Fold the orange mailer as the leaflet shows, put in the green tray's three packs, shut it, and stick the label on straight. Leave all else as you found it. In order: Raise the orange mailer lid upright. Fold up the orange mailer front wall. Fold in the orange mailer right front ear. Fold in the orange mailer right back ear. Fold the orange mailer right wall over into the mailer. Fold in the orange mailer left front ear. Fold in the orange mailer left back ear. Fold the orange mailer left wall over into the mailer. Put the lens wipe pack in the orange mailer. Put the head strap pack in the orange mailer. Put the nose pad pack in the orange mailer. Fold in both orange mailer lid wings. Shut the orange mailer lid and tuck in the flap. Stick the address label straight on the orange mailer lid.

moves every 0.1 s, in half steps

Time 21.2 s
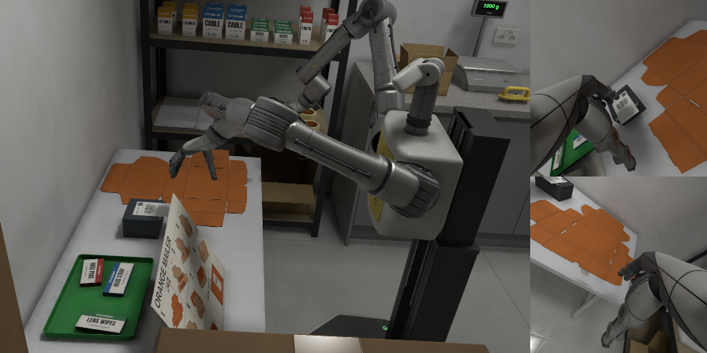C530 R534707693500600500400500506104t509490633i525612635m507613635r489613631e601583683 L461696589500600500600500494104t509510633i525388635m506387635r489387631e512614509

R504498498 L502498499
B501498500
B502492501
B504483502
R501500502 B507474503
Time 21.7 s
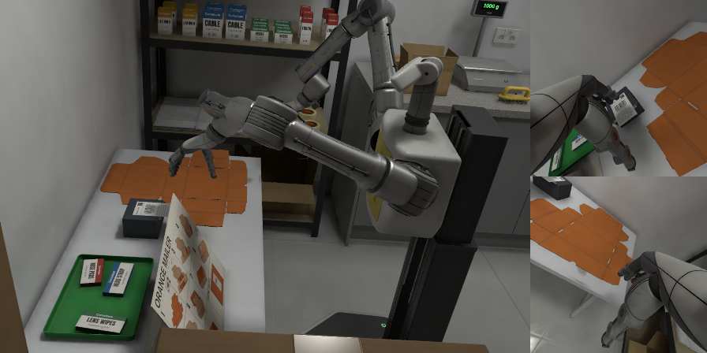C530 R533707697500600500400500506104t509490633i525612635m507613635r489613631e600583686 L460696593500600500600500494104t509510633i525388635m506387635r489387631e512614513

L502500504 B509466504
B511459505
L502498499 B512453506
B514448507
B515443507
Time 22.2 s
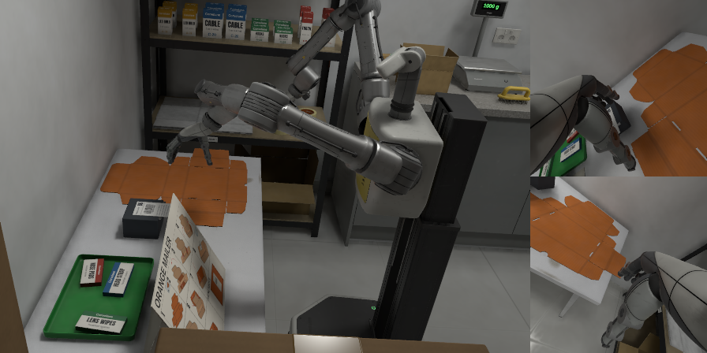C530 R525707720500600500400500504104t509490633i525612635m507613635r489613631e592583709 L454696614500600500600500496104t509510633i525388635m506387635r489387631e508614533

B516439507
B517437508
B517436508
B517436508
B517437508
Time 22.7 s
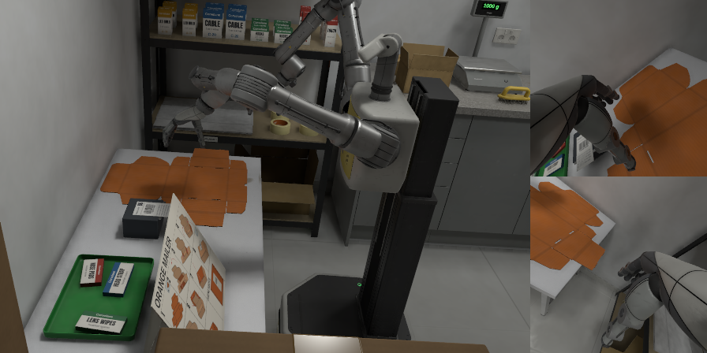C530 R513707752500600500400500501104t509490633i525612635m507613635r489613631e581583742 L445696644500600500600500499104t509510633i525388635m506387635r489387631e502614564

B516439508
B515443507
B514447506
B513453506
B511460505
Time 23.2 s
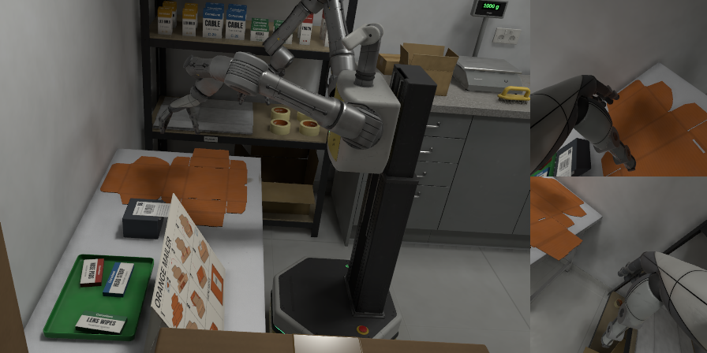C530 R503708778500600499400500498104t509490633i525612635m507613635r489613631e570583771 L437696669500600500600500502104t509510633i525388635m506387635r489387631e496614591

B509467504
B506474503
B504482502
B502491501
hold
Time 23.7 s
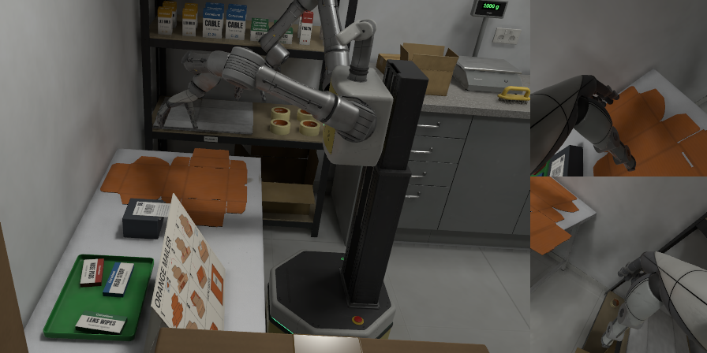C530 R499707787500600500400500497104t509490633i525612635m507613635r489613631e566582782 L435696677500600500600500502104t509510633i525388635m506387635r489387631e493614602

hold
hold
hold
hold
hold
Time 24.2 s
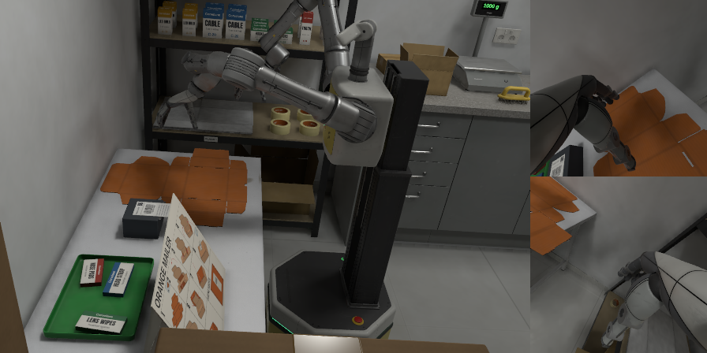C530 R499707787500600500400500497104t509490633i525612635m507613635r489613631e566583783 L435696677500600500600500502104t509510633i525388635m506387635r489387631e493614602

hold
hold
hold
Li498500500m500509500r500503500
Li496500500m499532493r499526500
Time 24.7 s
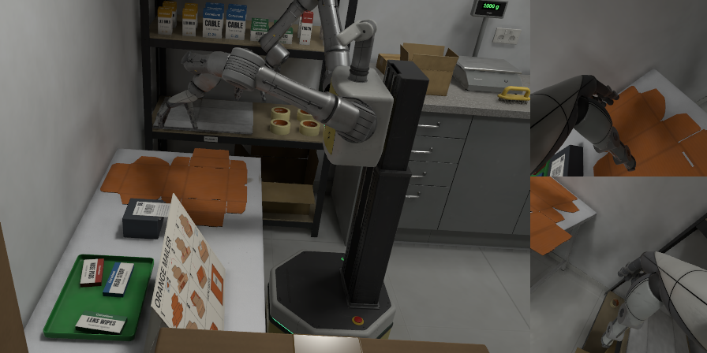C530 R499707787500600500400500497104t509490633i525612635m507613635r489613631e566583783 L435696677500600500600500502103t509510633i524387635m506394635r489390631e493614602

Li493500500m499556471r499558482
Li494500500m500549453r500561454
Lm501528456r501536447
Lm501508481r502511466
Lm501502493
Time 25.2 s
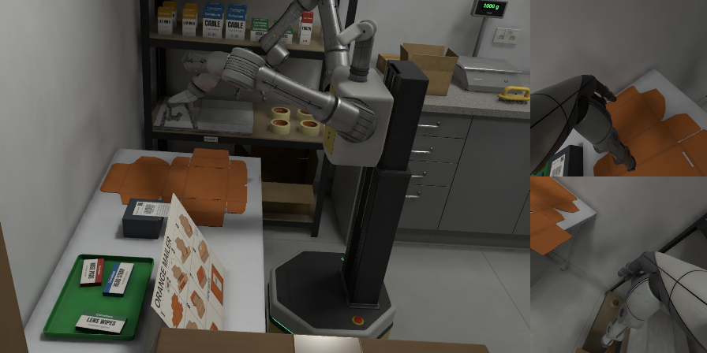C530 R499707787500600500400500497104t509490633i525612635m507613635r489613631e566583783 L435696677500600500600500502073t509510633i517388634m506453585r489457577e493614602

Lm500501496r501500493
hold
Lm500500498
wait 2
Rm500499500
Ri497500500m499484499r500491501
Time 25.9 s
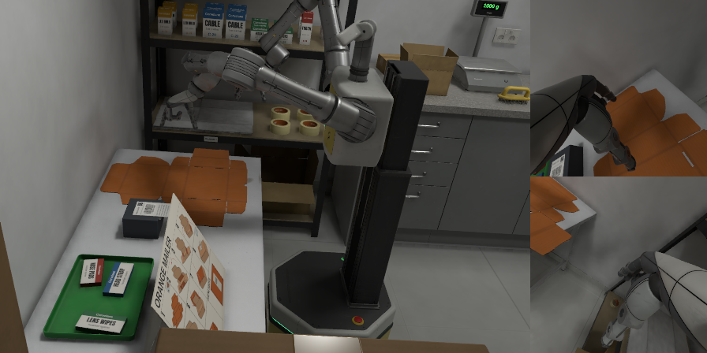C530 R499707787500600500400500497104t509490633i525612635m506611635r489613631e566583783 L435696677500600500600500502073t509510633i517388634m507453580r490456571e493614602

Ri494500500m498457486r499460495
Ri493500499m500443461r500435467
Ri495500499m501457450r500447446
Rm502481463r502476453
Rr501496477
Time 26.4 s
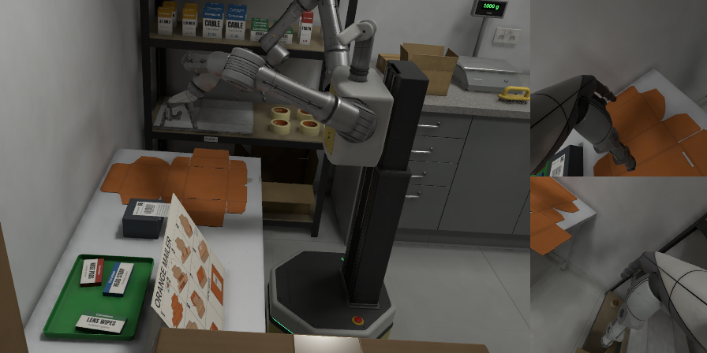C530 R499707787500600500400500497074t509490633i517612634m506548583r489543578e566583783 L435696677500600500600500502073t509510633i517388634m507453580r490456571e493614602

Rr501499493
Rr500500495
Rm500500499
hold
hold
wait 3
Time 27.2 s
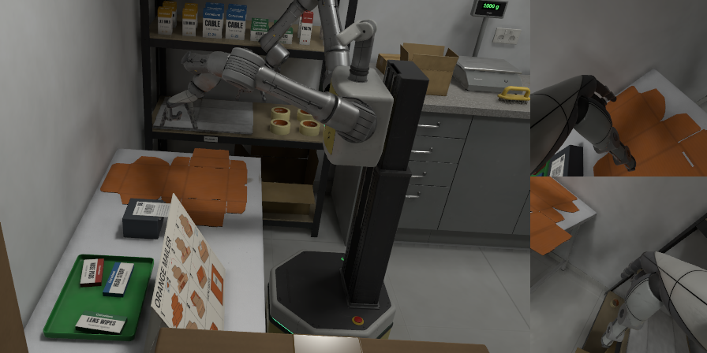C530 R499707787500600500400500497073t509490633i517612634m507547580r489543571e566583783 L435696677500600500600500502073t509510633i517388634m507453580r490456571e493614602

Rt500503500i499497501 L541512484513496501500t500497501i499504501
Rt501506501i500490502 L579524472529494502500t501494501i499509501
Rt501508500i500488501 L595528463537492504500t501491501i499511501
Rt502509500i500488500 L596528464536492502500t502490500i500507500
Rt502510500i500490497 L597532466535492500500t501491500i500505500
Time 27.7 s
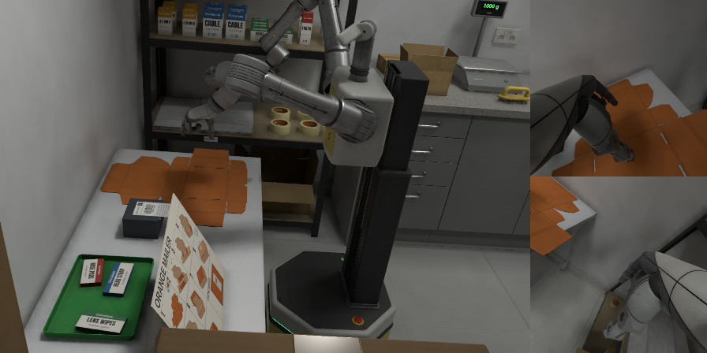C530 R499707787500600500400500497055t510501634i516597635m507547580r489543571e566583783 L455702671497596526600501509056t511498634i516400635m507453580r490456571e496613586

Rt502510498i500490494 L589530469531492502500t499500500i500503500
Rt502510494i500490491 L557518479520496500500t500490500i501515500m500500498r500500498
Rt502510491i500490491 Lt500498499i500502500m500501500r499500500
Rt503510491i500496495 Lt500499499m500500501r500500501
Rt501505495i500497498 Lm500500501r500500501
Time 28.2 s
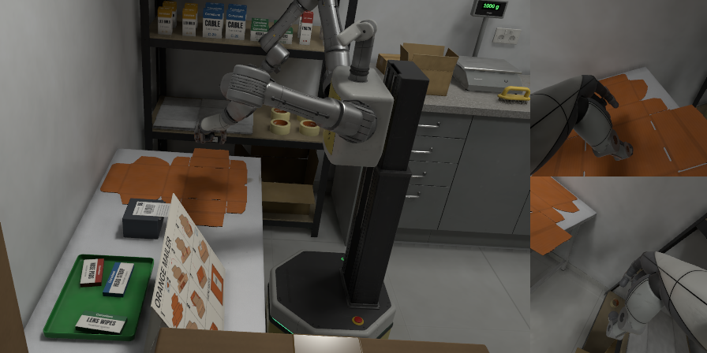C530 R499707787500600500400500497030t514518624i517582624m507547580r489543571e566583783 L464706668496593537599500511049t511494634i516405635m507453580r489456571e498617576

Rt501502497 Lt500501500
Rt500501499
R505496496t500502500 L503498497
R505496496t499499503i500498500 L504498494
Rt500503501i501495499m500500498r500500498
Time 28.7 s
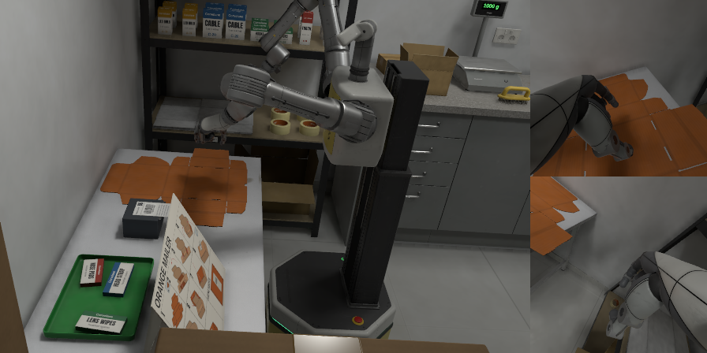C530 R499707787500600500400500497029t514518624i517580624m507547580r489543571e566583783 L465706668496593537599500511050t511495634i516404635m507453580r489456571e498617576

Rt500501499i500501500m500500501r500501500
Rm500500501r500500501
Rt500500499i499502500r500500501
hold
R500496500501502502500
R494492507500504504500
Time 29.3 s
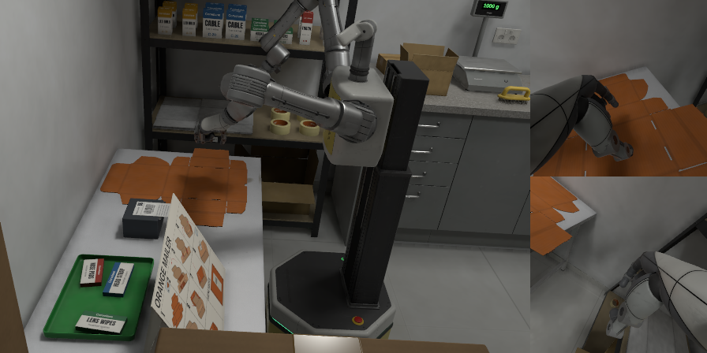C530 R499707787500600500400500498027t515520622i517580623m507547580r489543571e567583783 L465706668496593537599500511050t511495634i516404635m507453580r489456571e498617576

R485490515497508508500 L502498499
R476490524496512511500
R468488532497514512500
R462486538496518515500
R456484543493522518500
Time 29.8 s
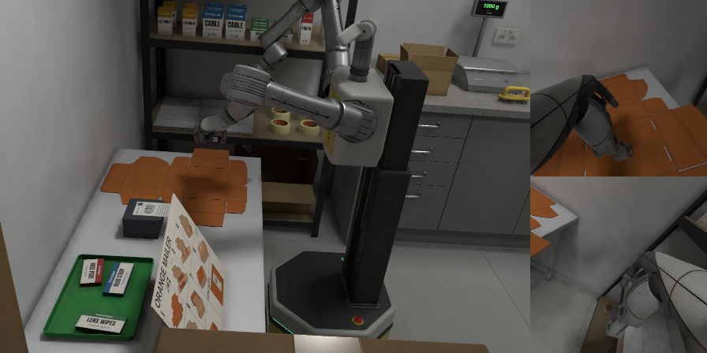C530 R491704794490599497401490510027t515520622i517580623m507547580r489543571e572588790 L465706668496593537599500511050t511495634i516404635m507453580r489456571e498617576

R451488548489524520500
R447494548487526519500
R441500545484528518500e525588572
R437508541480528515500e517604573
R431516532477526512500e505614570
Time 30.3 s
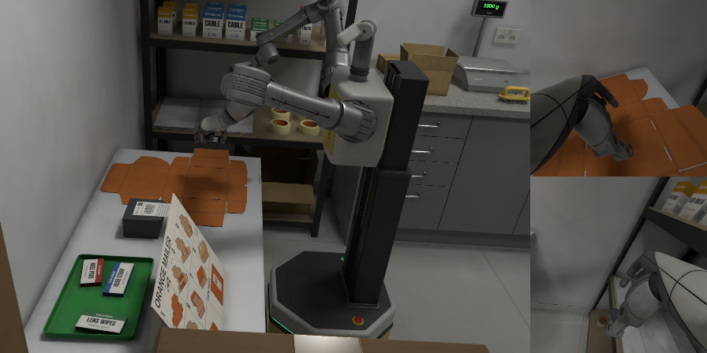C530 R475704806473595487409479535027t515520622i517580623m507547580r489543571e579607807 L465706668496593537599500511050t511495634i516404635m507453580r489456571e498617576

R424526520474524511500e488622562
R413532501471522508500
R405538478469520503500e443630538
R397540454467514499500e425624524
R388540425465508496500e400618507
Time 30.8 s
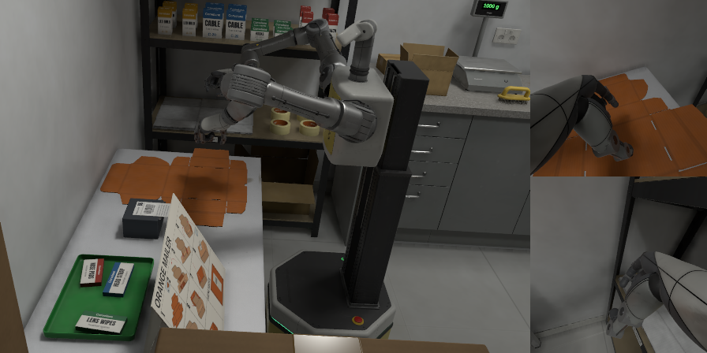C530 R451713803465588467418489556027t515520622i517580623m507547580r489543571e568639819 L465706668496593537599500511050t511495634i516404635m507453580r489456571e498617576

R384536396466502493500e389610490
R383526368469496490500e372596471
R384514341472490486500e363582451
R391502321476484484500e355558433
R405496308482478484500e354540416
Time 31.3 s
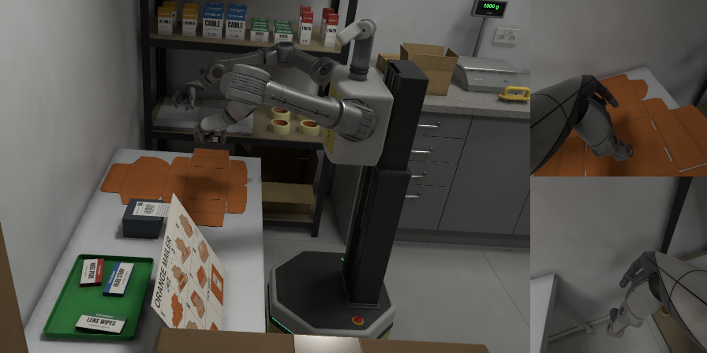C530 R420720766479578441415515551027t515520622i517580623m507547580r489543571e535662810 L464706668496593537599500511050t511495634i516404635m507453580r489456571e498617576

R417492303490476482500e361524402
R432488307499474483500e362504386
R450494321508474483500e377488379
R462496340519474483500e388474370
R471498364527476486500e405464369
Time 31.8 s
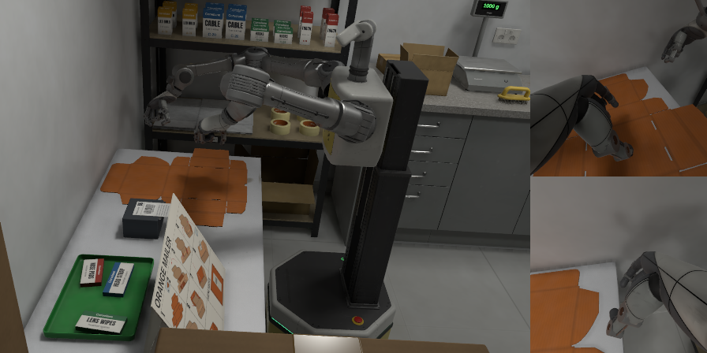C530 R404720718508580441410531530027t515520622i517580623m507547580r489543571e501662781 L464706668496593537599500511050t511495634i516404635m507453580r489456571e498617576

R474494387533478490500e420456367
R477490414536482493500e438452374
R479478433539486498500e451454379
R480470450538488501500e467454390
R481464462537492504500e475460398
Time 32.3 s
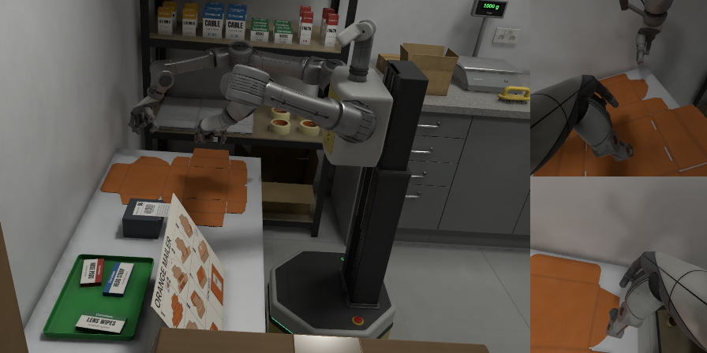C530 R398717697520594472407528525027t515520622i517580623m507547580r489543571e486648749 L465706667496593537599500511050t511495634i516404635m507453580r489456571e498617576

R482460473531494506500e483464411
R486460478527494506500
R489464485519496505500
R493474490515498504500
R498482495
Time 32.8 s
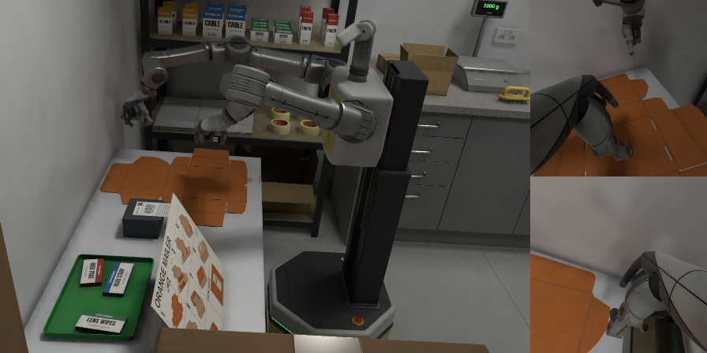C530 R393708692517598494405518526027t515520622i517580623m507547580r489543571e484640733 L465706667496593537599500511050t511495634i516404635m507453580r489456571e498617576

hold
hold
hold
hold
hold
R503498503
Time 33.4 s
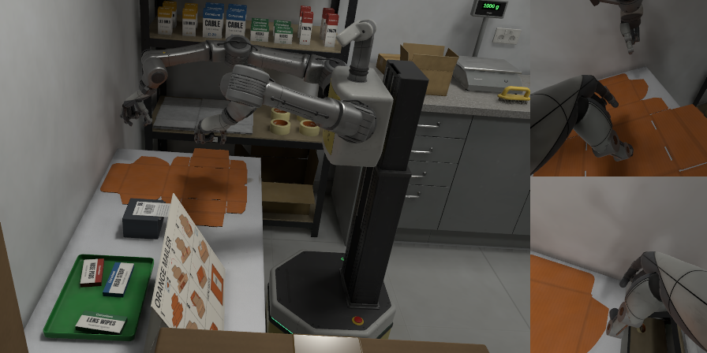C530 R393707692517598495405518526027t515520622i517580623m507547580r489543571e484639732 L465706667496593537599500511050t511495634i516404635m507453580r489456571e498617576

R504498505
hold
hold
R504498498502500499500
hold
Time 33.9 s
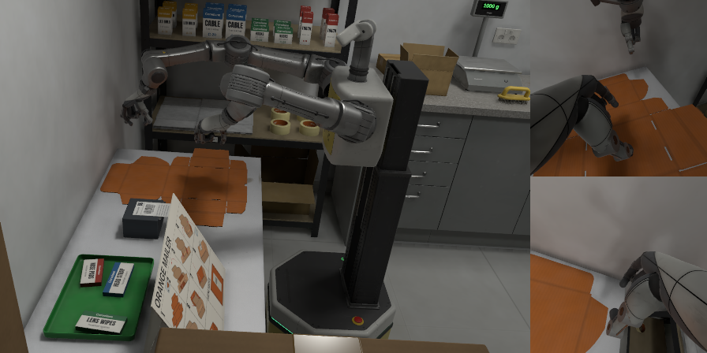C530 R393707692517598495405518526027t515520622i517580623m507547580r489543571e484639733 L465706667496593537599500511050t511495634i516404635m507453580r489456571e498617576

R503504501e500512489 L502506499e498510501
R503516501e499524492 L503518501e498522501
R503532501e499540492 L503532501e498536501
R503544501e499550492 L502544499e496546502
R503544501e498550495 L502544499e496548502
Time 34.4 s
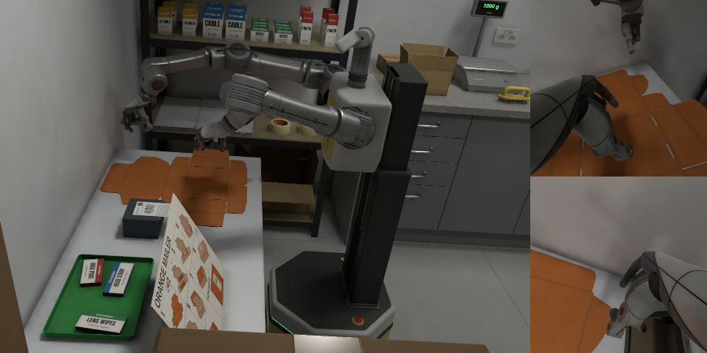C530 R393715692517598495405518526027t515520622i517580623m507547580r489543571e484645732 L465714667496593537599500511050t511495634i516404635m507453580r489456571e498623576

R504536498e499546494 L503536501e498540501
R504534500e499546494 L503534501e498540501
R504532500e499544492 L503532501e500540500
R503538501e499548492 L502538499e498542501
R503536501e499548492 L502536499e498540501
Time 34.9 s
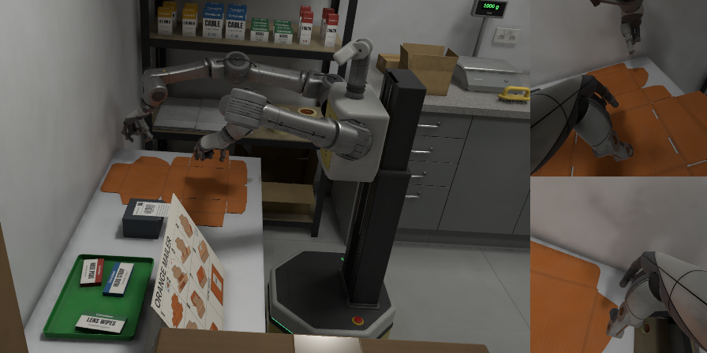C530 R393726692517598495405518526027t515520622i517580623m507547580r489543571e484656732 L465724667496593537599500511050t511495634i516404635m507453580r489456571e498634576

R503532501e499544494 L503532501e500538500
R503532501e499546494 L503534501e500540500
R504534498e499548492 L502536499e500542500
R504536498e499548492 L502538499e498544501
R503536501e499546494 L502536499e500542500
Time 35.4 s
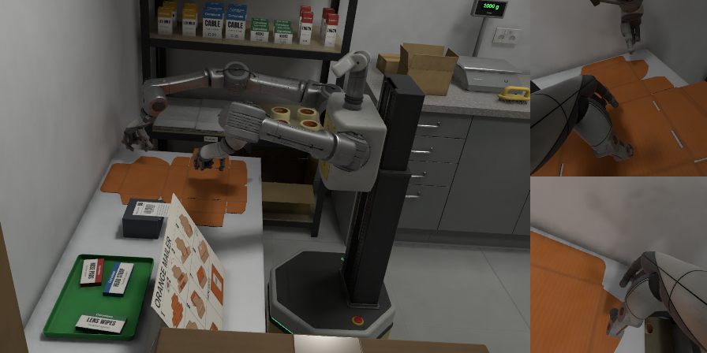C530 R393736692517598495405518526027t515520622i517580623m507547580r489543571e484666732 L465734667496593537599500511050t511495634i516404635m507453580r489456571e498644576

R503526501e499542494 L503526501e504534498
R503510501e499528494 L503510501e504520498
hold
hold
L502502499
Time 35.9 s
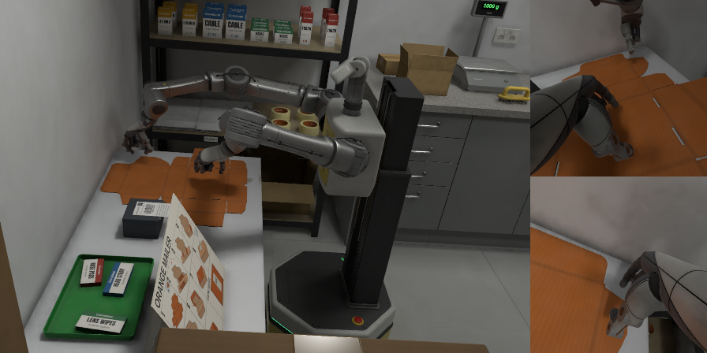C530 R393738692517598495405518526027t515520622i517580623m507547580r489543571e484670732 L465736667496593537599500511050t511495634i516404635m507453580r489456571e498648576

hold
L500502500
R502504499 L496518502
R498512496 L490542502
R496518495499500503500 L491554500
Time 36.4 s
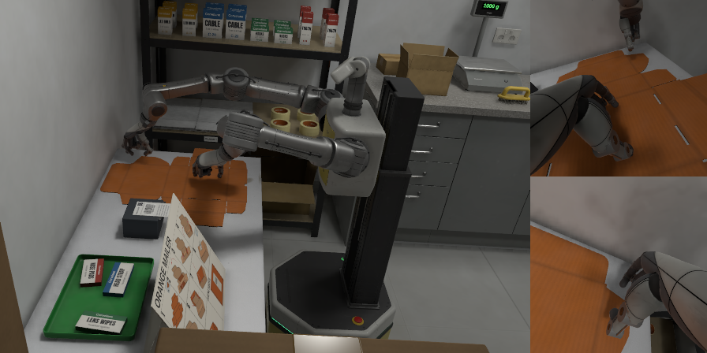C530 R393740692517598495405518526027t515520622i517580623m507547580r489543571e484671731 L463743668496593537599500511050t511495634i516404635m507453580r489456571e497651577

R496518495 L497550499
R499510498 L502536499
L504536498
Lt500499501
hold
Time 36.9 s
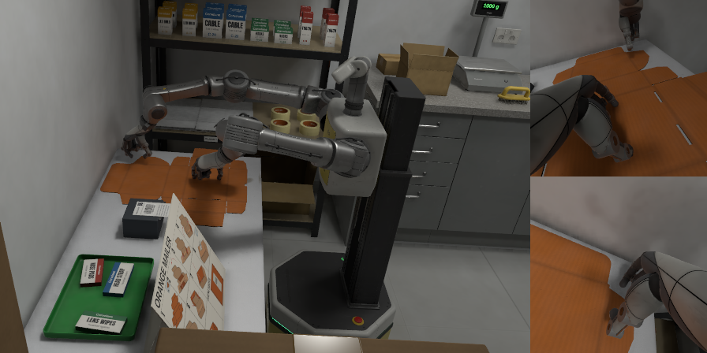C530 R392742691516599495405517526027t515520622i517580623m507547580r489543571e483674730 L463744668497592538599498511051t511495633i517403635m507453580r489456571e496654577

L502536499
hold
R498500501
R496500502 Lt500498501
R496500502
hold
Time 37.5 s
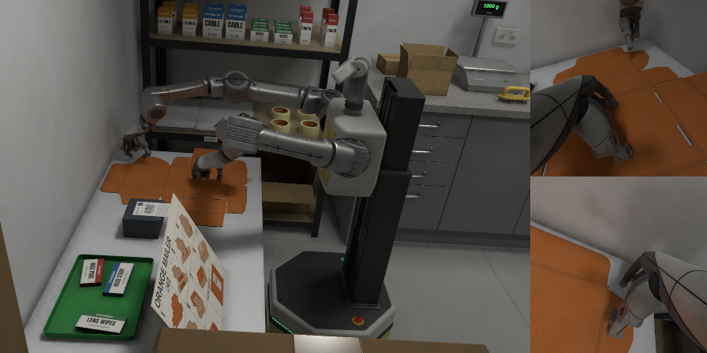C530 R392742692516599495405517526027t515520622i517580623m507547580r489543571e483674729 L463744668497592538599498511051t511496634i517403635m507453580r489456571e496654577

hold
L500500500500500500500t500497502i499501501
hold
Lt500499500
Lt500501499i500499500
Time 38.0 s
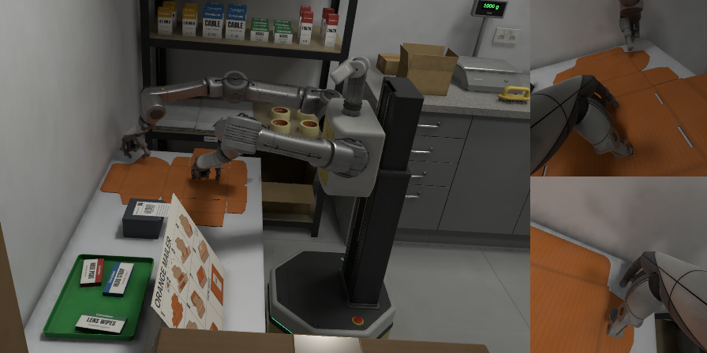C530 R391742692516599495405517526027t515520622i517580623m507547580r489543571e483674729 L462743668498592538599498511048t511493635i516404636m507453580r489456571e496653577

hold
L503502501t500502499
Lt500503499i500500499
L502498499
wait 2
L503498501
R504500500 Lt500499500i500501500
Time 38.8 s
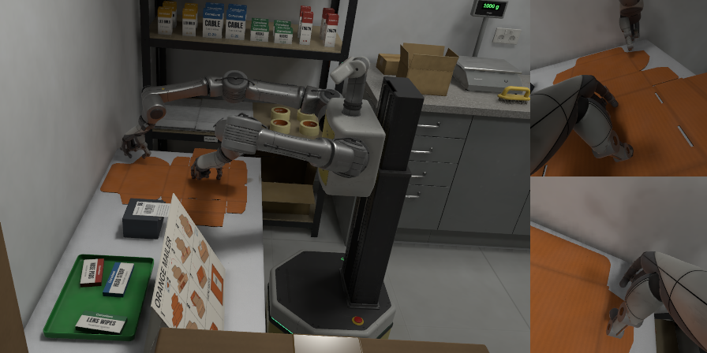C530 R391742692516599495405517526027t515520622i517580623m507547580r489543571e483674730 L462743668498592538599498511051t511496633i516403635m507453580r489456571e496653577

R505510502 Lt500501500i500498500
R507520501
R509524500
R509522500
R507512501
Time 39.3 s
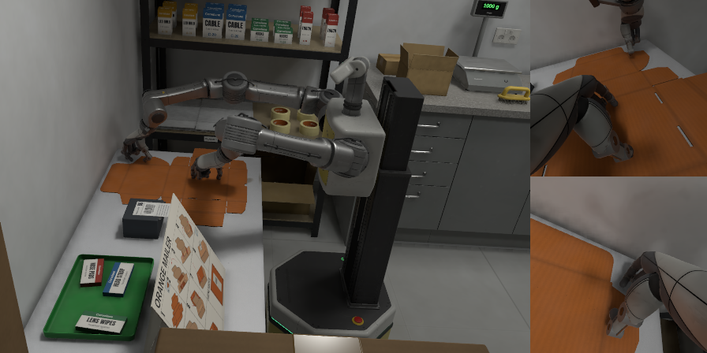C530 R392747692516599495405517526027t515520622i517580622m507547580r489543571e483675731 L462743668498592538599498511052t511496633i516401635m507453580r489456571e496653577

R509508500i500501501
R516508502
R525508502
R530506500i499502502
R529506501i499502503
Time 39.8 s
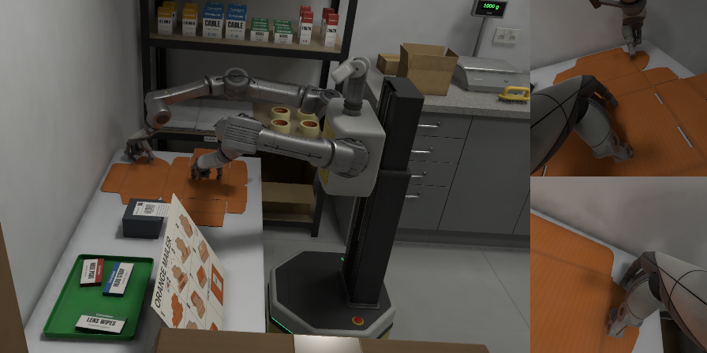C530 R396747692515599495405516526027t515520622i517580622m507547580r489543571e484672735 L462743668497592538599498511053t511496633i516401635m507453580r489456571e496653577

R520504500
R512502501
R507498501
R506492499
R504488500
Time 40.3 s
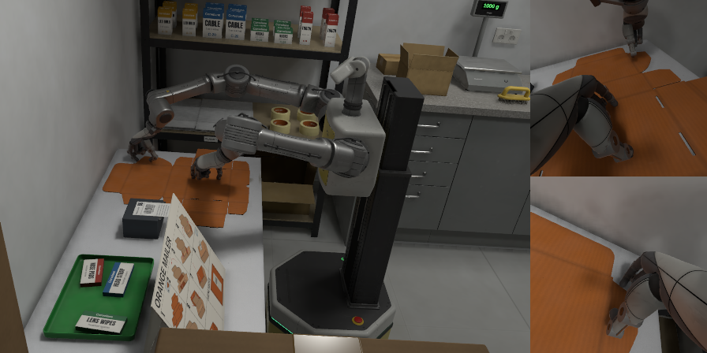C530 R398746692516599495405516526028t515520622i516582625m507547580r489543571e485670737 L462744668498592538599498511053t511496633i516401635m507453580r489456571e496654577

R504480500
R508460499i500499499
R513440499
R520432500
R527432501
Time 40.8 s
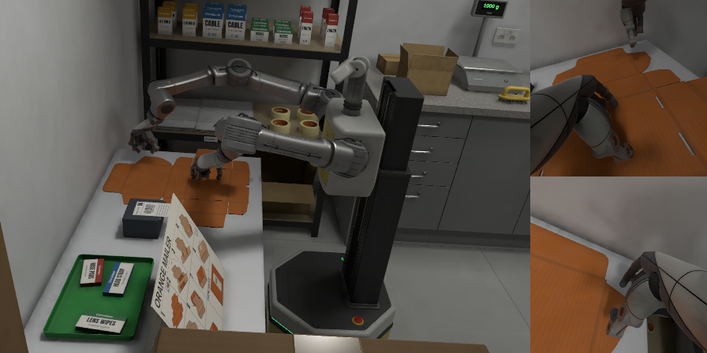C530 R400735692516599495405517526027t515521622i516581624m507547580r489543571e486663739 L462743668498592538599498511053t511496633i516401635m507453580r489456571e496653577

R534436503
R533446501
R506482499
R478520499
R464542498
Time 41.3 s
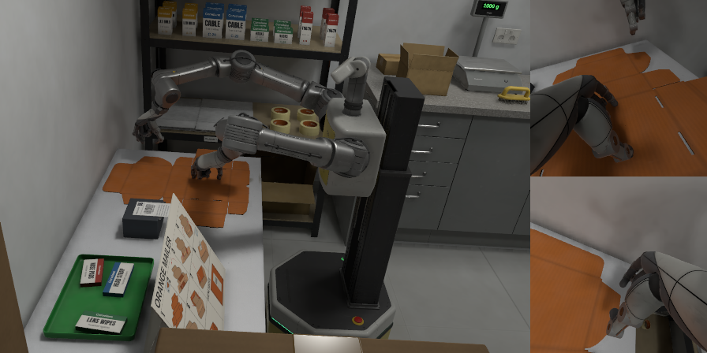C530 R403727692516599495405517526027t515520622i516581624m507547580r489543571e488658741 L462743668497592538599498511053t511496633i516401635m507453580r489456571e496653577

R462542499
R462534499 L504498500500500504500
R464526498 L508496494498500505500
R478520499 L509486470
R491512500 L508478440
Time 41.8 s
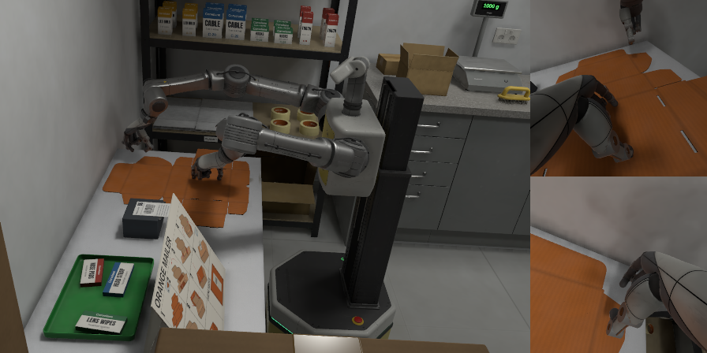C530 R393736692517598495405518526027t515520622i516581624m507547580r489543571e484669732 L463742665495593537599500511053t511496633i516401635m507453580r489456571e497653575

R499508498 L508482414
R502508499 L508492398497500499500
R502510499 L507498392493500499500e557486420
R501510502 L505500393491500500500e559484426
R501508502 L502498394491500500500e563488429
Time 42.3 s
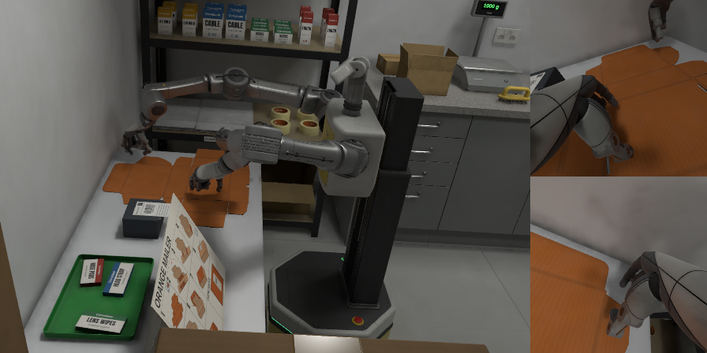C530 R392739692516599495405517526027t515520622i516581624m507547580r489543571e484671731 L464740638495594534599501512053t511496633i516401635m507453580r489456571e512649552

R501508502500500500500 L503498394492500497500e566492432
R503510501 L503498394492500497500e567494438
R503510501 L502500394491500500500e565496445
R502510499 L502510401493500499500
R501510502 L503522413495500498500
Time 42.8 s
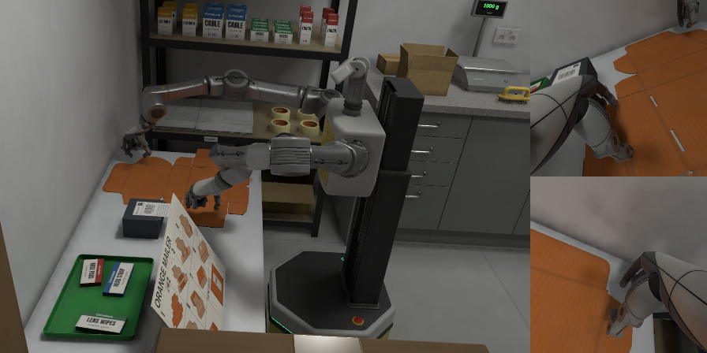C530 R392742692517599495405517526027t515520622i516581624m507547580r489543571e483673730 L465741610497596527599500511053t511496633i516401635m507453580r489456571e530647535

L502534449
L502538484
L501536497t500500501
hold
Li500500501
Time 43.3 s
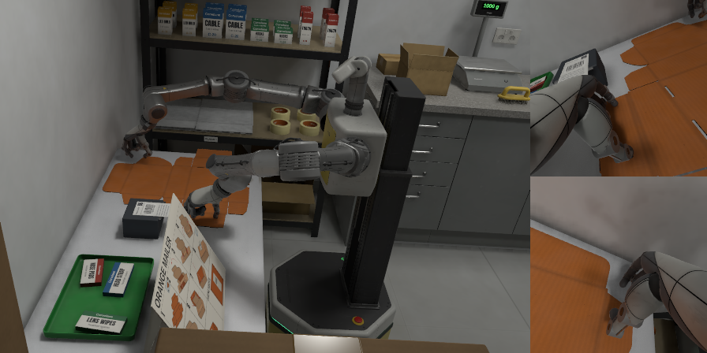C530 R392742692516599495405517526027t515520622i516581624m507547580r489543571e483674730 L465744604498596527599499511053t511497633i516402635m507453580r489456571e533649533

hold
hold
L505536498499500503500
R498500496 Li500498500
Lt500499501
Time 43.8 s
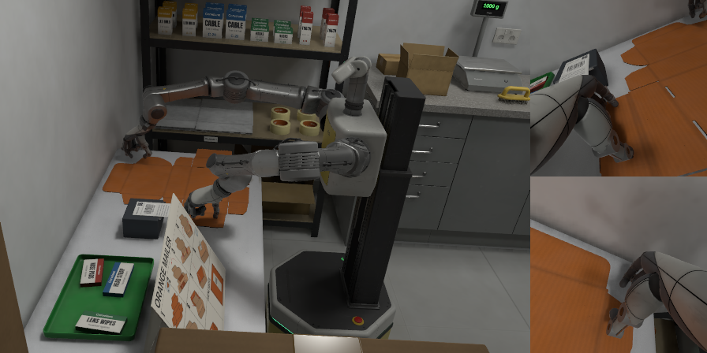C530 R392742692516599495405517526027t515520622i516581624m507547580r489543571e483675730 L465744604498596526599499512053t511497634i516402636m507453580r489456571e533649533

Li500498500
hold
hold
R502500499 L504518498i500499500
R504500498 L505500502t500495500i500505500m500500498r500500498
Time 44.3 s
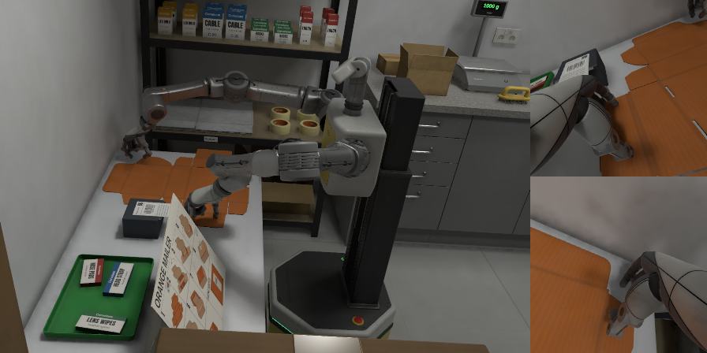C530 R392743692516599495405517526027t515520622i516581624m507547580r489543571e483675730 L465744603498597526599499512052t511496634i517402636m507453580r489456571e533649533

R504498500 L513482519t500491500i500510500m500500496r500500497e498490505
R507494501 L523468538502502504500t500489500i500512500r500500497e493480514
R510492502500502500500 L539472568503502501500t500504500i500494500m500500502r500500502
R510496502 L551488587504500500500t499508499
R508500503 L554500594504500500500
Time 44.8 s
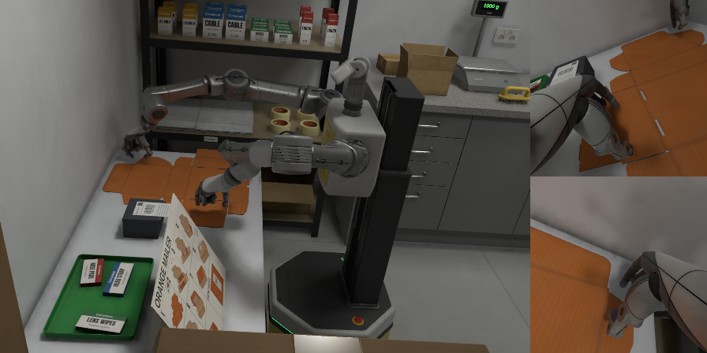C530 R393742692517599495405517527027t515520622i516581624m507547580r489543571e484673731 L473739618497596528599499512051t511495634i516402636m507453580r489456571e530646537

L554502594504502498500
R505500502 L555502596505502498500e430500564
R507500501 L555502596
R508500503 L555500596504502498500
R508498503500502500500 L554504592505502498500
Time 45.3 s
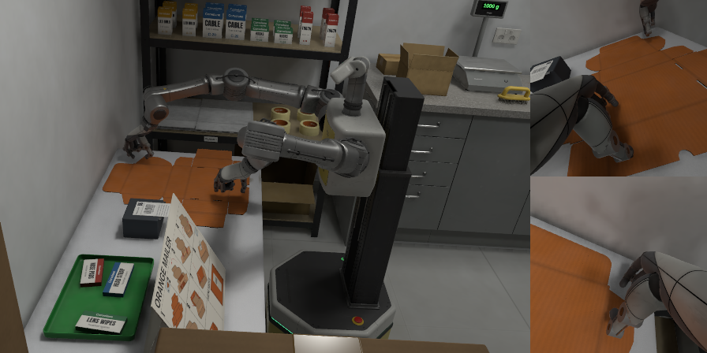C530 R394743692517598495405517527027t515520622i516581624m507547580r489543571e484672732 L488740644499595532599497510053t511496634i516401636m507453580r489456571e511646554

R507498501 L549516581e433522586
R507502501 L540528566504500500500e441532580
R507520501 L523538538e459540551
R507534501 L510542513
R505528498 L503540503
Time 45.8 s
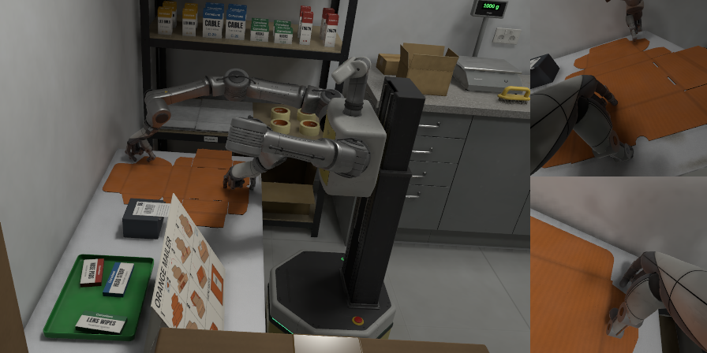C530 R396746692516599495405517528027t515520622i517580623m507547580r489543571e484674733 L494744655496594534599501511054t511496633i516398635m507453580r489456571e498653571

R502514499 L501538502i500503500
R509512500 Li500505501
R518510501 L499536503500502491500t500501501i500506501
R522510501499500498500
R522510501 Li500506502
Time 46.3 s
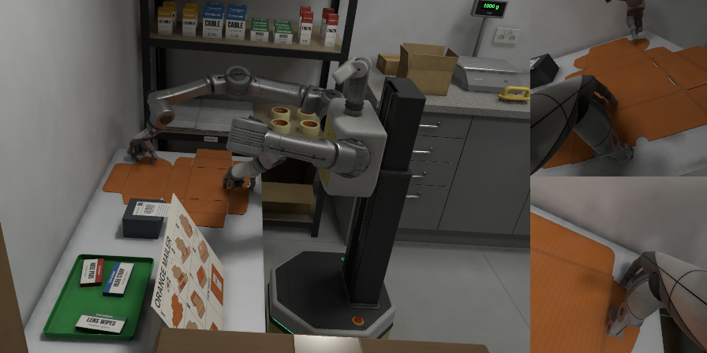C530 R399746692515599495405515528029t515520622i517584623m507547580r489543571e484672736 L494744655496594534599500511055t511497634i516399635m507453580r489456571e498653571

Li500506502
R510512502i500495501 Li500506502
Ri500493501 Li500507501
R507514501i500492501
Ri500491501
Ri500490501
Ri500489501 L503538503i500508501
Ri500488500 Lt500499500
R510516502i501487500
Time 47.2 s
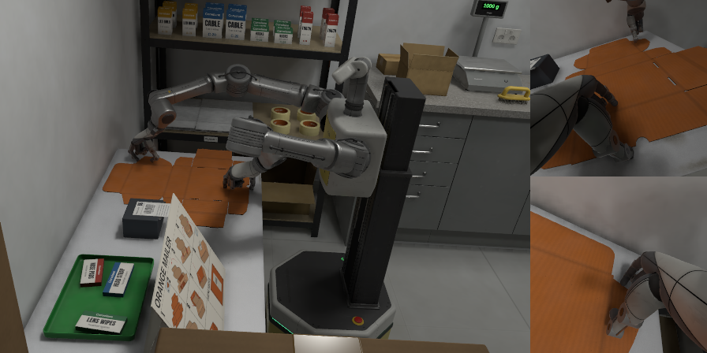C530 R399746692514599495405515527029t515521622i516585624m507547580r489543571e485671737 L494744655495594534599501511055t511498634i516400635m507453580r489456571e498653571

R516516502i501486499 Lt500498500
R521514502
R520512500i501484498 Li501509502
R514510498i502482497 Lt500498501
R510506498i502481497
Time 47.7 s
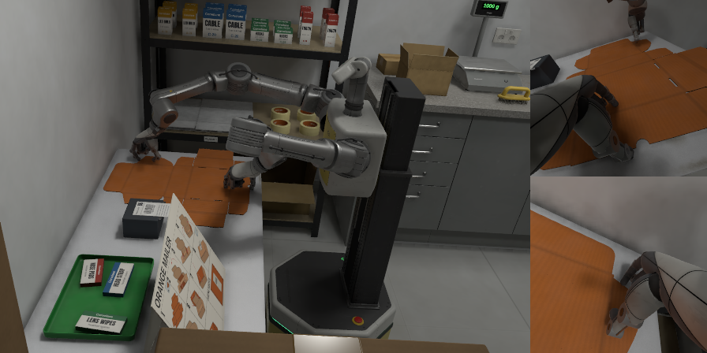C530 R401745692514599495405515528030t515521622i516587625m507547580r489543571e485669739 L494744655495594534599501511054t511498634i516402636m507453580r489456571e498653572

R510500498i503480496
R509494496i503479495 Lt500497501
R508488494i503478494 Li500506500
R510482493i503477494 Li500505500
R511480495i504476493
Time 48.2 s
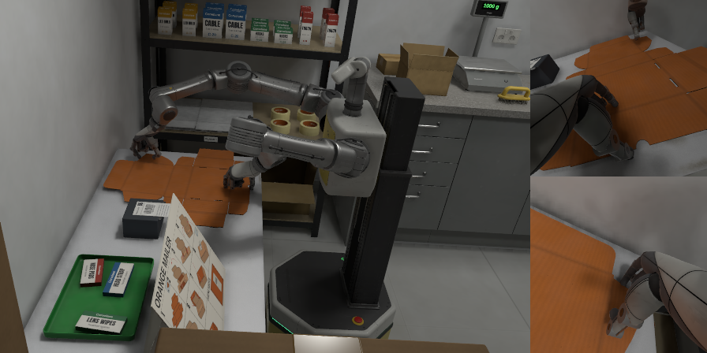C530 R401742693515599495405516528030t515521622i515587625m507547580r489543571e485668739 L494744655496594534599501511053t511498634i516403635m507453580r489456571e499652571

R510478493i504475492
R512480493i504474491 Lt501496500
R512488493i504474491 Li501505501
Ri504473491 Li501504501
Ri504473491 Lt501496500
Ri505473490
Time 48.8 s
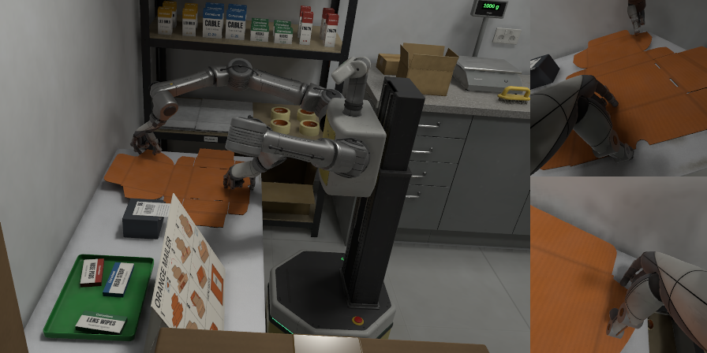C530 R401738693515599495405516528029t515520622i516584624m507547580r489543571e486665740 L494744655495594534599501511053t511497634i516402635m507453580r489456571e498653571

Ri505473490 Li500504502
Ri505472490
R512500488 Lt501495500i500503501
R519482487499500498500i504473490 Li500503501
R525462487499502498500e507468501
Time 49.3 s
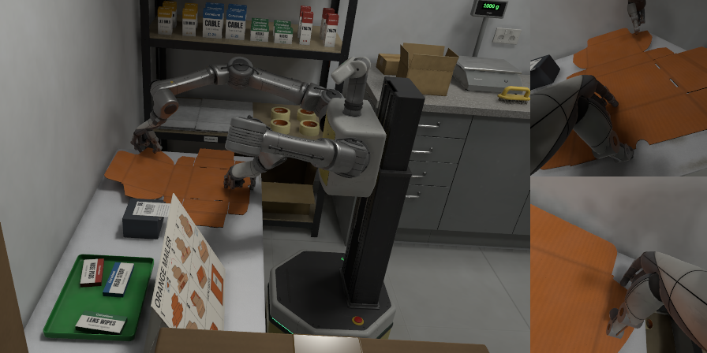C530 R402735693514599495406515529029t515520622i516584624m507547580r489543571e486663741 L494744655495594534599502511053t511497633i516403636m507453580r489456571e498653572

R532454488e509462505 Lt501495501i500502501
R536454488i505473490e510462509 L501538502
R538458488e512466512
R536470487
R512502488
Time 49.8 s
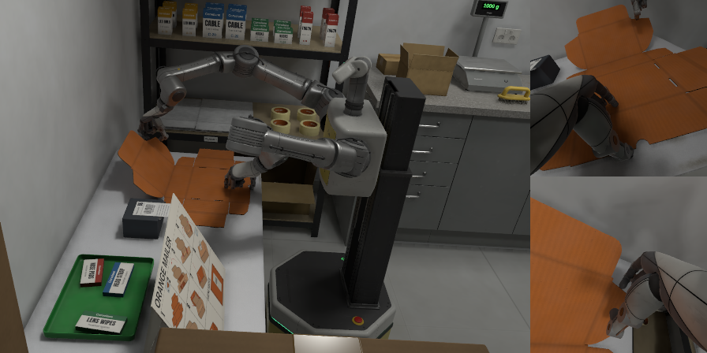C530 R408722694513599495406514531023t515520622i518573619m507547580r489543571e490653744 L494744655495594534599502511052t511496634i516403636m507453580r489456571e498653572

R486536489499498494500i503483495 Li501501500
R473556492i502487498
R472558495i501489499
R470552496i500491501
R470546496i500493501 Li501500501
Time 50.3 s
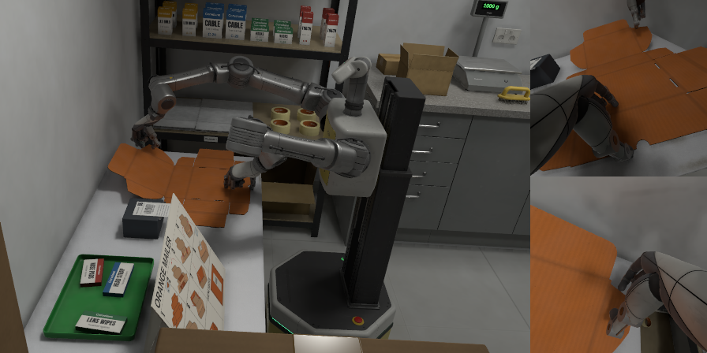C530 R399733694516599495406517530021t515520622i518569621m507547580r489543571e486662739 L494744655495594534599501511052t511497634i516403635m507453580r489456571e498653572

R476552495i500496501 Li501499501
R484558498i499500501 Li500499501
R490540502i498511503
Ri498514502 Lt500497501
R498502501i498513501
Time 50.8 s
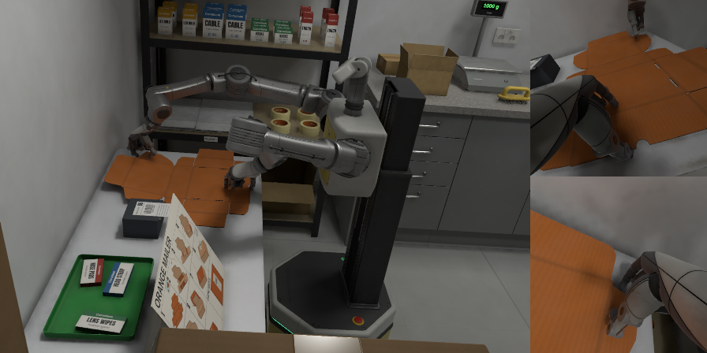C530 R397742694516599495406517530026t515520622i517578623m507547580r489543571e484670735 L494744655495594534599501511052t511496634i516403636m507453580r489456571e498653572

R500502500i499505500 Li500499500
Ri500501500 L499536503i500498500
L501520502t500498500
L501500497
L491486480499502492500
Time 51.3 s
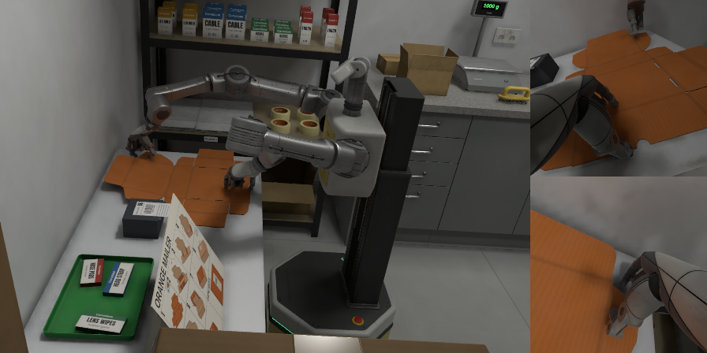C530 R396743694516598495406517530027t515521622i517581623m507547580r489543571e484670735 L494744654498594534599499511051t511494634i517401636m507453580r489456571e499652571

L481476456t500501500
L469478430497502499500t500502500
L458490416496502500500i500501500e568482407
L452498410496500500500e571488412
L450498411496500500500t500501500e569494424
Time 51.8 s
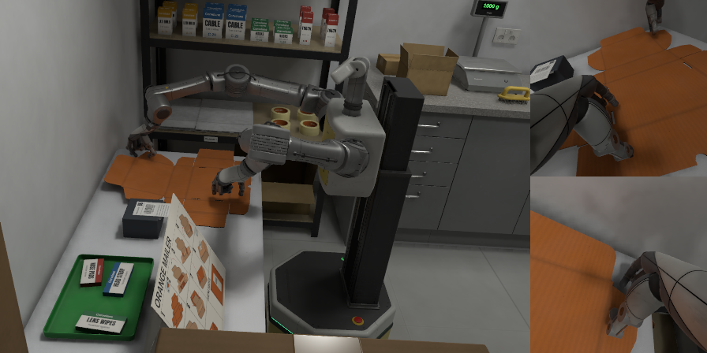C530 R396742694516599495406517530027t515521622i517581623m507547580r489543571e484669736 L484740634499595531600498510052t511496634i516401636m507453580r489456571e515646550

L450498411495500502500e567498433
L450498411495500502500e563500444
L452498410495500502500e556502453
L452500412e550502460
L459512417496500502500
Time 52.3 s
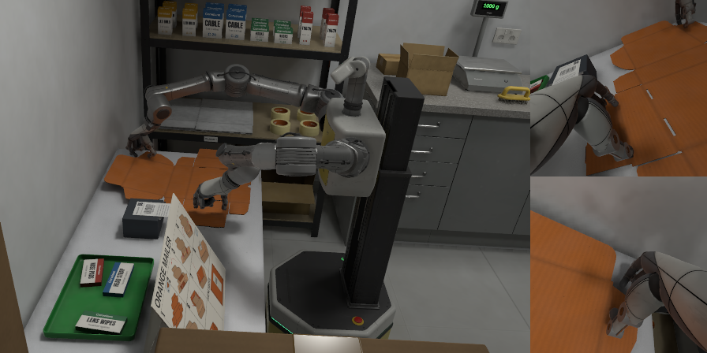C530 R396742693516599495406517530027t515521622i517581623m507547580r489543571e484669736 L470740610498596527600500509053t511496634i516402636m507453580r489456571e532646535

L469526429496500502500
L484538459
L497540488
L503536497t500499500
L505536496
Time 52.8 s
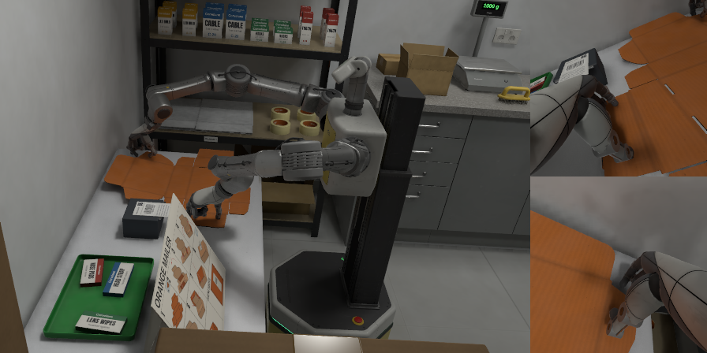C530 R397742694516599495406517530027t515521622i517581623m507547580r489543571e484670735 L467744603499596527600499509054t511498634i517401636m507453580r489456571e535648532

Lt500498500
hold
R499502498 Li499500500
R500514496500498500500
R506524493 Lt500497501
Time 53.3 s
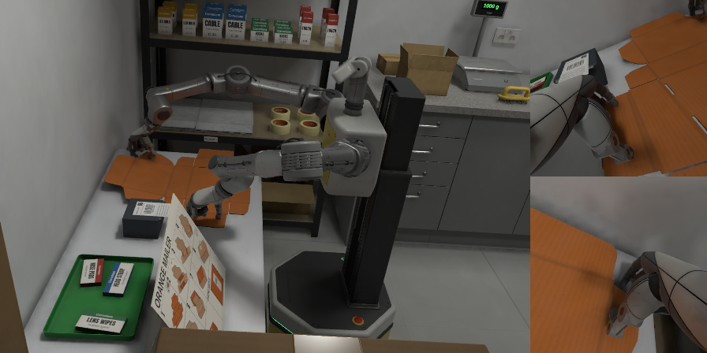C530 R397744693516599495406517529027t515521622i517581623m507547580r489543571e484671735 L467744603498596526600499509055t511498633i517401635m507453580r489456571e535648532

R527520492
R544502496500498500500 Lt501496501
R538460496494486496500 Li499500500
R523422492489476494500t500501500i500499500
R522402495483480492500t500504500i500497500m500500498r500500499 Lt501495501
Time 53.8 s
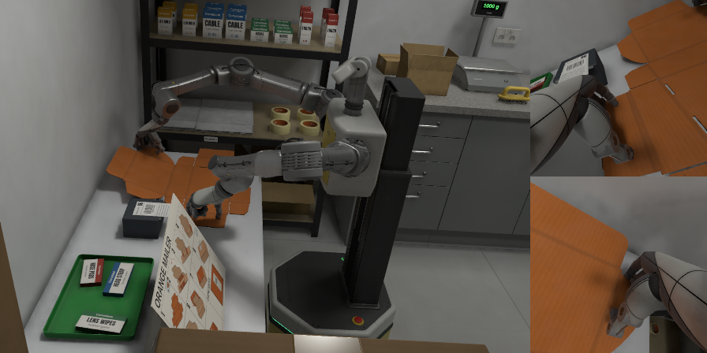C530 R405735692519598491404520517027t515521622i516582624m507547580r489543571e487665744 L467744603498596526600499509055t511498633i517401635m507453580r489456571e535648532

R531400497481490491500t500499500i500499500m500500499r501500500
R546404500479500492500t500499500m500500501 Lt501494501i498500500
R557408501479504492500m500500501
R570418500481504497500i500498499r499500500e541450563
R579430500484504503500 Lt501493502
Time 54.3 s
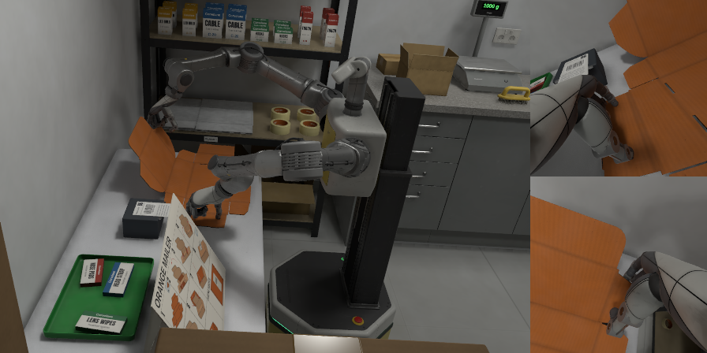C530 R420711691522594474404526513027t515521622i516583624m507547580r489543571e495653760 L467744603499596526600499509055t511498633i516401635m507453580r489456571e535648532

R591438499487504506500
R598450500492502508500 L505536496
R602462499497500508500i501496499 Lt501493501
R606472497500500504500
R606484497e546466534 Lt501492500
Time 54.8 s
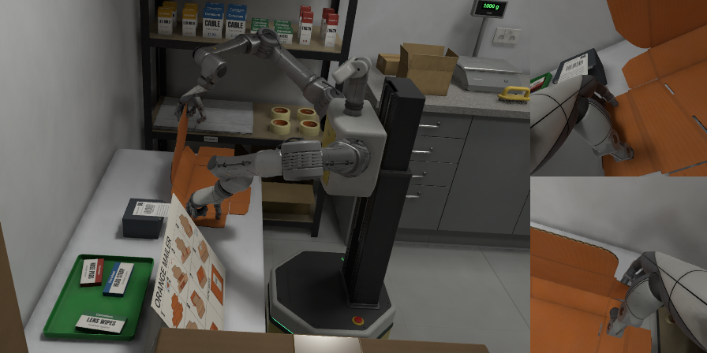C530 R448700692514594469403519514027t515521622i517581623m507547580r489543571e510641776 L467744603499596526600499508054t511498634i516401635m507453580r489456571e535648532

R606496497502498495500i500496499e541472528
R605510495503498492500
R603522496503498492500 Li498501500
R597536497501498488500i500498500 Lt501492501
R592550496501498487500e510502513
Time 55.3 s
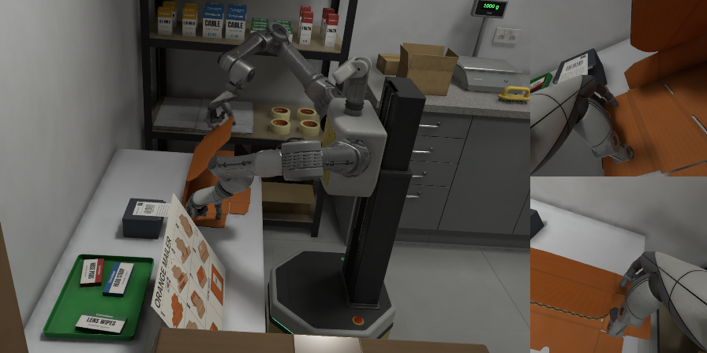C530 R476705692520593470404525513025t515521622i517578623m507547580r489543571e519637783 L467744603499597526600499508055t511498633i516401635m507453580r489456571e535648532

R580568498500500485500e499510507 Lt501491501
R566582497500500485500i500501500e486524504
R548596499499500487500i499502501e477532497 L505536496499498503500i498502500
R532596499
R516560497500498496500i499503501 Lt501491501
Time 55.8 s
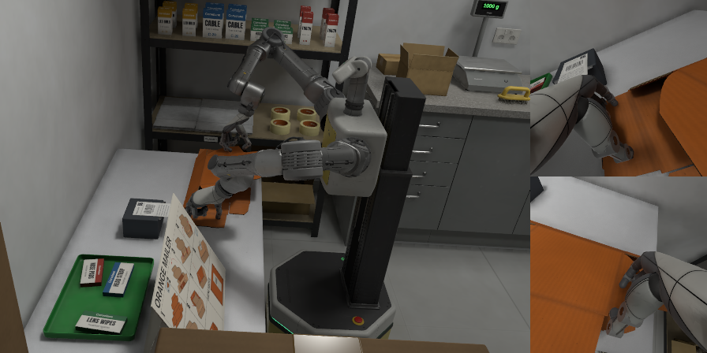C530 R490728692528591469407533513025t515521622i517578623m507547580r489543571e516642784 L467744603499597526600499508055t511498633i516401635m507453580r489456571e535648532

R505522498
Ri499503501 Lt501490501
hold
Ri499503501 Li499503501
Ri499503501
Lt502490502
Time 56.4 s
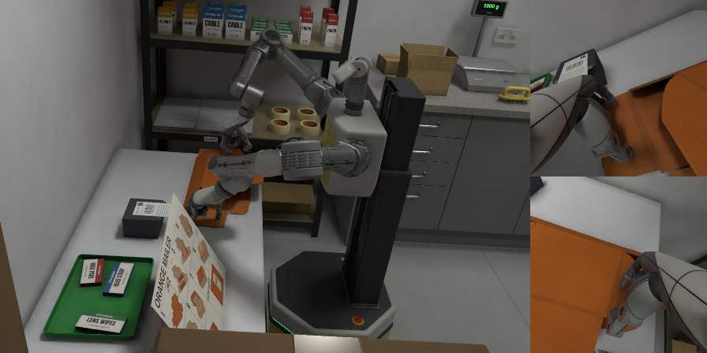C530 R491728692529591470407534512026t515521622i517580624m507547580r489543571e515643784 L467744603499597526600499508054t511497633i516401636m507453580r489456571e535648532

Ri499503500 L502536495
Ri499503500 Li498504500
Lt502489501
hold
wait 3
Lt502488500
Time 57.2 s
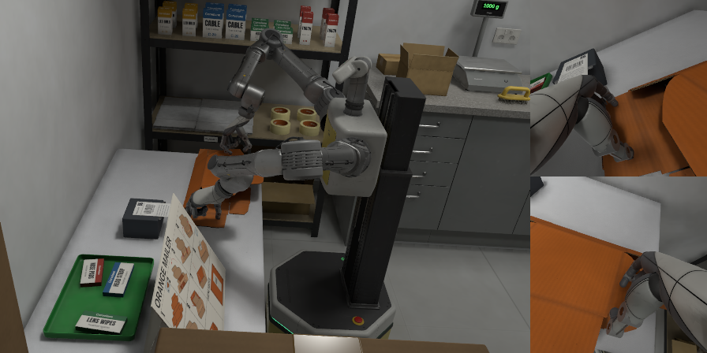C530 R491728692529591470407534512027t515521622i516581623m507547580r489543571e515643784 L467744603499597526600499508054t511498634i516401635m507453580r489456571e534648532

Li499503500
hold
Lt502487501
L499502498500500500500
hold
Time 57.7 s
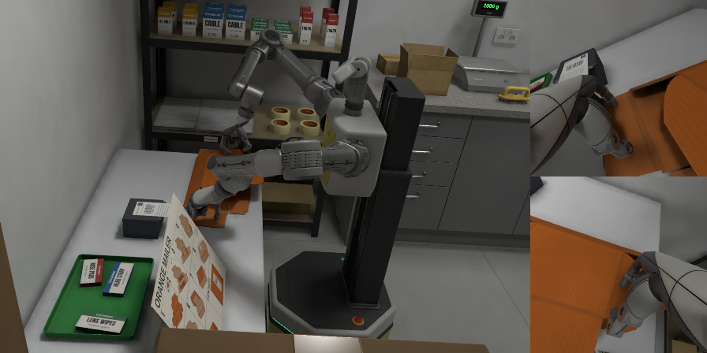C530 R490729692529591470407534513027t515521622i516581623m507547580r489543571e515643784 L466744602500597525600498508044t512488634i516403635m507453580r489456571e535648532

Lt501495500i499504500
Ri500501501 Lt499503500i500500501
Lt499505500
Lt499507500i501499500
Ri500499500 L503498501t499508499
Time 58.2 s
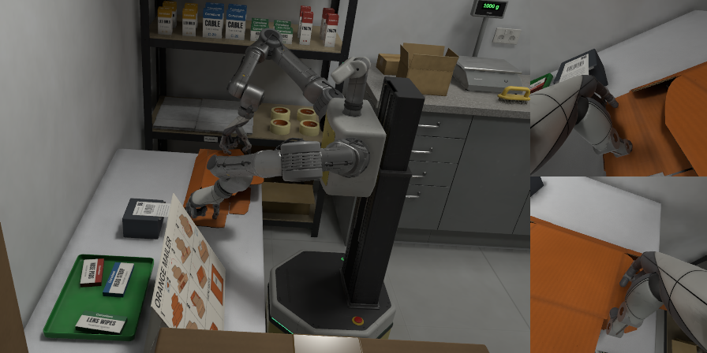C530 R490728692529591470407534512027t515521622i516582624m507547580r489543571e515643784 L466744602499597526600499508045t512490634i516403636m507453580r489456571e535648532

Lt499509499i501498499
Ri500499500 Li500498500
Lt500502500
R502498499i500499500 L501500502
R494466501501500502500 Lt500502500i500498500
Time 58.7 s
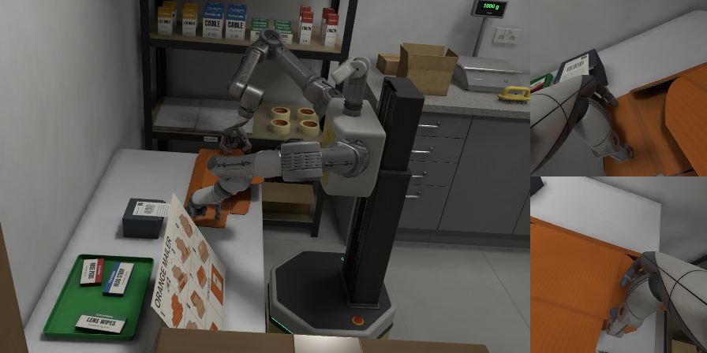C530 R490728691529591470407534512026t515521622i517581624m507547580r489543571e515643784 L466744603499597526600499508054t511498634i516401636m507453580r489456571e535648532

R481426502501500506500
R465406500500500511500
R452408499501500513500
R436422500501500513500e509476490
R428434501500500511500
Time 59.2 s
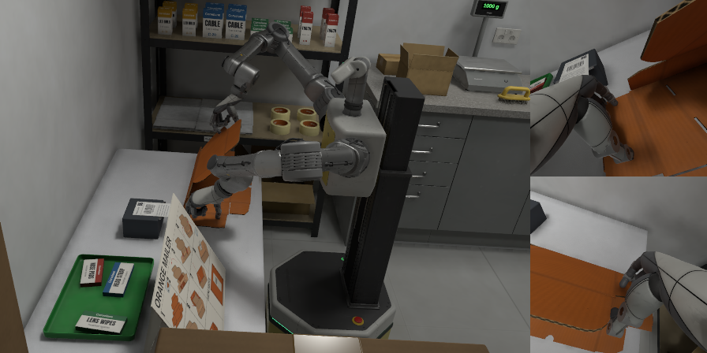C530 R477705691520594471404524513026t515521622i517580624m507547580r489543571e520636784 L466744603499597526600499508056t511499634i516399636m507453580r489456571e535648532

R428452501500502509500
R431466502499502507500
R431478502
R430486500
R430492500499500503500e473510479
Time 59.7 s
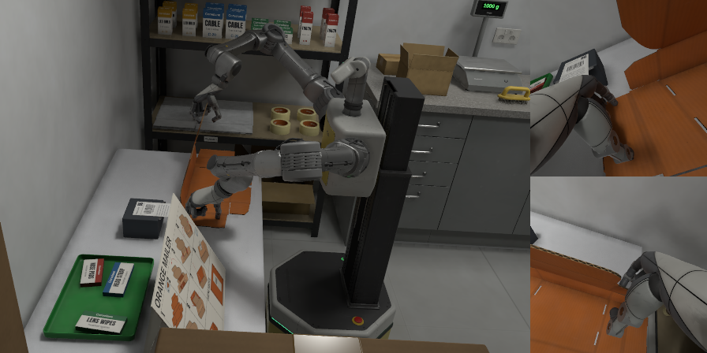C530 R457698691517594470403522513026t515521622i517580624m507547580r489543571e516637780 L466744603499597526600499508056t511499634i516399636m507453580r489456571e535648532

R430498500e472512477
R430504500497502503500e470518476
R428510501e468522477
R431514502e465526474
R431518502498500501500e465528474
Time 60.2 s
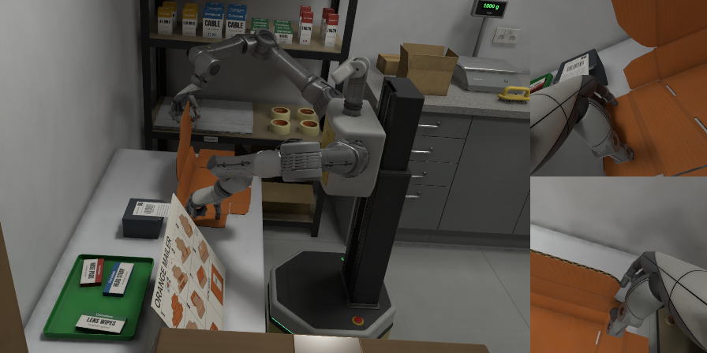C530 R437700691516594469403521513026t515521622i517580624m507547580r489543571e508641774 L466744603499597526600499508056t511499634i516399636m507453580r489456571e535648532

R433522501e466530471
R435522500e467530469
R452500501500502504500
R476468500499502507500
R491450500499500507500 L507496501501500502500
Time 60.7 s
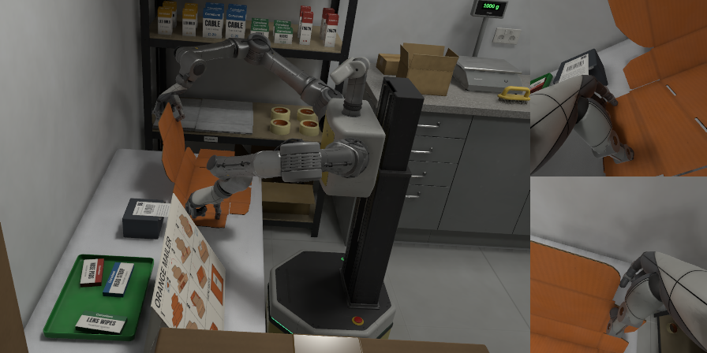C530 R424699691514594468403519513026t515521622i517580624m507547580r489543571e502645768 L466744603499597526600499508056t511499634i516399636m507453580r489456571e536648532

R495450504501500506500 L508496503499498503500
R496472535499500507500 L502482504497498499500
R501502572497500508500 L492462501496500495500
R511524595495502509500 L477454503493500488500
R521532593497500508500e545520572 L462462504487500480500
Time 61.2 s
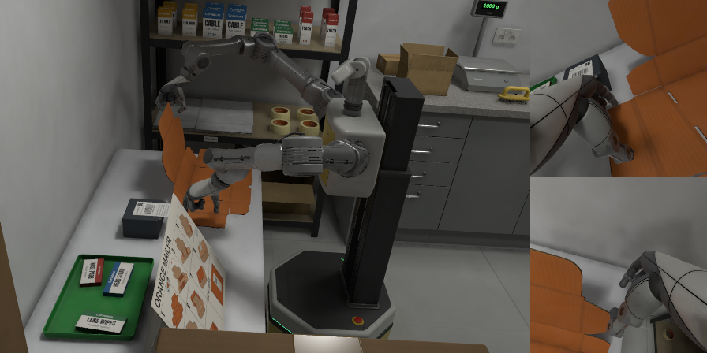C530 R424697706507594466402512514026t515521622i517580624m507547580r489543571e509646778 L463737603504598522599494510057t510499634i516399636m507453580r489456571e536645533

R533548575502498504500e539518559 L452470501484500474500
R544560551506496499500e534516546 L452474501484500474500
R554570533509496496500e523514532 L470480500490500483500
R560572522512496493500 L489490500
R563572514514494492500
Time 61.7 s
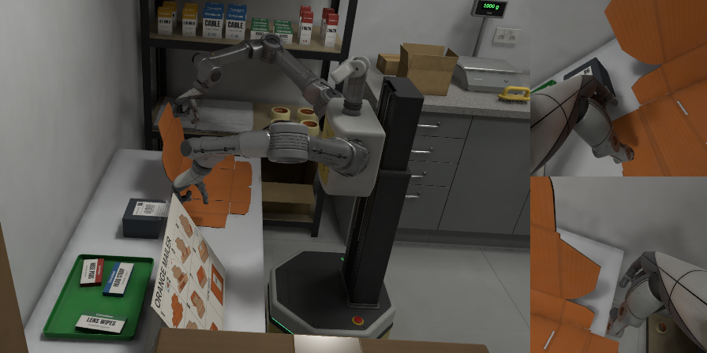C530 R437715718510596474402514511026t515521622i517580624m507547580r489543571e518649790 L456732602519597513597479511057t510499634i516399636m507453580r489456571e527641542

R560574508516494491500
R559576505517496488500 L502500499500500500500
R555576502519496487500
R539550500514498492500
R517518499 L503498501
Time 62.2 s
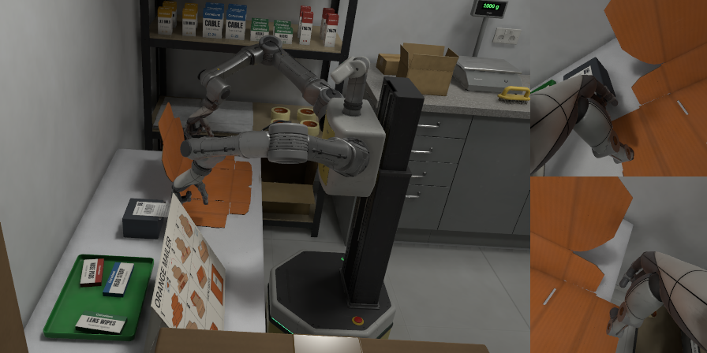C530 R450732719518597487403520510026t515521622i517580624m507547580r489543571e517652790 L456732602520597513597479511057t510499634i516399636m507453580r489456571e527641542

hold
hold
hold
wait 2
R504496500 L501498502
hold
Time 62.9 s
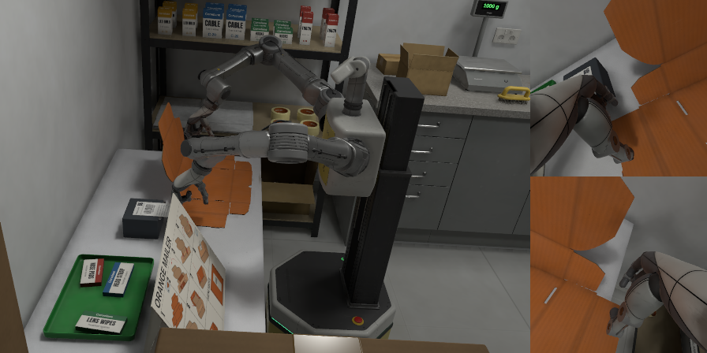C530 R451732719519597487403520510026t515521622i517580624m507547580r489543571e517652790 L456732603519597513597479511057t510499634i516399636m507453580r489456571e527641542

L503498501
hold
hold
R506532499e487510490 L503524501
R511564500e481520491 L504548500e479514511
R509572500 L504554500500502500500
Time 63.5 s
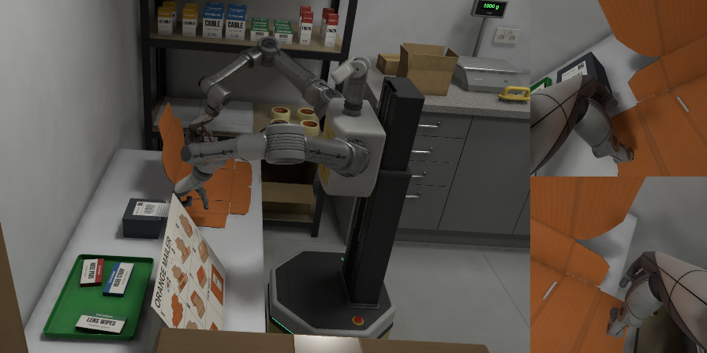C530 R452741719519597487403520510026t515521622i517580624m507547580r489543571e515653790 L456739603520597513597479510057t510499634i516399636m507453580r489456571e525642543

R512558501 L509540500
R526534499 L524522500
R539510500 L539506500
R546504501 L548506499
R546504501i500502501 L546504500
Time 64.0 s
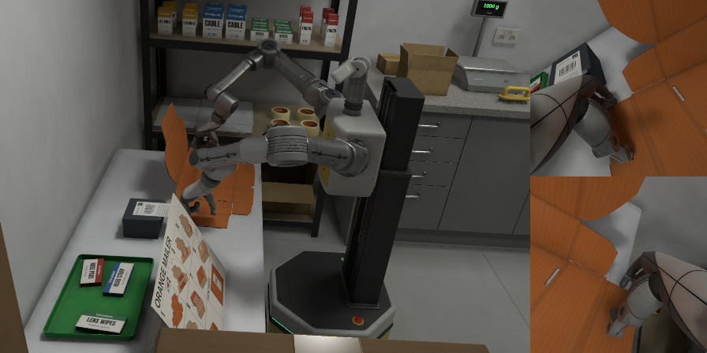C530 R459746719518598487402519510026t515521622i517580623m507547580r489543571e516656791 L463742603518598513598481510059t510499634i516395635m507453580r489456571e526643541

R546504500 L546504500i500505501
R546504500 L548504499i500506501e513494494
R548504501i499501501 L548504499i500507501
R546504501 L546504500i500508501
R535504500i499501502 L535504500i500508501
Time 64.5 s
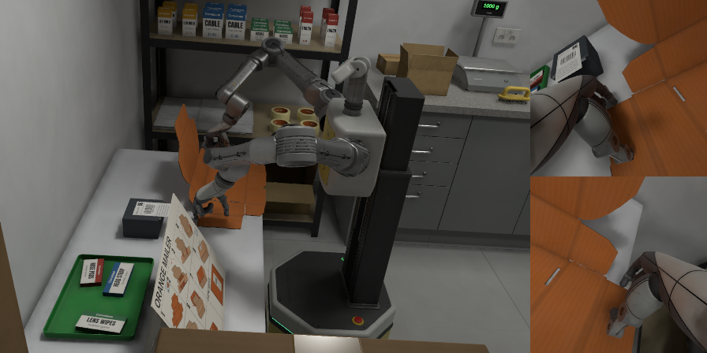C530 R470746719517598487402519510027t515521622i517581623m507547580r489543571e520655795 L474742603518598513598481510058t510499634i516397635m507453580r489456571e531641538

R520500500 L522500499i500507501
R506482499e503486497 L506482499i500506501
R498458501 L498458501
R500432500i500499500 L503430501i500498500
R509424500i500499499 L511424500i500496499
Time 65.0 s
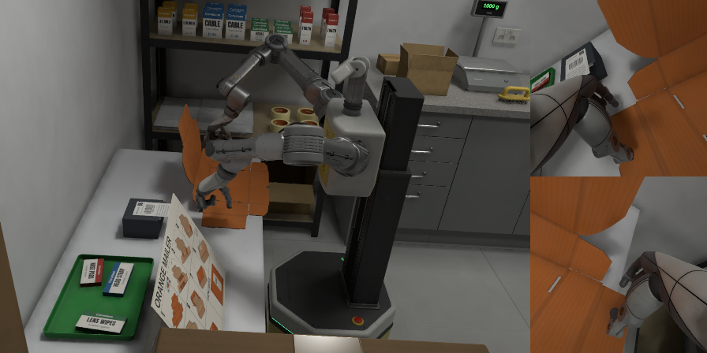C530 R471736719518597487403520510027t515521622i516581624m507547580r489543571e523651796 L476732603519597513597480510055t510499634i516402636m507453580r489456571e536639536

R511448500 L509448500i500496499
R504480500 L504480500
hold
hold
L503500501
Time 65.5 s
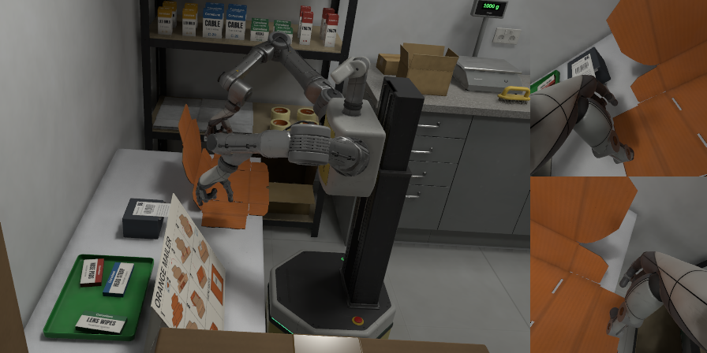C530 R472732719519597487403520510026t515521622i516581624m507547580r489543571e526648796 L476728603520597513597479510057t510499634i516399635m507453580r489456571e540637535

hold
R503498501
hold
hold
B499500500
B492501499
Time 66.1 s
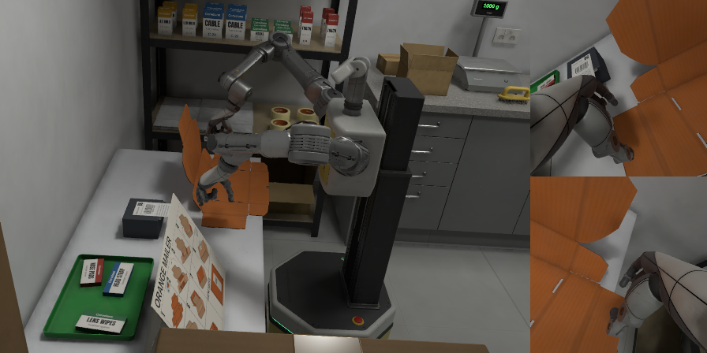C530 R472732719519597487403520510026t515521622i516581624m507547580r489543571e526648797 L476728603520597513597479510057t510499634i516399635m507453580r489456571e540637535

B478503498
B462505497
B451507497
B444508497
R502500499 B444508496
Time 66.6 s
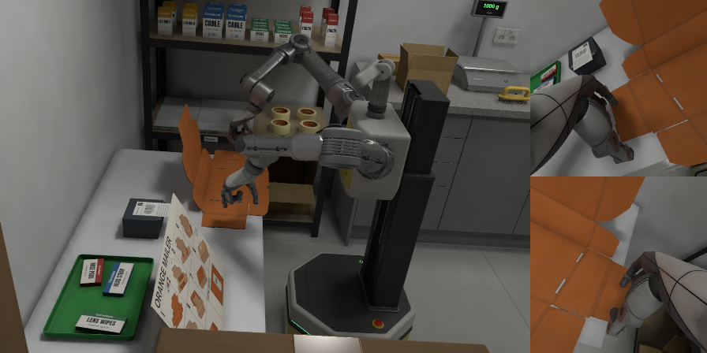C530 R497732718518597487403520511026t515521622i516581624m507547580r489543571e548648795 L500728601519597512597479509057t510499634i516399635m507453580r489456571e559637533

B449507496
B460506497
B474504498
B488501499
hold
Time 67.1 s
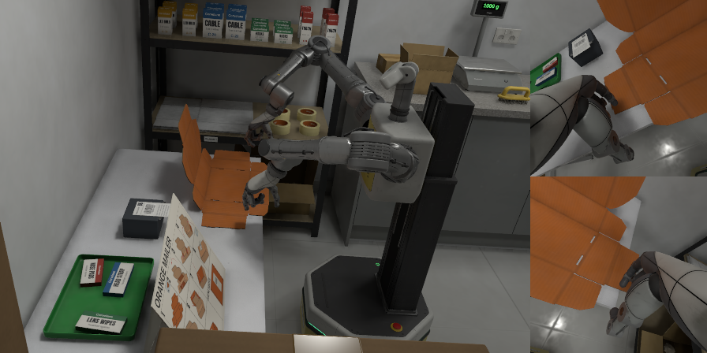C530 R513732717518597487403520512026t515521622i516581624m507547580r489543571e568649793 L514728600520597512598479508057t510499634i516399635m507453580r489456571e576638532

hold
hold
R506494499500500500500
hold
hold
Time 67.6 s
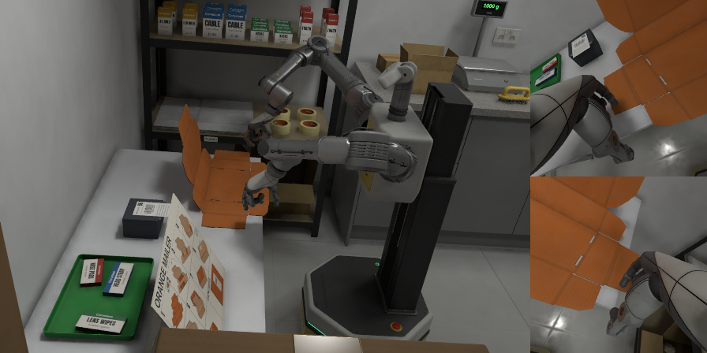C530 R513732717519597487403520512026t515521622i516581624m507547580r489543571e568648793 L514728601520597512598479508057t510499634i516399635m507453580r489456571e576637532

hold
R482502466495500504500t500498500i500502500 L509504533498502510500t500497500i500503500
R464504431489500510500t499494503i500505503 L516510568496502520500t501494500i500507500
R455508417488500512500t498491506i500507506 L517514580495502522500t502491497i500509496
R455510417486500513500t498490509i500509509 L517512580495502522500t502490494i500510493
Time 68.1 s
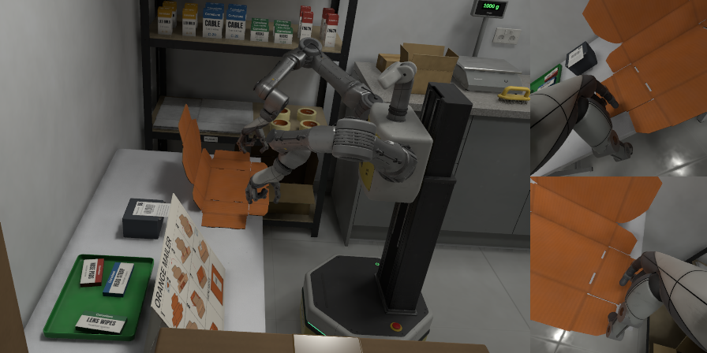C530 R504734703513597480402515511038t513514627i516588629m507547580r489543571e559650787 L516731614507599509599492507044t512491632i516409633m507453580r489456571e568634539

R454508415486498513500t497490509i500506508e440512446 L517512580494504525500t503490491i500510491e427480585
R455506417486498513500t498491505i500508505e443512443 L520514581494504525500t502490492i500504495e422488598
R457506416486500513500 L520514581495502522500t501496496i500504496e421498605
R457506416486500513500t500499500 L517514580495502522500t500499498i500504498e423508610
R455508417487500515500 L517514580495502522500i500503498e428514620
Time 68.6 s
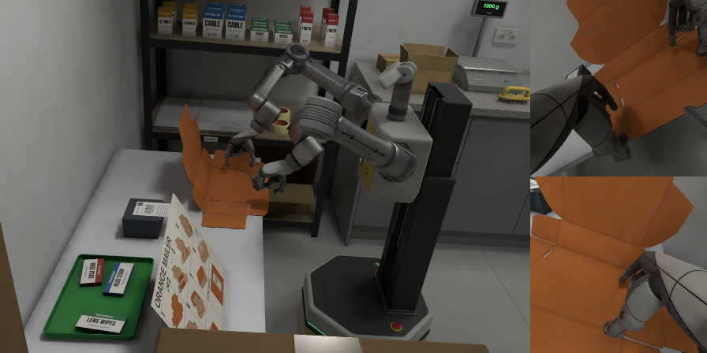C530 R492736681503595469401506509052t511504634i516598636m507547580r489543571e544653772 L519735635486599504599514504029t514482623i516419624m507453580r489456571e548632565

R456512419487500515500 L519516579495502522500t500499499e434522628
R465530439490500511500 L517518576495504522500t500497499e444530627
R478548462 L515522570497504521500t500499502i501503499m500500499r500500499e454536619
R490552483495500504500 L508528560497502517500t500499500i500501500m500500501r500501500
R499546494 L504534547498502514500i500501500m500500501r500501500
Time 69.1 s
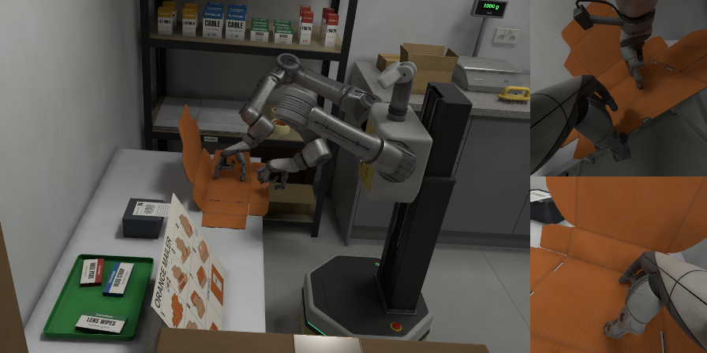C530 R484744669498593462400501508053t511503633i516598636m507547580r489543571e535662762 L522740654469595500595531501027t515480623i517421623m507453580r489457571e534639598

R504536498 L497542528498502510500t500496498i500503499m500500499r500500499
R504536498t500501501 L485548509t500500499i500499500m500500499r500499500
L475534498
L470512496t500501501m500500501r500500501
R504536498 L468498497
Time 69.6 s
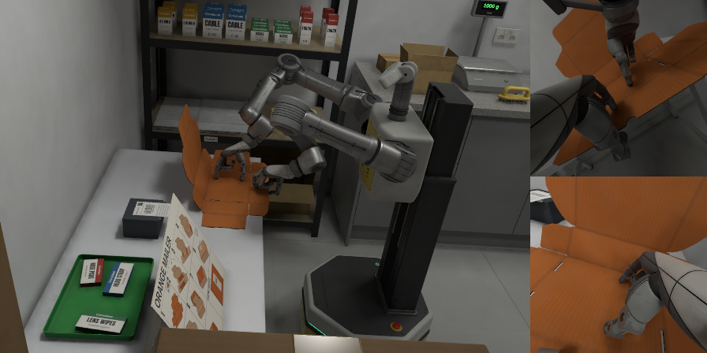C530 R484744669499592462400502508052t511504633i516598635m507547580r489543571e535662762 L517748656466594500594534500027t515479622i517420623m507453580r489456571e530648604

L472494497
Rt500501501 L479480497t500499500
Ri499499500 L488470497
L495476498
Lt501497499
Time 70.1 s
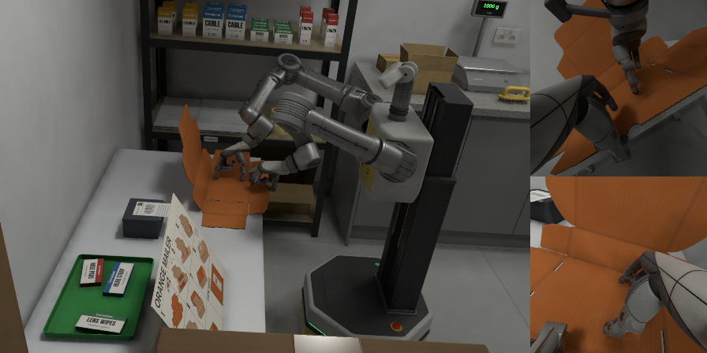C530 R484744669499592462400502508052t511504634i516598635m507547580r489543571e535662762 L513744656466594500594534500029t514482623i517420623m507453580r489457572e532644601

hold
Rt500502501 Lt501495498
L497496499501500497500t500498499i499497501
L489494494505502491500t499502504i499493505
L480490490510502484500t498510508i500490508
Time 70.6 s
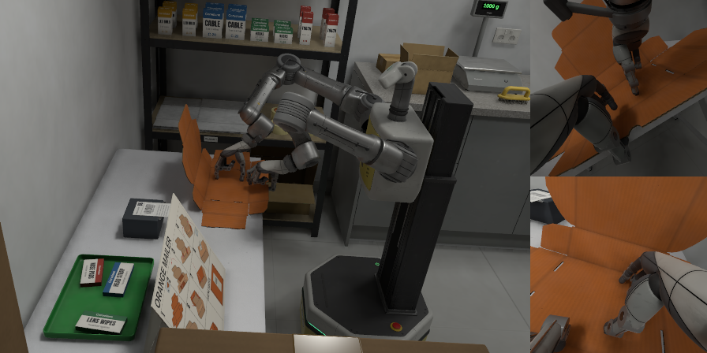C530 R484744669499592462400502507052t511504634i516598635m507547580r489543571e535662762 L512744656469595502595531500036t513486625i516414627m507453580r489457572e532643598

L474486488514502478500t497509509i500490509
L473482488515504475500t498508506i500491507
L472480487516504473500t499503502i500493503
Rt500502500i500496500 L470478483518504467500t500500501e532482417
Rt500506500i501491501m500500497r500500497 L472480482520502467500t500498500e532486421
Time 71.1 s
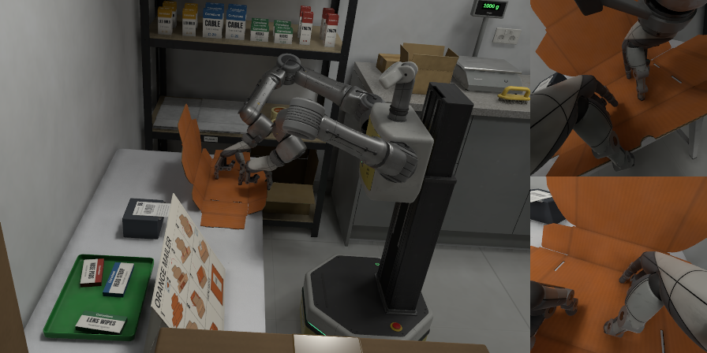C530 R484744669499592462400502508052t511505634i516598635m507547580r489543571e535662762 L507740654493598516600507501063t510506632i516401635m507453580r489457572e538639579

Rt500507500 L475482483520502467500t501494500
Rt500506501i500493501m500500496r500500497 L474492488520500467500t501494500
Rt500504500i500494500m500500497r500500497 L474496492518500467500t501495501
Rt500503500i500496500m500500497r500501497 L473500495517500470500
Rt500502500r500501499 L473504495516500473500t501495501
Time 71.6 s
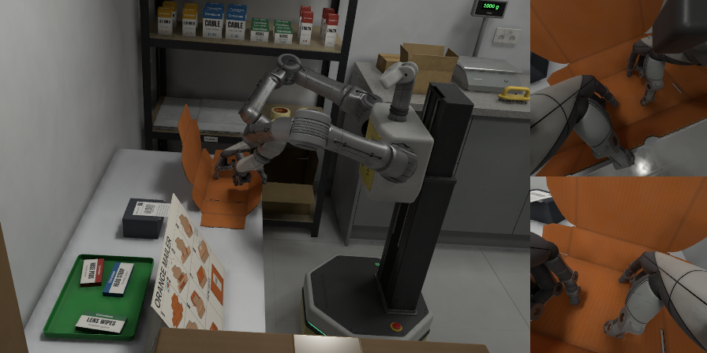C530 R484744669498592462400502508052t511505633i517598635m507547574r489544566e535662761 L503737653520593531598479501061t510505632i516401635m507453580r489457572e541642566

Ri500497501m500500501 L472508493512498473500
Rr500500502 L472512493508498474500t501493500
Rt500501501m500500502 L478520495505500482500
Ri500498500m500500502r500500502 L487530495505500491500t501494500
Rm500500502 L492536497t501494501e491524500
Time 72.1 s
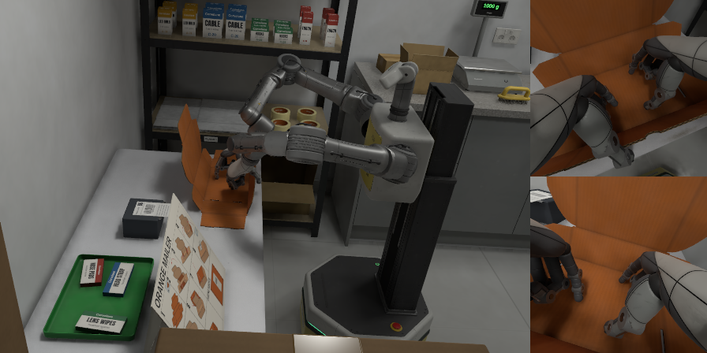C530 R484744669498592462400502508052t511505633i516598635m507547577r489544568e535662761 L499740652533587537593464501057t510501632i516403635m507453580r489457572e539651562

Rr500499502 L492538497504500498500t501493501e491518504
Rm500500501 L497536499e491518504
Rm500500501 Li500493500e492520502
Li499490500
Li499488500
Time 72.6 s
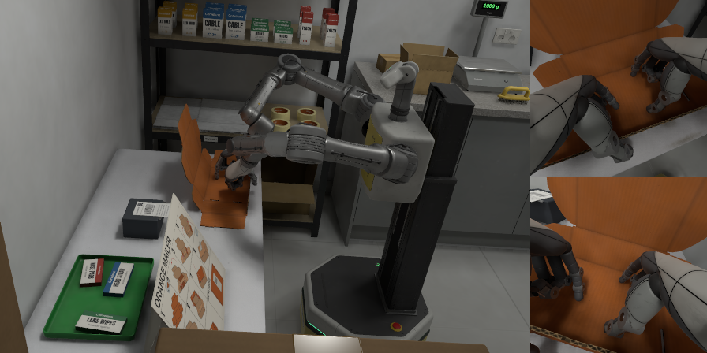C530 R484744669499592462400502508052t511505633i516599635m507547578r489543570e535663761 L497741652531587538594466501048t511496633i517410635m507453580r489457572e539651562

Lt500498500i499486500
Lt500498501i499484500
Li498483499
Rm500500501 Li498481498
Li499479497
R502534499 Lt501496501i499478497
R502518499 Li499476496
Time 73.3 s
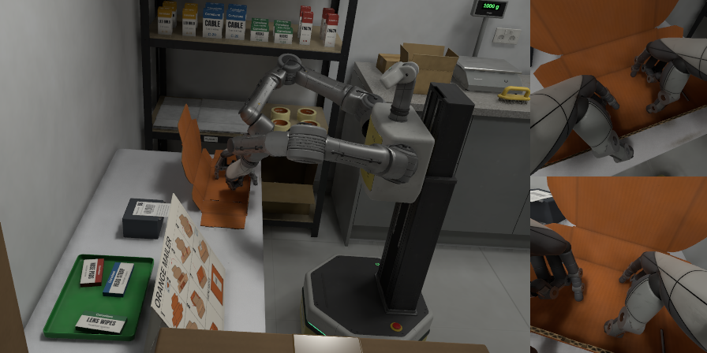C530 R485744669499592462400502508051t511505633i516599635m507547579r489543570e535663761 L498740652530587538594467501049t511497634i517409636m507453580r489457572e539651562

R499496503 Li499475496
R490468520502500504500t500499500r500500501 Li499474495
R482440542502500504500 Li499472495
R486428566503498503500t500499500i500501500m500500501r500500501 Li499470494
R497434583507496501500t500499500 Lt501496500i499469493
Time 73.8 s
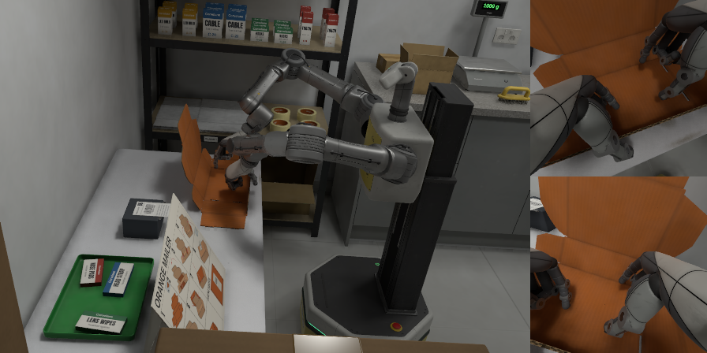C530 R482733677498593464400500507051t511505634i516597636m507547580r489543571e540656768 L498740652531587538594466501049t511496634i517409636m507453580r489457572e540651562

R515442590511494499500 Li499468493
R535450590513494499500e568462566 Li498468493
R547454588513494499500e573464563
R555462580514494498500 Li499467493
R571490549513494499500 Lt500498501i499467492
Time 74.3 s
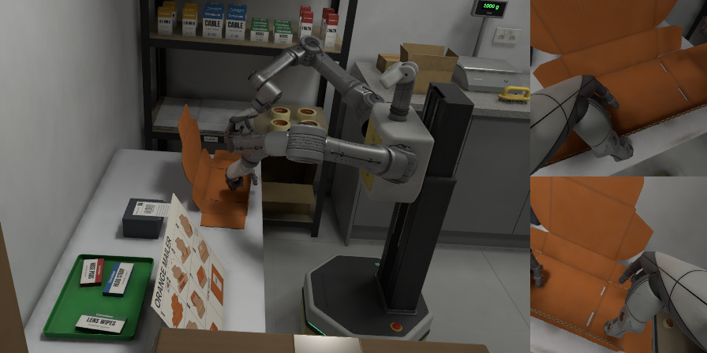C530 R492719701499597475400499502052t511504634i516598636m506547580r489543571e559647786 L498740652531587538594467501048t511495633i516407636m507453580r489457572e540651562

R578516517510494498500
R553520500 Li499466491
R519510498 Li499465490
Li499464490
R497504499502500499500 Li500464490
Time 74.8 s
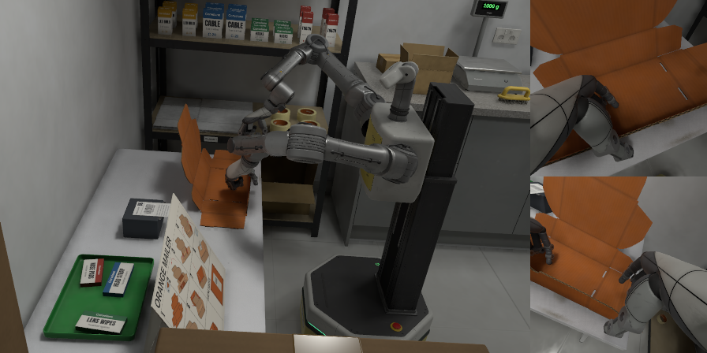C530 R503722703500598479400500500052t511504634i516598636m506547580r489543571e563646789 L498740652531587538594467501051t511496634i517404635m507453580r489457572e539651562

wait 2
Lt500498500
Li498467491
R497502499
R495504498 Lt500499500i498468491
R493506499
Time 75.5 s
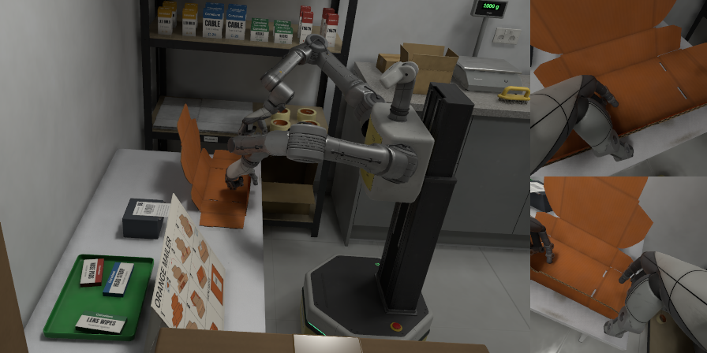C530 R503722703500598479400500500052t511504634i516598636m506547580r489543571e563646789 L498740652530587538594467501051t511496634i517404635m507453580r489457572e540650562

R496504500
hold
hold
R504544500t500501500i500499500
R504580500499502498500t501505498i500495498e474528492
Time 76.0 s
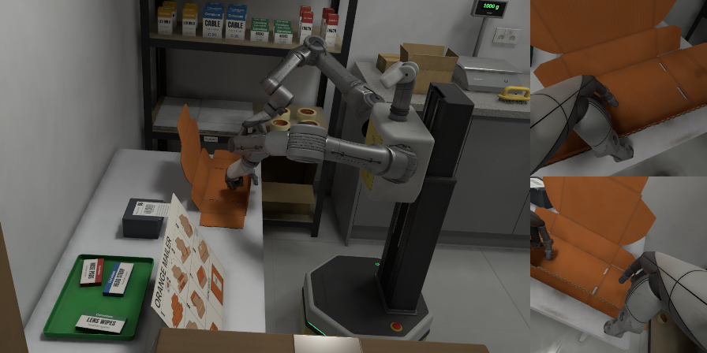C530 R504728703500598479400500500051t511505634i516597635m506547580r489543571e562648789 L498740652530587538595467501052t511497634i517404635m507453580r489457572e540650562

R481574502t502508495i500492495 Li498469491
R453546504t503510492i500491492 Li498469492
R433518498t503509490i500491490
R424498483t501504495i500496495 Li498469492
R430490458501500502500t500498502i500496497 Li498470492
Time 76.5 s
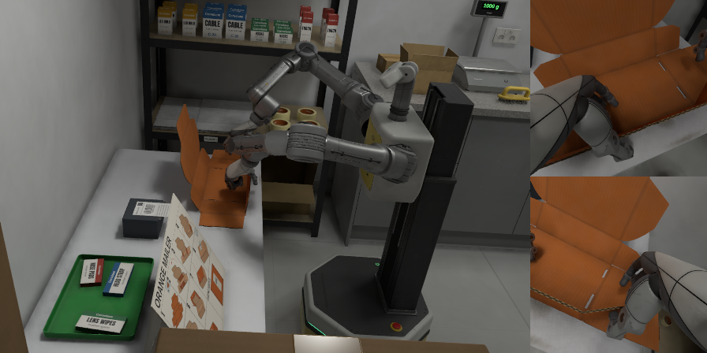C530 R489736701501598479400501500033t514516624i517584625m507547580r489543571e553654784 L498740652530588538595468501052t511496634i517402635m507453580r489457572e540650562

R445490438t499501503i500498501e451496441
R469494424t500511501i501491499m500500497r500501498
R493498419t502522495i503483495r500500497 Li497472492
R521500422t502524493i504479491m500500496r500500497
R539502431t500495497i499508501m500500502r500500502
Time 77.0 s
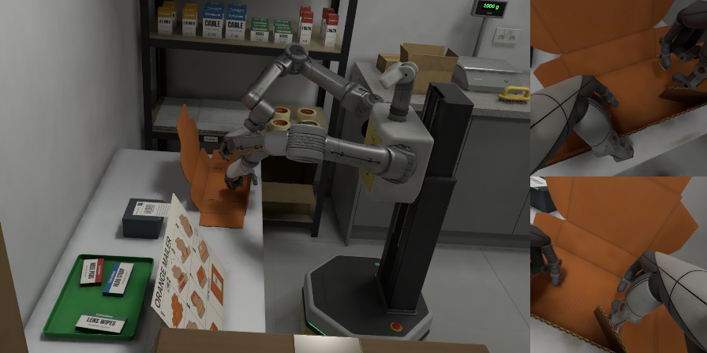C530 R487734681500598479400500500003t517536621i520563618m507547576r489543568e542653768 L498740652530588538595468501052t511497634i517402635m507453580r489457572e540650562

R530502460t498484499 Li497472493
R507500490t497481500 Li497473493
R480500527t498485499m500500501
R463500557t498486500 Lt501494501i497475493
R467502577e530504550
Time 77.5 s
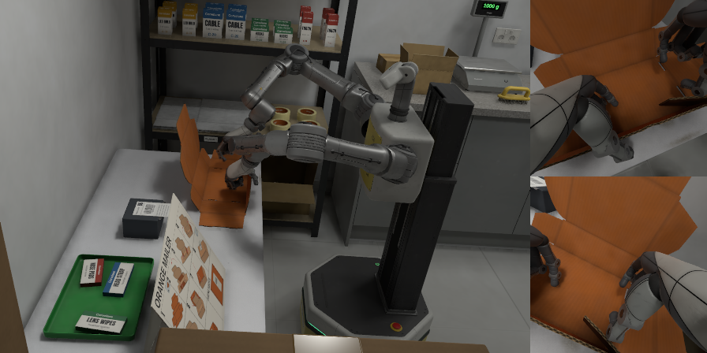C530 R484734685500598479400500500033t514514621i517581624m507547580r489544571e542653769 L498740652529588538595468501053t511497634i517402635m507453580r489457572e540650562

R482506585497502499500e539502557
R486508588492504497500t500503501 Li496475494
R479508587486506493500t501507501
R465510582482508491500t501507501 Li496476494
R453514575479510488500t501505500
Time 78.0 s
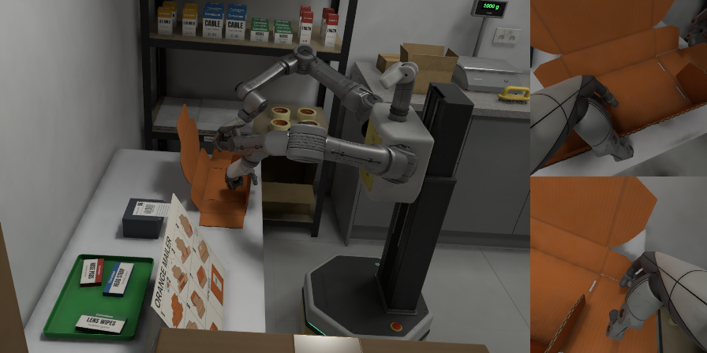C530 R478736708504595469400506505029t514519622i517581624m507547580r489544571e553657784 L498740652529588538595468500052t511496634i516402635m507453580r489457572e540650562

R435516554479510488500
R421518534480510490500
R417530512486508493500
R426536492494506496500
R462522456e461512459
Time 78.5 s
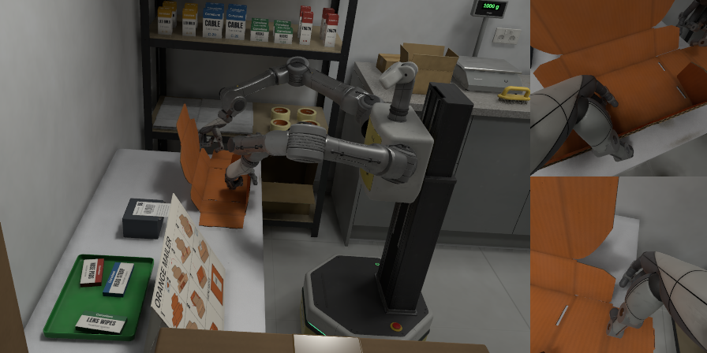C530 R460742712509590457402515511027t515521622i517581624m507547580r489544571e548671783 L497740652529588538595468500052t511496634i516403635m507453580r489457572e540650562

R499498428e471482461
R532476437e494462483
R549464462e512456501
R555460461e514454502 Lt500498500i498476494
R549466453500498500500 Li499477494
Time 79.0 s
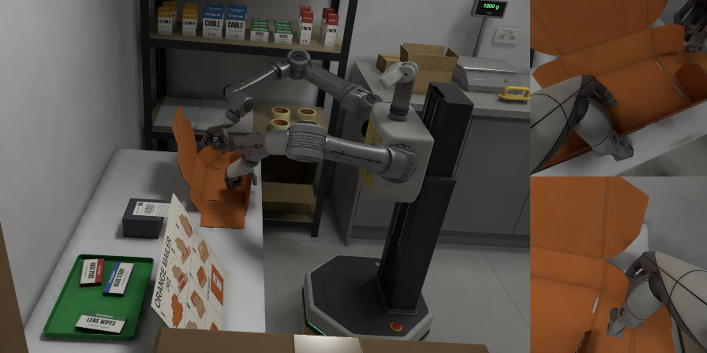C530 R470734699507590456402513511027t515521622i517582624m507547580r489544571e547662780 L497740652529588538595468501052t511495634i515401635m507453580r489457572e540650562

R537474441503498505500 Lt500499500i499478495
R527486435503498512500 Li499478495
R512500435503500521500i500498499
R499512441505500529500
R482522447504500533500
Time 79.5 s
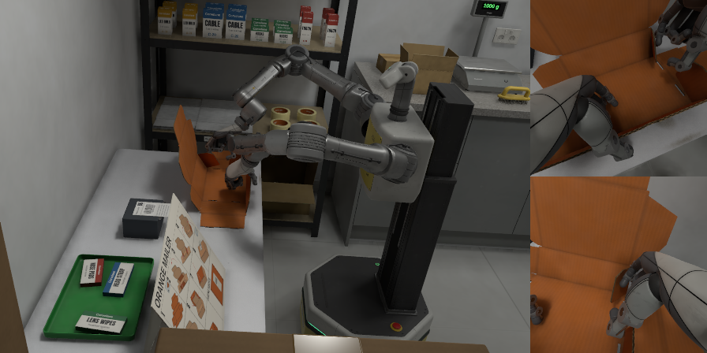C530 R473733684491591459401495511027t515521622i517580623m507547580r489544571e543655772 L497740652529588538595468501052t511495634i516401636m507453580r489457572e540650562

R473528451504500533500 Lt500500501i499478494
R477520469503500521500 Lt500500501
R491506491501500506500 L506536499t500499500
R509492520499500487500 Lt500499500i499488498
R522482538497500475500 Lt500495500i500503500m500500498r500500499
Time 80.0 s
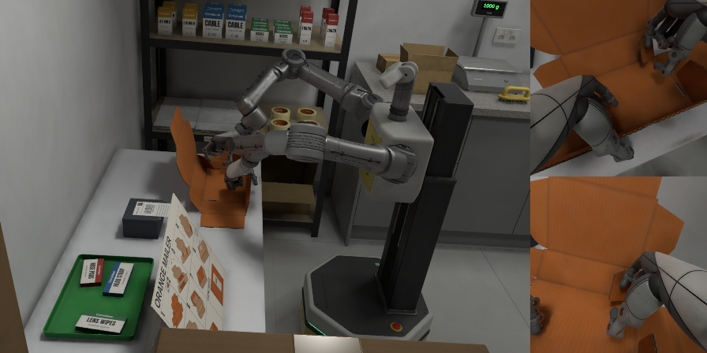C530 R471735681486590459401489511026t515521622i517580623m507547580r489544571e540658768 L497740652529588538595468501054t511498634i517402635m507453580r489457571e540650562

R519478546496500469500 Lt500493501i500508501m500500496r500500497
R510482550496500469500e528476527 Lt500495501i500505501r500500497
R498488558496500473500i500501500 Lt500498500i500502501m500500497r500500497
R493496565496502478500 Li499500501m500500497r500500497
R504502566502512486500 Lt499500500i499499501m500500498r500499498
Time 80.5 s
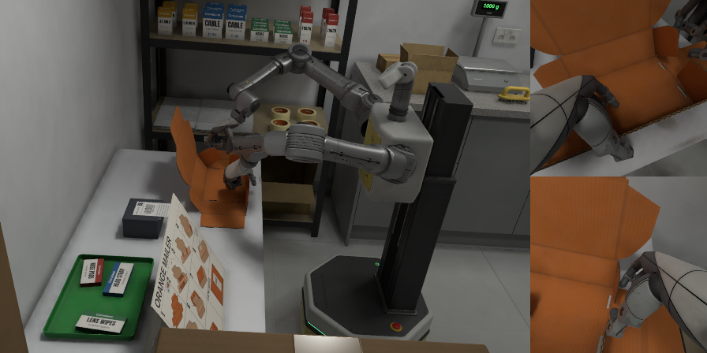C530 R473732696506590457402513513027t515521622i517581623m507547580r489544571e547654777 L496740652529588538595468501051t511497634i517406635m507453575r489456567e540650562

R523506560507524492500 Lm501500500r500499500
R533504553511532495500 Lt500501500i499498500m500500502
R534506550513534494500 Li499498500r500500502
R530506546515532493500e511470495 Li499498500m499500502
R528510542513532490500e505476491 Lr500501502
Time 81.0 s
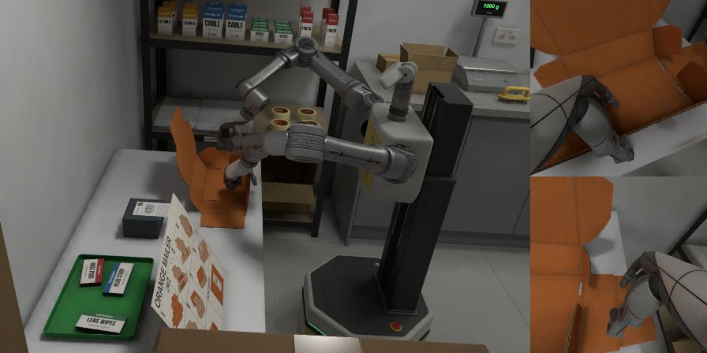C530 R481734710500594465410516542027t515521622i517581623m507547580r489544571e553647780 L496740652529588538595468501054t510500634i517405635m506453577r489456568e540650562

R528512536512532488500 Lm500500502
R526512532509532487500
R522514529508532485500 Lr500500501
R522514527508530485500
R521514526508530485500 Lt500499500
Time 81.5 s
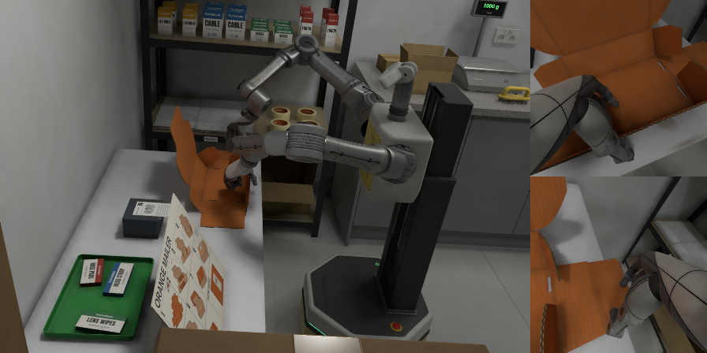C530 R488737719503596472429522567027t515521622i517581623m507547580r489544571e553645778 L496740652529588538595468501055t510500634i517405635m507453578r489457570e540650562

R521514526508530483500
R523514527508532483500
R523514527508530483500
R521514526508530483500
R518514525507528486500 Lm500500501
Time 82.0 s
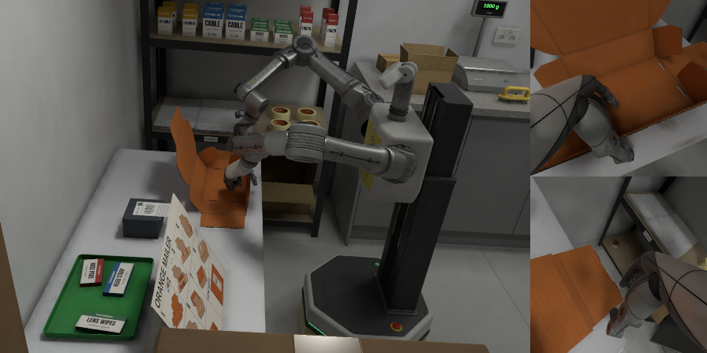C530 R494741726509597476455526585027t515521622i517581623m507547580r489544571e551645776 L496740652529588538595468501055t510500633i517405635m507453579r489457570e540650562

R512510516505518491500e493498490
hold
hold
hold
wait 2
R502498499
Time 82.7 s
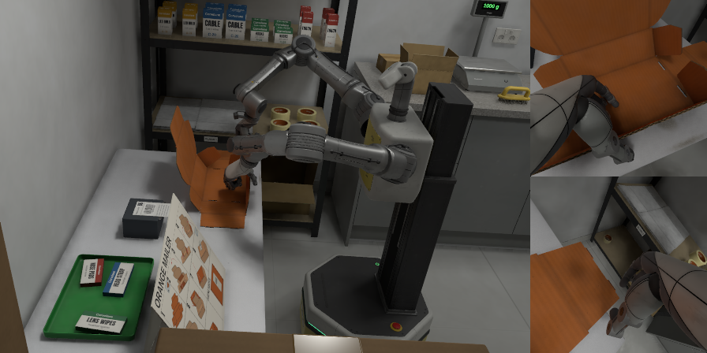C530 R495741728511597477460526588027t515521622i517581623m507547580r489544571e550645775 L496740652529588538595468501055t510500633i517405635m507453579r489457570e540650562

hold
hold
hold
R485514500500496500500 L513534500t500495501i499501501m500500499r500500499
R472526502500494500500 L513536500t500494501i499502501m500500497r500499498
R477530502500494500500 Lt500494501r500500497
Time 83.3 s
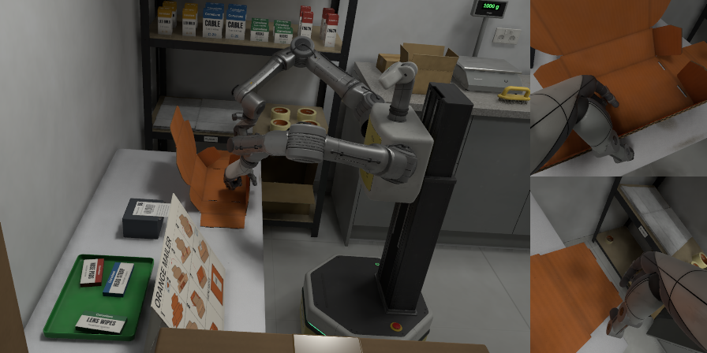C530 R493744728511597477458526587027t515521622i517581623m507547580r489544571e548647774 L496740652529588538595469501053t511498634i517405635m507453578r489456569e540650562

R488524499 L514536502t500495501i499503501m500500497r500500497
R498514492 Lt500495500m500500497r500500497
R500504487 Lt500495500m500500497r500499497
R500500485 Lt500494500i499504500m500500497
R500498485 Lt499497500i499502500m500500497r500499498
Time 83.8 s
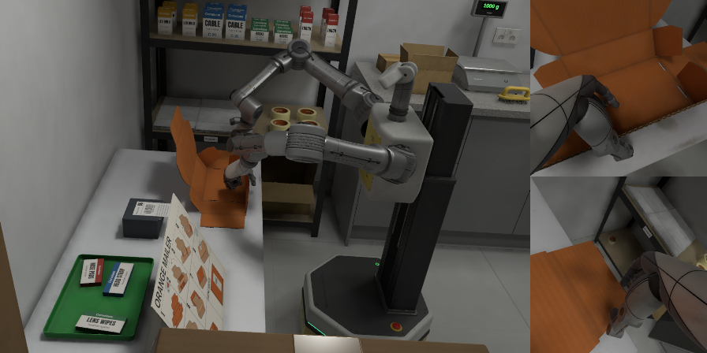C530 R491747726511597477456526586028t515521622i516583623m507547580r489544571e546649772 L496740652529588538595469501049t511495634i517406635m507453573r489455564e540650562

R500492487i500498500 Lt499499500i499500500
R500486491i501495500 Lt499501500i499499501m500500501r500500501
R499484494i501493500 Li499498501m500500503r500501502
R498480492i501491499 Lt499501500m500500503r500501503
R499470487i501490499 Li499498501m500500503r500501503
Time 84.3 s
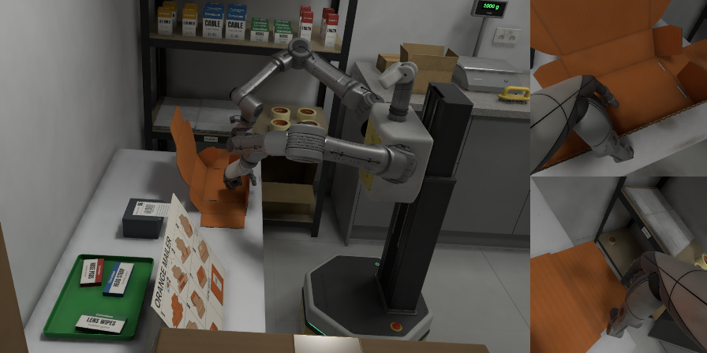C530 R492744725511597477457526586030t515521622i516587624m507547580r489544571e546647772 L496740652529588538595468501052t511498634i517406635m507453574r489456565e540650562

R501460482i502489498 Lm500500503r500500503
R501456473i502488498 Li499497500
R500460467i502487498 Lm500500502r500500502
R500464462i502486498
R500470458i502487498
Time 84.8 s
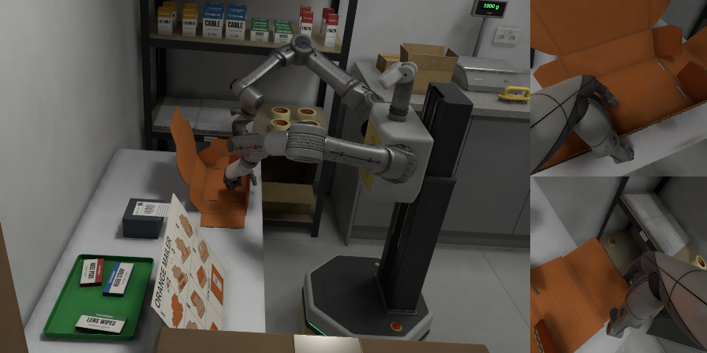C530 R492733719511597477456525586025t515521622i517577623m507547580r489544571e547643769 L496741652529588538595469501054t510499633i517405635m507453578r489456569e540650562

R500472458e491480471 Lt500499500m500500501
R499476461498498501500i501495498e492482473
R492484484494486507500i501496499e507494506
R485490511491474513500m500501502 Lr500500501
R480492529488470517500i500499500
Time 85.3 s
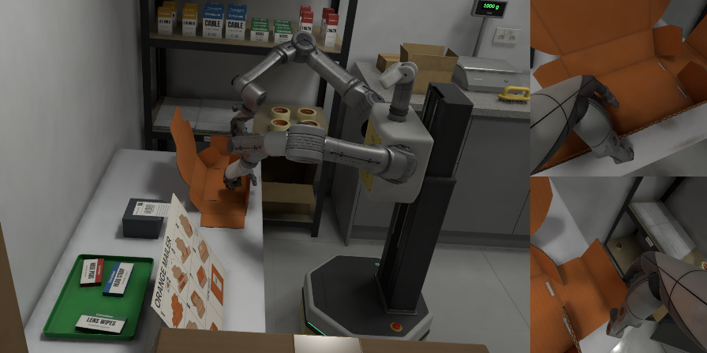C530 R490728714509596475447526581024t515521622i518575623m507547580r489544571e549640769 L496741652529588538595468501054t510499633i518405634m507453579r489456570e540650562

R481494531487470519500i500501500m500500501
R481494531487470519500i500502500 Li499497501
R481494531489470518500i500503500m500500499
R481498531489468518500
R480502529489468518500i499502500
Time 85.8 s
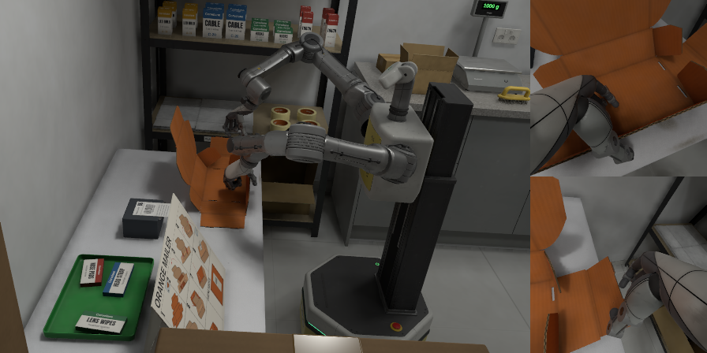C530 R485726721501594466423523559026t515521622i517578623m507547580r489544571e559644784 L496741652529588538595469501054t510499633i518405635m507453579r489456570e540650562

R479506530487470519500i499502500
R479512532487470519500
R479518532487470519500
R481520531487470519500
R480522529486470517500
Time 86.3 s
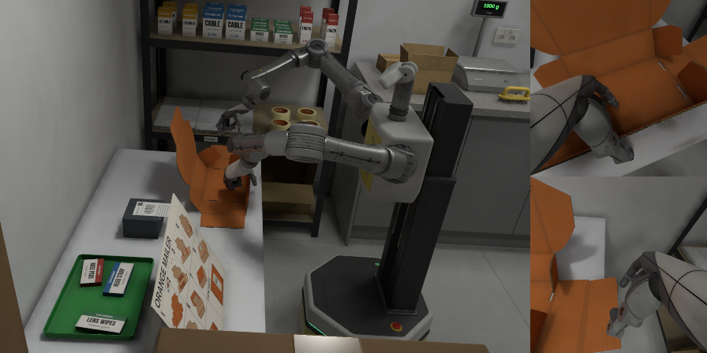C530 R479729729497589455406513532027t515521622i517580623m507547580r489544571e568653796 L496741652528588538595469501054t510499633i517405635m507453579r489456570e540650562

R479524530486470517500
R479524530487470519500
R480522529489474518500
R487516519492484512500
R494508507495494504500
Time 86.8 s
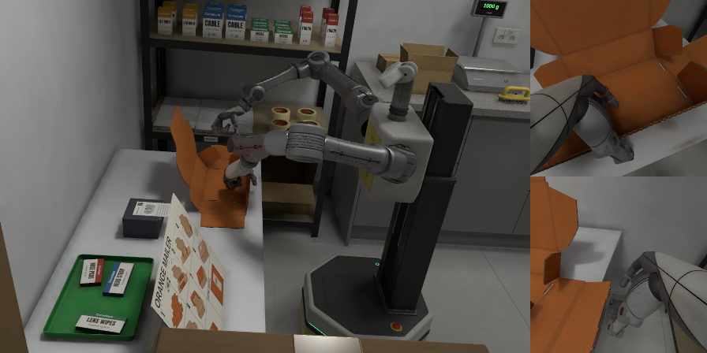C530 R474734736496585447400500507027t515521622i517580623m507547580r489544571e573668803 L496741652528588538595469502054t510499633i517405635m507453579r489456570e540650562

hold
hold
hold
hold
R502520495t499496502i499504502
R503540492t498493506i499508506
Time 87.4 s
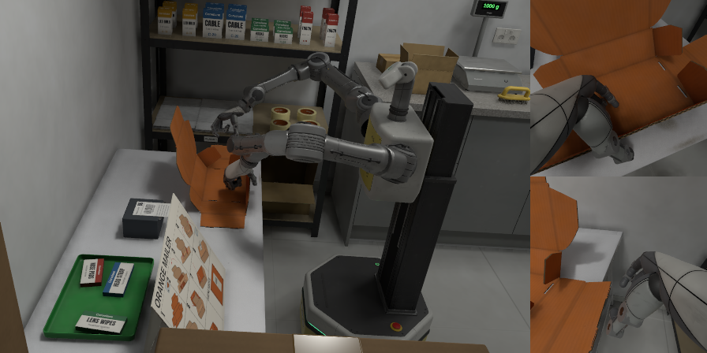C530 R475736736496584446400500507028t515520622i516581624m507547580r489544571e573670804 L496741652528588538595469501054t510499633i517405635m507453579r489456570e540650562

R501550493t497487508i500507507
R501546493t497490509i500510509e487516495
R501528484t498492505i501507506e485500492
R501508473t498491503i500509504
R499500470i500508501
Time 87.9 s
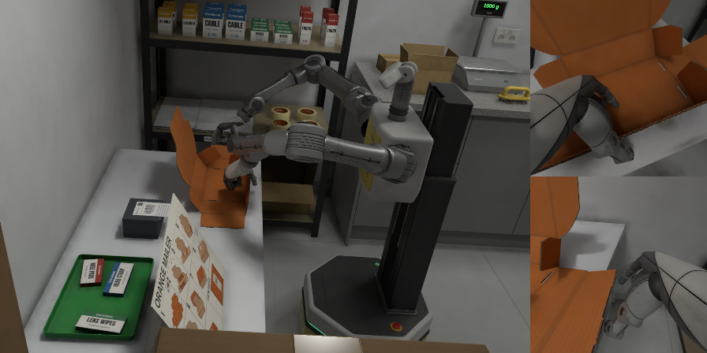C530 R475745732496584446400500507052t511504634i516597635m507547580r489544571e569672802 L496741652528588538595469501054t510499633i517405635m507453579r489456570e540650562

R500498471498502501500
R500484480487510501500
R499466487478516501500
R496454486479518497500
R494446477483518492500t500500499
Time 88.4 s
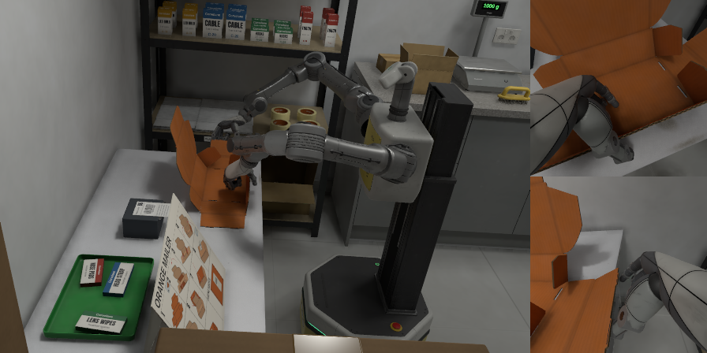C530 R474738727491577437401502517059t510499634i516602635m507547580r489544571e569668801 L496741652528588538595469501054t510499633i517405635m507453579r489456570e540650562

R488442466488518488500
R484446457491518486500e470428459
R484452450492518484500e462426447
R482456447494520483500e462432443
R482466442492524482500t500501501
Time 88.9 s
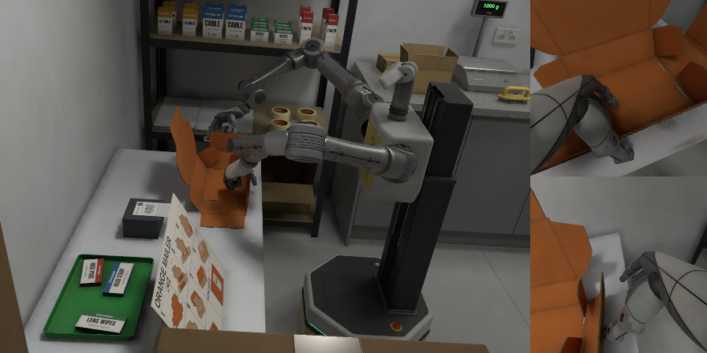C530 R471725716488572431407516532060t510499633i516602635m507547580r489544571e563650790 L496741652528588538595469501054t510499633i517405635m507453579r489456570e540650562

R480476439489528481500
R477488436489528481500
R476498434490528483500
R475510432490526483500t500501500
R473516437489522485500
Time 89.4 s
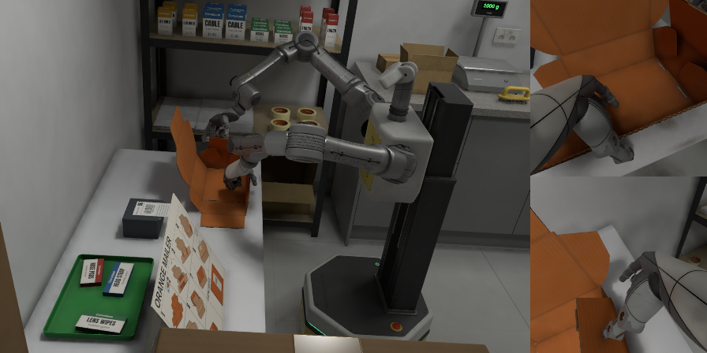C530 R465722699482566427421535551060t510499634i516602635m507547580r489544571e551640773 L496741652529588538595469501054t510499633i517405635m507453579r489456570e540650562

R471520456487518482500
R471522476483514477500t500501500
R471526485476508478500
R473526484474500481500t500502500
R481522482479486488500t500503500
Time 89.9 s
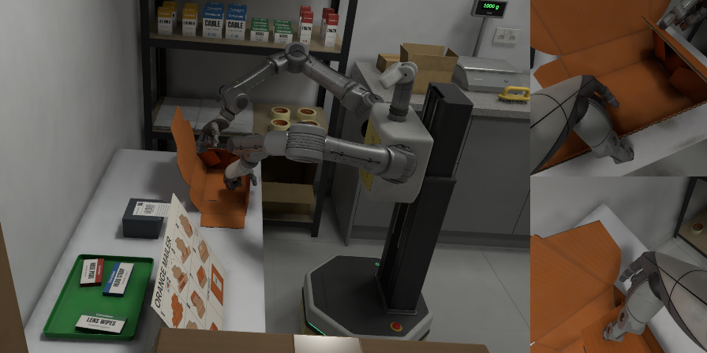C530 R458726690487556418435558549061t510497633i516602635m507547580r489544571e543654771 L496741652528588538595469501054t510499633i517405635m507453579r489456570e540650562

R492516484485476496500
R507510486490474502500t500505501
R523506487498476505500
R536504492503484507500
R542504496508492507500
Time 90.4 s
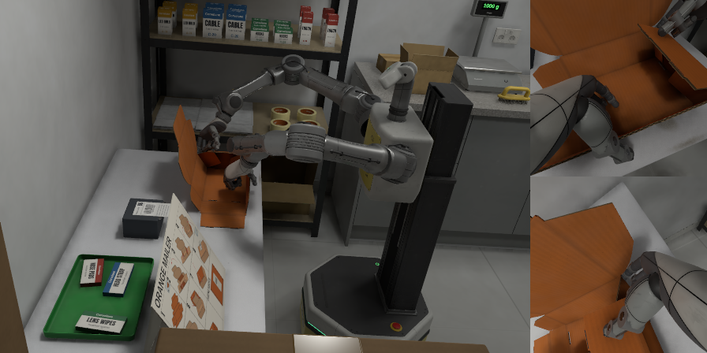C530 R461728687504550414428561532058t511501634i516604635m507547580r489544571e543667776 L496741652528588538595469501054t510499633i517405635m507453579r489456570e540650562

R543504498509496505500e513464505
R541504499510496507500t500499500e512464503
R530508499509494515500e510474502
R518514501511490524500i499497501
R513516500511490528500t500499500
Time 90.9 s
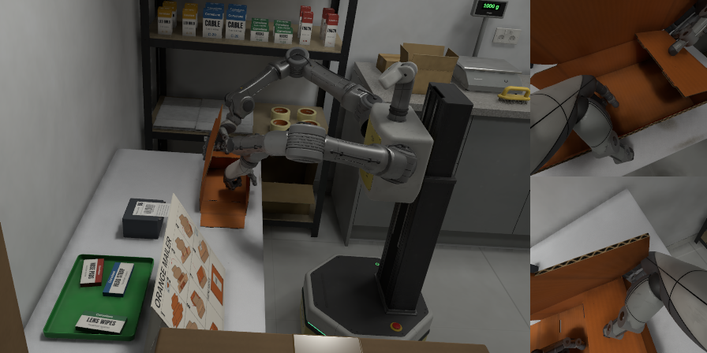C530 R469729687502557418419549533059t510500634i517604635m507547580r489544571e546658778 L496741652528588538595469501054t510499633i518405635m507453579r489456570e540650562

R511516499512490530500t500499500i498496500
R510516498511492528500
R512516497511494528500t500502500i499497500e491444458
R515518495512494525500t500504500i500496501m500500497r500500497
R513516494512496525500t500501500i500498501e496520506
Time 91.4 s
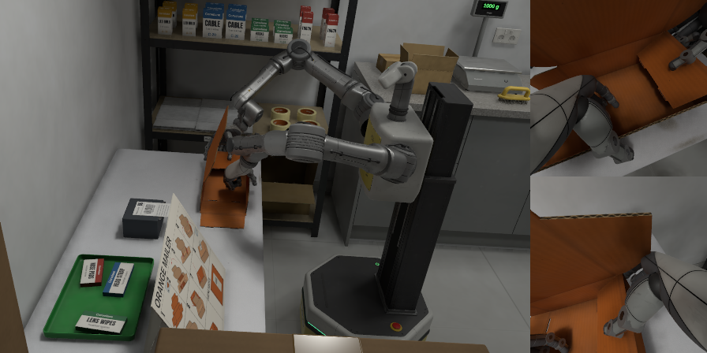C530 R472733688491562422408525530055t511504634i517604635m507547579r489544570e547649773 L496741652529588538595468501053t510499633i517406635m507453579r489456570e540650562

R504510494511500524500i499498501m500500497r500500497e499550527
Rt499497500m500500498
Ri499497501 Lm500500501
Rt499500500m500499500r500500501
R502504495505498506500t500504500i501493501r501500500
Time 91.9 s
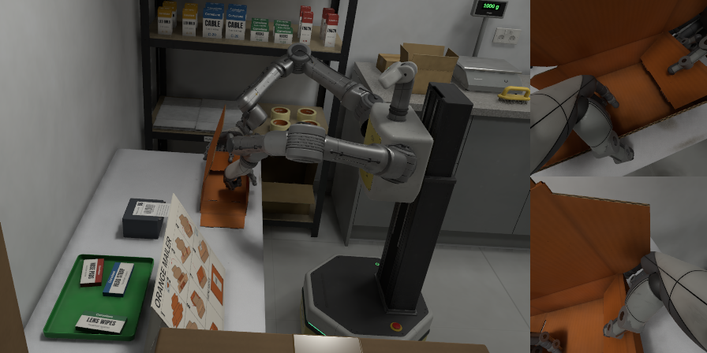C530 R472734688485563424407517532059t511501634i516605636m507547576r489544567e547654777 L496741652529588538595468501053t511499633i517406635m507453579r489456570e540650562

Rt500508500i501489501m500500497r500501498
Rt500509500i501489501r500500497
Rt500506501i500493501m500500497r500500497
R500504496t500504501i500494501r500500498
R498504496506500504500t499498501i500500501m500500502r500500501
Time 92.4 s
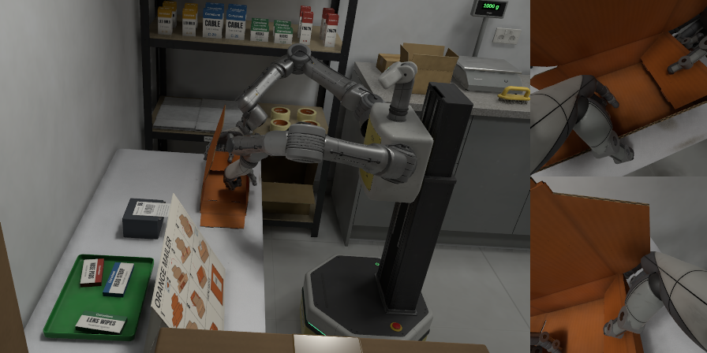C530 R472734688485563423406516532056t511502634i517603636m507547573r489544564e547655777 L496741652529588538595468501053t511499633i517406635m507453579r489456570e540650562

R497504497507502506500t499492500i500506500m500500506r500499505
R496504500507506506500t499490499i500509498m500500507r500499506
R497502503509510505500t499491499i500508498r500500505
R499502507512516503500t499494499i500503499
R500502509513520500500t499495499
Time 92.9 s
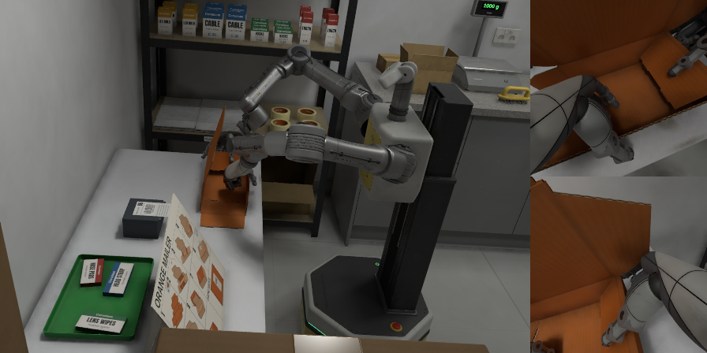C530 R470734689479566428410515540074t509489633i516612634m507547580r489544571e547656777 L496741652529588538595468501053t511499633i518406635m507453579r489456570e540650562

R505502511515524500500
R508502512516526497500
R508502512514528496500t500501500
R507500510509524496500
R504500505
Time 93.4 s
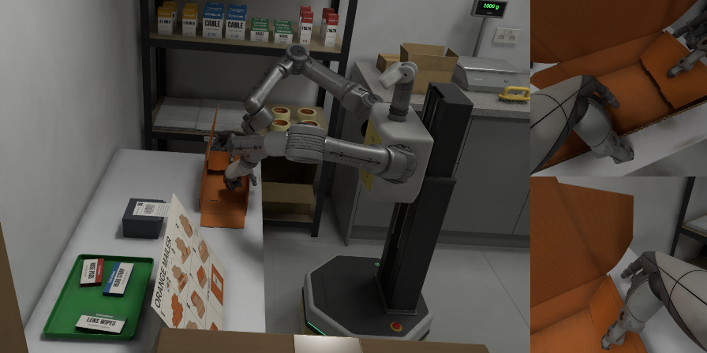C530 R472734692466574442422513561076t508487632i516612634m507547580r489544571e544654773 L496741652529588538595468501053t511499633i518406635m507453579r489456570e540650562

R501502502503502501500t500502500
hold
Rt500503501
Rt501504501
R500502500t501508503i500498501
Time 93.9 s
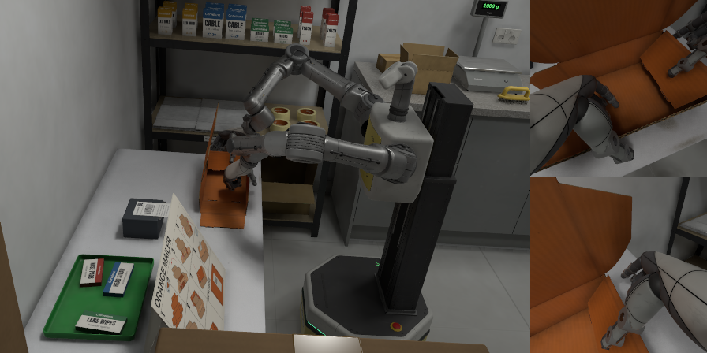C530 R472734692465574443423512562075t509488632i516612634m507547580r489544571e544654772 L496741652529588538595468501053t511499633i518406635m507453579r489456570e540650562

R504502498502496499500t501507502i500495501e498492492
R505502496504494498500t501505501e498490492
R502502495505492497500i500497500
R503502497505490497500
R503502497504490500500t500500501
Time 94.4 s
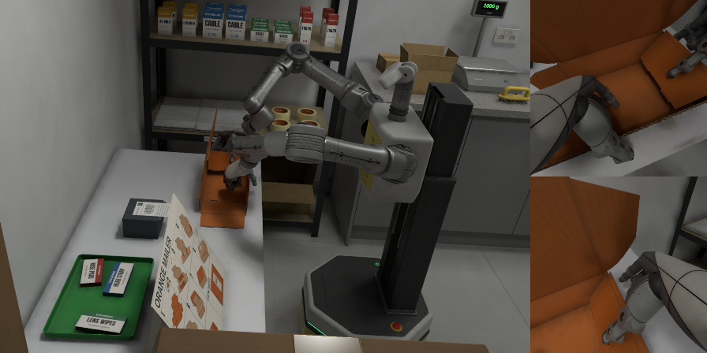C530 R473734691470577443420512559064t509493633i517601637m507547580r489544571e544652771 L496741652529588538595468501053t511499633i518406635m507453579r489456570e540650562

R503502497504490500500
R505504497506490499500
R505504497504492500500i500506498
R505504497503494501500t500506501i500502499r500500499
R506504499503494501500t500517503i500490502m500500497r500500497
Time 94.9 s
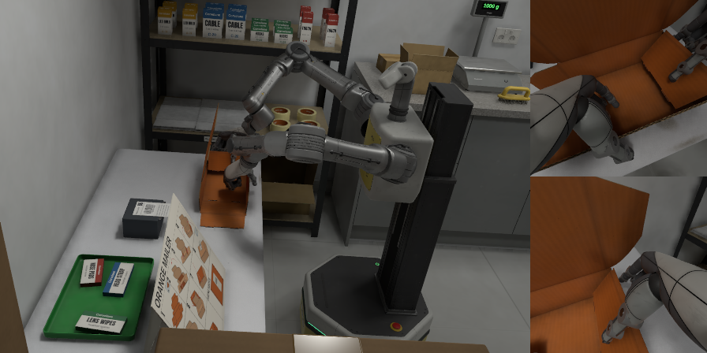C530 R474734690474579444416510553062t509495634i517601637m507547580r489544571e544651771 L496741652529588538595468501053t511499633i518406635m507453579r489456570e540650562

R509504500502496504500t501530502i501477501r500500497
R506502499506496504500t500532501i501476500m500500496r500500497
R505498496516494506500t499519500i501487500m500500497r500500497
R506494493522496505500t498511499i502489500m500500497r500500497
R506494495522502499500t497510499i502487500m500500497r500500497
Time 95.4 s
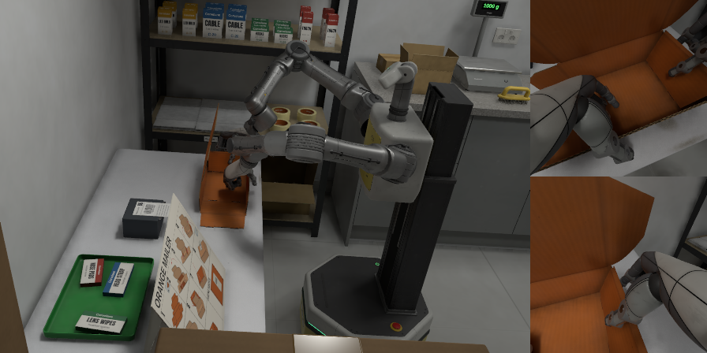C530 R476734690472583452415502552035t513516637i515587639m507547574r489544566e543649768 L496741652529588538595468501053t511499633i518407635m507453579r489456570e540650562

R505496496518508492500t497504499i501495500m500500497r500501497
R505494496515512489500t497503499i501497500m500500497
R505494497515514489500t497504499i501497499m500501498r500501499
R504494500514516487500t497506499i501495499r500501499
R504494500514518487500t498508498i501494498
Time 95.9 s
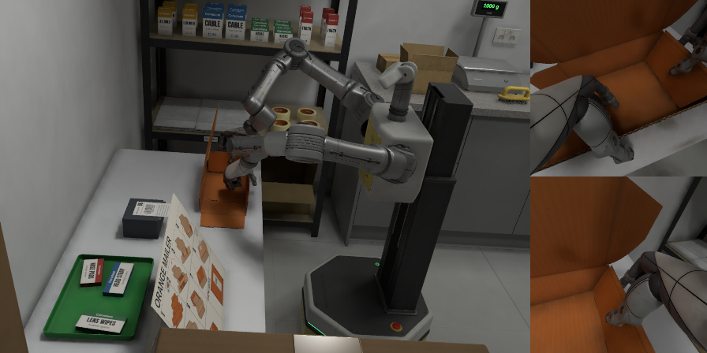C530 R477734690476592468422501563029t513519636i517581639m507548570r489545563e540644758 L496741652529588538595468501053t511499633i518406635m507453579r489456570e540650562

R503496501513520485500t498510498i501495498m500500499
R501496502513522485500t499513497i501491496
R501496502512522483500t499514496i501491496
R501496502512524483500t500518494i501488495r500501499
R501498502510524484500t499516495m500501499
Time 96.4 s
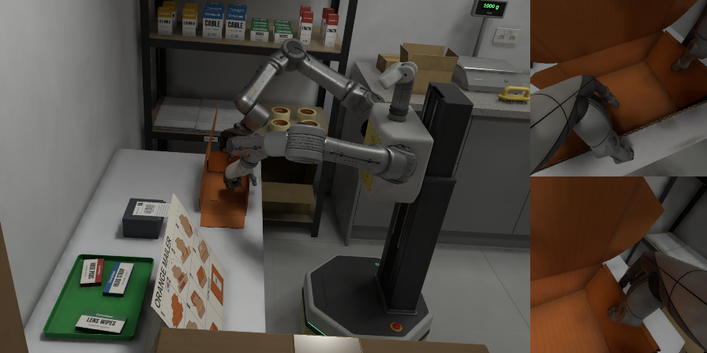C530 R478733691484597483437503578015t515529633i518571635m507548570r489546562e536643748 L496741652529588538595468501053t511499633i518406635m507453579r489456570e540650562

R501500502508526483500t499514495i501491497e485504458
R501500502506528484500t498512496r500500499
R499500503503530488500t498511496m500500499
R499500503501530493500t497509497
R499502503498532496500t497508497
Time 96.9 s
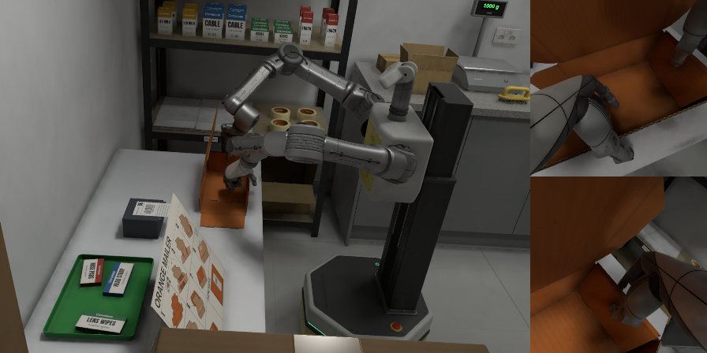C530 R479733691493599490461506592008t516533631i518567633m507549568r489546561e533645739 L496741652529588539595468501053t511499633i518406635m507453579r489456570e540650562

R498506501496534500500t497508497
R496508500496536500500t497508497
R496512500495538498500t497507498
R493518499496532500500t497507498
R494522501498518501500t497506498
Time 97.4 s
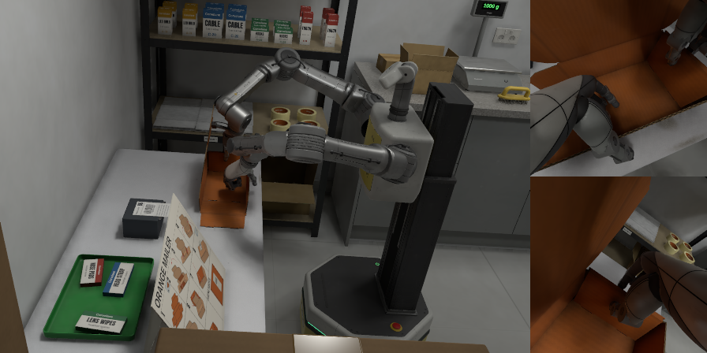C530 R478734690490599489492510599006t516535630i518566633m507549568r489546561e530649735 L496741652529588538595468501053t511499633i518406635m507453579r489456570e540650562

R496526500t496506498
R496528500t496504499
R496524500t496504499
Rt496505499 Lt500497501i498500501
R497522499499500498500t498506498i501495498 Lt500496501i498499501
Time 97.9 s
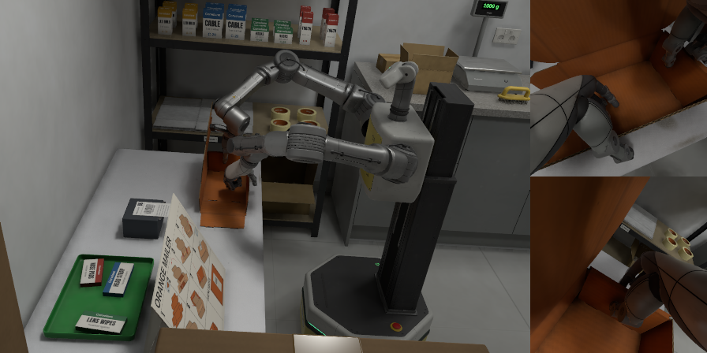C530 R478736690490599490494510599006t516535630i518566633m507549566r489546561e529651734 L496741652529588538595468501052t511498634i518405635m507453579r489456570e539650562

Rt498506498 Li498501500
Rt498506498 Lt500496500i498502500
Rt500512493i503486485 L512528503m500500499
R497520499t502518485i504484480 L512506503t500498500i498500501m500500499
Rt502518482i503485482 L512484503t500501500i499497501m500500501r500500501
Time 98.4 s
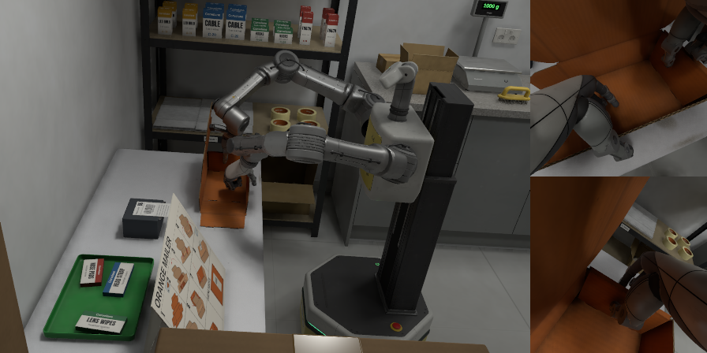C530 R478737691490599489495510599006t516534628i521563624m507549564r489546561e529651734 L497740652530587538594467501051t511495634i517404635m507453579r489456570e540650562

Rt502519484i501489489 L512460501499500494500t500502500i499497500
Rt502519487i500491494 L511438495500498504500
Rt502519490i501494497 L519426484500498515500
Rt501518493 L528426470498498525500t500501500
Rt502522492i502489496 L530436451495500531500e560440463
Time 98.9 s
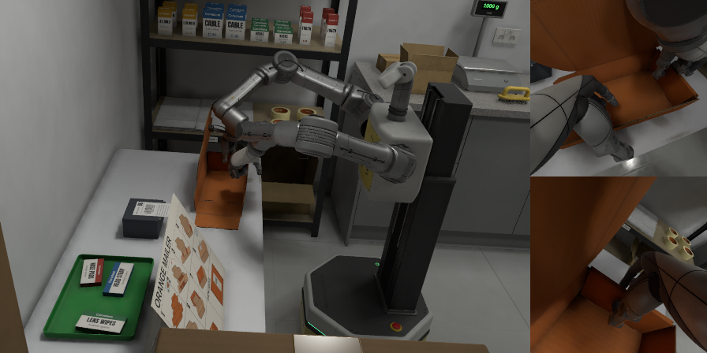C530 R477737690491599489494511599005t517533622i520560619m507549564r489546561e529652734 L501725648521590538597476503054t511497634i517401635m507453580r489456571e548640556

Rt502522492 L524458434489502529500e562454458
Rt502523492i502488495 L512488417486502522500e553480453
Rt502522492i502487494 L503510406481502516500
Rt502522491 L501518402478502515500
Rt502522491i503486493 L502518418482502513500
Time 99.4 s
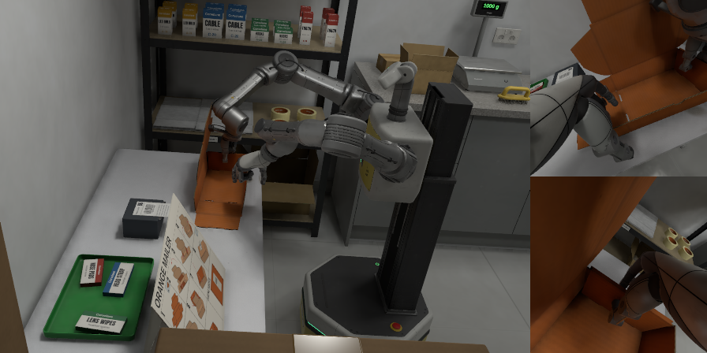C530 R477737690491599489495511599003t517535622i520560620m507549565r489546561e529652734 L503722625502597525600497502054t511498634i517401635m507453580r489456571e563634543

Rt502521491 L501510455490500507500
Rt502521491
R501514502t502521492
Rt502521492
Rt501521492
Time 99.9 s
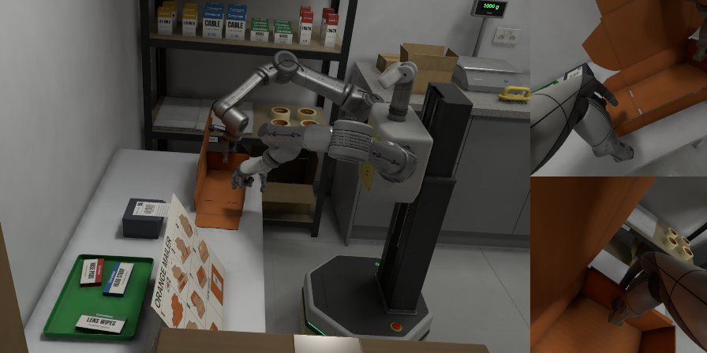C530 R477737690491599489495510599003t517536622i520560620m507549565r489546561e529652734 L503723619499598521600500502054t511498634i517401635m507453580r489456571e566635540

Rt501521491
Rt501521491
Rt501521491i503486492 L499500503
Rt501521491
Rt501521492
Rt501521492
Rt501520493i503487493
R502518499510500502500t500518493i502488494
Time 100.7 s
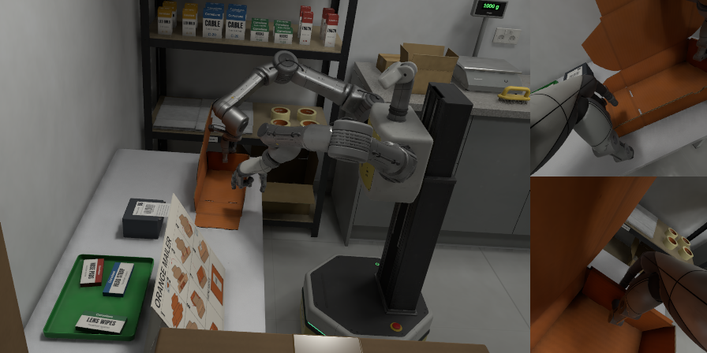C530 R477737690491599489495510599003t517536622i521560620m507549565r489546561e529652734 L503723619499598521600500502054t511498634i517401635m507453580r489456571e566635540

R502524499521500502500t500516494i501489494
R500528500527498501500t501517493i500491496
R500532500528498503500t502517494i502493497
R502534499528500503500t502518494i501494497 L499502503
R502536499527500501500t502518494
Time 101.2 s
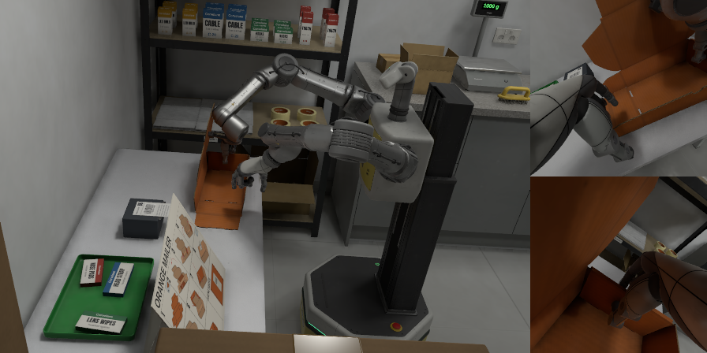C530 R477737691490599508495492600006t517532622i520558621m507550566r489546561e528652723 L503723619499598521600500502054t511498634i517401635m507453580r489456571e565635541

R502538499527500501500t502518494
R502540499527500501500t502519494
R502540499526498499500t502519494i501495497
R502540499524498500500t502520494
R502542499520500500500t502520494
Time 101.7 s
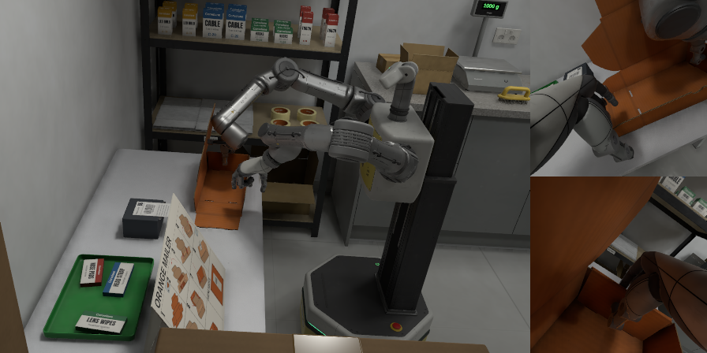C530 R477736691489597522494477597009t516530622i520558621m507551568r489546561e528653715 L503723619499598521600500502054t511498634i517401635m507453580r489456571e565636541

Rt502520494
Rt502520494
Rt502520494
Rt502520494
Rt502520494
Rt502520494
R503542501513500500500t502520494
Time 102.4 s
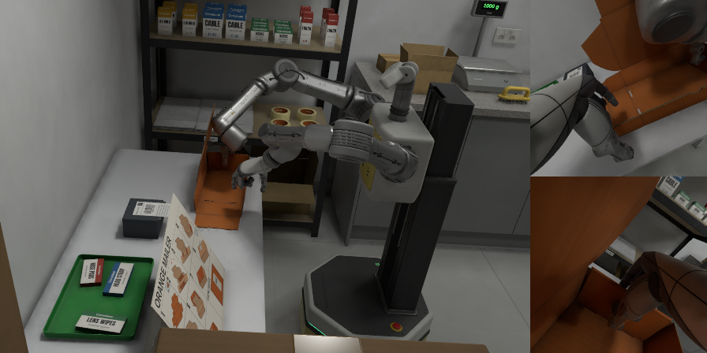C530 R477736691489596524495475597009t516530622i520558621m507552568r489546561e528654714 L503723619499598521600500502054t511498634i517401635m507453580r489456571e565636541

R503540501518500501500t502520494
R503540501520498500500t502520494
R503540501520498500500t502520495
R503540501516500501500t502520494
Rt502520494
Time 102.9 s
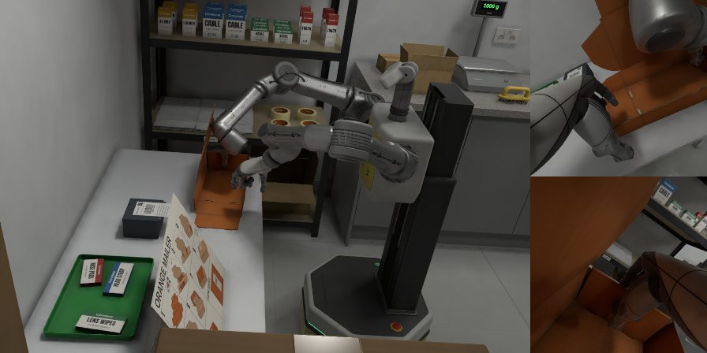C530 R477736691490594531495468595009t516530622i520559621m507552568r489546561e528655710 L503723619499598521600500502054t511498634i517401635m507453580r489456571e565635541

Rt502520494m500497500
Rt502520494
Rt502520494
Rt502520494
Rt502521494i501493496
R502536504t503527491i503488492
R502530504t503527491
R502524504t503527490i501487491
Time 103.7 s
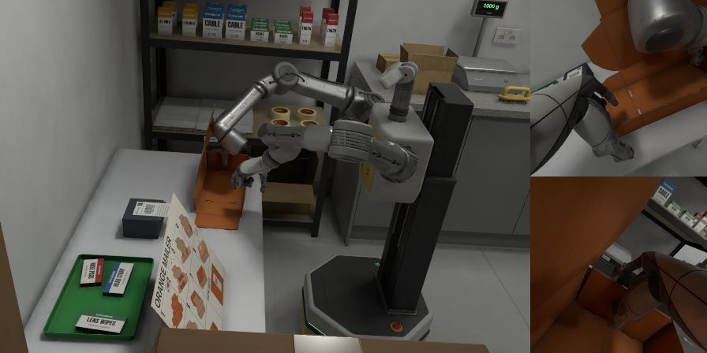C530 R477736691490594532495468594009t516530623i526559622m507552569r489546561e528655709 L503723619499598521600500502054t511498634i517401635m507453580r489456571e565636541

R502518504t503527490i496488492
R502516504t503527490
Rt503527490i502487492
Rt503527490
Rt503527490
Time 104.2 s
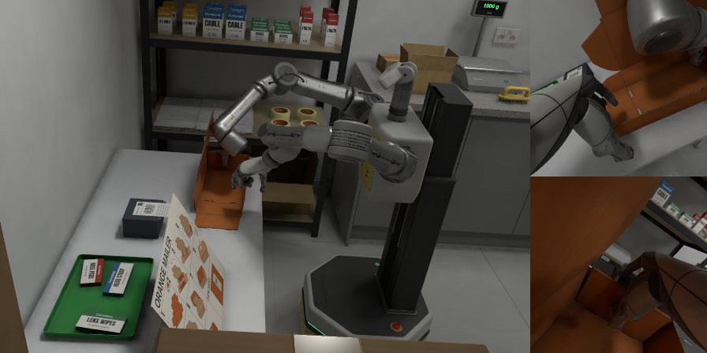C530 R477736691490594533495466594009t516530623i525559622m507551568r489546561e528655709 L503723619499598521600500502054t511498634i517401635m507453580r489456571e565635541

Rt503527490
Rt504527490m500497500
Rt504527490
Rt504527490 L501500502
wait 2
R501512506498496501500
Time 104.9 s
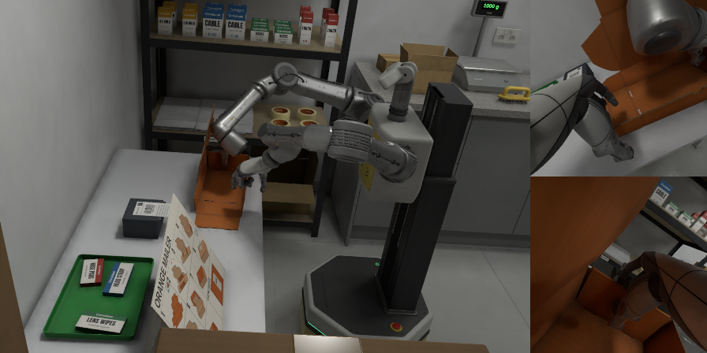C530 R477736691490594533496467594008t516531623i526559622m507551568r489546561e528655709 L503723619499598521600500502054t511498634i517401635m507453580r489456571e565635541

R501510506492496502500
R501508506489496501500
R502504504489496501500
Ri496487491
R501504502498498501500t505524490i497484490
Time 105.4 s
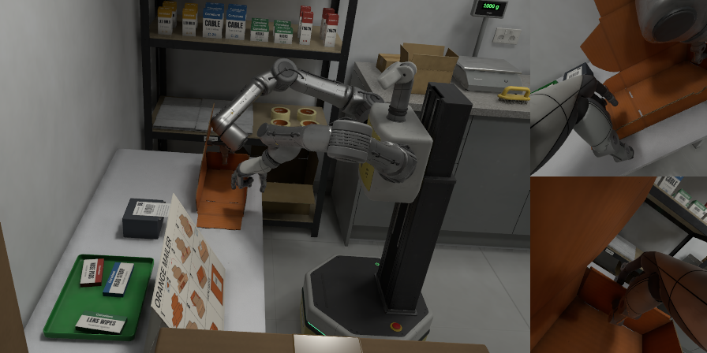C530 R477736691490597523495476597002t517536623i525559621m507550566r489546561e528653714 L503723619499598521600500502054t511498634i517401635m507453580r489456571e566635540

hold
hold
Rt505524490i502485491
hold
hold
hold
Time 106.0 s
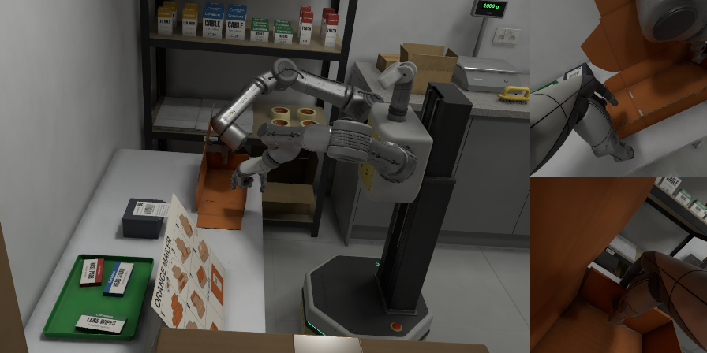C530 R477736691490597523495477597001t517536623i520559621m507549567r489546561e528653715 L503723619499598521600500502054t511498634i517401635m507453580r489456571e566635540

R502506504505498502500t505521491i502487493
R502512504507498501500t505520491i502488494
R503518501510500502500t505519492i501489494
R502524504512500501500t505518493
R502528504511498499500t502518493
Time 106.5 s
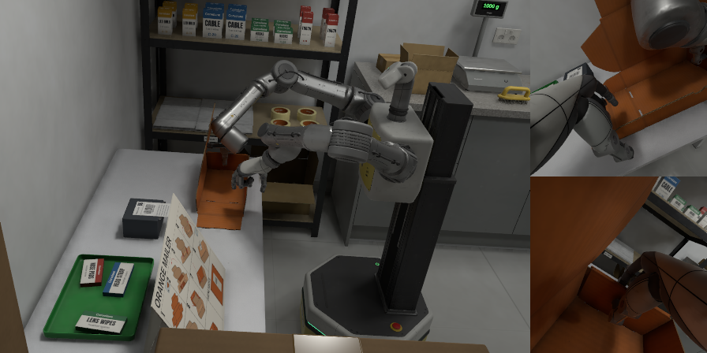C530 R477736691489595528495471596003t517536623i522560622m507550567r489546561e528654712 L503723619499598521600500502054t511498634i517401635m507453580r489456571e565635540

R502530504511498499500t502518493i500490495
R502532504513498500500t502518494
R502532504513498500500t502518494
R502534504511498499500t502518494i500490495
Rt502518494
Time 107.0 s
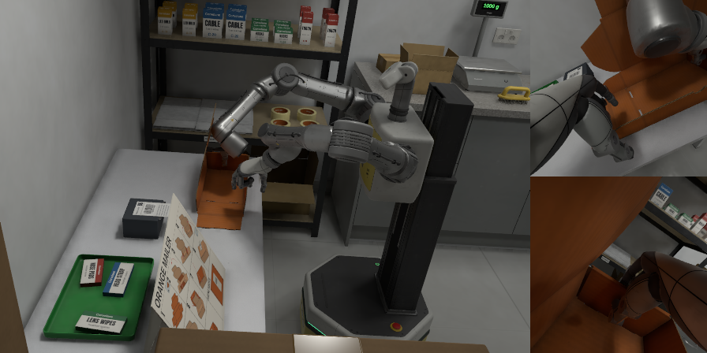C530 R477736691489593535495465593004t517535623i520560622m506551568r489546561e528656708 L503723619499598521600500502054t511498634i517401635m507453580r489456571e565635541

Rt502517494
Rt502517494
Rt502517494
Rt502517494
Rt502517494
R502528504503498507500t501509498i501495498m500499500 Lt501497500i500505500
R503518501502494519500t500501500i500499500m500500501 Lt501494498i500509496
R501508497499492527500t500499500i500501500 Lt502491495i500511493
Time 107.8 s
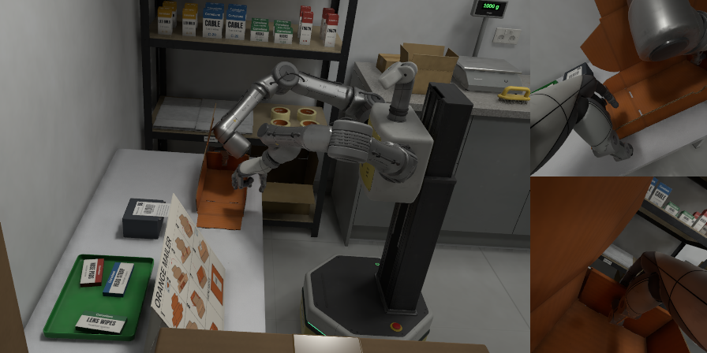C530 R477736690481592534495465594005t517535623i519561623m507552567r489546560e528654708 L503723619499598521600500502045t512493633i517409633m507453580r489456571e565635541

R502500495497492532500 Lt503490492i500510490
R503494497494492529500t500498500i500500499 Lt503490490i500504495
R504494498492494521500t500498500i500501499r500499501 Lt501496495i500504496
R503494501492496515500t499495499i499505499m500499501r500499502 Lt501498497i500504498
R503492503490496511500t499493499i499511500m500497506r500497505 Lt500499499
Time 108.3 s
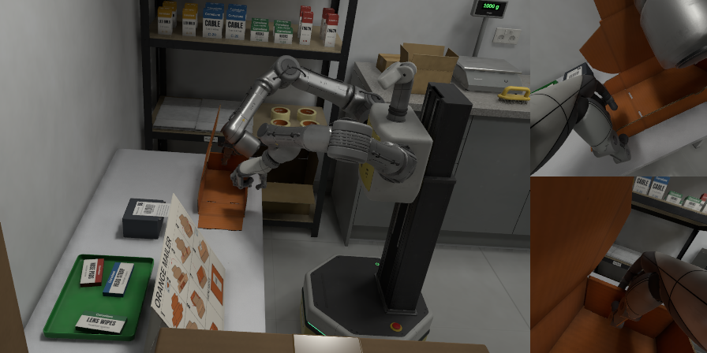C530 R476734689463589526496471596011t516531622i519566622m507550569r489546562e530649711 L503723619499598521600500502030t514482623i517419624m507453580r489456571e566635540

R503492503489496510500t498491500i498514501m500499505r500498509 Lt501498499
R503492503489498510500t498490500i498512501m500498508r500498508 Lt500498500
R503478503483498510500t498490502i499510502m500499505r500500505 Lt500498501i501504499m500500499
R511454504472498506500t498489505i499509505m500499505 Lt500499500i500499500m500500501
R516446501470490503500t497487508i500510508r500500501 Li500501500m500500501
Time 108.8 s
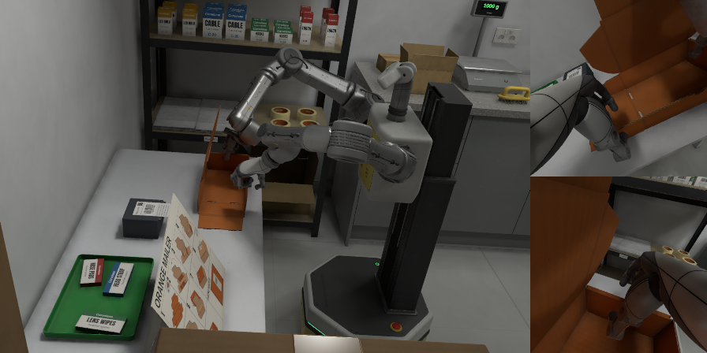C530 R477727689456589509496488599035t513515626i516586627m507547579r489544571e532642721 L503723619500598521600500502027t515480623i517420623m507453580r489456571e566635540

R515460495478478501500t497489509i500510510 Lt500499499i499498500
R510478489488468499500t498492506i500505507 Li500499500
R508488485494462496500t500499503i500503503 Lm500500499
R508494485498462496500
R509498487501462497500
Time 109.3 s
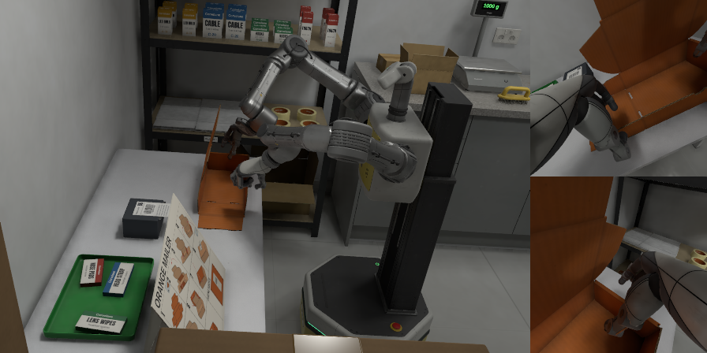C530 R480722684458590488465496594047t511507634i516595636m507548580r489543571e537635733 L503723619500598521600500502027t515479622i517419623m507453580r489456571e566635540

R509498487501460497500
R507496486501460497500
R507496486499462498500
R507498486499462498500e511494528
R508498485501462497500
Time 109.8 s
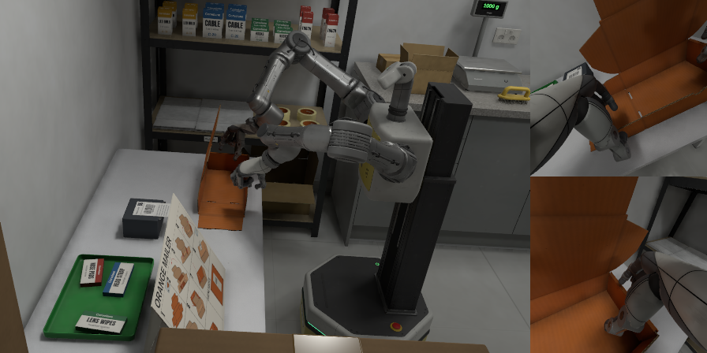C530 R482722680467591475434496575048t511507634i516595636m507548580r489543571e540633740 L503723619500598521600500502027t515479622i517419623m507453580r489456571e566635540

R508496485501462497500
R507496486499462498500
R507496486499460498500
R507498486501460497500
R506498484501462497500
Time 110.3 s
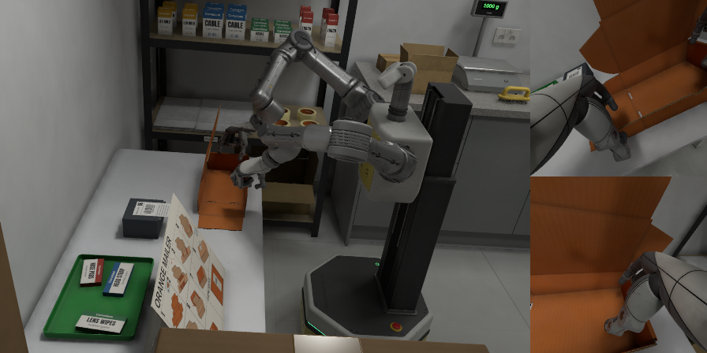C530 R484722675480592467411497546048t511507634i516595636m507548580r489543571e542633749 L503723619499598521600500502027t515479622i517419623m507453580r489456571e566635540

R506496484498462496500
R506496484498462496500
R506496484499462498500
R506496484501460497500e503510521
R506496489499470498500e502508514
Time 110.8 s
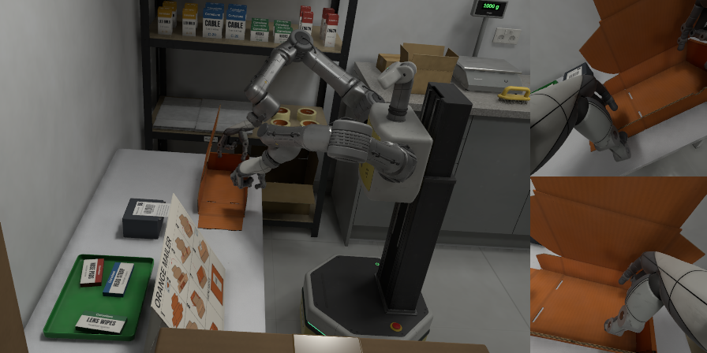C530 R485721670495593463401500512048t511507634i516595636m507548580r489543571e544635756 L503723619499598521600500502027t515479622i517419623m507453580r489456571e566635540

R504498494497486499500
hold
R501498502500500500500
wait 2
R503500501
hold
L503498501
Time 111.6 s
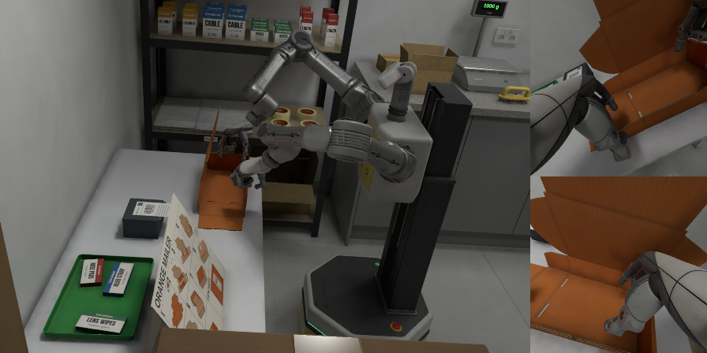C530 R486721669497593463400500509048t511507634i516595636m507548580r489543571e544635757 L503723619499598521600500502027t515479622i517419623m507453580r489456571e566635540

hold
hold
R490542492500498500500 L494494492
R476586482 L488492484500502500500
R474604481500498500500 L489496485
R481598487e459564468
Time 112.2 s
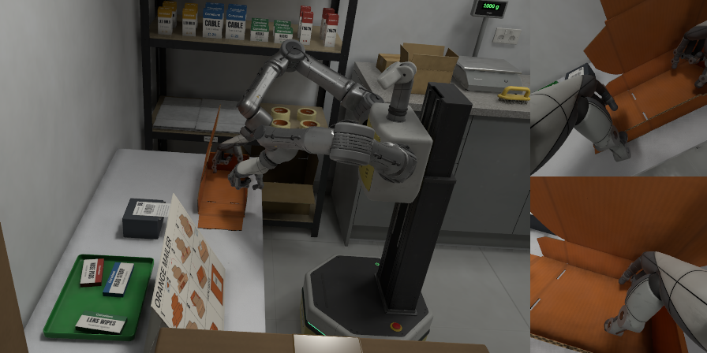C530 R481738666498593463400501507048t511507634i516595636m507548580r489543571e537645753 L501723617500598521600500502027t515479622i517419623m507453580r489456571e567636539

R491578495
R500554500
R503538503
R501538502
R501538502i500499500
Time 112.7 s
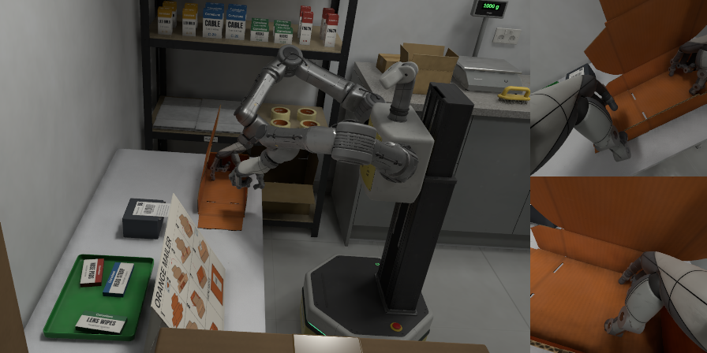C530 R480744666499592462400502507048t511507634i516595635m507548580r489543571e534650750 L501722617499598521600500501027t515479622i517419623m507453580r489456571e567636539

L496502502
hold
hold
L496500502e498492505
Ri499500500 Le496494506
Rt500501501
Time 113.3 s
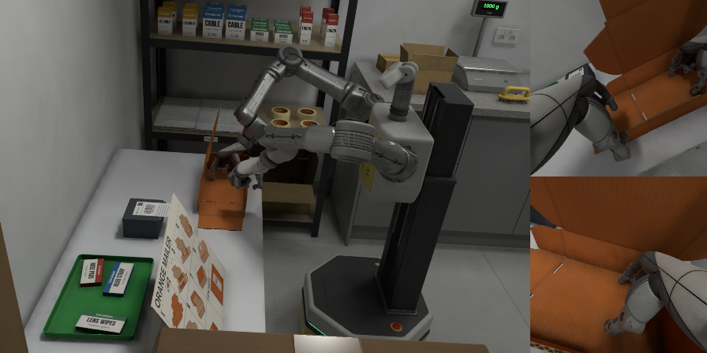C530 R480744666499592462400502508048t511507634i517594635m507548580r489543571e534650750 L501722617500598521600500501027t515479622i517419623m507453580r489456571e566635540

hold
hold
L504540500
L504576498
L478572495
L451542494
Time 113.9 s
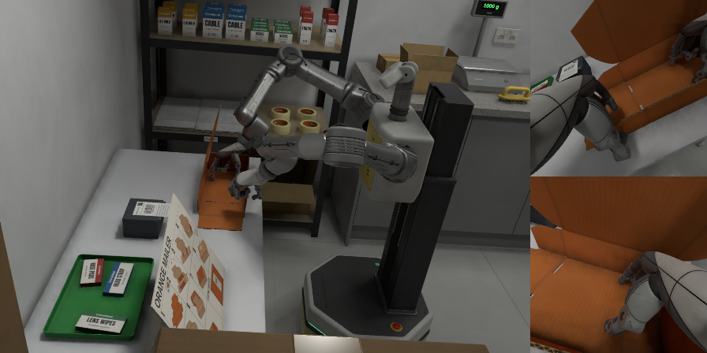C530 R480744666499592462400502507048t511507634i516594635m507548580r489543571e534650750 L500734616500598521600500501027t515479622i517419623m507453580r489456571e561641541

L432514505e465508529
Rt500502501 L423498520
L431492541498500501500
L446492560
L471494575
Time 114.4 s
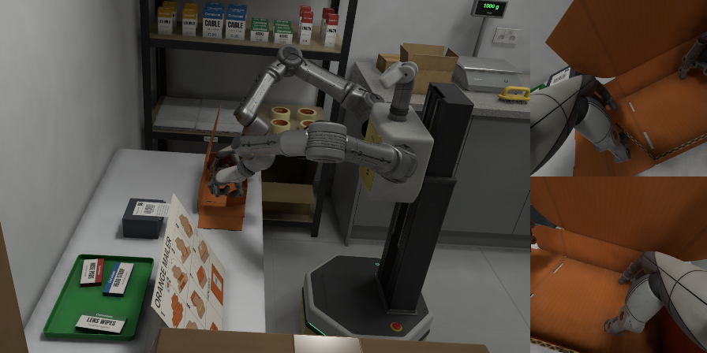C530 R480744666499592462400502507048t511507634i516594635m507548580r489543571e534650750 L483735624500598520600499501028t515480622i517419623m507453580r489456571e550642552

L494494582e463492563
L523498578t500498500e473486556
Rt500501500i500499500 L540498567e482486546
Rt500505500i500495500m500499499r500500499 L530500541
Rt500506500i500493500m500500496r500500497 L506502508
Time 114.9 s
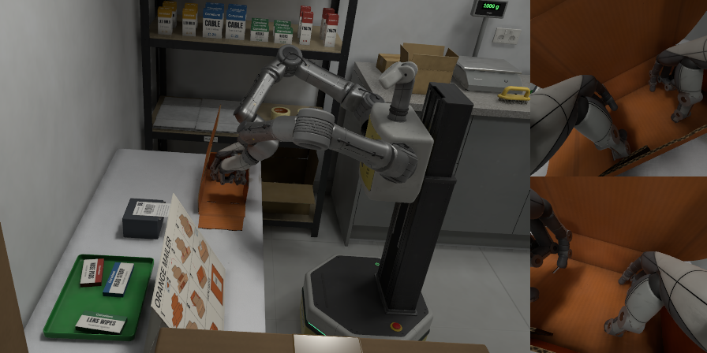C530 R480744666499592462400502507048t511506634i517594635m507547580r489543571e534650750 L487734641500598520600500501022t516475622i517419623m507453580r489456571e544640564

Rt500506500i500495500 L479502470t499505501
Rt500505501i500497501m500500497r500500497 L461502434
Rt500504501m500500498r500501497 L467504410502500499500t500504500
Rt500503501i499498501m500500499r500501499 L482504400505498497500t500502500e540514429
Rm500500501 L482506400513494494500t500500499
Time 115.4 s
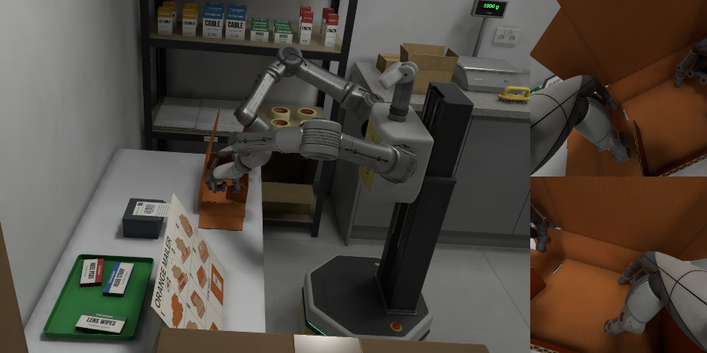C530 R480744666498592462400501508048t511506633i517594636m507547575r489544566e534650750 L481735625501598522600499502028t515480622i517419623m507453580r489456571e549643552

Rt500502501i499499500r500500502 L471508405520492491500t500499500
Rm500500502 L459508417525488486500
Rt500503501i500498500 L446504435526486484500
Rt500503500 L426502464519488489500
Rt500502500i500499500 L419504496514492496500
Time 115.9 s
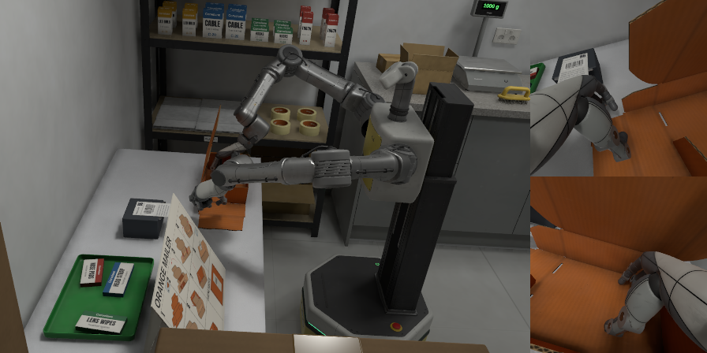C530 R480744666499592462400502508048t511506634i517594636m507547577r489544568e534650750 L469735606508591541599487510027t515480622i517419623m507453580r489456571e554657539

L451504541506496499500
Rr500500501 L498500572502498499500e469482543
Rt500502501m500500501 L538492564500500496500e490464527
Ri499500500 L559488537501500488500e507468506
L564488528501500484500
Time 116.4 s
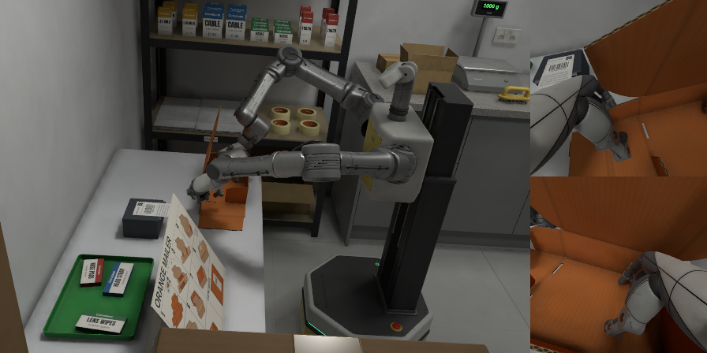C530 R480744666498592462400501508048t511506633i517594635m507547578r489544569e534650750 L470734618512589544598481512027t515479622i517419623m507453580r489456571e550654545

Rm500500501r500499501 L560488538501500484500
L549492554i500502500
L538496564498502505500
L524504562494502520500i500503500
L512508554495502531500
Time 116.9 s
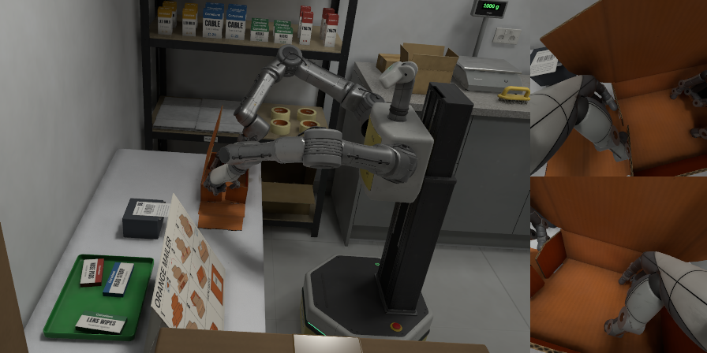C530 R480744666499592462400502507048t511506633i516594635m507547579r489543570e534650750 L481733631511589544598482512027t515479622i516419624m507453580r489456571e549645551

L500512547494502534500
L489512543494500536500e476484553
L474512543496500535500
L467508542496500535500
L475506527498500523500
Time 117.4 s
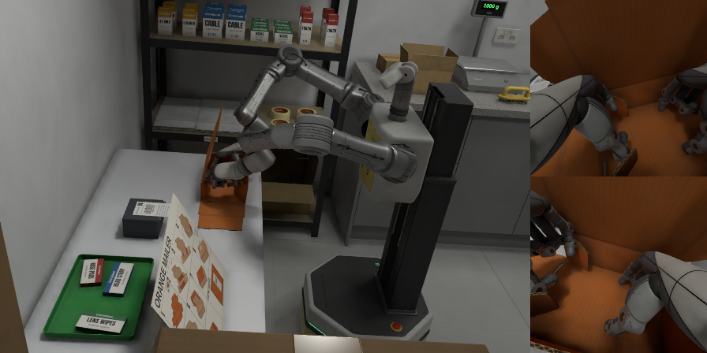C530 R480744666499592462400502507048t511506633i516594635m507547579r489543570e534650750 L477736642483590541599513511026t515479622i517421624m507453580r489456571e543644562

L491502509499500507500
L509498487501498488500i500499500
L523496469502498475500i500498500
L524494462503500468500
L515490462504500465500e524464491
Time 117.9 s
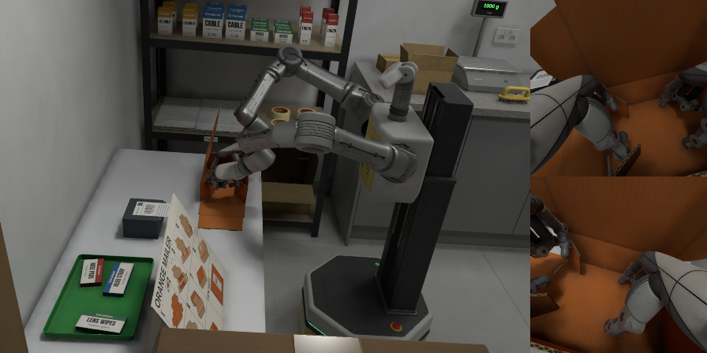C530 R480744666499592462400502507048t511506633i516594635m507547579r489543570e534650750 L480735638493591541599502512026t515479622i517420624m507453580r489456571e545640561

L504488461505500467500e521498468
L496490458505500467500i500499500
L486494447504502470500
L481494440503502479500
L494494454498500501500
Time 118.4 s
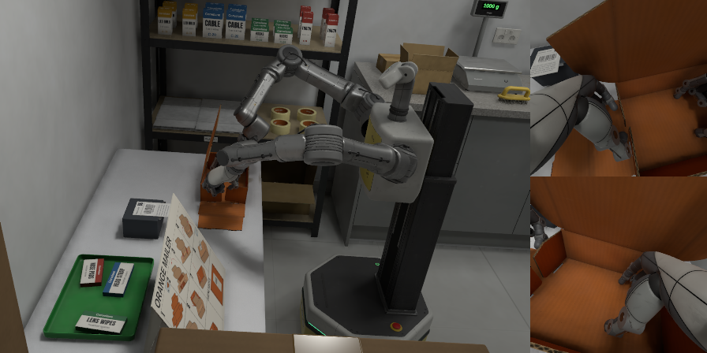C530 R480744666499592462400502507048t511506633i516594635m507547579r489543570e534650750 L480732625517588544596475512027t515479622i517419624m507453580r489456571e550646549

L512488474493498523500
L522482490489498534500i500501500
L521478493487500533500e524448513
L511472495484498532500e518468505
L502464495485496534500e514478502
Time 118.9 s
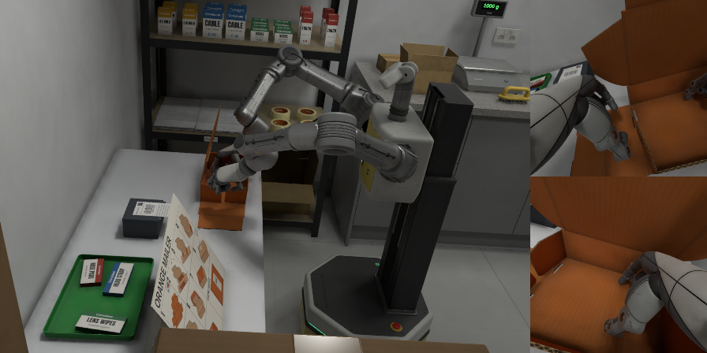C530 R480744666499592462400502507048t511506633i516594635m507547579r489543570e534650750 L483727620493593535599502514027t515479622i517420624m507453580r489456571e557635549

L496458500483496534500e509482505
L492454502480496533500e503486507
L490454502482496533500e501488511
L490458502483496530500
L493474503490498520500
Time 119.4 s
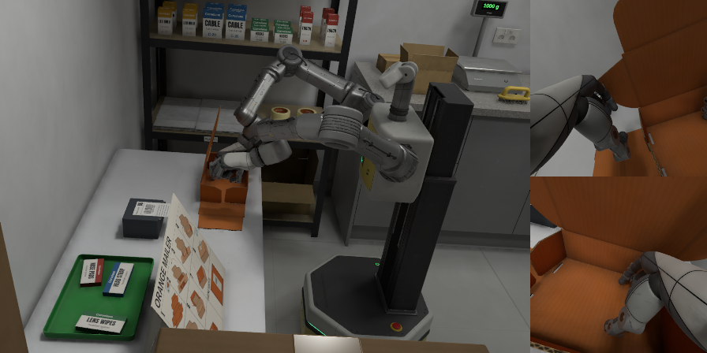C530 R480744666499592462400502507048t511506633i516594635m507547579r489543570e534650750 L480715619464591520593534514027t515479622i517420624m507453580r489456571e559631550

hold
L498500501
hold
L494500501
R503540501 L461502501
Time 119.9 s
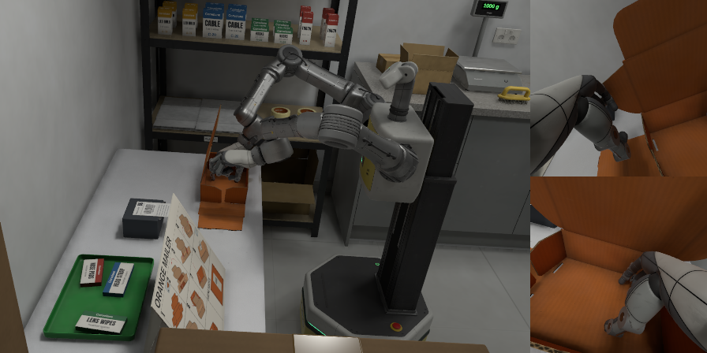C530 R480744666499592462400502507048t511506633i516594635m507547579r489543570e534650750 L479714619460590519592538514027t515479622i517420624m507453580r489456571e559631551

R503544501 L426504501499500503500
L416510504497500508500
L424516507498500514500i500499500e460528527
L426518508499500518500
L439516506499500516500
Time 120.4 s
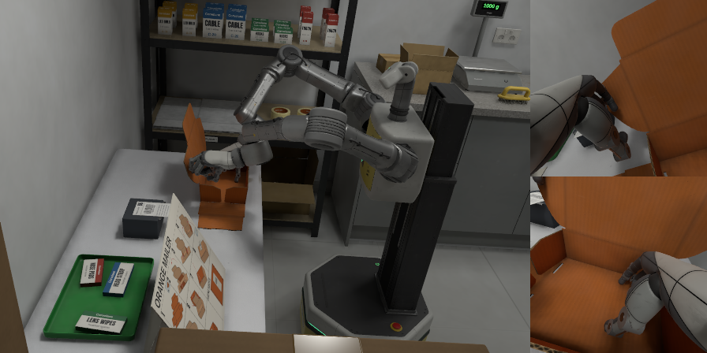C530 R480744666499592462400502507048t511506633i516594635m507547579r489543570e534650750 L460716621453586518588545513026t515479622i517421623m507453580r489456571e549637557

L491508495499498498500
L543498482503498479500
L561500474506492471500i499498501
L553508471505484469500e528466494
L538518473506478471500i500499500e515474504
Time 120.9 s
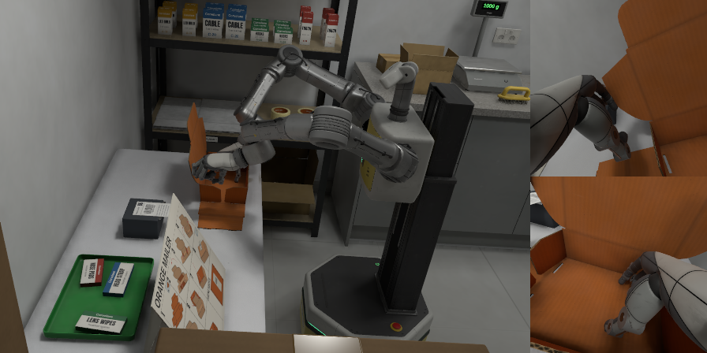C530 R480744666499592462400502507048t511506633i516594635m507547579r489543570e534650750 L467718616465592517593532520027t515479622i516419624m507453580r489456571e554633555

L529522473505474473500
L527526472503472474500i500501500
L525524473504472476500i500501500
L523524474504472476500
L523526474504472476500
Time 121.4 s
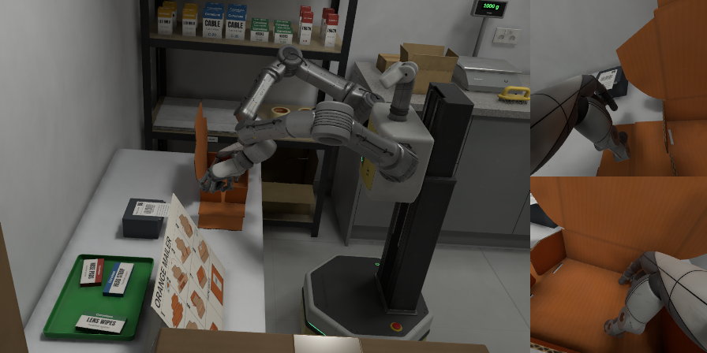C530 R480744666499592462400502507048t511506633i516594635m507547579r489543570e534650750 L475724609482597516589510545027t515479622i516419624m507453580r489456571e554631556

L523526474504472476500
L525526473505470478500
L527528472503470479500
L527530472503470479500
L525528473504470480500
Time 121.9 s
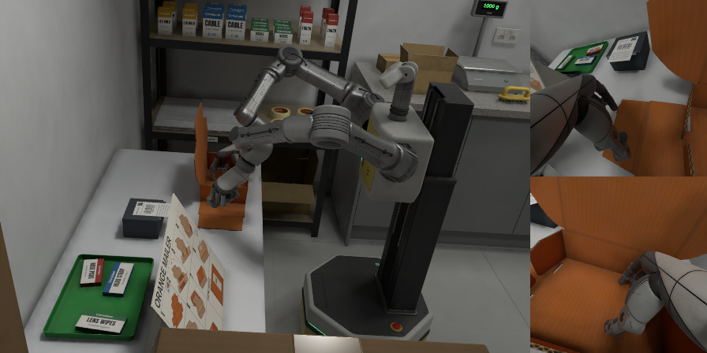C530 R480744666499592462400502507048t511506633i516594635m507547579r489543570e534650750 L483731601497598517573491568027t515479622i517419624m507453580r489456571e553634555

L527528472504470480500e494510501
L529530471504470480500
L528530474503470483500
L528532474503470483500
L526536475503470483500e491530486
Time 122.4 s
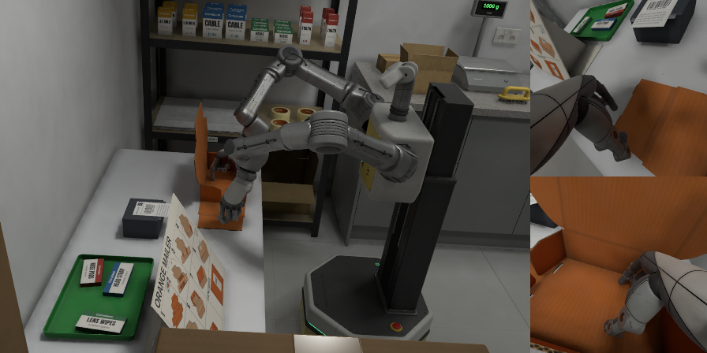C530 R480744666499592462400502507048t511506633i516594635m507547579r489543570e534650750 L492739594507597522549478584027t515479622i517419624m507453580r489456571e552637553

L516542486503482488500e486542484
L505544497502494495500e484536494
L501530502499498498500e487520501
L498510505
L499506512
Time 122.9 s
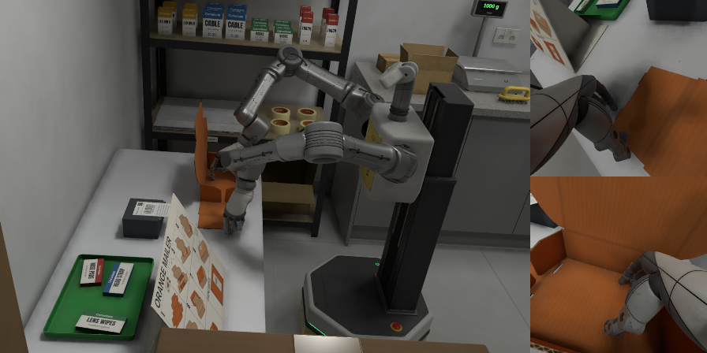C530 R480744666499592462400502507048t511506633i516594635m507547579r489543570e534650750 L494746592510597523539474588026t515479622i517421623m507453580r489456571e549644552

L499506516i500498501
L499506518
L499504516
L500504513i500499502
L498504510
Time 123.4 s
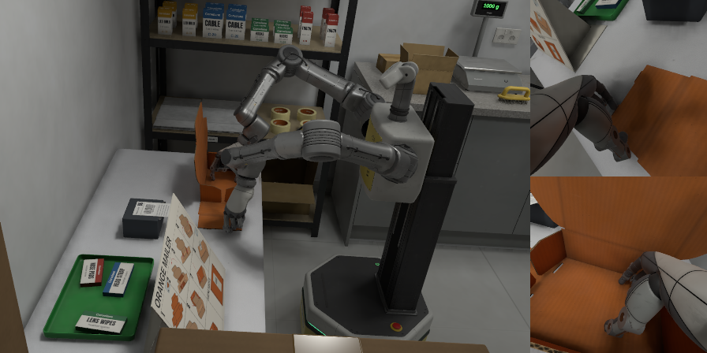C530 R480744666499592462400502507048t511506633i516594635m507547579r489543570e534650750 L494746595510597523539475589028t515480622i516417623m507453580r489456571e548643554

L497500508i500502502
L498496505i500503501
L498492505i501505501
L498488505i501506500
L497478508i501507499
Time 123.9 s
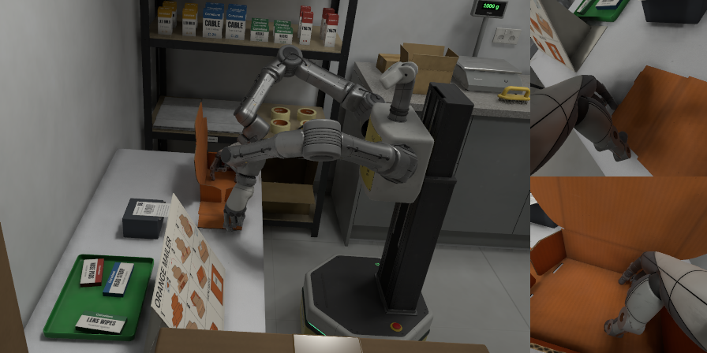C530 R480744666499592462400502507048t511506633i516594635m507547579r489543570e534650750 L494744596510597523539475589029t515479622i516415626m507453580r489456571e549643553

L498472510i501508498
L498478510i502509497
hold
Li502510497
hold
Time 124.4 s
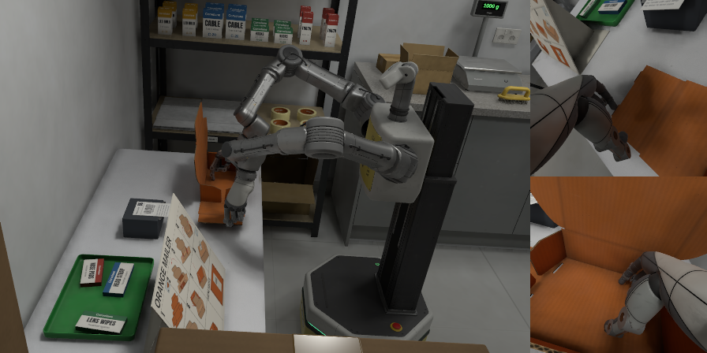C530 R480744666499592462400502507048t511506633i516594635m507547579r489543570e534650750 L494740596510597523539475589028t515479622i516416624m507453580r489456571e550641553

Li502510498
Li502510498
L498498510i502511498
L498482519
L498466529i502512497
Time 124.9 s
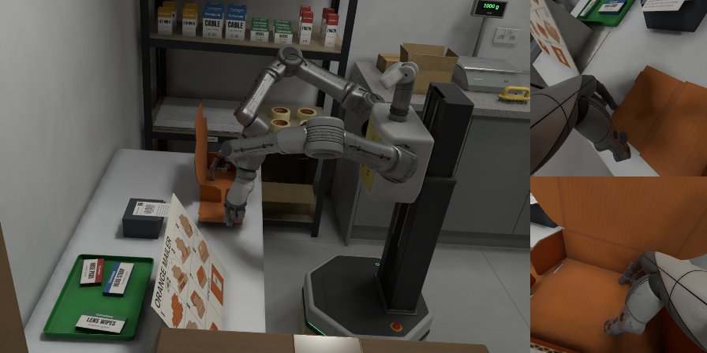C530 R480744666499593462400502507048t511506633i516594635m507547579r489543570e534650750 L494738597510597523539475589028t515479622i516417624m507453580r489456571e550640554

L498462538
L497464546
L497472550i502511499e492482530
L496478548503506501500
L491488519505516506500
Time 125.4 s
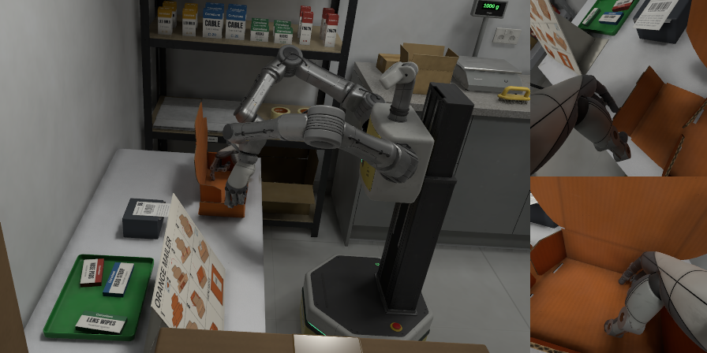C530 R480744666499592462400502507048t511506633i516594635m507547579r489543570e534650750 L494729606510597523540475588023t515480622i518427621m507453580r489456571e549635559

L486492489510526513500i500501501
L483492473513530518500i499498501
L479492470511530519500i499496502
L479494470511532519500i499496501
L481496469511532519500i499495501
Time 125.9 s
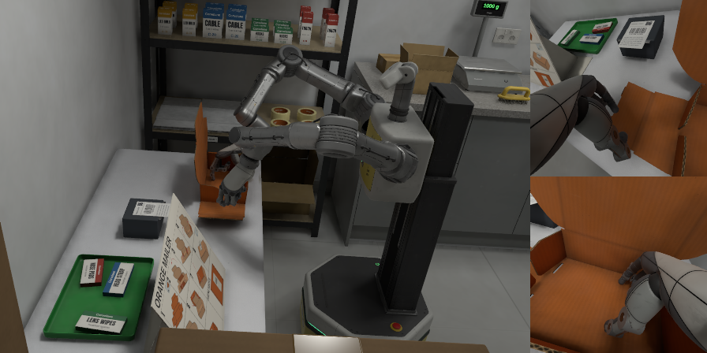C530 R480744666499592462400502508048t511506633i516594635m507547579r489543570e534650750 L489726601503595530565475572024t515480622i517424623m507453580r489456571e558637546

L481500469511530519500i499495500
L479502470511530519500
L479508470513530518500e537526452
L481512469513530518500
L481518469511530519500
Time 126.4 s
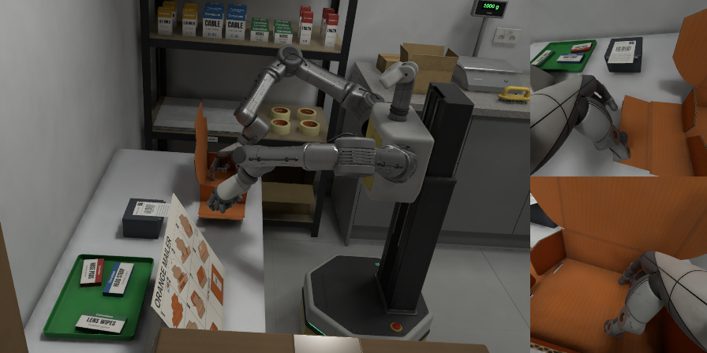C530 R480744666499592462400502507048t511506633i516594635m507547579r489543570e534650750 L484727593497591540586482547027t515479622i517419623m507453580r489456571e569644533

L479522470511530519500
L479524470513530518500
L479524470514530520500
L479524470514530520500
L480522472511528519500
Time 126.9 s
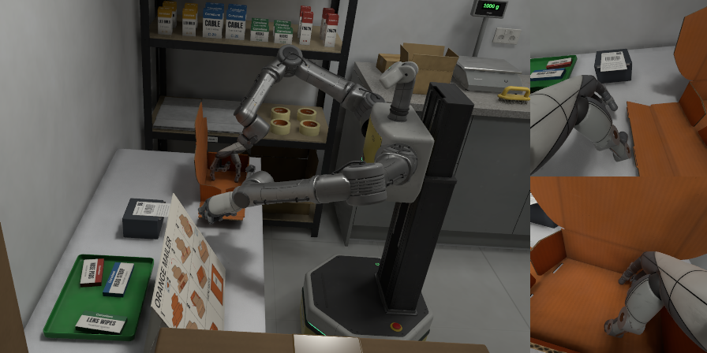C530 R480744666499592462400502507048t511506633i516594635m507547579r489543570e534650750 L479732586495586551598495519027t515479622i517419623m507453580r489456571e575658522

L485516478508516512500
hold
hold
hold
hold
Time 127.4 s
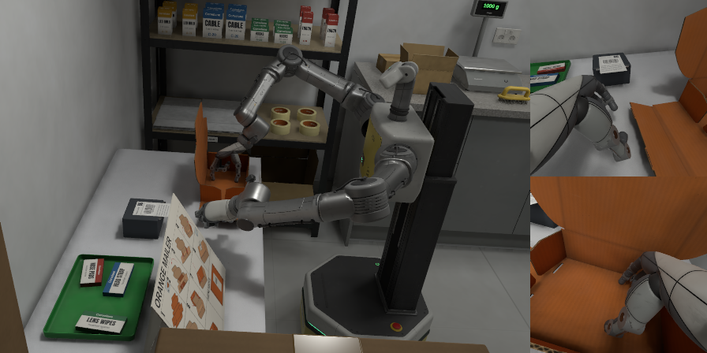C530 R480744666499592462400502507048t511506633i516594635m507547579r489543570e534650750 L478734583494584554599500512027t515479622i517419623m507453580r489456571e577665519

hold
hold
L497502503
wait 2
L498502501
hold
L499510503t500503501i500497501
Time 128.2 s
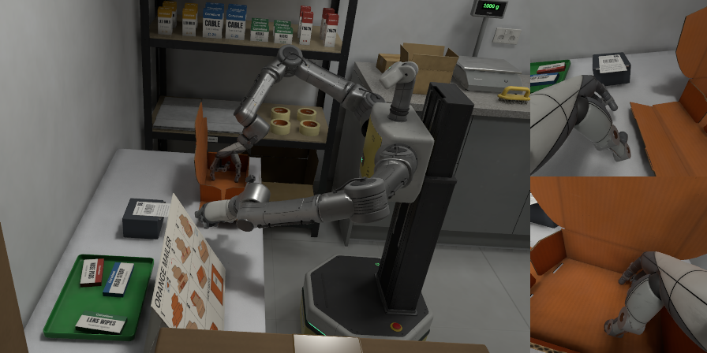C530 R480744666499592462400502507048t511506633i516594635m507547579r489543570e534650750 L477735583494584554599500512027t515480622i517419623m507453580r489456571e577666519

L498524505500502500500t499506505i500493505
L499536507t498510508i500492508
L499538507t497513509i500492509
L499528512t498510506i500491506
L499514521t498512502i500489503
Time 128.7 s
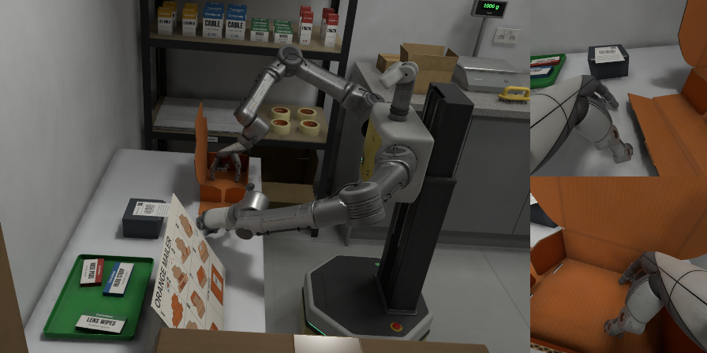C530 R480744666499592462400502507048t511506633i516594635m507547579r489543570e534650750 L477742585494584554599500511050t511495633i516404635m507453580r489456571e575669520

L498504529t499507500i500491501
L499502531t500502500
L498494525505496502500t500501500
L500486515517488503500
L502474510522482501500
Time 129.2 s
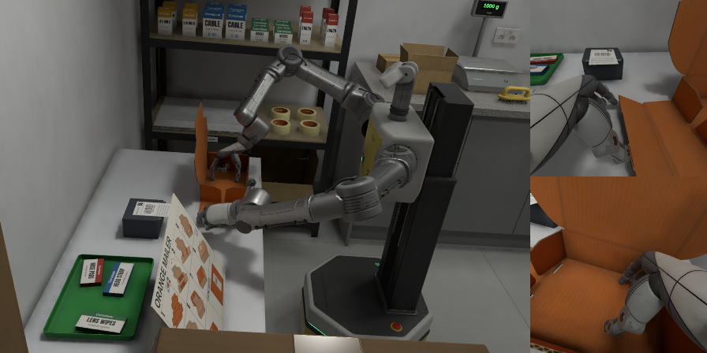C530 R480744666499592462400502507048t511506633i516594635m507547579r489543570e534650750 L477740591490579560599500517059t510500633i516397635m507453580r489456571e573667522

L503460516520482495500e502458510
L501450530515484491500
L499448540508484485500
L498452547505484482500
L498456552505484478500e473438546
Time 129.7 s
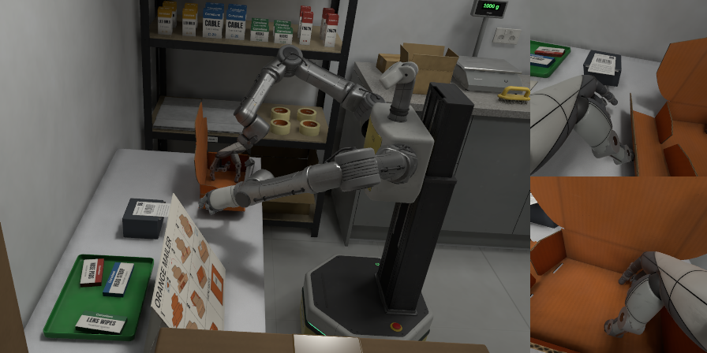C530 R480744666499592462400502507048t511506633i516594635m507547579r489543570e534650750 L478727600488573567594487531059t510501633i516397635m507453580r489456571e570649529

L499466555505486473500t500500501e475470531
L499478555504488471500e470486530
L497488556504490470500e462494533
L496498557505492467500e459502535
L496508553504496465500e456510534
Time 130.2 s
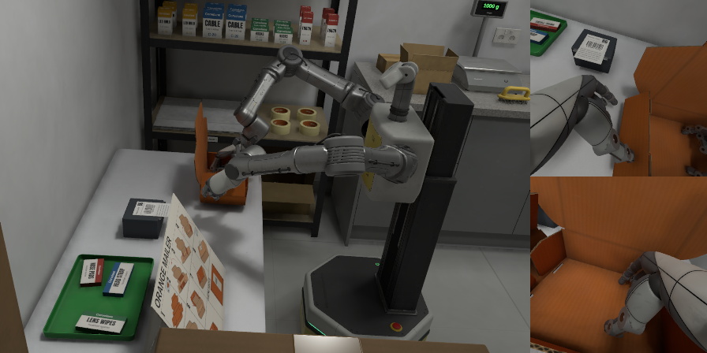C530 R480744666499592462400502507048t511506633i516594635m507547579r489543570e534650750 L478723615502571570583460539060t510502634i516397635m507453580r489456571e562645537

L496514548505498467500e454516534
L497516546503500472500e459512535
L500518542497504484500
L501520541491504495500t500498499
L504522538487500506500
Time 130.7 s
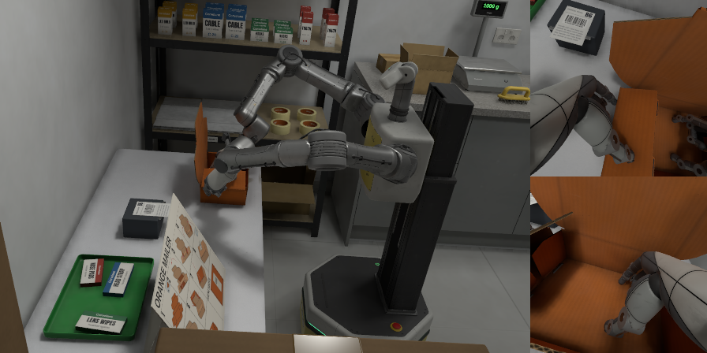C530 R480744666499592462400502507048t511506633i516594635m507547579r489543570e534650750 L479727626515572568576448539060t510501634i516397635m507453580r489456571e552647547

L505522531485494516500t500498499
L507520521485490525500e491450548
L507520515486492531500e495448551
L506520508484496532500t500499501e494454554
L505520506481500531500e491470546
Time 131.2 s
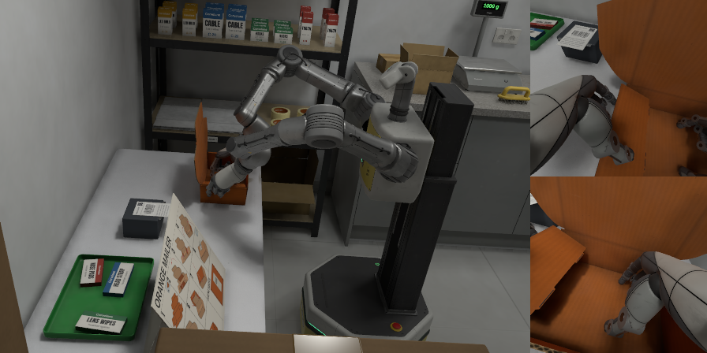C530 R480744666499592462400502507048t511506633i516594635m507547579r489543570e534650750 L480732630493581558583472549059t510500633i516397635m507453580r489456571e550635559

L503518505481502531500e487494528
L499514503486502526500e486510513
L496508502492500515500e491510504
hold
hold
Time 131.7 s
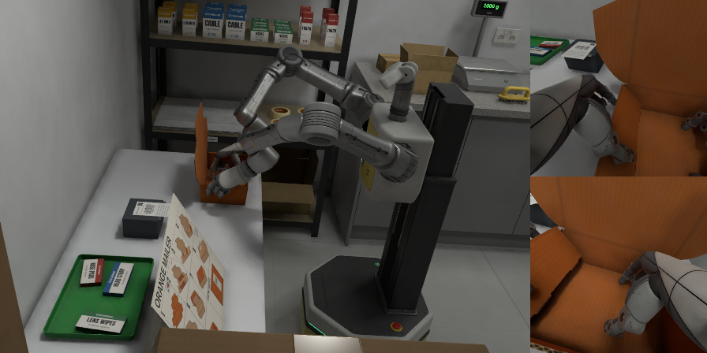C530 R480744666499592462400502507048t511506633i516594635m507547579r489543570e534650750 L480734631481584552586488550060t510501634i516397635m507453580r489456571e547635562

hold
L497504497495500503500t501496500i500504500
L497504497490500502500t501495500i500506500
L497504497490500502500t501494500i500506500
L496504495492498502500t501493501i500506499
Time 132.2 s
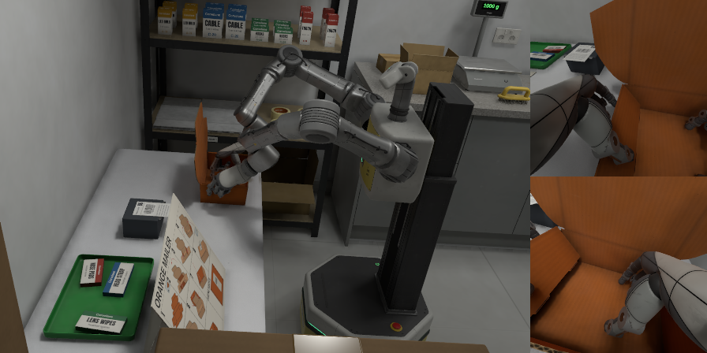C530 R480744666499592462400502508048t511506633i516594635m507547579r489543570e534650750 L480734630480586547586492551055t510500633i516404635m507453580r489456571e547634564

L496504495493498499500t501493501i500506497
L495504498491500500500i500506495
L497500499486502502500i500504495
L499498503482502504500i500504495
L501498502483498501500i500505495
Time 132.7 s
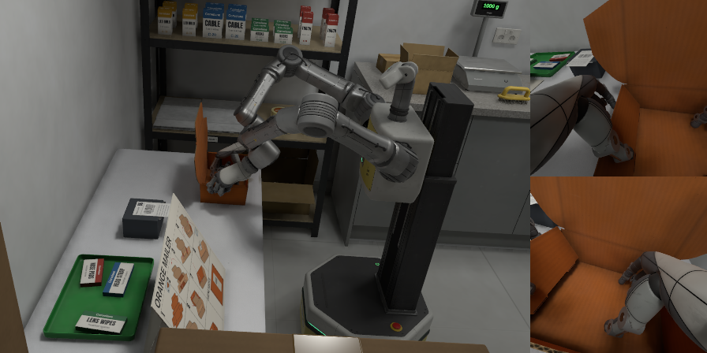C530 R480744666499592462400502507048t511506633i516594635m507547579r489543570e534650750 L480734630479591537586499551048t511498634i516413628m507453580r489456571e546632570

L501500497485490496500t501495500i500505495
L501500497488486492500t500499500i500505497
L501498497490484492500t500501500i500504498
L501496497491482491500i500504499
L501496497491480491500i501505500
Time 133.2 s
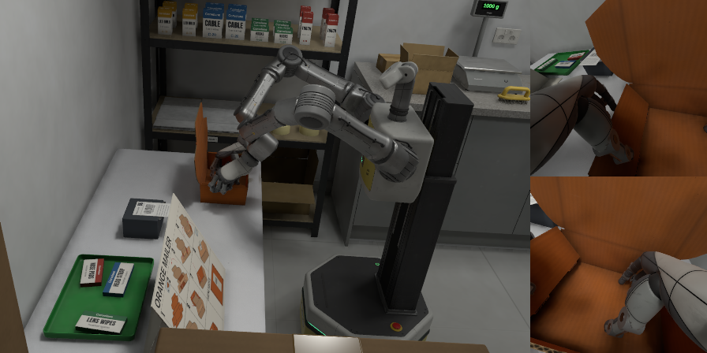C530 R480744666499592462400502508048t511506633i516594635m507547579r489543570e534650750 L480733629481595525577499564045t511499634i517421623m507453580r489456571e544629578

L502498499490480489500t500501500i501505500
L500498500490480489500i501505500e492496535
L497498499492478488500t500501500i500505500
L497498497492476488500i500505500
L497502497494474487500i500505500
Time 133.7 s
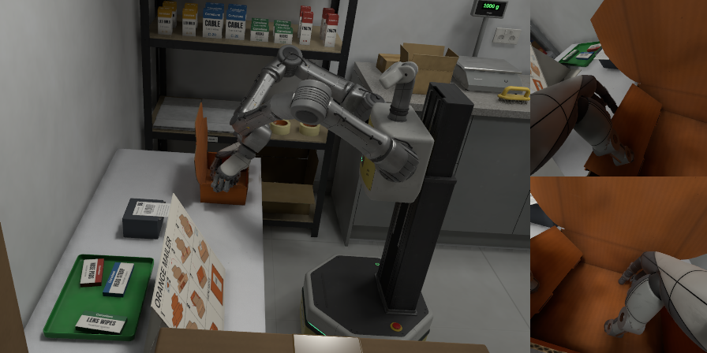C530 R480744666499592462400502508048t511506633i516594635m507547579r489543570e534650750 L481732628488598514561497579044t510501633i518429623m507453580r489456571e542629586

L497502499495472489500i501505500
L496502500495472489500t500499500i501505500
L496504502498470490500t500499500i500505500
L494504501501468493500i500505500
L494504501503466497500t500492501i500504498
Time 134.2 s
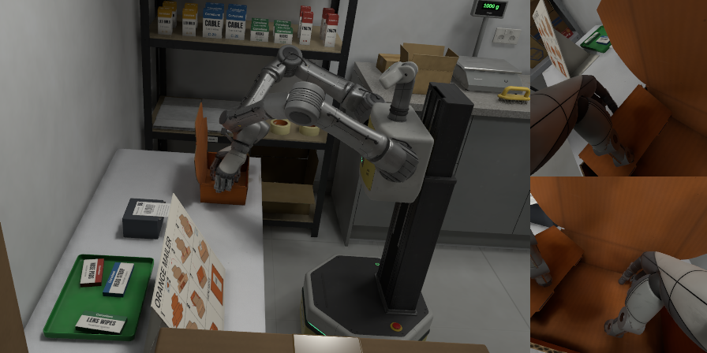C530 R480744666499592462400502508048t511506633i516594635m507547579r489543570e534650750 L480733628493599510536493593041t510502633i518435624m507453580r489456571e538633591

L492504502504466498500t501478501i502511494m500500497r500500497
L490506502504466498500t501466499i503517490
L491506500502470499500t500470498i503517490m500500496r500500497
L492504502503476501500t499476495i504520491m500500497r500500497
L491502504503480501500t497486496m500500497r500500497e493508514
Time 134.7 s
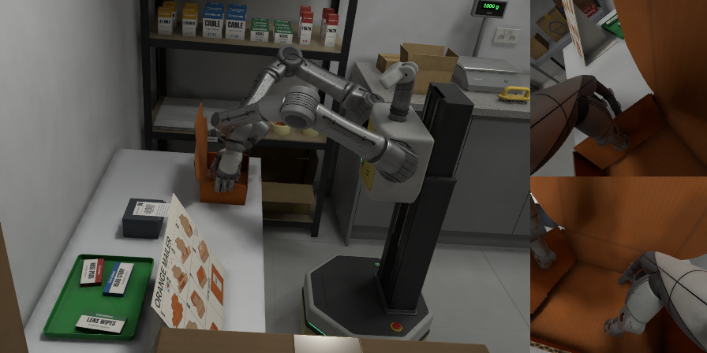C530 R480744666499592462400502507048t511506633i516594635m507547579r489543570e534650750 L479733628490599510509490599010t514475633i522444620m507453574r489456567e536637594

L490502507503484501500t498486496i501519491m500500497r500500497e494508516
L493504508502490499500t497487497m500500497r500499497
Lt496488498m500500497r500499497
Lt496488498m500500497r500499497
Lt496488498m500499498
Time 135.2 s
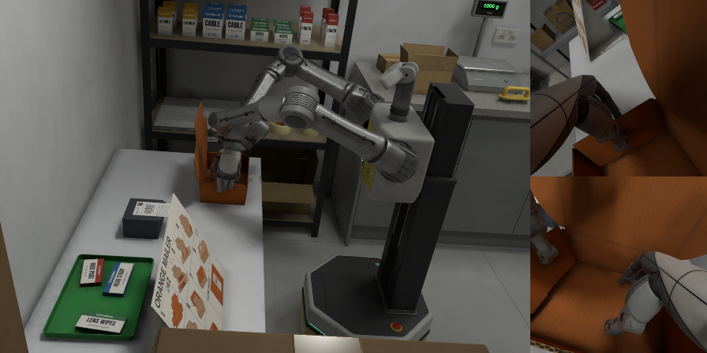C530 R480744666499592462400502507048t511507633i516595635m507547579r489543570e534650750 L479733628490599511502489599009t515475633i520446622m507453570r489455562e535638595

Lt496488497m500499498r500499498
Lt496488497m500499499
Lt495488497m500499499
L494508507t495488498
L495510503t495488498
L496512500t494488497
L496512500t494487497
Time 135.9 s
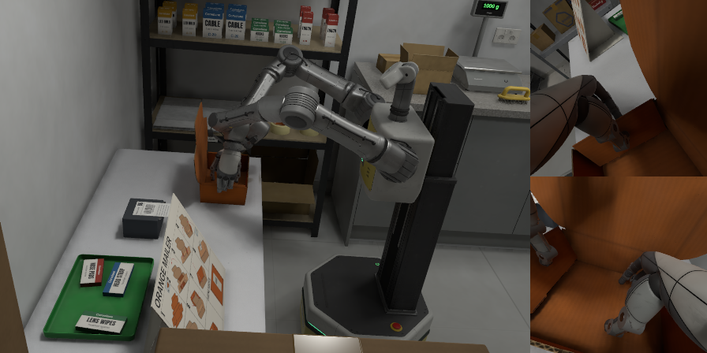C530 R480744666499592462400502507048t511507633i516595635m507547579r489543570e534650750 L479733627490599511502489599010t514476633i520448621m507452568r489454560e535638595

L496514500t494486497i503514491
L497514497t494485497
Lt494483496i503515491
Lt497474489i503518490
Lt500468480
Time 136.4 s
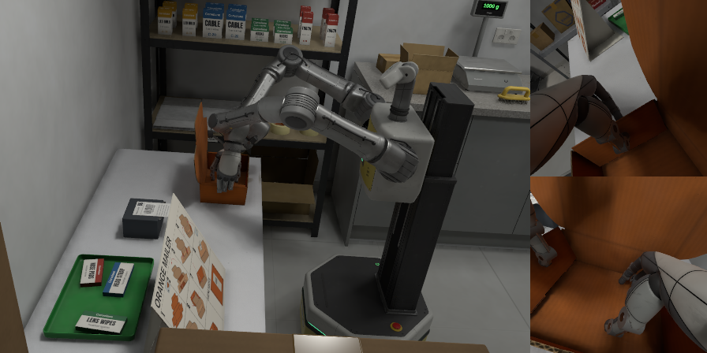C530 R480744666499592462400502508048t511507633i516595635m507547579r489543570e534650750 L479734626490599511502489599010t514477631i521450620m507452568r489454560e535638594

Lt500467480i503516491
Lt500468483i503515491
Lt499471487i503516490
Lt499471488
Lt499471489i504517489
R503540501 Lt499471489
R501522502t500500501i500500501m500500501 L498512501t499471489i504517488
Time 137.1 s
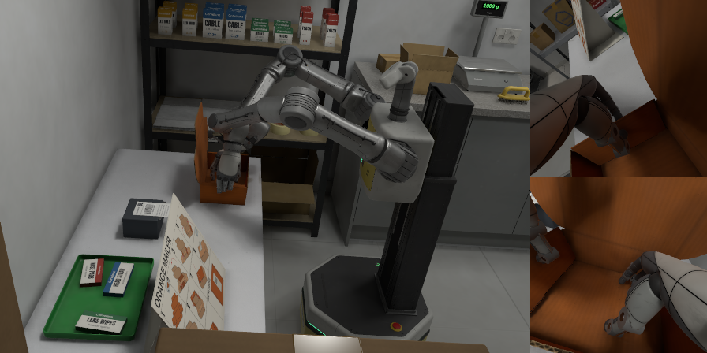C530 R480744666499592462400502508048t511507633i516595635m507547579r489543570e534650750 L479734627490599511502489599008t515476625i521450621m507452568r489454560e535638594

R500498500t500499500i500502500r500500501 L498514501t499471489i504518488
R503468503t500497500i500503500m500500501 L498514501t498471489
R511436506e523458516 L498514501t504469488
R523414511e533442520 L503514501t504469489
R530412517 L503516501t504469488
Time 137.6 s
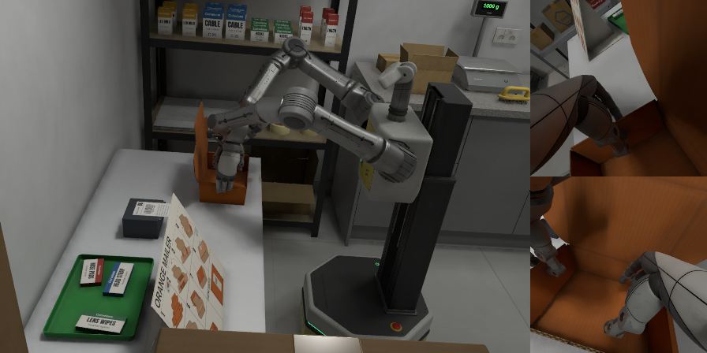C530 R483730668497593463400500508052t511504634i516598635m507547580r489543571e539642753 L478734627490599512502489599008t515475624i521450620m507452568r489454560e535638594

R528420531500502500500 Lt504470488
R523430549 L501518502t504470488
R518450571 L501520502t504470489
R512468592 Lt504470489
R507478600e559504580 L501520502t504470489
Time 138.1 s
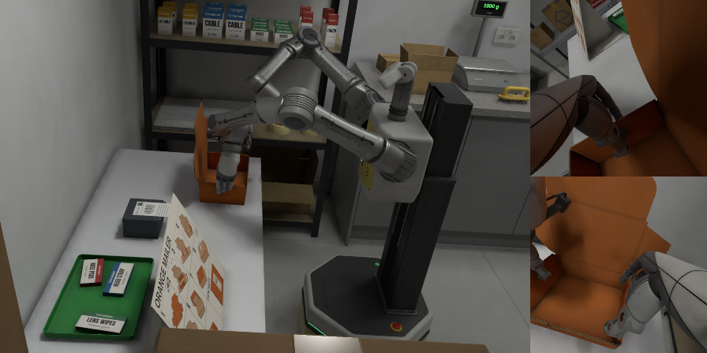C530 R488715686496593462400499509052t511504634i516598635m507547580r489543571e552634770 L478734627490599512502488599008t515475624i521450620m507452568r489454560e535638594

R506482594 Lt504470489
R503488558 Lt504470489
Lt504470489
Lt504470489
Lt504470489
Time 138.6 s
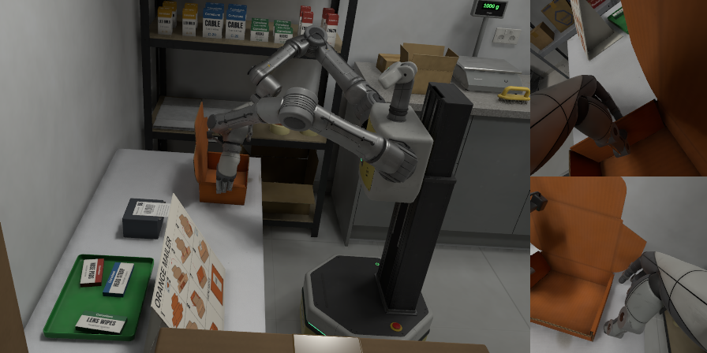C530 R488713696497593462400500508052t511504634i516598635m507547580r489543571e561635780 L478735627490599512502488599008t515475624i521450620m507452568r489454560e535638594

Lt504470489
R500500500 L501518502496502500500t504470489
L501518502487502500500t504470489
L501516502479502499500t504470489
L501516502476502500500t504470489
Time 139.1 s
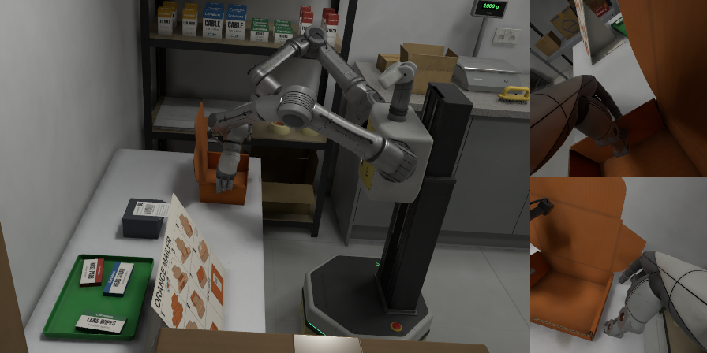C530 R488713696497593462400500508052t511504634i516598635m507547580r489543571e561635780 L478734627490599503502497600007t515475623i521450621m507452568r489454560e535638598

L501516502474502501500t504470490
L501516502473502499500t503471490
L500516500473502499500t503471490
L500514500476502500500t503473490
L501514497478502501500t503473491
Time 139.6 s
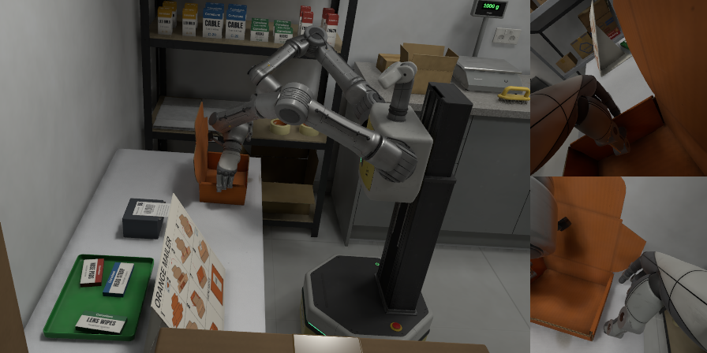C530 R488713696497593462400500508052t511504634i516598635m507547580r489543571e561635780 L478735627490598483502518598005t516472622i521450621m507452568r489454560e533641610

L501516497485502500500t503474491
L500518496t503474491
Lt503474491
Lt503474492
Lt503474492
Lt503474492
Lt503474492
Lt503474492
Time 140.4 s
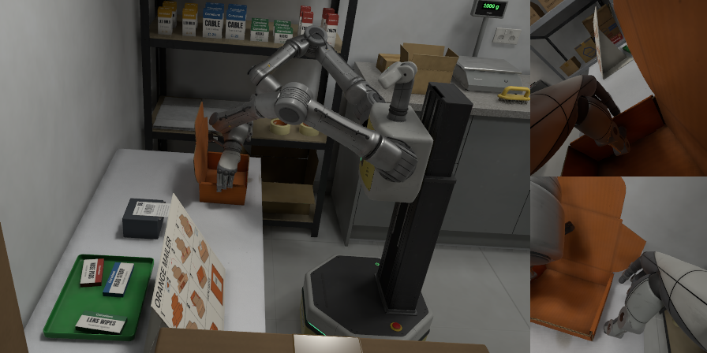C530 R488713696497593462400500508052t511504634i516598635m507547580r489543571e561635780 L478735627490597479502521598005t516472622i521450621m507452568r489454560e533642613

L501502497500500500500t503474492
L500506496504500498500t503474492
L500512496504502500500t503473490i504518487e492514482
L502510495506504499500t503474490e491514476
L502506495506504499500t503474490e493512475
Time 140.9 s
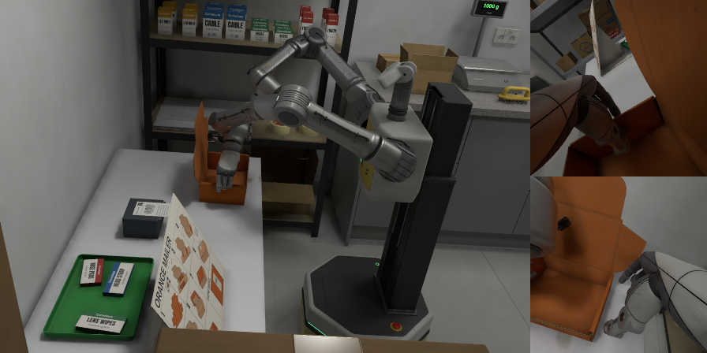C530 R488713696497593462400500508052t511504634i516598635m507547580r489543571e561635780 L478735626490598485502515599004t516472623i521450620m507452568r489454560e533642608

L503506497504502500500t503474490i504517488
L503504497t503474490
Lt503474490
Lt503474490i504517489
Lt503474490
Lt503474490
Lt503474490
Lt503474490
L501506497497502499500t503474491i504516490r500499500
L502510499493502499500t502476491i503515490
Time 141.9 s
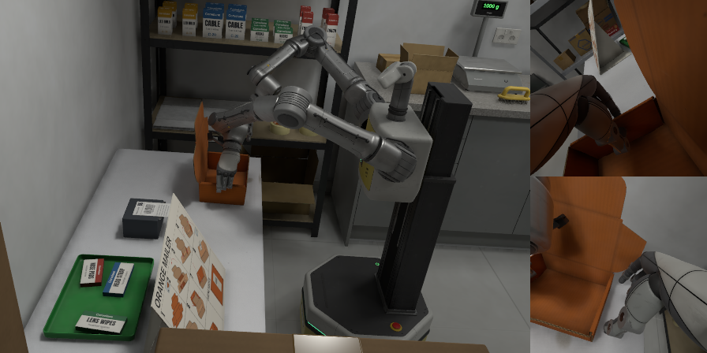C530 R488713696497593462400500508052t511504634i516598635m507547580r489543571e561635780 L478735626490599487501513599004t516472623i521450621m507452568r489454560e532642606

L502514499487502500500t502477492i503514491
L502520499484504499500t502478492
L502524499482504499500t502478493i502513492
L501528497482502499500t502479494i503514492
L501530497484502499500t502480495
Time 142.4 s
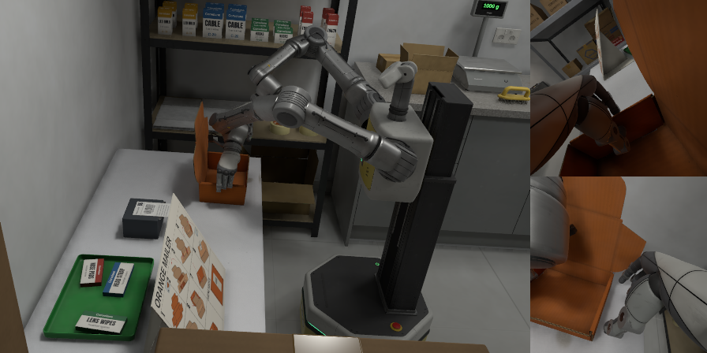C530 R488713696497593462400500508052t511504634i516598635m507547580r489543571e561635780 L478735627490596476502525597004t516470621i521448621m507452568r489453560e532645613

L502528495486502498500t502481495
L502530495487502500500t501481496
Lt501481496
L501532493t501481496
Lt501481496
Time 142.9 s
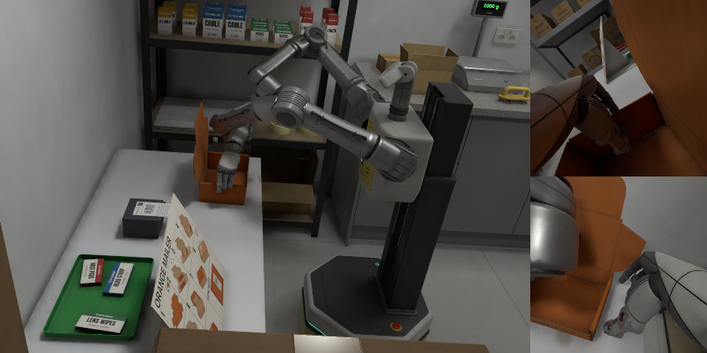C530 R488713696497593462400500508052t511504634i516598635m507547580r489543571e561635780 L478736627489595470501530595005t516470620i520448621m507450567r489453560e531647616

Lt501481496
Lt501482496
Lt501482496
Lt501482497
Lt501482497
Lt501482497
Lt501482496
L501534493490502498500t501481496
L502534495486502498500t501481496
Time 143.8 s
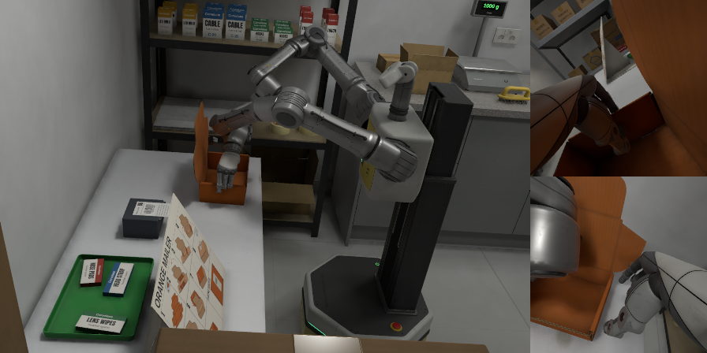C530 R489713696497593462400500508052t511504634i516598635m507547580r489543571e560635780 L478736627490594468501532595005t516470620i520448622m507450566r489453560e531647617

L502536495486502498500t501481497
L502536495486502498500t501481497
L501536493484502499500t501481497
L501536493484504499500t502481496
Lt502481496
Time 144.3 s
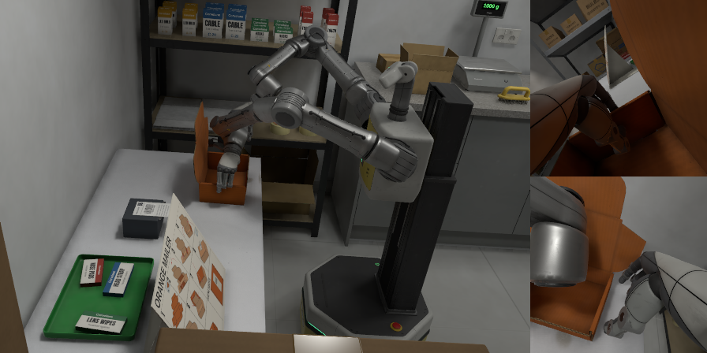C530 R488713696497593462400500508052t511504634i516598635m507547580r489543571e560635780 L478736627490591461502540592006t516470620i520447623m507449567r489453560e531649621

L502536490493502499500t502481497
Lt502481497
Lt502481497
Lt502481496
Lt502481496
R500500500t500499500i500501500 L501536493494502501500t501486498i503513493m500501501
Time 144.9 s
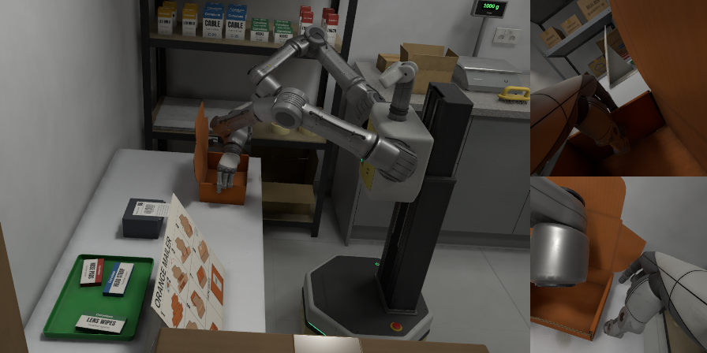C530 R488713696497593462400500508052t511504634i516598635m507547580r489543571e560635780 L478736627490591461502540592006t516471620i520447623m507449567r489453560e531649622

R506498508502502499500t499495500i500505500 L503530497494506507500t500495500i501505498m500500501
R512498516504504498500t499492500i500508500 L503522501498510514500t500501500i500500501
R516498521504504498500t499491500i500509500 L503516505499512518500
R519496522504504500500t499494500 L504510509499512522500t500501499i500500499
R519494522504506500500 L503504512501512522500t500502500i500500499
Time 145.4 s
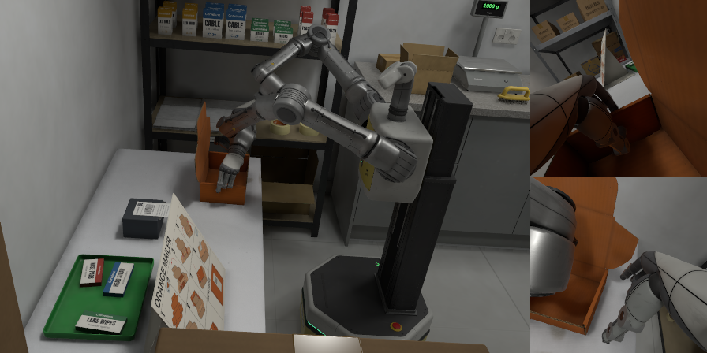C530 R492713701496594465401500512068t509494634i516609635m507547580r489543571e564635783 L477735628475590464504538592009t516472620i520444624m507449567r489453560e533645622

R519494522505504497500 L502500510503510521500t500504500i500498498m500501502r500501502
R518496520505504497500 L501498502505508520500t499507501i499492498m500503504r500503504
R518496520504504500500 L503496497509506515500t498510504i498484498m500503508r500504508e500492480
R519496522504506500500 L503496492510504513500t497512507i497477498m500501504r500502506
R518494520504506498500 L502496490511502510500t497512509i498482500m500502505r500503508e496498467
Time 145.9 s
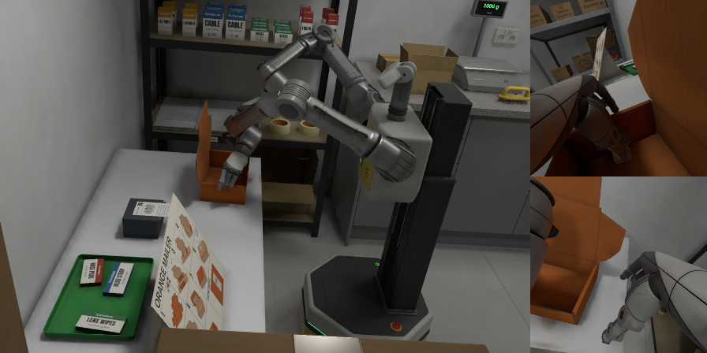C530 R496712708495595469401500517068t509493634i516609635m507547580r489543571e570634787 L477733630462588472504532595032t513485626i517422622m507452574r489456566e534641619

R518496520505504497500 L502496490511504510500t497513509i499488503m500501506r500502509e497496466
R519496522505504497500 L502492490513504509500t498510506i500492507r500501508
R519496522504506498500 L507474492523502507500t498508502i500495508r500499507
R519496522504506500500 L512456492531504505500t499508500i500495508r500498506
R518496520506504499500 L522448485529510502500t499509500i500492506r500499499
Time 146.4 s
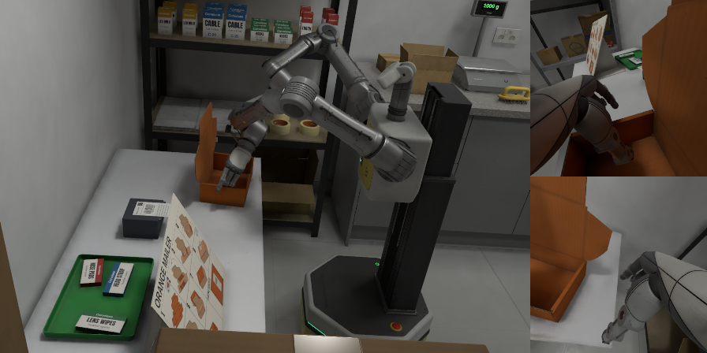C530 R501711715495596473402501521068t509493634i516609635m507547580r489543571e575634790 L478727628456589490505513599054t510501634i516408633m507453580r489457577e537634606

R519496522506504499500e515496508 L529452473522518499500t499509500i500489504r500499495
R519496522504504498500e517496508 L536464463510526493500t499506500i500489502
R519494522504506498500 L540478457500532491500t499504499i500492500
R517496523504506498500 L540484453496536491500i500494499
R518496520504504500500 L540482453495536489500
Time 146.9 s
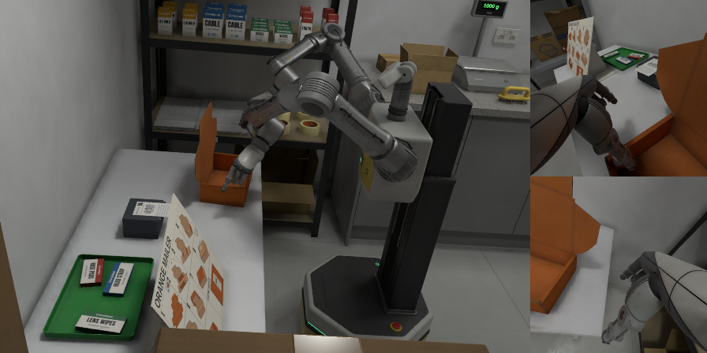C530 R505710721495597476403501526068t509493634i516609635m507547580r489543571e581634794 L488719619462592506533507594070t509509633i516393635m507453580r489456572e547622584

R519496522506504499500 L542482452495534489500t500501500
R519494522505506497500 L542482452495534489500i500499500
R519496522504506498500 L540484453493534490500e550484428
R518496520504504500500 L541484455493534490500e555490424
R517496523504504500500 L542482456495534489500e556512406
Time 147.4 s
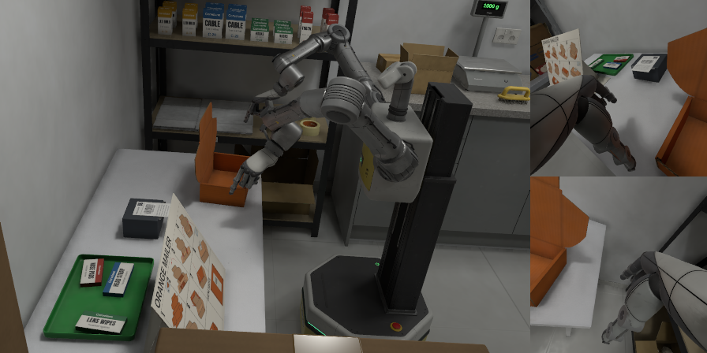C530 R510709728494598481405500530068t509493634i516609635m507547580r489543571e587635797 L499715607474596512562507578072t509510633i516391635m507453580r489456572e561617564

R517496523505506497500 L540482453496534491500t500499500e561524399
R518496520505506497500 L540482453496534491500t500498500e567522407
R519496522504504498500 L541484455495534489500e570532408
R520496524504504498500 L541482455495534489500t500498500e571546410
R517494523504506500500 L539484456496534491500
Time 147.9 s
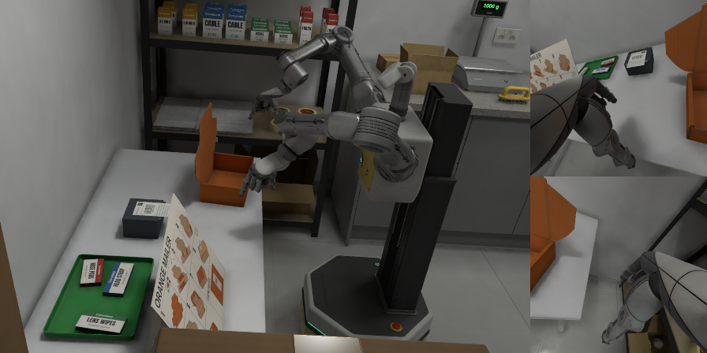C530 R514709735495599484406501535068t509493634i516609635m507547580r489543571e593637801 L511710595487598514584503554069t509507633i516391635m507453580r489456572e580626537

R517494523506506499500 L539484456496536491500
R518496520504504498500 L539484460496532491500
R512498512502502499500 L524488476497520493500
L509496491
R499500503
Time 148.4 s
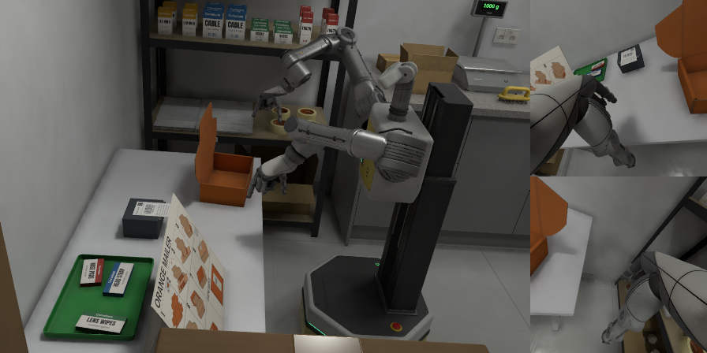C530 R517708738495599487407500537068t509493634i516609635m507547580r489543571e596639803 L517708588495599513593500537068t509507633i516391635m507453580r489456572e595634525

L500500500500500500500
hold
hold
hold
R503498501 L504498498
R504498500 L505496497
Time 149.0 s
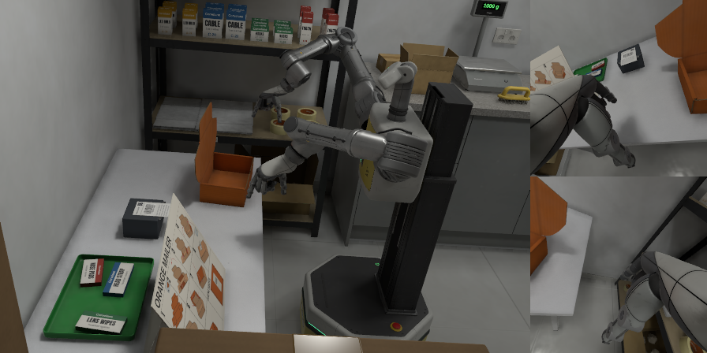C530 R517708738495599487407500537068t509493634i516609635m507547580r489543571e596639803 L517708588495599513593500537068t509507633i516391635m507453580r489456572e595634525

R504496500
hold
hold
hold
Li501500500m500500502
Lt500501500i503499500m499499516r500502508
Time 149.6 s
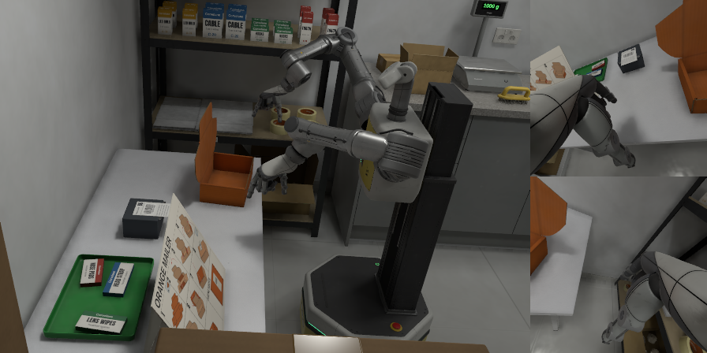C530 R517708738495599487407500537068t509493634i516609635m507547580r489543571e597639803 L517708588495599513593500537068t509507633i516391635m507453580r489456572e596635524

Lt500502500i506497500m498481540r499495533
Lt500503500i507497500m499448549r498469554
Li505498500m501446534r496441548
Lm501462512r499440523
Lm501481501r502462503
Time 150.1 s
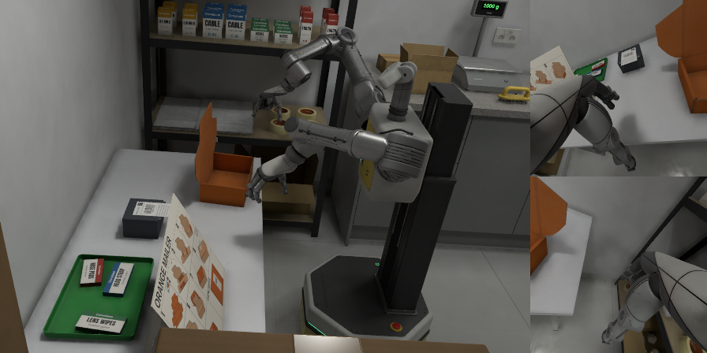C530 R517708738495599487407500537068t509493634i516609635m507547580r489543571e597639803 L517708588495599513593500537100t509510633i524388635m506399635r486403634e596635524

Lm500489500r502484498
hold
Ri501500500m500500502
Rt500499500i503502500m499501516r500499509
Rt500498500i506503500m498520541r499502531
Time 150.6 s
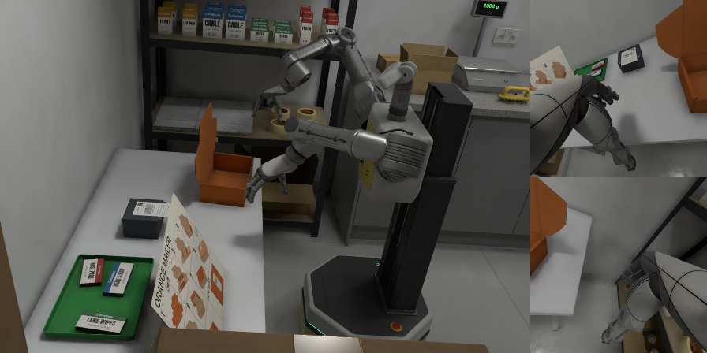C530 R517708738495599487407500537068t509493634i518609635m506547585r489543573e597639803 L517708588495599513593500537104t509510633i524388635m506388635r488387632e596635524

Rt500497499i507503499m499545549r498534555
Rm501554534r498561549
Rm502539512r501558524
Rt500499500i501504499m501522501
Rm500512500r501516498
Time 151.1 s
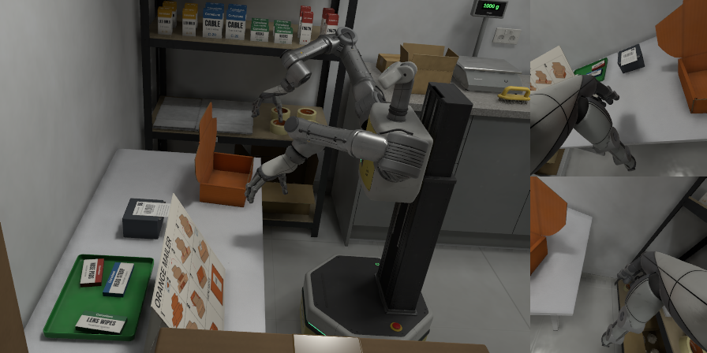C530 R517708738495599487407500537101t509490633i524608636m506606635r489604633e597639803 L517708588495599513593500537104t509510633i524388635m506388635r488387632e596635524

hold
hold
R502494499 L502494499
R502484499r500501500e496480495 L502484499e496490500
R503470501e496464495 L503470501e494474501
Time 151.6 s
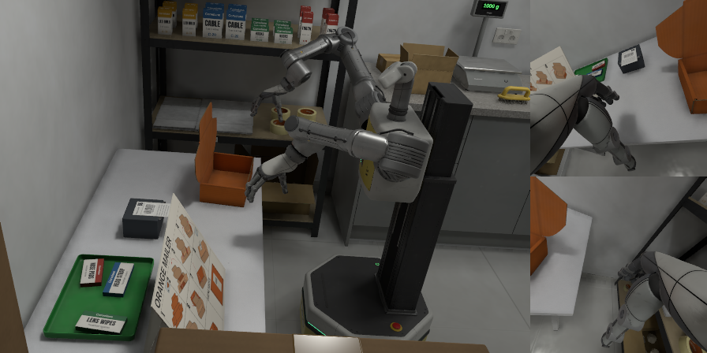C530 R517706738495599487407500537104t509490633i525612635m506613636r489613632e597638803 L517706588495599513593500537104t509510633i524388635m506388635r488387632e596634524

R503456501e497456497 L503458501e494460501
R503448501e497456499 L502448499e498454501
R502444499e497454499 L502442499e501452502
R502450499e497454497 L502448499e499454503
R502456499e497456497 L503456501e496456502
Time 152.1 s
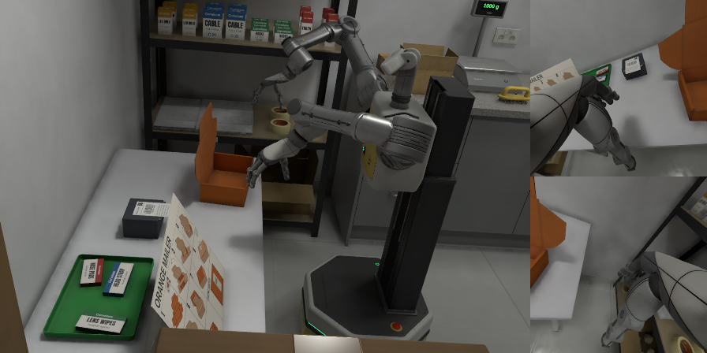C530 R517693738495599487407500537104t509490633i525612635m506613636r489613632e597626803 L517693588495599513593500537104t509510633i524388635m506388635r488387632e596622524

R502458499e495458498 L503460501e495458503
R503456501e495456498 L502456499e496456502
R503454501e497454497 L502454499e496454502
R502454499e497454497 L503454501e496454502
R502454499e495454498 L503456501e496456502
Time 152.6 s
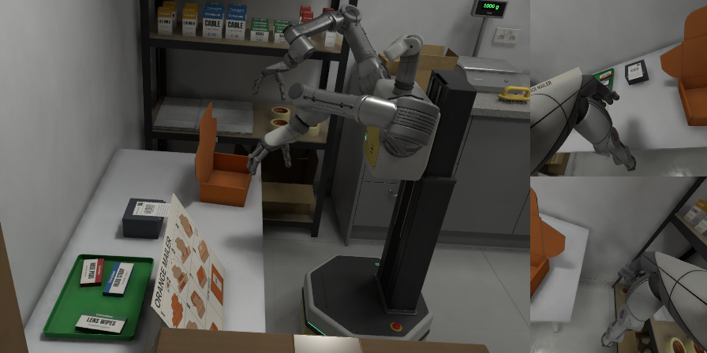C530 R517681738495599487407500537104t509490633i525612635m506613636r489613632e597614803 L517681588495599513593500537104t509510633i524388635m506388635r488387632e596611524

R503454501e495454498 L502456499e496456502
R503458501e495454498 L502458499e495454503
R502470499e492458497 L502468499e493456503
R502484499e492476497 L503484501
hold
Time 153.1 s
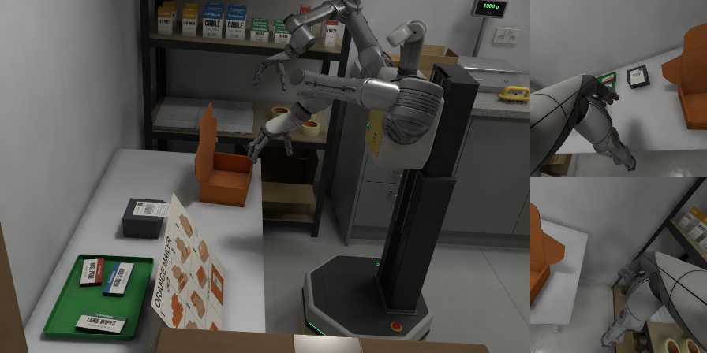C530 R517673738495599487407500537104t509490633i525612635m506613636r489613632e597604803 L517673588495599513593500537104t509510633i524388635m506388635r488387632e596600524

L502498499
hold
hold
hold
E510500
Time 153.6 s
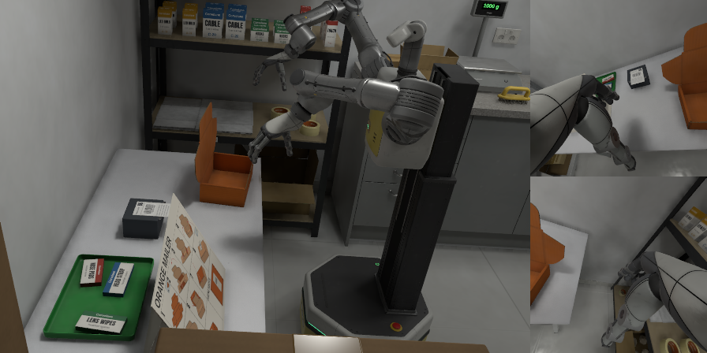C530 R517673738495599487407500537104t509490633i525612635m506613636r489613632e597604803 L517673588495599513593500537104t509510633i524388635m506388635r488387632e596600524

E535498
E568497
E598495
E615495
E613495
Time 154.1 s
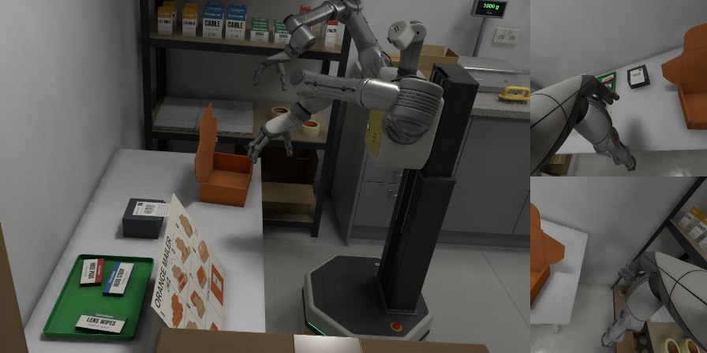C530 R517673738495599487407500537104t509490633i525612635m506613636r489613632e597604803 L517673588495599513593500537104t509510633i524388635m506388635r488387632e596600524

E592496
E558497
hold
hold
hold
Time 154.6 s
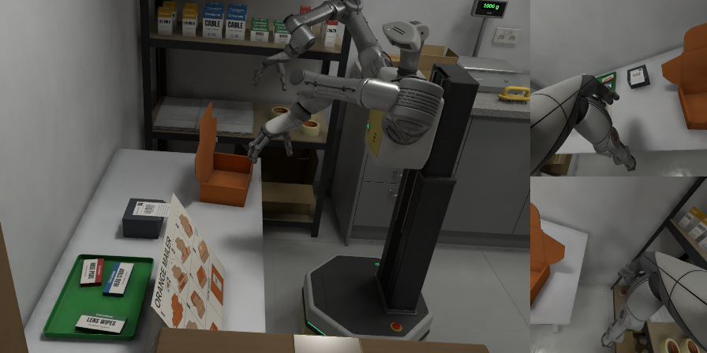C530 R517673738495599487407500537104t509490633i525612635m506613636r489613632e597604803 L517673588495599513593500537104t509510633i524388635m506388635r488387632e596600524

hold
hold
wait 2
B502505497
B505514492
B509524486
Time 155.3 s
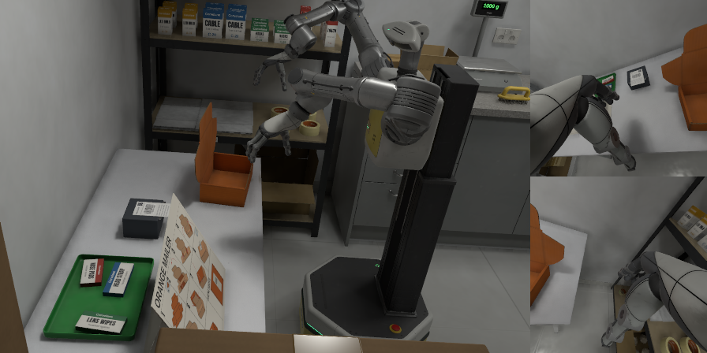C530 R517673737494599486408500539104t509490633i525612635m506613636r489613632e597604801 L515672587495599513593500536104t509510633i524388635m506388635r488387632e593600522

B512533481
B516542476
B519549471
B521554468
B523559465
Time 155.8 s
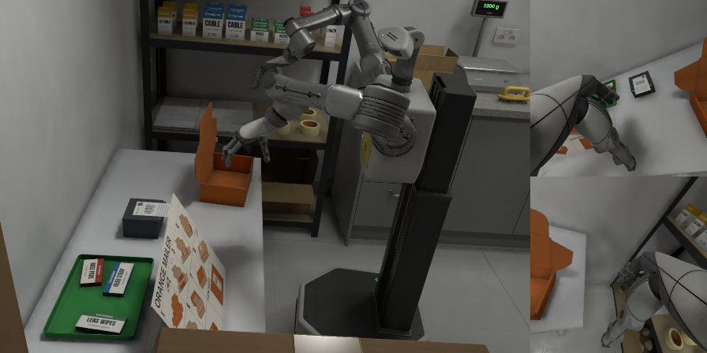C530 R515673724493599487412500548104t509490633i525612635m506613636r489613632e601604781 L498673575497599514597500526104t509510633i524388635m506388635r488387632e571600504

B525561464
B525563462
B525563463
B524562463
B523558466
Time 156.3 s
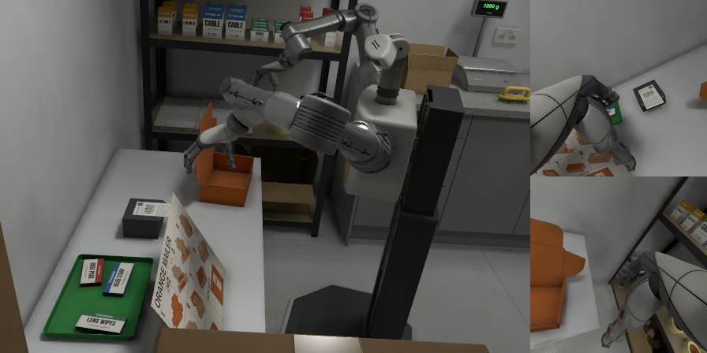C530 R510673707492599489420500560104t509490633i525612635m506613636r489613632e604604753 L472673562499599514599499513104t509510633i524388635m506388635r488387632e536600483

B521553468
B518547472
B515540477
B512532482
B509522487
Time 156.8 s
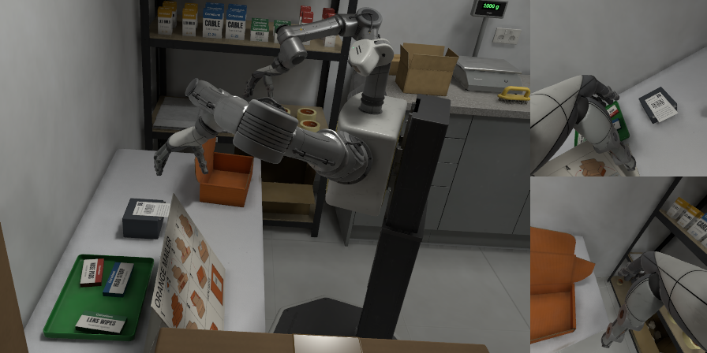C530 R506673697491599490425500567104t509490633i525612635m506613636r489613632e603604732 L455673556500599514600499504104t509510633i524388635m506388635r488387632e509600470

B505512492
hold
hold
hold
hold
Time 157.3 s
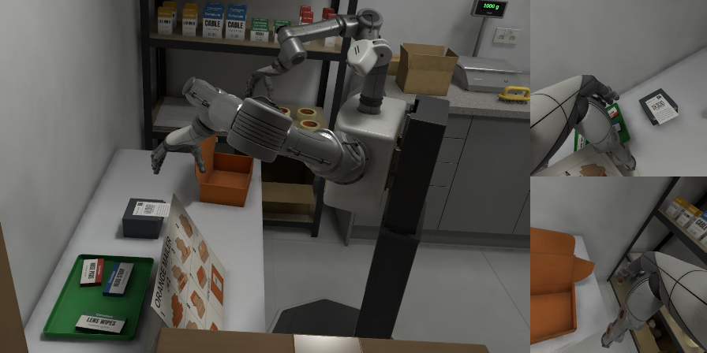C530 R506673697490599489426500567104t509490633i525612635m506613636r489613632e603604730 L454672557500599514600500503104t509510633i524388635m506388635r488387632e505600469

hold
hold
hold
hold
L472508485498486500500t500497501i501500500m500501500r500501500
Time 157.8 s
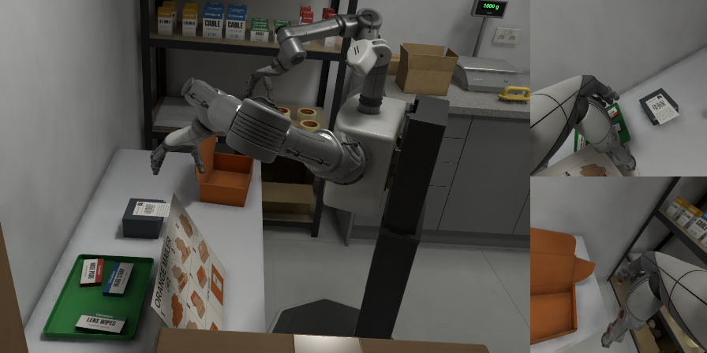C530 R506673697490599489426500567104t509490633i525612635m506613636r489613632e603604730 L453673556500599514600500504104t509510633i524389635m506388635r488387632e505600469

L440518468496470498500t501494501i500504500m500505500r500504500
L428522461494464499500t501491500i500507500m500508500r500507500
L428522461494464499500t502490500i500508500m500510500r500510500e463504530
L431522459494464499500t501491500i500506499m500510500r500510500
L435522457494464499500t501497500i500502499m500505500r500504500
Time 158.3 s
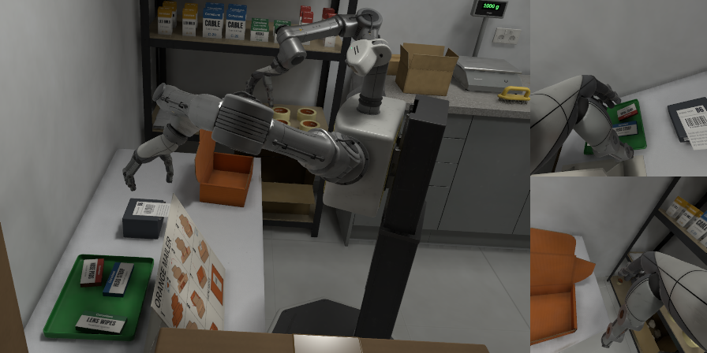C530 R506673697490599489426500567104t509490633i525612635m506613636r489613632e603604730 L434679545499600509593498536080t511496634i525400636m506401635r488400632e497601475

L441524454494464501500t500497500i500502499m500504500r500504500
L445526452494464501500i500504500
L452530447494464501500t500495500i500502500
L460534442496464500500t500499500i500502500
L469536435498464500500t500501500e480526504
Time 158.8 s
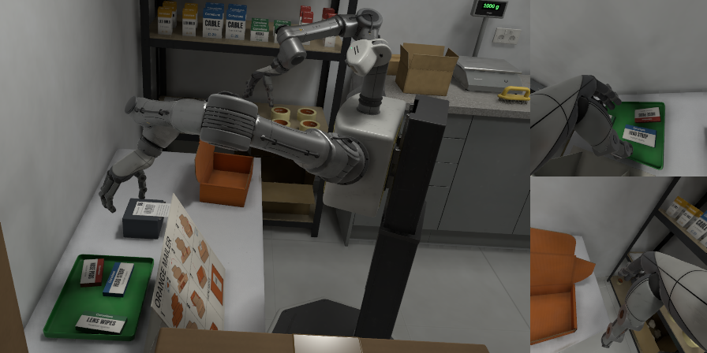C530 R506673697490599489426500567104t509490633i525612635m506613636r489613632e603604730 L420688531498600504576499565073t511493634i524403635m506403635r488403632e490603481

L476540428498464500500e484530498
L484542423498464500500e487528495
L490544421498464502500
L494546420498464502500
L496548420498464500500
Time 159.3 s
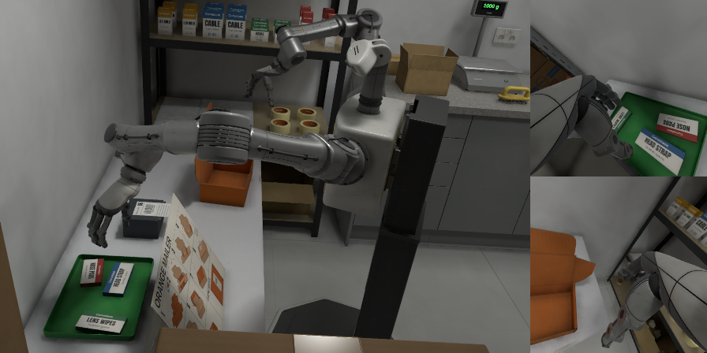C530 R506673697490599489426500567104t509490633i525612635m506613636r489613632e603604730 L416700510497600502550500586075t511494634i524404635m506403635r488403632e488610478

L497548418500464500500e493536487
L497548416500464500500e494538485
L497552416500464500500
L498556422498466502500
L497566434498472502500
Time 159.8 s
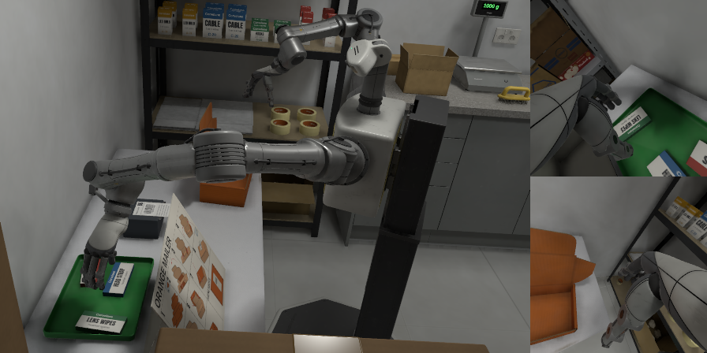C530 R506673697490599489426500567104t509490633i525612635m506613636r489613632e603604730 L415715488497600501520500598075t511494634i524404635m506403635r488403632e487619475

L499574450500478500500
L501582470500486500500
L501582490
L502552498
hold
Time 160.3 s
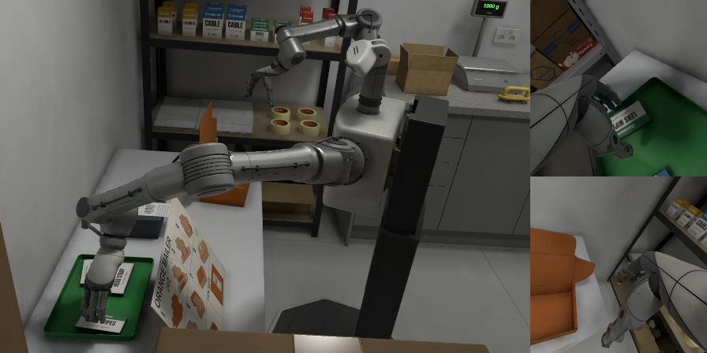C530 R506673697491599489426500567104t509490633i525612635m506613636r489613632e603604730 L414733483497600501512500599075t511494634i524404635m506403635r488403632e481629478

L504496502
hold
L502500500t500499500i500501500m500501500r500501500
L502516496500498500500t500497500i500503500
L503530492500496500500t500499500i500501500
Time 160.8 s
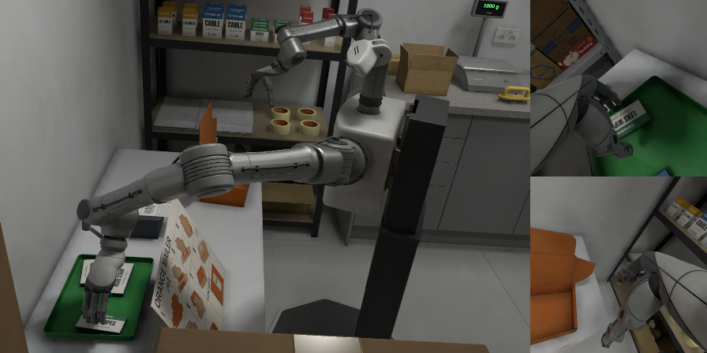C530 R506673697490599489426500567104t509490633i525612635m506613636r489613632e603604730 L415736482497600501511500599072t511493634i524405635m506404635r488403632e480630478

L505530493
L504520498
L504508500
hold
hold
hold
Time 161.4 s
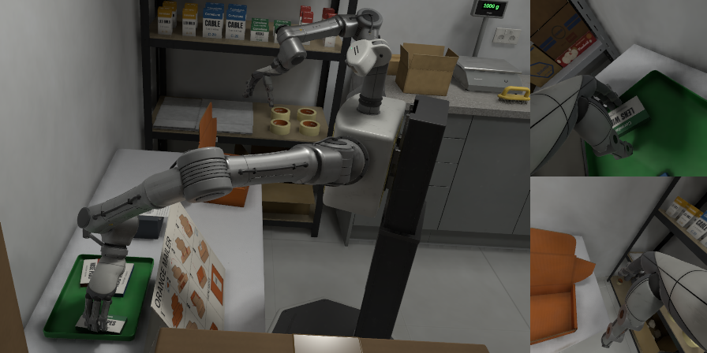C530 R506673697490599489426500567104t509490633i525612635m506613636r489613632e603604730 L415740482497600501510500600072t511493634i524405635m506404635r488403632e479633479

hold
hold
L502498500
L502500500
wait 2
L500500500
hold
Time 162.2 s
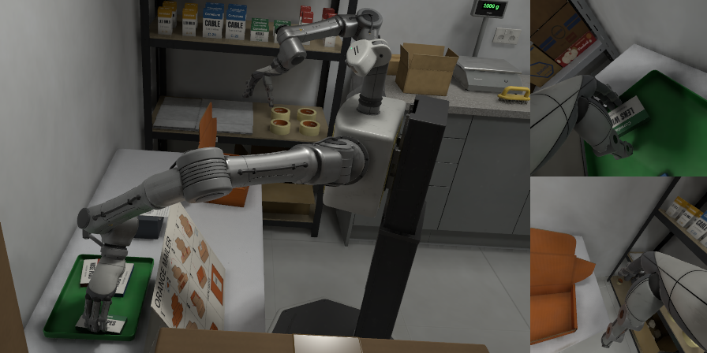C530 R506673697490599489426500567104t509490633i525612635m506613636r489613632e603604730 L415740481497600501510500600072t511493634i524405635m506404635r488403632e479633479

hold
hold
L503498514
L505498526
L505498532m501501500
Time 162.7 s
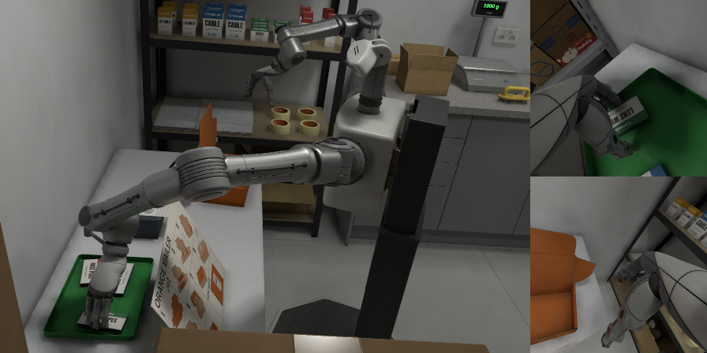C530 R506673697490599490426500567104t509490633i525612635m506613636r489613632e603604730 L415740485496600501510500600072t511493634i524405635m506404635r488403632e478633480

L505496530
L504486516
L502474500
L502472482
L499476472m499500500
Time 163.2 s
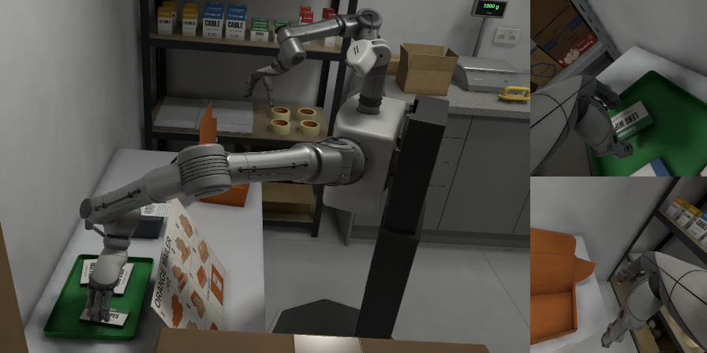C530 R506673697490599489426500567104t509490633i525612635m506613636r489613632e603604730 L415736485497600501510500600072t511493634i524405635m507405635r488403632e479631480

L500486478
hold
hold
hold
hold
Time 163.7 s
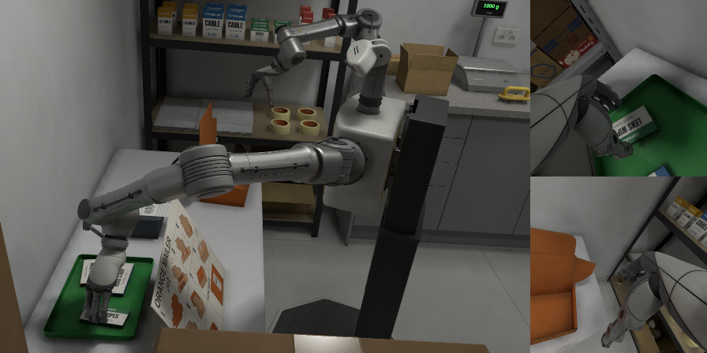C530 R506673697490599489426500567104t509490633i525612635m506613636r489613632e603604730 L415735484497600501510500600072t511493634i524405635m506405635r488403632e480630478

L508514501500502500500
L512532503500504500500
L510538503
L504534502
L502520500
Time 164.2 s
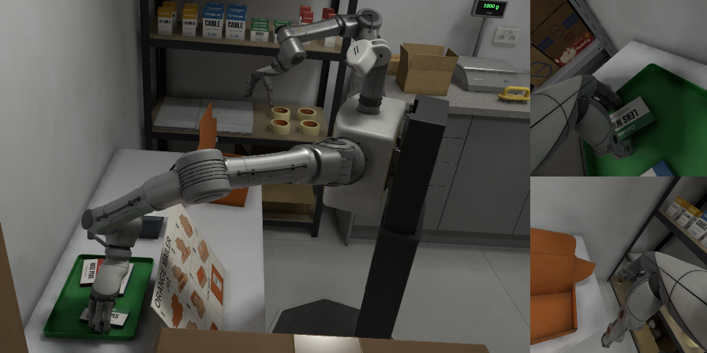C530 R506673697490599489426500567104t509490633i525612635m506613636r489613632e603604730 L417743484497600501512500599072t511493634i524405635m506405635r488403632e479634479

hold
hold
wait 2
Lt500498500i500504500m500503500r500503500
Lt501494500i500507500m500507500r500506500
Lt501491500i500510500m500510500r500509500
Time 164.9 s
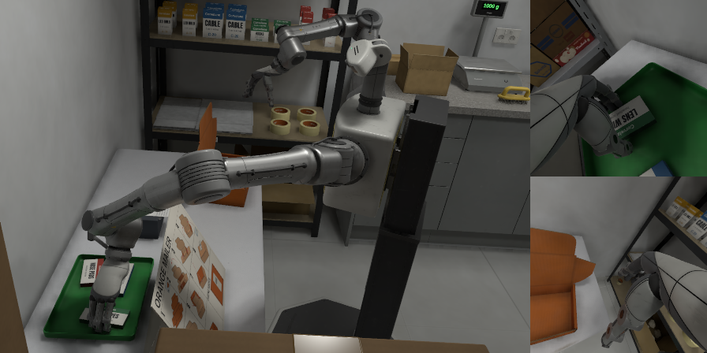C530 R506673697490599489426500567104t509490633i525612635m506613636r489613632e603604730 L417743484497600501512500599063t512489634i524410635m506410635r488408632e478634480

Lt502490500i500511500m500511500r500510500
Lt501491500i500505500m500505500r500505500
Lt500502500i501500500m500505500r500505500
Lt500497500i500502500m501500500r500506500
Lt500491499i500505500m500501500
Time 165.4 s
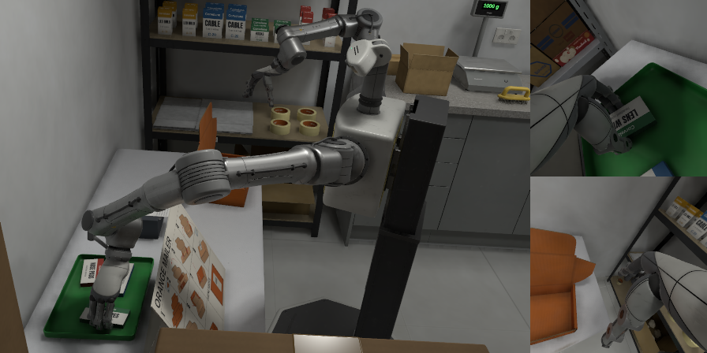C530 R506673697490599489426500567104t509490633i525612635m506613636r489613632e603604730 L417743484497600501512500599052t513486634i525417635m507417635r488418632e478634480

Lt501486498i499507499m500501499r500502499
Lt501487498m500502499r500502499
L502482500t501486498i499508499m500505499
L502454500t501486498r500502500
L504448500t501486499
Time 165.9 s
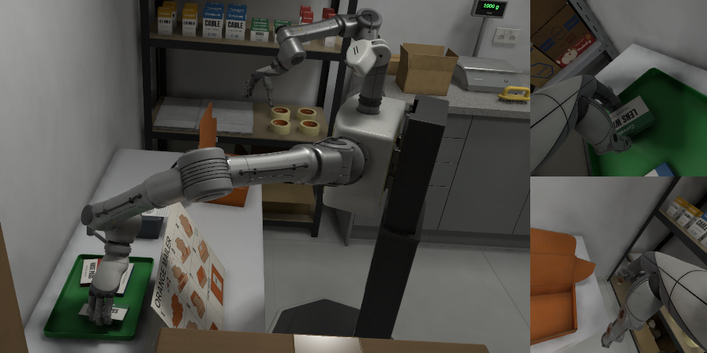C530 R506673697491599489426500567104t509490633i525612635m506613636r489613632e603604730 L416738484496600501512500599050t513483634i524418635m506417635r488417631e480632478

L504470500t501486499i500508499
Lt501486499
Lt501486498
Lt501486498
L502472502t501486498e502486502
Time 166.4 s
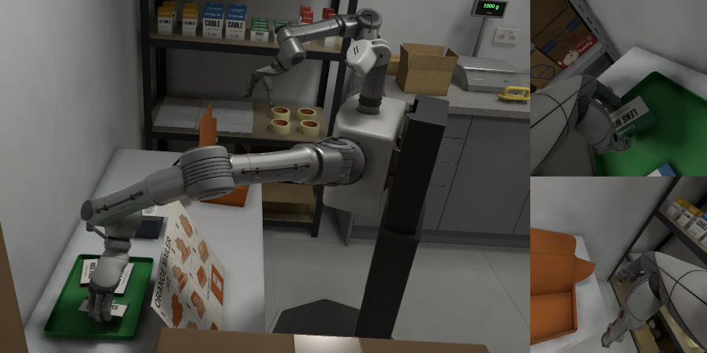C530 R506673697491599489426500567104t509490633i525612635m506613636r489613632e603604730 L417736484497600501512500599050t513484634i525418635m506417635r488417632e481631477

L502426502t501486498e517462492
L501396514500502500500t500486498
L504398536500506500500t500486498
L503422564500510500500t500486498
L500452593498514500500t500486498
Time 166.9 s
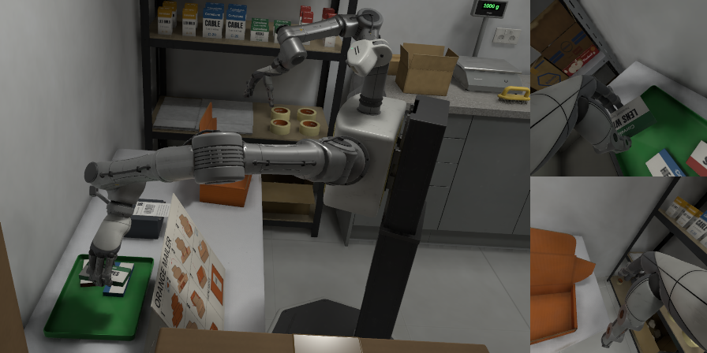C530 R506673697490599490426500567104t509490633i525612635m506613636r489613632e603604730 L417713494496600501517500599050t513483634i525418635m506417635r488417632e486620475

L497476609498518498500t500486498
L498490615500520498500t500486498
L504492614502518500500t500486498e462490560
L508492614502520500500t500486498
L516492611500522500500t500486498
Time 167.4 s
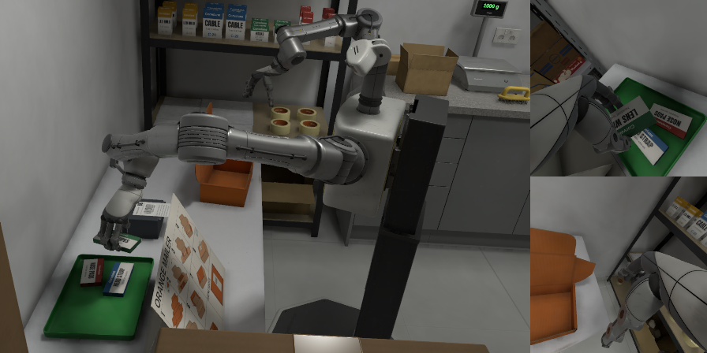C530 R506673697490599490426500567104t509490633i525612635m506613636r489613632e603604730 L417711524497600501535500594050t513484634i525418635m506417635r488417632e477617489

L527494608500524500500t500486498
L543496602500528500500t500486498
L556496597502532500500t500486498e486486544
L570496589502534500500t500486498e490482539
L581496580502534500500t500486498
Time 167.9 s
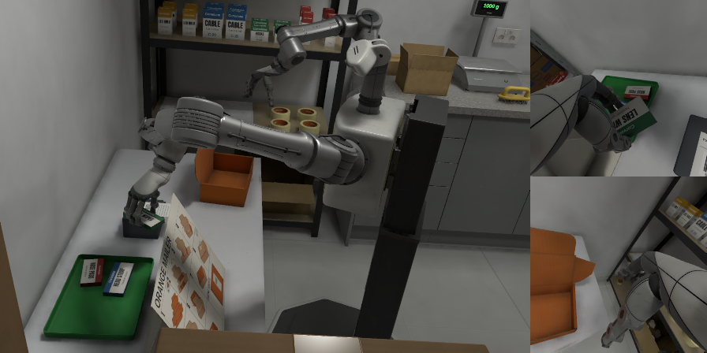C530 R506673697490599489426500567104t509490633i525612635m506613636r489613632e603604730 L431710551497600502559501580050t513484634i525418635m506417635r488417632e472614501

L586498571500534500500t500486498
L588500569500534498500t500486498
L590498569502536498500t500486498
L589498567502536498500t500486498m500504500e491488551
L589498567500536498500t500486498e489488564
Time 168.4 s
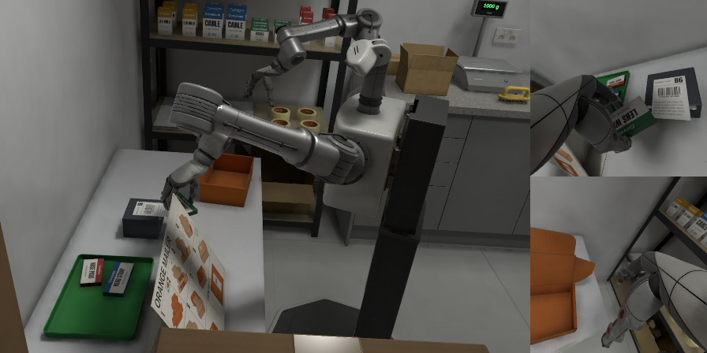C530 R506673697491599489426500567104t509490633i525612635m506613636r489613632e603604730 L454710570497600503582501557050t513483634i525418635m506417635r488417632e470610512

L590498569500534498500t500486498r501502499e487492572
L590500571502534498500t500486498e490494581
L588500571502536500500t500486498
L580500576500534500500t500486498
L569502585500532498500t500486498
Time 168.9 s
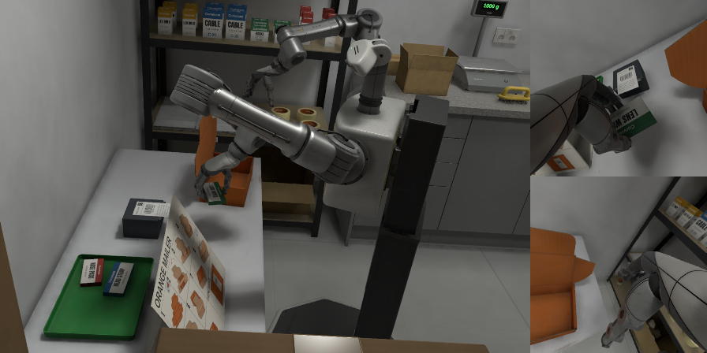C530 R506673697490599489426500567104t509490633i525612635m506613636r489613632e603604730 L477710590498600503596501528050t513484634i525418635m507417636r489417631e468608535

L550504595502526498500t500486498
L531504603502522498500t500486498
L515504609502520498500t500486498e513514587
L507506610502516500500t500486498e515512581
L502506610502516500500t500486498r500501500
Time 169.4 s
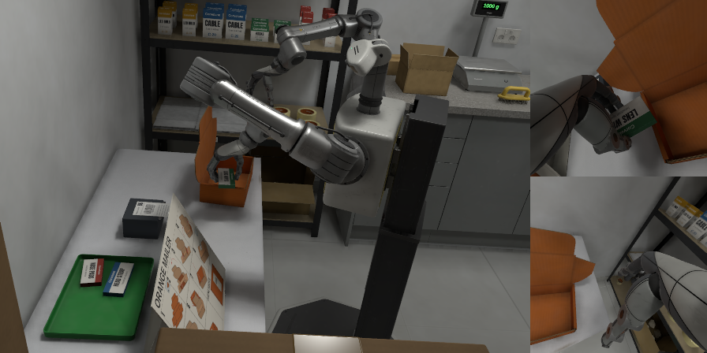C530 R506673697490599489426500567104t509490633i525612635m506613636r489613632e603604730 L484712619500600503600500509050t513483634i525418635m507417636r489417631e470611561

L502504610502516500500t500486498
L500504611502514500500t500486498
L500506611502514502500t500486498
L499512609502516502500t500486498
L499522603504514500500t500486498
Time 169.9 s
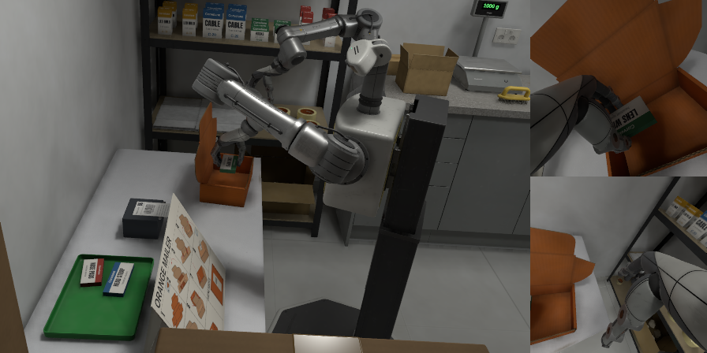C530 R506673697490599489426500567104t509490633i525612635m506613636r489613632e603604730 L484715649500600502600500494050t513483634i525418635m507417636r489417631e475618580

L498544579504510500500t500486498
L496574541t500486498
L495594513502502502500t500486498
L496598498t501486498
L498584496t501486498m499504499
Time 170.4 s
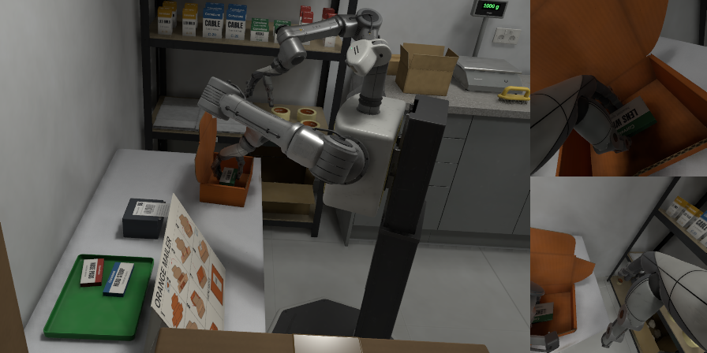C530 R506673697490599489426500567104t509490633i525612635m506613636r489613632e603604730 L484737658501600502600499491050t513483634i525418636m507417636r489417631e478634591

L500560496t501486498
L500534496t501486498
Lt501486498m500504499
Lt501486498
Lt501486498
L500498498t501486498
Lt501486498
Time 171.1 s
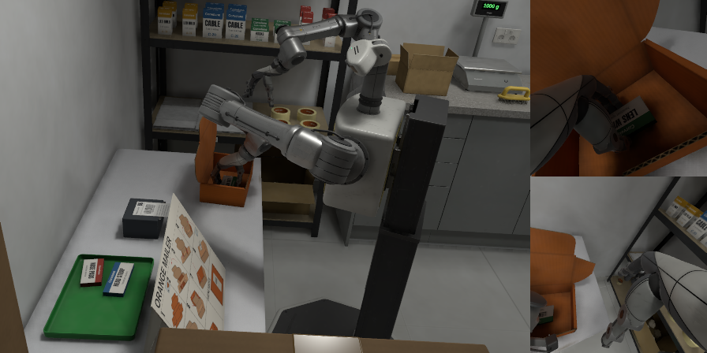C530 R506673697490599489426500567104t509490633i525612635m506613636r489613632e603604730 L484743658500600503600500491050t513483634i525418635m506417635r489417631e478640593

Lt501486498
L500498496t501486498
Lt501486498
Lt501486498
L500498498t501486498
Lt501486498
Lt500490499i500506499m500503499
Lt500497500i500502500m500501500r500501500
Lt500501500i500499500m500499500r500499500
hold
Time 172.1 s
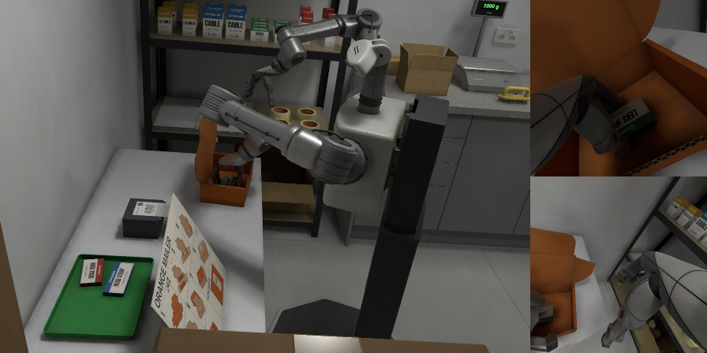C530 R506673697490599489426500567104t509490633i525612635m506613636r489613632e603604730 L484743658500600503600500491053t513485634i525416636m506416636r489416631e478640592

Li500499500m500499500r500498500
Lt500501500i500499500m500499500
Lt500502500i500497500m500497500r500497500
Lt499506500i500493500m500494500r500494500
Li500492500m500493500r500493500
hold
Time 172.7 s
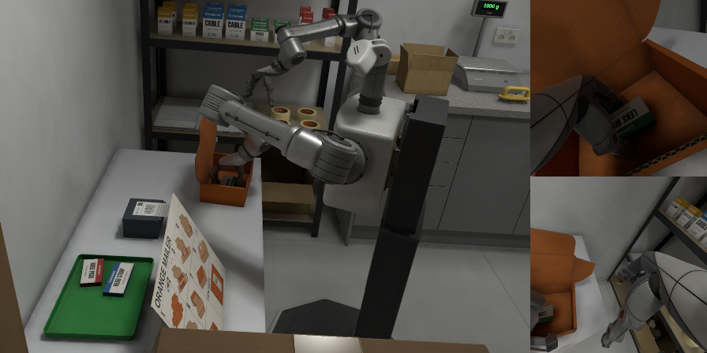C530 R506673697490599489426500567104t509490633i525612635m506613636r489613632e603604730 L484743658500600503600500491066t512491634i525408636m506409636r489408631e478640592

Lt500501500
hold
L502490498
L502450500
L502408500
L502388496
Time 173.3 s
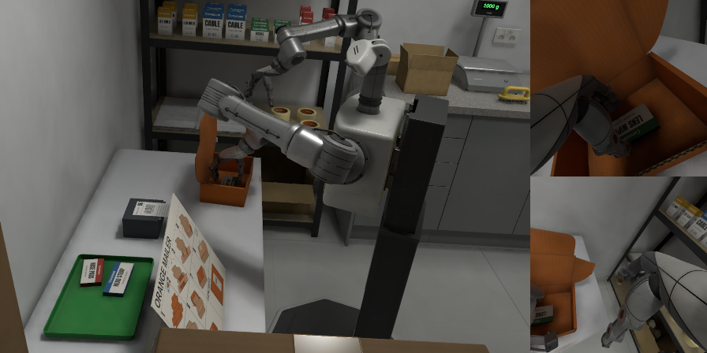C530 R506673697490599489426500567104t509490633i525612635m506613636r489613632e603604730 L484733658500600503600500491068t512491634i525407636m506408636r489407631e478633591

L500392484500494500500
L499416450500482500500
L499448414500472500500
L497472392500466498500
L496484386500462498500
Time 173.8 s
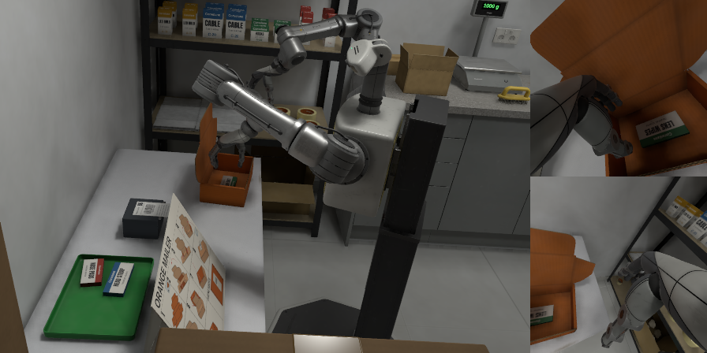C530 R506673697490599489426500567104t509490633i525612635m506613636r489613632e603604730 L483714642500600504600500509068t512491634i525407636m506408636r489407631e474618578

L498490384498460500500
L500492383498460500500e482484448
L500490383498462500500
L498490384498462498500
L492492386498460498500
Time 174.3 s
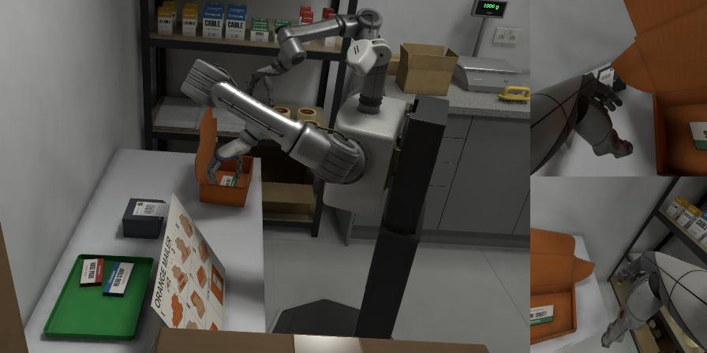C530 R506673697490599489426500567104t509490633i525612635m506613636r489613632e603604730 L483711612498600504590500543068t512491634i525407636m506408636r489407631e469614562

L487492395498460498500
L478494408496460500500
L470496421496460500500
L461498434498460500500
L452500443500460500500
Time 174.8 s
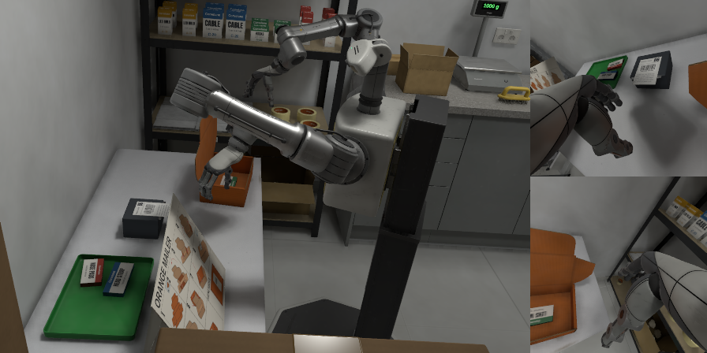C530 R506673697490599489426500567104t509490633i525612635m506613636r489613632e603604730 L476710589497600503569500572068t512491634i525407636m506408636r489407631e466614543

L446500449500460500500e497506450
L445500455498460500500
L445498459498462500500
L445498459500462500500
L443500460500460500500
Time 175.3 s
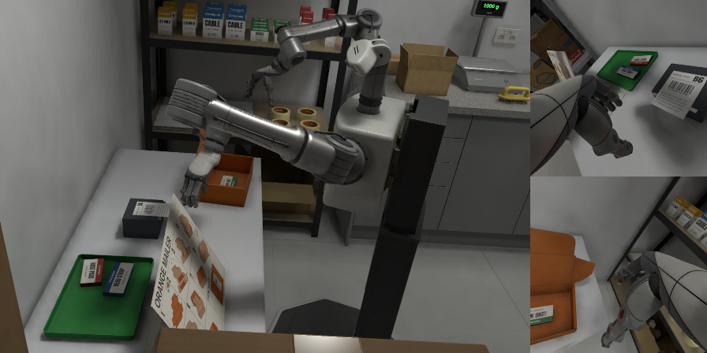C530 R506673697490599489426500567104t509490633i525612635m506613636r489613632e603604730 L461710578497600501538500592068t512491634i525407636m506408636r489407631e465615530

L445500459500460500500
L449500459500462502500
L452498461500462502500
L454498461500462500500
L454500461500462500500
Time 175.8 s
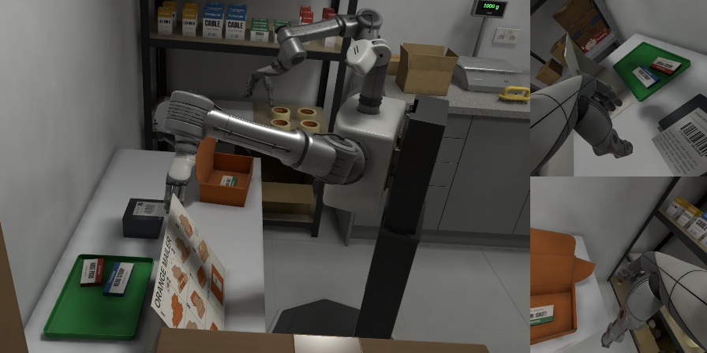C530 R506673697490599489426500567104t509490633i525612635m506613636r489613632e603604730 L447710567497600500502500600068t512491634i525407636m506408636r489407631e465619521

L456500460500462502500
L458500460500460502500
L458498460500460502500
L460498460500462500500e497512494
L462500460500462500500
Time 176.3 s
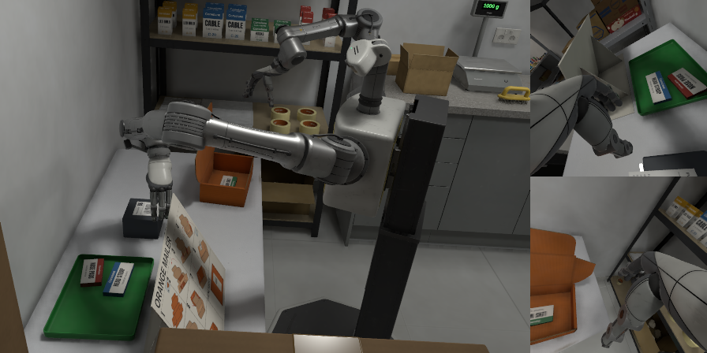C530 R506673697490599489426500567104t509490633i525612635m506613636r489613632e603604730 L435710557497600499466500594068t512491634i525407636m506408636r489407631e465623516

L462498462500462502500
L464500462500462502500
L468502461500462500500
L472504461500462500500
L476504460500462502500
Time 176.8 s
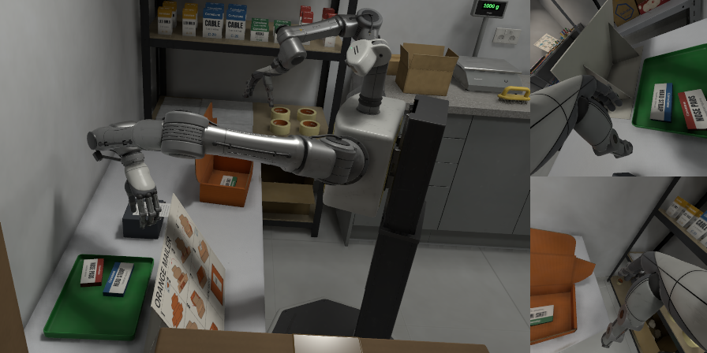C530 R506673697490599489426500567104t509490633i525612635m506613636r489613632e603604730 L425711547498600498435500576068t512491634i525407636m506408636r489407631e464628513

L478506460500462502500
L482506462500462500500
L486508461500460500500
L488510461500460500500
L490512463500462502500
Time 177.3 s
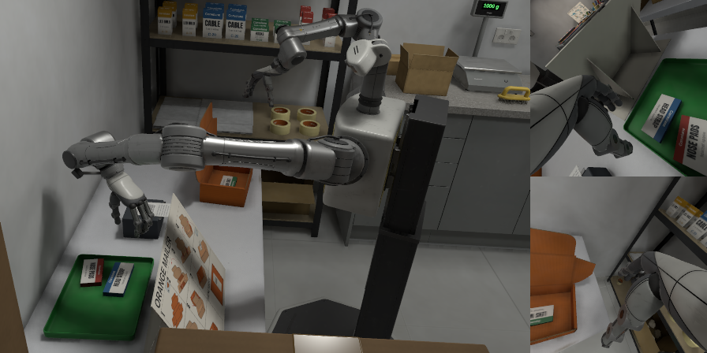C530 R506673697490599489426500567104t509490633i525612635m506613636r489613632e603604730 L420713536499600497412500547068t512491634i525407636m506408636r489407631e464634509

L494512462498462502500
L494514462500462500500
L494520462500462500500
L496532462500462500500
L496544464500464502500
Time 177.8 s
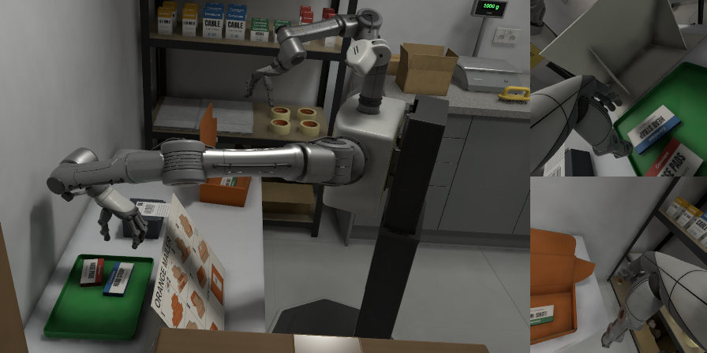C530 R506673697490599489426500567104t509490633i525612635m506613636r489613632e603604730 L418719526500600496401501512068t512491634i525407636m506408636r489407631e465642503

L497568476500476502500
L501582488500488500500
L502556496
L502518500
hold
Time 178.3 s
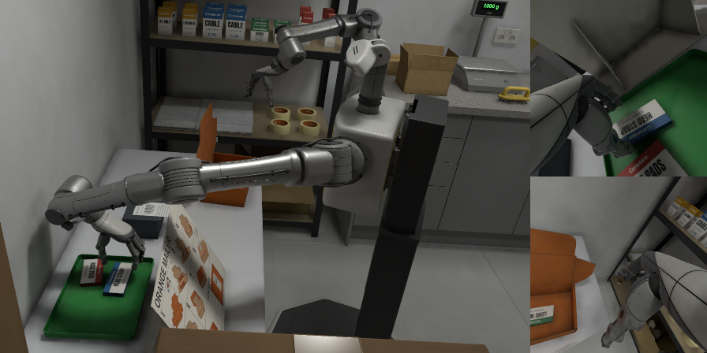C530 R506673697491599489426500567104t509490633i525612635m506613636r489613632e603604730 L417733523501600496400501500068t512491634i525407636m506408636r489407631e464652503

hold
hold
hold
hold
L504498502
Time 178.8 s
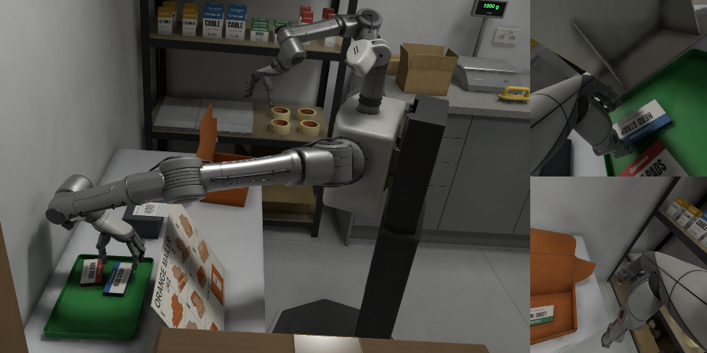C530 R506673697490599489426500567104t509490633i525612635m506613636r489613632e603604730 L417733523500600496400500501068t512491634i525407636m506408636r489407631e464652503

hold
hold
hold
L504518500
L504538500
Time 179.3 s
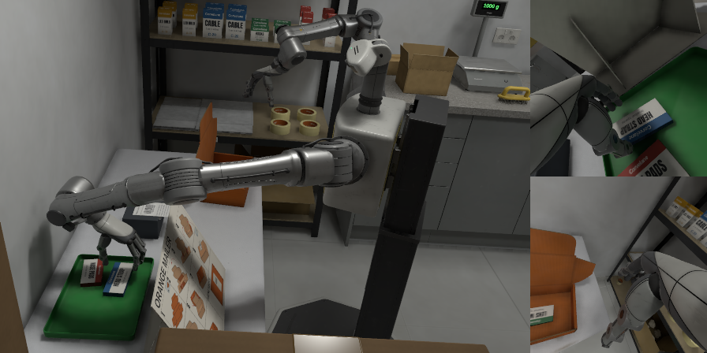C530 R506673697490599489426500567104t509490633i525612635m506613636r489613632e603604730 L418736523500600496400500501068t512491634i525407636m506408636r489407631e464653503

L504546500
L504542500
L504526500
hold
hold
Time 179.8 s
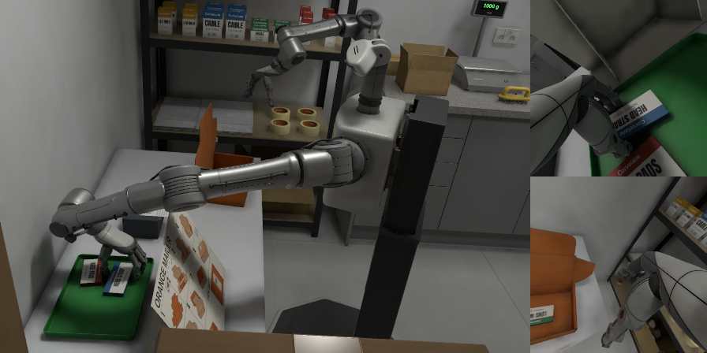C530 R506673697490599489426500567104t509490633i525612635m506613636r489613632e603604730 L418743523500600496400500501068t512491634i525407636m506408635r489407631e464659505

Lt500499500i500501500m500502500r500502500
Lt501496500i500505500m500505500r500505500
Lt501493500i500508500m500509500r500508500
Lt502490500i500510500m500505500r500505500
Lt501492500i500505500m500505500r500505500
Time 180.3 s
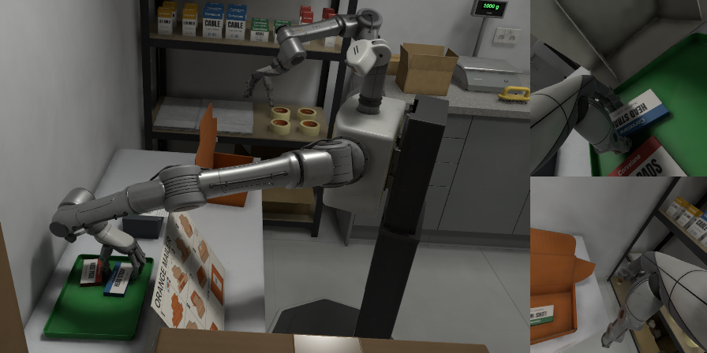C530 R506673697490599489426500567104t509490633i525612635m506613636r489613632e603604730 L418743523500600496400500501052t513484634i525416636m506415636r489415631e464658505

Lt500501500i500501500m500501500r500505500
Lt500497499i499503499m500502499r500506500
Lt500491498i499505499m500503499r500501500
L502494500t501486498i499507499m500503499r500502500
L502468500t501487499
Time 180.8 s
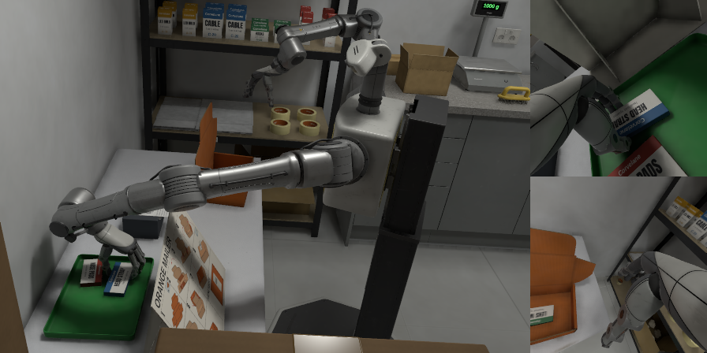C530 R506673697490599489426500567104t509490633i525612635m506613636r489613632e603604730 L418742523500600496400500501050t513484634i525417635m506417635r489417632e464658505

L502446500t501487498i500508499m500505499r500503499e502462496
L504458500t500487498
L504482502t500487498
L502496500t500487499
Lt500487499m500504500
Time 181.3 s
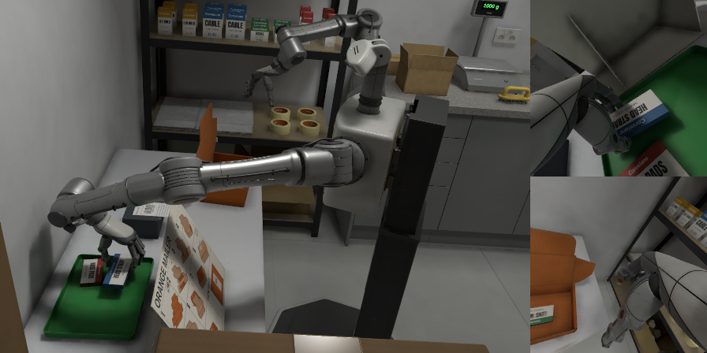C530 R506673697490599489426500567104t509490633i525612635m506613636r489613632e603604730 L418736523500600496400500501050t513484634i525418635m506418635r489418631e464652504

L502492500t500487499
L502452502500502500500t500486498
L504410504500504500500t500486498
L507404513500516500500t500486498
L509424527500530500500t500486498m500504499
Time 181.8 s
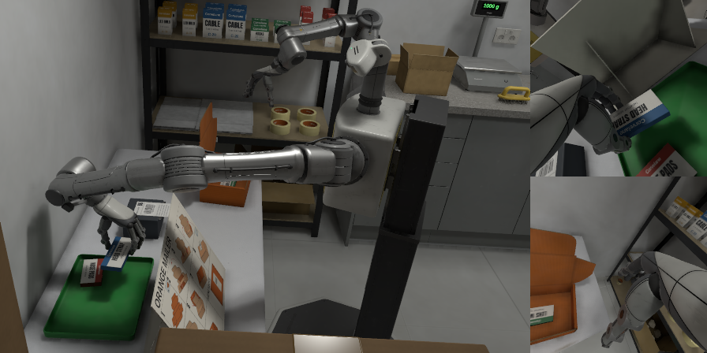C530 R506673697490599490426500567104t509490633i525612635m506613636r489613632e603604730 L418719525499600497400500509050t513484634i525418635m506418635r489418631e465643502

L508450535500536500500t500486498r500502500
L506470538500538500500t500487498
L508480537500538500500t500487498
L510484537500538500500t500486498
L512486537500538500500t500486498
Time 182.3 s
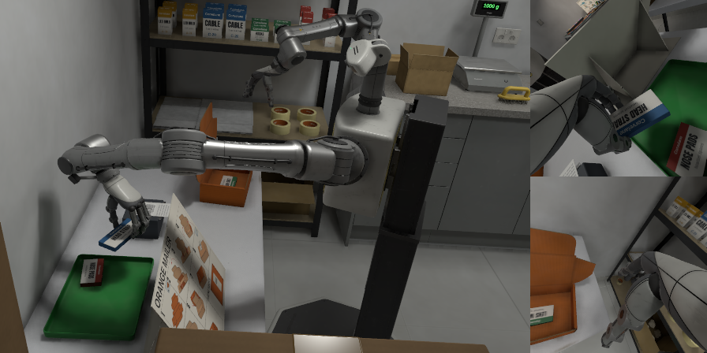C530 R506673697490599489426500567104t509490633i525612635m506613636r489613632e603604730 L420713535498600497410500544050t513484634i525418635m507418635r489417631e464635507

L514488537498538500500t500486498
L516488537498538500500t500486498
L518490536500538498500t500487498
L522492536500538498500t500487498e499480524
L526494536500538500500t500487498e498480522
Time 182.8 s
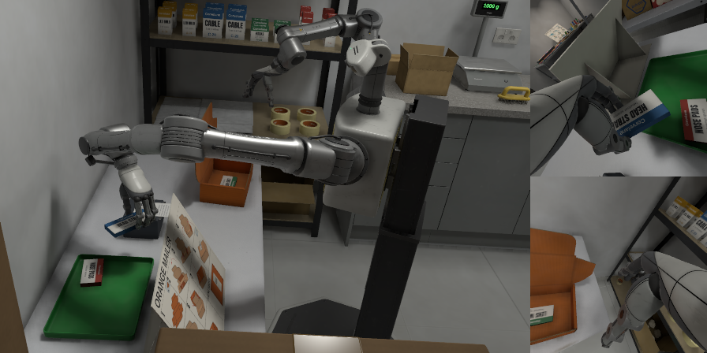C530 R506673697490599489426500567104t509490633i525612635m506613636r489613632e603604730 L424711545498600497431500573050t513484634i525418635m507418635r489417631e464630512

L530492535500538500500t500486498e500480518
L532494537500538500500t500486498e502480516
L536496536500538500500t500487499
L540496536502538500500t500487499
L542496536502538500500t500486498
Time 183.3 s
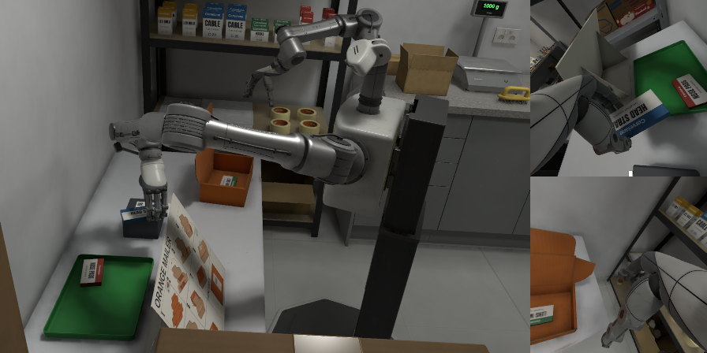C530 R506673697490599489426500567104t509490633i525612635m506613636r489613632e603604730 L433710556496600499462500592050t513484634i525418635m507418635r489417631e464624515

L542498536500538500500t500486498
L542498536500538498500t500486498
L544498536500536498500t500487498
L546498535500536500500t500487498
L546498535500538500500t500486498
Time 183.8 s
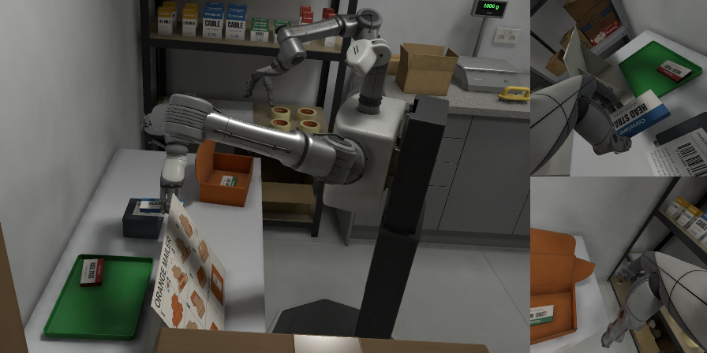C530 R506673697490599489426500567104t509490633i525612635m506613636r489613632e603604730 L445710566496600500496500600050t513484634i525418635m507418635r489417631e465620520

L548498535500538500500t500486498
L550498535500538498500t500486498
L552498537500538498500t500487498
L554498537502538500500t500487499e502484536
L556498534502538500500t500487499
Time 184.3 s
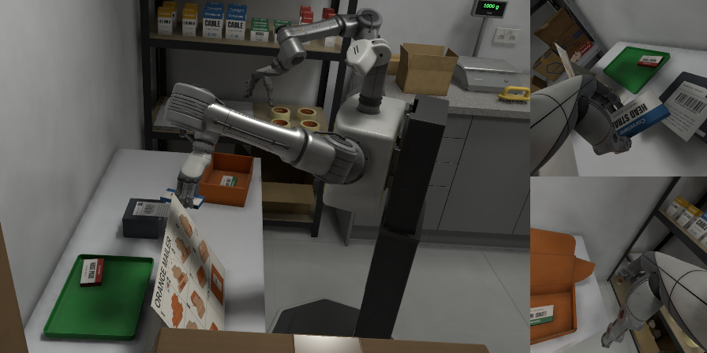C530 R506673697490599489426500567104t509490633i525612635m506613636r489613632e603604730 L458710576497600501532500595050t513484634i525418635m507418635r489417631e465616528

L556498534500538500500t500486499
L558500536500538500500t500486498
L558498536500538500500t500486498
L554498539500538498500t500486498
L553498541500538498500t500487498
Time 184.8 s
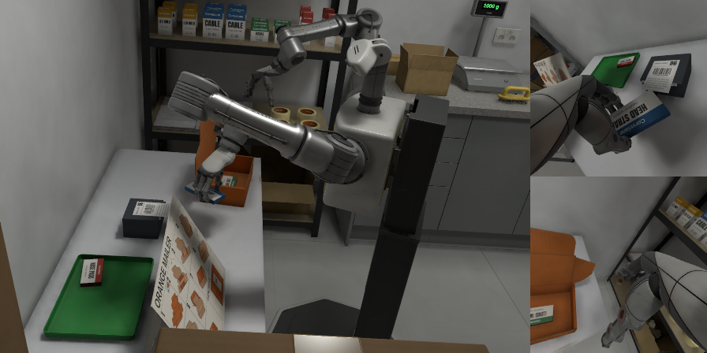C530 R506673697490599489426500567104t509490633i525612635m506613636r489613632e603604730 L473710587498600502563500577050t513484634i525418635m507418635r489417631e465614539

L547500547502538500500t500487498
L542500556502538500500t500486498
L533502565500538500500t500486498
L524504576500538500500t500486498e513500565
L515504587502538500500t500487498e517500565
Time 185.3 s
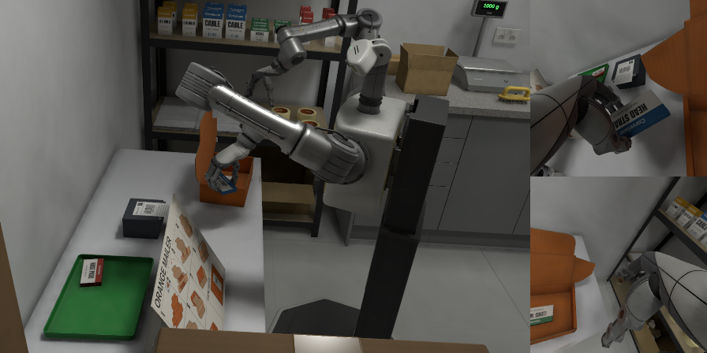C530 R506673697490599489426500567104t509490633i525612635m506613636r489613632e603604730 L482711605498600502587500550050t513484634i525418635m507418635r489417631e468613556

L508504596502538500500t500487498
L504504600502538500500t500487498
L503506602502538500500t499486499
L503506602502538500500t499486499
L503506602502538500500t499486499
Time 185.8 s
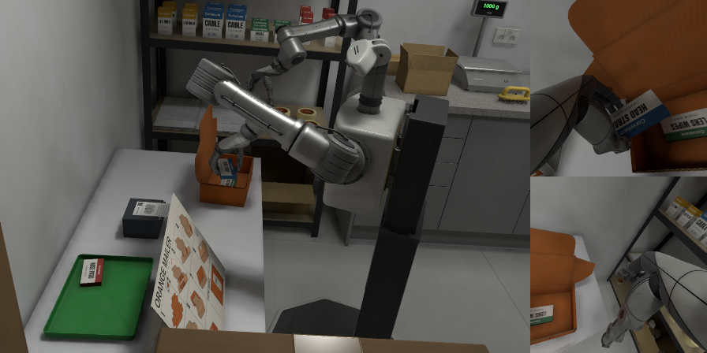C530 R506673697490599489426500567104t509490633i525612635m506613636r489613632e603604730 L483713633500600502599500517050t513484634i525418635m507418635r489417631e472615572

L501508602504538500500t499486498
L500518599504538500500t499486498
L502544572502528500500t499486498
L501572544502516502500t499487498
L498590518504508502500t499487498
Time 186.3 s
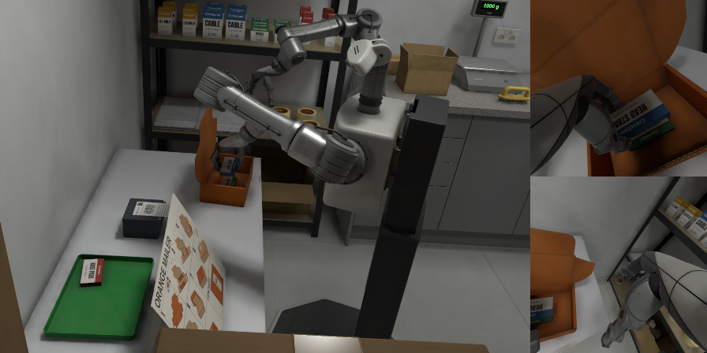C530 R506673697490599489426500567104t509490633i525612635m506613636r489613632e603604730 L484725653501600502600500491050t513484634i525418635m507418635r489417631e476625584

L498594504t499486498
L500574496t499486498i499506499
L499546494t499486498
L500522496t499486498
Lt499487498
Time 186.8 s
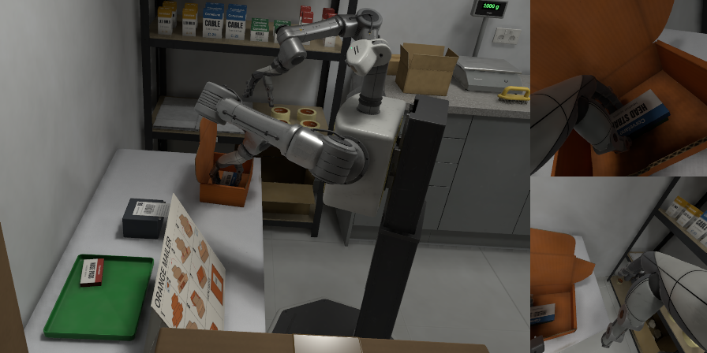C530 R506673697490599489426500567104t509490633i525612635m506613636r489613632e603604730 L483740653501600504600500491050t513484634i525418635m507418635r489417631e476637588

Lt499487498
Lt499487498
Lt499487498
Lt499487498
L502496496t499487498
Lt499487498
L500498496t499487498
Lt499487498m500505498
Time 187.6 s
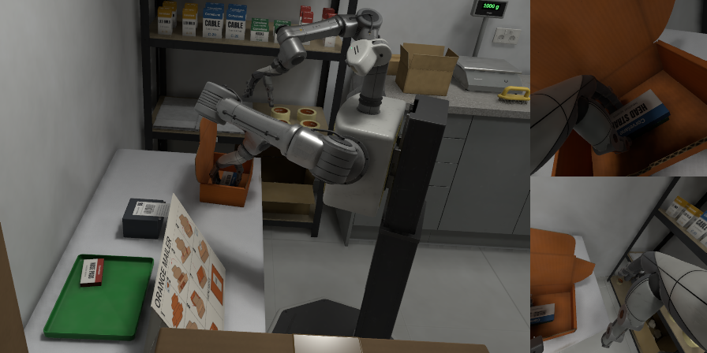C530 R506673697490599489426500567104t509490633i525612635m506613636r489613632e603604730 L483739653501600504600500491050t513484634i525418635m507418635r489417631e475637588

Lt499487498
Lt499486499
Lt499493500i500503500m500502500r500501500
Lt500499500i500499500m500500501r500499500
Lt500500499m500499500
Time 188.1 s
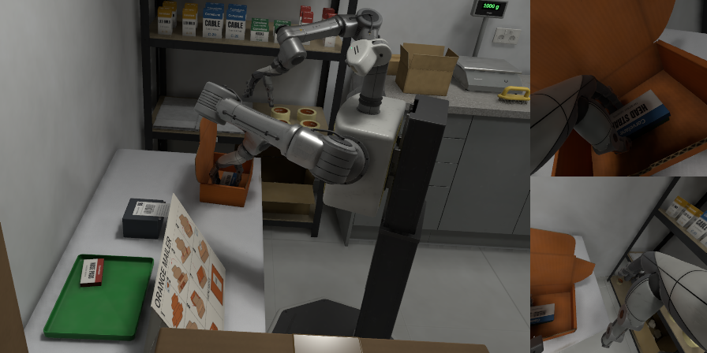C530 R506673697490599489426500567104t509490633i525612635m506613636r489613632e603604730 L483739653501600504600500491052t513485634i525417635m507417635r489417631e475637588

Lt500500499i500499500r500499500
Lt500501500i500499500m500499500r500499500
Li500499500m500499500r500498500
Lt499504500i500495500m500495500r500495500
Lt499506500i500492500m500492500r500491500
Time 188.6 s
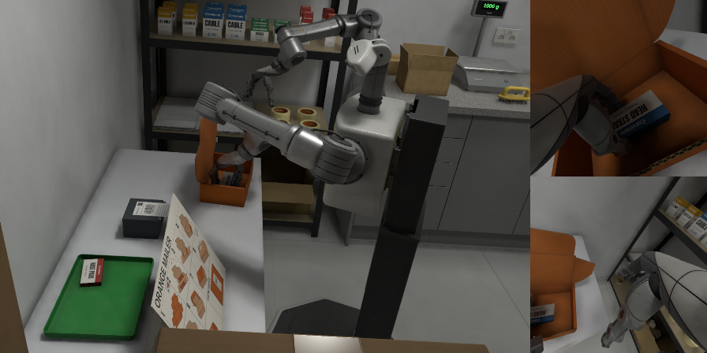C530 R506673697490599489426500567104t509490633i525612635m506613636r489613632e603604730 L483739653501600504600500491059t512489634i525413635m507413635r489413631e475637588

Lt499504500i500493500m500493500
Lt500501500
hold
hold
L502472498
L502428500
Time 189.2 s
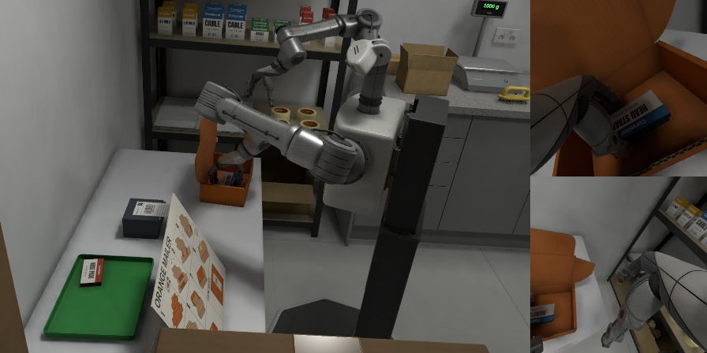C530 R506673697490599489426500567104t509490633i525612635m506613636r489613632e603604730 L483738653501600504600500491067t512491634i525408635m507408635r489407631e475635588

L501398494
L502394478
L501416450
L501448415498498500500
L499474392498496500500e481460430
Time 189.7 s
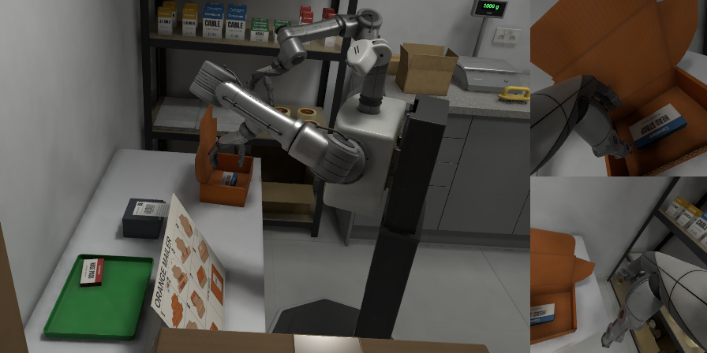C530 R506673697490599489426500567104t509490633i525612635m506613636r489613632e603604730 L483715643500600504600500491067t512491634i525408635m507408635r489407631e473618576

L498486386500496500500e480468424
L500490385e482474421
L500490383498496498500
L500488383
L498490384498496500500
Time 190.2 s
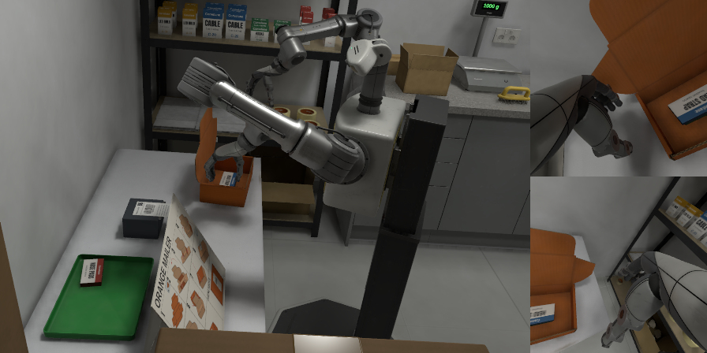C530 R506673697490599489426500567104t509490633i525612635m506613636r489613632e603604730 L483712613500600505600500494067t512491634i525408635m507408635r489407631e469610553

L484492387498494500500
L467494393498494500500
L446496405498494500500e506490381
L425498419498492498500e514492388
L411500433498490500500
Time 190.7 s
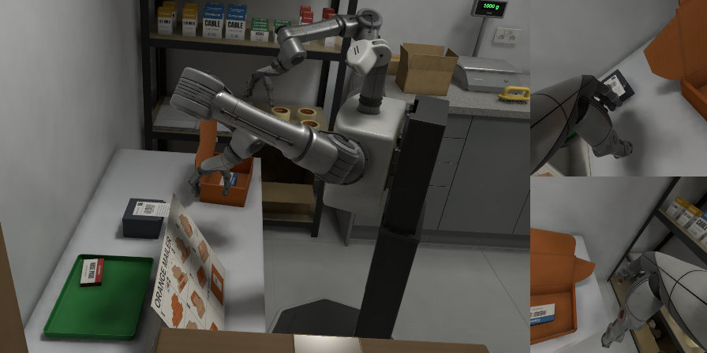C530 R506673697490599489426500567104t509490633i525612635m506613636r489613632e603604730 L471710587500600504600500500067t512491634i525408635m507408635r489407631e469606523

L404502444500490500500
L402502448500492500500
L400502446500492502500
L400502446500490502500
L402502448500490502500e510510463
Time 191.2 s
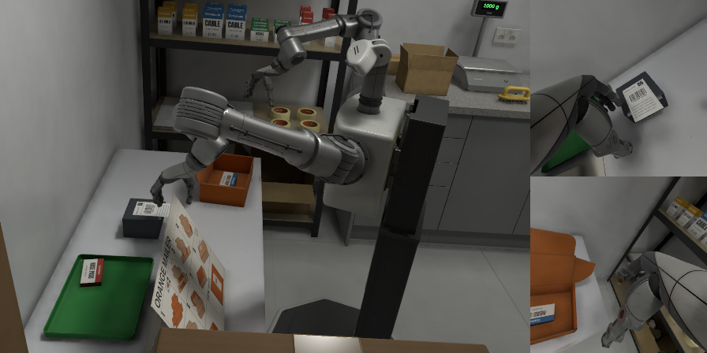C530 R506673697490599489426500567104t509490633i525612635m506613636r489613632e603604730 L445711572500600504600499508067t512491634i525408635m507408635r489407631e474609502

L402502448500492502500
L404502446500492502500
L407506439500492502500
L415508433500492502500
L423510422500492502500
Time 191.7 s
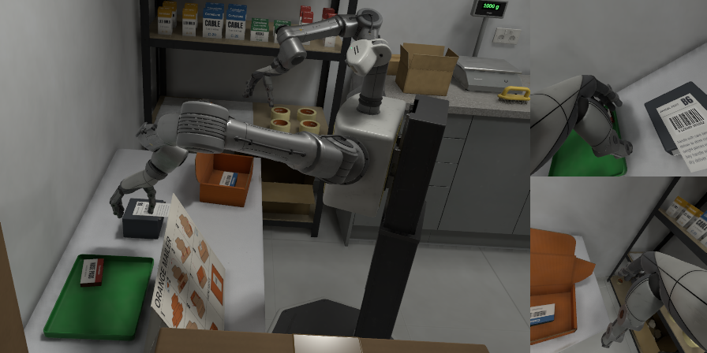C530 R506673697490599489426500567104t509490633i525612635m506613636r489613632e603604730 L419713557500600503599499515067t512491634i525408635m507408635r489407631e476614493

L431512415500494502500e509518471
L442516408500496502500e511518471
L450518405500496502500e513520467
L456524404e511526467
L460532406500498502500e505528475
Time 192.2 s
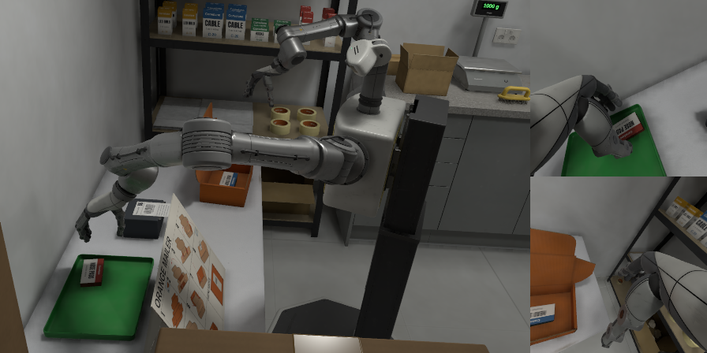C530 R506673697490599489426500567104t509490633i525612635m506613636r489613632e603604730 L403718532500600503598499519067t512491634i525408635m507408635r489407631e480619484

L470552427
L484576459
L495570486
L502536500
L504506502
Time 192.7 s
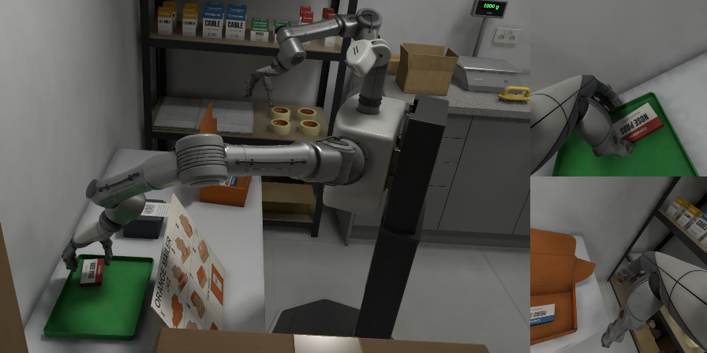C530 R506673697491599489426500567104t509490633i525612635m506613636r489613632e603604730 L398733521500600504598500520067t512491634i525408635m507408635r489407631e477627484

hold
L502496500500498500500
hold
hold
L502518502
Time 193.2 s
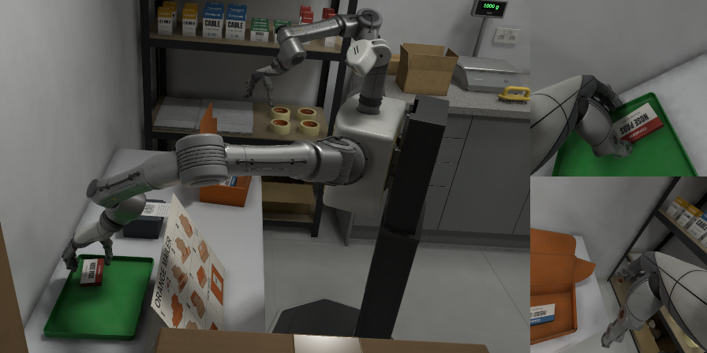C530 R506673697490599489426500567104t509490633i525612635m506613636r489613632e603604730 L398733521499600504598500520067t512491634i525408635m507408635r489407631e477627484

L500538500
L498548500
L498542500
L500524500
L502506500
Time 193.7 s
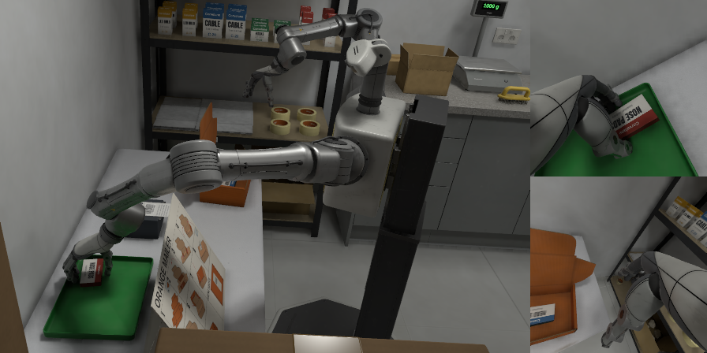C530 R506673697490599489426500567104t509490633i525612635m506613636r489613632e603604730 L397743522500600504598500520067t512491634i525408635m507408635r489407631e474633487

L502500500
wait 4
L502498502m500499500
hold
hold
Lm500499501
hold
Lt501496500i500504500m500503500r500504500
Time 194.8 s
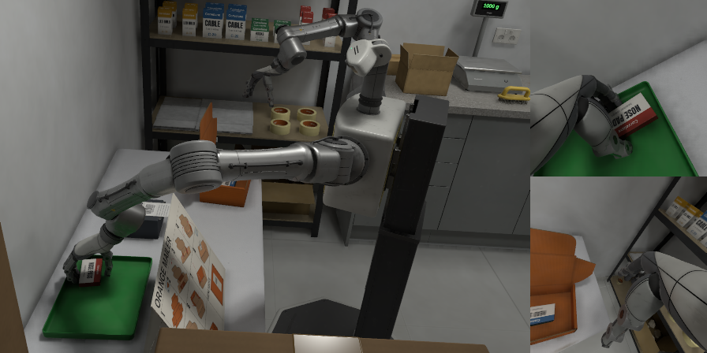C530 R506673697490599489426500567104t509490633i525612635m506613636r489613632e603604730 L397743522499600504598500520067t512491634i525408635m506407636r489407631e474633487

Lt501492500i500507500m500507499r500507500
Lt502490500i500510500m500510499r500510500
Lt501496500i500505500m500505500r500505500
Lt500501500i499500500m500504500r500505500
Lt500497500i500501500m500499500r500504500
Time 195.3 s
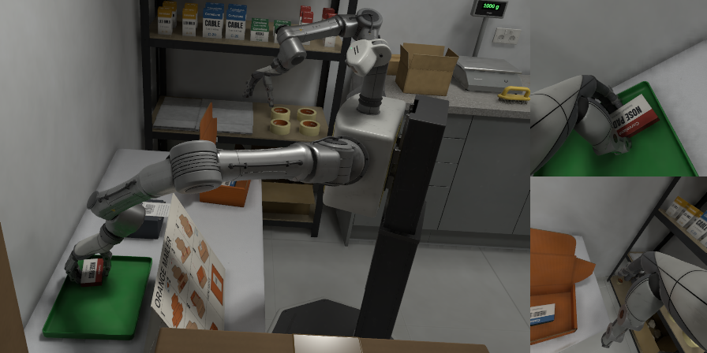C530 R506673697490599489426500567104t509490633i525612635m506613636r489613632e603604730 L397743522499600504598500520053t513485634i525415635m506416635r489417631e474633487

Lt501491500i500504500m500500499
Lt501486498i500507499m500502499
L502482500t501487498m500503500
L502454500t501487498i499508499m500504500
L504448500t501487499r500503499
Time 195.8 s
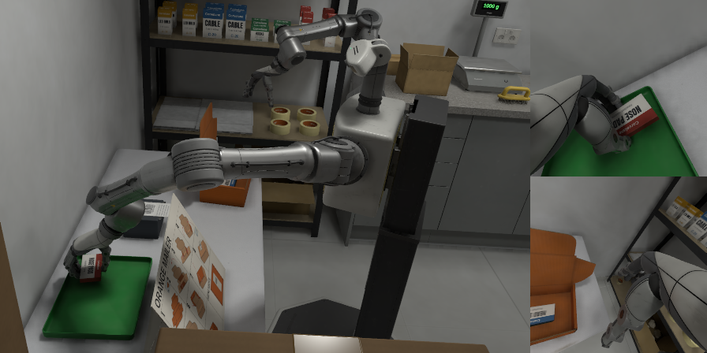C530 R506673697491599489426500567104t509490633i525612635m506613636r489613632e603604730 L397737522499600504598500520050t513483634i525417635m506416635r489417632e475631486

L504470502t500487498
Lt500487498
Lt500487498
Lt500487498
Lt500487498
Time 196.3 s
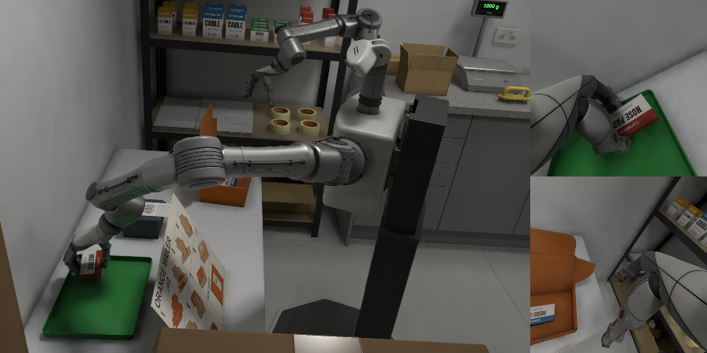C530 R506673697491599489426500567104t509490633i525612635m506613636r489613632e603604730 L397736522500600504598500520050t513483634i525417635m506417635r489417631e476629485

Lt500487498
L504496498t500487498
Lt500487498
Lt500487498
Lt500487498
Lt500487498
L502490502t500487498r500502500
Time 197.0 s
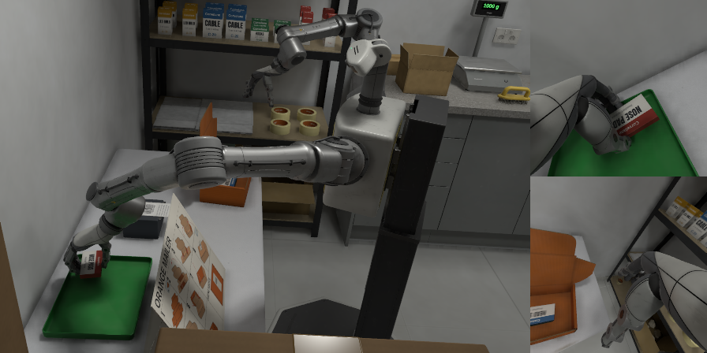C530 R506673697490599489426500567104t509490633i525612635m506613636r489613632e603604730 L398735522499600504598500520050t513483634i525417635m506417635r489417631e476629484

L505454506t500487498e508474499
L510416515t500487498
L524414542500502500500t500487498
L538434572t500487498
L544458592t500487498
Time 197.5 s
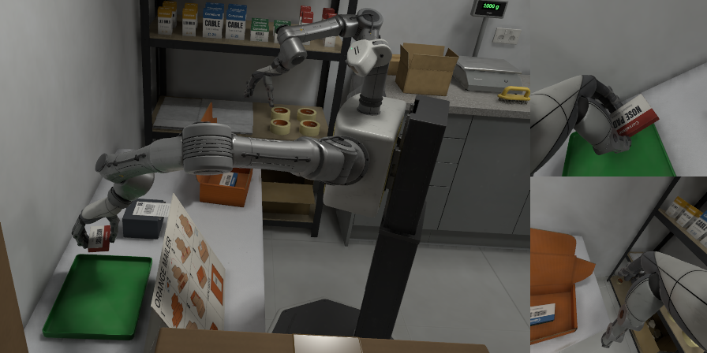C530 R506672697490599490426500567104t509490633i525612635m506613636r489613632e603604730 L403718533499600504598500520050t513483634i525417635m506416635r489417631e480620483

L548470597500502498500t500487498
L556476595500504498500t500487498e483476544
L564478590500506500500t499487498e485474546
L573480583500506500500t499487498
L582484576500506500500t499487498
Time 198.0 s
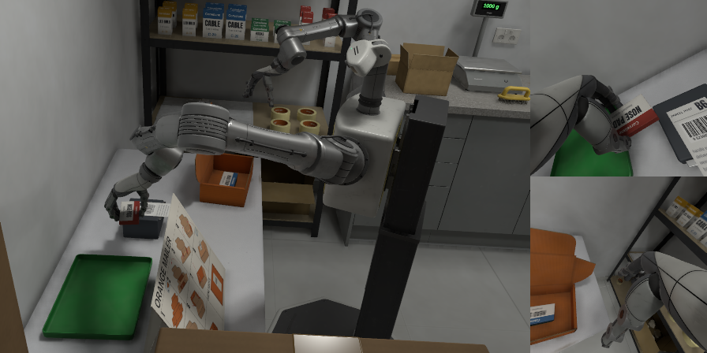C530 R506673697490599489426500567104t509490633i525612635m506613636r489613632e603604730 L419713557499600504599501516050t513483634i525417635m506416635r489417631e477613493

L587488567500508498500t499487498
L593492561500508498500t499487498
L598494554500508498500t499487498
L602496550500508500500t499487498e488484541
L602496548500510498500t499487498e487484550
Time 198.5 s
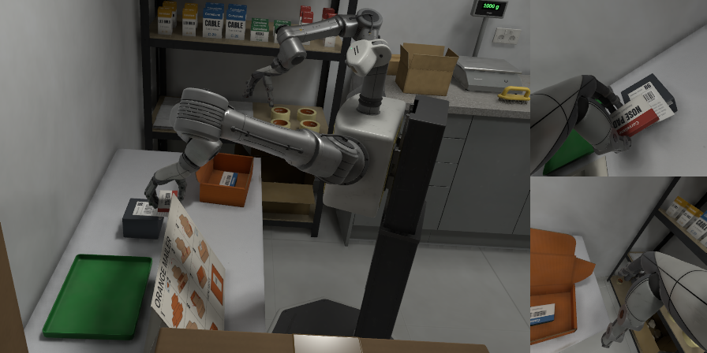C530 R506673697490599489426500567104t509490633i525612635m506613636r489613632e603604730 L445711572499600504600501508050t513483634i525417635m506416635r489417631e474609502

L600496550500510498500t499487498
L602496550500508498500t499487498
L602496550500508498500t499487498
L598496552500510498500t499487498
L595498558500510498500t499487498e487496602
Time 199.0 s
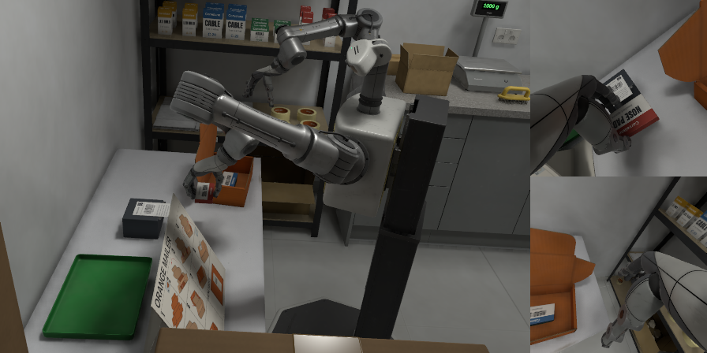C530 R506673697490599489426500567104t509490633i525612635m506613636r489613632e603604730 L471710587500600503600500500050t513483634i525417635m506416635r489417631e470607520

L580500572500508500500t499487498e488502618
L563500586500506500500t499487498e492508619
L540504596500506498500t499487498e500512611
L521506602t499487498e506512600
L507506606502504500500t499487498
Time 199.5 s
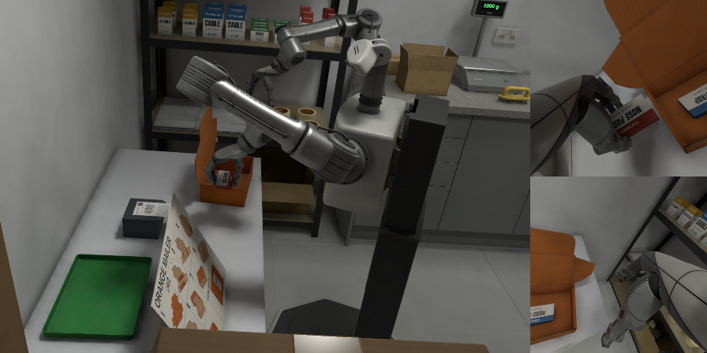C530 R506673697490599489426500567104t509490633i525612635m506613636r489613632e603604730 L483711612500600503600500495050t513483634i525417635m506416635r489417631e469608552

L503506608502504500500t499487498
L501506608t498487498i500507499
L501504608502504500500t498487498
L501504608t498487498
L501510604t498487498
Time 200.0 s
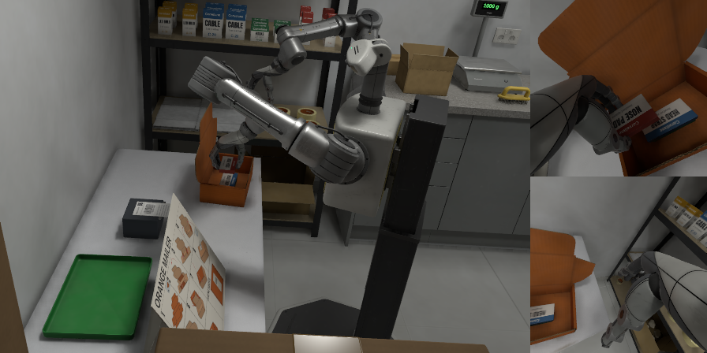C530 R506673697490599489426500567104t509490633i525612635m506613636r489613632e603604730 L484713642501600502600500492050t513483634i525417635m507416635r489417631e473615574

L499530589504502502500t498487498
L499554568504504502500t498487498
L498578536t498487498
L497588510t498487498m500504499
L498572498502500500500t498487498
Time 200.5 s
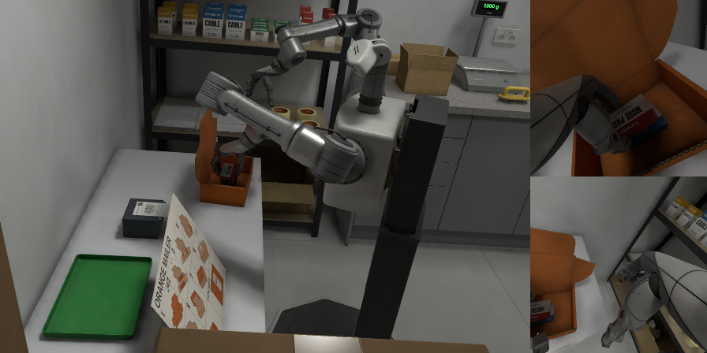C530 R506673697490599489426500567104t509490633i525612635m506613636r489613632e603604730 L484731655500600503600500491050t513483634i525417635m507417635r489417631e477629588

L500546496t498487498
L500520496t498487498
Lt498487498
Lt498487498
Lt498487498
Lt498487498
Lt498487498
L500498496t498487498
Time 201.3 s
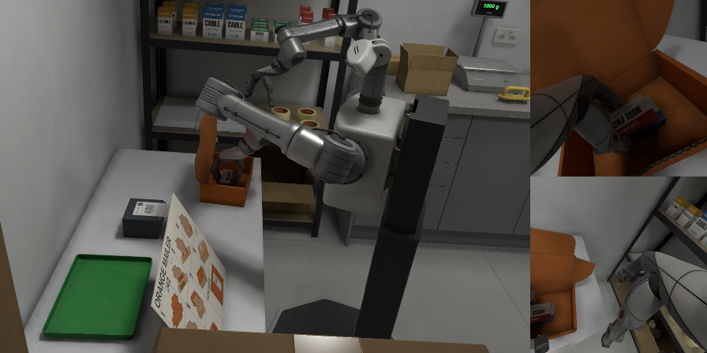C530 R506673697490599489426500567104t509490633i525612635m506613636r489613632e603604730 L484736655501600504600500491050t513483634i525417635m507417635r489417631e477634589

L498498496t498487498
Lt498487498
Lt498487498
Lt498487498
Lt498487498
Lt499494500i500504500m500502500r500501500
Lt500499500i500501500m500501500r500501500
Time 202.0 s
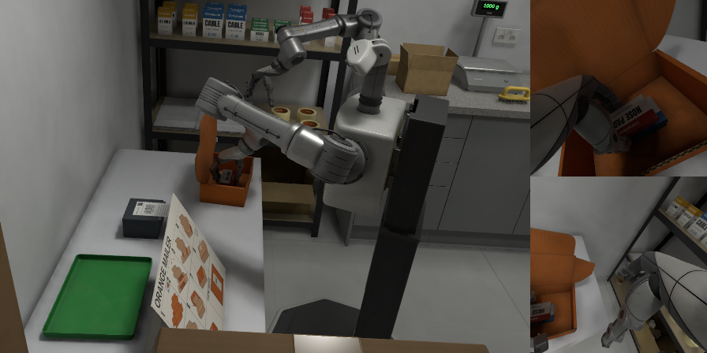C530 R506673697490599489426500567104t509490633i525612635m506613636r489613632e603604730 L483736655501600504600500491051t513484634i525417635m507417635r489417631e476634589

Lt500501500i500499500m500499500r500499500
hold
Li500499500m500498500r500498500
Lt500501500i500498500r500498500
Lt499504500i500495500m500495500r500495500
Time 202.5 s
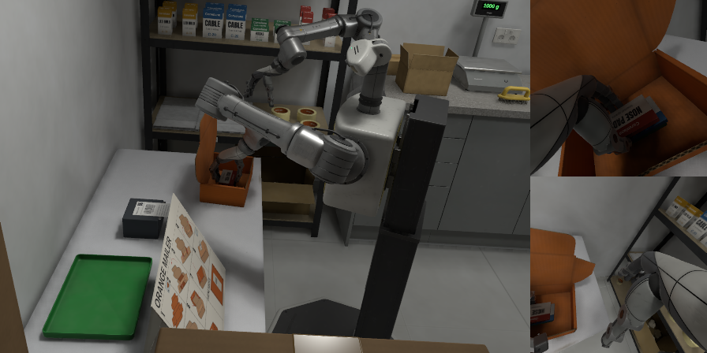C530 R506673697490599489426500567104t509490633i525612635m506613636r489613632e603604730 L483736655501600504600500491055t513486634i525414635m507414635r489414631e476634589

Lt499506500i500494500m500494500r500493500
Lt499504500
Lt500501500
hold
hold
L504474498
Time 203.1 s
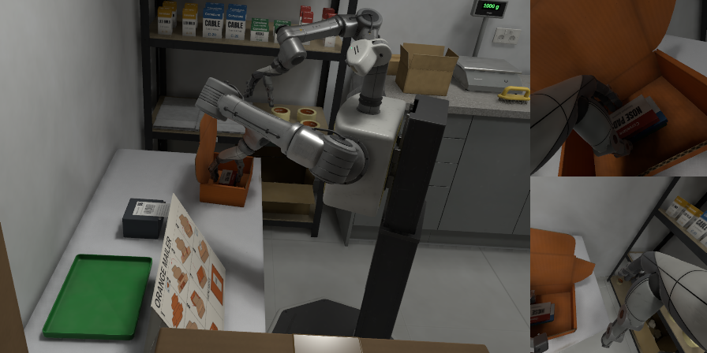C530 R506673697490599489426500567104t509490633i525612635m506613636r489613632e603604730 L483735655501600503600500491065t512490634i525409635m507409635r489408631e476634589

L508432499
L513402489
L517398470500498500500
L520410446
L522428423500496500500
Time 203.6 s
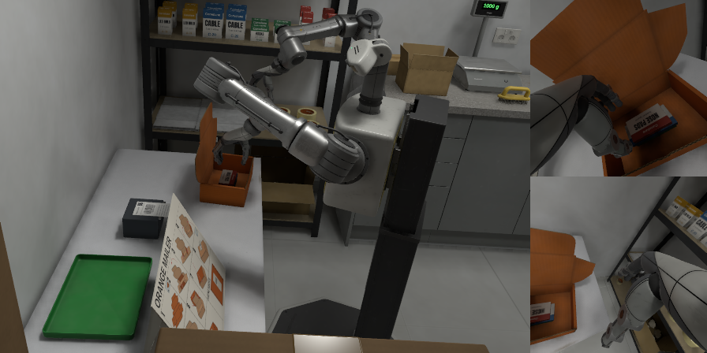C530 R506673697490599489426500567104t509490633i525612635m506613636r489613632e603604730 L487712647500600504600500492065t512490634i525409635m507409635r489408631e476617581

L521438409
L516442406498496500500e495442434
L506444405498494498500
L492446402500494498500
L476450402
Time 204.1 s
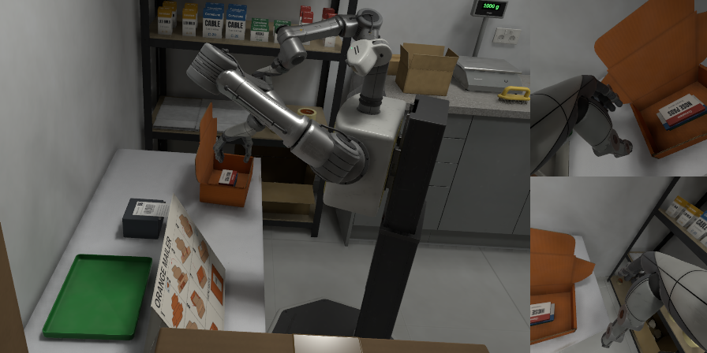C530 R506673697490599489426500567104t509490633i525612635m506613636r489613632e603604730 L488697622500600505600500496065t512490634i525409635m507409635r489408631e474602560

L462454405502496500500
L448456411502496500500
L441460414502496500500e504482367
L437462416502496500500e512490366
L437464418504496500500e520500367
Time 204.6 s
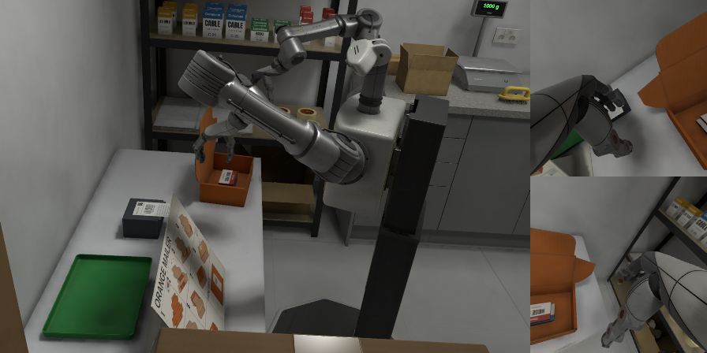C530 R506673697490599489426500567104t509490633i525612635m506613636r489613632e603604730 L473686600500600508600500499065t512490634i525409635m507409635r489408631e474597525

L437464416504496500500e528506366
L435462416504496502500e535512374
L435462416e540516381
L435464418504498500500e545520391
L435462418504496500500
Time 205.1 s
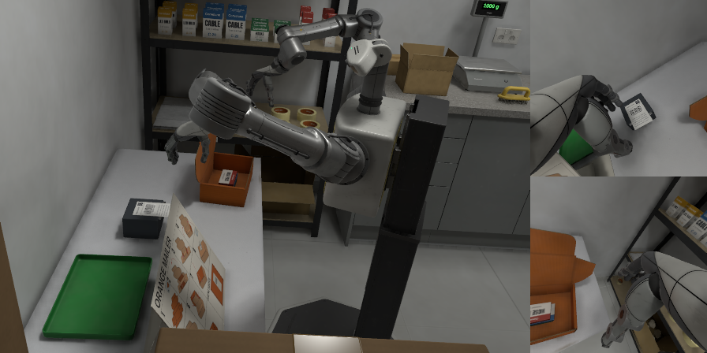C530 R506673697490599489426500567104t509490633i525612635m506613636r489613632e603604730 L455676578500599512600499501065t512490634i525409635m507409635r489408631e485600491

L435462416504496502500
L451472437
L477486468
hold
hold
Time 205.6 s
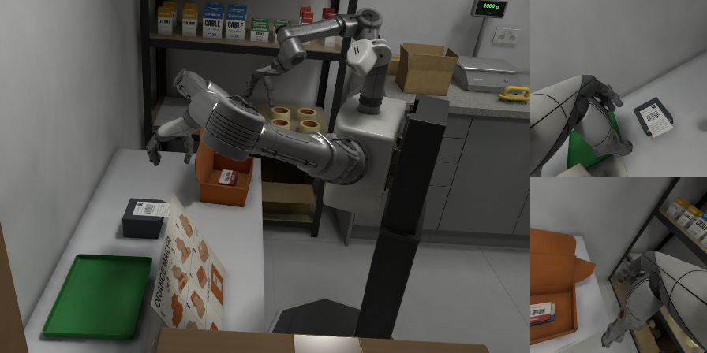C530 R506673697490599489426500567104t509490633i525612635m506613636r489613632e603604730 L447672567500599514600500503065t512490634i525409635m507409635r489408631e493604477

hold
hold
hold
L504498500
L504498502
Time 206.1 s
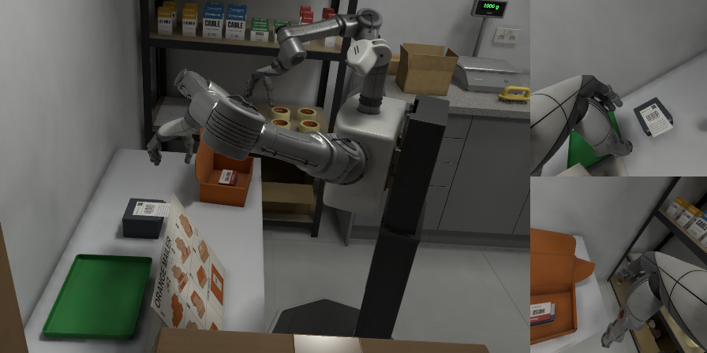C530 R506673697490599489426500567104t509490633i525612635m506613636r489613632e603604730 L447672567499599514600500503065t512490634i525409635m507409635r489408631e493604477

hold
hold
hold
hold
B497495503
B492486509
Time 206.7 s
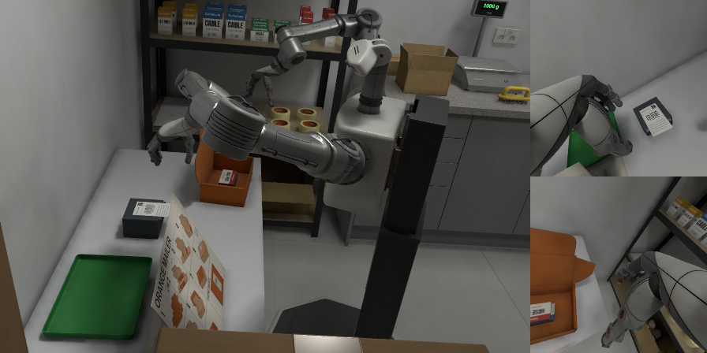C530 R506673697491599490426500567104t509490633i525612635m506613636r489613632e603604730 L448672567500599514600500503065t512490634i525409635m507409635r489408631e493604478

B486475517
B481466522
B477458527
B473451531
B471446535
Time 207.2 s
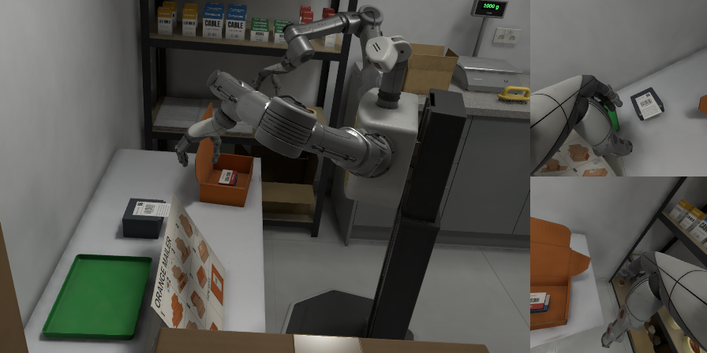C530 R514673704492599489419500559104t509490633i525612635m506613636r489613632e607604745 L469672570498599514599500513065t512490634i525409635m507409635r489408631e519604484

B469443538
B469442538
B469442537
B471445536
B473449533
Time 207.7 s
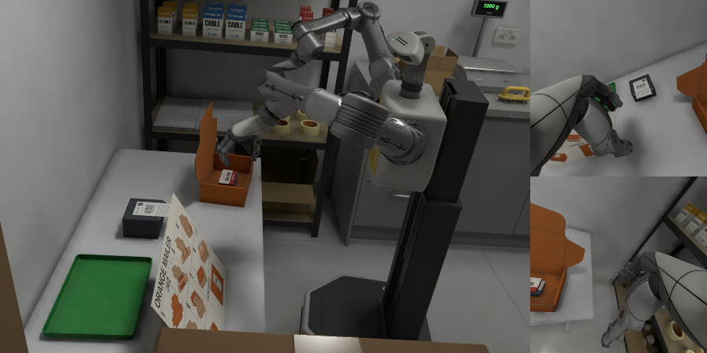C530 R523673716493599487412500547104t509490633i525612635m506613636r489613632e609604769 L497671576496599513596500527065t512490634i525409635m507409635r489408631e559604498

B476455529
B479463524
B484473518
B490482512
hold
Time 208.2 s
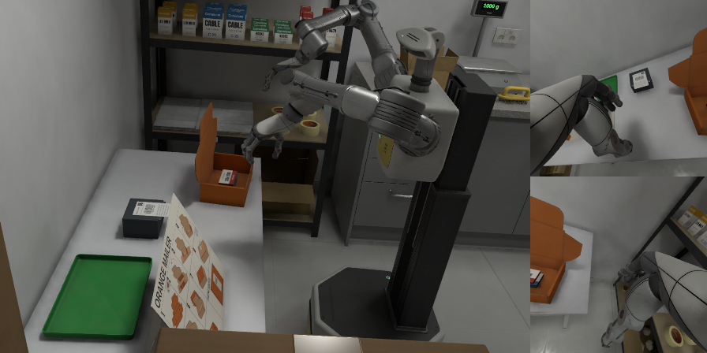C530 R527673723494599487409500541104t509490633i525612635m506613636r489613632e609604783 L511671582495599513594500534065t512490634i525409635m507409635r489408631e581604509

hold
hold
hold
hold
hold
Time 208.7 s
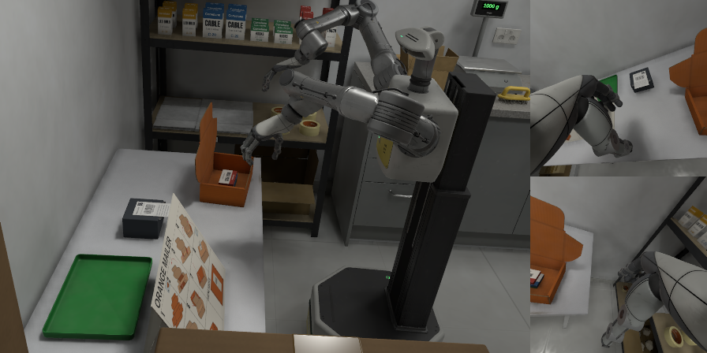C530 R527673722494599487409500541104t509490633i525612635m506613636r489613632e609604783 L511672581495599513594500533065t512490634i525409635m507409635r489408631e581604509

hold
hold
hold
hold
hold
R502504500e496504499 L502504500e498506502
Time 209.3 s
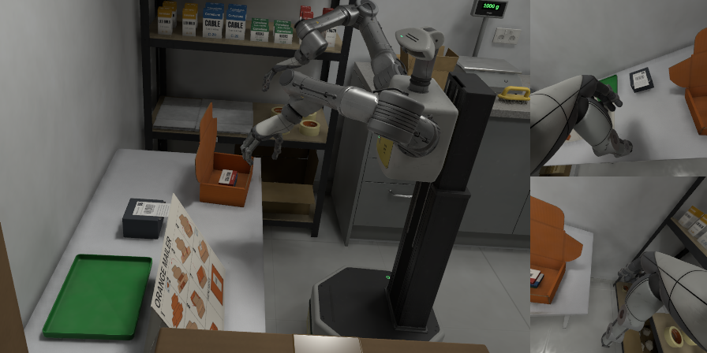C530 R527673722494599487409500541104t509490633i525612635m506613636r489613632e609604783 L510672581495599513594500533065t512490634i525409635m507409635r489408631e581604509

R502516500e496516499 L502516500e498518502
R502530498e496530499 L502530498e498532502
R502540498e496538499 L502540498e496540501
R502550500e492542498 L502550500e494544501
R502546500e494540499 L502546500e493544503
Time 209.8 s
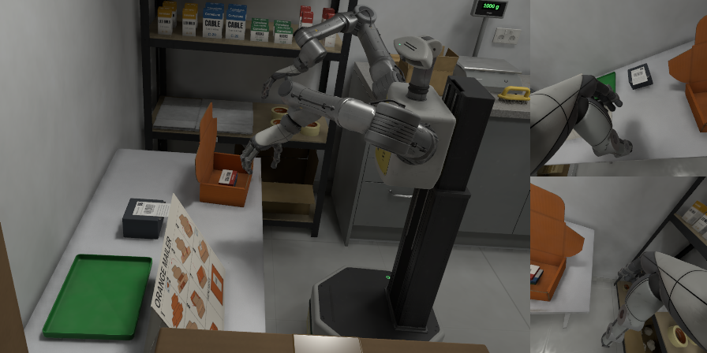C530 R527682722494599487409500541104t509490633i525612635m506613636r489613632e608612783 L510681581495599513594500533065t512490634i525409635m507409635r489408631e581612509

R502542500e496540499 L502542500e498542502
R502538498e496540497 L502538498e498542502
R502538498e496540499 L502538498e498542502
R502538500e496540499 L502538498e498542502
R502538500e498540500 L502538500e498540502
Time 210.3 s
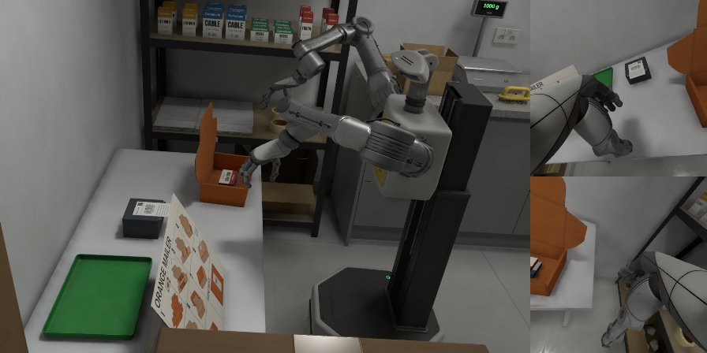C530 R527693722494599487409500541104t509490633i525612635m506613636r489613632e608623783 L510692581495599513594500533065t512490634i525409635m507409635r489408631e581623509

R502540500e496540499 L502542500e498542502
R502542498e496540499 L502542500e496542501
R502538498e496540499 L502538500e498542502
R502536500e498540500 L502536498e498542502
R502536500e498540500 L502536498e500540502
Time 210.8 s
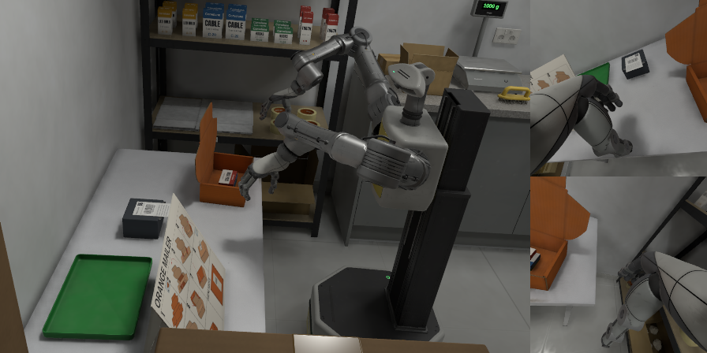C530 R527704722494599487409500541104t509490633i525612635m506613636r489613632e608634783 L510703581495599513594500533065t512490634i525409635m507409635r489408631e580635509

R502528500e500538498 L502528500e502538502
R502514498e500526498 L502514500e500526502
hold
hold
R502500500
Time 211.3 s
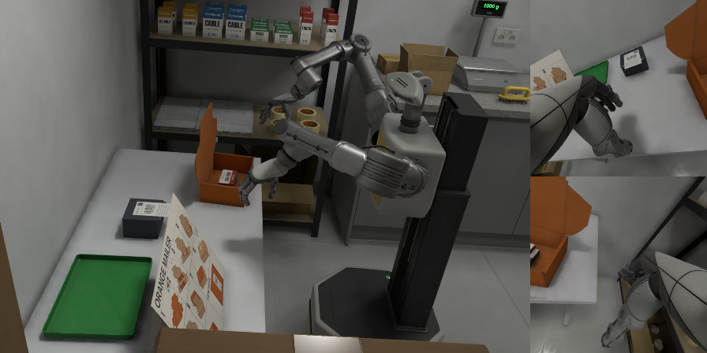C530 R527708722494599487409500541104t509490633i525612635m506613636r489613632e609640783 L511707581495599513594500533065t512490634i525409635m507409635r489408631e581640509

hold
hold
R463486490491494504500t501506501i500497501m500497500r500496500 L470484518509508504500t501496500i500504500m500503500r500503500
R426474480482490508500t501509501i500494501m500493500r500493500 L437466536519516506500t501493500i500507500m500507500r500507500
R409472477479488510500t502511500i500491500m500490499r500491500 L420460542521520506500t502490500i500510500m500510500r500510500
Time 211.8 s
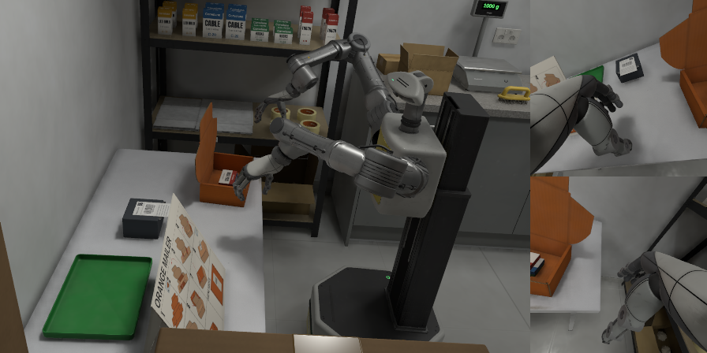C530 R519706720492598481407500538097t510496634i525608636m506609636r489609632e606640782 L504704585494598519596500528058t513486634i525413635m507412635r489411631e579640510

R409472477479488512500t502510500i500490499m500489500r500490500e459492483 L420460540523522509500t502489500i500510500m500510500r500511500
R411468477479488514500t502510500i500491499m500490500r500490500e457494483 L422460543525522509500t502490500i500510500m500510500r500511500
R411466477479488514500t502510500i500491500m500490500r500489500e454500484 L422462543525520509500t501492500i500505500m500504500r500505500
R409468477477488513500t502511500i500491500m500490500r500489500e448508483 L419472544525520509500t500498500i500505500m500504500r500505500
R409472477477488513500t502511500i500490500m500489500r500489500 L415482545525522509500t500498500m500503500
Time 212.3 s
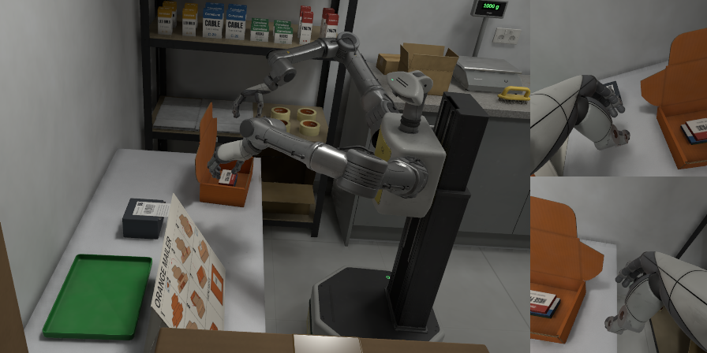C530 R494698713487591461404497527064t512512634i525592635m506592635r489592632e594639778 L482694598494592540600502509032t515473634i525425636m507424635r489425631e569645515

R409472477477488513500t502510500i500490500m500489500r500490500 L413490545527522510500m500501500r500502500
R409470477477490513500t501509500i500489500m500489500r500490500 L413494545526522512500t500500501m500501500
R409470477477490512500t501508500i500489500m500489500r500490500 L413496545526522512500t500499500i500501500
R417472478479490512500t501507500i500495500m500495500r500495500 L420498542525520509500t500494499i499503499m500502500e434574539
R448482487486494509500t500502500i500495500m500495500r500495500 L451500527517510506500t500499500i499500500m500501500e460550526
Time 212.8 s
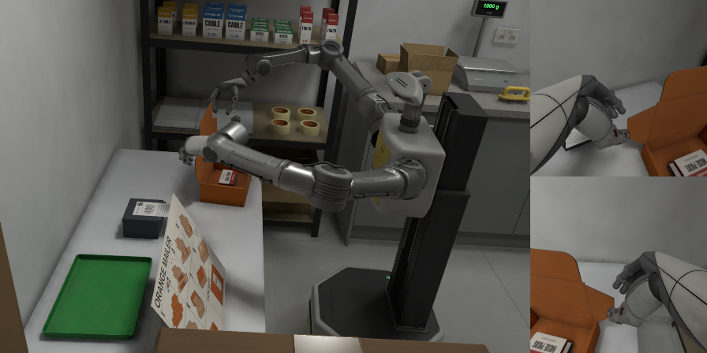C530 R469690706484581443402493517033t515526634i525576635m506575635r489577632e578647774 L459693611499580559599509489027t515471634i525429635m507427635r489427631e552661523

Rt500502500i500496500 L484498509i500499500e483524511
R504494499t500504499i500496499 L504494499504500503500e496512501
Rt500499500i500499500 L506496499502500502500
Rt499500500i500499500
Rt500506499i500496499m500498499
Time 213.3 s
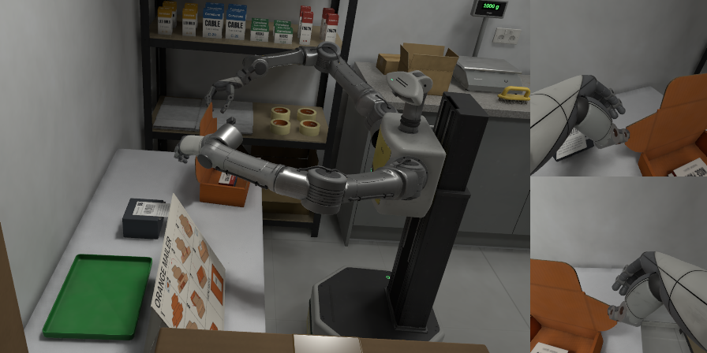C530 R467689705483579441402491517028t515528634i525572635m506573635r489574632e577649773 L457692612498578562599511488028t515471635i525428635m507427635r489427631e551663523

Rt500500501i501500500m501500500
Rt500501500i500500501m500499500 L502496500
Rt499497501i500502501m500501501
Rt500499500i500501500m500501500
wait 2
L502498500
hold
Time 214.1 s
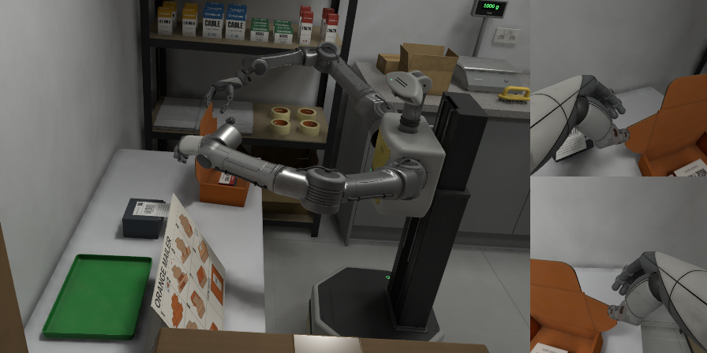C530 R467689705483579441402491517027t515529634i525572635m507573635r489574632e577649774 L456692612498578562599511488028t515471635i525428635m507427635r489427631e551663524

Le491518504
Le491526502
R501508494t500503500i500498500m500498500r500497500 L504510503t501496500i500502500m500502500r500503500e489530504
R501528484t501505500i500495500m500495500r500494500 L505530513t501494500i500504500m500504500r500505500
R501548476500498500500 L508548522t501494500i500504500m500504500r500505500
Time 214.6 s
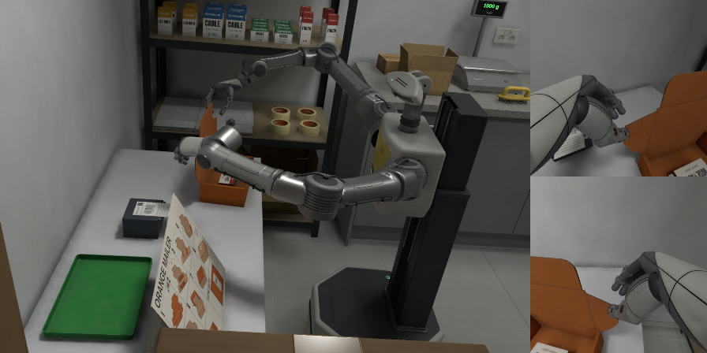C530 R467692704483579441402491517023t515531634i525570635m507571635r489571632e576649773 L457695613498578562599512488022t515468635i525430635m507429635r489430631e549668524

R501556474t501504500i500495500m500495500r500494500 L507556524t501495500i500505500m500504500r500505500
R501550478t501503500i500495500m500495500r500494500 L508548520t501495500i500505500m500504500r500505500
R502524488t501503500i500495500m500495500r500494500 L508524512t501495500i500505500m500505500r500505500
Rt501503500i500495500m500495500r500494500 Lt501495500i500505500m500505500r500506500
Rt501504500i500495500m500495500r500494500 Lt501495500i500505500m500505500r500505500
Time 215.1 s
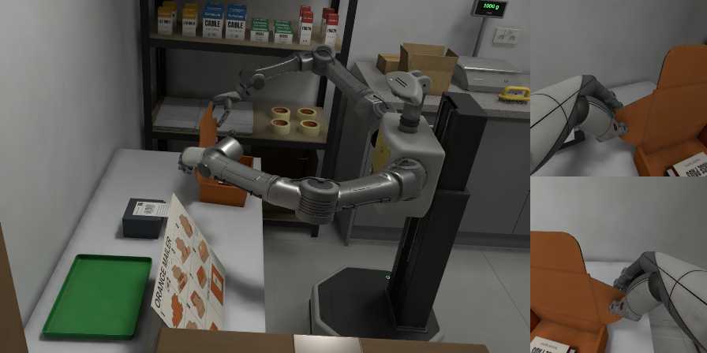C530 R467702699483579440402491516009t516537634i525562635m507563635r489561632e573652772 L458705617498578562599512488007t517461635i525437635m507436635r489438632e548671524

Ri500495500m500495500r500494500 Lt501495500i500505500m500505500r500506500
Rt501504500i500495500m500495500 Lt501495500i500505500m500505500r500505500
Rt501504500i500495500m500495500 Lt500500499i500501500m500505500
Rt500502501i500499500 Lt501495499i499503499m500500499r500503500
Rt500506498i499496498m500499499r500496499 L502500500t501487495i498507497m500501498
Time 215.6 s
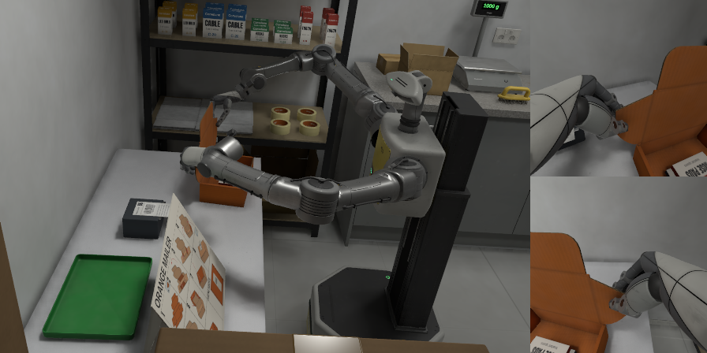C530 R467701700483579440402491516000t517540635i526557636m507556636r489555632e573652772 L458705617498578562599512488001t517459635i525441636m507442635r489445632e548671524

R502500498t501514494i498492496m500498497 Lt502479492i498510496m500502498
R505500497500506500500t502520492i497489495m499496497e496484489 L504498499500494498500t502479491i498512495m499505498
R511500494499518496500t502519493r500497499e499446473 L514498501499480496500t502481492
R520498492498530491500t502519493i498489496m500495498r500496498e501420457 L522498501499470494500t502482493
R524498491498534491500t502518493i498489496 L526498501500466492500t501482493m500506497
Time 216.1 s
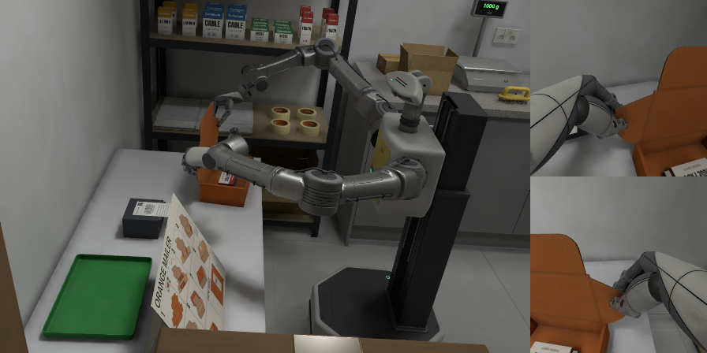C530 R469702699479578442404495528000t517542634i525556635m506556635r489554632e574642768 L460705617493578562600509501000t518455634i525441636m506441635r489446632e550663524

R522500490498536491500t501518493e498432451 L524498503500464492500t501482493
R519498490496536491500t501519493e494456462 L523498507502464492500t501481492
R519498490496536491500t501519492i498491496m499496498e490476471 L523498507502464492500t501481492e500450529
R519500488494536491500t502519492e487486477 L523498509502464490500t501482493
R519500486493536492500t501519492 L522500511504464491500t501482493m500508497
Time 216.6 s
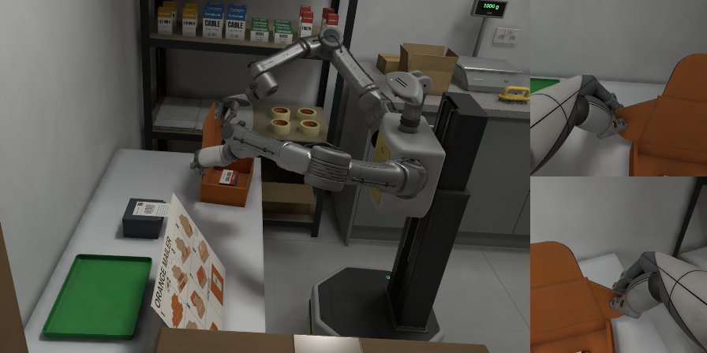C530 R473702697467578447418504557000t517541634i525555635m507556635r488555632e575630760 L465705618479578559594501534000t518455634i525442635m507439635r489446632e552649529

R517500485493534494500t501519492 L522500511506464493500t501482493
R518500483491534494500t501519493r500496498 L522500511506464493500t501482493
R517500485489536494500t501519493 L522500513506464491500t501482493i498510496m499509496
R515500485489536496500t501520493r500497499 L519500514508464491500t501482493
R516502483489534496500t501520493m500497499 L519502514509464494500t501482493
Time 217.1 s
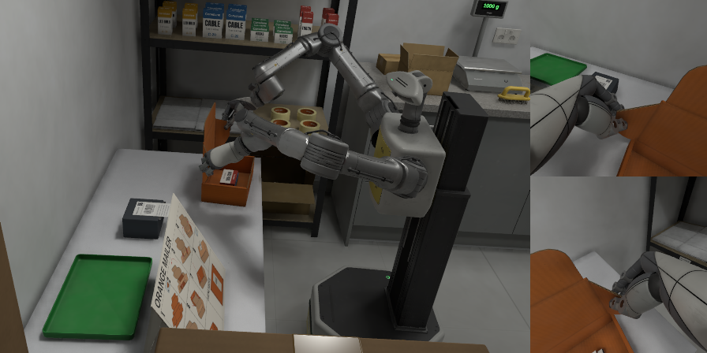C530 R477702695454576453440513579000t517541634i525555635m506556634r488554631e572626753 L469705619465576554578492562000t518456634i525443635m507439635r489446632e550644536

R516502483487534495500t501520492e479488463 L519502514511464494500t501481492
R516502483486534497500t501520492 L519504516511464494500t501481492
R514502482486534497500t501520492 L517504516511464494500t501481493
R512504482486534499500t501520492 L517504516513466497500t501481493i498508497
R512504482486534499500t501520492i498492497 L515504517513466497500t501480492e481496541
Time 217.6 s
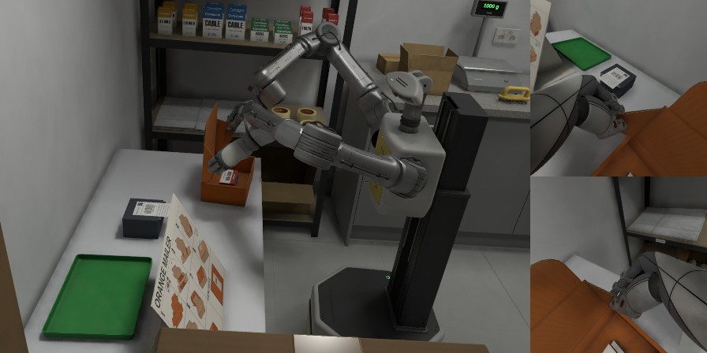C530 R480702691442572461467524591000t517540634i525555635m507556635r488555632e568623745 L473705622451573548554481582000t517456635i525444635m507439635r489446632e546642544

R512504480484532501500t501520492 L515504517515464497500t501480492i498507497e483494543
R510504480483532503500t501521492r501495498 L514504519515464497500t501480492e481502543
R511504478483532503500t501521492 L514504519515466499500t501480492e481506541
R511504476483532505500t501521492i499493497 L512504519516466501500t501480492
R513506478482532508500t501521492 L514504519516466501500t501480492
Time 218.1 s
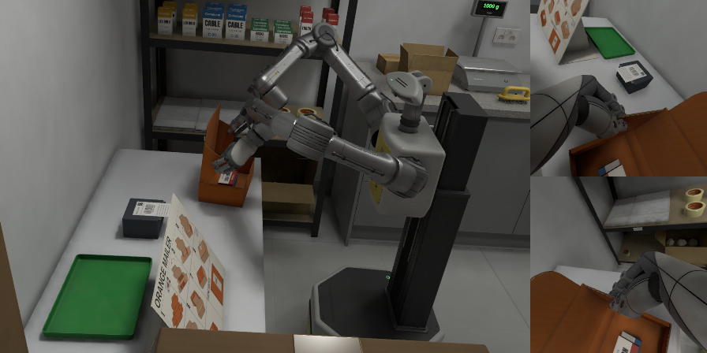C530 R482703687430566471494535593000t517539634i525554635m507557635r489558632e563622736 L475706627437567540526469592000t517457635i525444635m507439635r489446632e542641555

R515510479483530513500t501522492i498494498r500493497 L517508518515468505500t501479492
R519514479486524519500t501522492i498495498 L519512516515472515500t501479492
R524520485489516524500t501522492e485500466 L524518511513478523500t501479492
R529526490493508531500t501522492 L528524504510488529500t501479492i499506498m498510496
R530532494497502534500t501522492 L527530498507496534500t501479492
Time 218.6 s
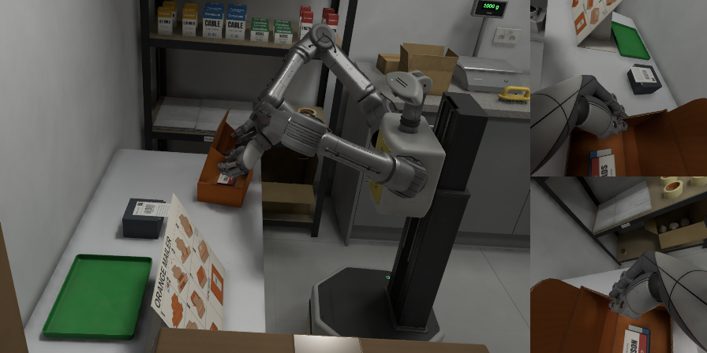C530 R487707684415549482504542591001t517538634i524554635m507558636r489559633e559621725 L480710629420551531511461591000t517457635i525444635m507438635r489446632e538643563

R529534498499496535500t501523492i499496498 L526532493505502536500t502479492
R526536501501494535500t502523492 L524532493503504535500t502479491
R524538501501494535500t502523492 L522534494503506535500t502478491
R522538501501492535500t502523492e455548452 L518536494502506537500t502478492i498505498
R520540502503492535500t502523491i500497499r500491496 L516536493502506537500t501478492
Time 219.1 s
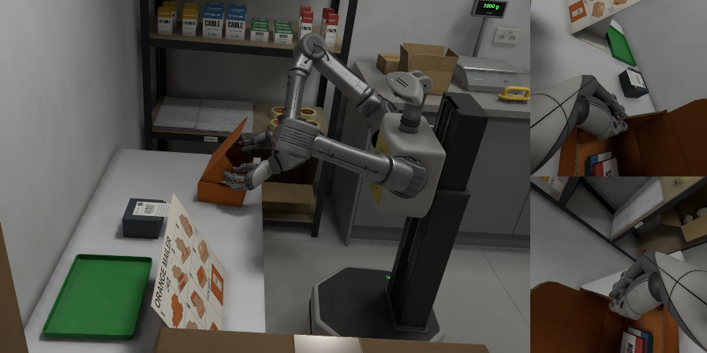C530 R493715684404520479488536592001t516538634i524553634m507558636r489560633e550628713 L485718627409521536527466590000t517458635i525445635m506438635r489446632e534650569

R518534502502494531500t502523491i500498499m499494497r500492496 L513530495502504531500t501478492e479552520
R511520498496496518500t502523492 L508516500501502516500t501478491m500511495
Rt502523492i500499500r499493497 Lt501478491r499498501
R504508499496496501500t502523492r499493497 Lt501478491
Rt502524492 Lt501479491
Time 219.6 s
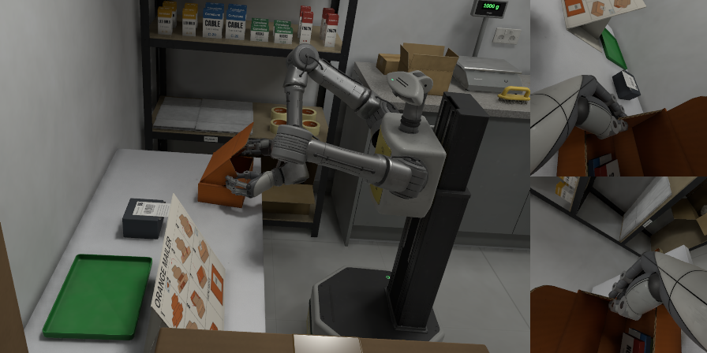C530 R494718684403507478481532593002t516538634i525553635m507558636r489561632e545635708 L487720627408508537534472590000t517457635i524444635m507439635r490448631e532656572

Rt502523492 Lt501479491
R500500500500500500500t502523491 Lt501479491
Rt502523491 Lt501479492
R500500498t502523491 Lt501478492r499497501
Rt502523492 Lt501478492i500505498
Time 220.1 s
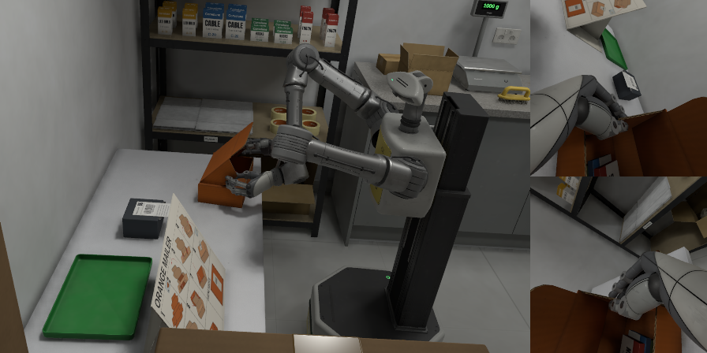C530 R494718685403508479483531594001t517539634i525553635m507558636r489561632e545635707 L487720627407509537533472590000t517458635i524444635m507440635r490449631e532656572

R500500500500500500500t502523492i499500500 Lt501478492
Rt502523492 L504504503504502501500t501478491
Rt502523491 Lt501477491i499503498
Rt502523491 Lt501477491i499502499m499508496r499496502
R500500498t501519494m500495498r500494497 Lt502473489i499504498m499509496
R503504496493496503500t500507498m500498499r500498499 Lt503466484i498509496m499512494
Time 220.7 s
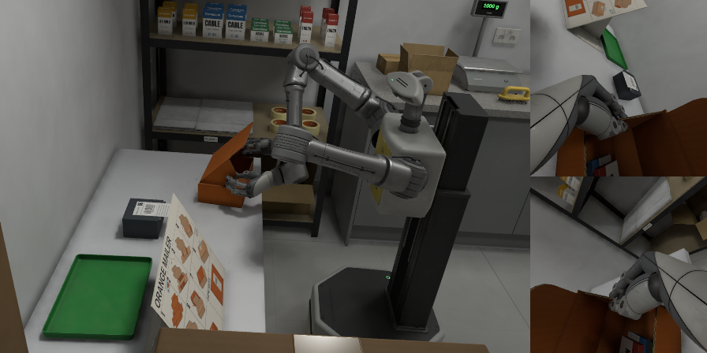C530 R494718685402509480483530594001t517538634i524554635m507558636r489561632e545635707 L487720626407509537533471590000t517459635i524445634m506440635r490448631e532656572

R503508495491494504500t500499500m500501500r500500501 Lt503465483
R505508495493494503500i500501500r500501500 Lt503466483m500514493
R502504498t500499500i500501500 Lt503466484i498510496r499498501
Ri500501500m500500499r500502500 Lt503467484
Rt500498500i500503500m500502500r500503500 Lt503467484
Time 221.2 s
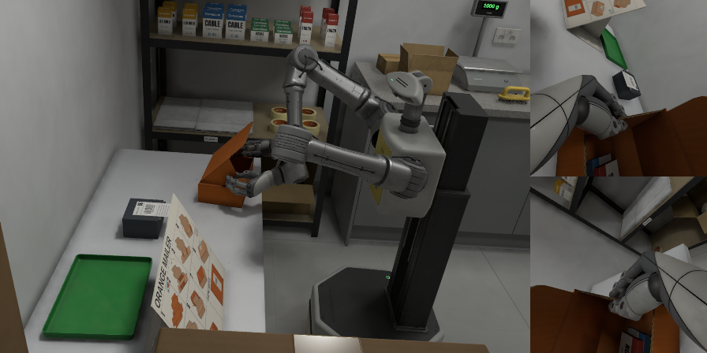C530 R495719684403507477480533592006t516536635i524556635m507561636r489563632e545636708 L487720627408509537533472590000t517457635i524444635m508439635r490447631e532656572

Rt499494499i500509499m499507499r500506500 Lt503467484m497514493
Rt499492499i500515500m499510499r500508500 Lt503467484
Rt499491500i501515501m499512499r500509500 Lt503467484
Rt498491500i501513501m500512500r500510500 Lt503467484
Rt498490500i501511500m500510500r500510500 Lt503467484
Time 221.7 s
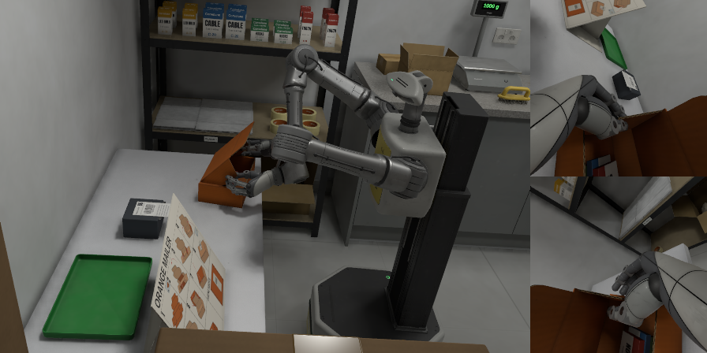C530 R495719684403507477480533592033t514526634i525574635m506575635r489574632e544636708 L487720627408508537534472590000t517457635i524445635m506439635r489447631e532656572

Rt498489500i500510500m501509501r500511500 Lt503467484
Rt498489500i500511500m500509501r500511500 Lt503467484i499509496
Rt498489500i500511500m500510500r500511500 Lt503467484
Rt498490500i500511500m500510500r500510500 Lt502467484
Rt499493500i500508500m500508500r500508500 Lt502467484i498508497
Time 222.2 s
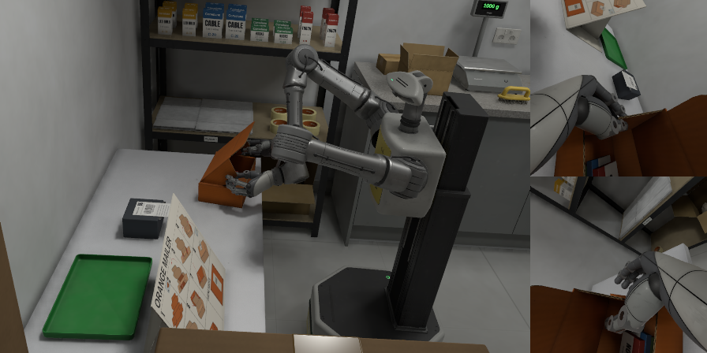C530 R495719684403507477480533592066t512508634i525591635m506591635r488592632e544636708 L487720627408508537534472590000t517457635i525445634m506439635r489447631e532656572

Rt500497500 Lt502467484
Lt502467484
Rt500501500 Lt502467483
Lt502467483m500515492
Lt502467484
R504498499 Lt502467484
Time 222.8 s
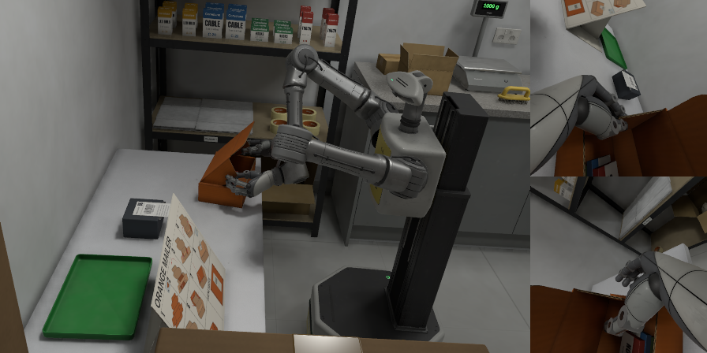C530 R495719684403507477480533592073t511506634i525596635m506595636r488596632e544636708 L487720627408509537534472590000t517457634i525445635m508440635r489447631e532656572

R518498500 Lt502467484r499499500
R536496502 Lt502467484
R548498506502498498500 Lt502467484
R550498513507494497500 Lt502467484
R532496531514488493500e516478513 Lt502467484
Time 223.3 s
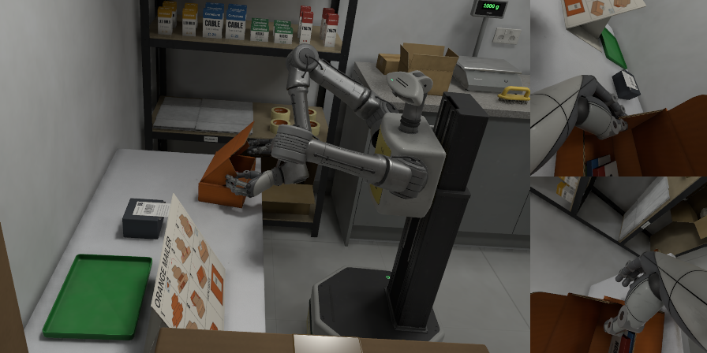C530 R505718686404509474478530593073t511506634i525596635m506595636r488596632e545635708 L487720627408509538534471590000t517457634i525445635m508440635r489447631e532656572

R508494549521482488500e528460532 Lt502467484
R496492558524478485500 Lt503467484
R494490558526478485500e543456566 Lt503467484
R492482549526478485500e553458579 Lt503467484
R488472536526478485500e565454581 Lt503467484
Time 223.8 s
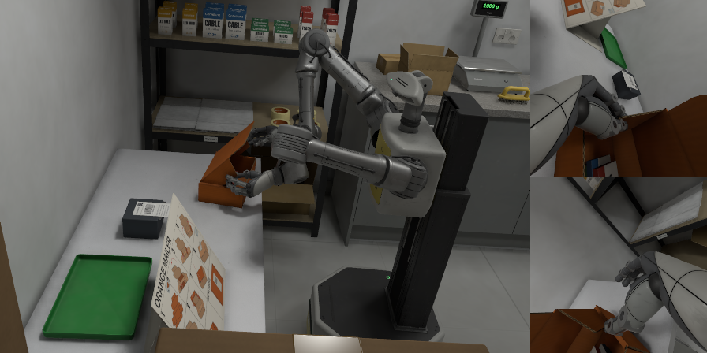C530 R503716700414529459461513591073t511506634i525596635m506595636r488597632e556624722 L487720627408509538534471590000t517457634i525445635m508440635r489447631e532656572

R485458521526478485500e578450578 Lt503467484
R482446506526478485500e587452572 Lt503467484
R480440500526478485500e587456563 Lt503467484
R480438498526478485500e585464555 Lt503467483
R480438498526478485500e578470545 Lt503467483m497515492
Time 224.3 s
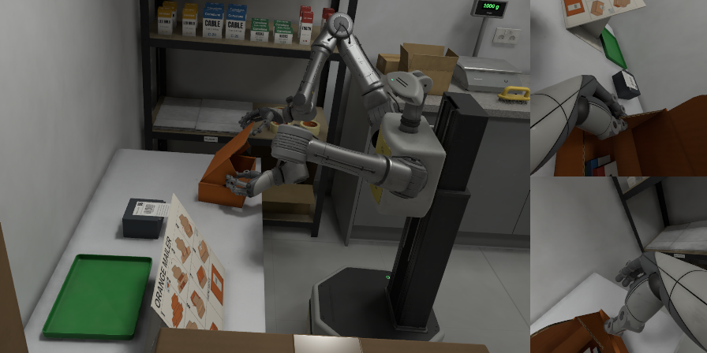C530 R499703701428551452444499583073t511506634i525596635m506595636r488597632e578611741 L487720627408508538534471590000t517457634i525445635m508440635r489447631e532656572

R478440497528478485500e571476533 Lt503467483i498508496r499498501
R478440497528478485500e561476521 Lt503467484
R478440495526476485500e552476507 Lt503467484i498507497
R479442494526476485500e540482506 Lt503467484
R478446489526476485500e525494509 Lt503467484
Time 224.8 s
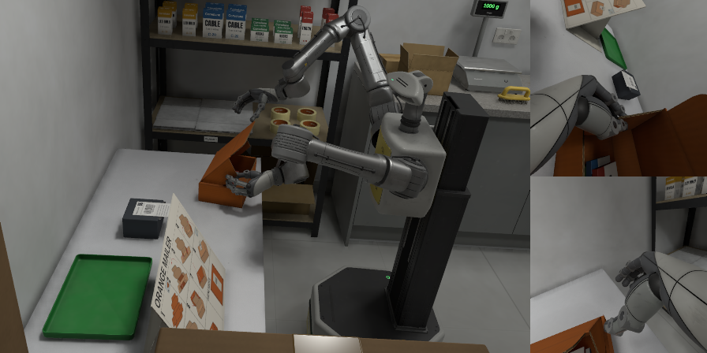C530 R494688700447571454427490568073t511506634i525596635m506595636r488597632e594605746 L487720627408508537534472590000t517457634i525445635m506439635r489447631e532656572

R477452481526476485500e509498504 Lt503467484
R478460471526476485500e493498492 Lt503467484
R478472461528476485500e479502485 L502508498t503467484
R478482450526476485500e464510488 Lt503467484
R477490442526476485500e450522494 Lt503467484
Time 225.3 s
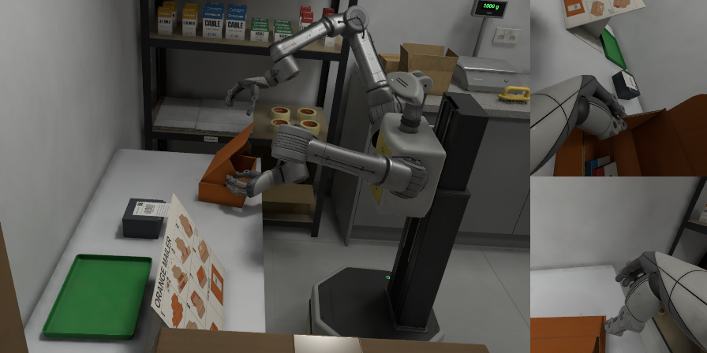C530 R488680691467587464413487548073t511506634i525596635m506595636r488597632e592605744 L487720627408508537534472590000t517457634i525445635m506439635r489447631e532656572

R478494438526476485500e440528493 Lt503467484
R481500433526476485500e435532486 Lt503467484
R485504427523476487500e432530475 Lt503467484
R489510418523476487500e434520453 Lt503466484
R493516409525476487500 Lt503467484
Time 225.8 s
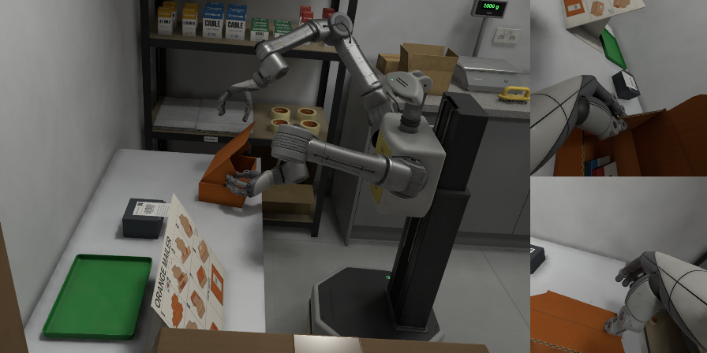C530 R484682672486597480404491525073t511506634i525596635m506595636r488597632e576611738 L487720627408508537534472590000t517457635i525445635m506439635r489447631e532656572

R496518401525478487500 Lt503466484
R498518403523478487500 Lt503466484
R499514436514486491500 Lt502466484
R501506478505494497500 Lt502467484
Lt502467483
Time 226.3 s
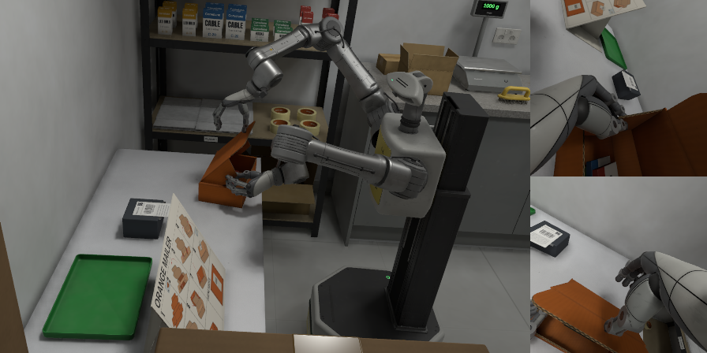C530 R484686656496600494401497511073t511506634i525596635m506595636r488597632e566613722 L487720627408508537534472590000t517457635i525445635m506439635r489447631e532656572

R501498504 Lt502467484
Lt502467484
Lt502467484
R500500500 Lt502467483
R498500500 Lt502467483i498507497
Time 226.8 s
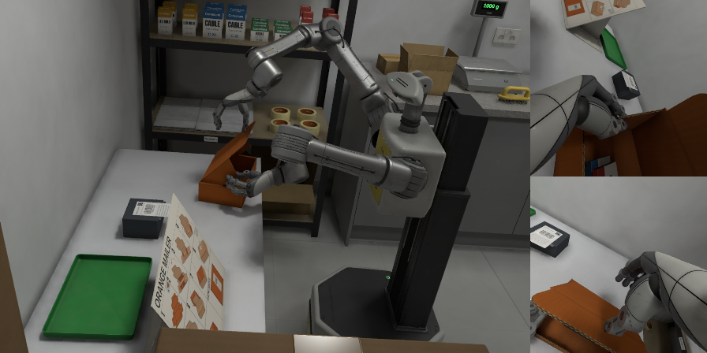C530 R484686657496600493401497511073t511506634i525596635m506595636r488597632e566613722 L487720627408508537534472590000t517457635i525445635m506439635r489447631e532656572

Lt502467483
Lt502467484
Lt502467484
Lt502467484
R508504500500504500500 Lt502467484
R525514499500510500500 Lt502467483
R533526497500510500500 Lt502467483
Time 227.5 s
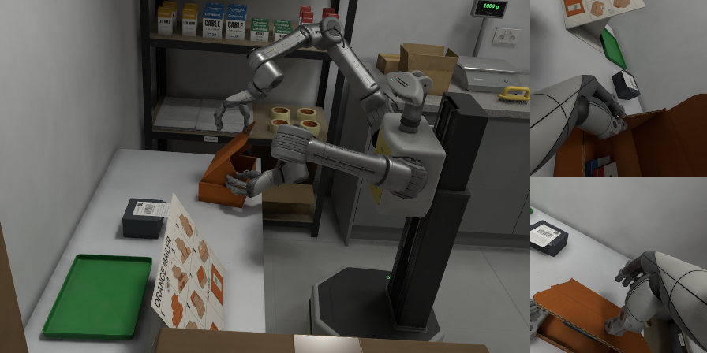C530 R486687657496600493401497515072t511507634i525596635m506595636r488597632e566612721 L487720627408508537534472590000t517457635i525445635m506439635r489447631e532656572

R534534495500506500500e506490483 Lt502467483
R528544496 Lt502466484
R517550495502500500500t500497500 Lt502466484i499506498
R509554498t499496499 Lt502466484
R500556500500500498500 Lt502466483i499505498
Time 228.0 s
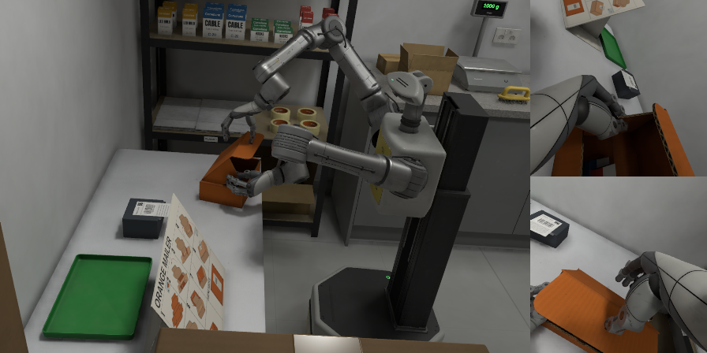C530 R491697656496600493402497517070t512509634i525596635m506595636r488597632e566611718 L487720628408508538534472590000t517458635i525445635m506440635r489446631e532656572

R492554500499500494500t499495499 Lt502466483
R483552503499500485500 Lt502466483
R483544503497500483500 Lt501466483
R489526502t500499501 Lt501466483
Lt501466483
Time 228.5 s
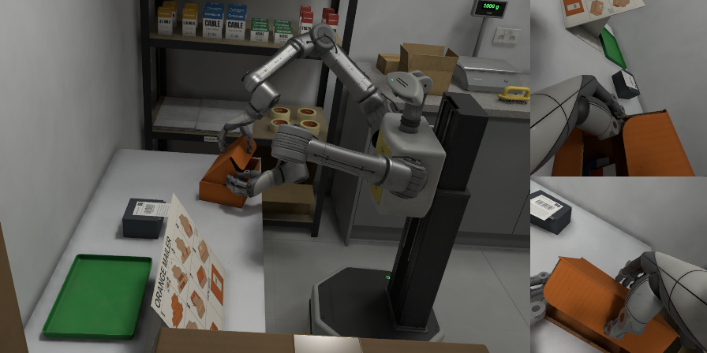C530 R489708656507599492402508518077t511502633i525596635m506595636r488597632e559619719 L487720628408508538534472590000t517457635i525445635m506440635r489447631e532656572

R500502498t500502501 Lt501466483
Rt501505501 Lt501466484
Lt501466484
Rt501506500 Lt500480493i500503499m500509496r500499500
Rt501506500 L501504496t500498500i500501500m500501500r500499500e500496500
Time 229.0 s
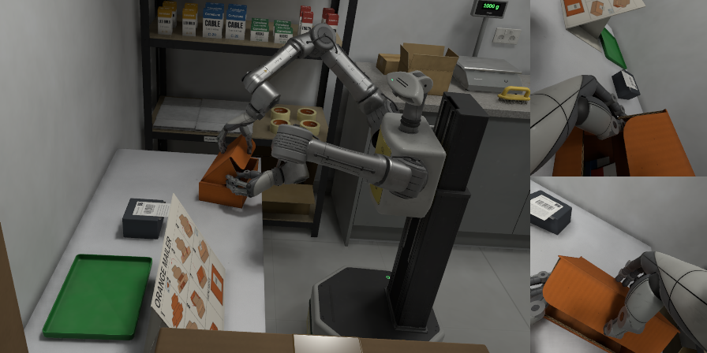C530 R489708656506599492402508518076t511503634i525596635m506595636r488597632e559619719 L487720627408508538534472590000t517458635i525445635m506440635r489447631e532656572

Rt501506500 L501500496t500501500i500499500m500499500e503488507
Rt501506501 L501498496e504484509
Rt501506501 L501496496t500499499i500498500m500499500r500497501e504484509
Rt501507501 L501494496t500500499i500498500m500499500e504484509
Rt501506500 L511498494500502498500t500502499i500495500m500495500r500495500e507476514
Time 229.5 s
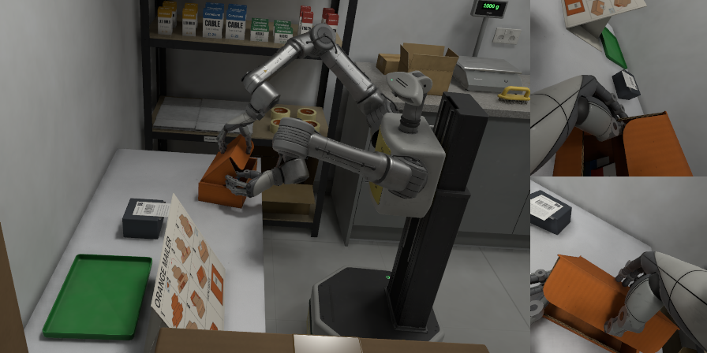C530 R489708656506599492402508518073t511506634i525596635m506595636r488597632e559619719 L487720627408508538534470589004t517461635i525443635m506438635r489445631e533651574

L533508487496506497500t499507499i500491501m500492500r500488500e509468524
L547514479493512494500t498511498i500488500m500489500r500484501e512464521
L544516475491516492500t498510499i500488500m500490500r499486500e511472498
L527516469488520489500t499505500i500492500m500494500r499491499
L501504465486524489500m500499500r499494500
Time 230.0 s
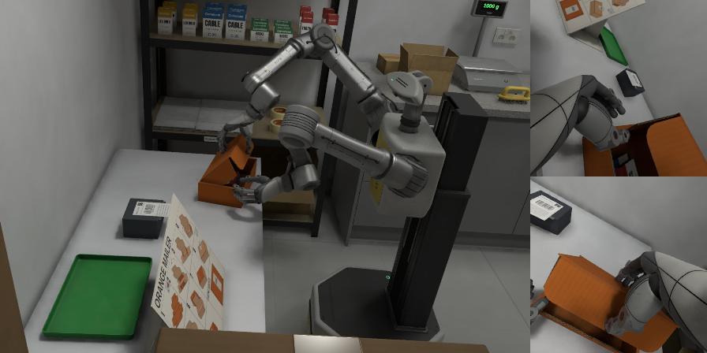C530 R489708656506599492402507518072t512507634i525596635m506595636r488597632e559618719 L496723622414516548544474586030t515473634i525428635m506425635r489427631e536643575

L487498465484528487500r500498501e529468418
Rt500503500 L485496466484528487500m500502500
L477498473484528487500r500501500
Rt500502500 L460498487484528487500
L440496502484528487500e527486449
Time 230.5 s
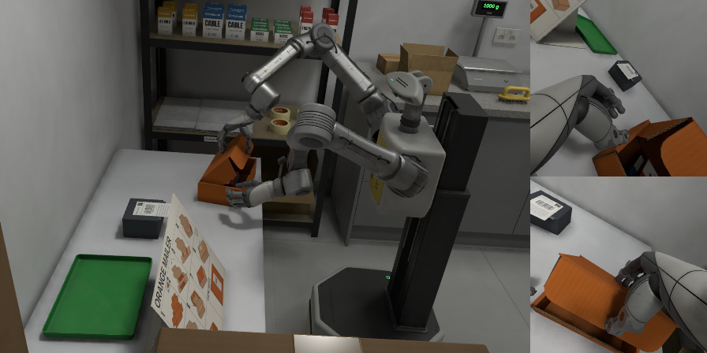C530 R489708656506599492402507518072t512507634i525596635m506596636r488597632e559618719 L490724615432533565562479576030t515473634i525427635m506426635r489426631e545634557

L427496515486526487500e517506450
L437498515488520489500e507514467
L467496509
Rt500502501 L493496505498504500500
L502496502
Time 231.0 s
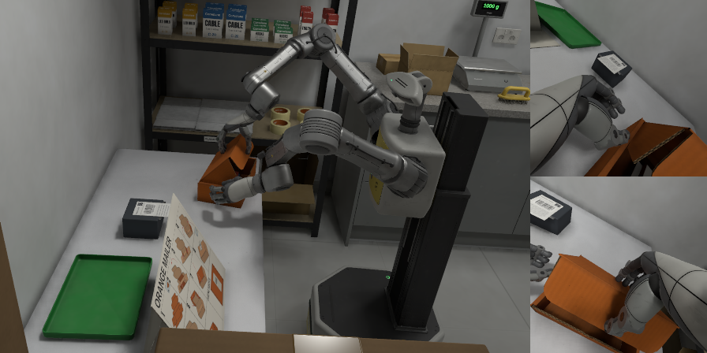C530 R489708656506599492402507518073t511506634i525596635m506596636r488597632e559619719 L478724618444543571571480567030t515473634i525427635m506426635r489426631e548635550

hold
hold
L503510505500496500500e486522499
Rt500502500 L506522509500494500500e478540495
L505528507
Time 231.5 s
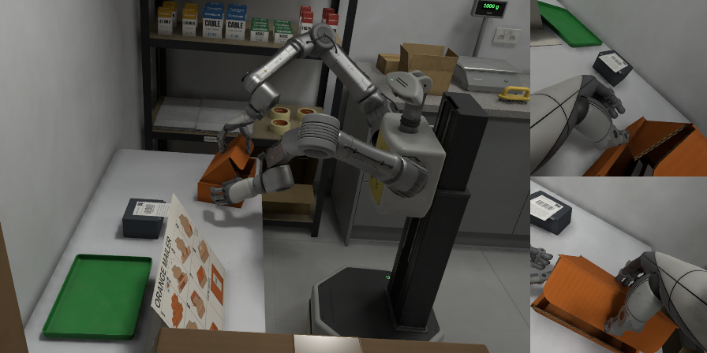C530 R489708656506599492402507518073t511506634i525596635m506596636r488597632e559618719 L479726619443543570570480569030t515473634i525427635m506426635r489426631e546638549

R500502500 L504524503
R500510498501500504500t501503500 L504512503
R500522498500502508500 L504504503
R503528496501502513500
R506530499505502517500t500503500i500499500 Lt499503501
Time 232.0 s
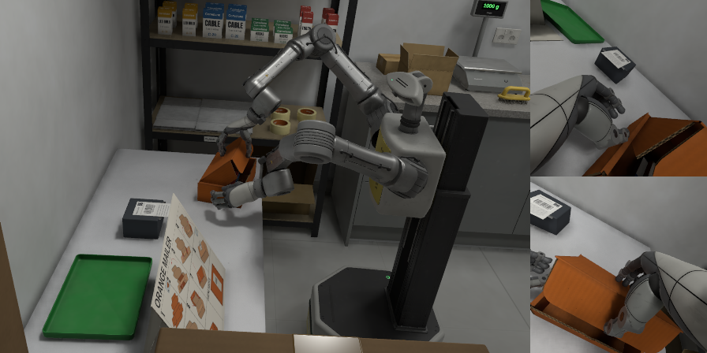C530 R489712656501600492402503518075t511504634i525596635m506596636r488597632e559618716 L479729619443543570569480569027t515470633i525427635m506426635r489426631e544642549

R509530498504500519500t500507500i500497500m500498499r500496500e496496469 Lt499504501
R506530499504500519500t500509500i500496500r500494500e491502474
R506530499504500519500t500509500m500498500e493500464 Lt499505501
R511532498504500521500t500506501i500500501
R515532497504500521500t500504501m500499501r500500499 Lt499505501
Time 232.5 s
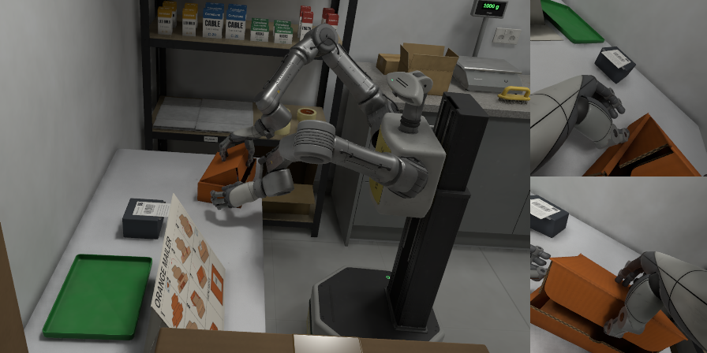C530 R490718655483598496403484518073t511505634i525593636m506595635r488591632e559616707 L479729619443543570569480569028t515470634i525427635m506426635r489426631e544642549

R515532497504500521500t500503501i500501500m500500501 Lt499506501
R511522498t500506500m500499500
R504512499502500502500t501510500i500498500m500497500 Lt499506501
Rt501511500 Lt499506501
Rt501510500
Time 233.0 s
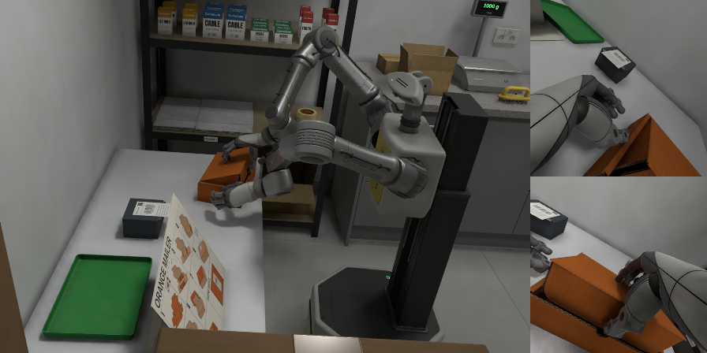C530 R492722655472596499405473517075t511504634i525594636m506597635r488592631e559616701 L479730619443543570569480569028t515471634i525427635m506426635r489426631e544642549

Rt500508500r500499501 Lt499507501
R502504500498500498500t500508500i500497500
R502504500499500496500t500506500i500498500m500497500r500499500
R502504500497502485500t500502500i500499500m500499500
R502506500494502472500t500499500i500501500m500501500r500500499 Lt499507501
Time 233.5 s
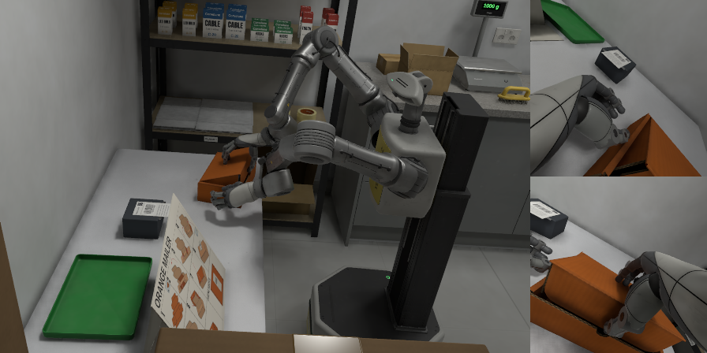C530 R492722655475597498405476518075t511504634i525594636m506598635r488593631e559616702 L479730619443543570569480569029t515471634i525427635m506426635r489426631e544642549

R500508500492500468500r500501500
R500512500491500465500t500501500i500501500 Lt499507501
R500518500491500465500i500502500m500501500r500502500 Lt499508501
R502520500492498468500m500500501e473540541
R502514500494498478500i500501500m501500501e480530526
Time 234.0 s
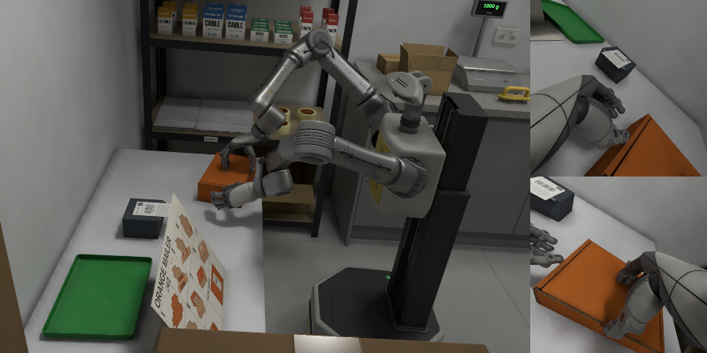C530 R493725654503600493402504519079t511502633i525596636m505600634r488594631e555622712 L479730619443543570569480569029t515472634i525427635m506426635r489426631e544642548

R504500501 L501494504
R506474501 L501480504
R507444506 L503462496
R518436532498502500500i500501500r500502500 L512450464
R534452560498506502500i500502500r500505500 L522448427496502499500t501496499e561480413
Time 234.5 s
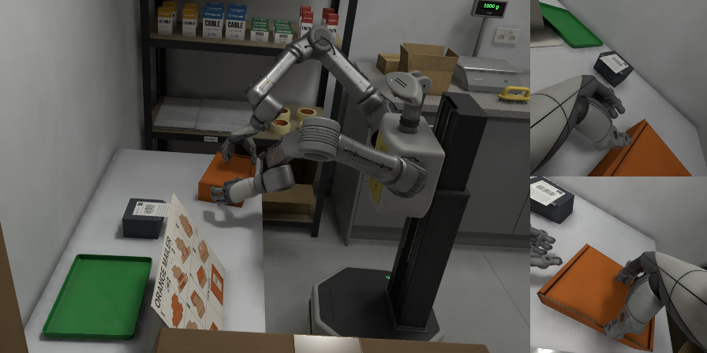C530 R494716657507599492402508520079t511503633i525597636m506599635r488595631e559619719 L479723616443543570569480569036t514479635i525427635m506426635r489426631e549637544

R545472579497508504500 L533454419487508495500t501494499e575488395
R547486586497508504500e542496584 L542462427477512491500e580486411
R548490592499510504500e542506591 L544472444472516488500e571486433
R547492596500510502500e545516595 L544480458468518487500e562486450
R548492594500510502500t500501500e551522597 L542482464468518487500t500499500e555484464
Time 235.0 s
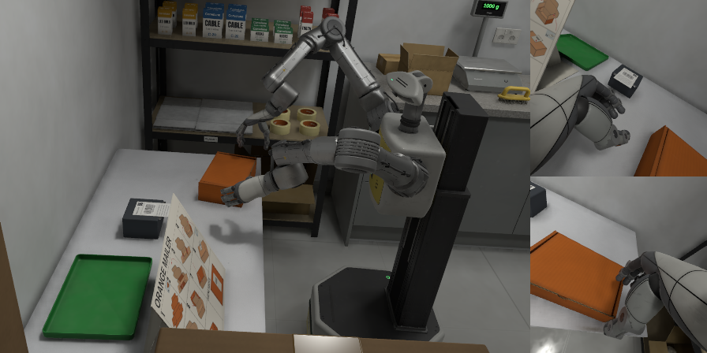C530 R506711680502599489404505528080t511503633i525598636m506599635r488600631e572617742 L490715598454561565576488564030t515473634i525427635m506426635r489426631e569633522

R548492594500510502500 L542484464468518487500e552490468
R550492592499510504500e565530591 L543484462468518487500e551500464
R550490592499510504500e570542596 L545484462468518487500e547510461
R550492594500510502500e577548592 L544486464468516487500e542514464
R548492594500508502500e581558589 L544486464468516487500e539514469
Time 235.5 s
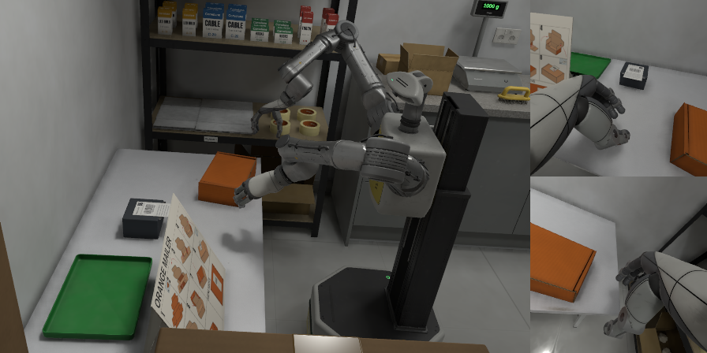C530 R518709704497599487407502536079t511503633i525598636m506599635r488600631e591626768 L503712587471582550584496554030t515473634i525427635m506426635r489426631e583633512

R548492592500510502500e587564582 L544486464468518487500e536514473
R545492587502510502500e586558565 L542486464468518487500e533508478
R530494553502506502500 L544486464468518487500
R512496519 L544488464468516485500
L543490462468516485500
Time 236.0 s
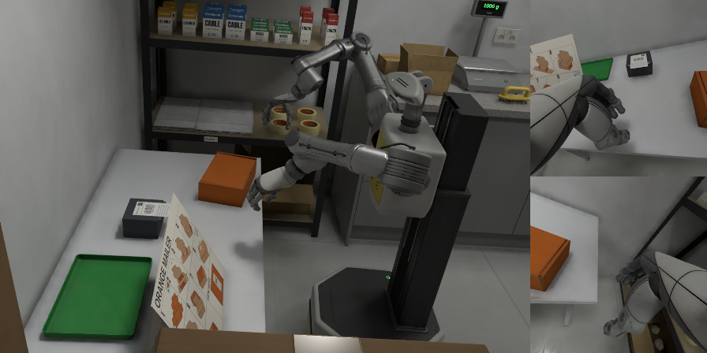C530 R527708721494599487409500541079t511503633i525598636m506599635r488600631e609638782 L515709577488596527591500541030t515473634i525427635m506426635r489426631e594636506

L540490464470516488500
L527492477479510492500
R502498500
hold
hold
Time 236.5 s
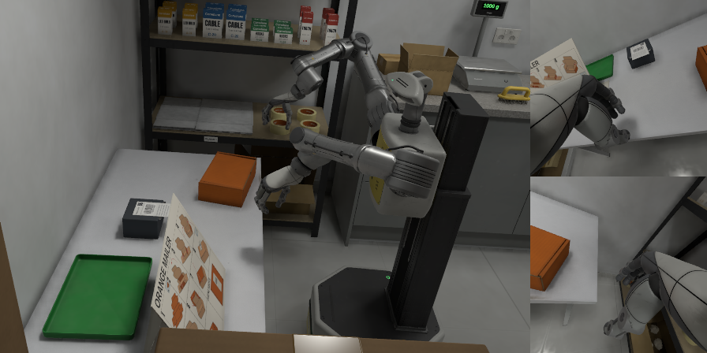C530 R527708721494599487409500541079t511503633i525598636m506599635r488600631e609638782 L521708572496599513594500534030t515473634i525427635m506426635r489426631e597636504

B501500501
B506497510
L502498500 B516493527
B527489545
B534487556
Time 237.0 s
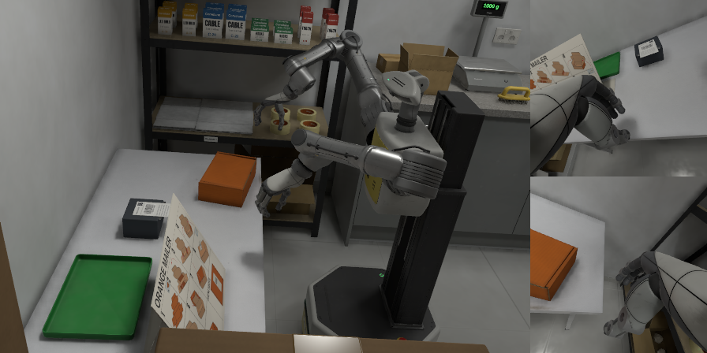C530 R516707715495599487406500535079t511503633i525598636m506599635r488600631e592638781 L521707565494599513591500541030t515473634i525427635m506426635r489426631e600636504

B536486559
B533487554
B525490542
B514494524
hold
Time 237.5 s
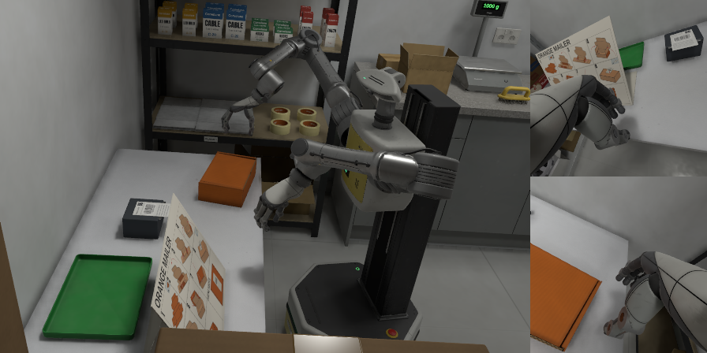C530 R489708697498599487402500518079t511503633i525598636m506599635r488600631e555638776 L519708550493599512583499556030t515473634i525427635m506426635r489426631e610636504

hold
hold
hold
hold
hold
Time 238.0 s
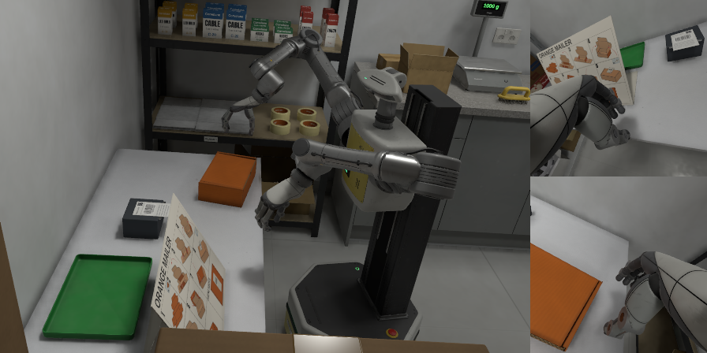C530 R489708697497599487402500518079t511503633i525598636m506599635r488600631e554638776 L520708550493599512583500556030t515473634i525427635m506426635r489426631e610636504

hold
hold
R491504458502498510500t501505501i500497500m500496501r500495501
R483508416505498522500t501508501i500494500m500493501r500492501
R480510395506498525500t502511500i500491500m500490500r500489500
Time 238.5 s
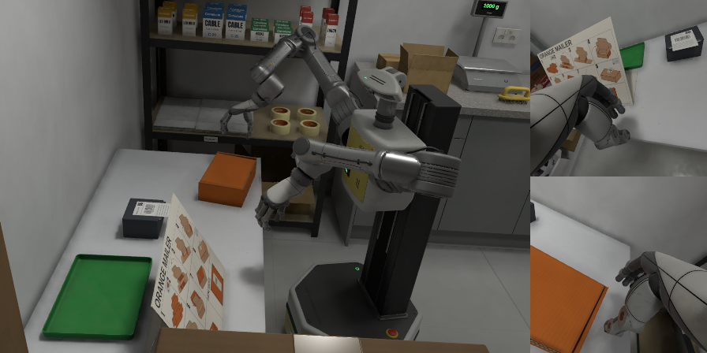C530 R487709689490599488402492517071t512508634i525595636m506595636r488595632e547632767 L520708551493599511583500556030t515473634i525427635m506426635r489426631e610636504

R480510395505496527500t502510500i500490500m500490500r500489500e413444373
R481510397505496527500t501509500i500490500m500489500r500489500e417454364
R483510398505496527500t501509500i500489500m500489500r500490500e423472360
R480510399505496527500t501509500i500489500m500489500r500490500e429488359
R480510399505496527500t502509500i500489500r500495500e437498359
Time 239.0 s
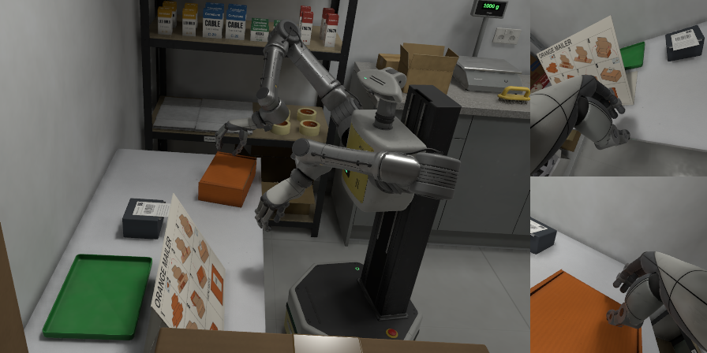C530 R480712661468594492406469513039t514523634i525578636m506578636r488578631e526622732 L520708550493599512583500556030t515473634i525427635m506426635r489426631e610636504

R479510401505498527500t501508500i500494500m500494500r500495500e446508358
R479512401505498527500t501503500i500496500m500496500r500496500e456518361
R479512401505496527500t500499500m500499500e467524366
R479512401505496527500t500504499i500496499m500498499e476530371
R478512403503496526500t500501500i500499500e485534375
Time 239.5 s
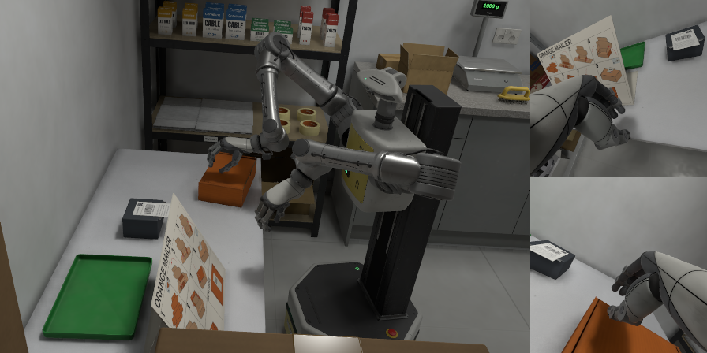C530 R474715634446584496416447509026t515529634i525570635m506572635r488572631e516626695 L520708550493599512583500556030t515473634i525427635m506426635r489426631e610636504

R478512403503496526500t500502500i500499500e491540380
R479512401505496527500t500505499i500498499m500498500
R478512403505496527500t500501500i500501500m500500501
R478512403505496527500t500499500
R477512405505496527500m500501500
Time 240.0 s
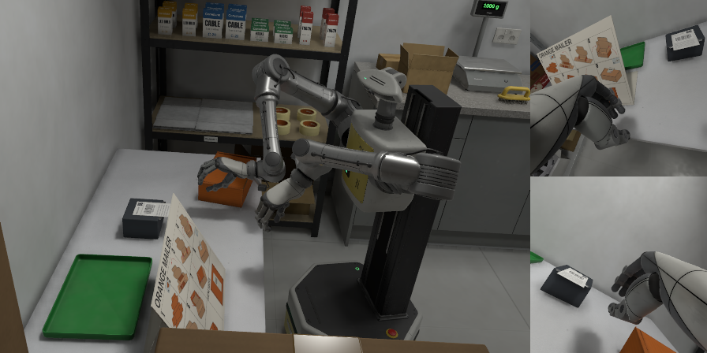C530 R467718606428569497431428504022t516532634i525570635m506570636r488572631e516638664 L520708550493599512583500556030t515473634i525427635m506426635r489426631e610636504

R476512404505496527500
R474512407505496527500
R467520426504498524500
R457528450503498521500
R449536477501498516500
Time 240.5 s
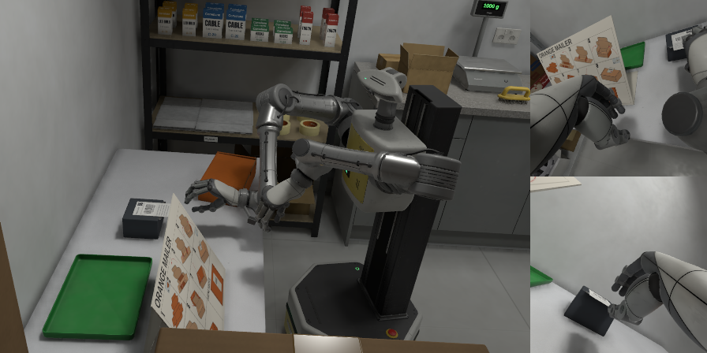C530 R458723584415552499448415499023t515531634i525570635m506571635r488572631e521655643 L520708550493599512583500556030t515473634i525427635m506426635r489426631e610636504

R449536495498498513500
R467522504
R488504506501500503500
R497496505
hold
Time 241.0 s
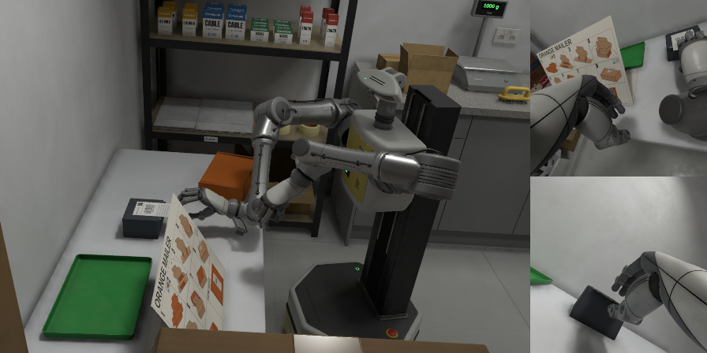C530 R451728583412547498453412499023t515531634i525570635m506571635r488572631e520663641 L520708550493599512583500556030t515473634i525427635m506426635r489426631e610636504

R496498505
R482498505
R468498502
R461498503
R463498502
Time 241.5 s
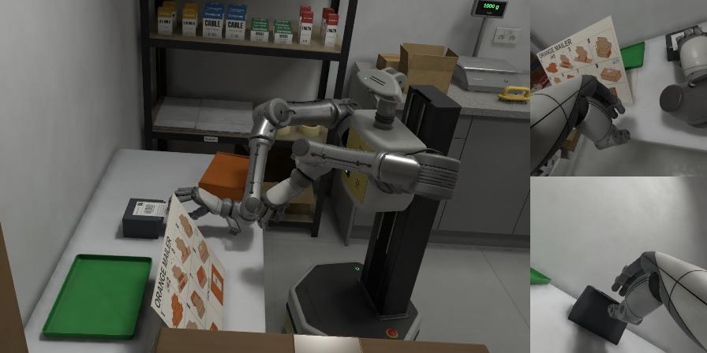C530 R445728583412547498453412499023t515531634i525570635m506571635r488572631e519665642 L520708550493599512583500556030t515473634i525427635m506426635r489426631e610636504

R479498503
hold
hold
hold
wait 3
R503496504
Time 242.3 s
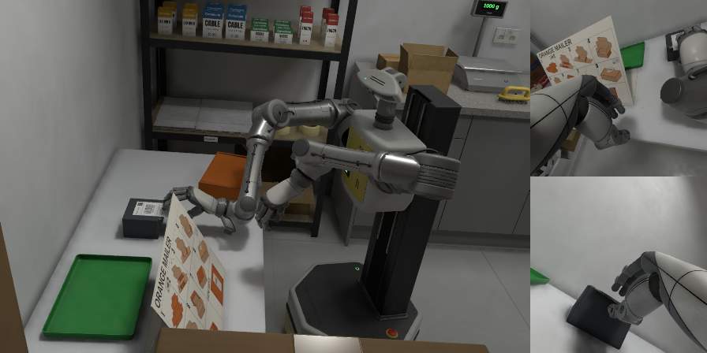C530 R442728583412547498453412499023t515531634i525570635m506571635r488572631e518666642 L520708550493599512583500556030t515473634i525427635m506426635r489426631e610636504

hold
hold
hold
Rt500502500i500496500m500497500r500496500
Rt501504500i500495500m500495500r500495500
Ri500495500m500495500r500495500
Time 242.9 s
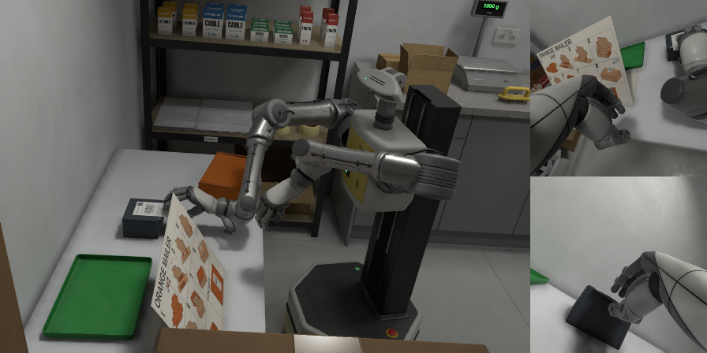C530 R442728583412547498453412499017t516534634i525566636m506567635r488567631e518665643 L520708550493599512583500556030t515473634i525427635m506426635r489426631e610636504

Rt500503501i500495500m500495500r500495500
Rt500503501i500495500m500495500r500495500
Rt501504500i500494500m500495500r500494500
Rt501506500i500494500m500495500r500494500
Rt501505500i500494500m500495500r500494500
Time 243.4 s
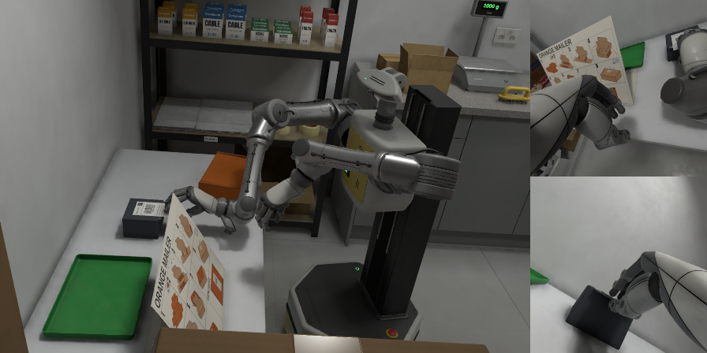C530 R442728583412547498453412499003t517540635i525558636m506559636r488559632e518665643 L520708550493599512583500556030t515473634i525427635m506426635r489426631e610636504

Rt501505500m500495500
Rt500502499m500500499r500497500
Rt501506498i499496498m500500499r500495500
Rt501508497i499495498m500499499
R501490503r500498499
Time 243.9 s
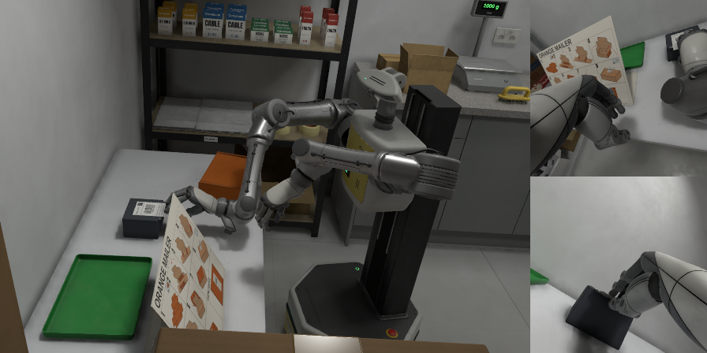C530 R442728583412547498453412499000t517540634i525557636m506557635r488554633e518665643 L520708550493599512583500556030t515473634i525427635m506426635r489426631e610636504

R499476502t501509497i499495498m500498499r500497498
R495462502t501508498
R493450501t500507498
R493436501t500505499
R501424503t500505499
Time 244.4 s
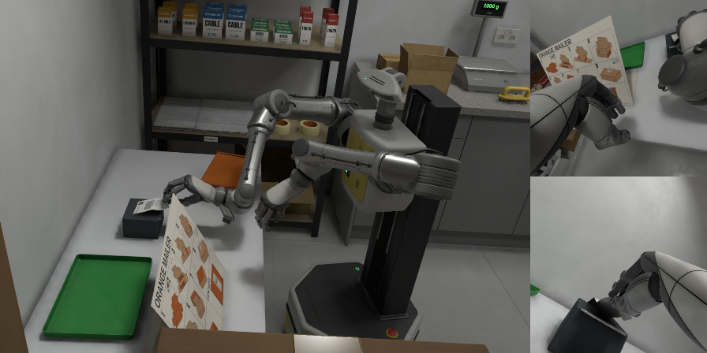C530 R440716583412547498453412499000t517544634i525555635m506557634r488552631e519658645 L520708550493599512583500556030t515473634i525427635m506426635r489426631e610636504

R507414503t499502499i499498499r500501500
R512412503t499502499e509444522
R510430503t499502499
R505466503t499503499
hold
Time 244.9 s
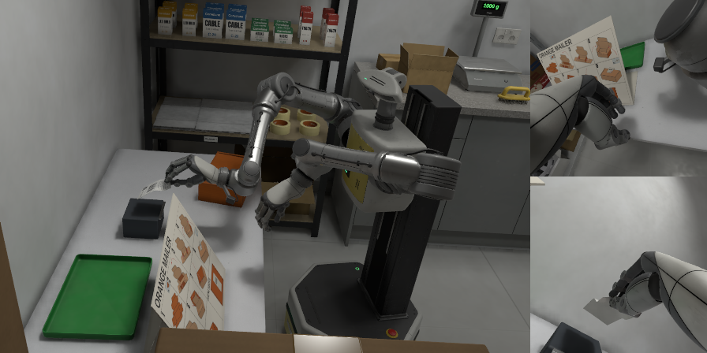C530 R442700583412547498453412499000t517543634i525555635m506556634r488553631e521645649 L520708550493599512583500556030t515473634i525427635m506426635r489426631e610636504

Rt499503499
Rt499503499
R503496504t499503499 B497499496
Rt499503499 B488497484
Rt499503500 B476493468
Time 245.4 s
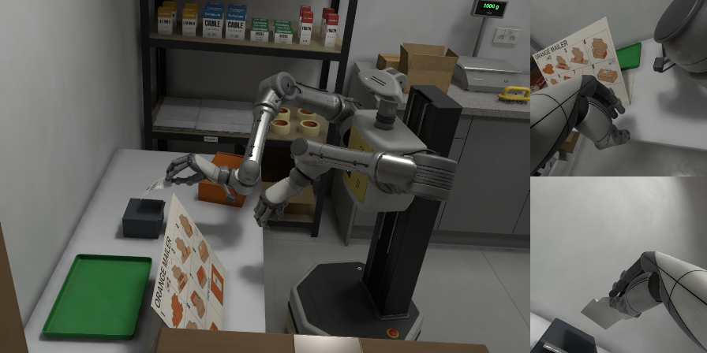C530 R443701590412547501453412500000t517543634i525555635m506556634r488553631e523645652 L519708555493599512585499553030t515473634i525427635m506426635r489426631e609636505

Rt499503500 B464490453
Rt499503499 B455489442
Rt499503499 B449488433
Rt499503499 B447487431
Rt498503499i500498500 B450488434
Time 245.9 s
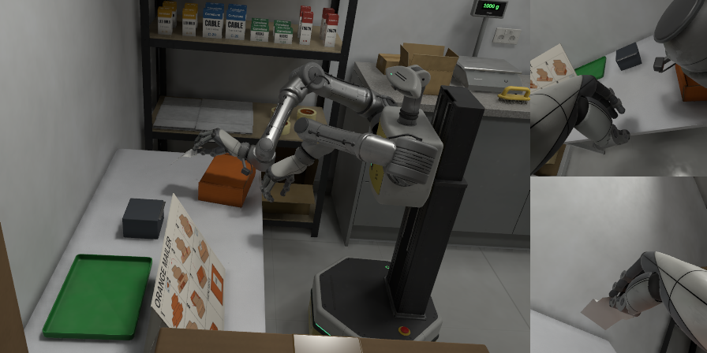C530 R459700644414547521454412511000t517543634i525555635m506556634r488553631e549645684 L526708592496599513595500532030t515473634i525427635m506426635r489426631e601636522

Rt498503499 B456489441
Rt498503499m500498500 B465491452
Rt498504499i499497499 B476494468
Rt498504499 B488497484
Rt498504498
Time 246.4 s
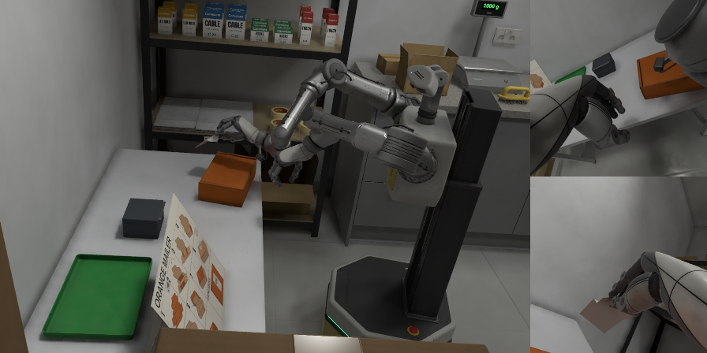C530 R473700671418547532456412517000t517543634i525555636m506555635r488553631e571645702 L532708611497599514598500520030t515473634i525427635m506426635r489426631e597636534

Rt498505498i500497499
Rt498505498
Rt498505499
Rt498505499
Rt498505499m500498499
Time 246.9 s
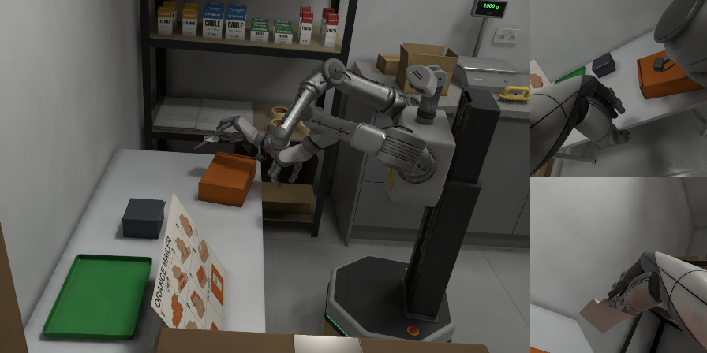C530 R473700671418547532456412517000t517543634i525555636m506555635r488553631e571645702 L532708611498599514598500520030t515473634i525427635m506426635r489426631e597636534

Rt498504498
Rt498504498
Rt498504498
R506498500t498505499 L502498502t500499500r500501500
R531500486500492500500t498505499 L478496505502490496500t501495500i500503500m500504500r500505500
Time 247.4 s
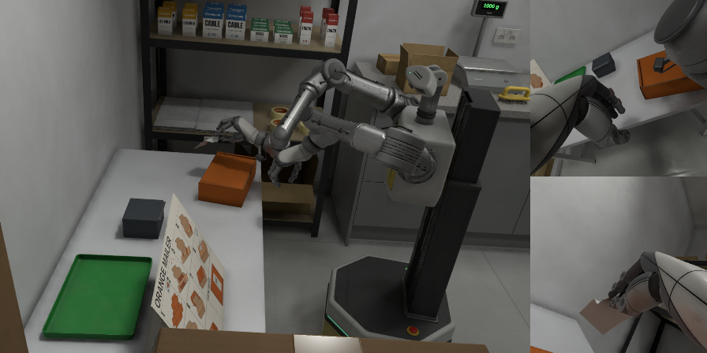C530 R473700671417547531456412516000t517543634i525555636m506555634r488553631e571645702 L531708611498599514598499521029t515472634i525427635m506427635r489426631e597636534

R564506468500482500500t498505499 L447494507507476488500i500504500r500505500
R581510461500476500500t498505498 L431494508509470485500t501495500i500504500m500505500r500505500
R581516459498476500500t498506498 L427494508509468487500t501496500i500504500m500505500r500505500
R558526470498484500500t498506498i499496499 L429494508509468487500t501496500i500504500m500505500r500505500e451484549
R533540484500492500500t498507498 L429496508511468487500t501496500i500504500m500505500r500505500e451488551
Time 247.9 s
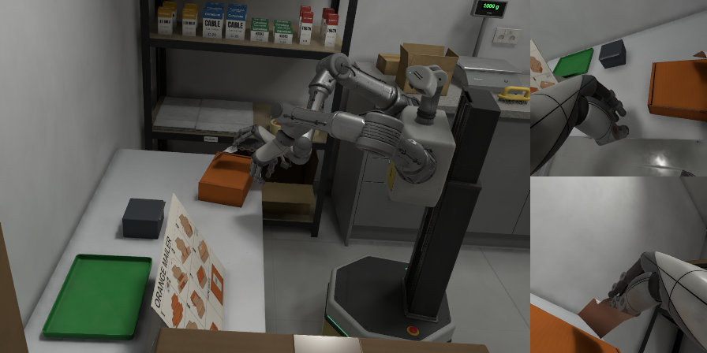C530 R491705660413547516454412509000t517543634i525555636m506555634r488553631e574638701 L513707613507597523587483546014t516464634i525433635m506435635r489435631e585631546

R520546493500498498500t498505498i499497499 L429496508511468487500t501496500i500504500m500505500r500505500
R520538497498500494500t498504499 L429496508509468487500t501496500i500504500m500505500r500505500
R520532497499500490500t498504499 L429494508509468489500t501496500i500504500m500505500r500506500
R518530499499500490500t498504499 L431492510509470489500t501496500i500504500m500505500r500506500
R516530499499500492500t498504498 L431494508509470487500t501496500i500505500m500505500
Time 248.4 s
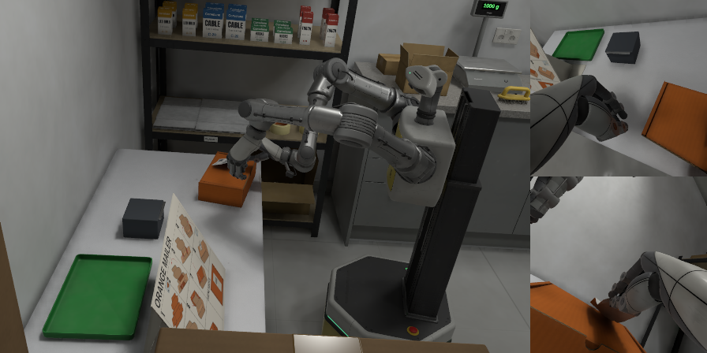C530 R495716659416553515448415509000t517543634i525555636m506555634r488553631e572643699 L493706616512593534567468567001t517458634i525440635m506443635r489444632e572632558

R514528499499500492500t498504498 L431494508509468487500t501496500i500505500
R510518501498500494500t498504498 L431494508509468489500t501496500i500505500e446522559
Rt498505499m500499500 L431494508509468489500t500494498i499503499m500502499e448526561
R502498502t498505499i499498499 L431494508509468487500t502483493i498509496m500505497e446536565
Rt498505499 L433496508509470487500t501486495i498508497m500504498e444546569
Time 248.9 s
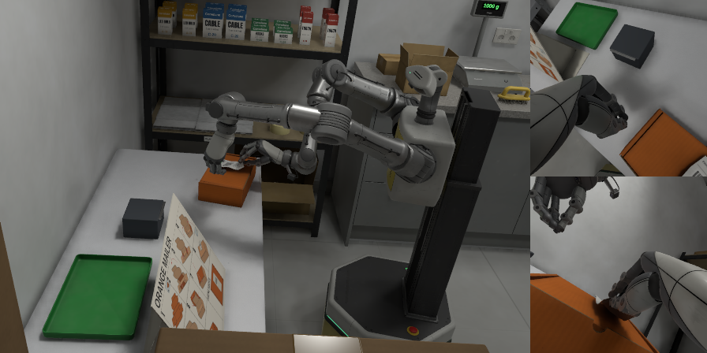C530 R496719659418556514445417510000t517543634i525555636m506555635r488553631e571645699 L474704618513588545539454579000t518453633i525444635m506446635r489445632e558638574

Rt498505498 L456498505506480492500t500497499i500503499m500501500
Rt498504499 L484498503t500498500i500503499
R504496500500500500500t498504499 Lt500499499i500502499
Rt498504499
Rt498504498
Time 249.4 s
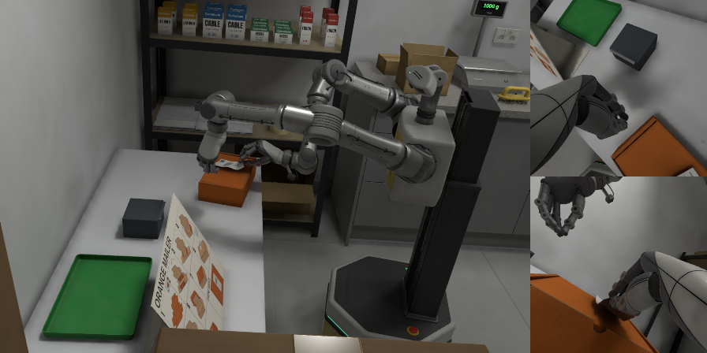C530 R496719659418556514445417510000t517543634i525555636m506555635r488553631e571645699 L470704618512587548534451581000t518455634i525444635m506446635r489445632e553642579

Rt498504498 Lt501497499
Rt498504499 Li499502499
R502498504t498504499
Rt498504499
Rt498504498
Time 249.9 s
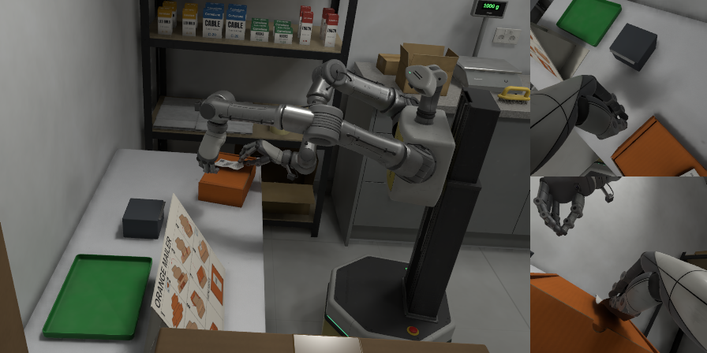C530 R496719659418556514445417510000t517543634i525555636m506555635r488553631e571645699 L470704618512587548534451581000t518455634i525443635m506446635r489445632e553642579

Rt498504498
Rt498504499
R504500502500498500500t498504499
R508506504500492498500t498505499
R509510509500488498500t498504499
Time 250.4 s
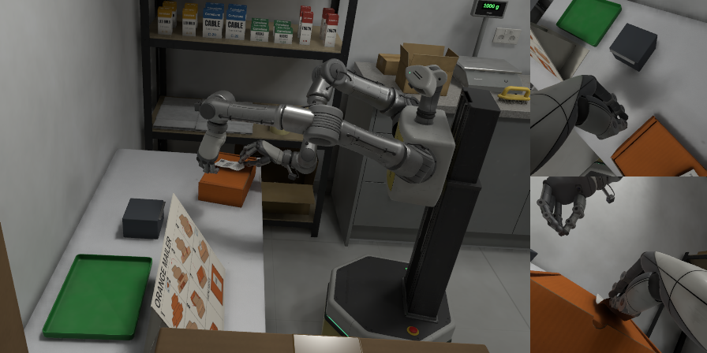C530 R497720660418557512444418508000t517543634i525555636m506555635r488553631e571644700 L470705618512587548534451581000t518455634i525443635m506446635r489445632e553642579

R509510509500486498500t498504499
R511512509498484496500t498504499
R509510509498484496500t498504499
R510510507500488498500t498504498
R506504504500494498500t498505498i499496499
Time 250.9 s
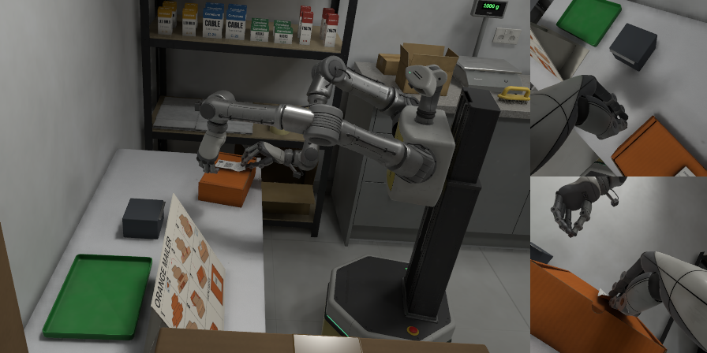C530 R499724661419558501442419501000t517542634i525556636m506555635r488553631e571643705 L470704618512587548534451581000t518455634i525443635m506446635r489445632e553642579

R504500502t498505498
Rt499505499
Rt499505499
Rt499506499i500497499
Rt499506498
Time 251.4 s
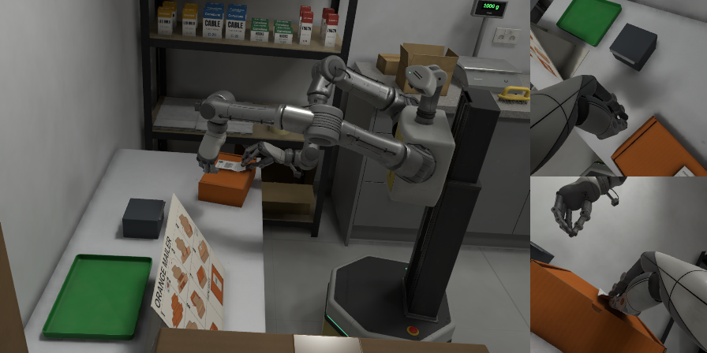C530 R499724661419559501441419501000t517542635i525556636m506555635r488553631e571643705 L470704618512587548534451581000t518455634i525443635m506446635r489445632e553642579

Rt499506498
Rt498505498
Rt498505498
Rt499505498
Rt499505498m500499499
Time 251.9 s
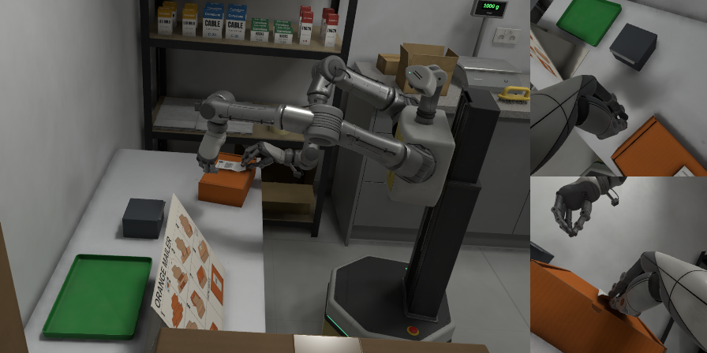C530 R499724661419559501441419501000t517542634i526555636m506555635r488553631e571643705 L470705618512587548534451581000t518455634i525443635m506446635r489445632e553642579

Rt499505498
R502498496500502500500t499505499
R500498492500504500500t499505499
R500498494500504500500t499505499
Rt499505499
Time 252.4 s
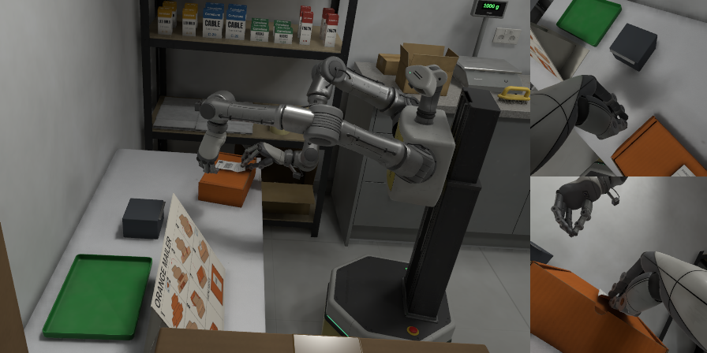C530 R499724660419559503441419502000t517542635i526555636m507555634r488553631e571643704 L470705618512587548534451581000t518455634i525443635m506446635r489445632e553642579

Rt499505499
Rt499505499
Rt499505498 L504498504
Rt499505498 L508504535
Rt499505498 L513512577
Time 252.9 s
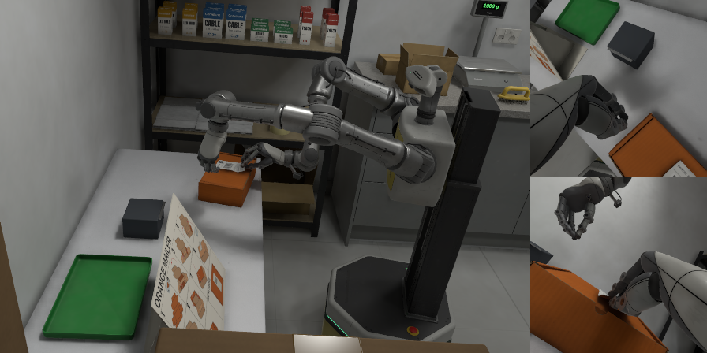C530 R499724660419559503441419502000t517542635i526555636m507555634r488553631e571643704 L470705623511587548534451581000t518455634i525443635m506446635r489445632e553642580

Rt499505499 L518518601
Rt499505499 L519520605
Rt499505499 L518520601
Rt499505498 L520520603e484510569
Rt499505498 L520520603e486510571
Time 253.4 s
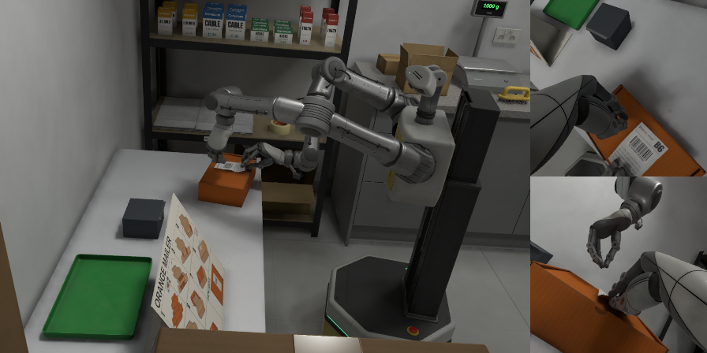C530 R499724660419559503441419502000t517542635i526556636m507555634r488553631e571643704 L475712651512587547534452581000t518455634i525443635m506446635r489445632e549643595

Rt499505498 L518522599e486518569
Rt499505499 L513538577e485528553
Rt499505499 L509558547e484534535
Rt499505499 L505556520
Rt499505498 L504542506
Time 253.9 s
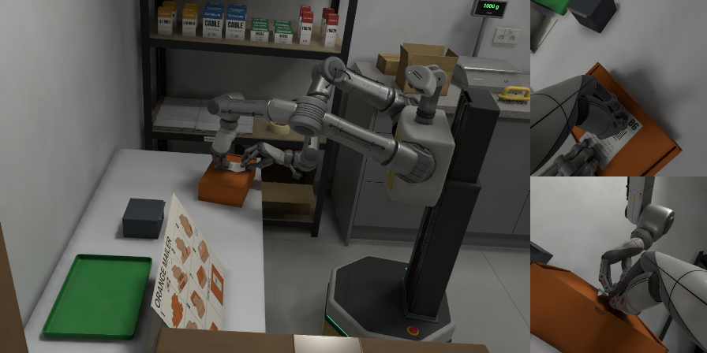C530 R499724660419559503441419502000t517542635i526556636m507555634r488553631e571643704 L477724665512587548533451581000t518455634i525443635m506446635r489445632e546648607

Rt499505498 L504530502
Rt499505498 L504528500
Rt499506498 L504526502t500495499
Rt499507498i499497499 L504524504
Rt499508498i499496499m500498499 Lt501494498
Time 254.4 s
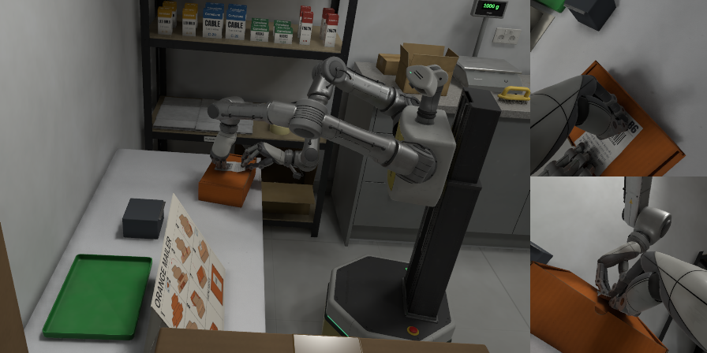C530 R499724660419559503441419502000t517542635i525555636m507556635r488553631e571644704 L476726664511587548534451581000t517458635i524449633m506450633r489448630e545650606

Rt499508497 Lt501494498
Rt499508497m500497499 Li501496502
R500498498500504500500t499508497 L506522506500504498500
R500498496500508500500t499508498 L506522506500508498500t501495498
R499498492500510500500t499509498 L506522506500510498500i501495502
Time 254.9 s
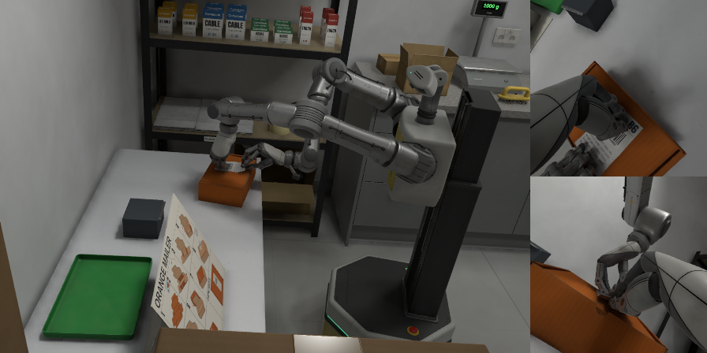C530 R499724659419559506441419504000t517542635i525554636m507555635r488553631e571644702 L476726664512587548536451580000t517459634i524449633m506450633r489448630e545650606

R499498492500510500500t499509497 L504522506500510498500
Rt499509497 L506522506500508498500
R500500498498502500500t499509497 Li501494502
R500498498t499508497 Lt501495499
Rt499508497 L504520506
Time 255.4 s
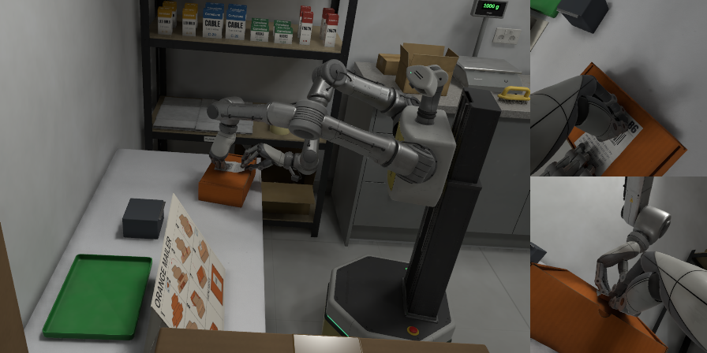C530 R499724659420559509441419507000t517542635i525554636m507555635r488553631e571645701 L476726665514587547539451578000t517459634i524449633m506451633r489448630e545651606

Rt499509497i499498499 Lt501496499
Rt499508498 Li502494503
Rt500503499i500499500m500499500
Rt500501500i501501500m500501500 L504520504500500500500
Rt500500499r500501500 Lt501496498i502493502
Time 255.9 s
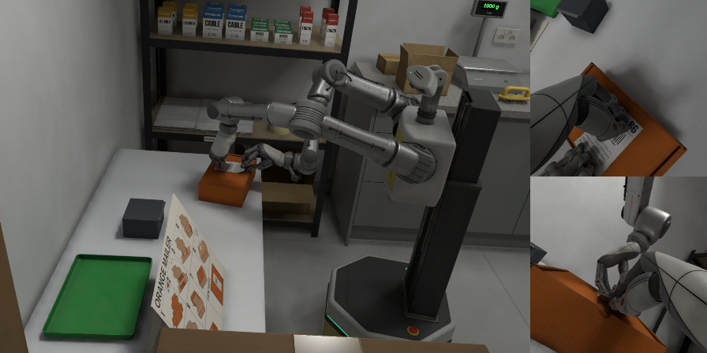C530 R499723658420559509441419507000t517540635i525553635m507555635r488553631e571645700 L477726665514587547539451578000t517459634i524450633m506451633r489448630e545651606

Rt500499500i500502501m500502500r500502500
Ri501505501m500502500
Rt500499499i500506501m500503500r500503500 Lt501496499i502492503
Rt499496499i500510501m500506500r500508500
Rt499494499i500513502m500508501r500509500
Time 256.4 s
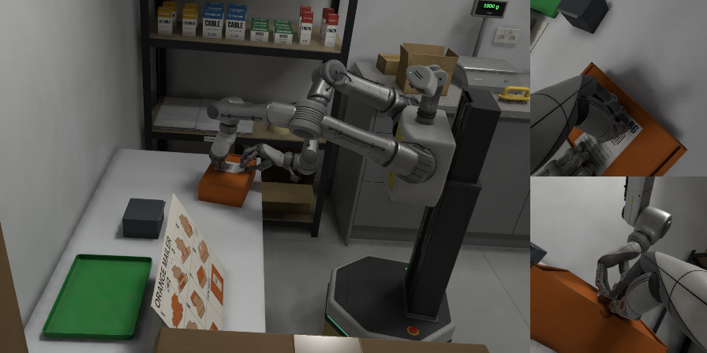C530 R498724658420559509441419507007t516536634i525559637m507561635r488560631e571645700 L476726665514587547539452578000t517459634i524449632m506451632r489448630e545651606

Rt499494499i500510500r500508501
Ri500505499r500505501 Lt501497499
R504498502500500500500
Rt499496500i500500499
hold
Rt499496501
Li502492503
R504498502
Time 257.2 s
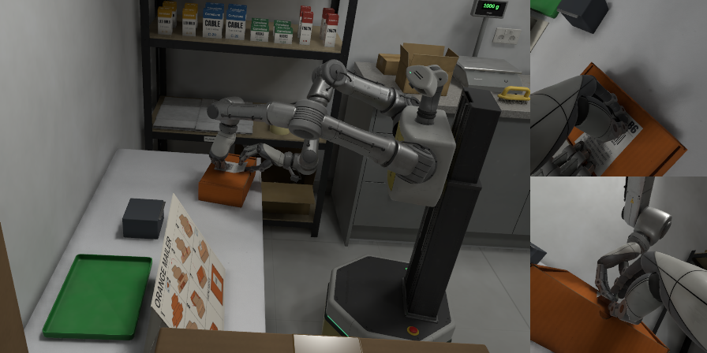C530 R498723658420559509442419507016t516533634i525566635m507565636r488566632e571645700 L477726665514587547539452578000t517460634i524449632m506451632r489448630e545651606

L504520504
R502496502
R502494502
R502494502
R502494502t500499501
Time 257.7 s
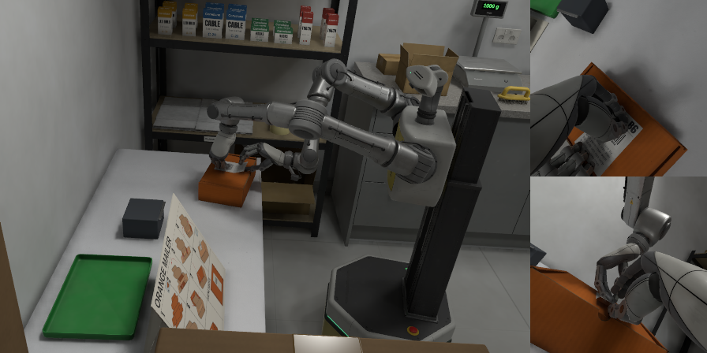C530 R498722658420559509442419507019t515530634i525566635m507565636r488566632e571645701 L476726665514587547539452578000t517460634i524449632m506451632r489448630e545651606

R504494502
R508496502t500501500
R510498501t501504499 Li502492503
R512500499t501505499
R514500499
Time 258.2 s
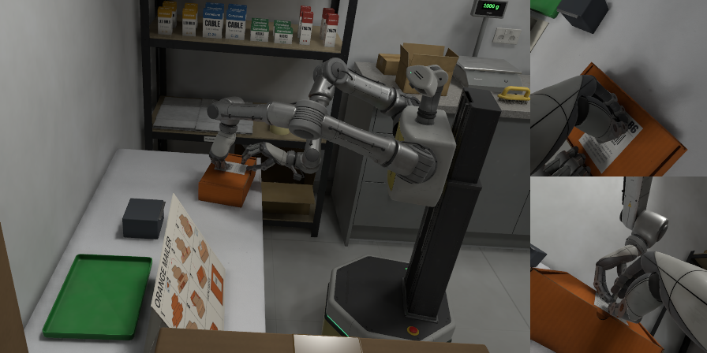C530 R501722658420559509442419507015t516534634i525566635m507565636r488566632e572644700 L477726665514587547539452578000t517459634i524449632m506451632r489447630e545651606

R516498499
R522498497
R524498496
R524498497
R516498499
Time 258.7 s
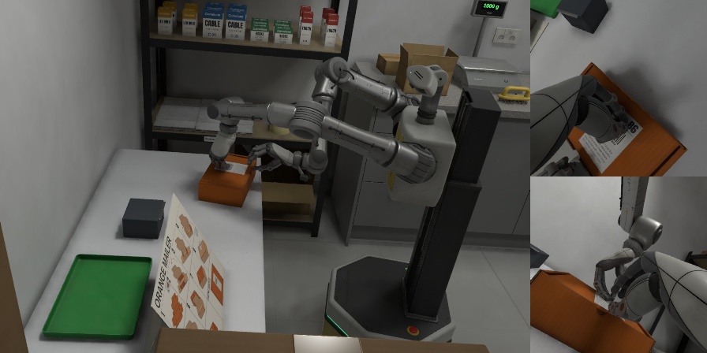C530 R507721657420559509442419507014t516535634i525566635m507565636r488566632e573642699 L477726665514587547539452578000t517459634i524449632m506451632r489447630e545651606

hold
Li502492503
Lt500498499
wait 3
R498502502
hold
Lt501497499
hold
hold
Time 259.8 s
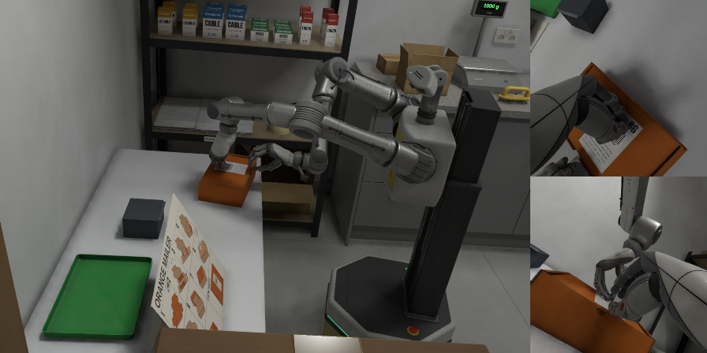C530 R507722657420559509442419507014t516535634i525566635m507565636r488566632e573642698 L477726665514587547539452578000t517460633i524449632m506452632r489448630e545651606

R534478526t500497500i500504500m500504500r500503500
R569456548t499494500i500507500m500508500r500507500 L504518504
R583446557t498491500i500510500m500510500r500510500 L506506506
R575452555t498490500i500510500m500510500r500510500e539434512 L504494504
R548470535t498489500i500511500m500510500r500511500e532454494 L504484504
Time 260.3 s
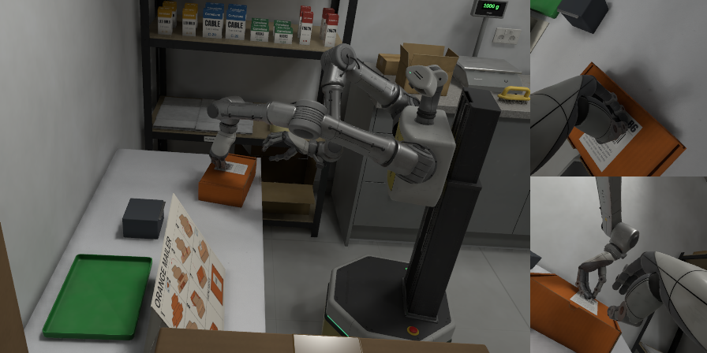C530 R522712668420559508442419507034t515526634i525576635m507576636r488577632e579629704 L477726665515587547539451578000t517459633i525446633m506449634r489445631e545650606

R519486511m500508500 L508474500t500498500
L537478492t501494499i500502500m500500499
L561492488t503483493i498510496m500504497
L549506491t498509502i500497501m500498501
R504500502 L520516499t498508502i500498501
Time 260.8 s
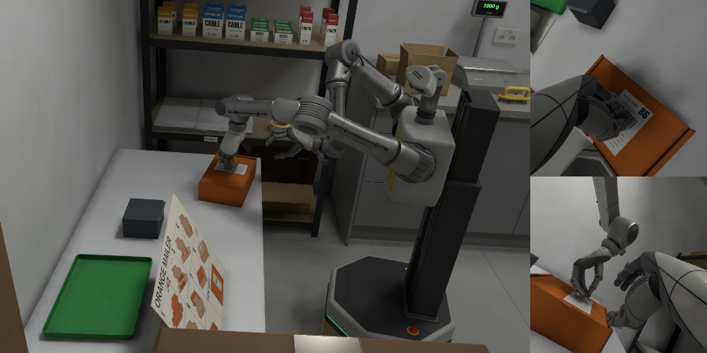C530 R524710669420559509442419507049t513518634i525583635m507584636r488584632e581626703 L485723664514587547539451578000t518455632i526443634m507447634r489445631e548644600

L502524502i500499501
L500520502t500501501i500502501
L504496500
L510476501t500498500i501497501
L536476496t501497500e513474489
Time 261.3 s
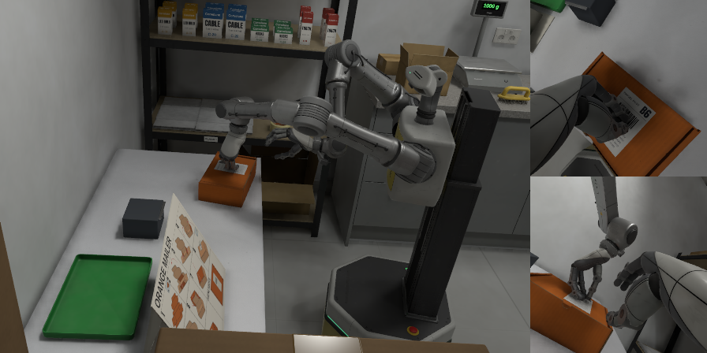C530 R524711669420559509441419507049t513518634i525583635m507584636r488584632e581626703 L486724663515587547539451578000t517461634i526444636m506445635r489445631e548644599

L561488492t501497500i499500500
L547504493t501497500
L518516497t501497500
R500500502 L502524500t501494498i499504499m500502499
L500518502t504483493i498511495m500506497
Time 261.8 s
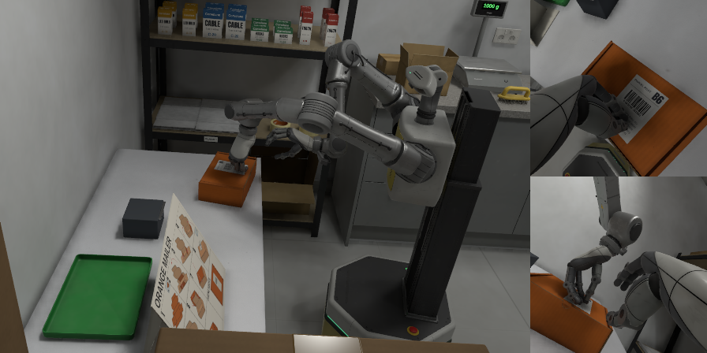C530 R524711669420559509441419507049t513518634i525583635m507584636r488584632e581626703 L494726662515587547539451578000t517457634i524446635m506446635r489445631e550641595

L504486502t504479491i498510495m500506497
L504456500t502488495i499504498m500502499
L501436484t500499499i500501500m500499500
L498434464t500501500i500501500m500499501
L496444436i500501500e521480457
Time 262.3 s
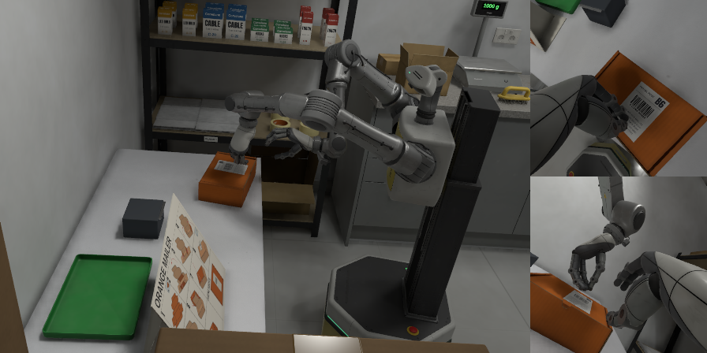C530 R524710669420559509441419507049t513518634i525583635m507584636r488584632e581626703 L494715658515587547539451578000t517456633i525445635m507447634r489445631e553636591

L493452413e526482443
L494456401
L494456401
L494456403t500498499
L492456403i499501499
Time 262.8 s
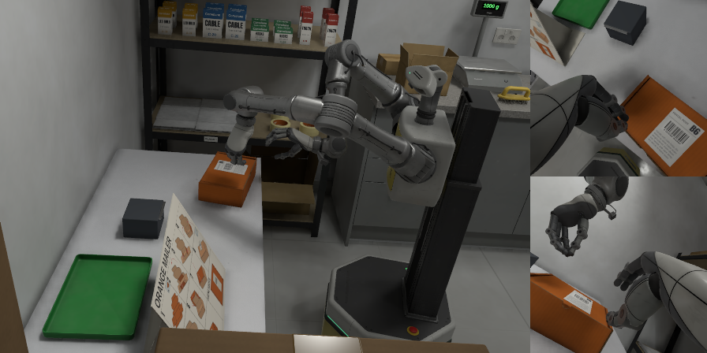C530 R524711669420559509441419507049t513518634i525583635m507584636r488584632e581626703 L491703633515587547539451578000t517457633i525445635m507447635r489445631e561633574

L492456403
L494460409t500497500e525498459
L497474444i500502500
hold
hold
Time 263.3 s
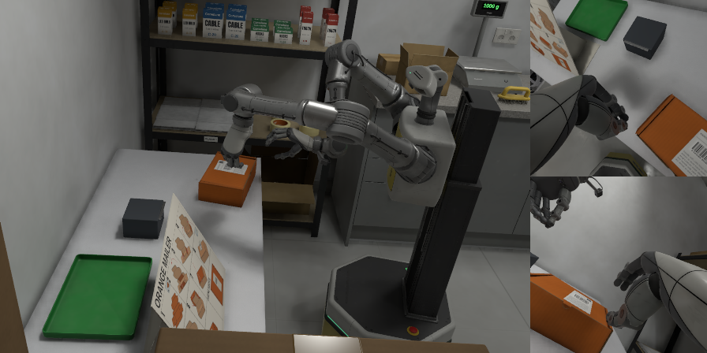C530 R524710669420559509441419507049t513518634i525583635m507584636r488584632e581626703 L490695614515587548539451578000t517456634i525445636m507447635r489445631e567632564

Lt500497499
Lt500497499
L504498500t500497499
R504496500 Lt500497499
R504496500 L506496502t500497499
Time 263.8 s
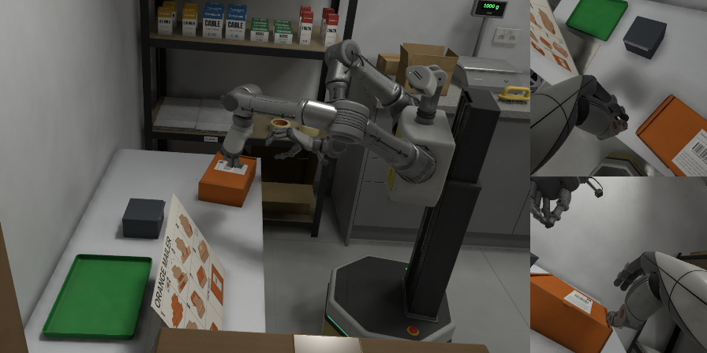C530 R524710669420559509441419507049t513518634i525583635m507584636r488584632e581626703 L490696614515587547539451578000t517456634i525445636m507446635r489445631e567632564

R504498500 Lt500497499
R504498500 Lt500497499
Lt500497499
Lt500497499
L512496497t500499500i499501500m500498500r500498500
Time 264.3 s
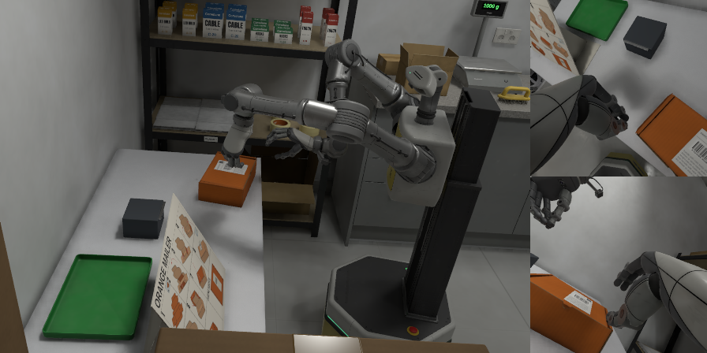C530 R524710669420559509441419507049t513518634i525583635m507584636r488584632e581626702 L490695615515587547539451578000t518456634i525445636m507446635r489445632e567632564

L533492490t498508501i501489502m500488502r500491500
L547486483t497519501i501480501m501475503r500479501
L553484479t496522500i500477499m500477500r500477500
L553486479i499484498
L553488481m499494498r500493499
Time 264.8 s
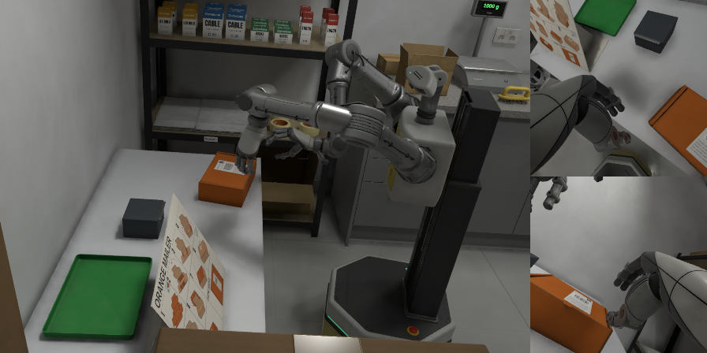C530 R524710669420559509441419507049t513518634i525583635m507584636r488584632e581626703 L503693609514587547539451578042t514478634i525420635m507420636r489420632e575631555

L543488485
L522492493m500499500r500499500
hold
hold
L502498502
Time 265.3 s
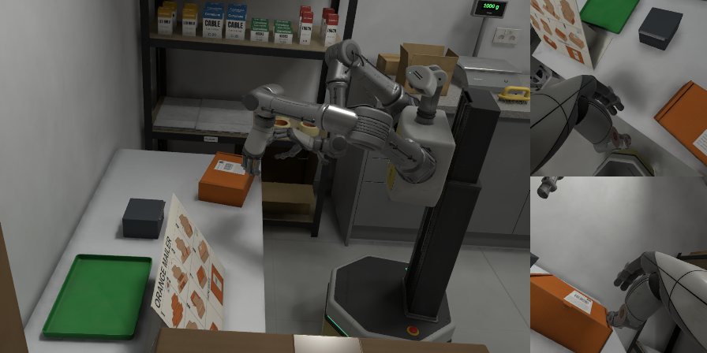C530 R524710669420559509441419507049t513518634i525583635m507584636r488584632e581626703 L506692608515587547539451578045t514480634i525419635m507418636r489419631e579630551

hold
hold
hold
hold
hold
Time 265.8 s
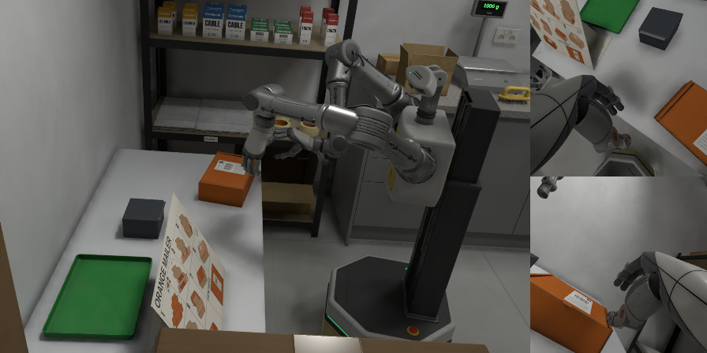C530 R524710669420559509441419507049t513518634i525583635m507584636r488584632e581626703 L507692608515587547539451578045t514480634i525419635m507418636r489419631e579630551

hold
hold
hold
hold
hold
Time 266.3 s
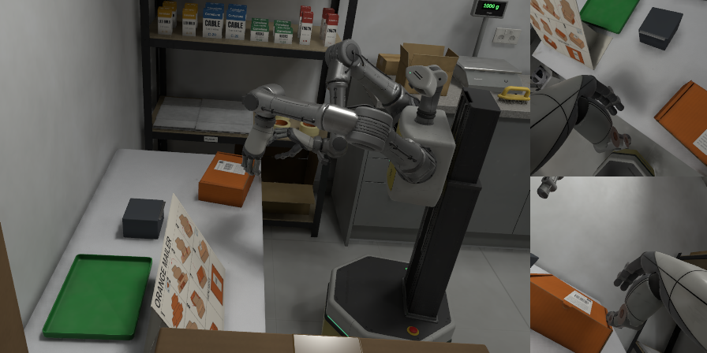C530 R524710669420559509441419507049t513518634i525583635m507584636r488584632e581626703 L507692608515587547539451578045t514480634i525419635m507418636r489419631e579630551

done
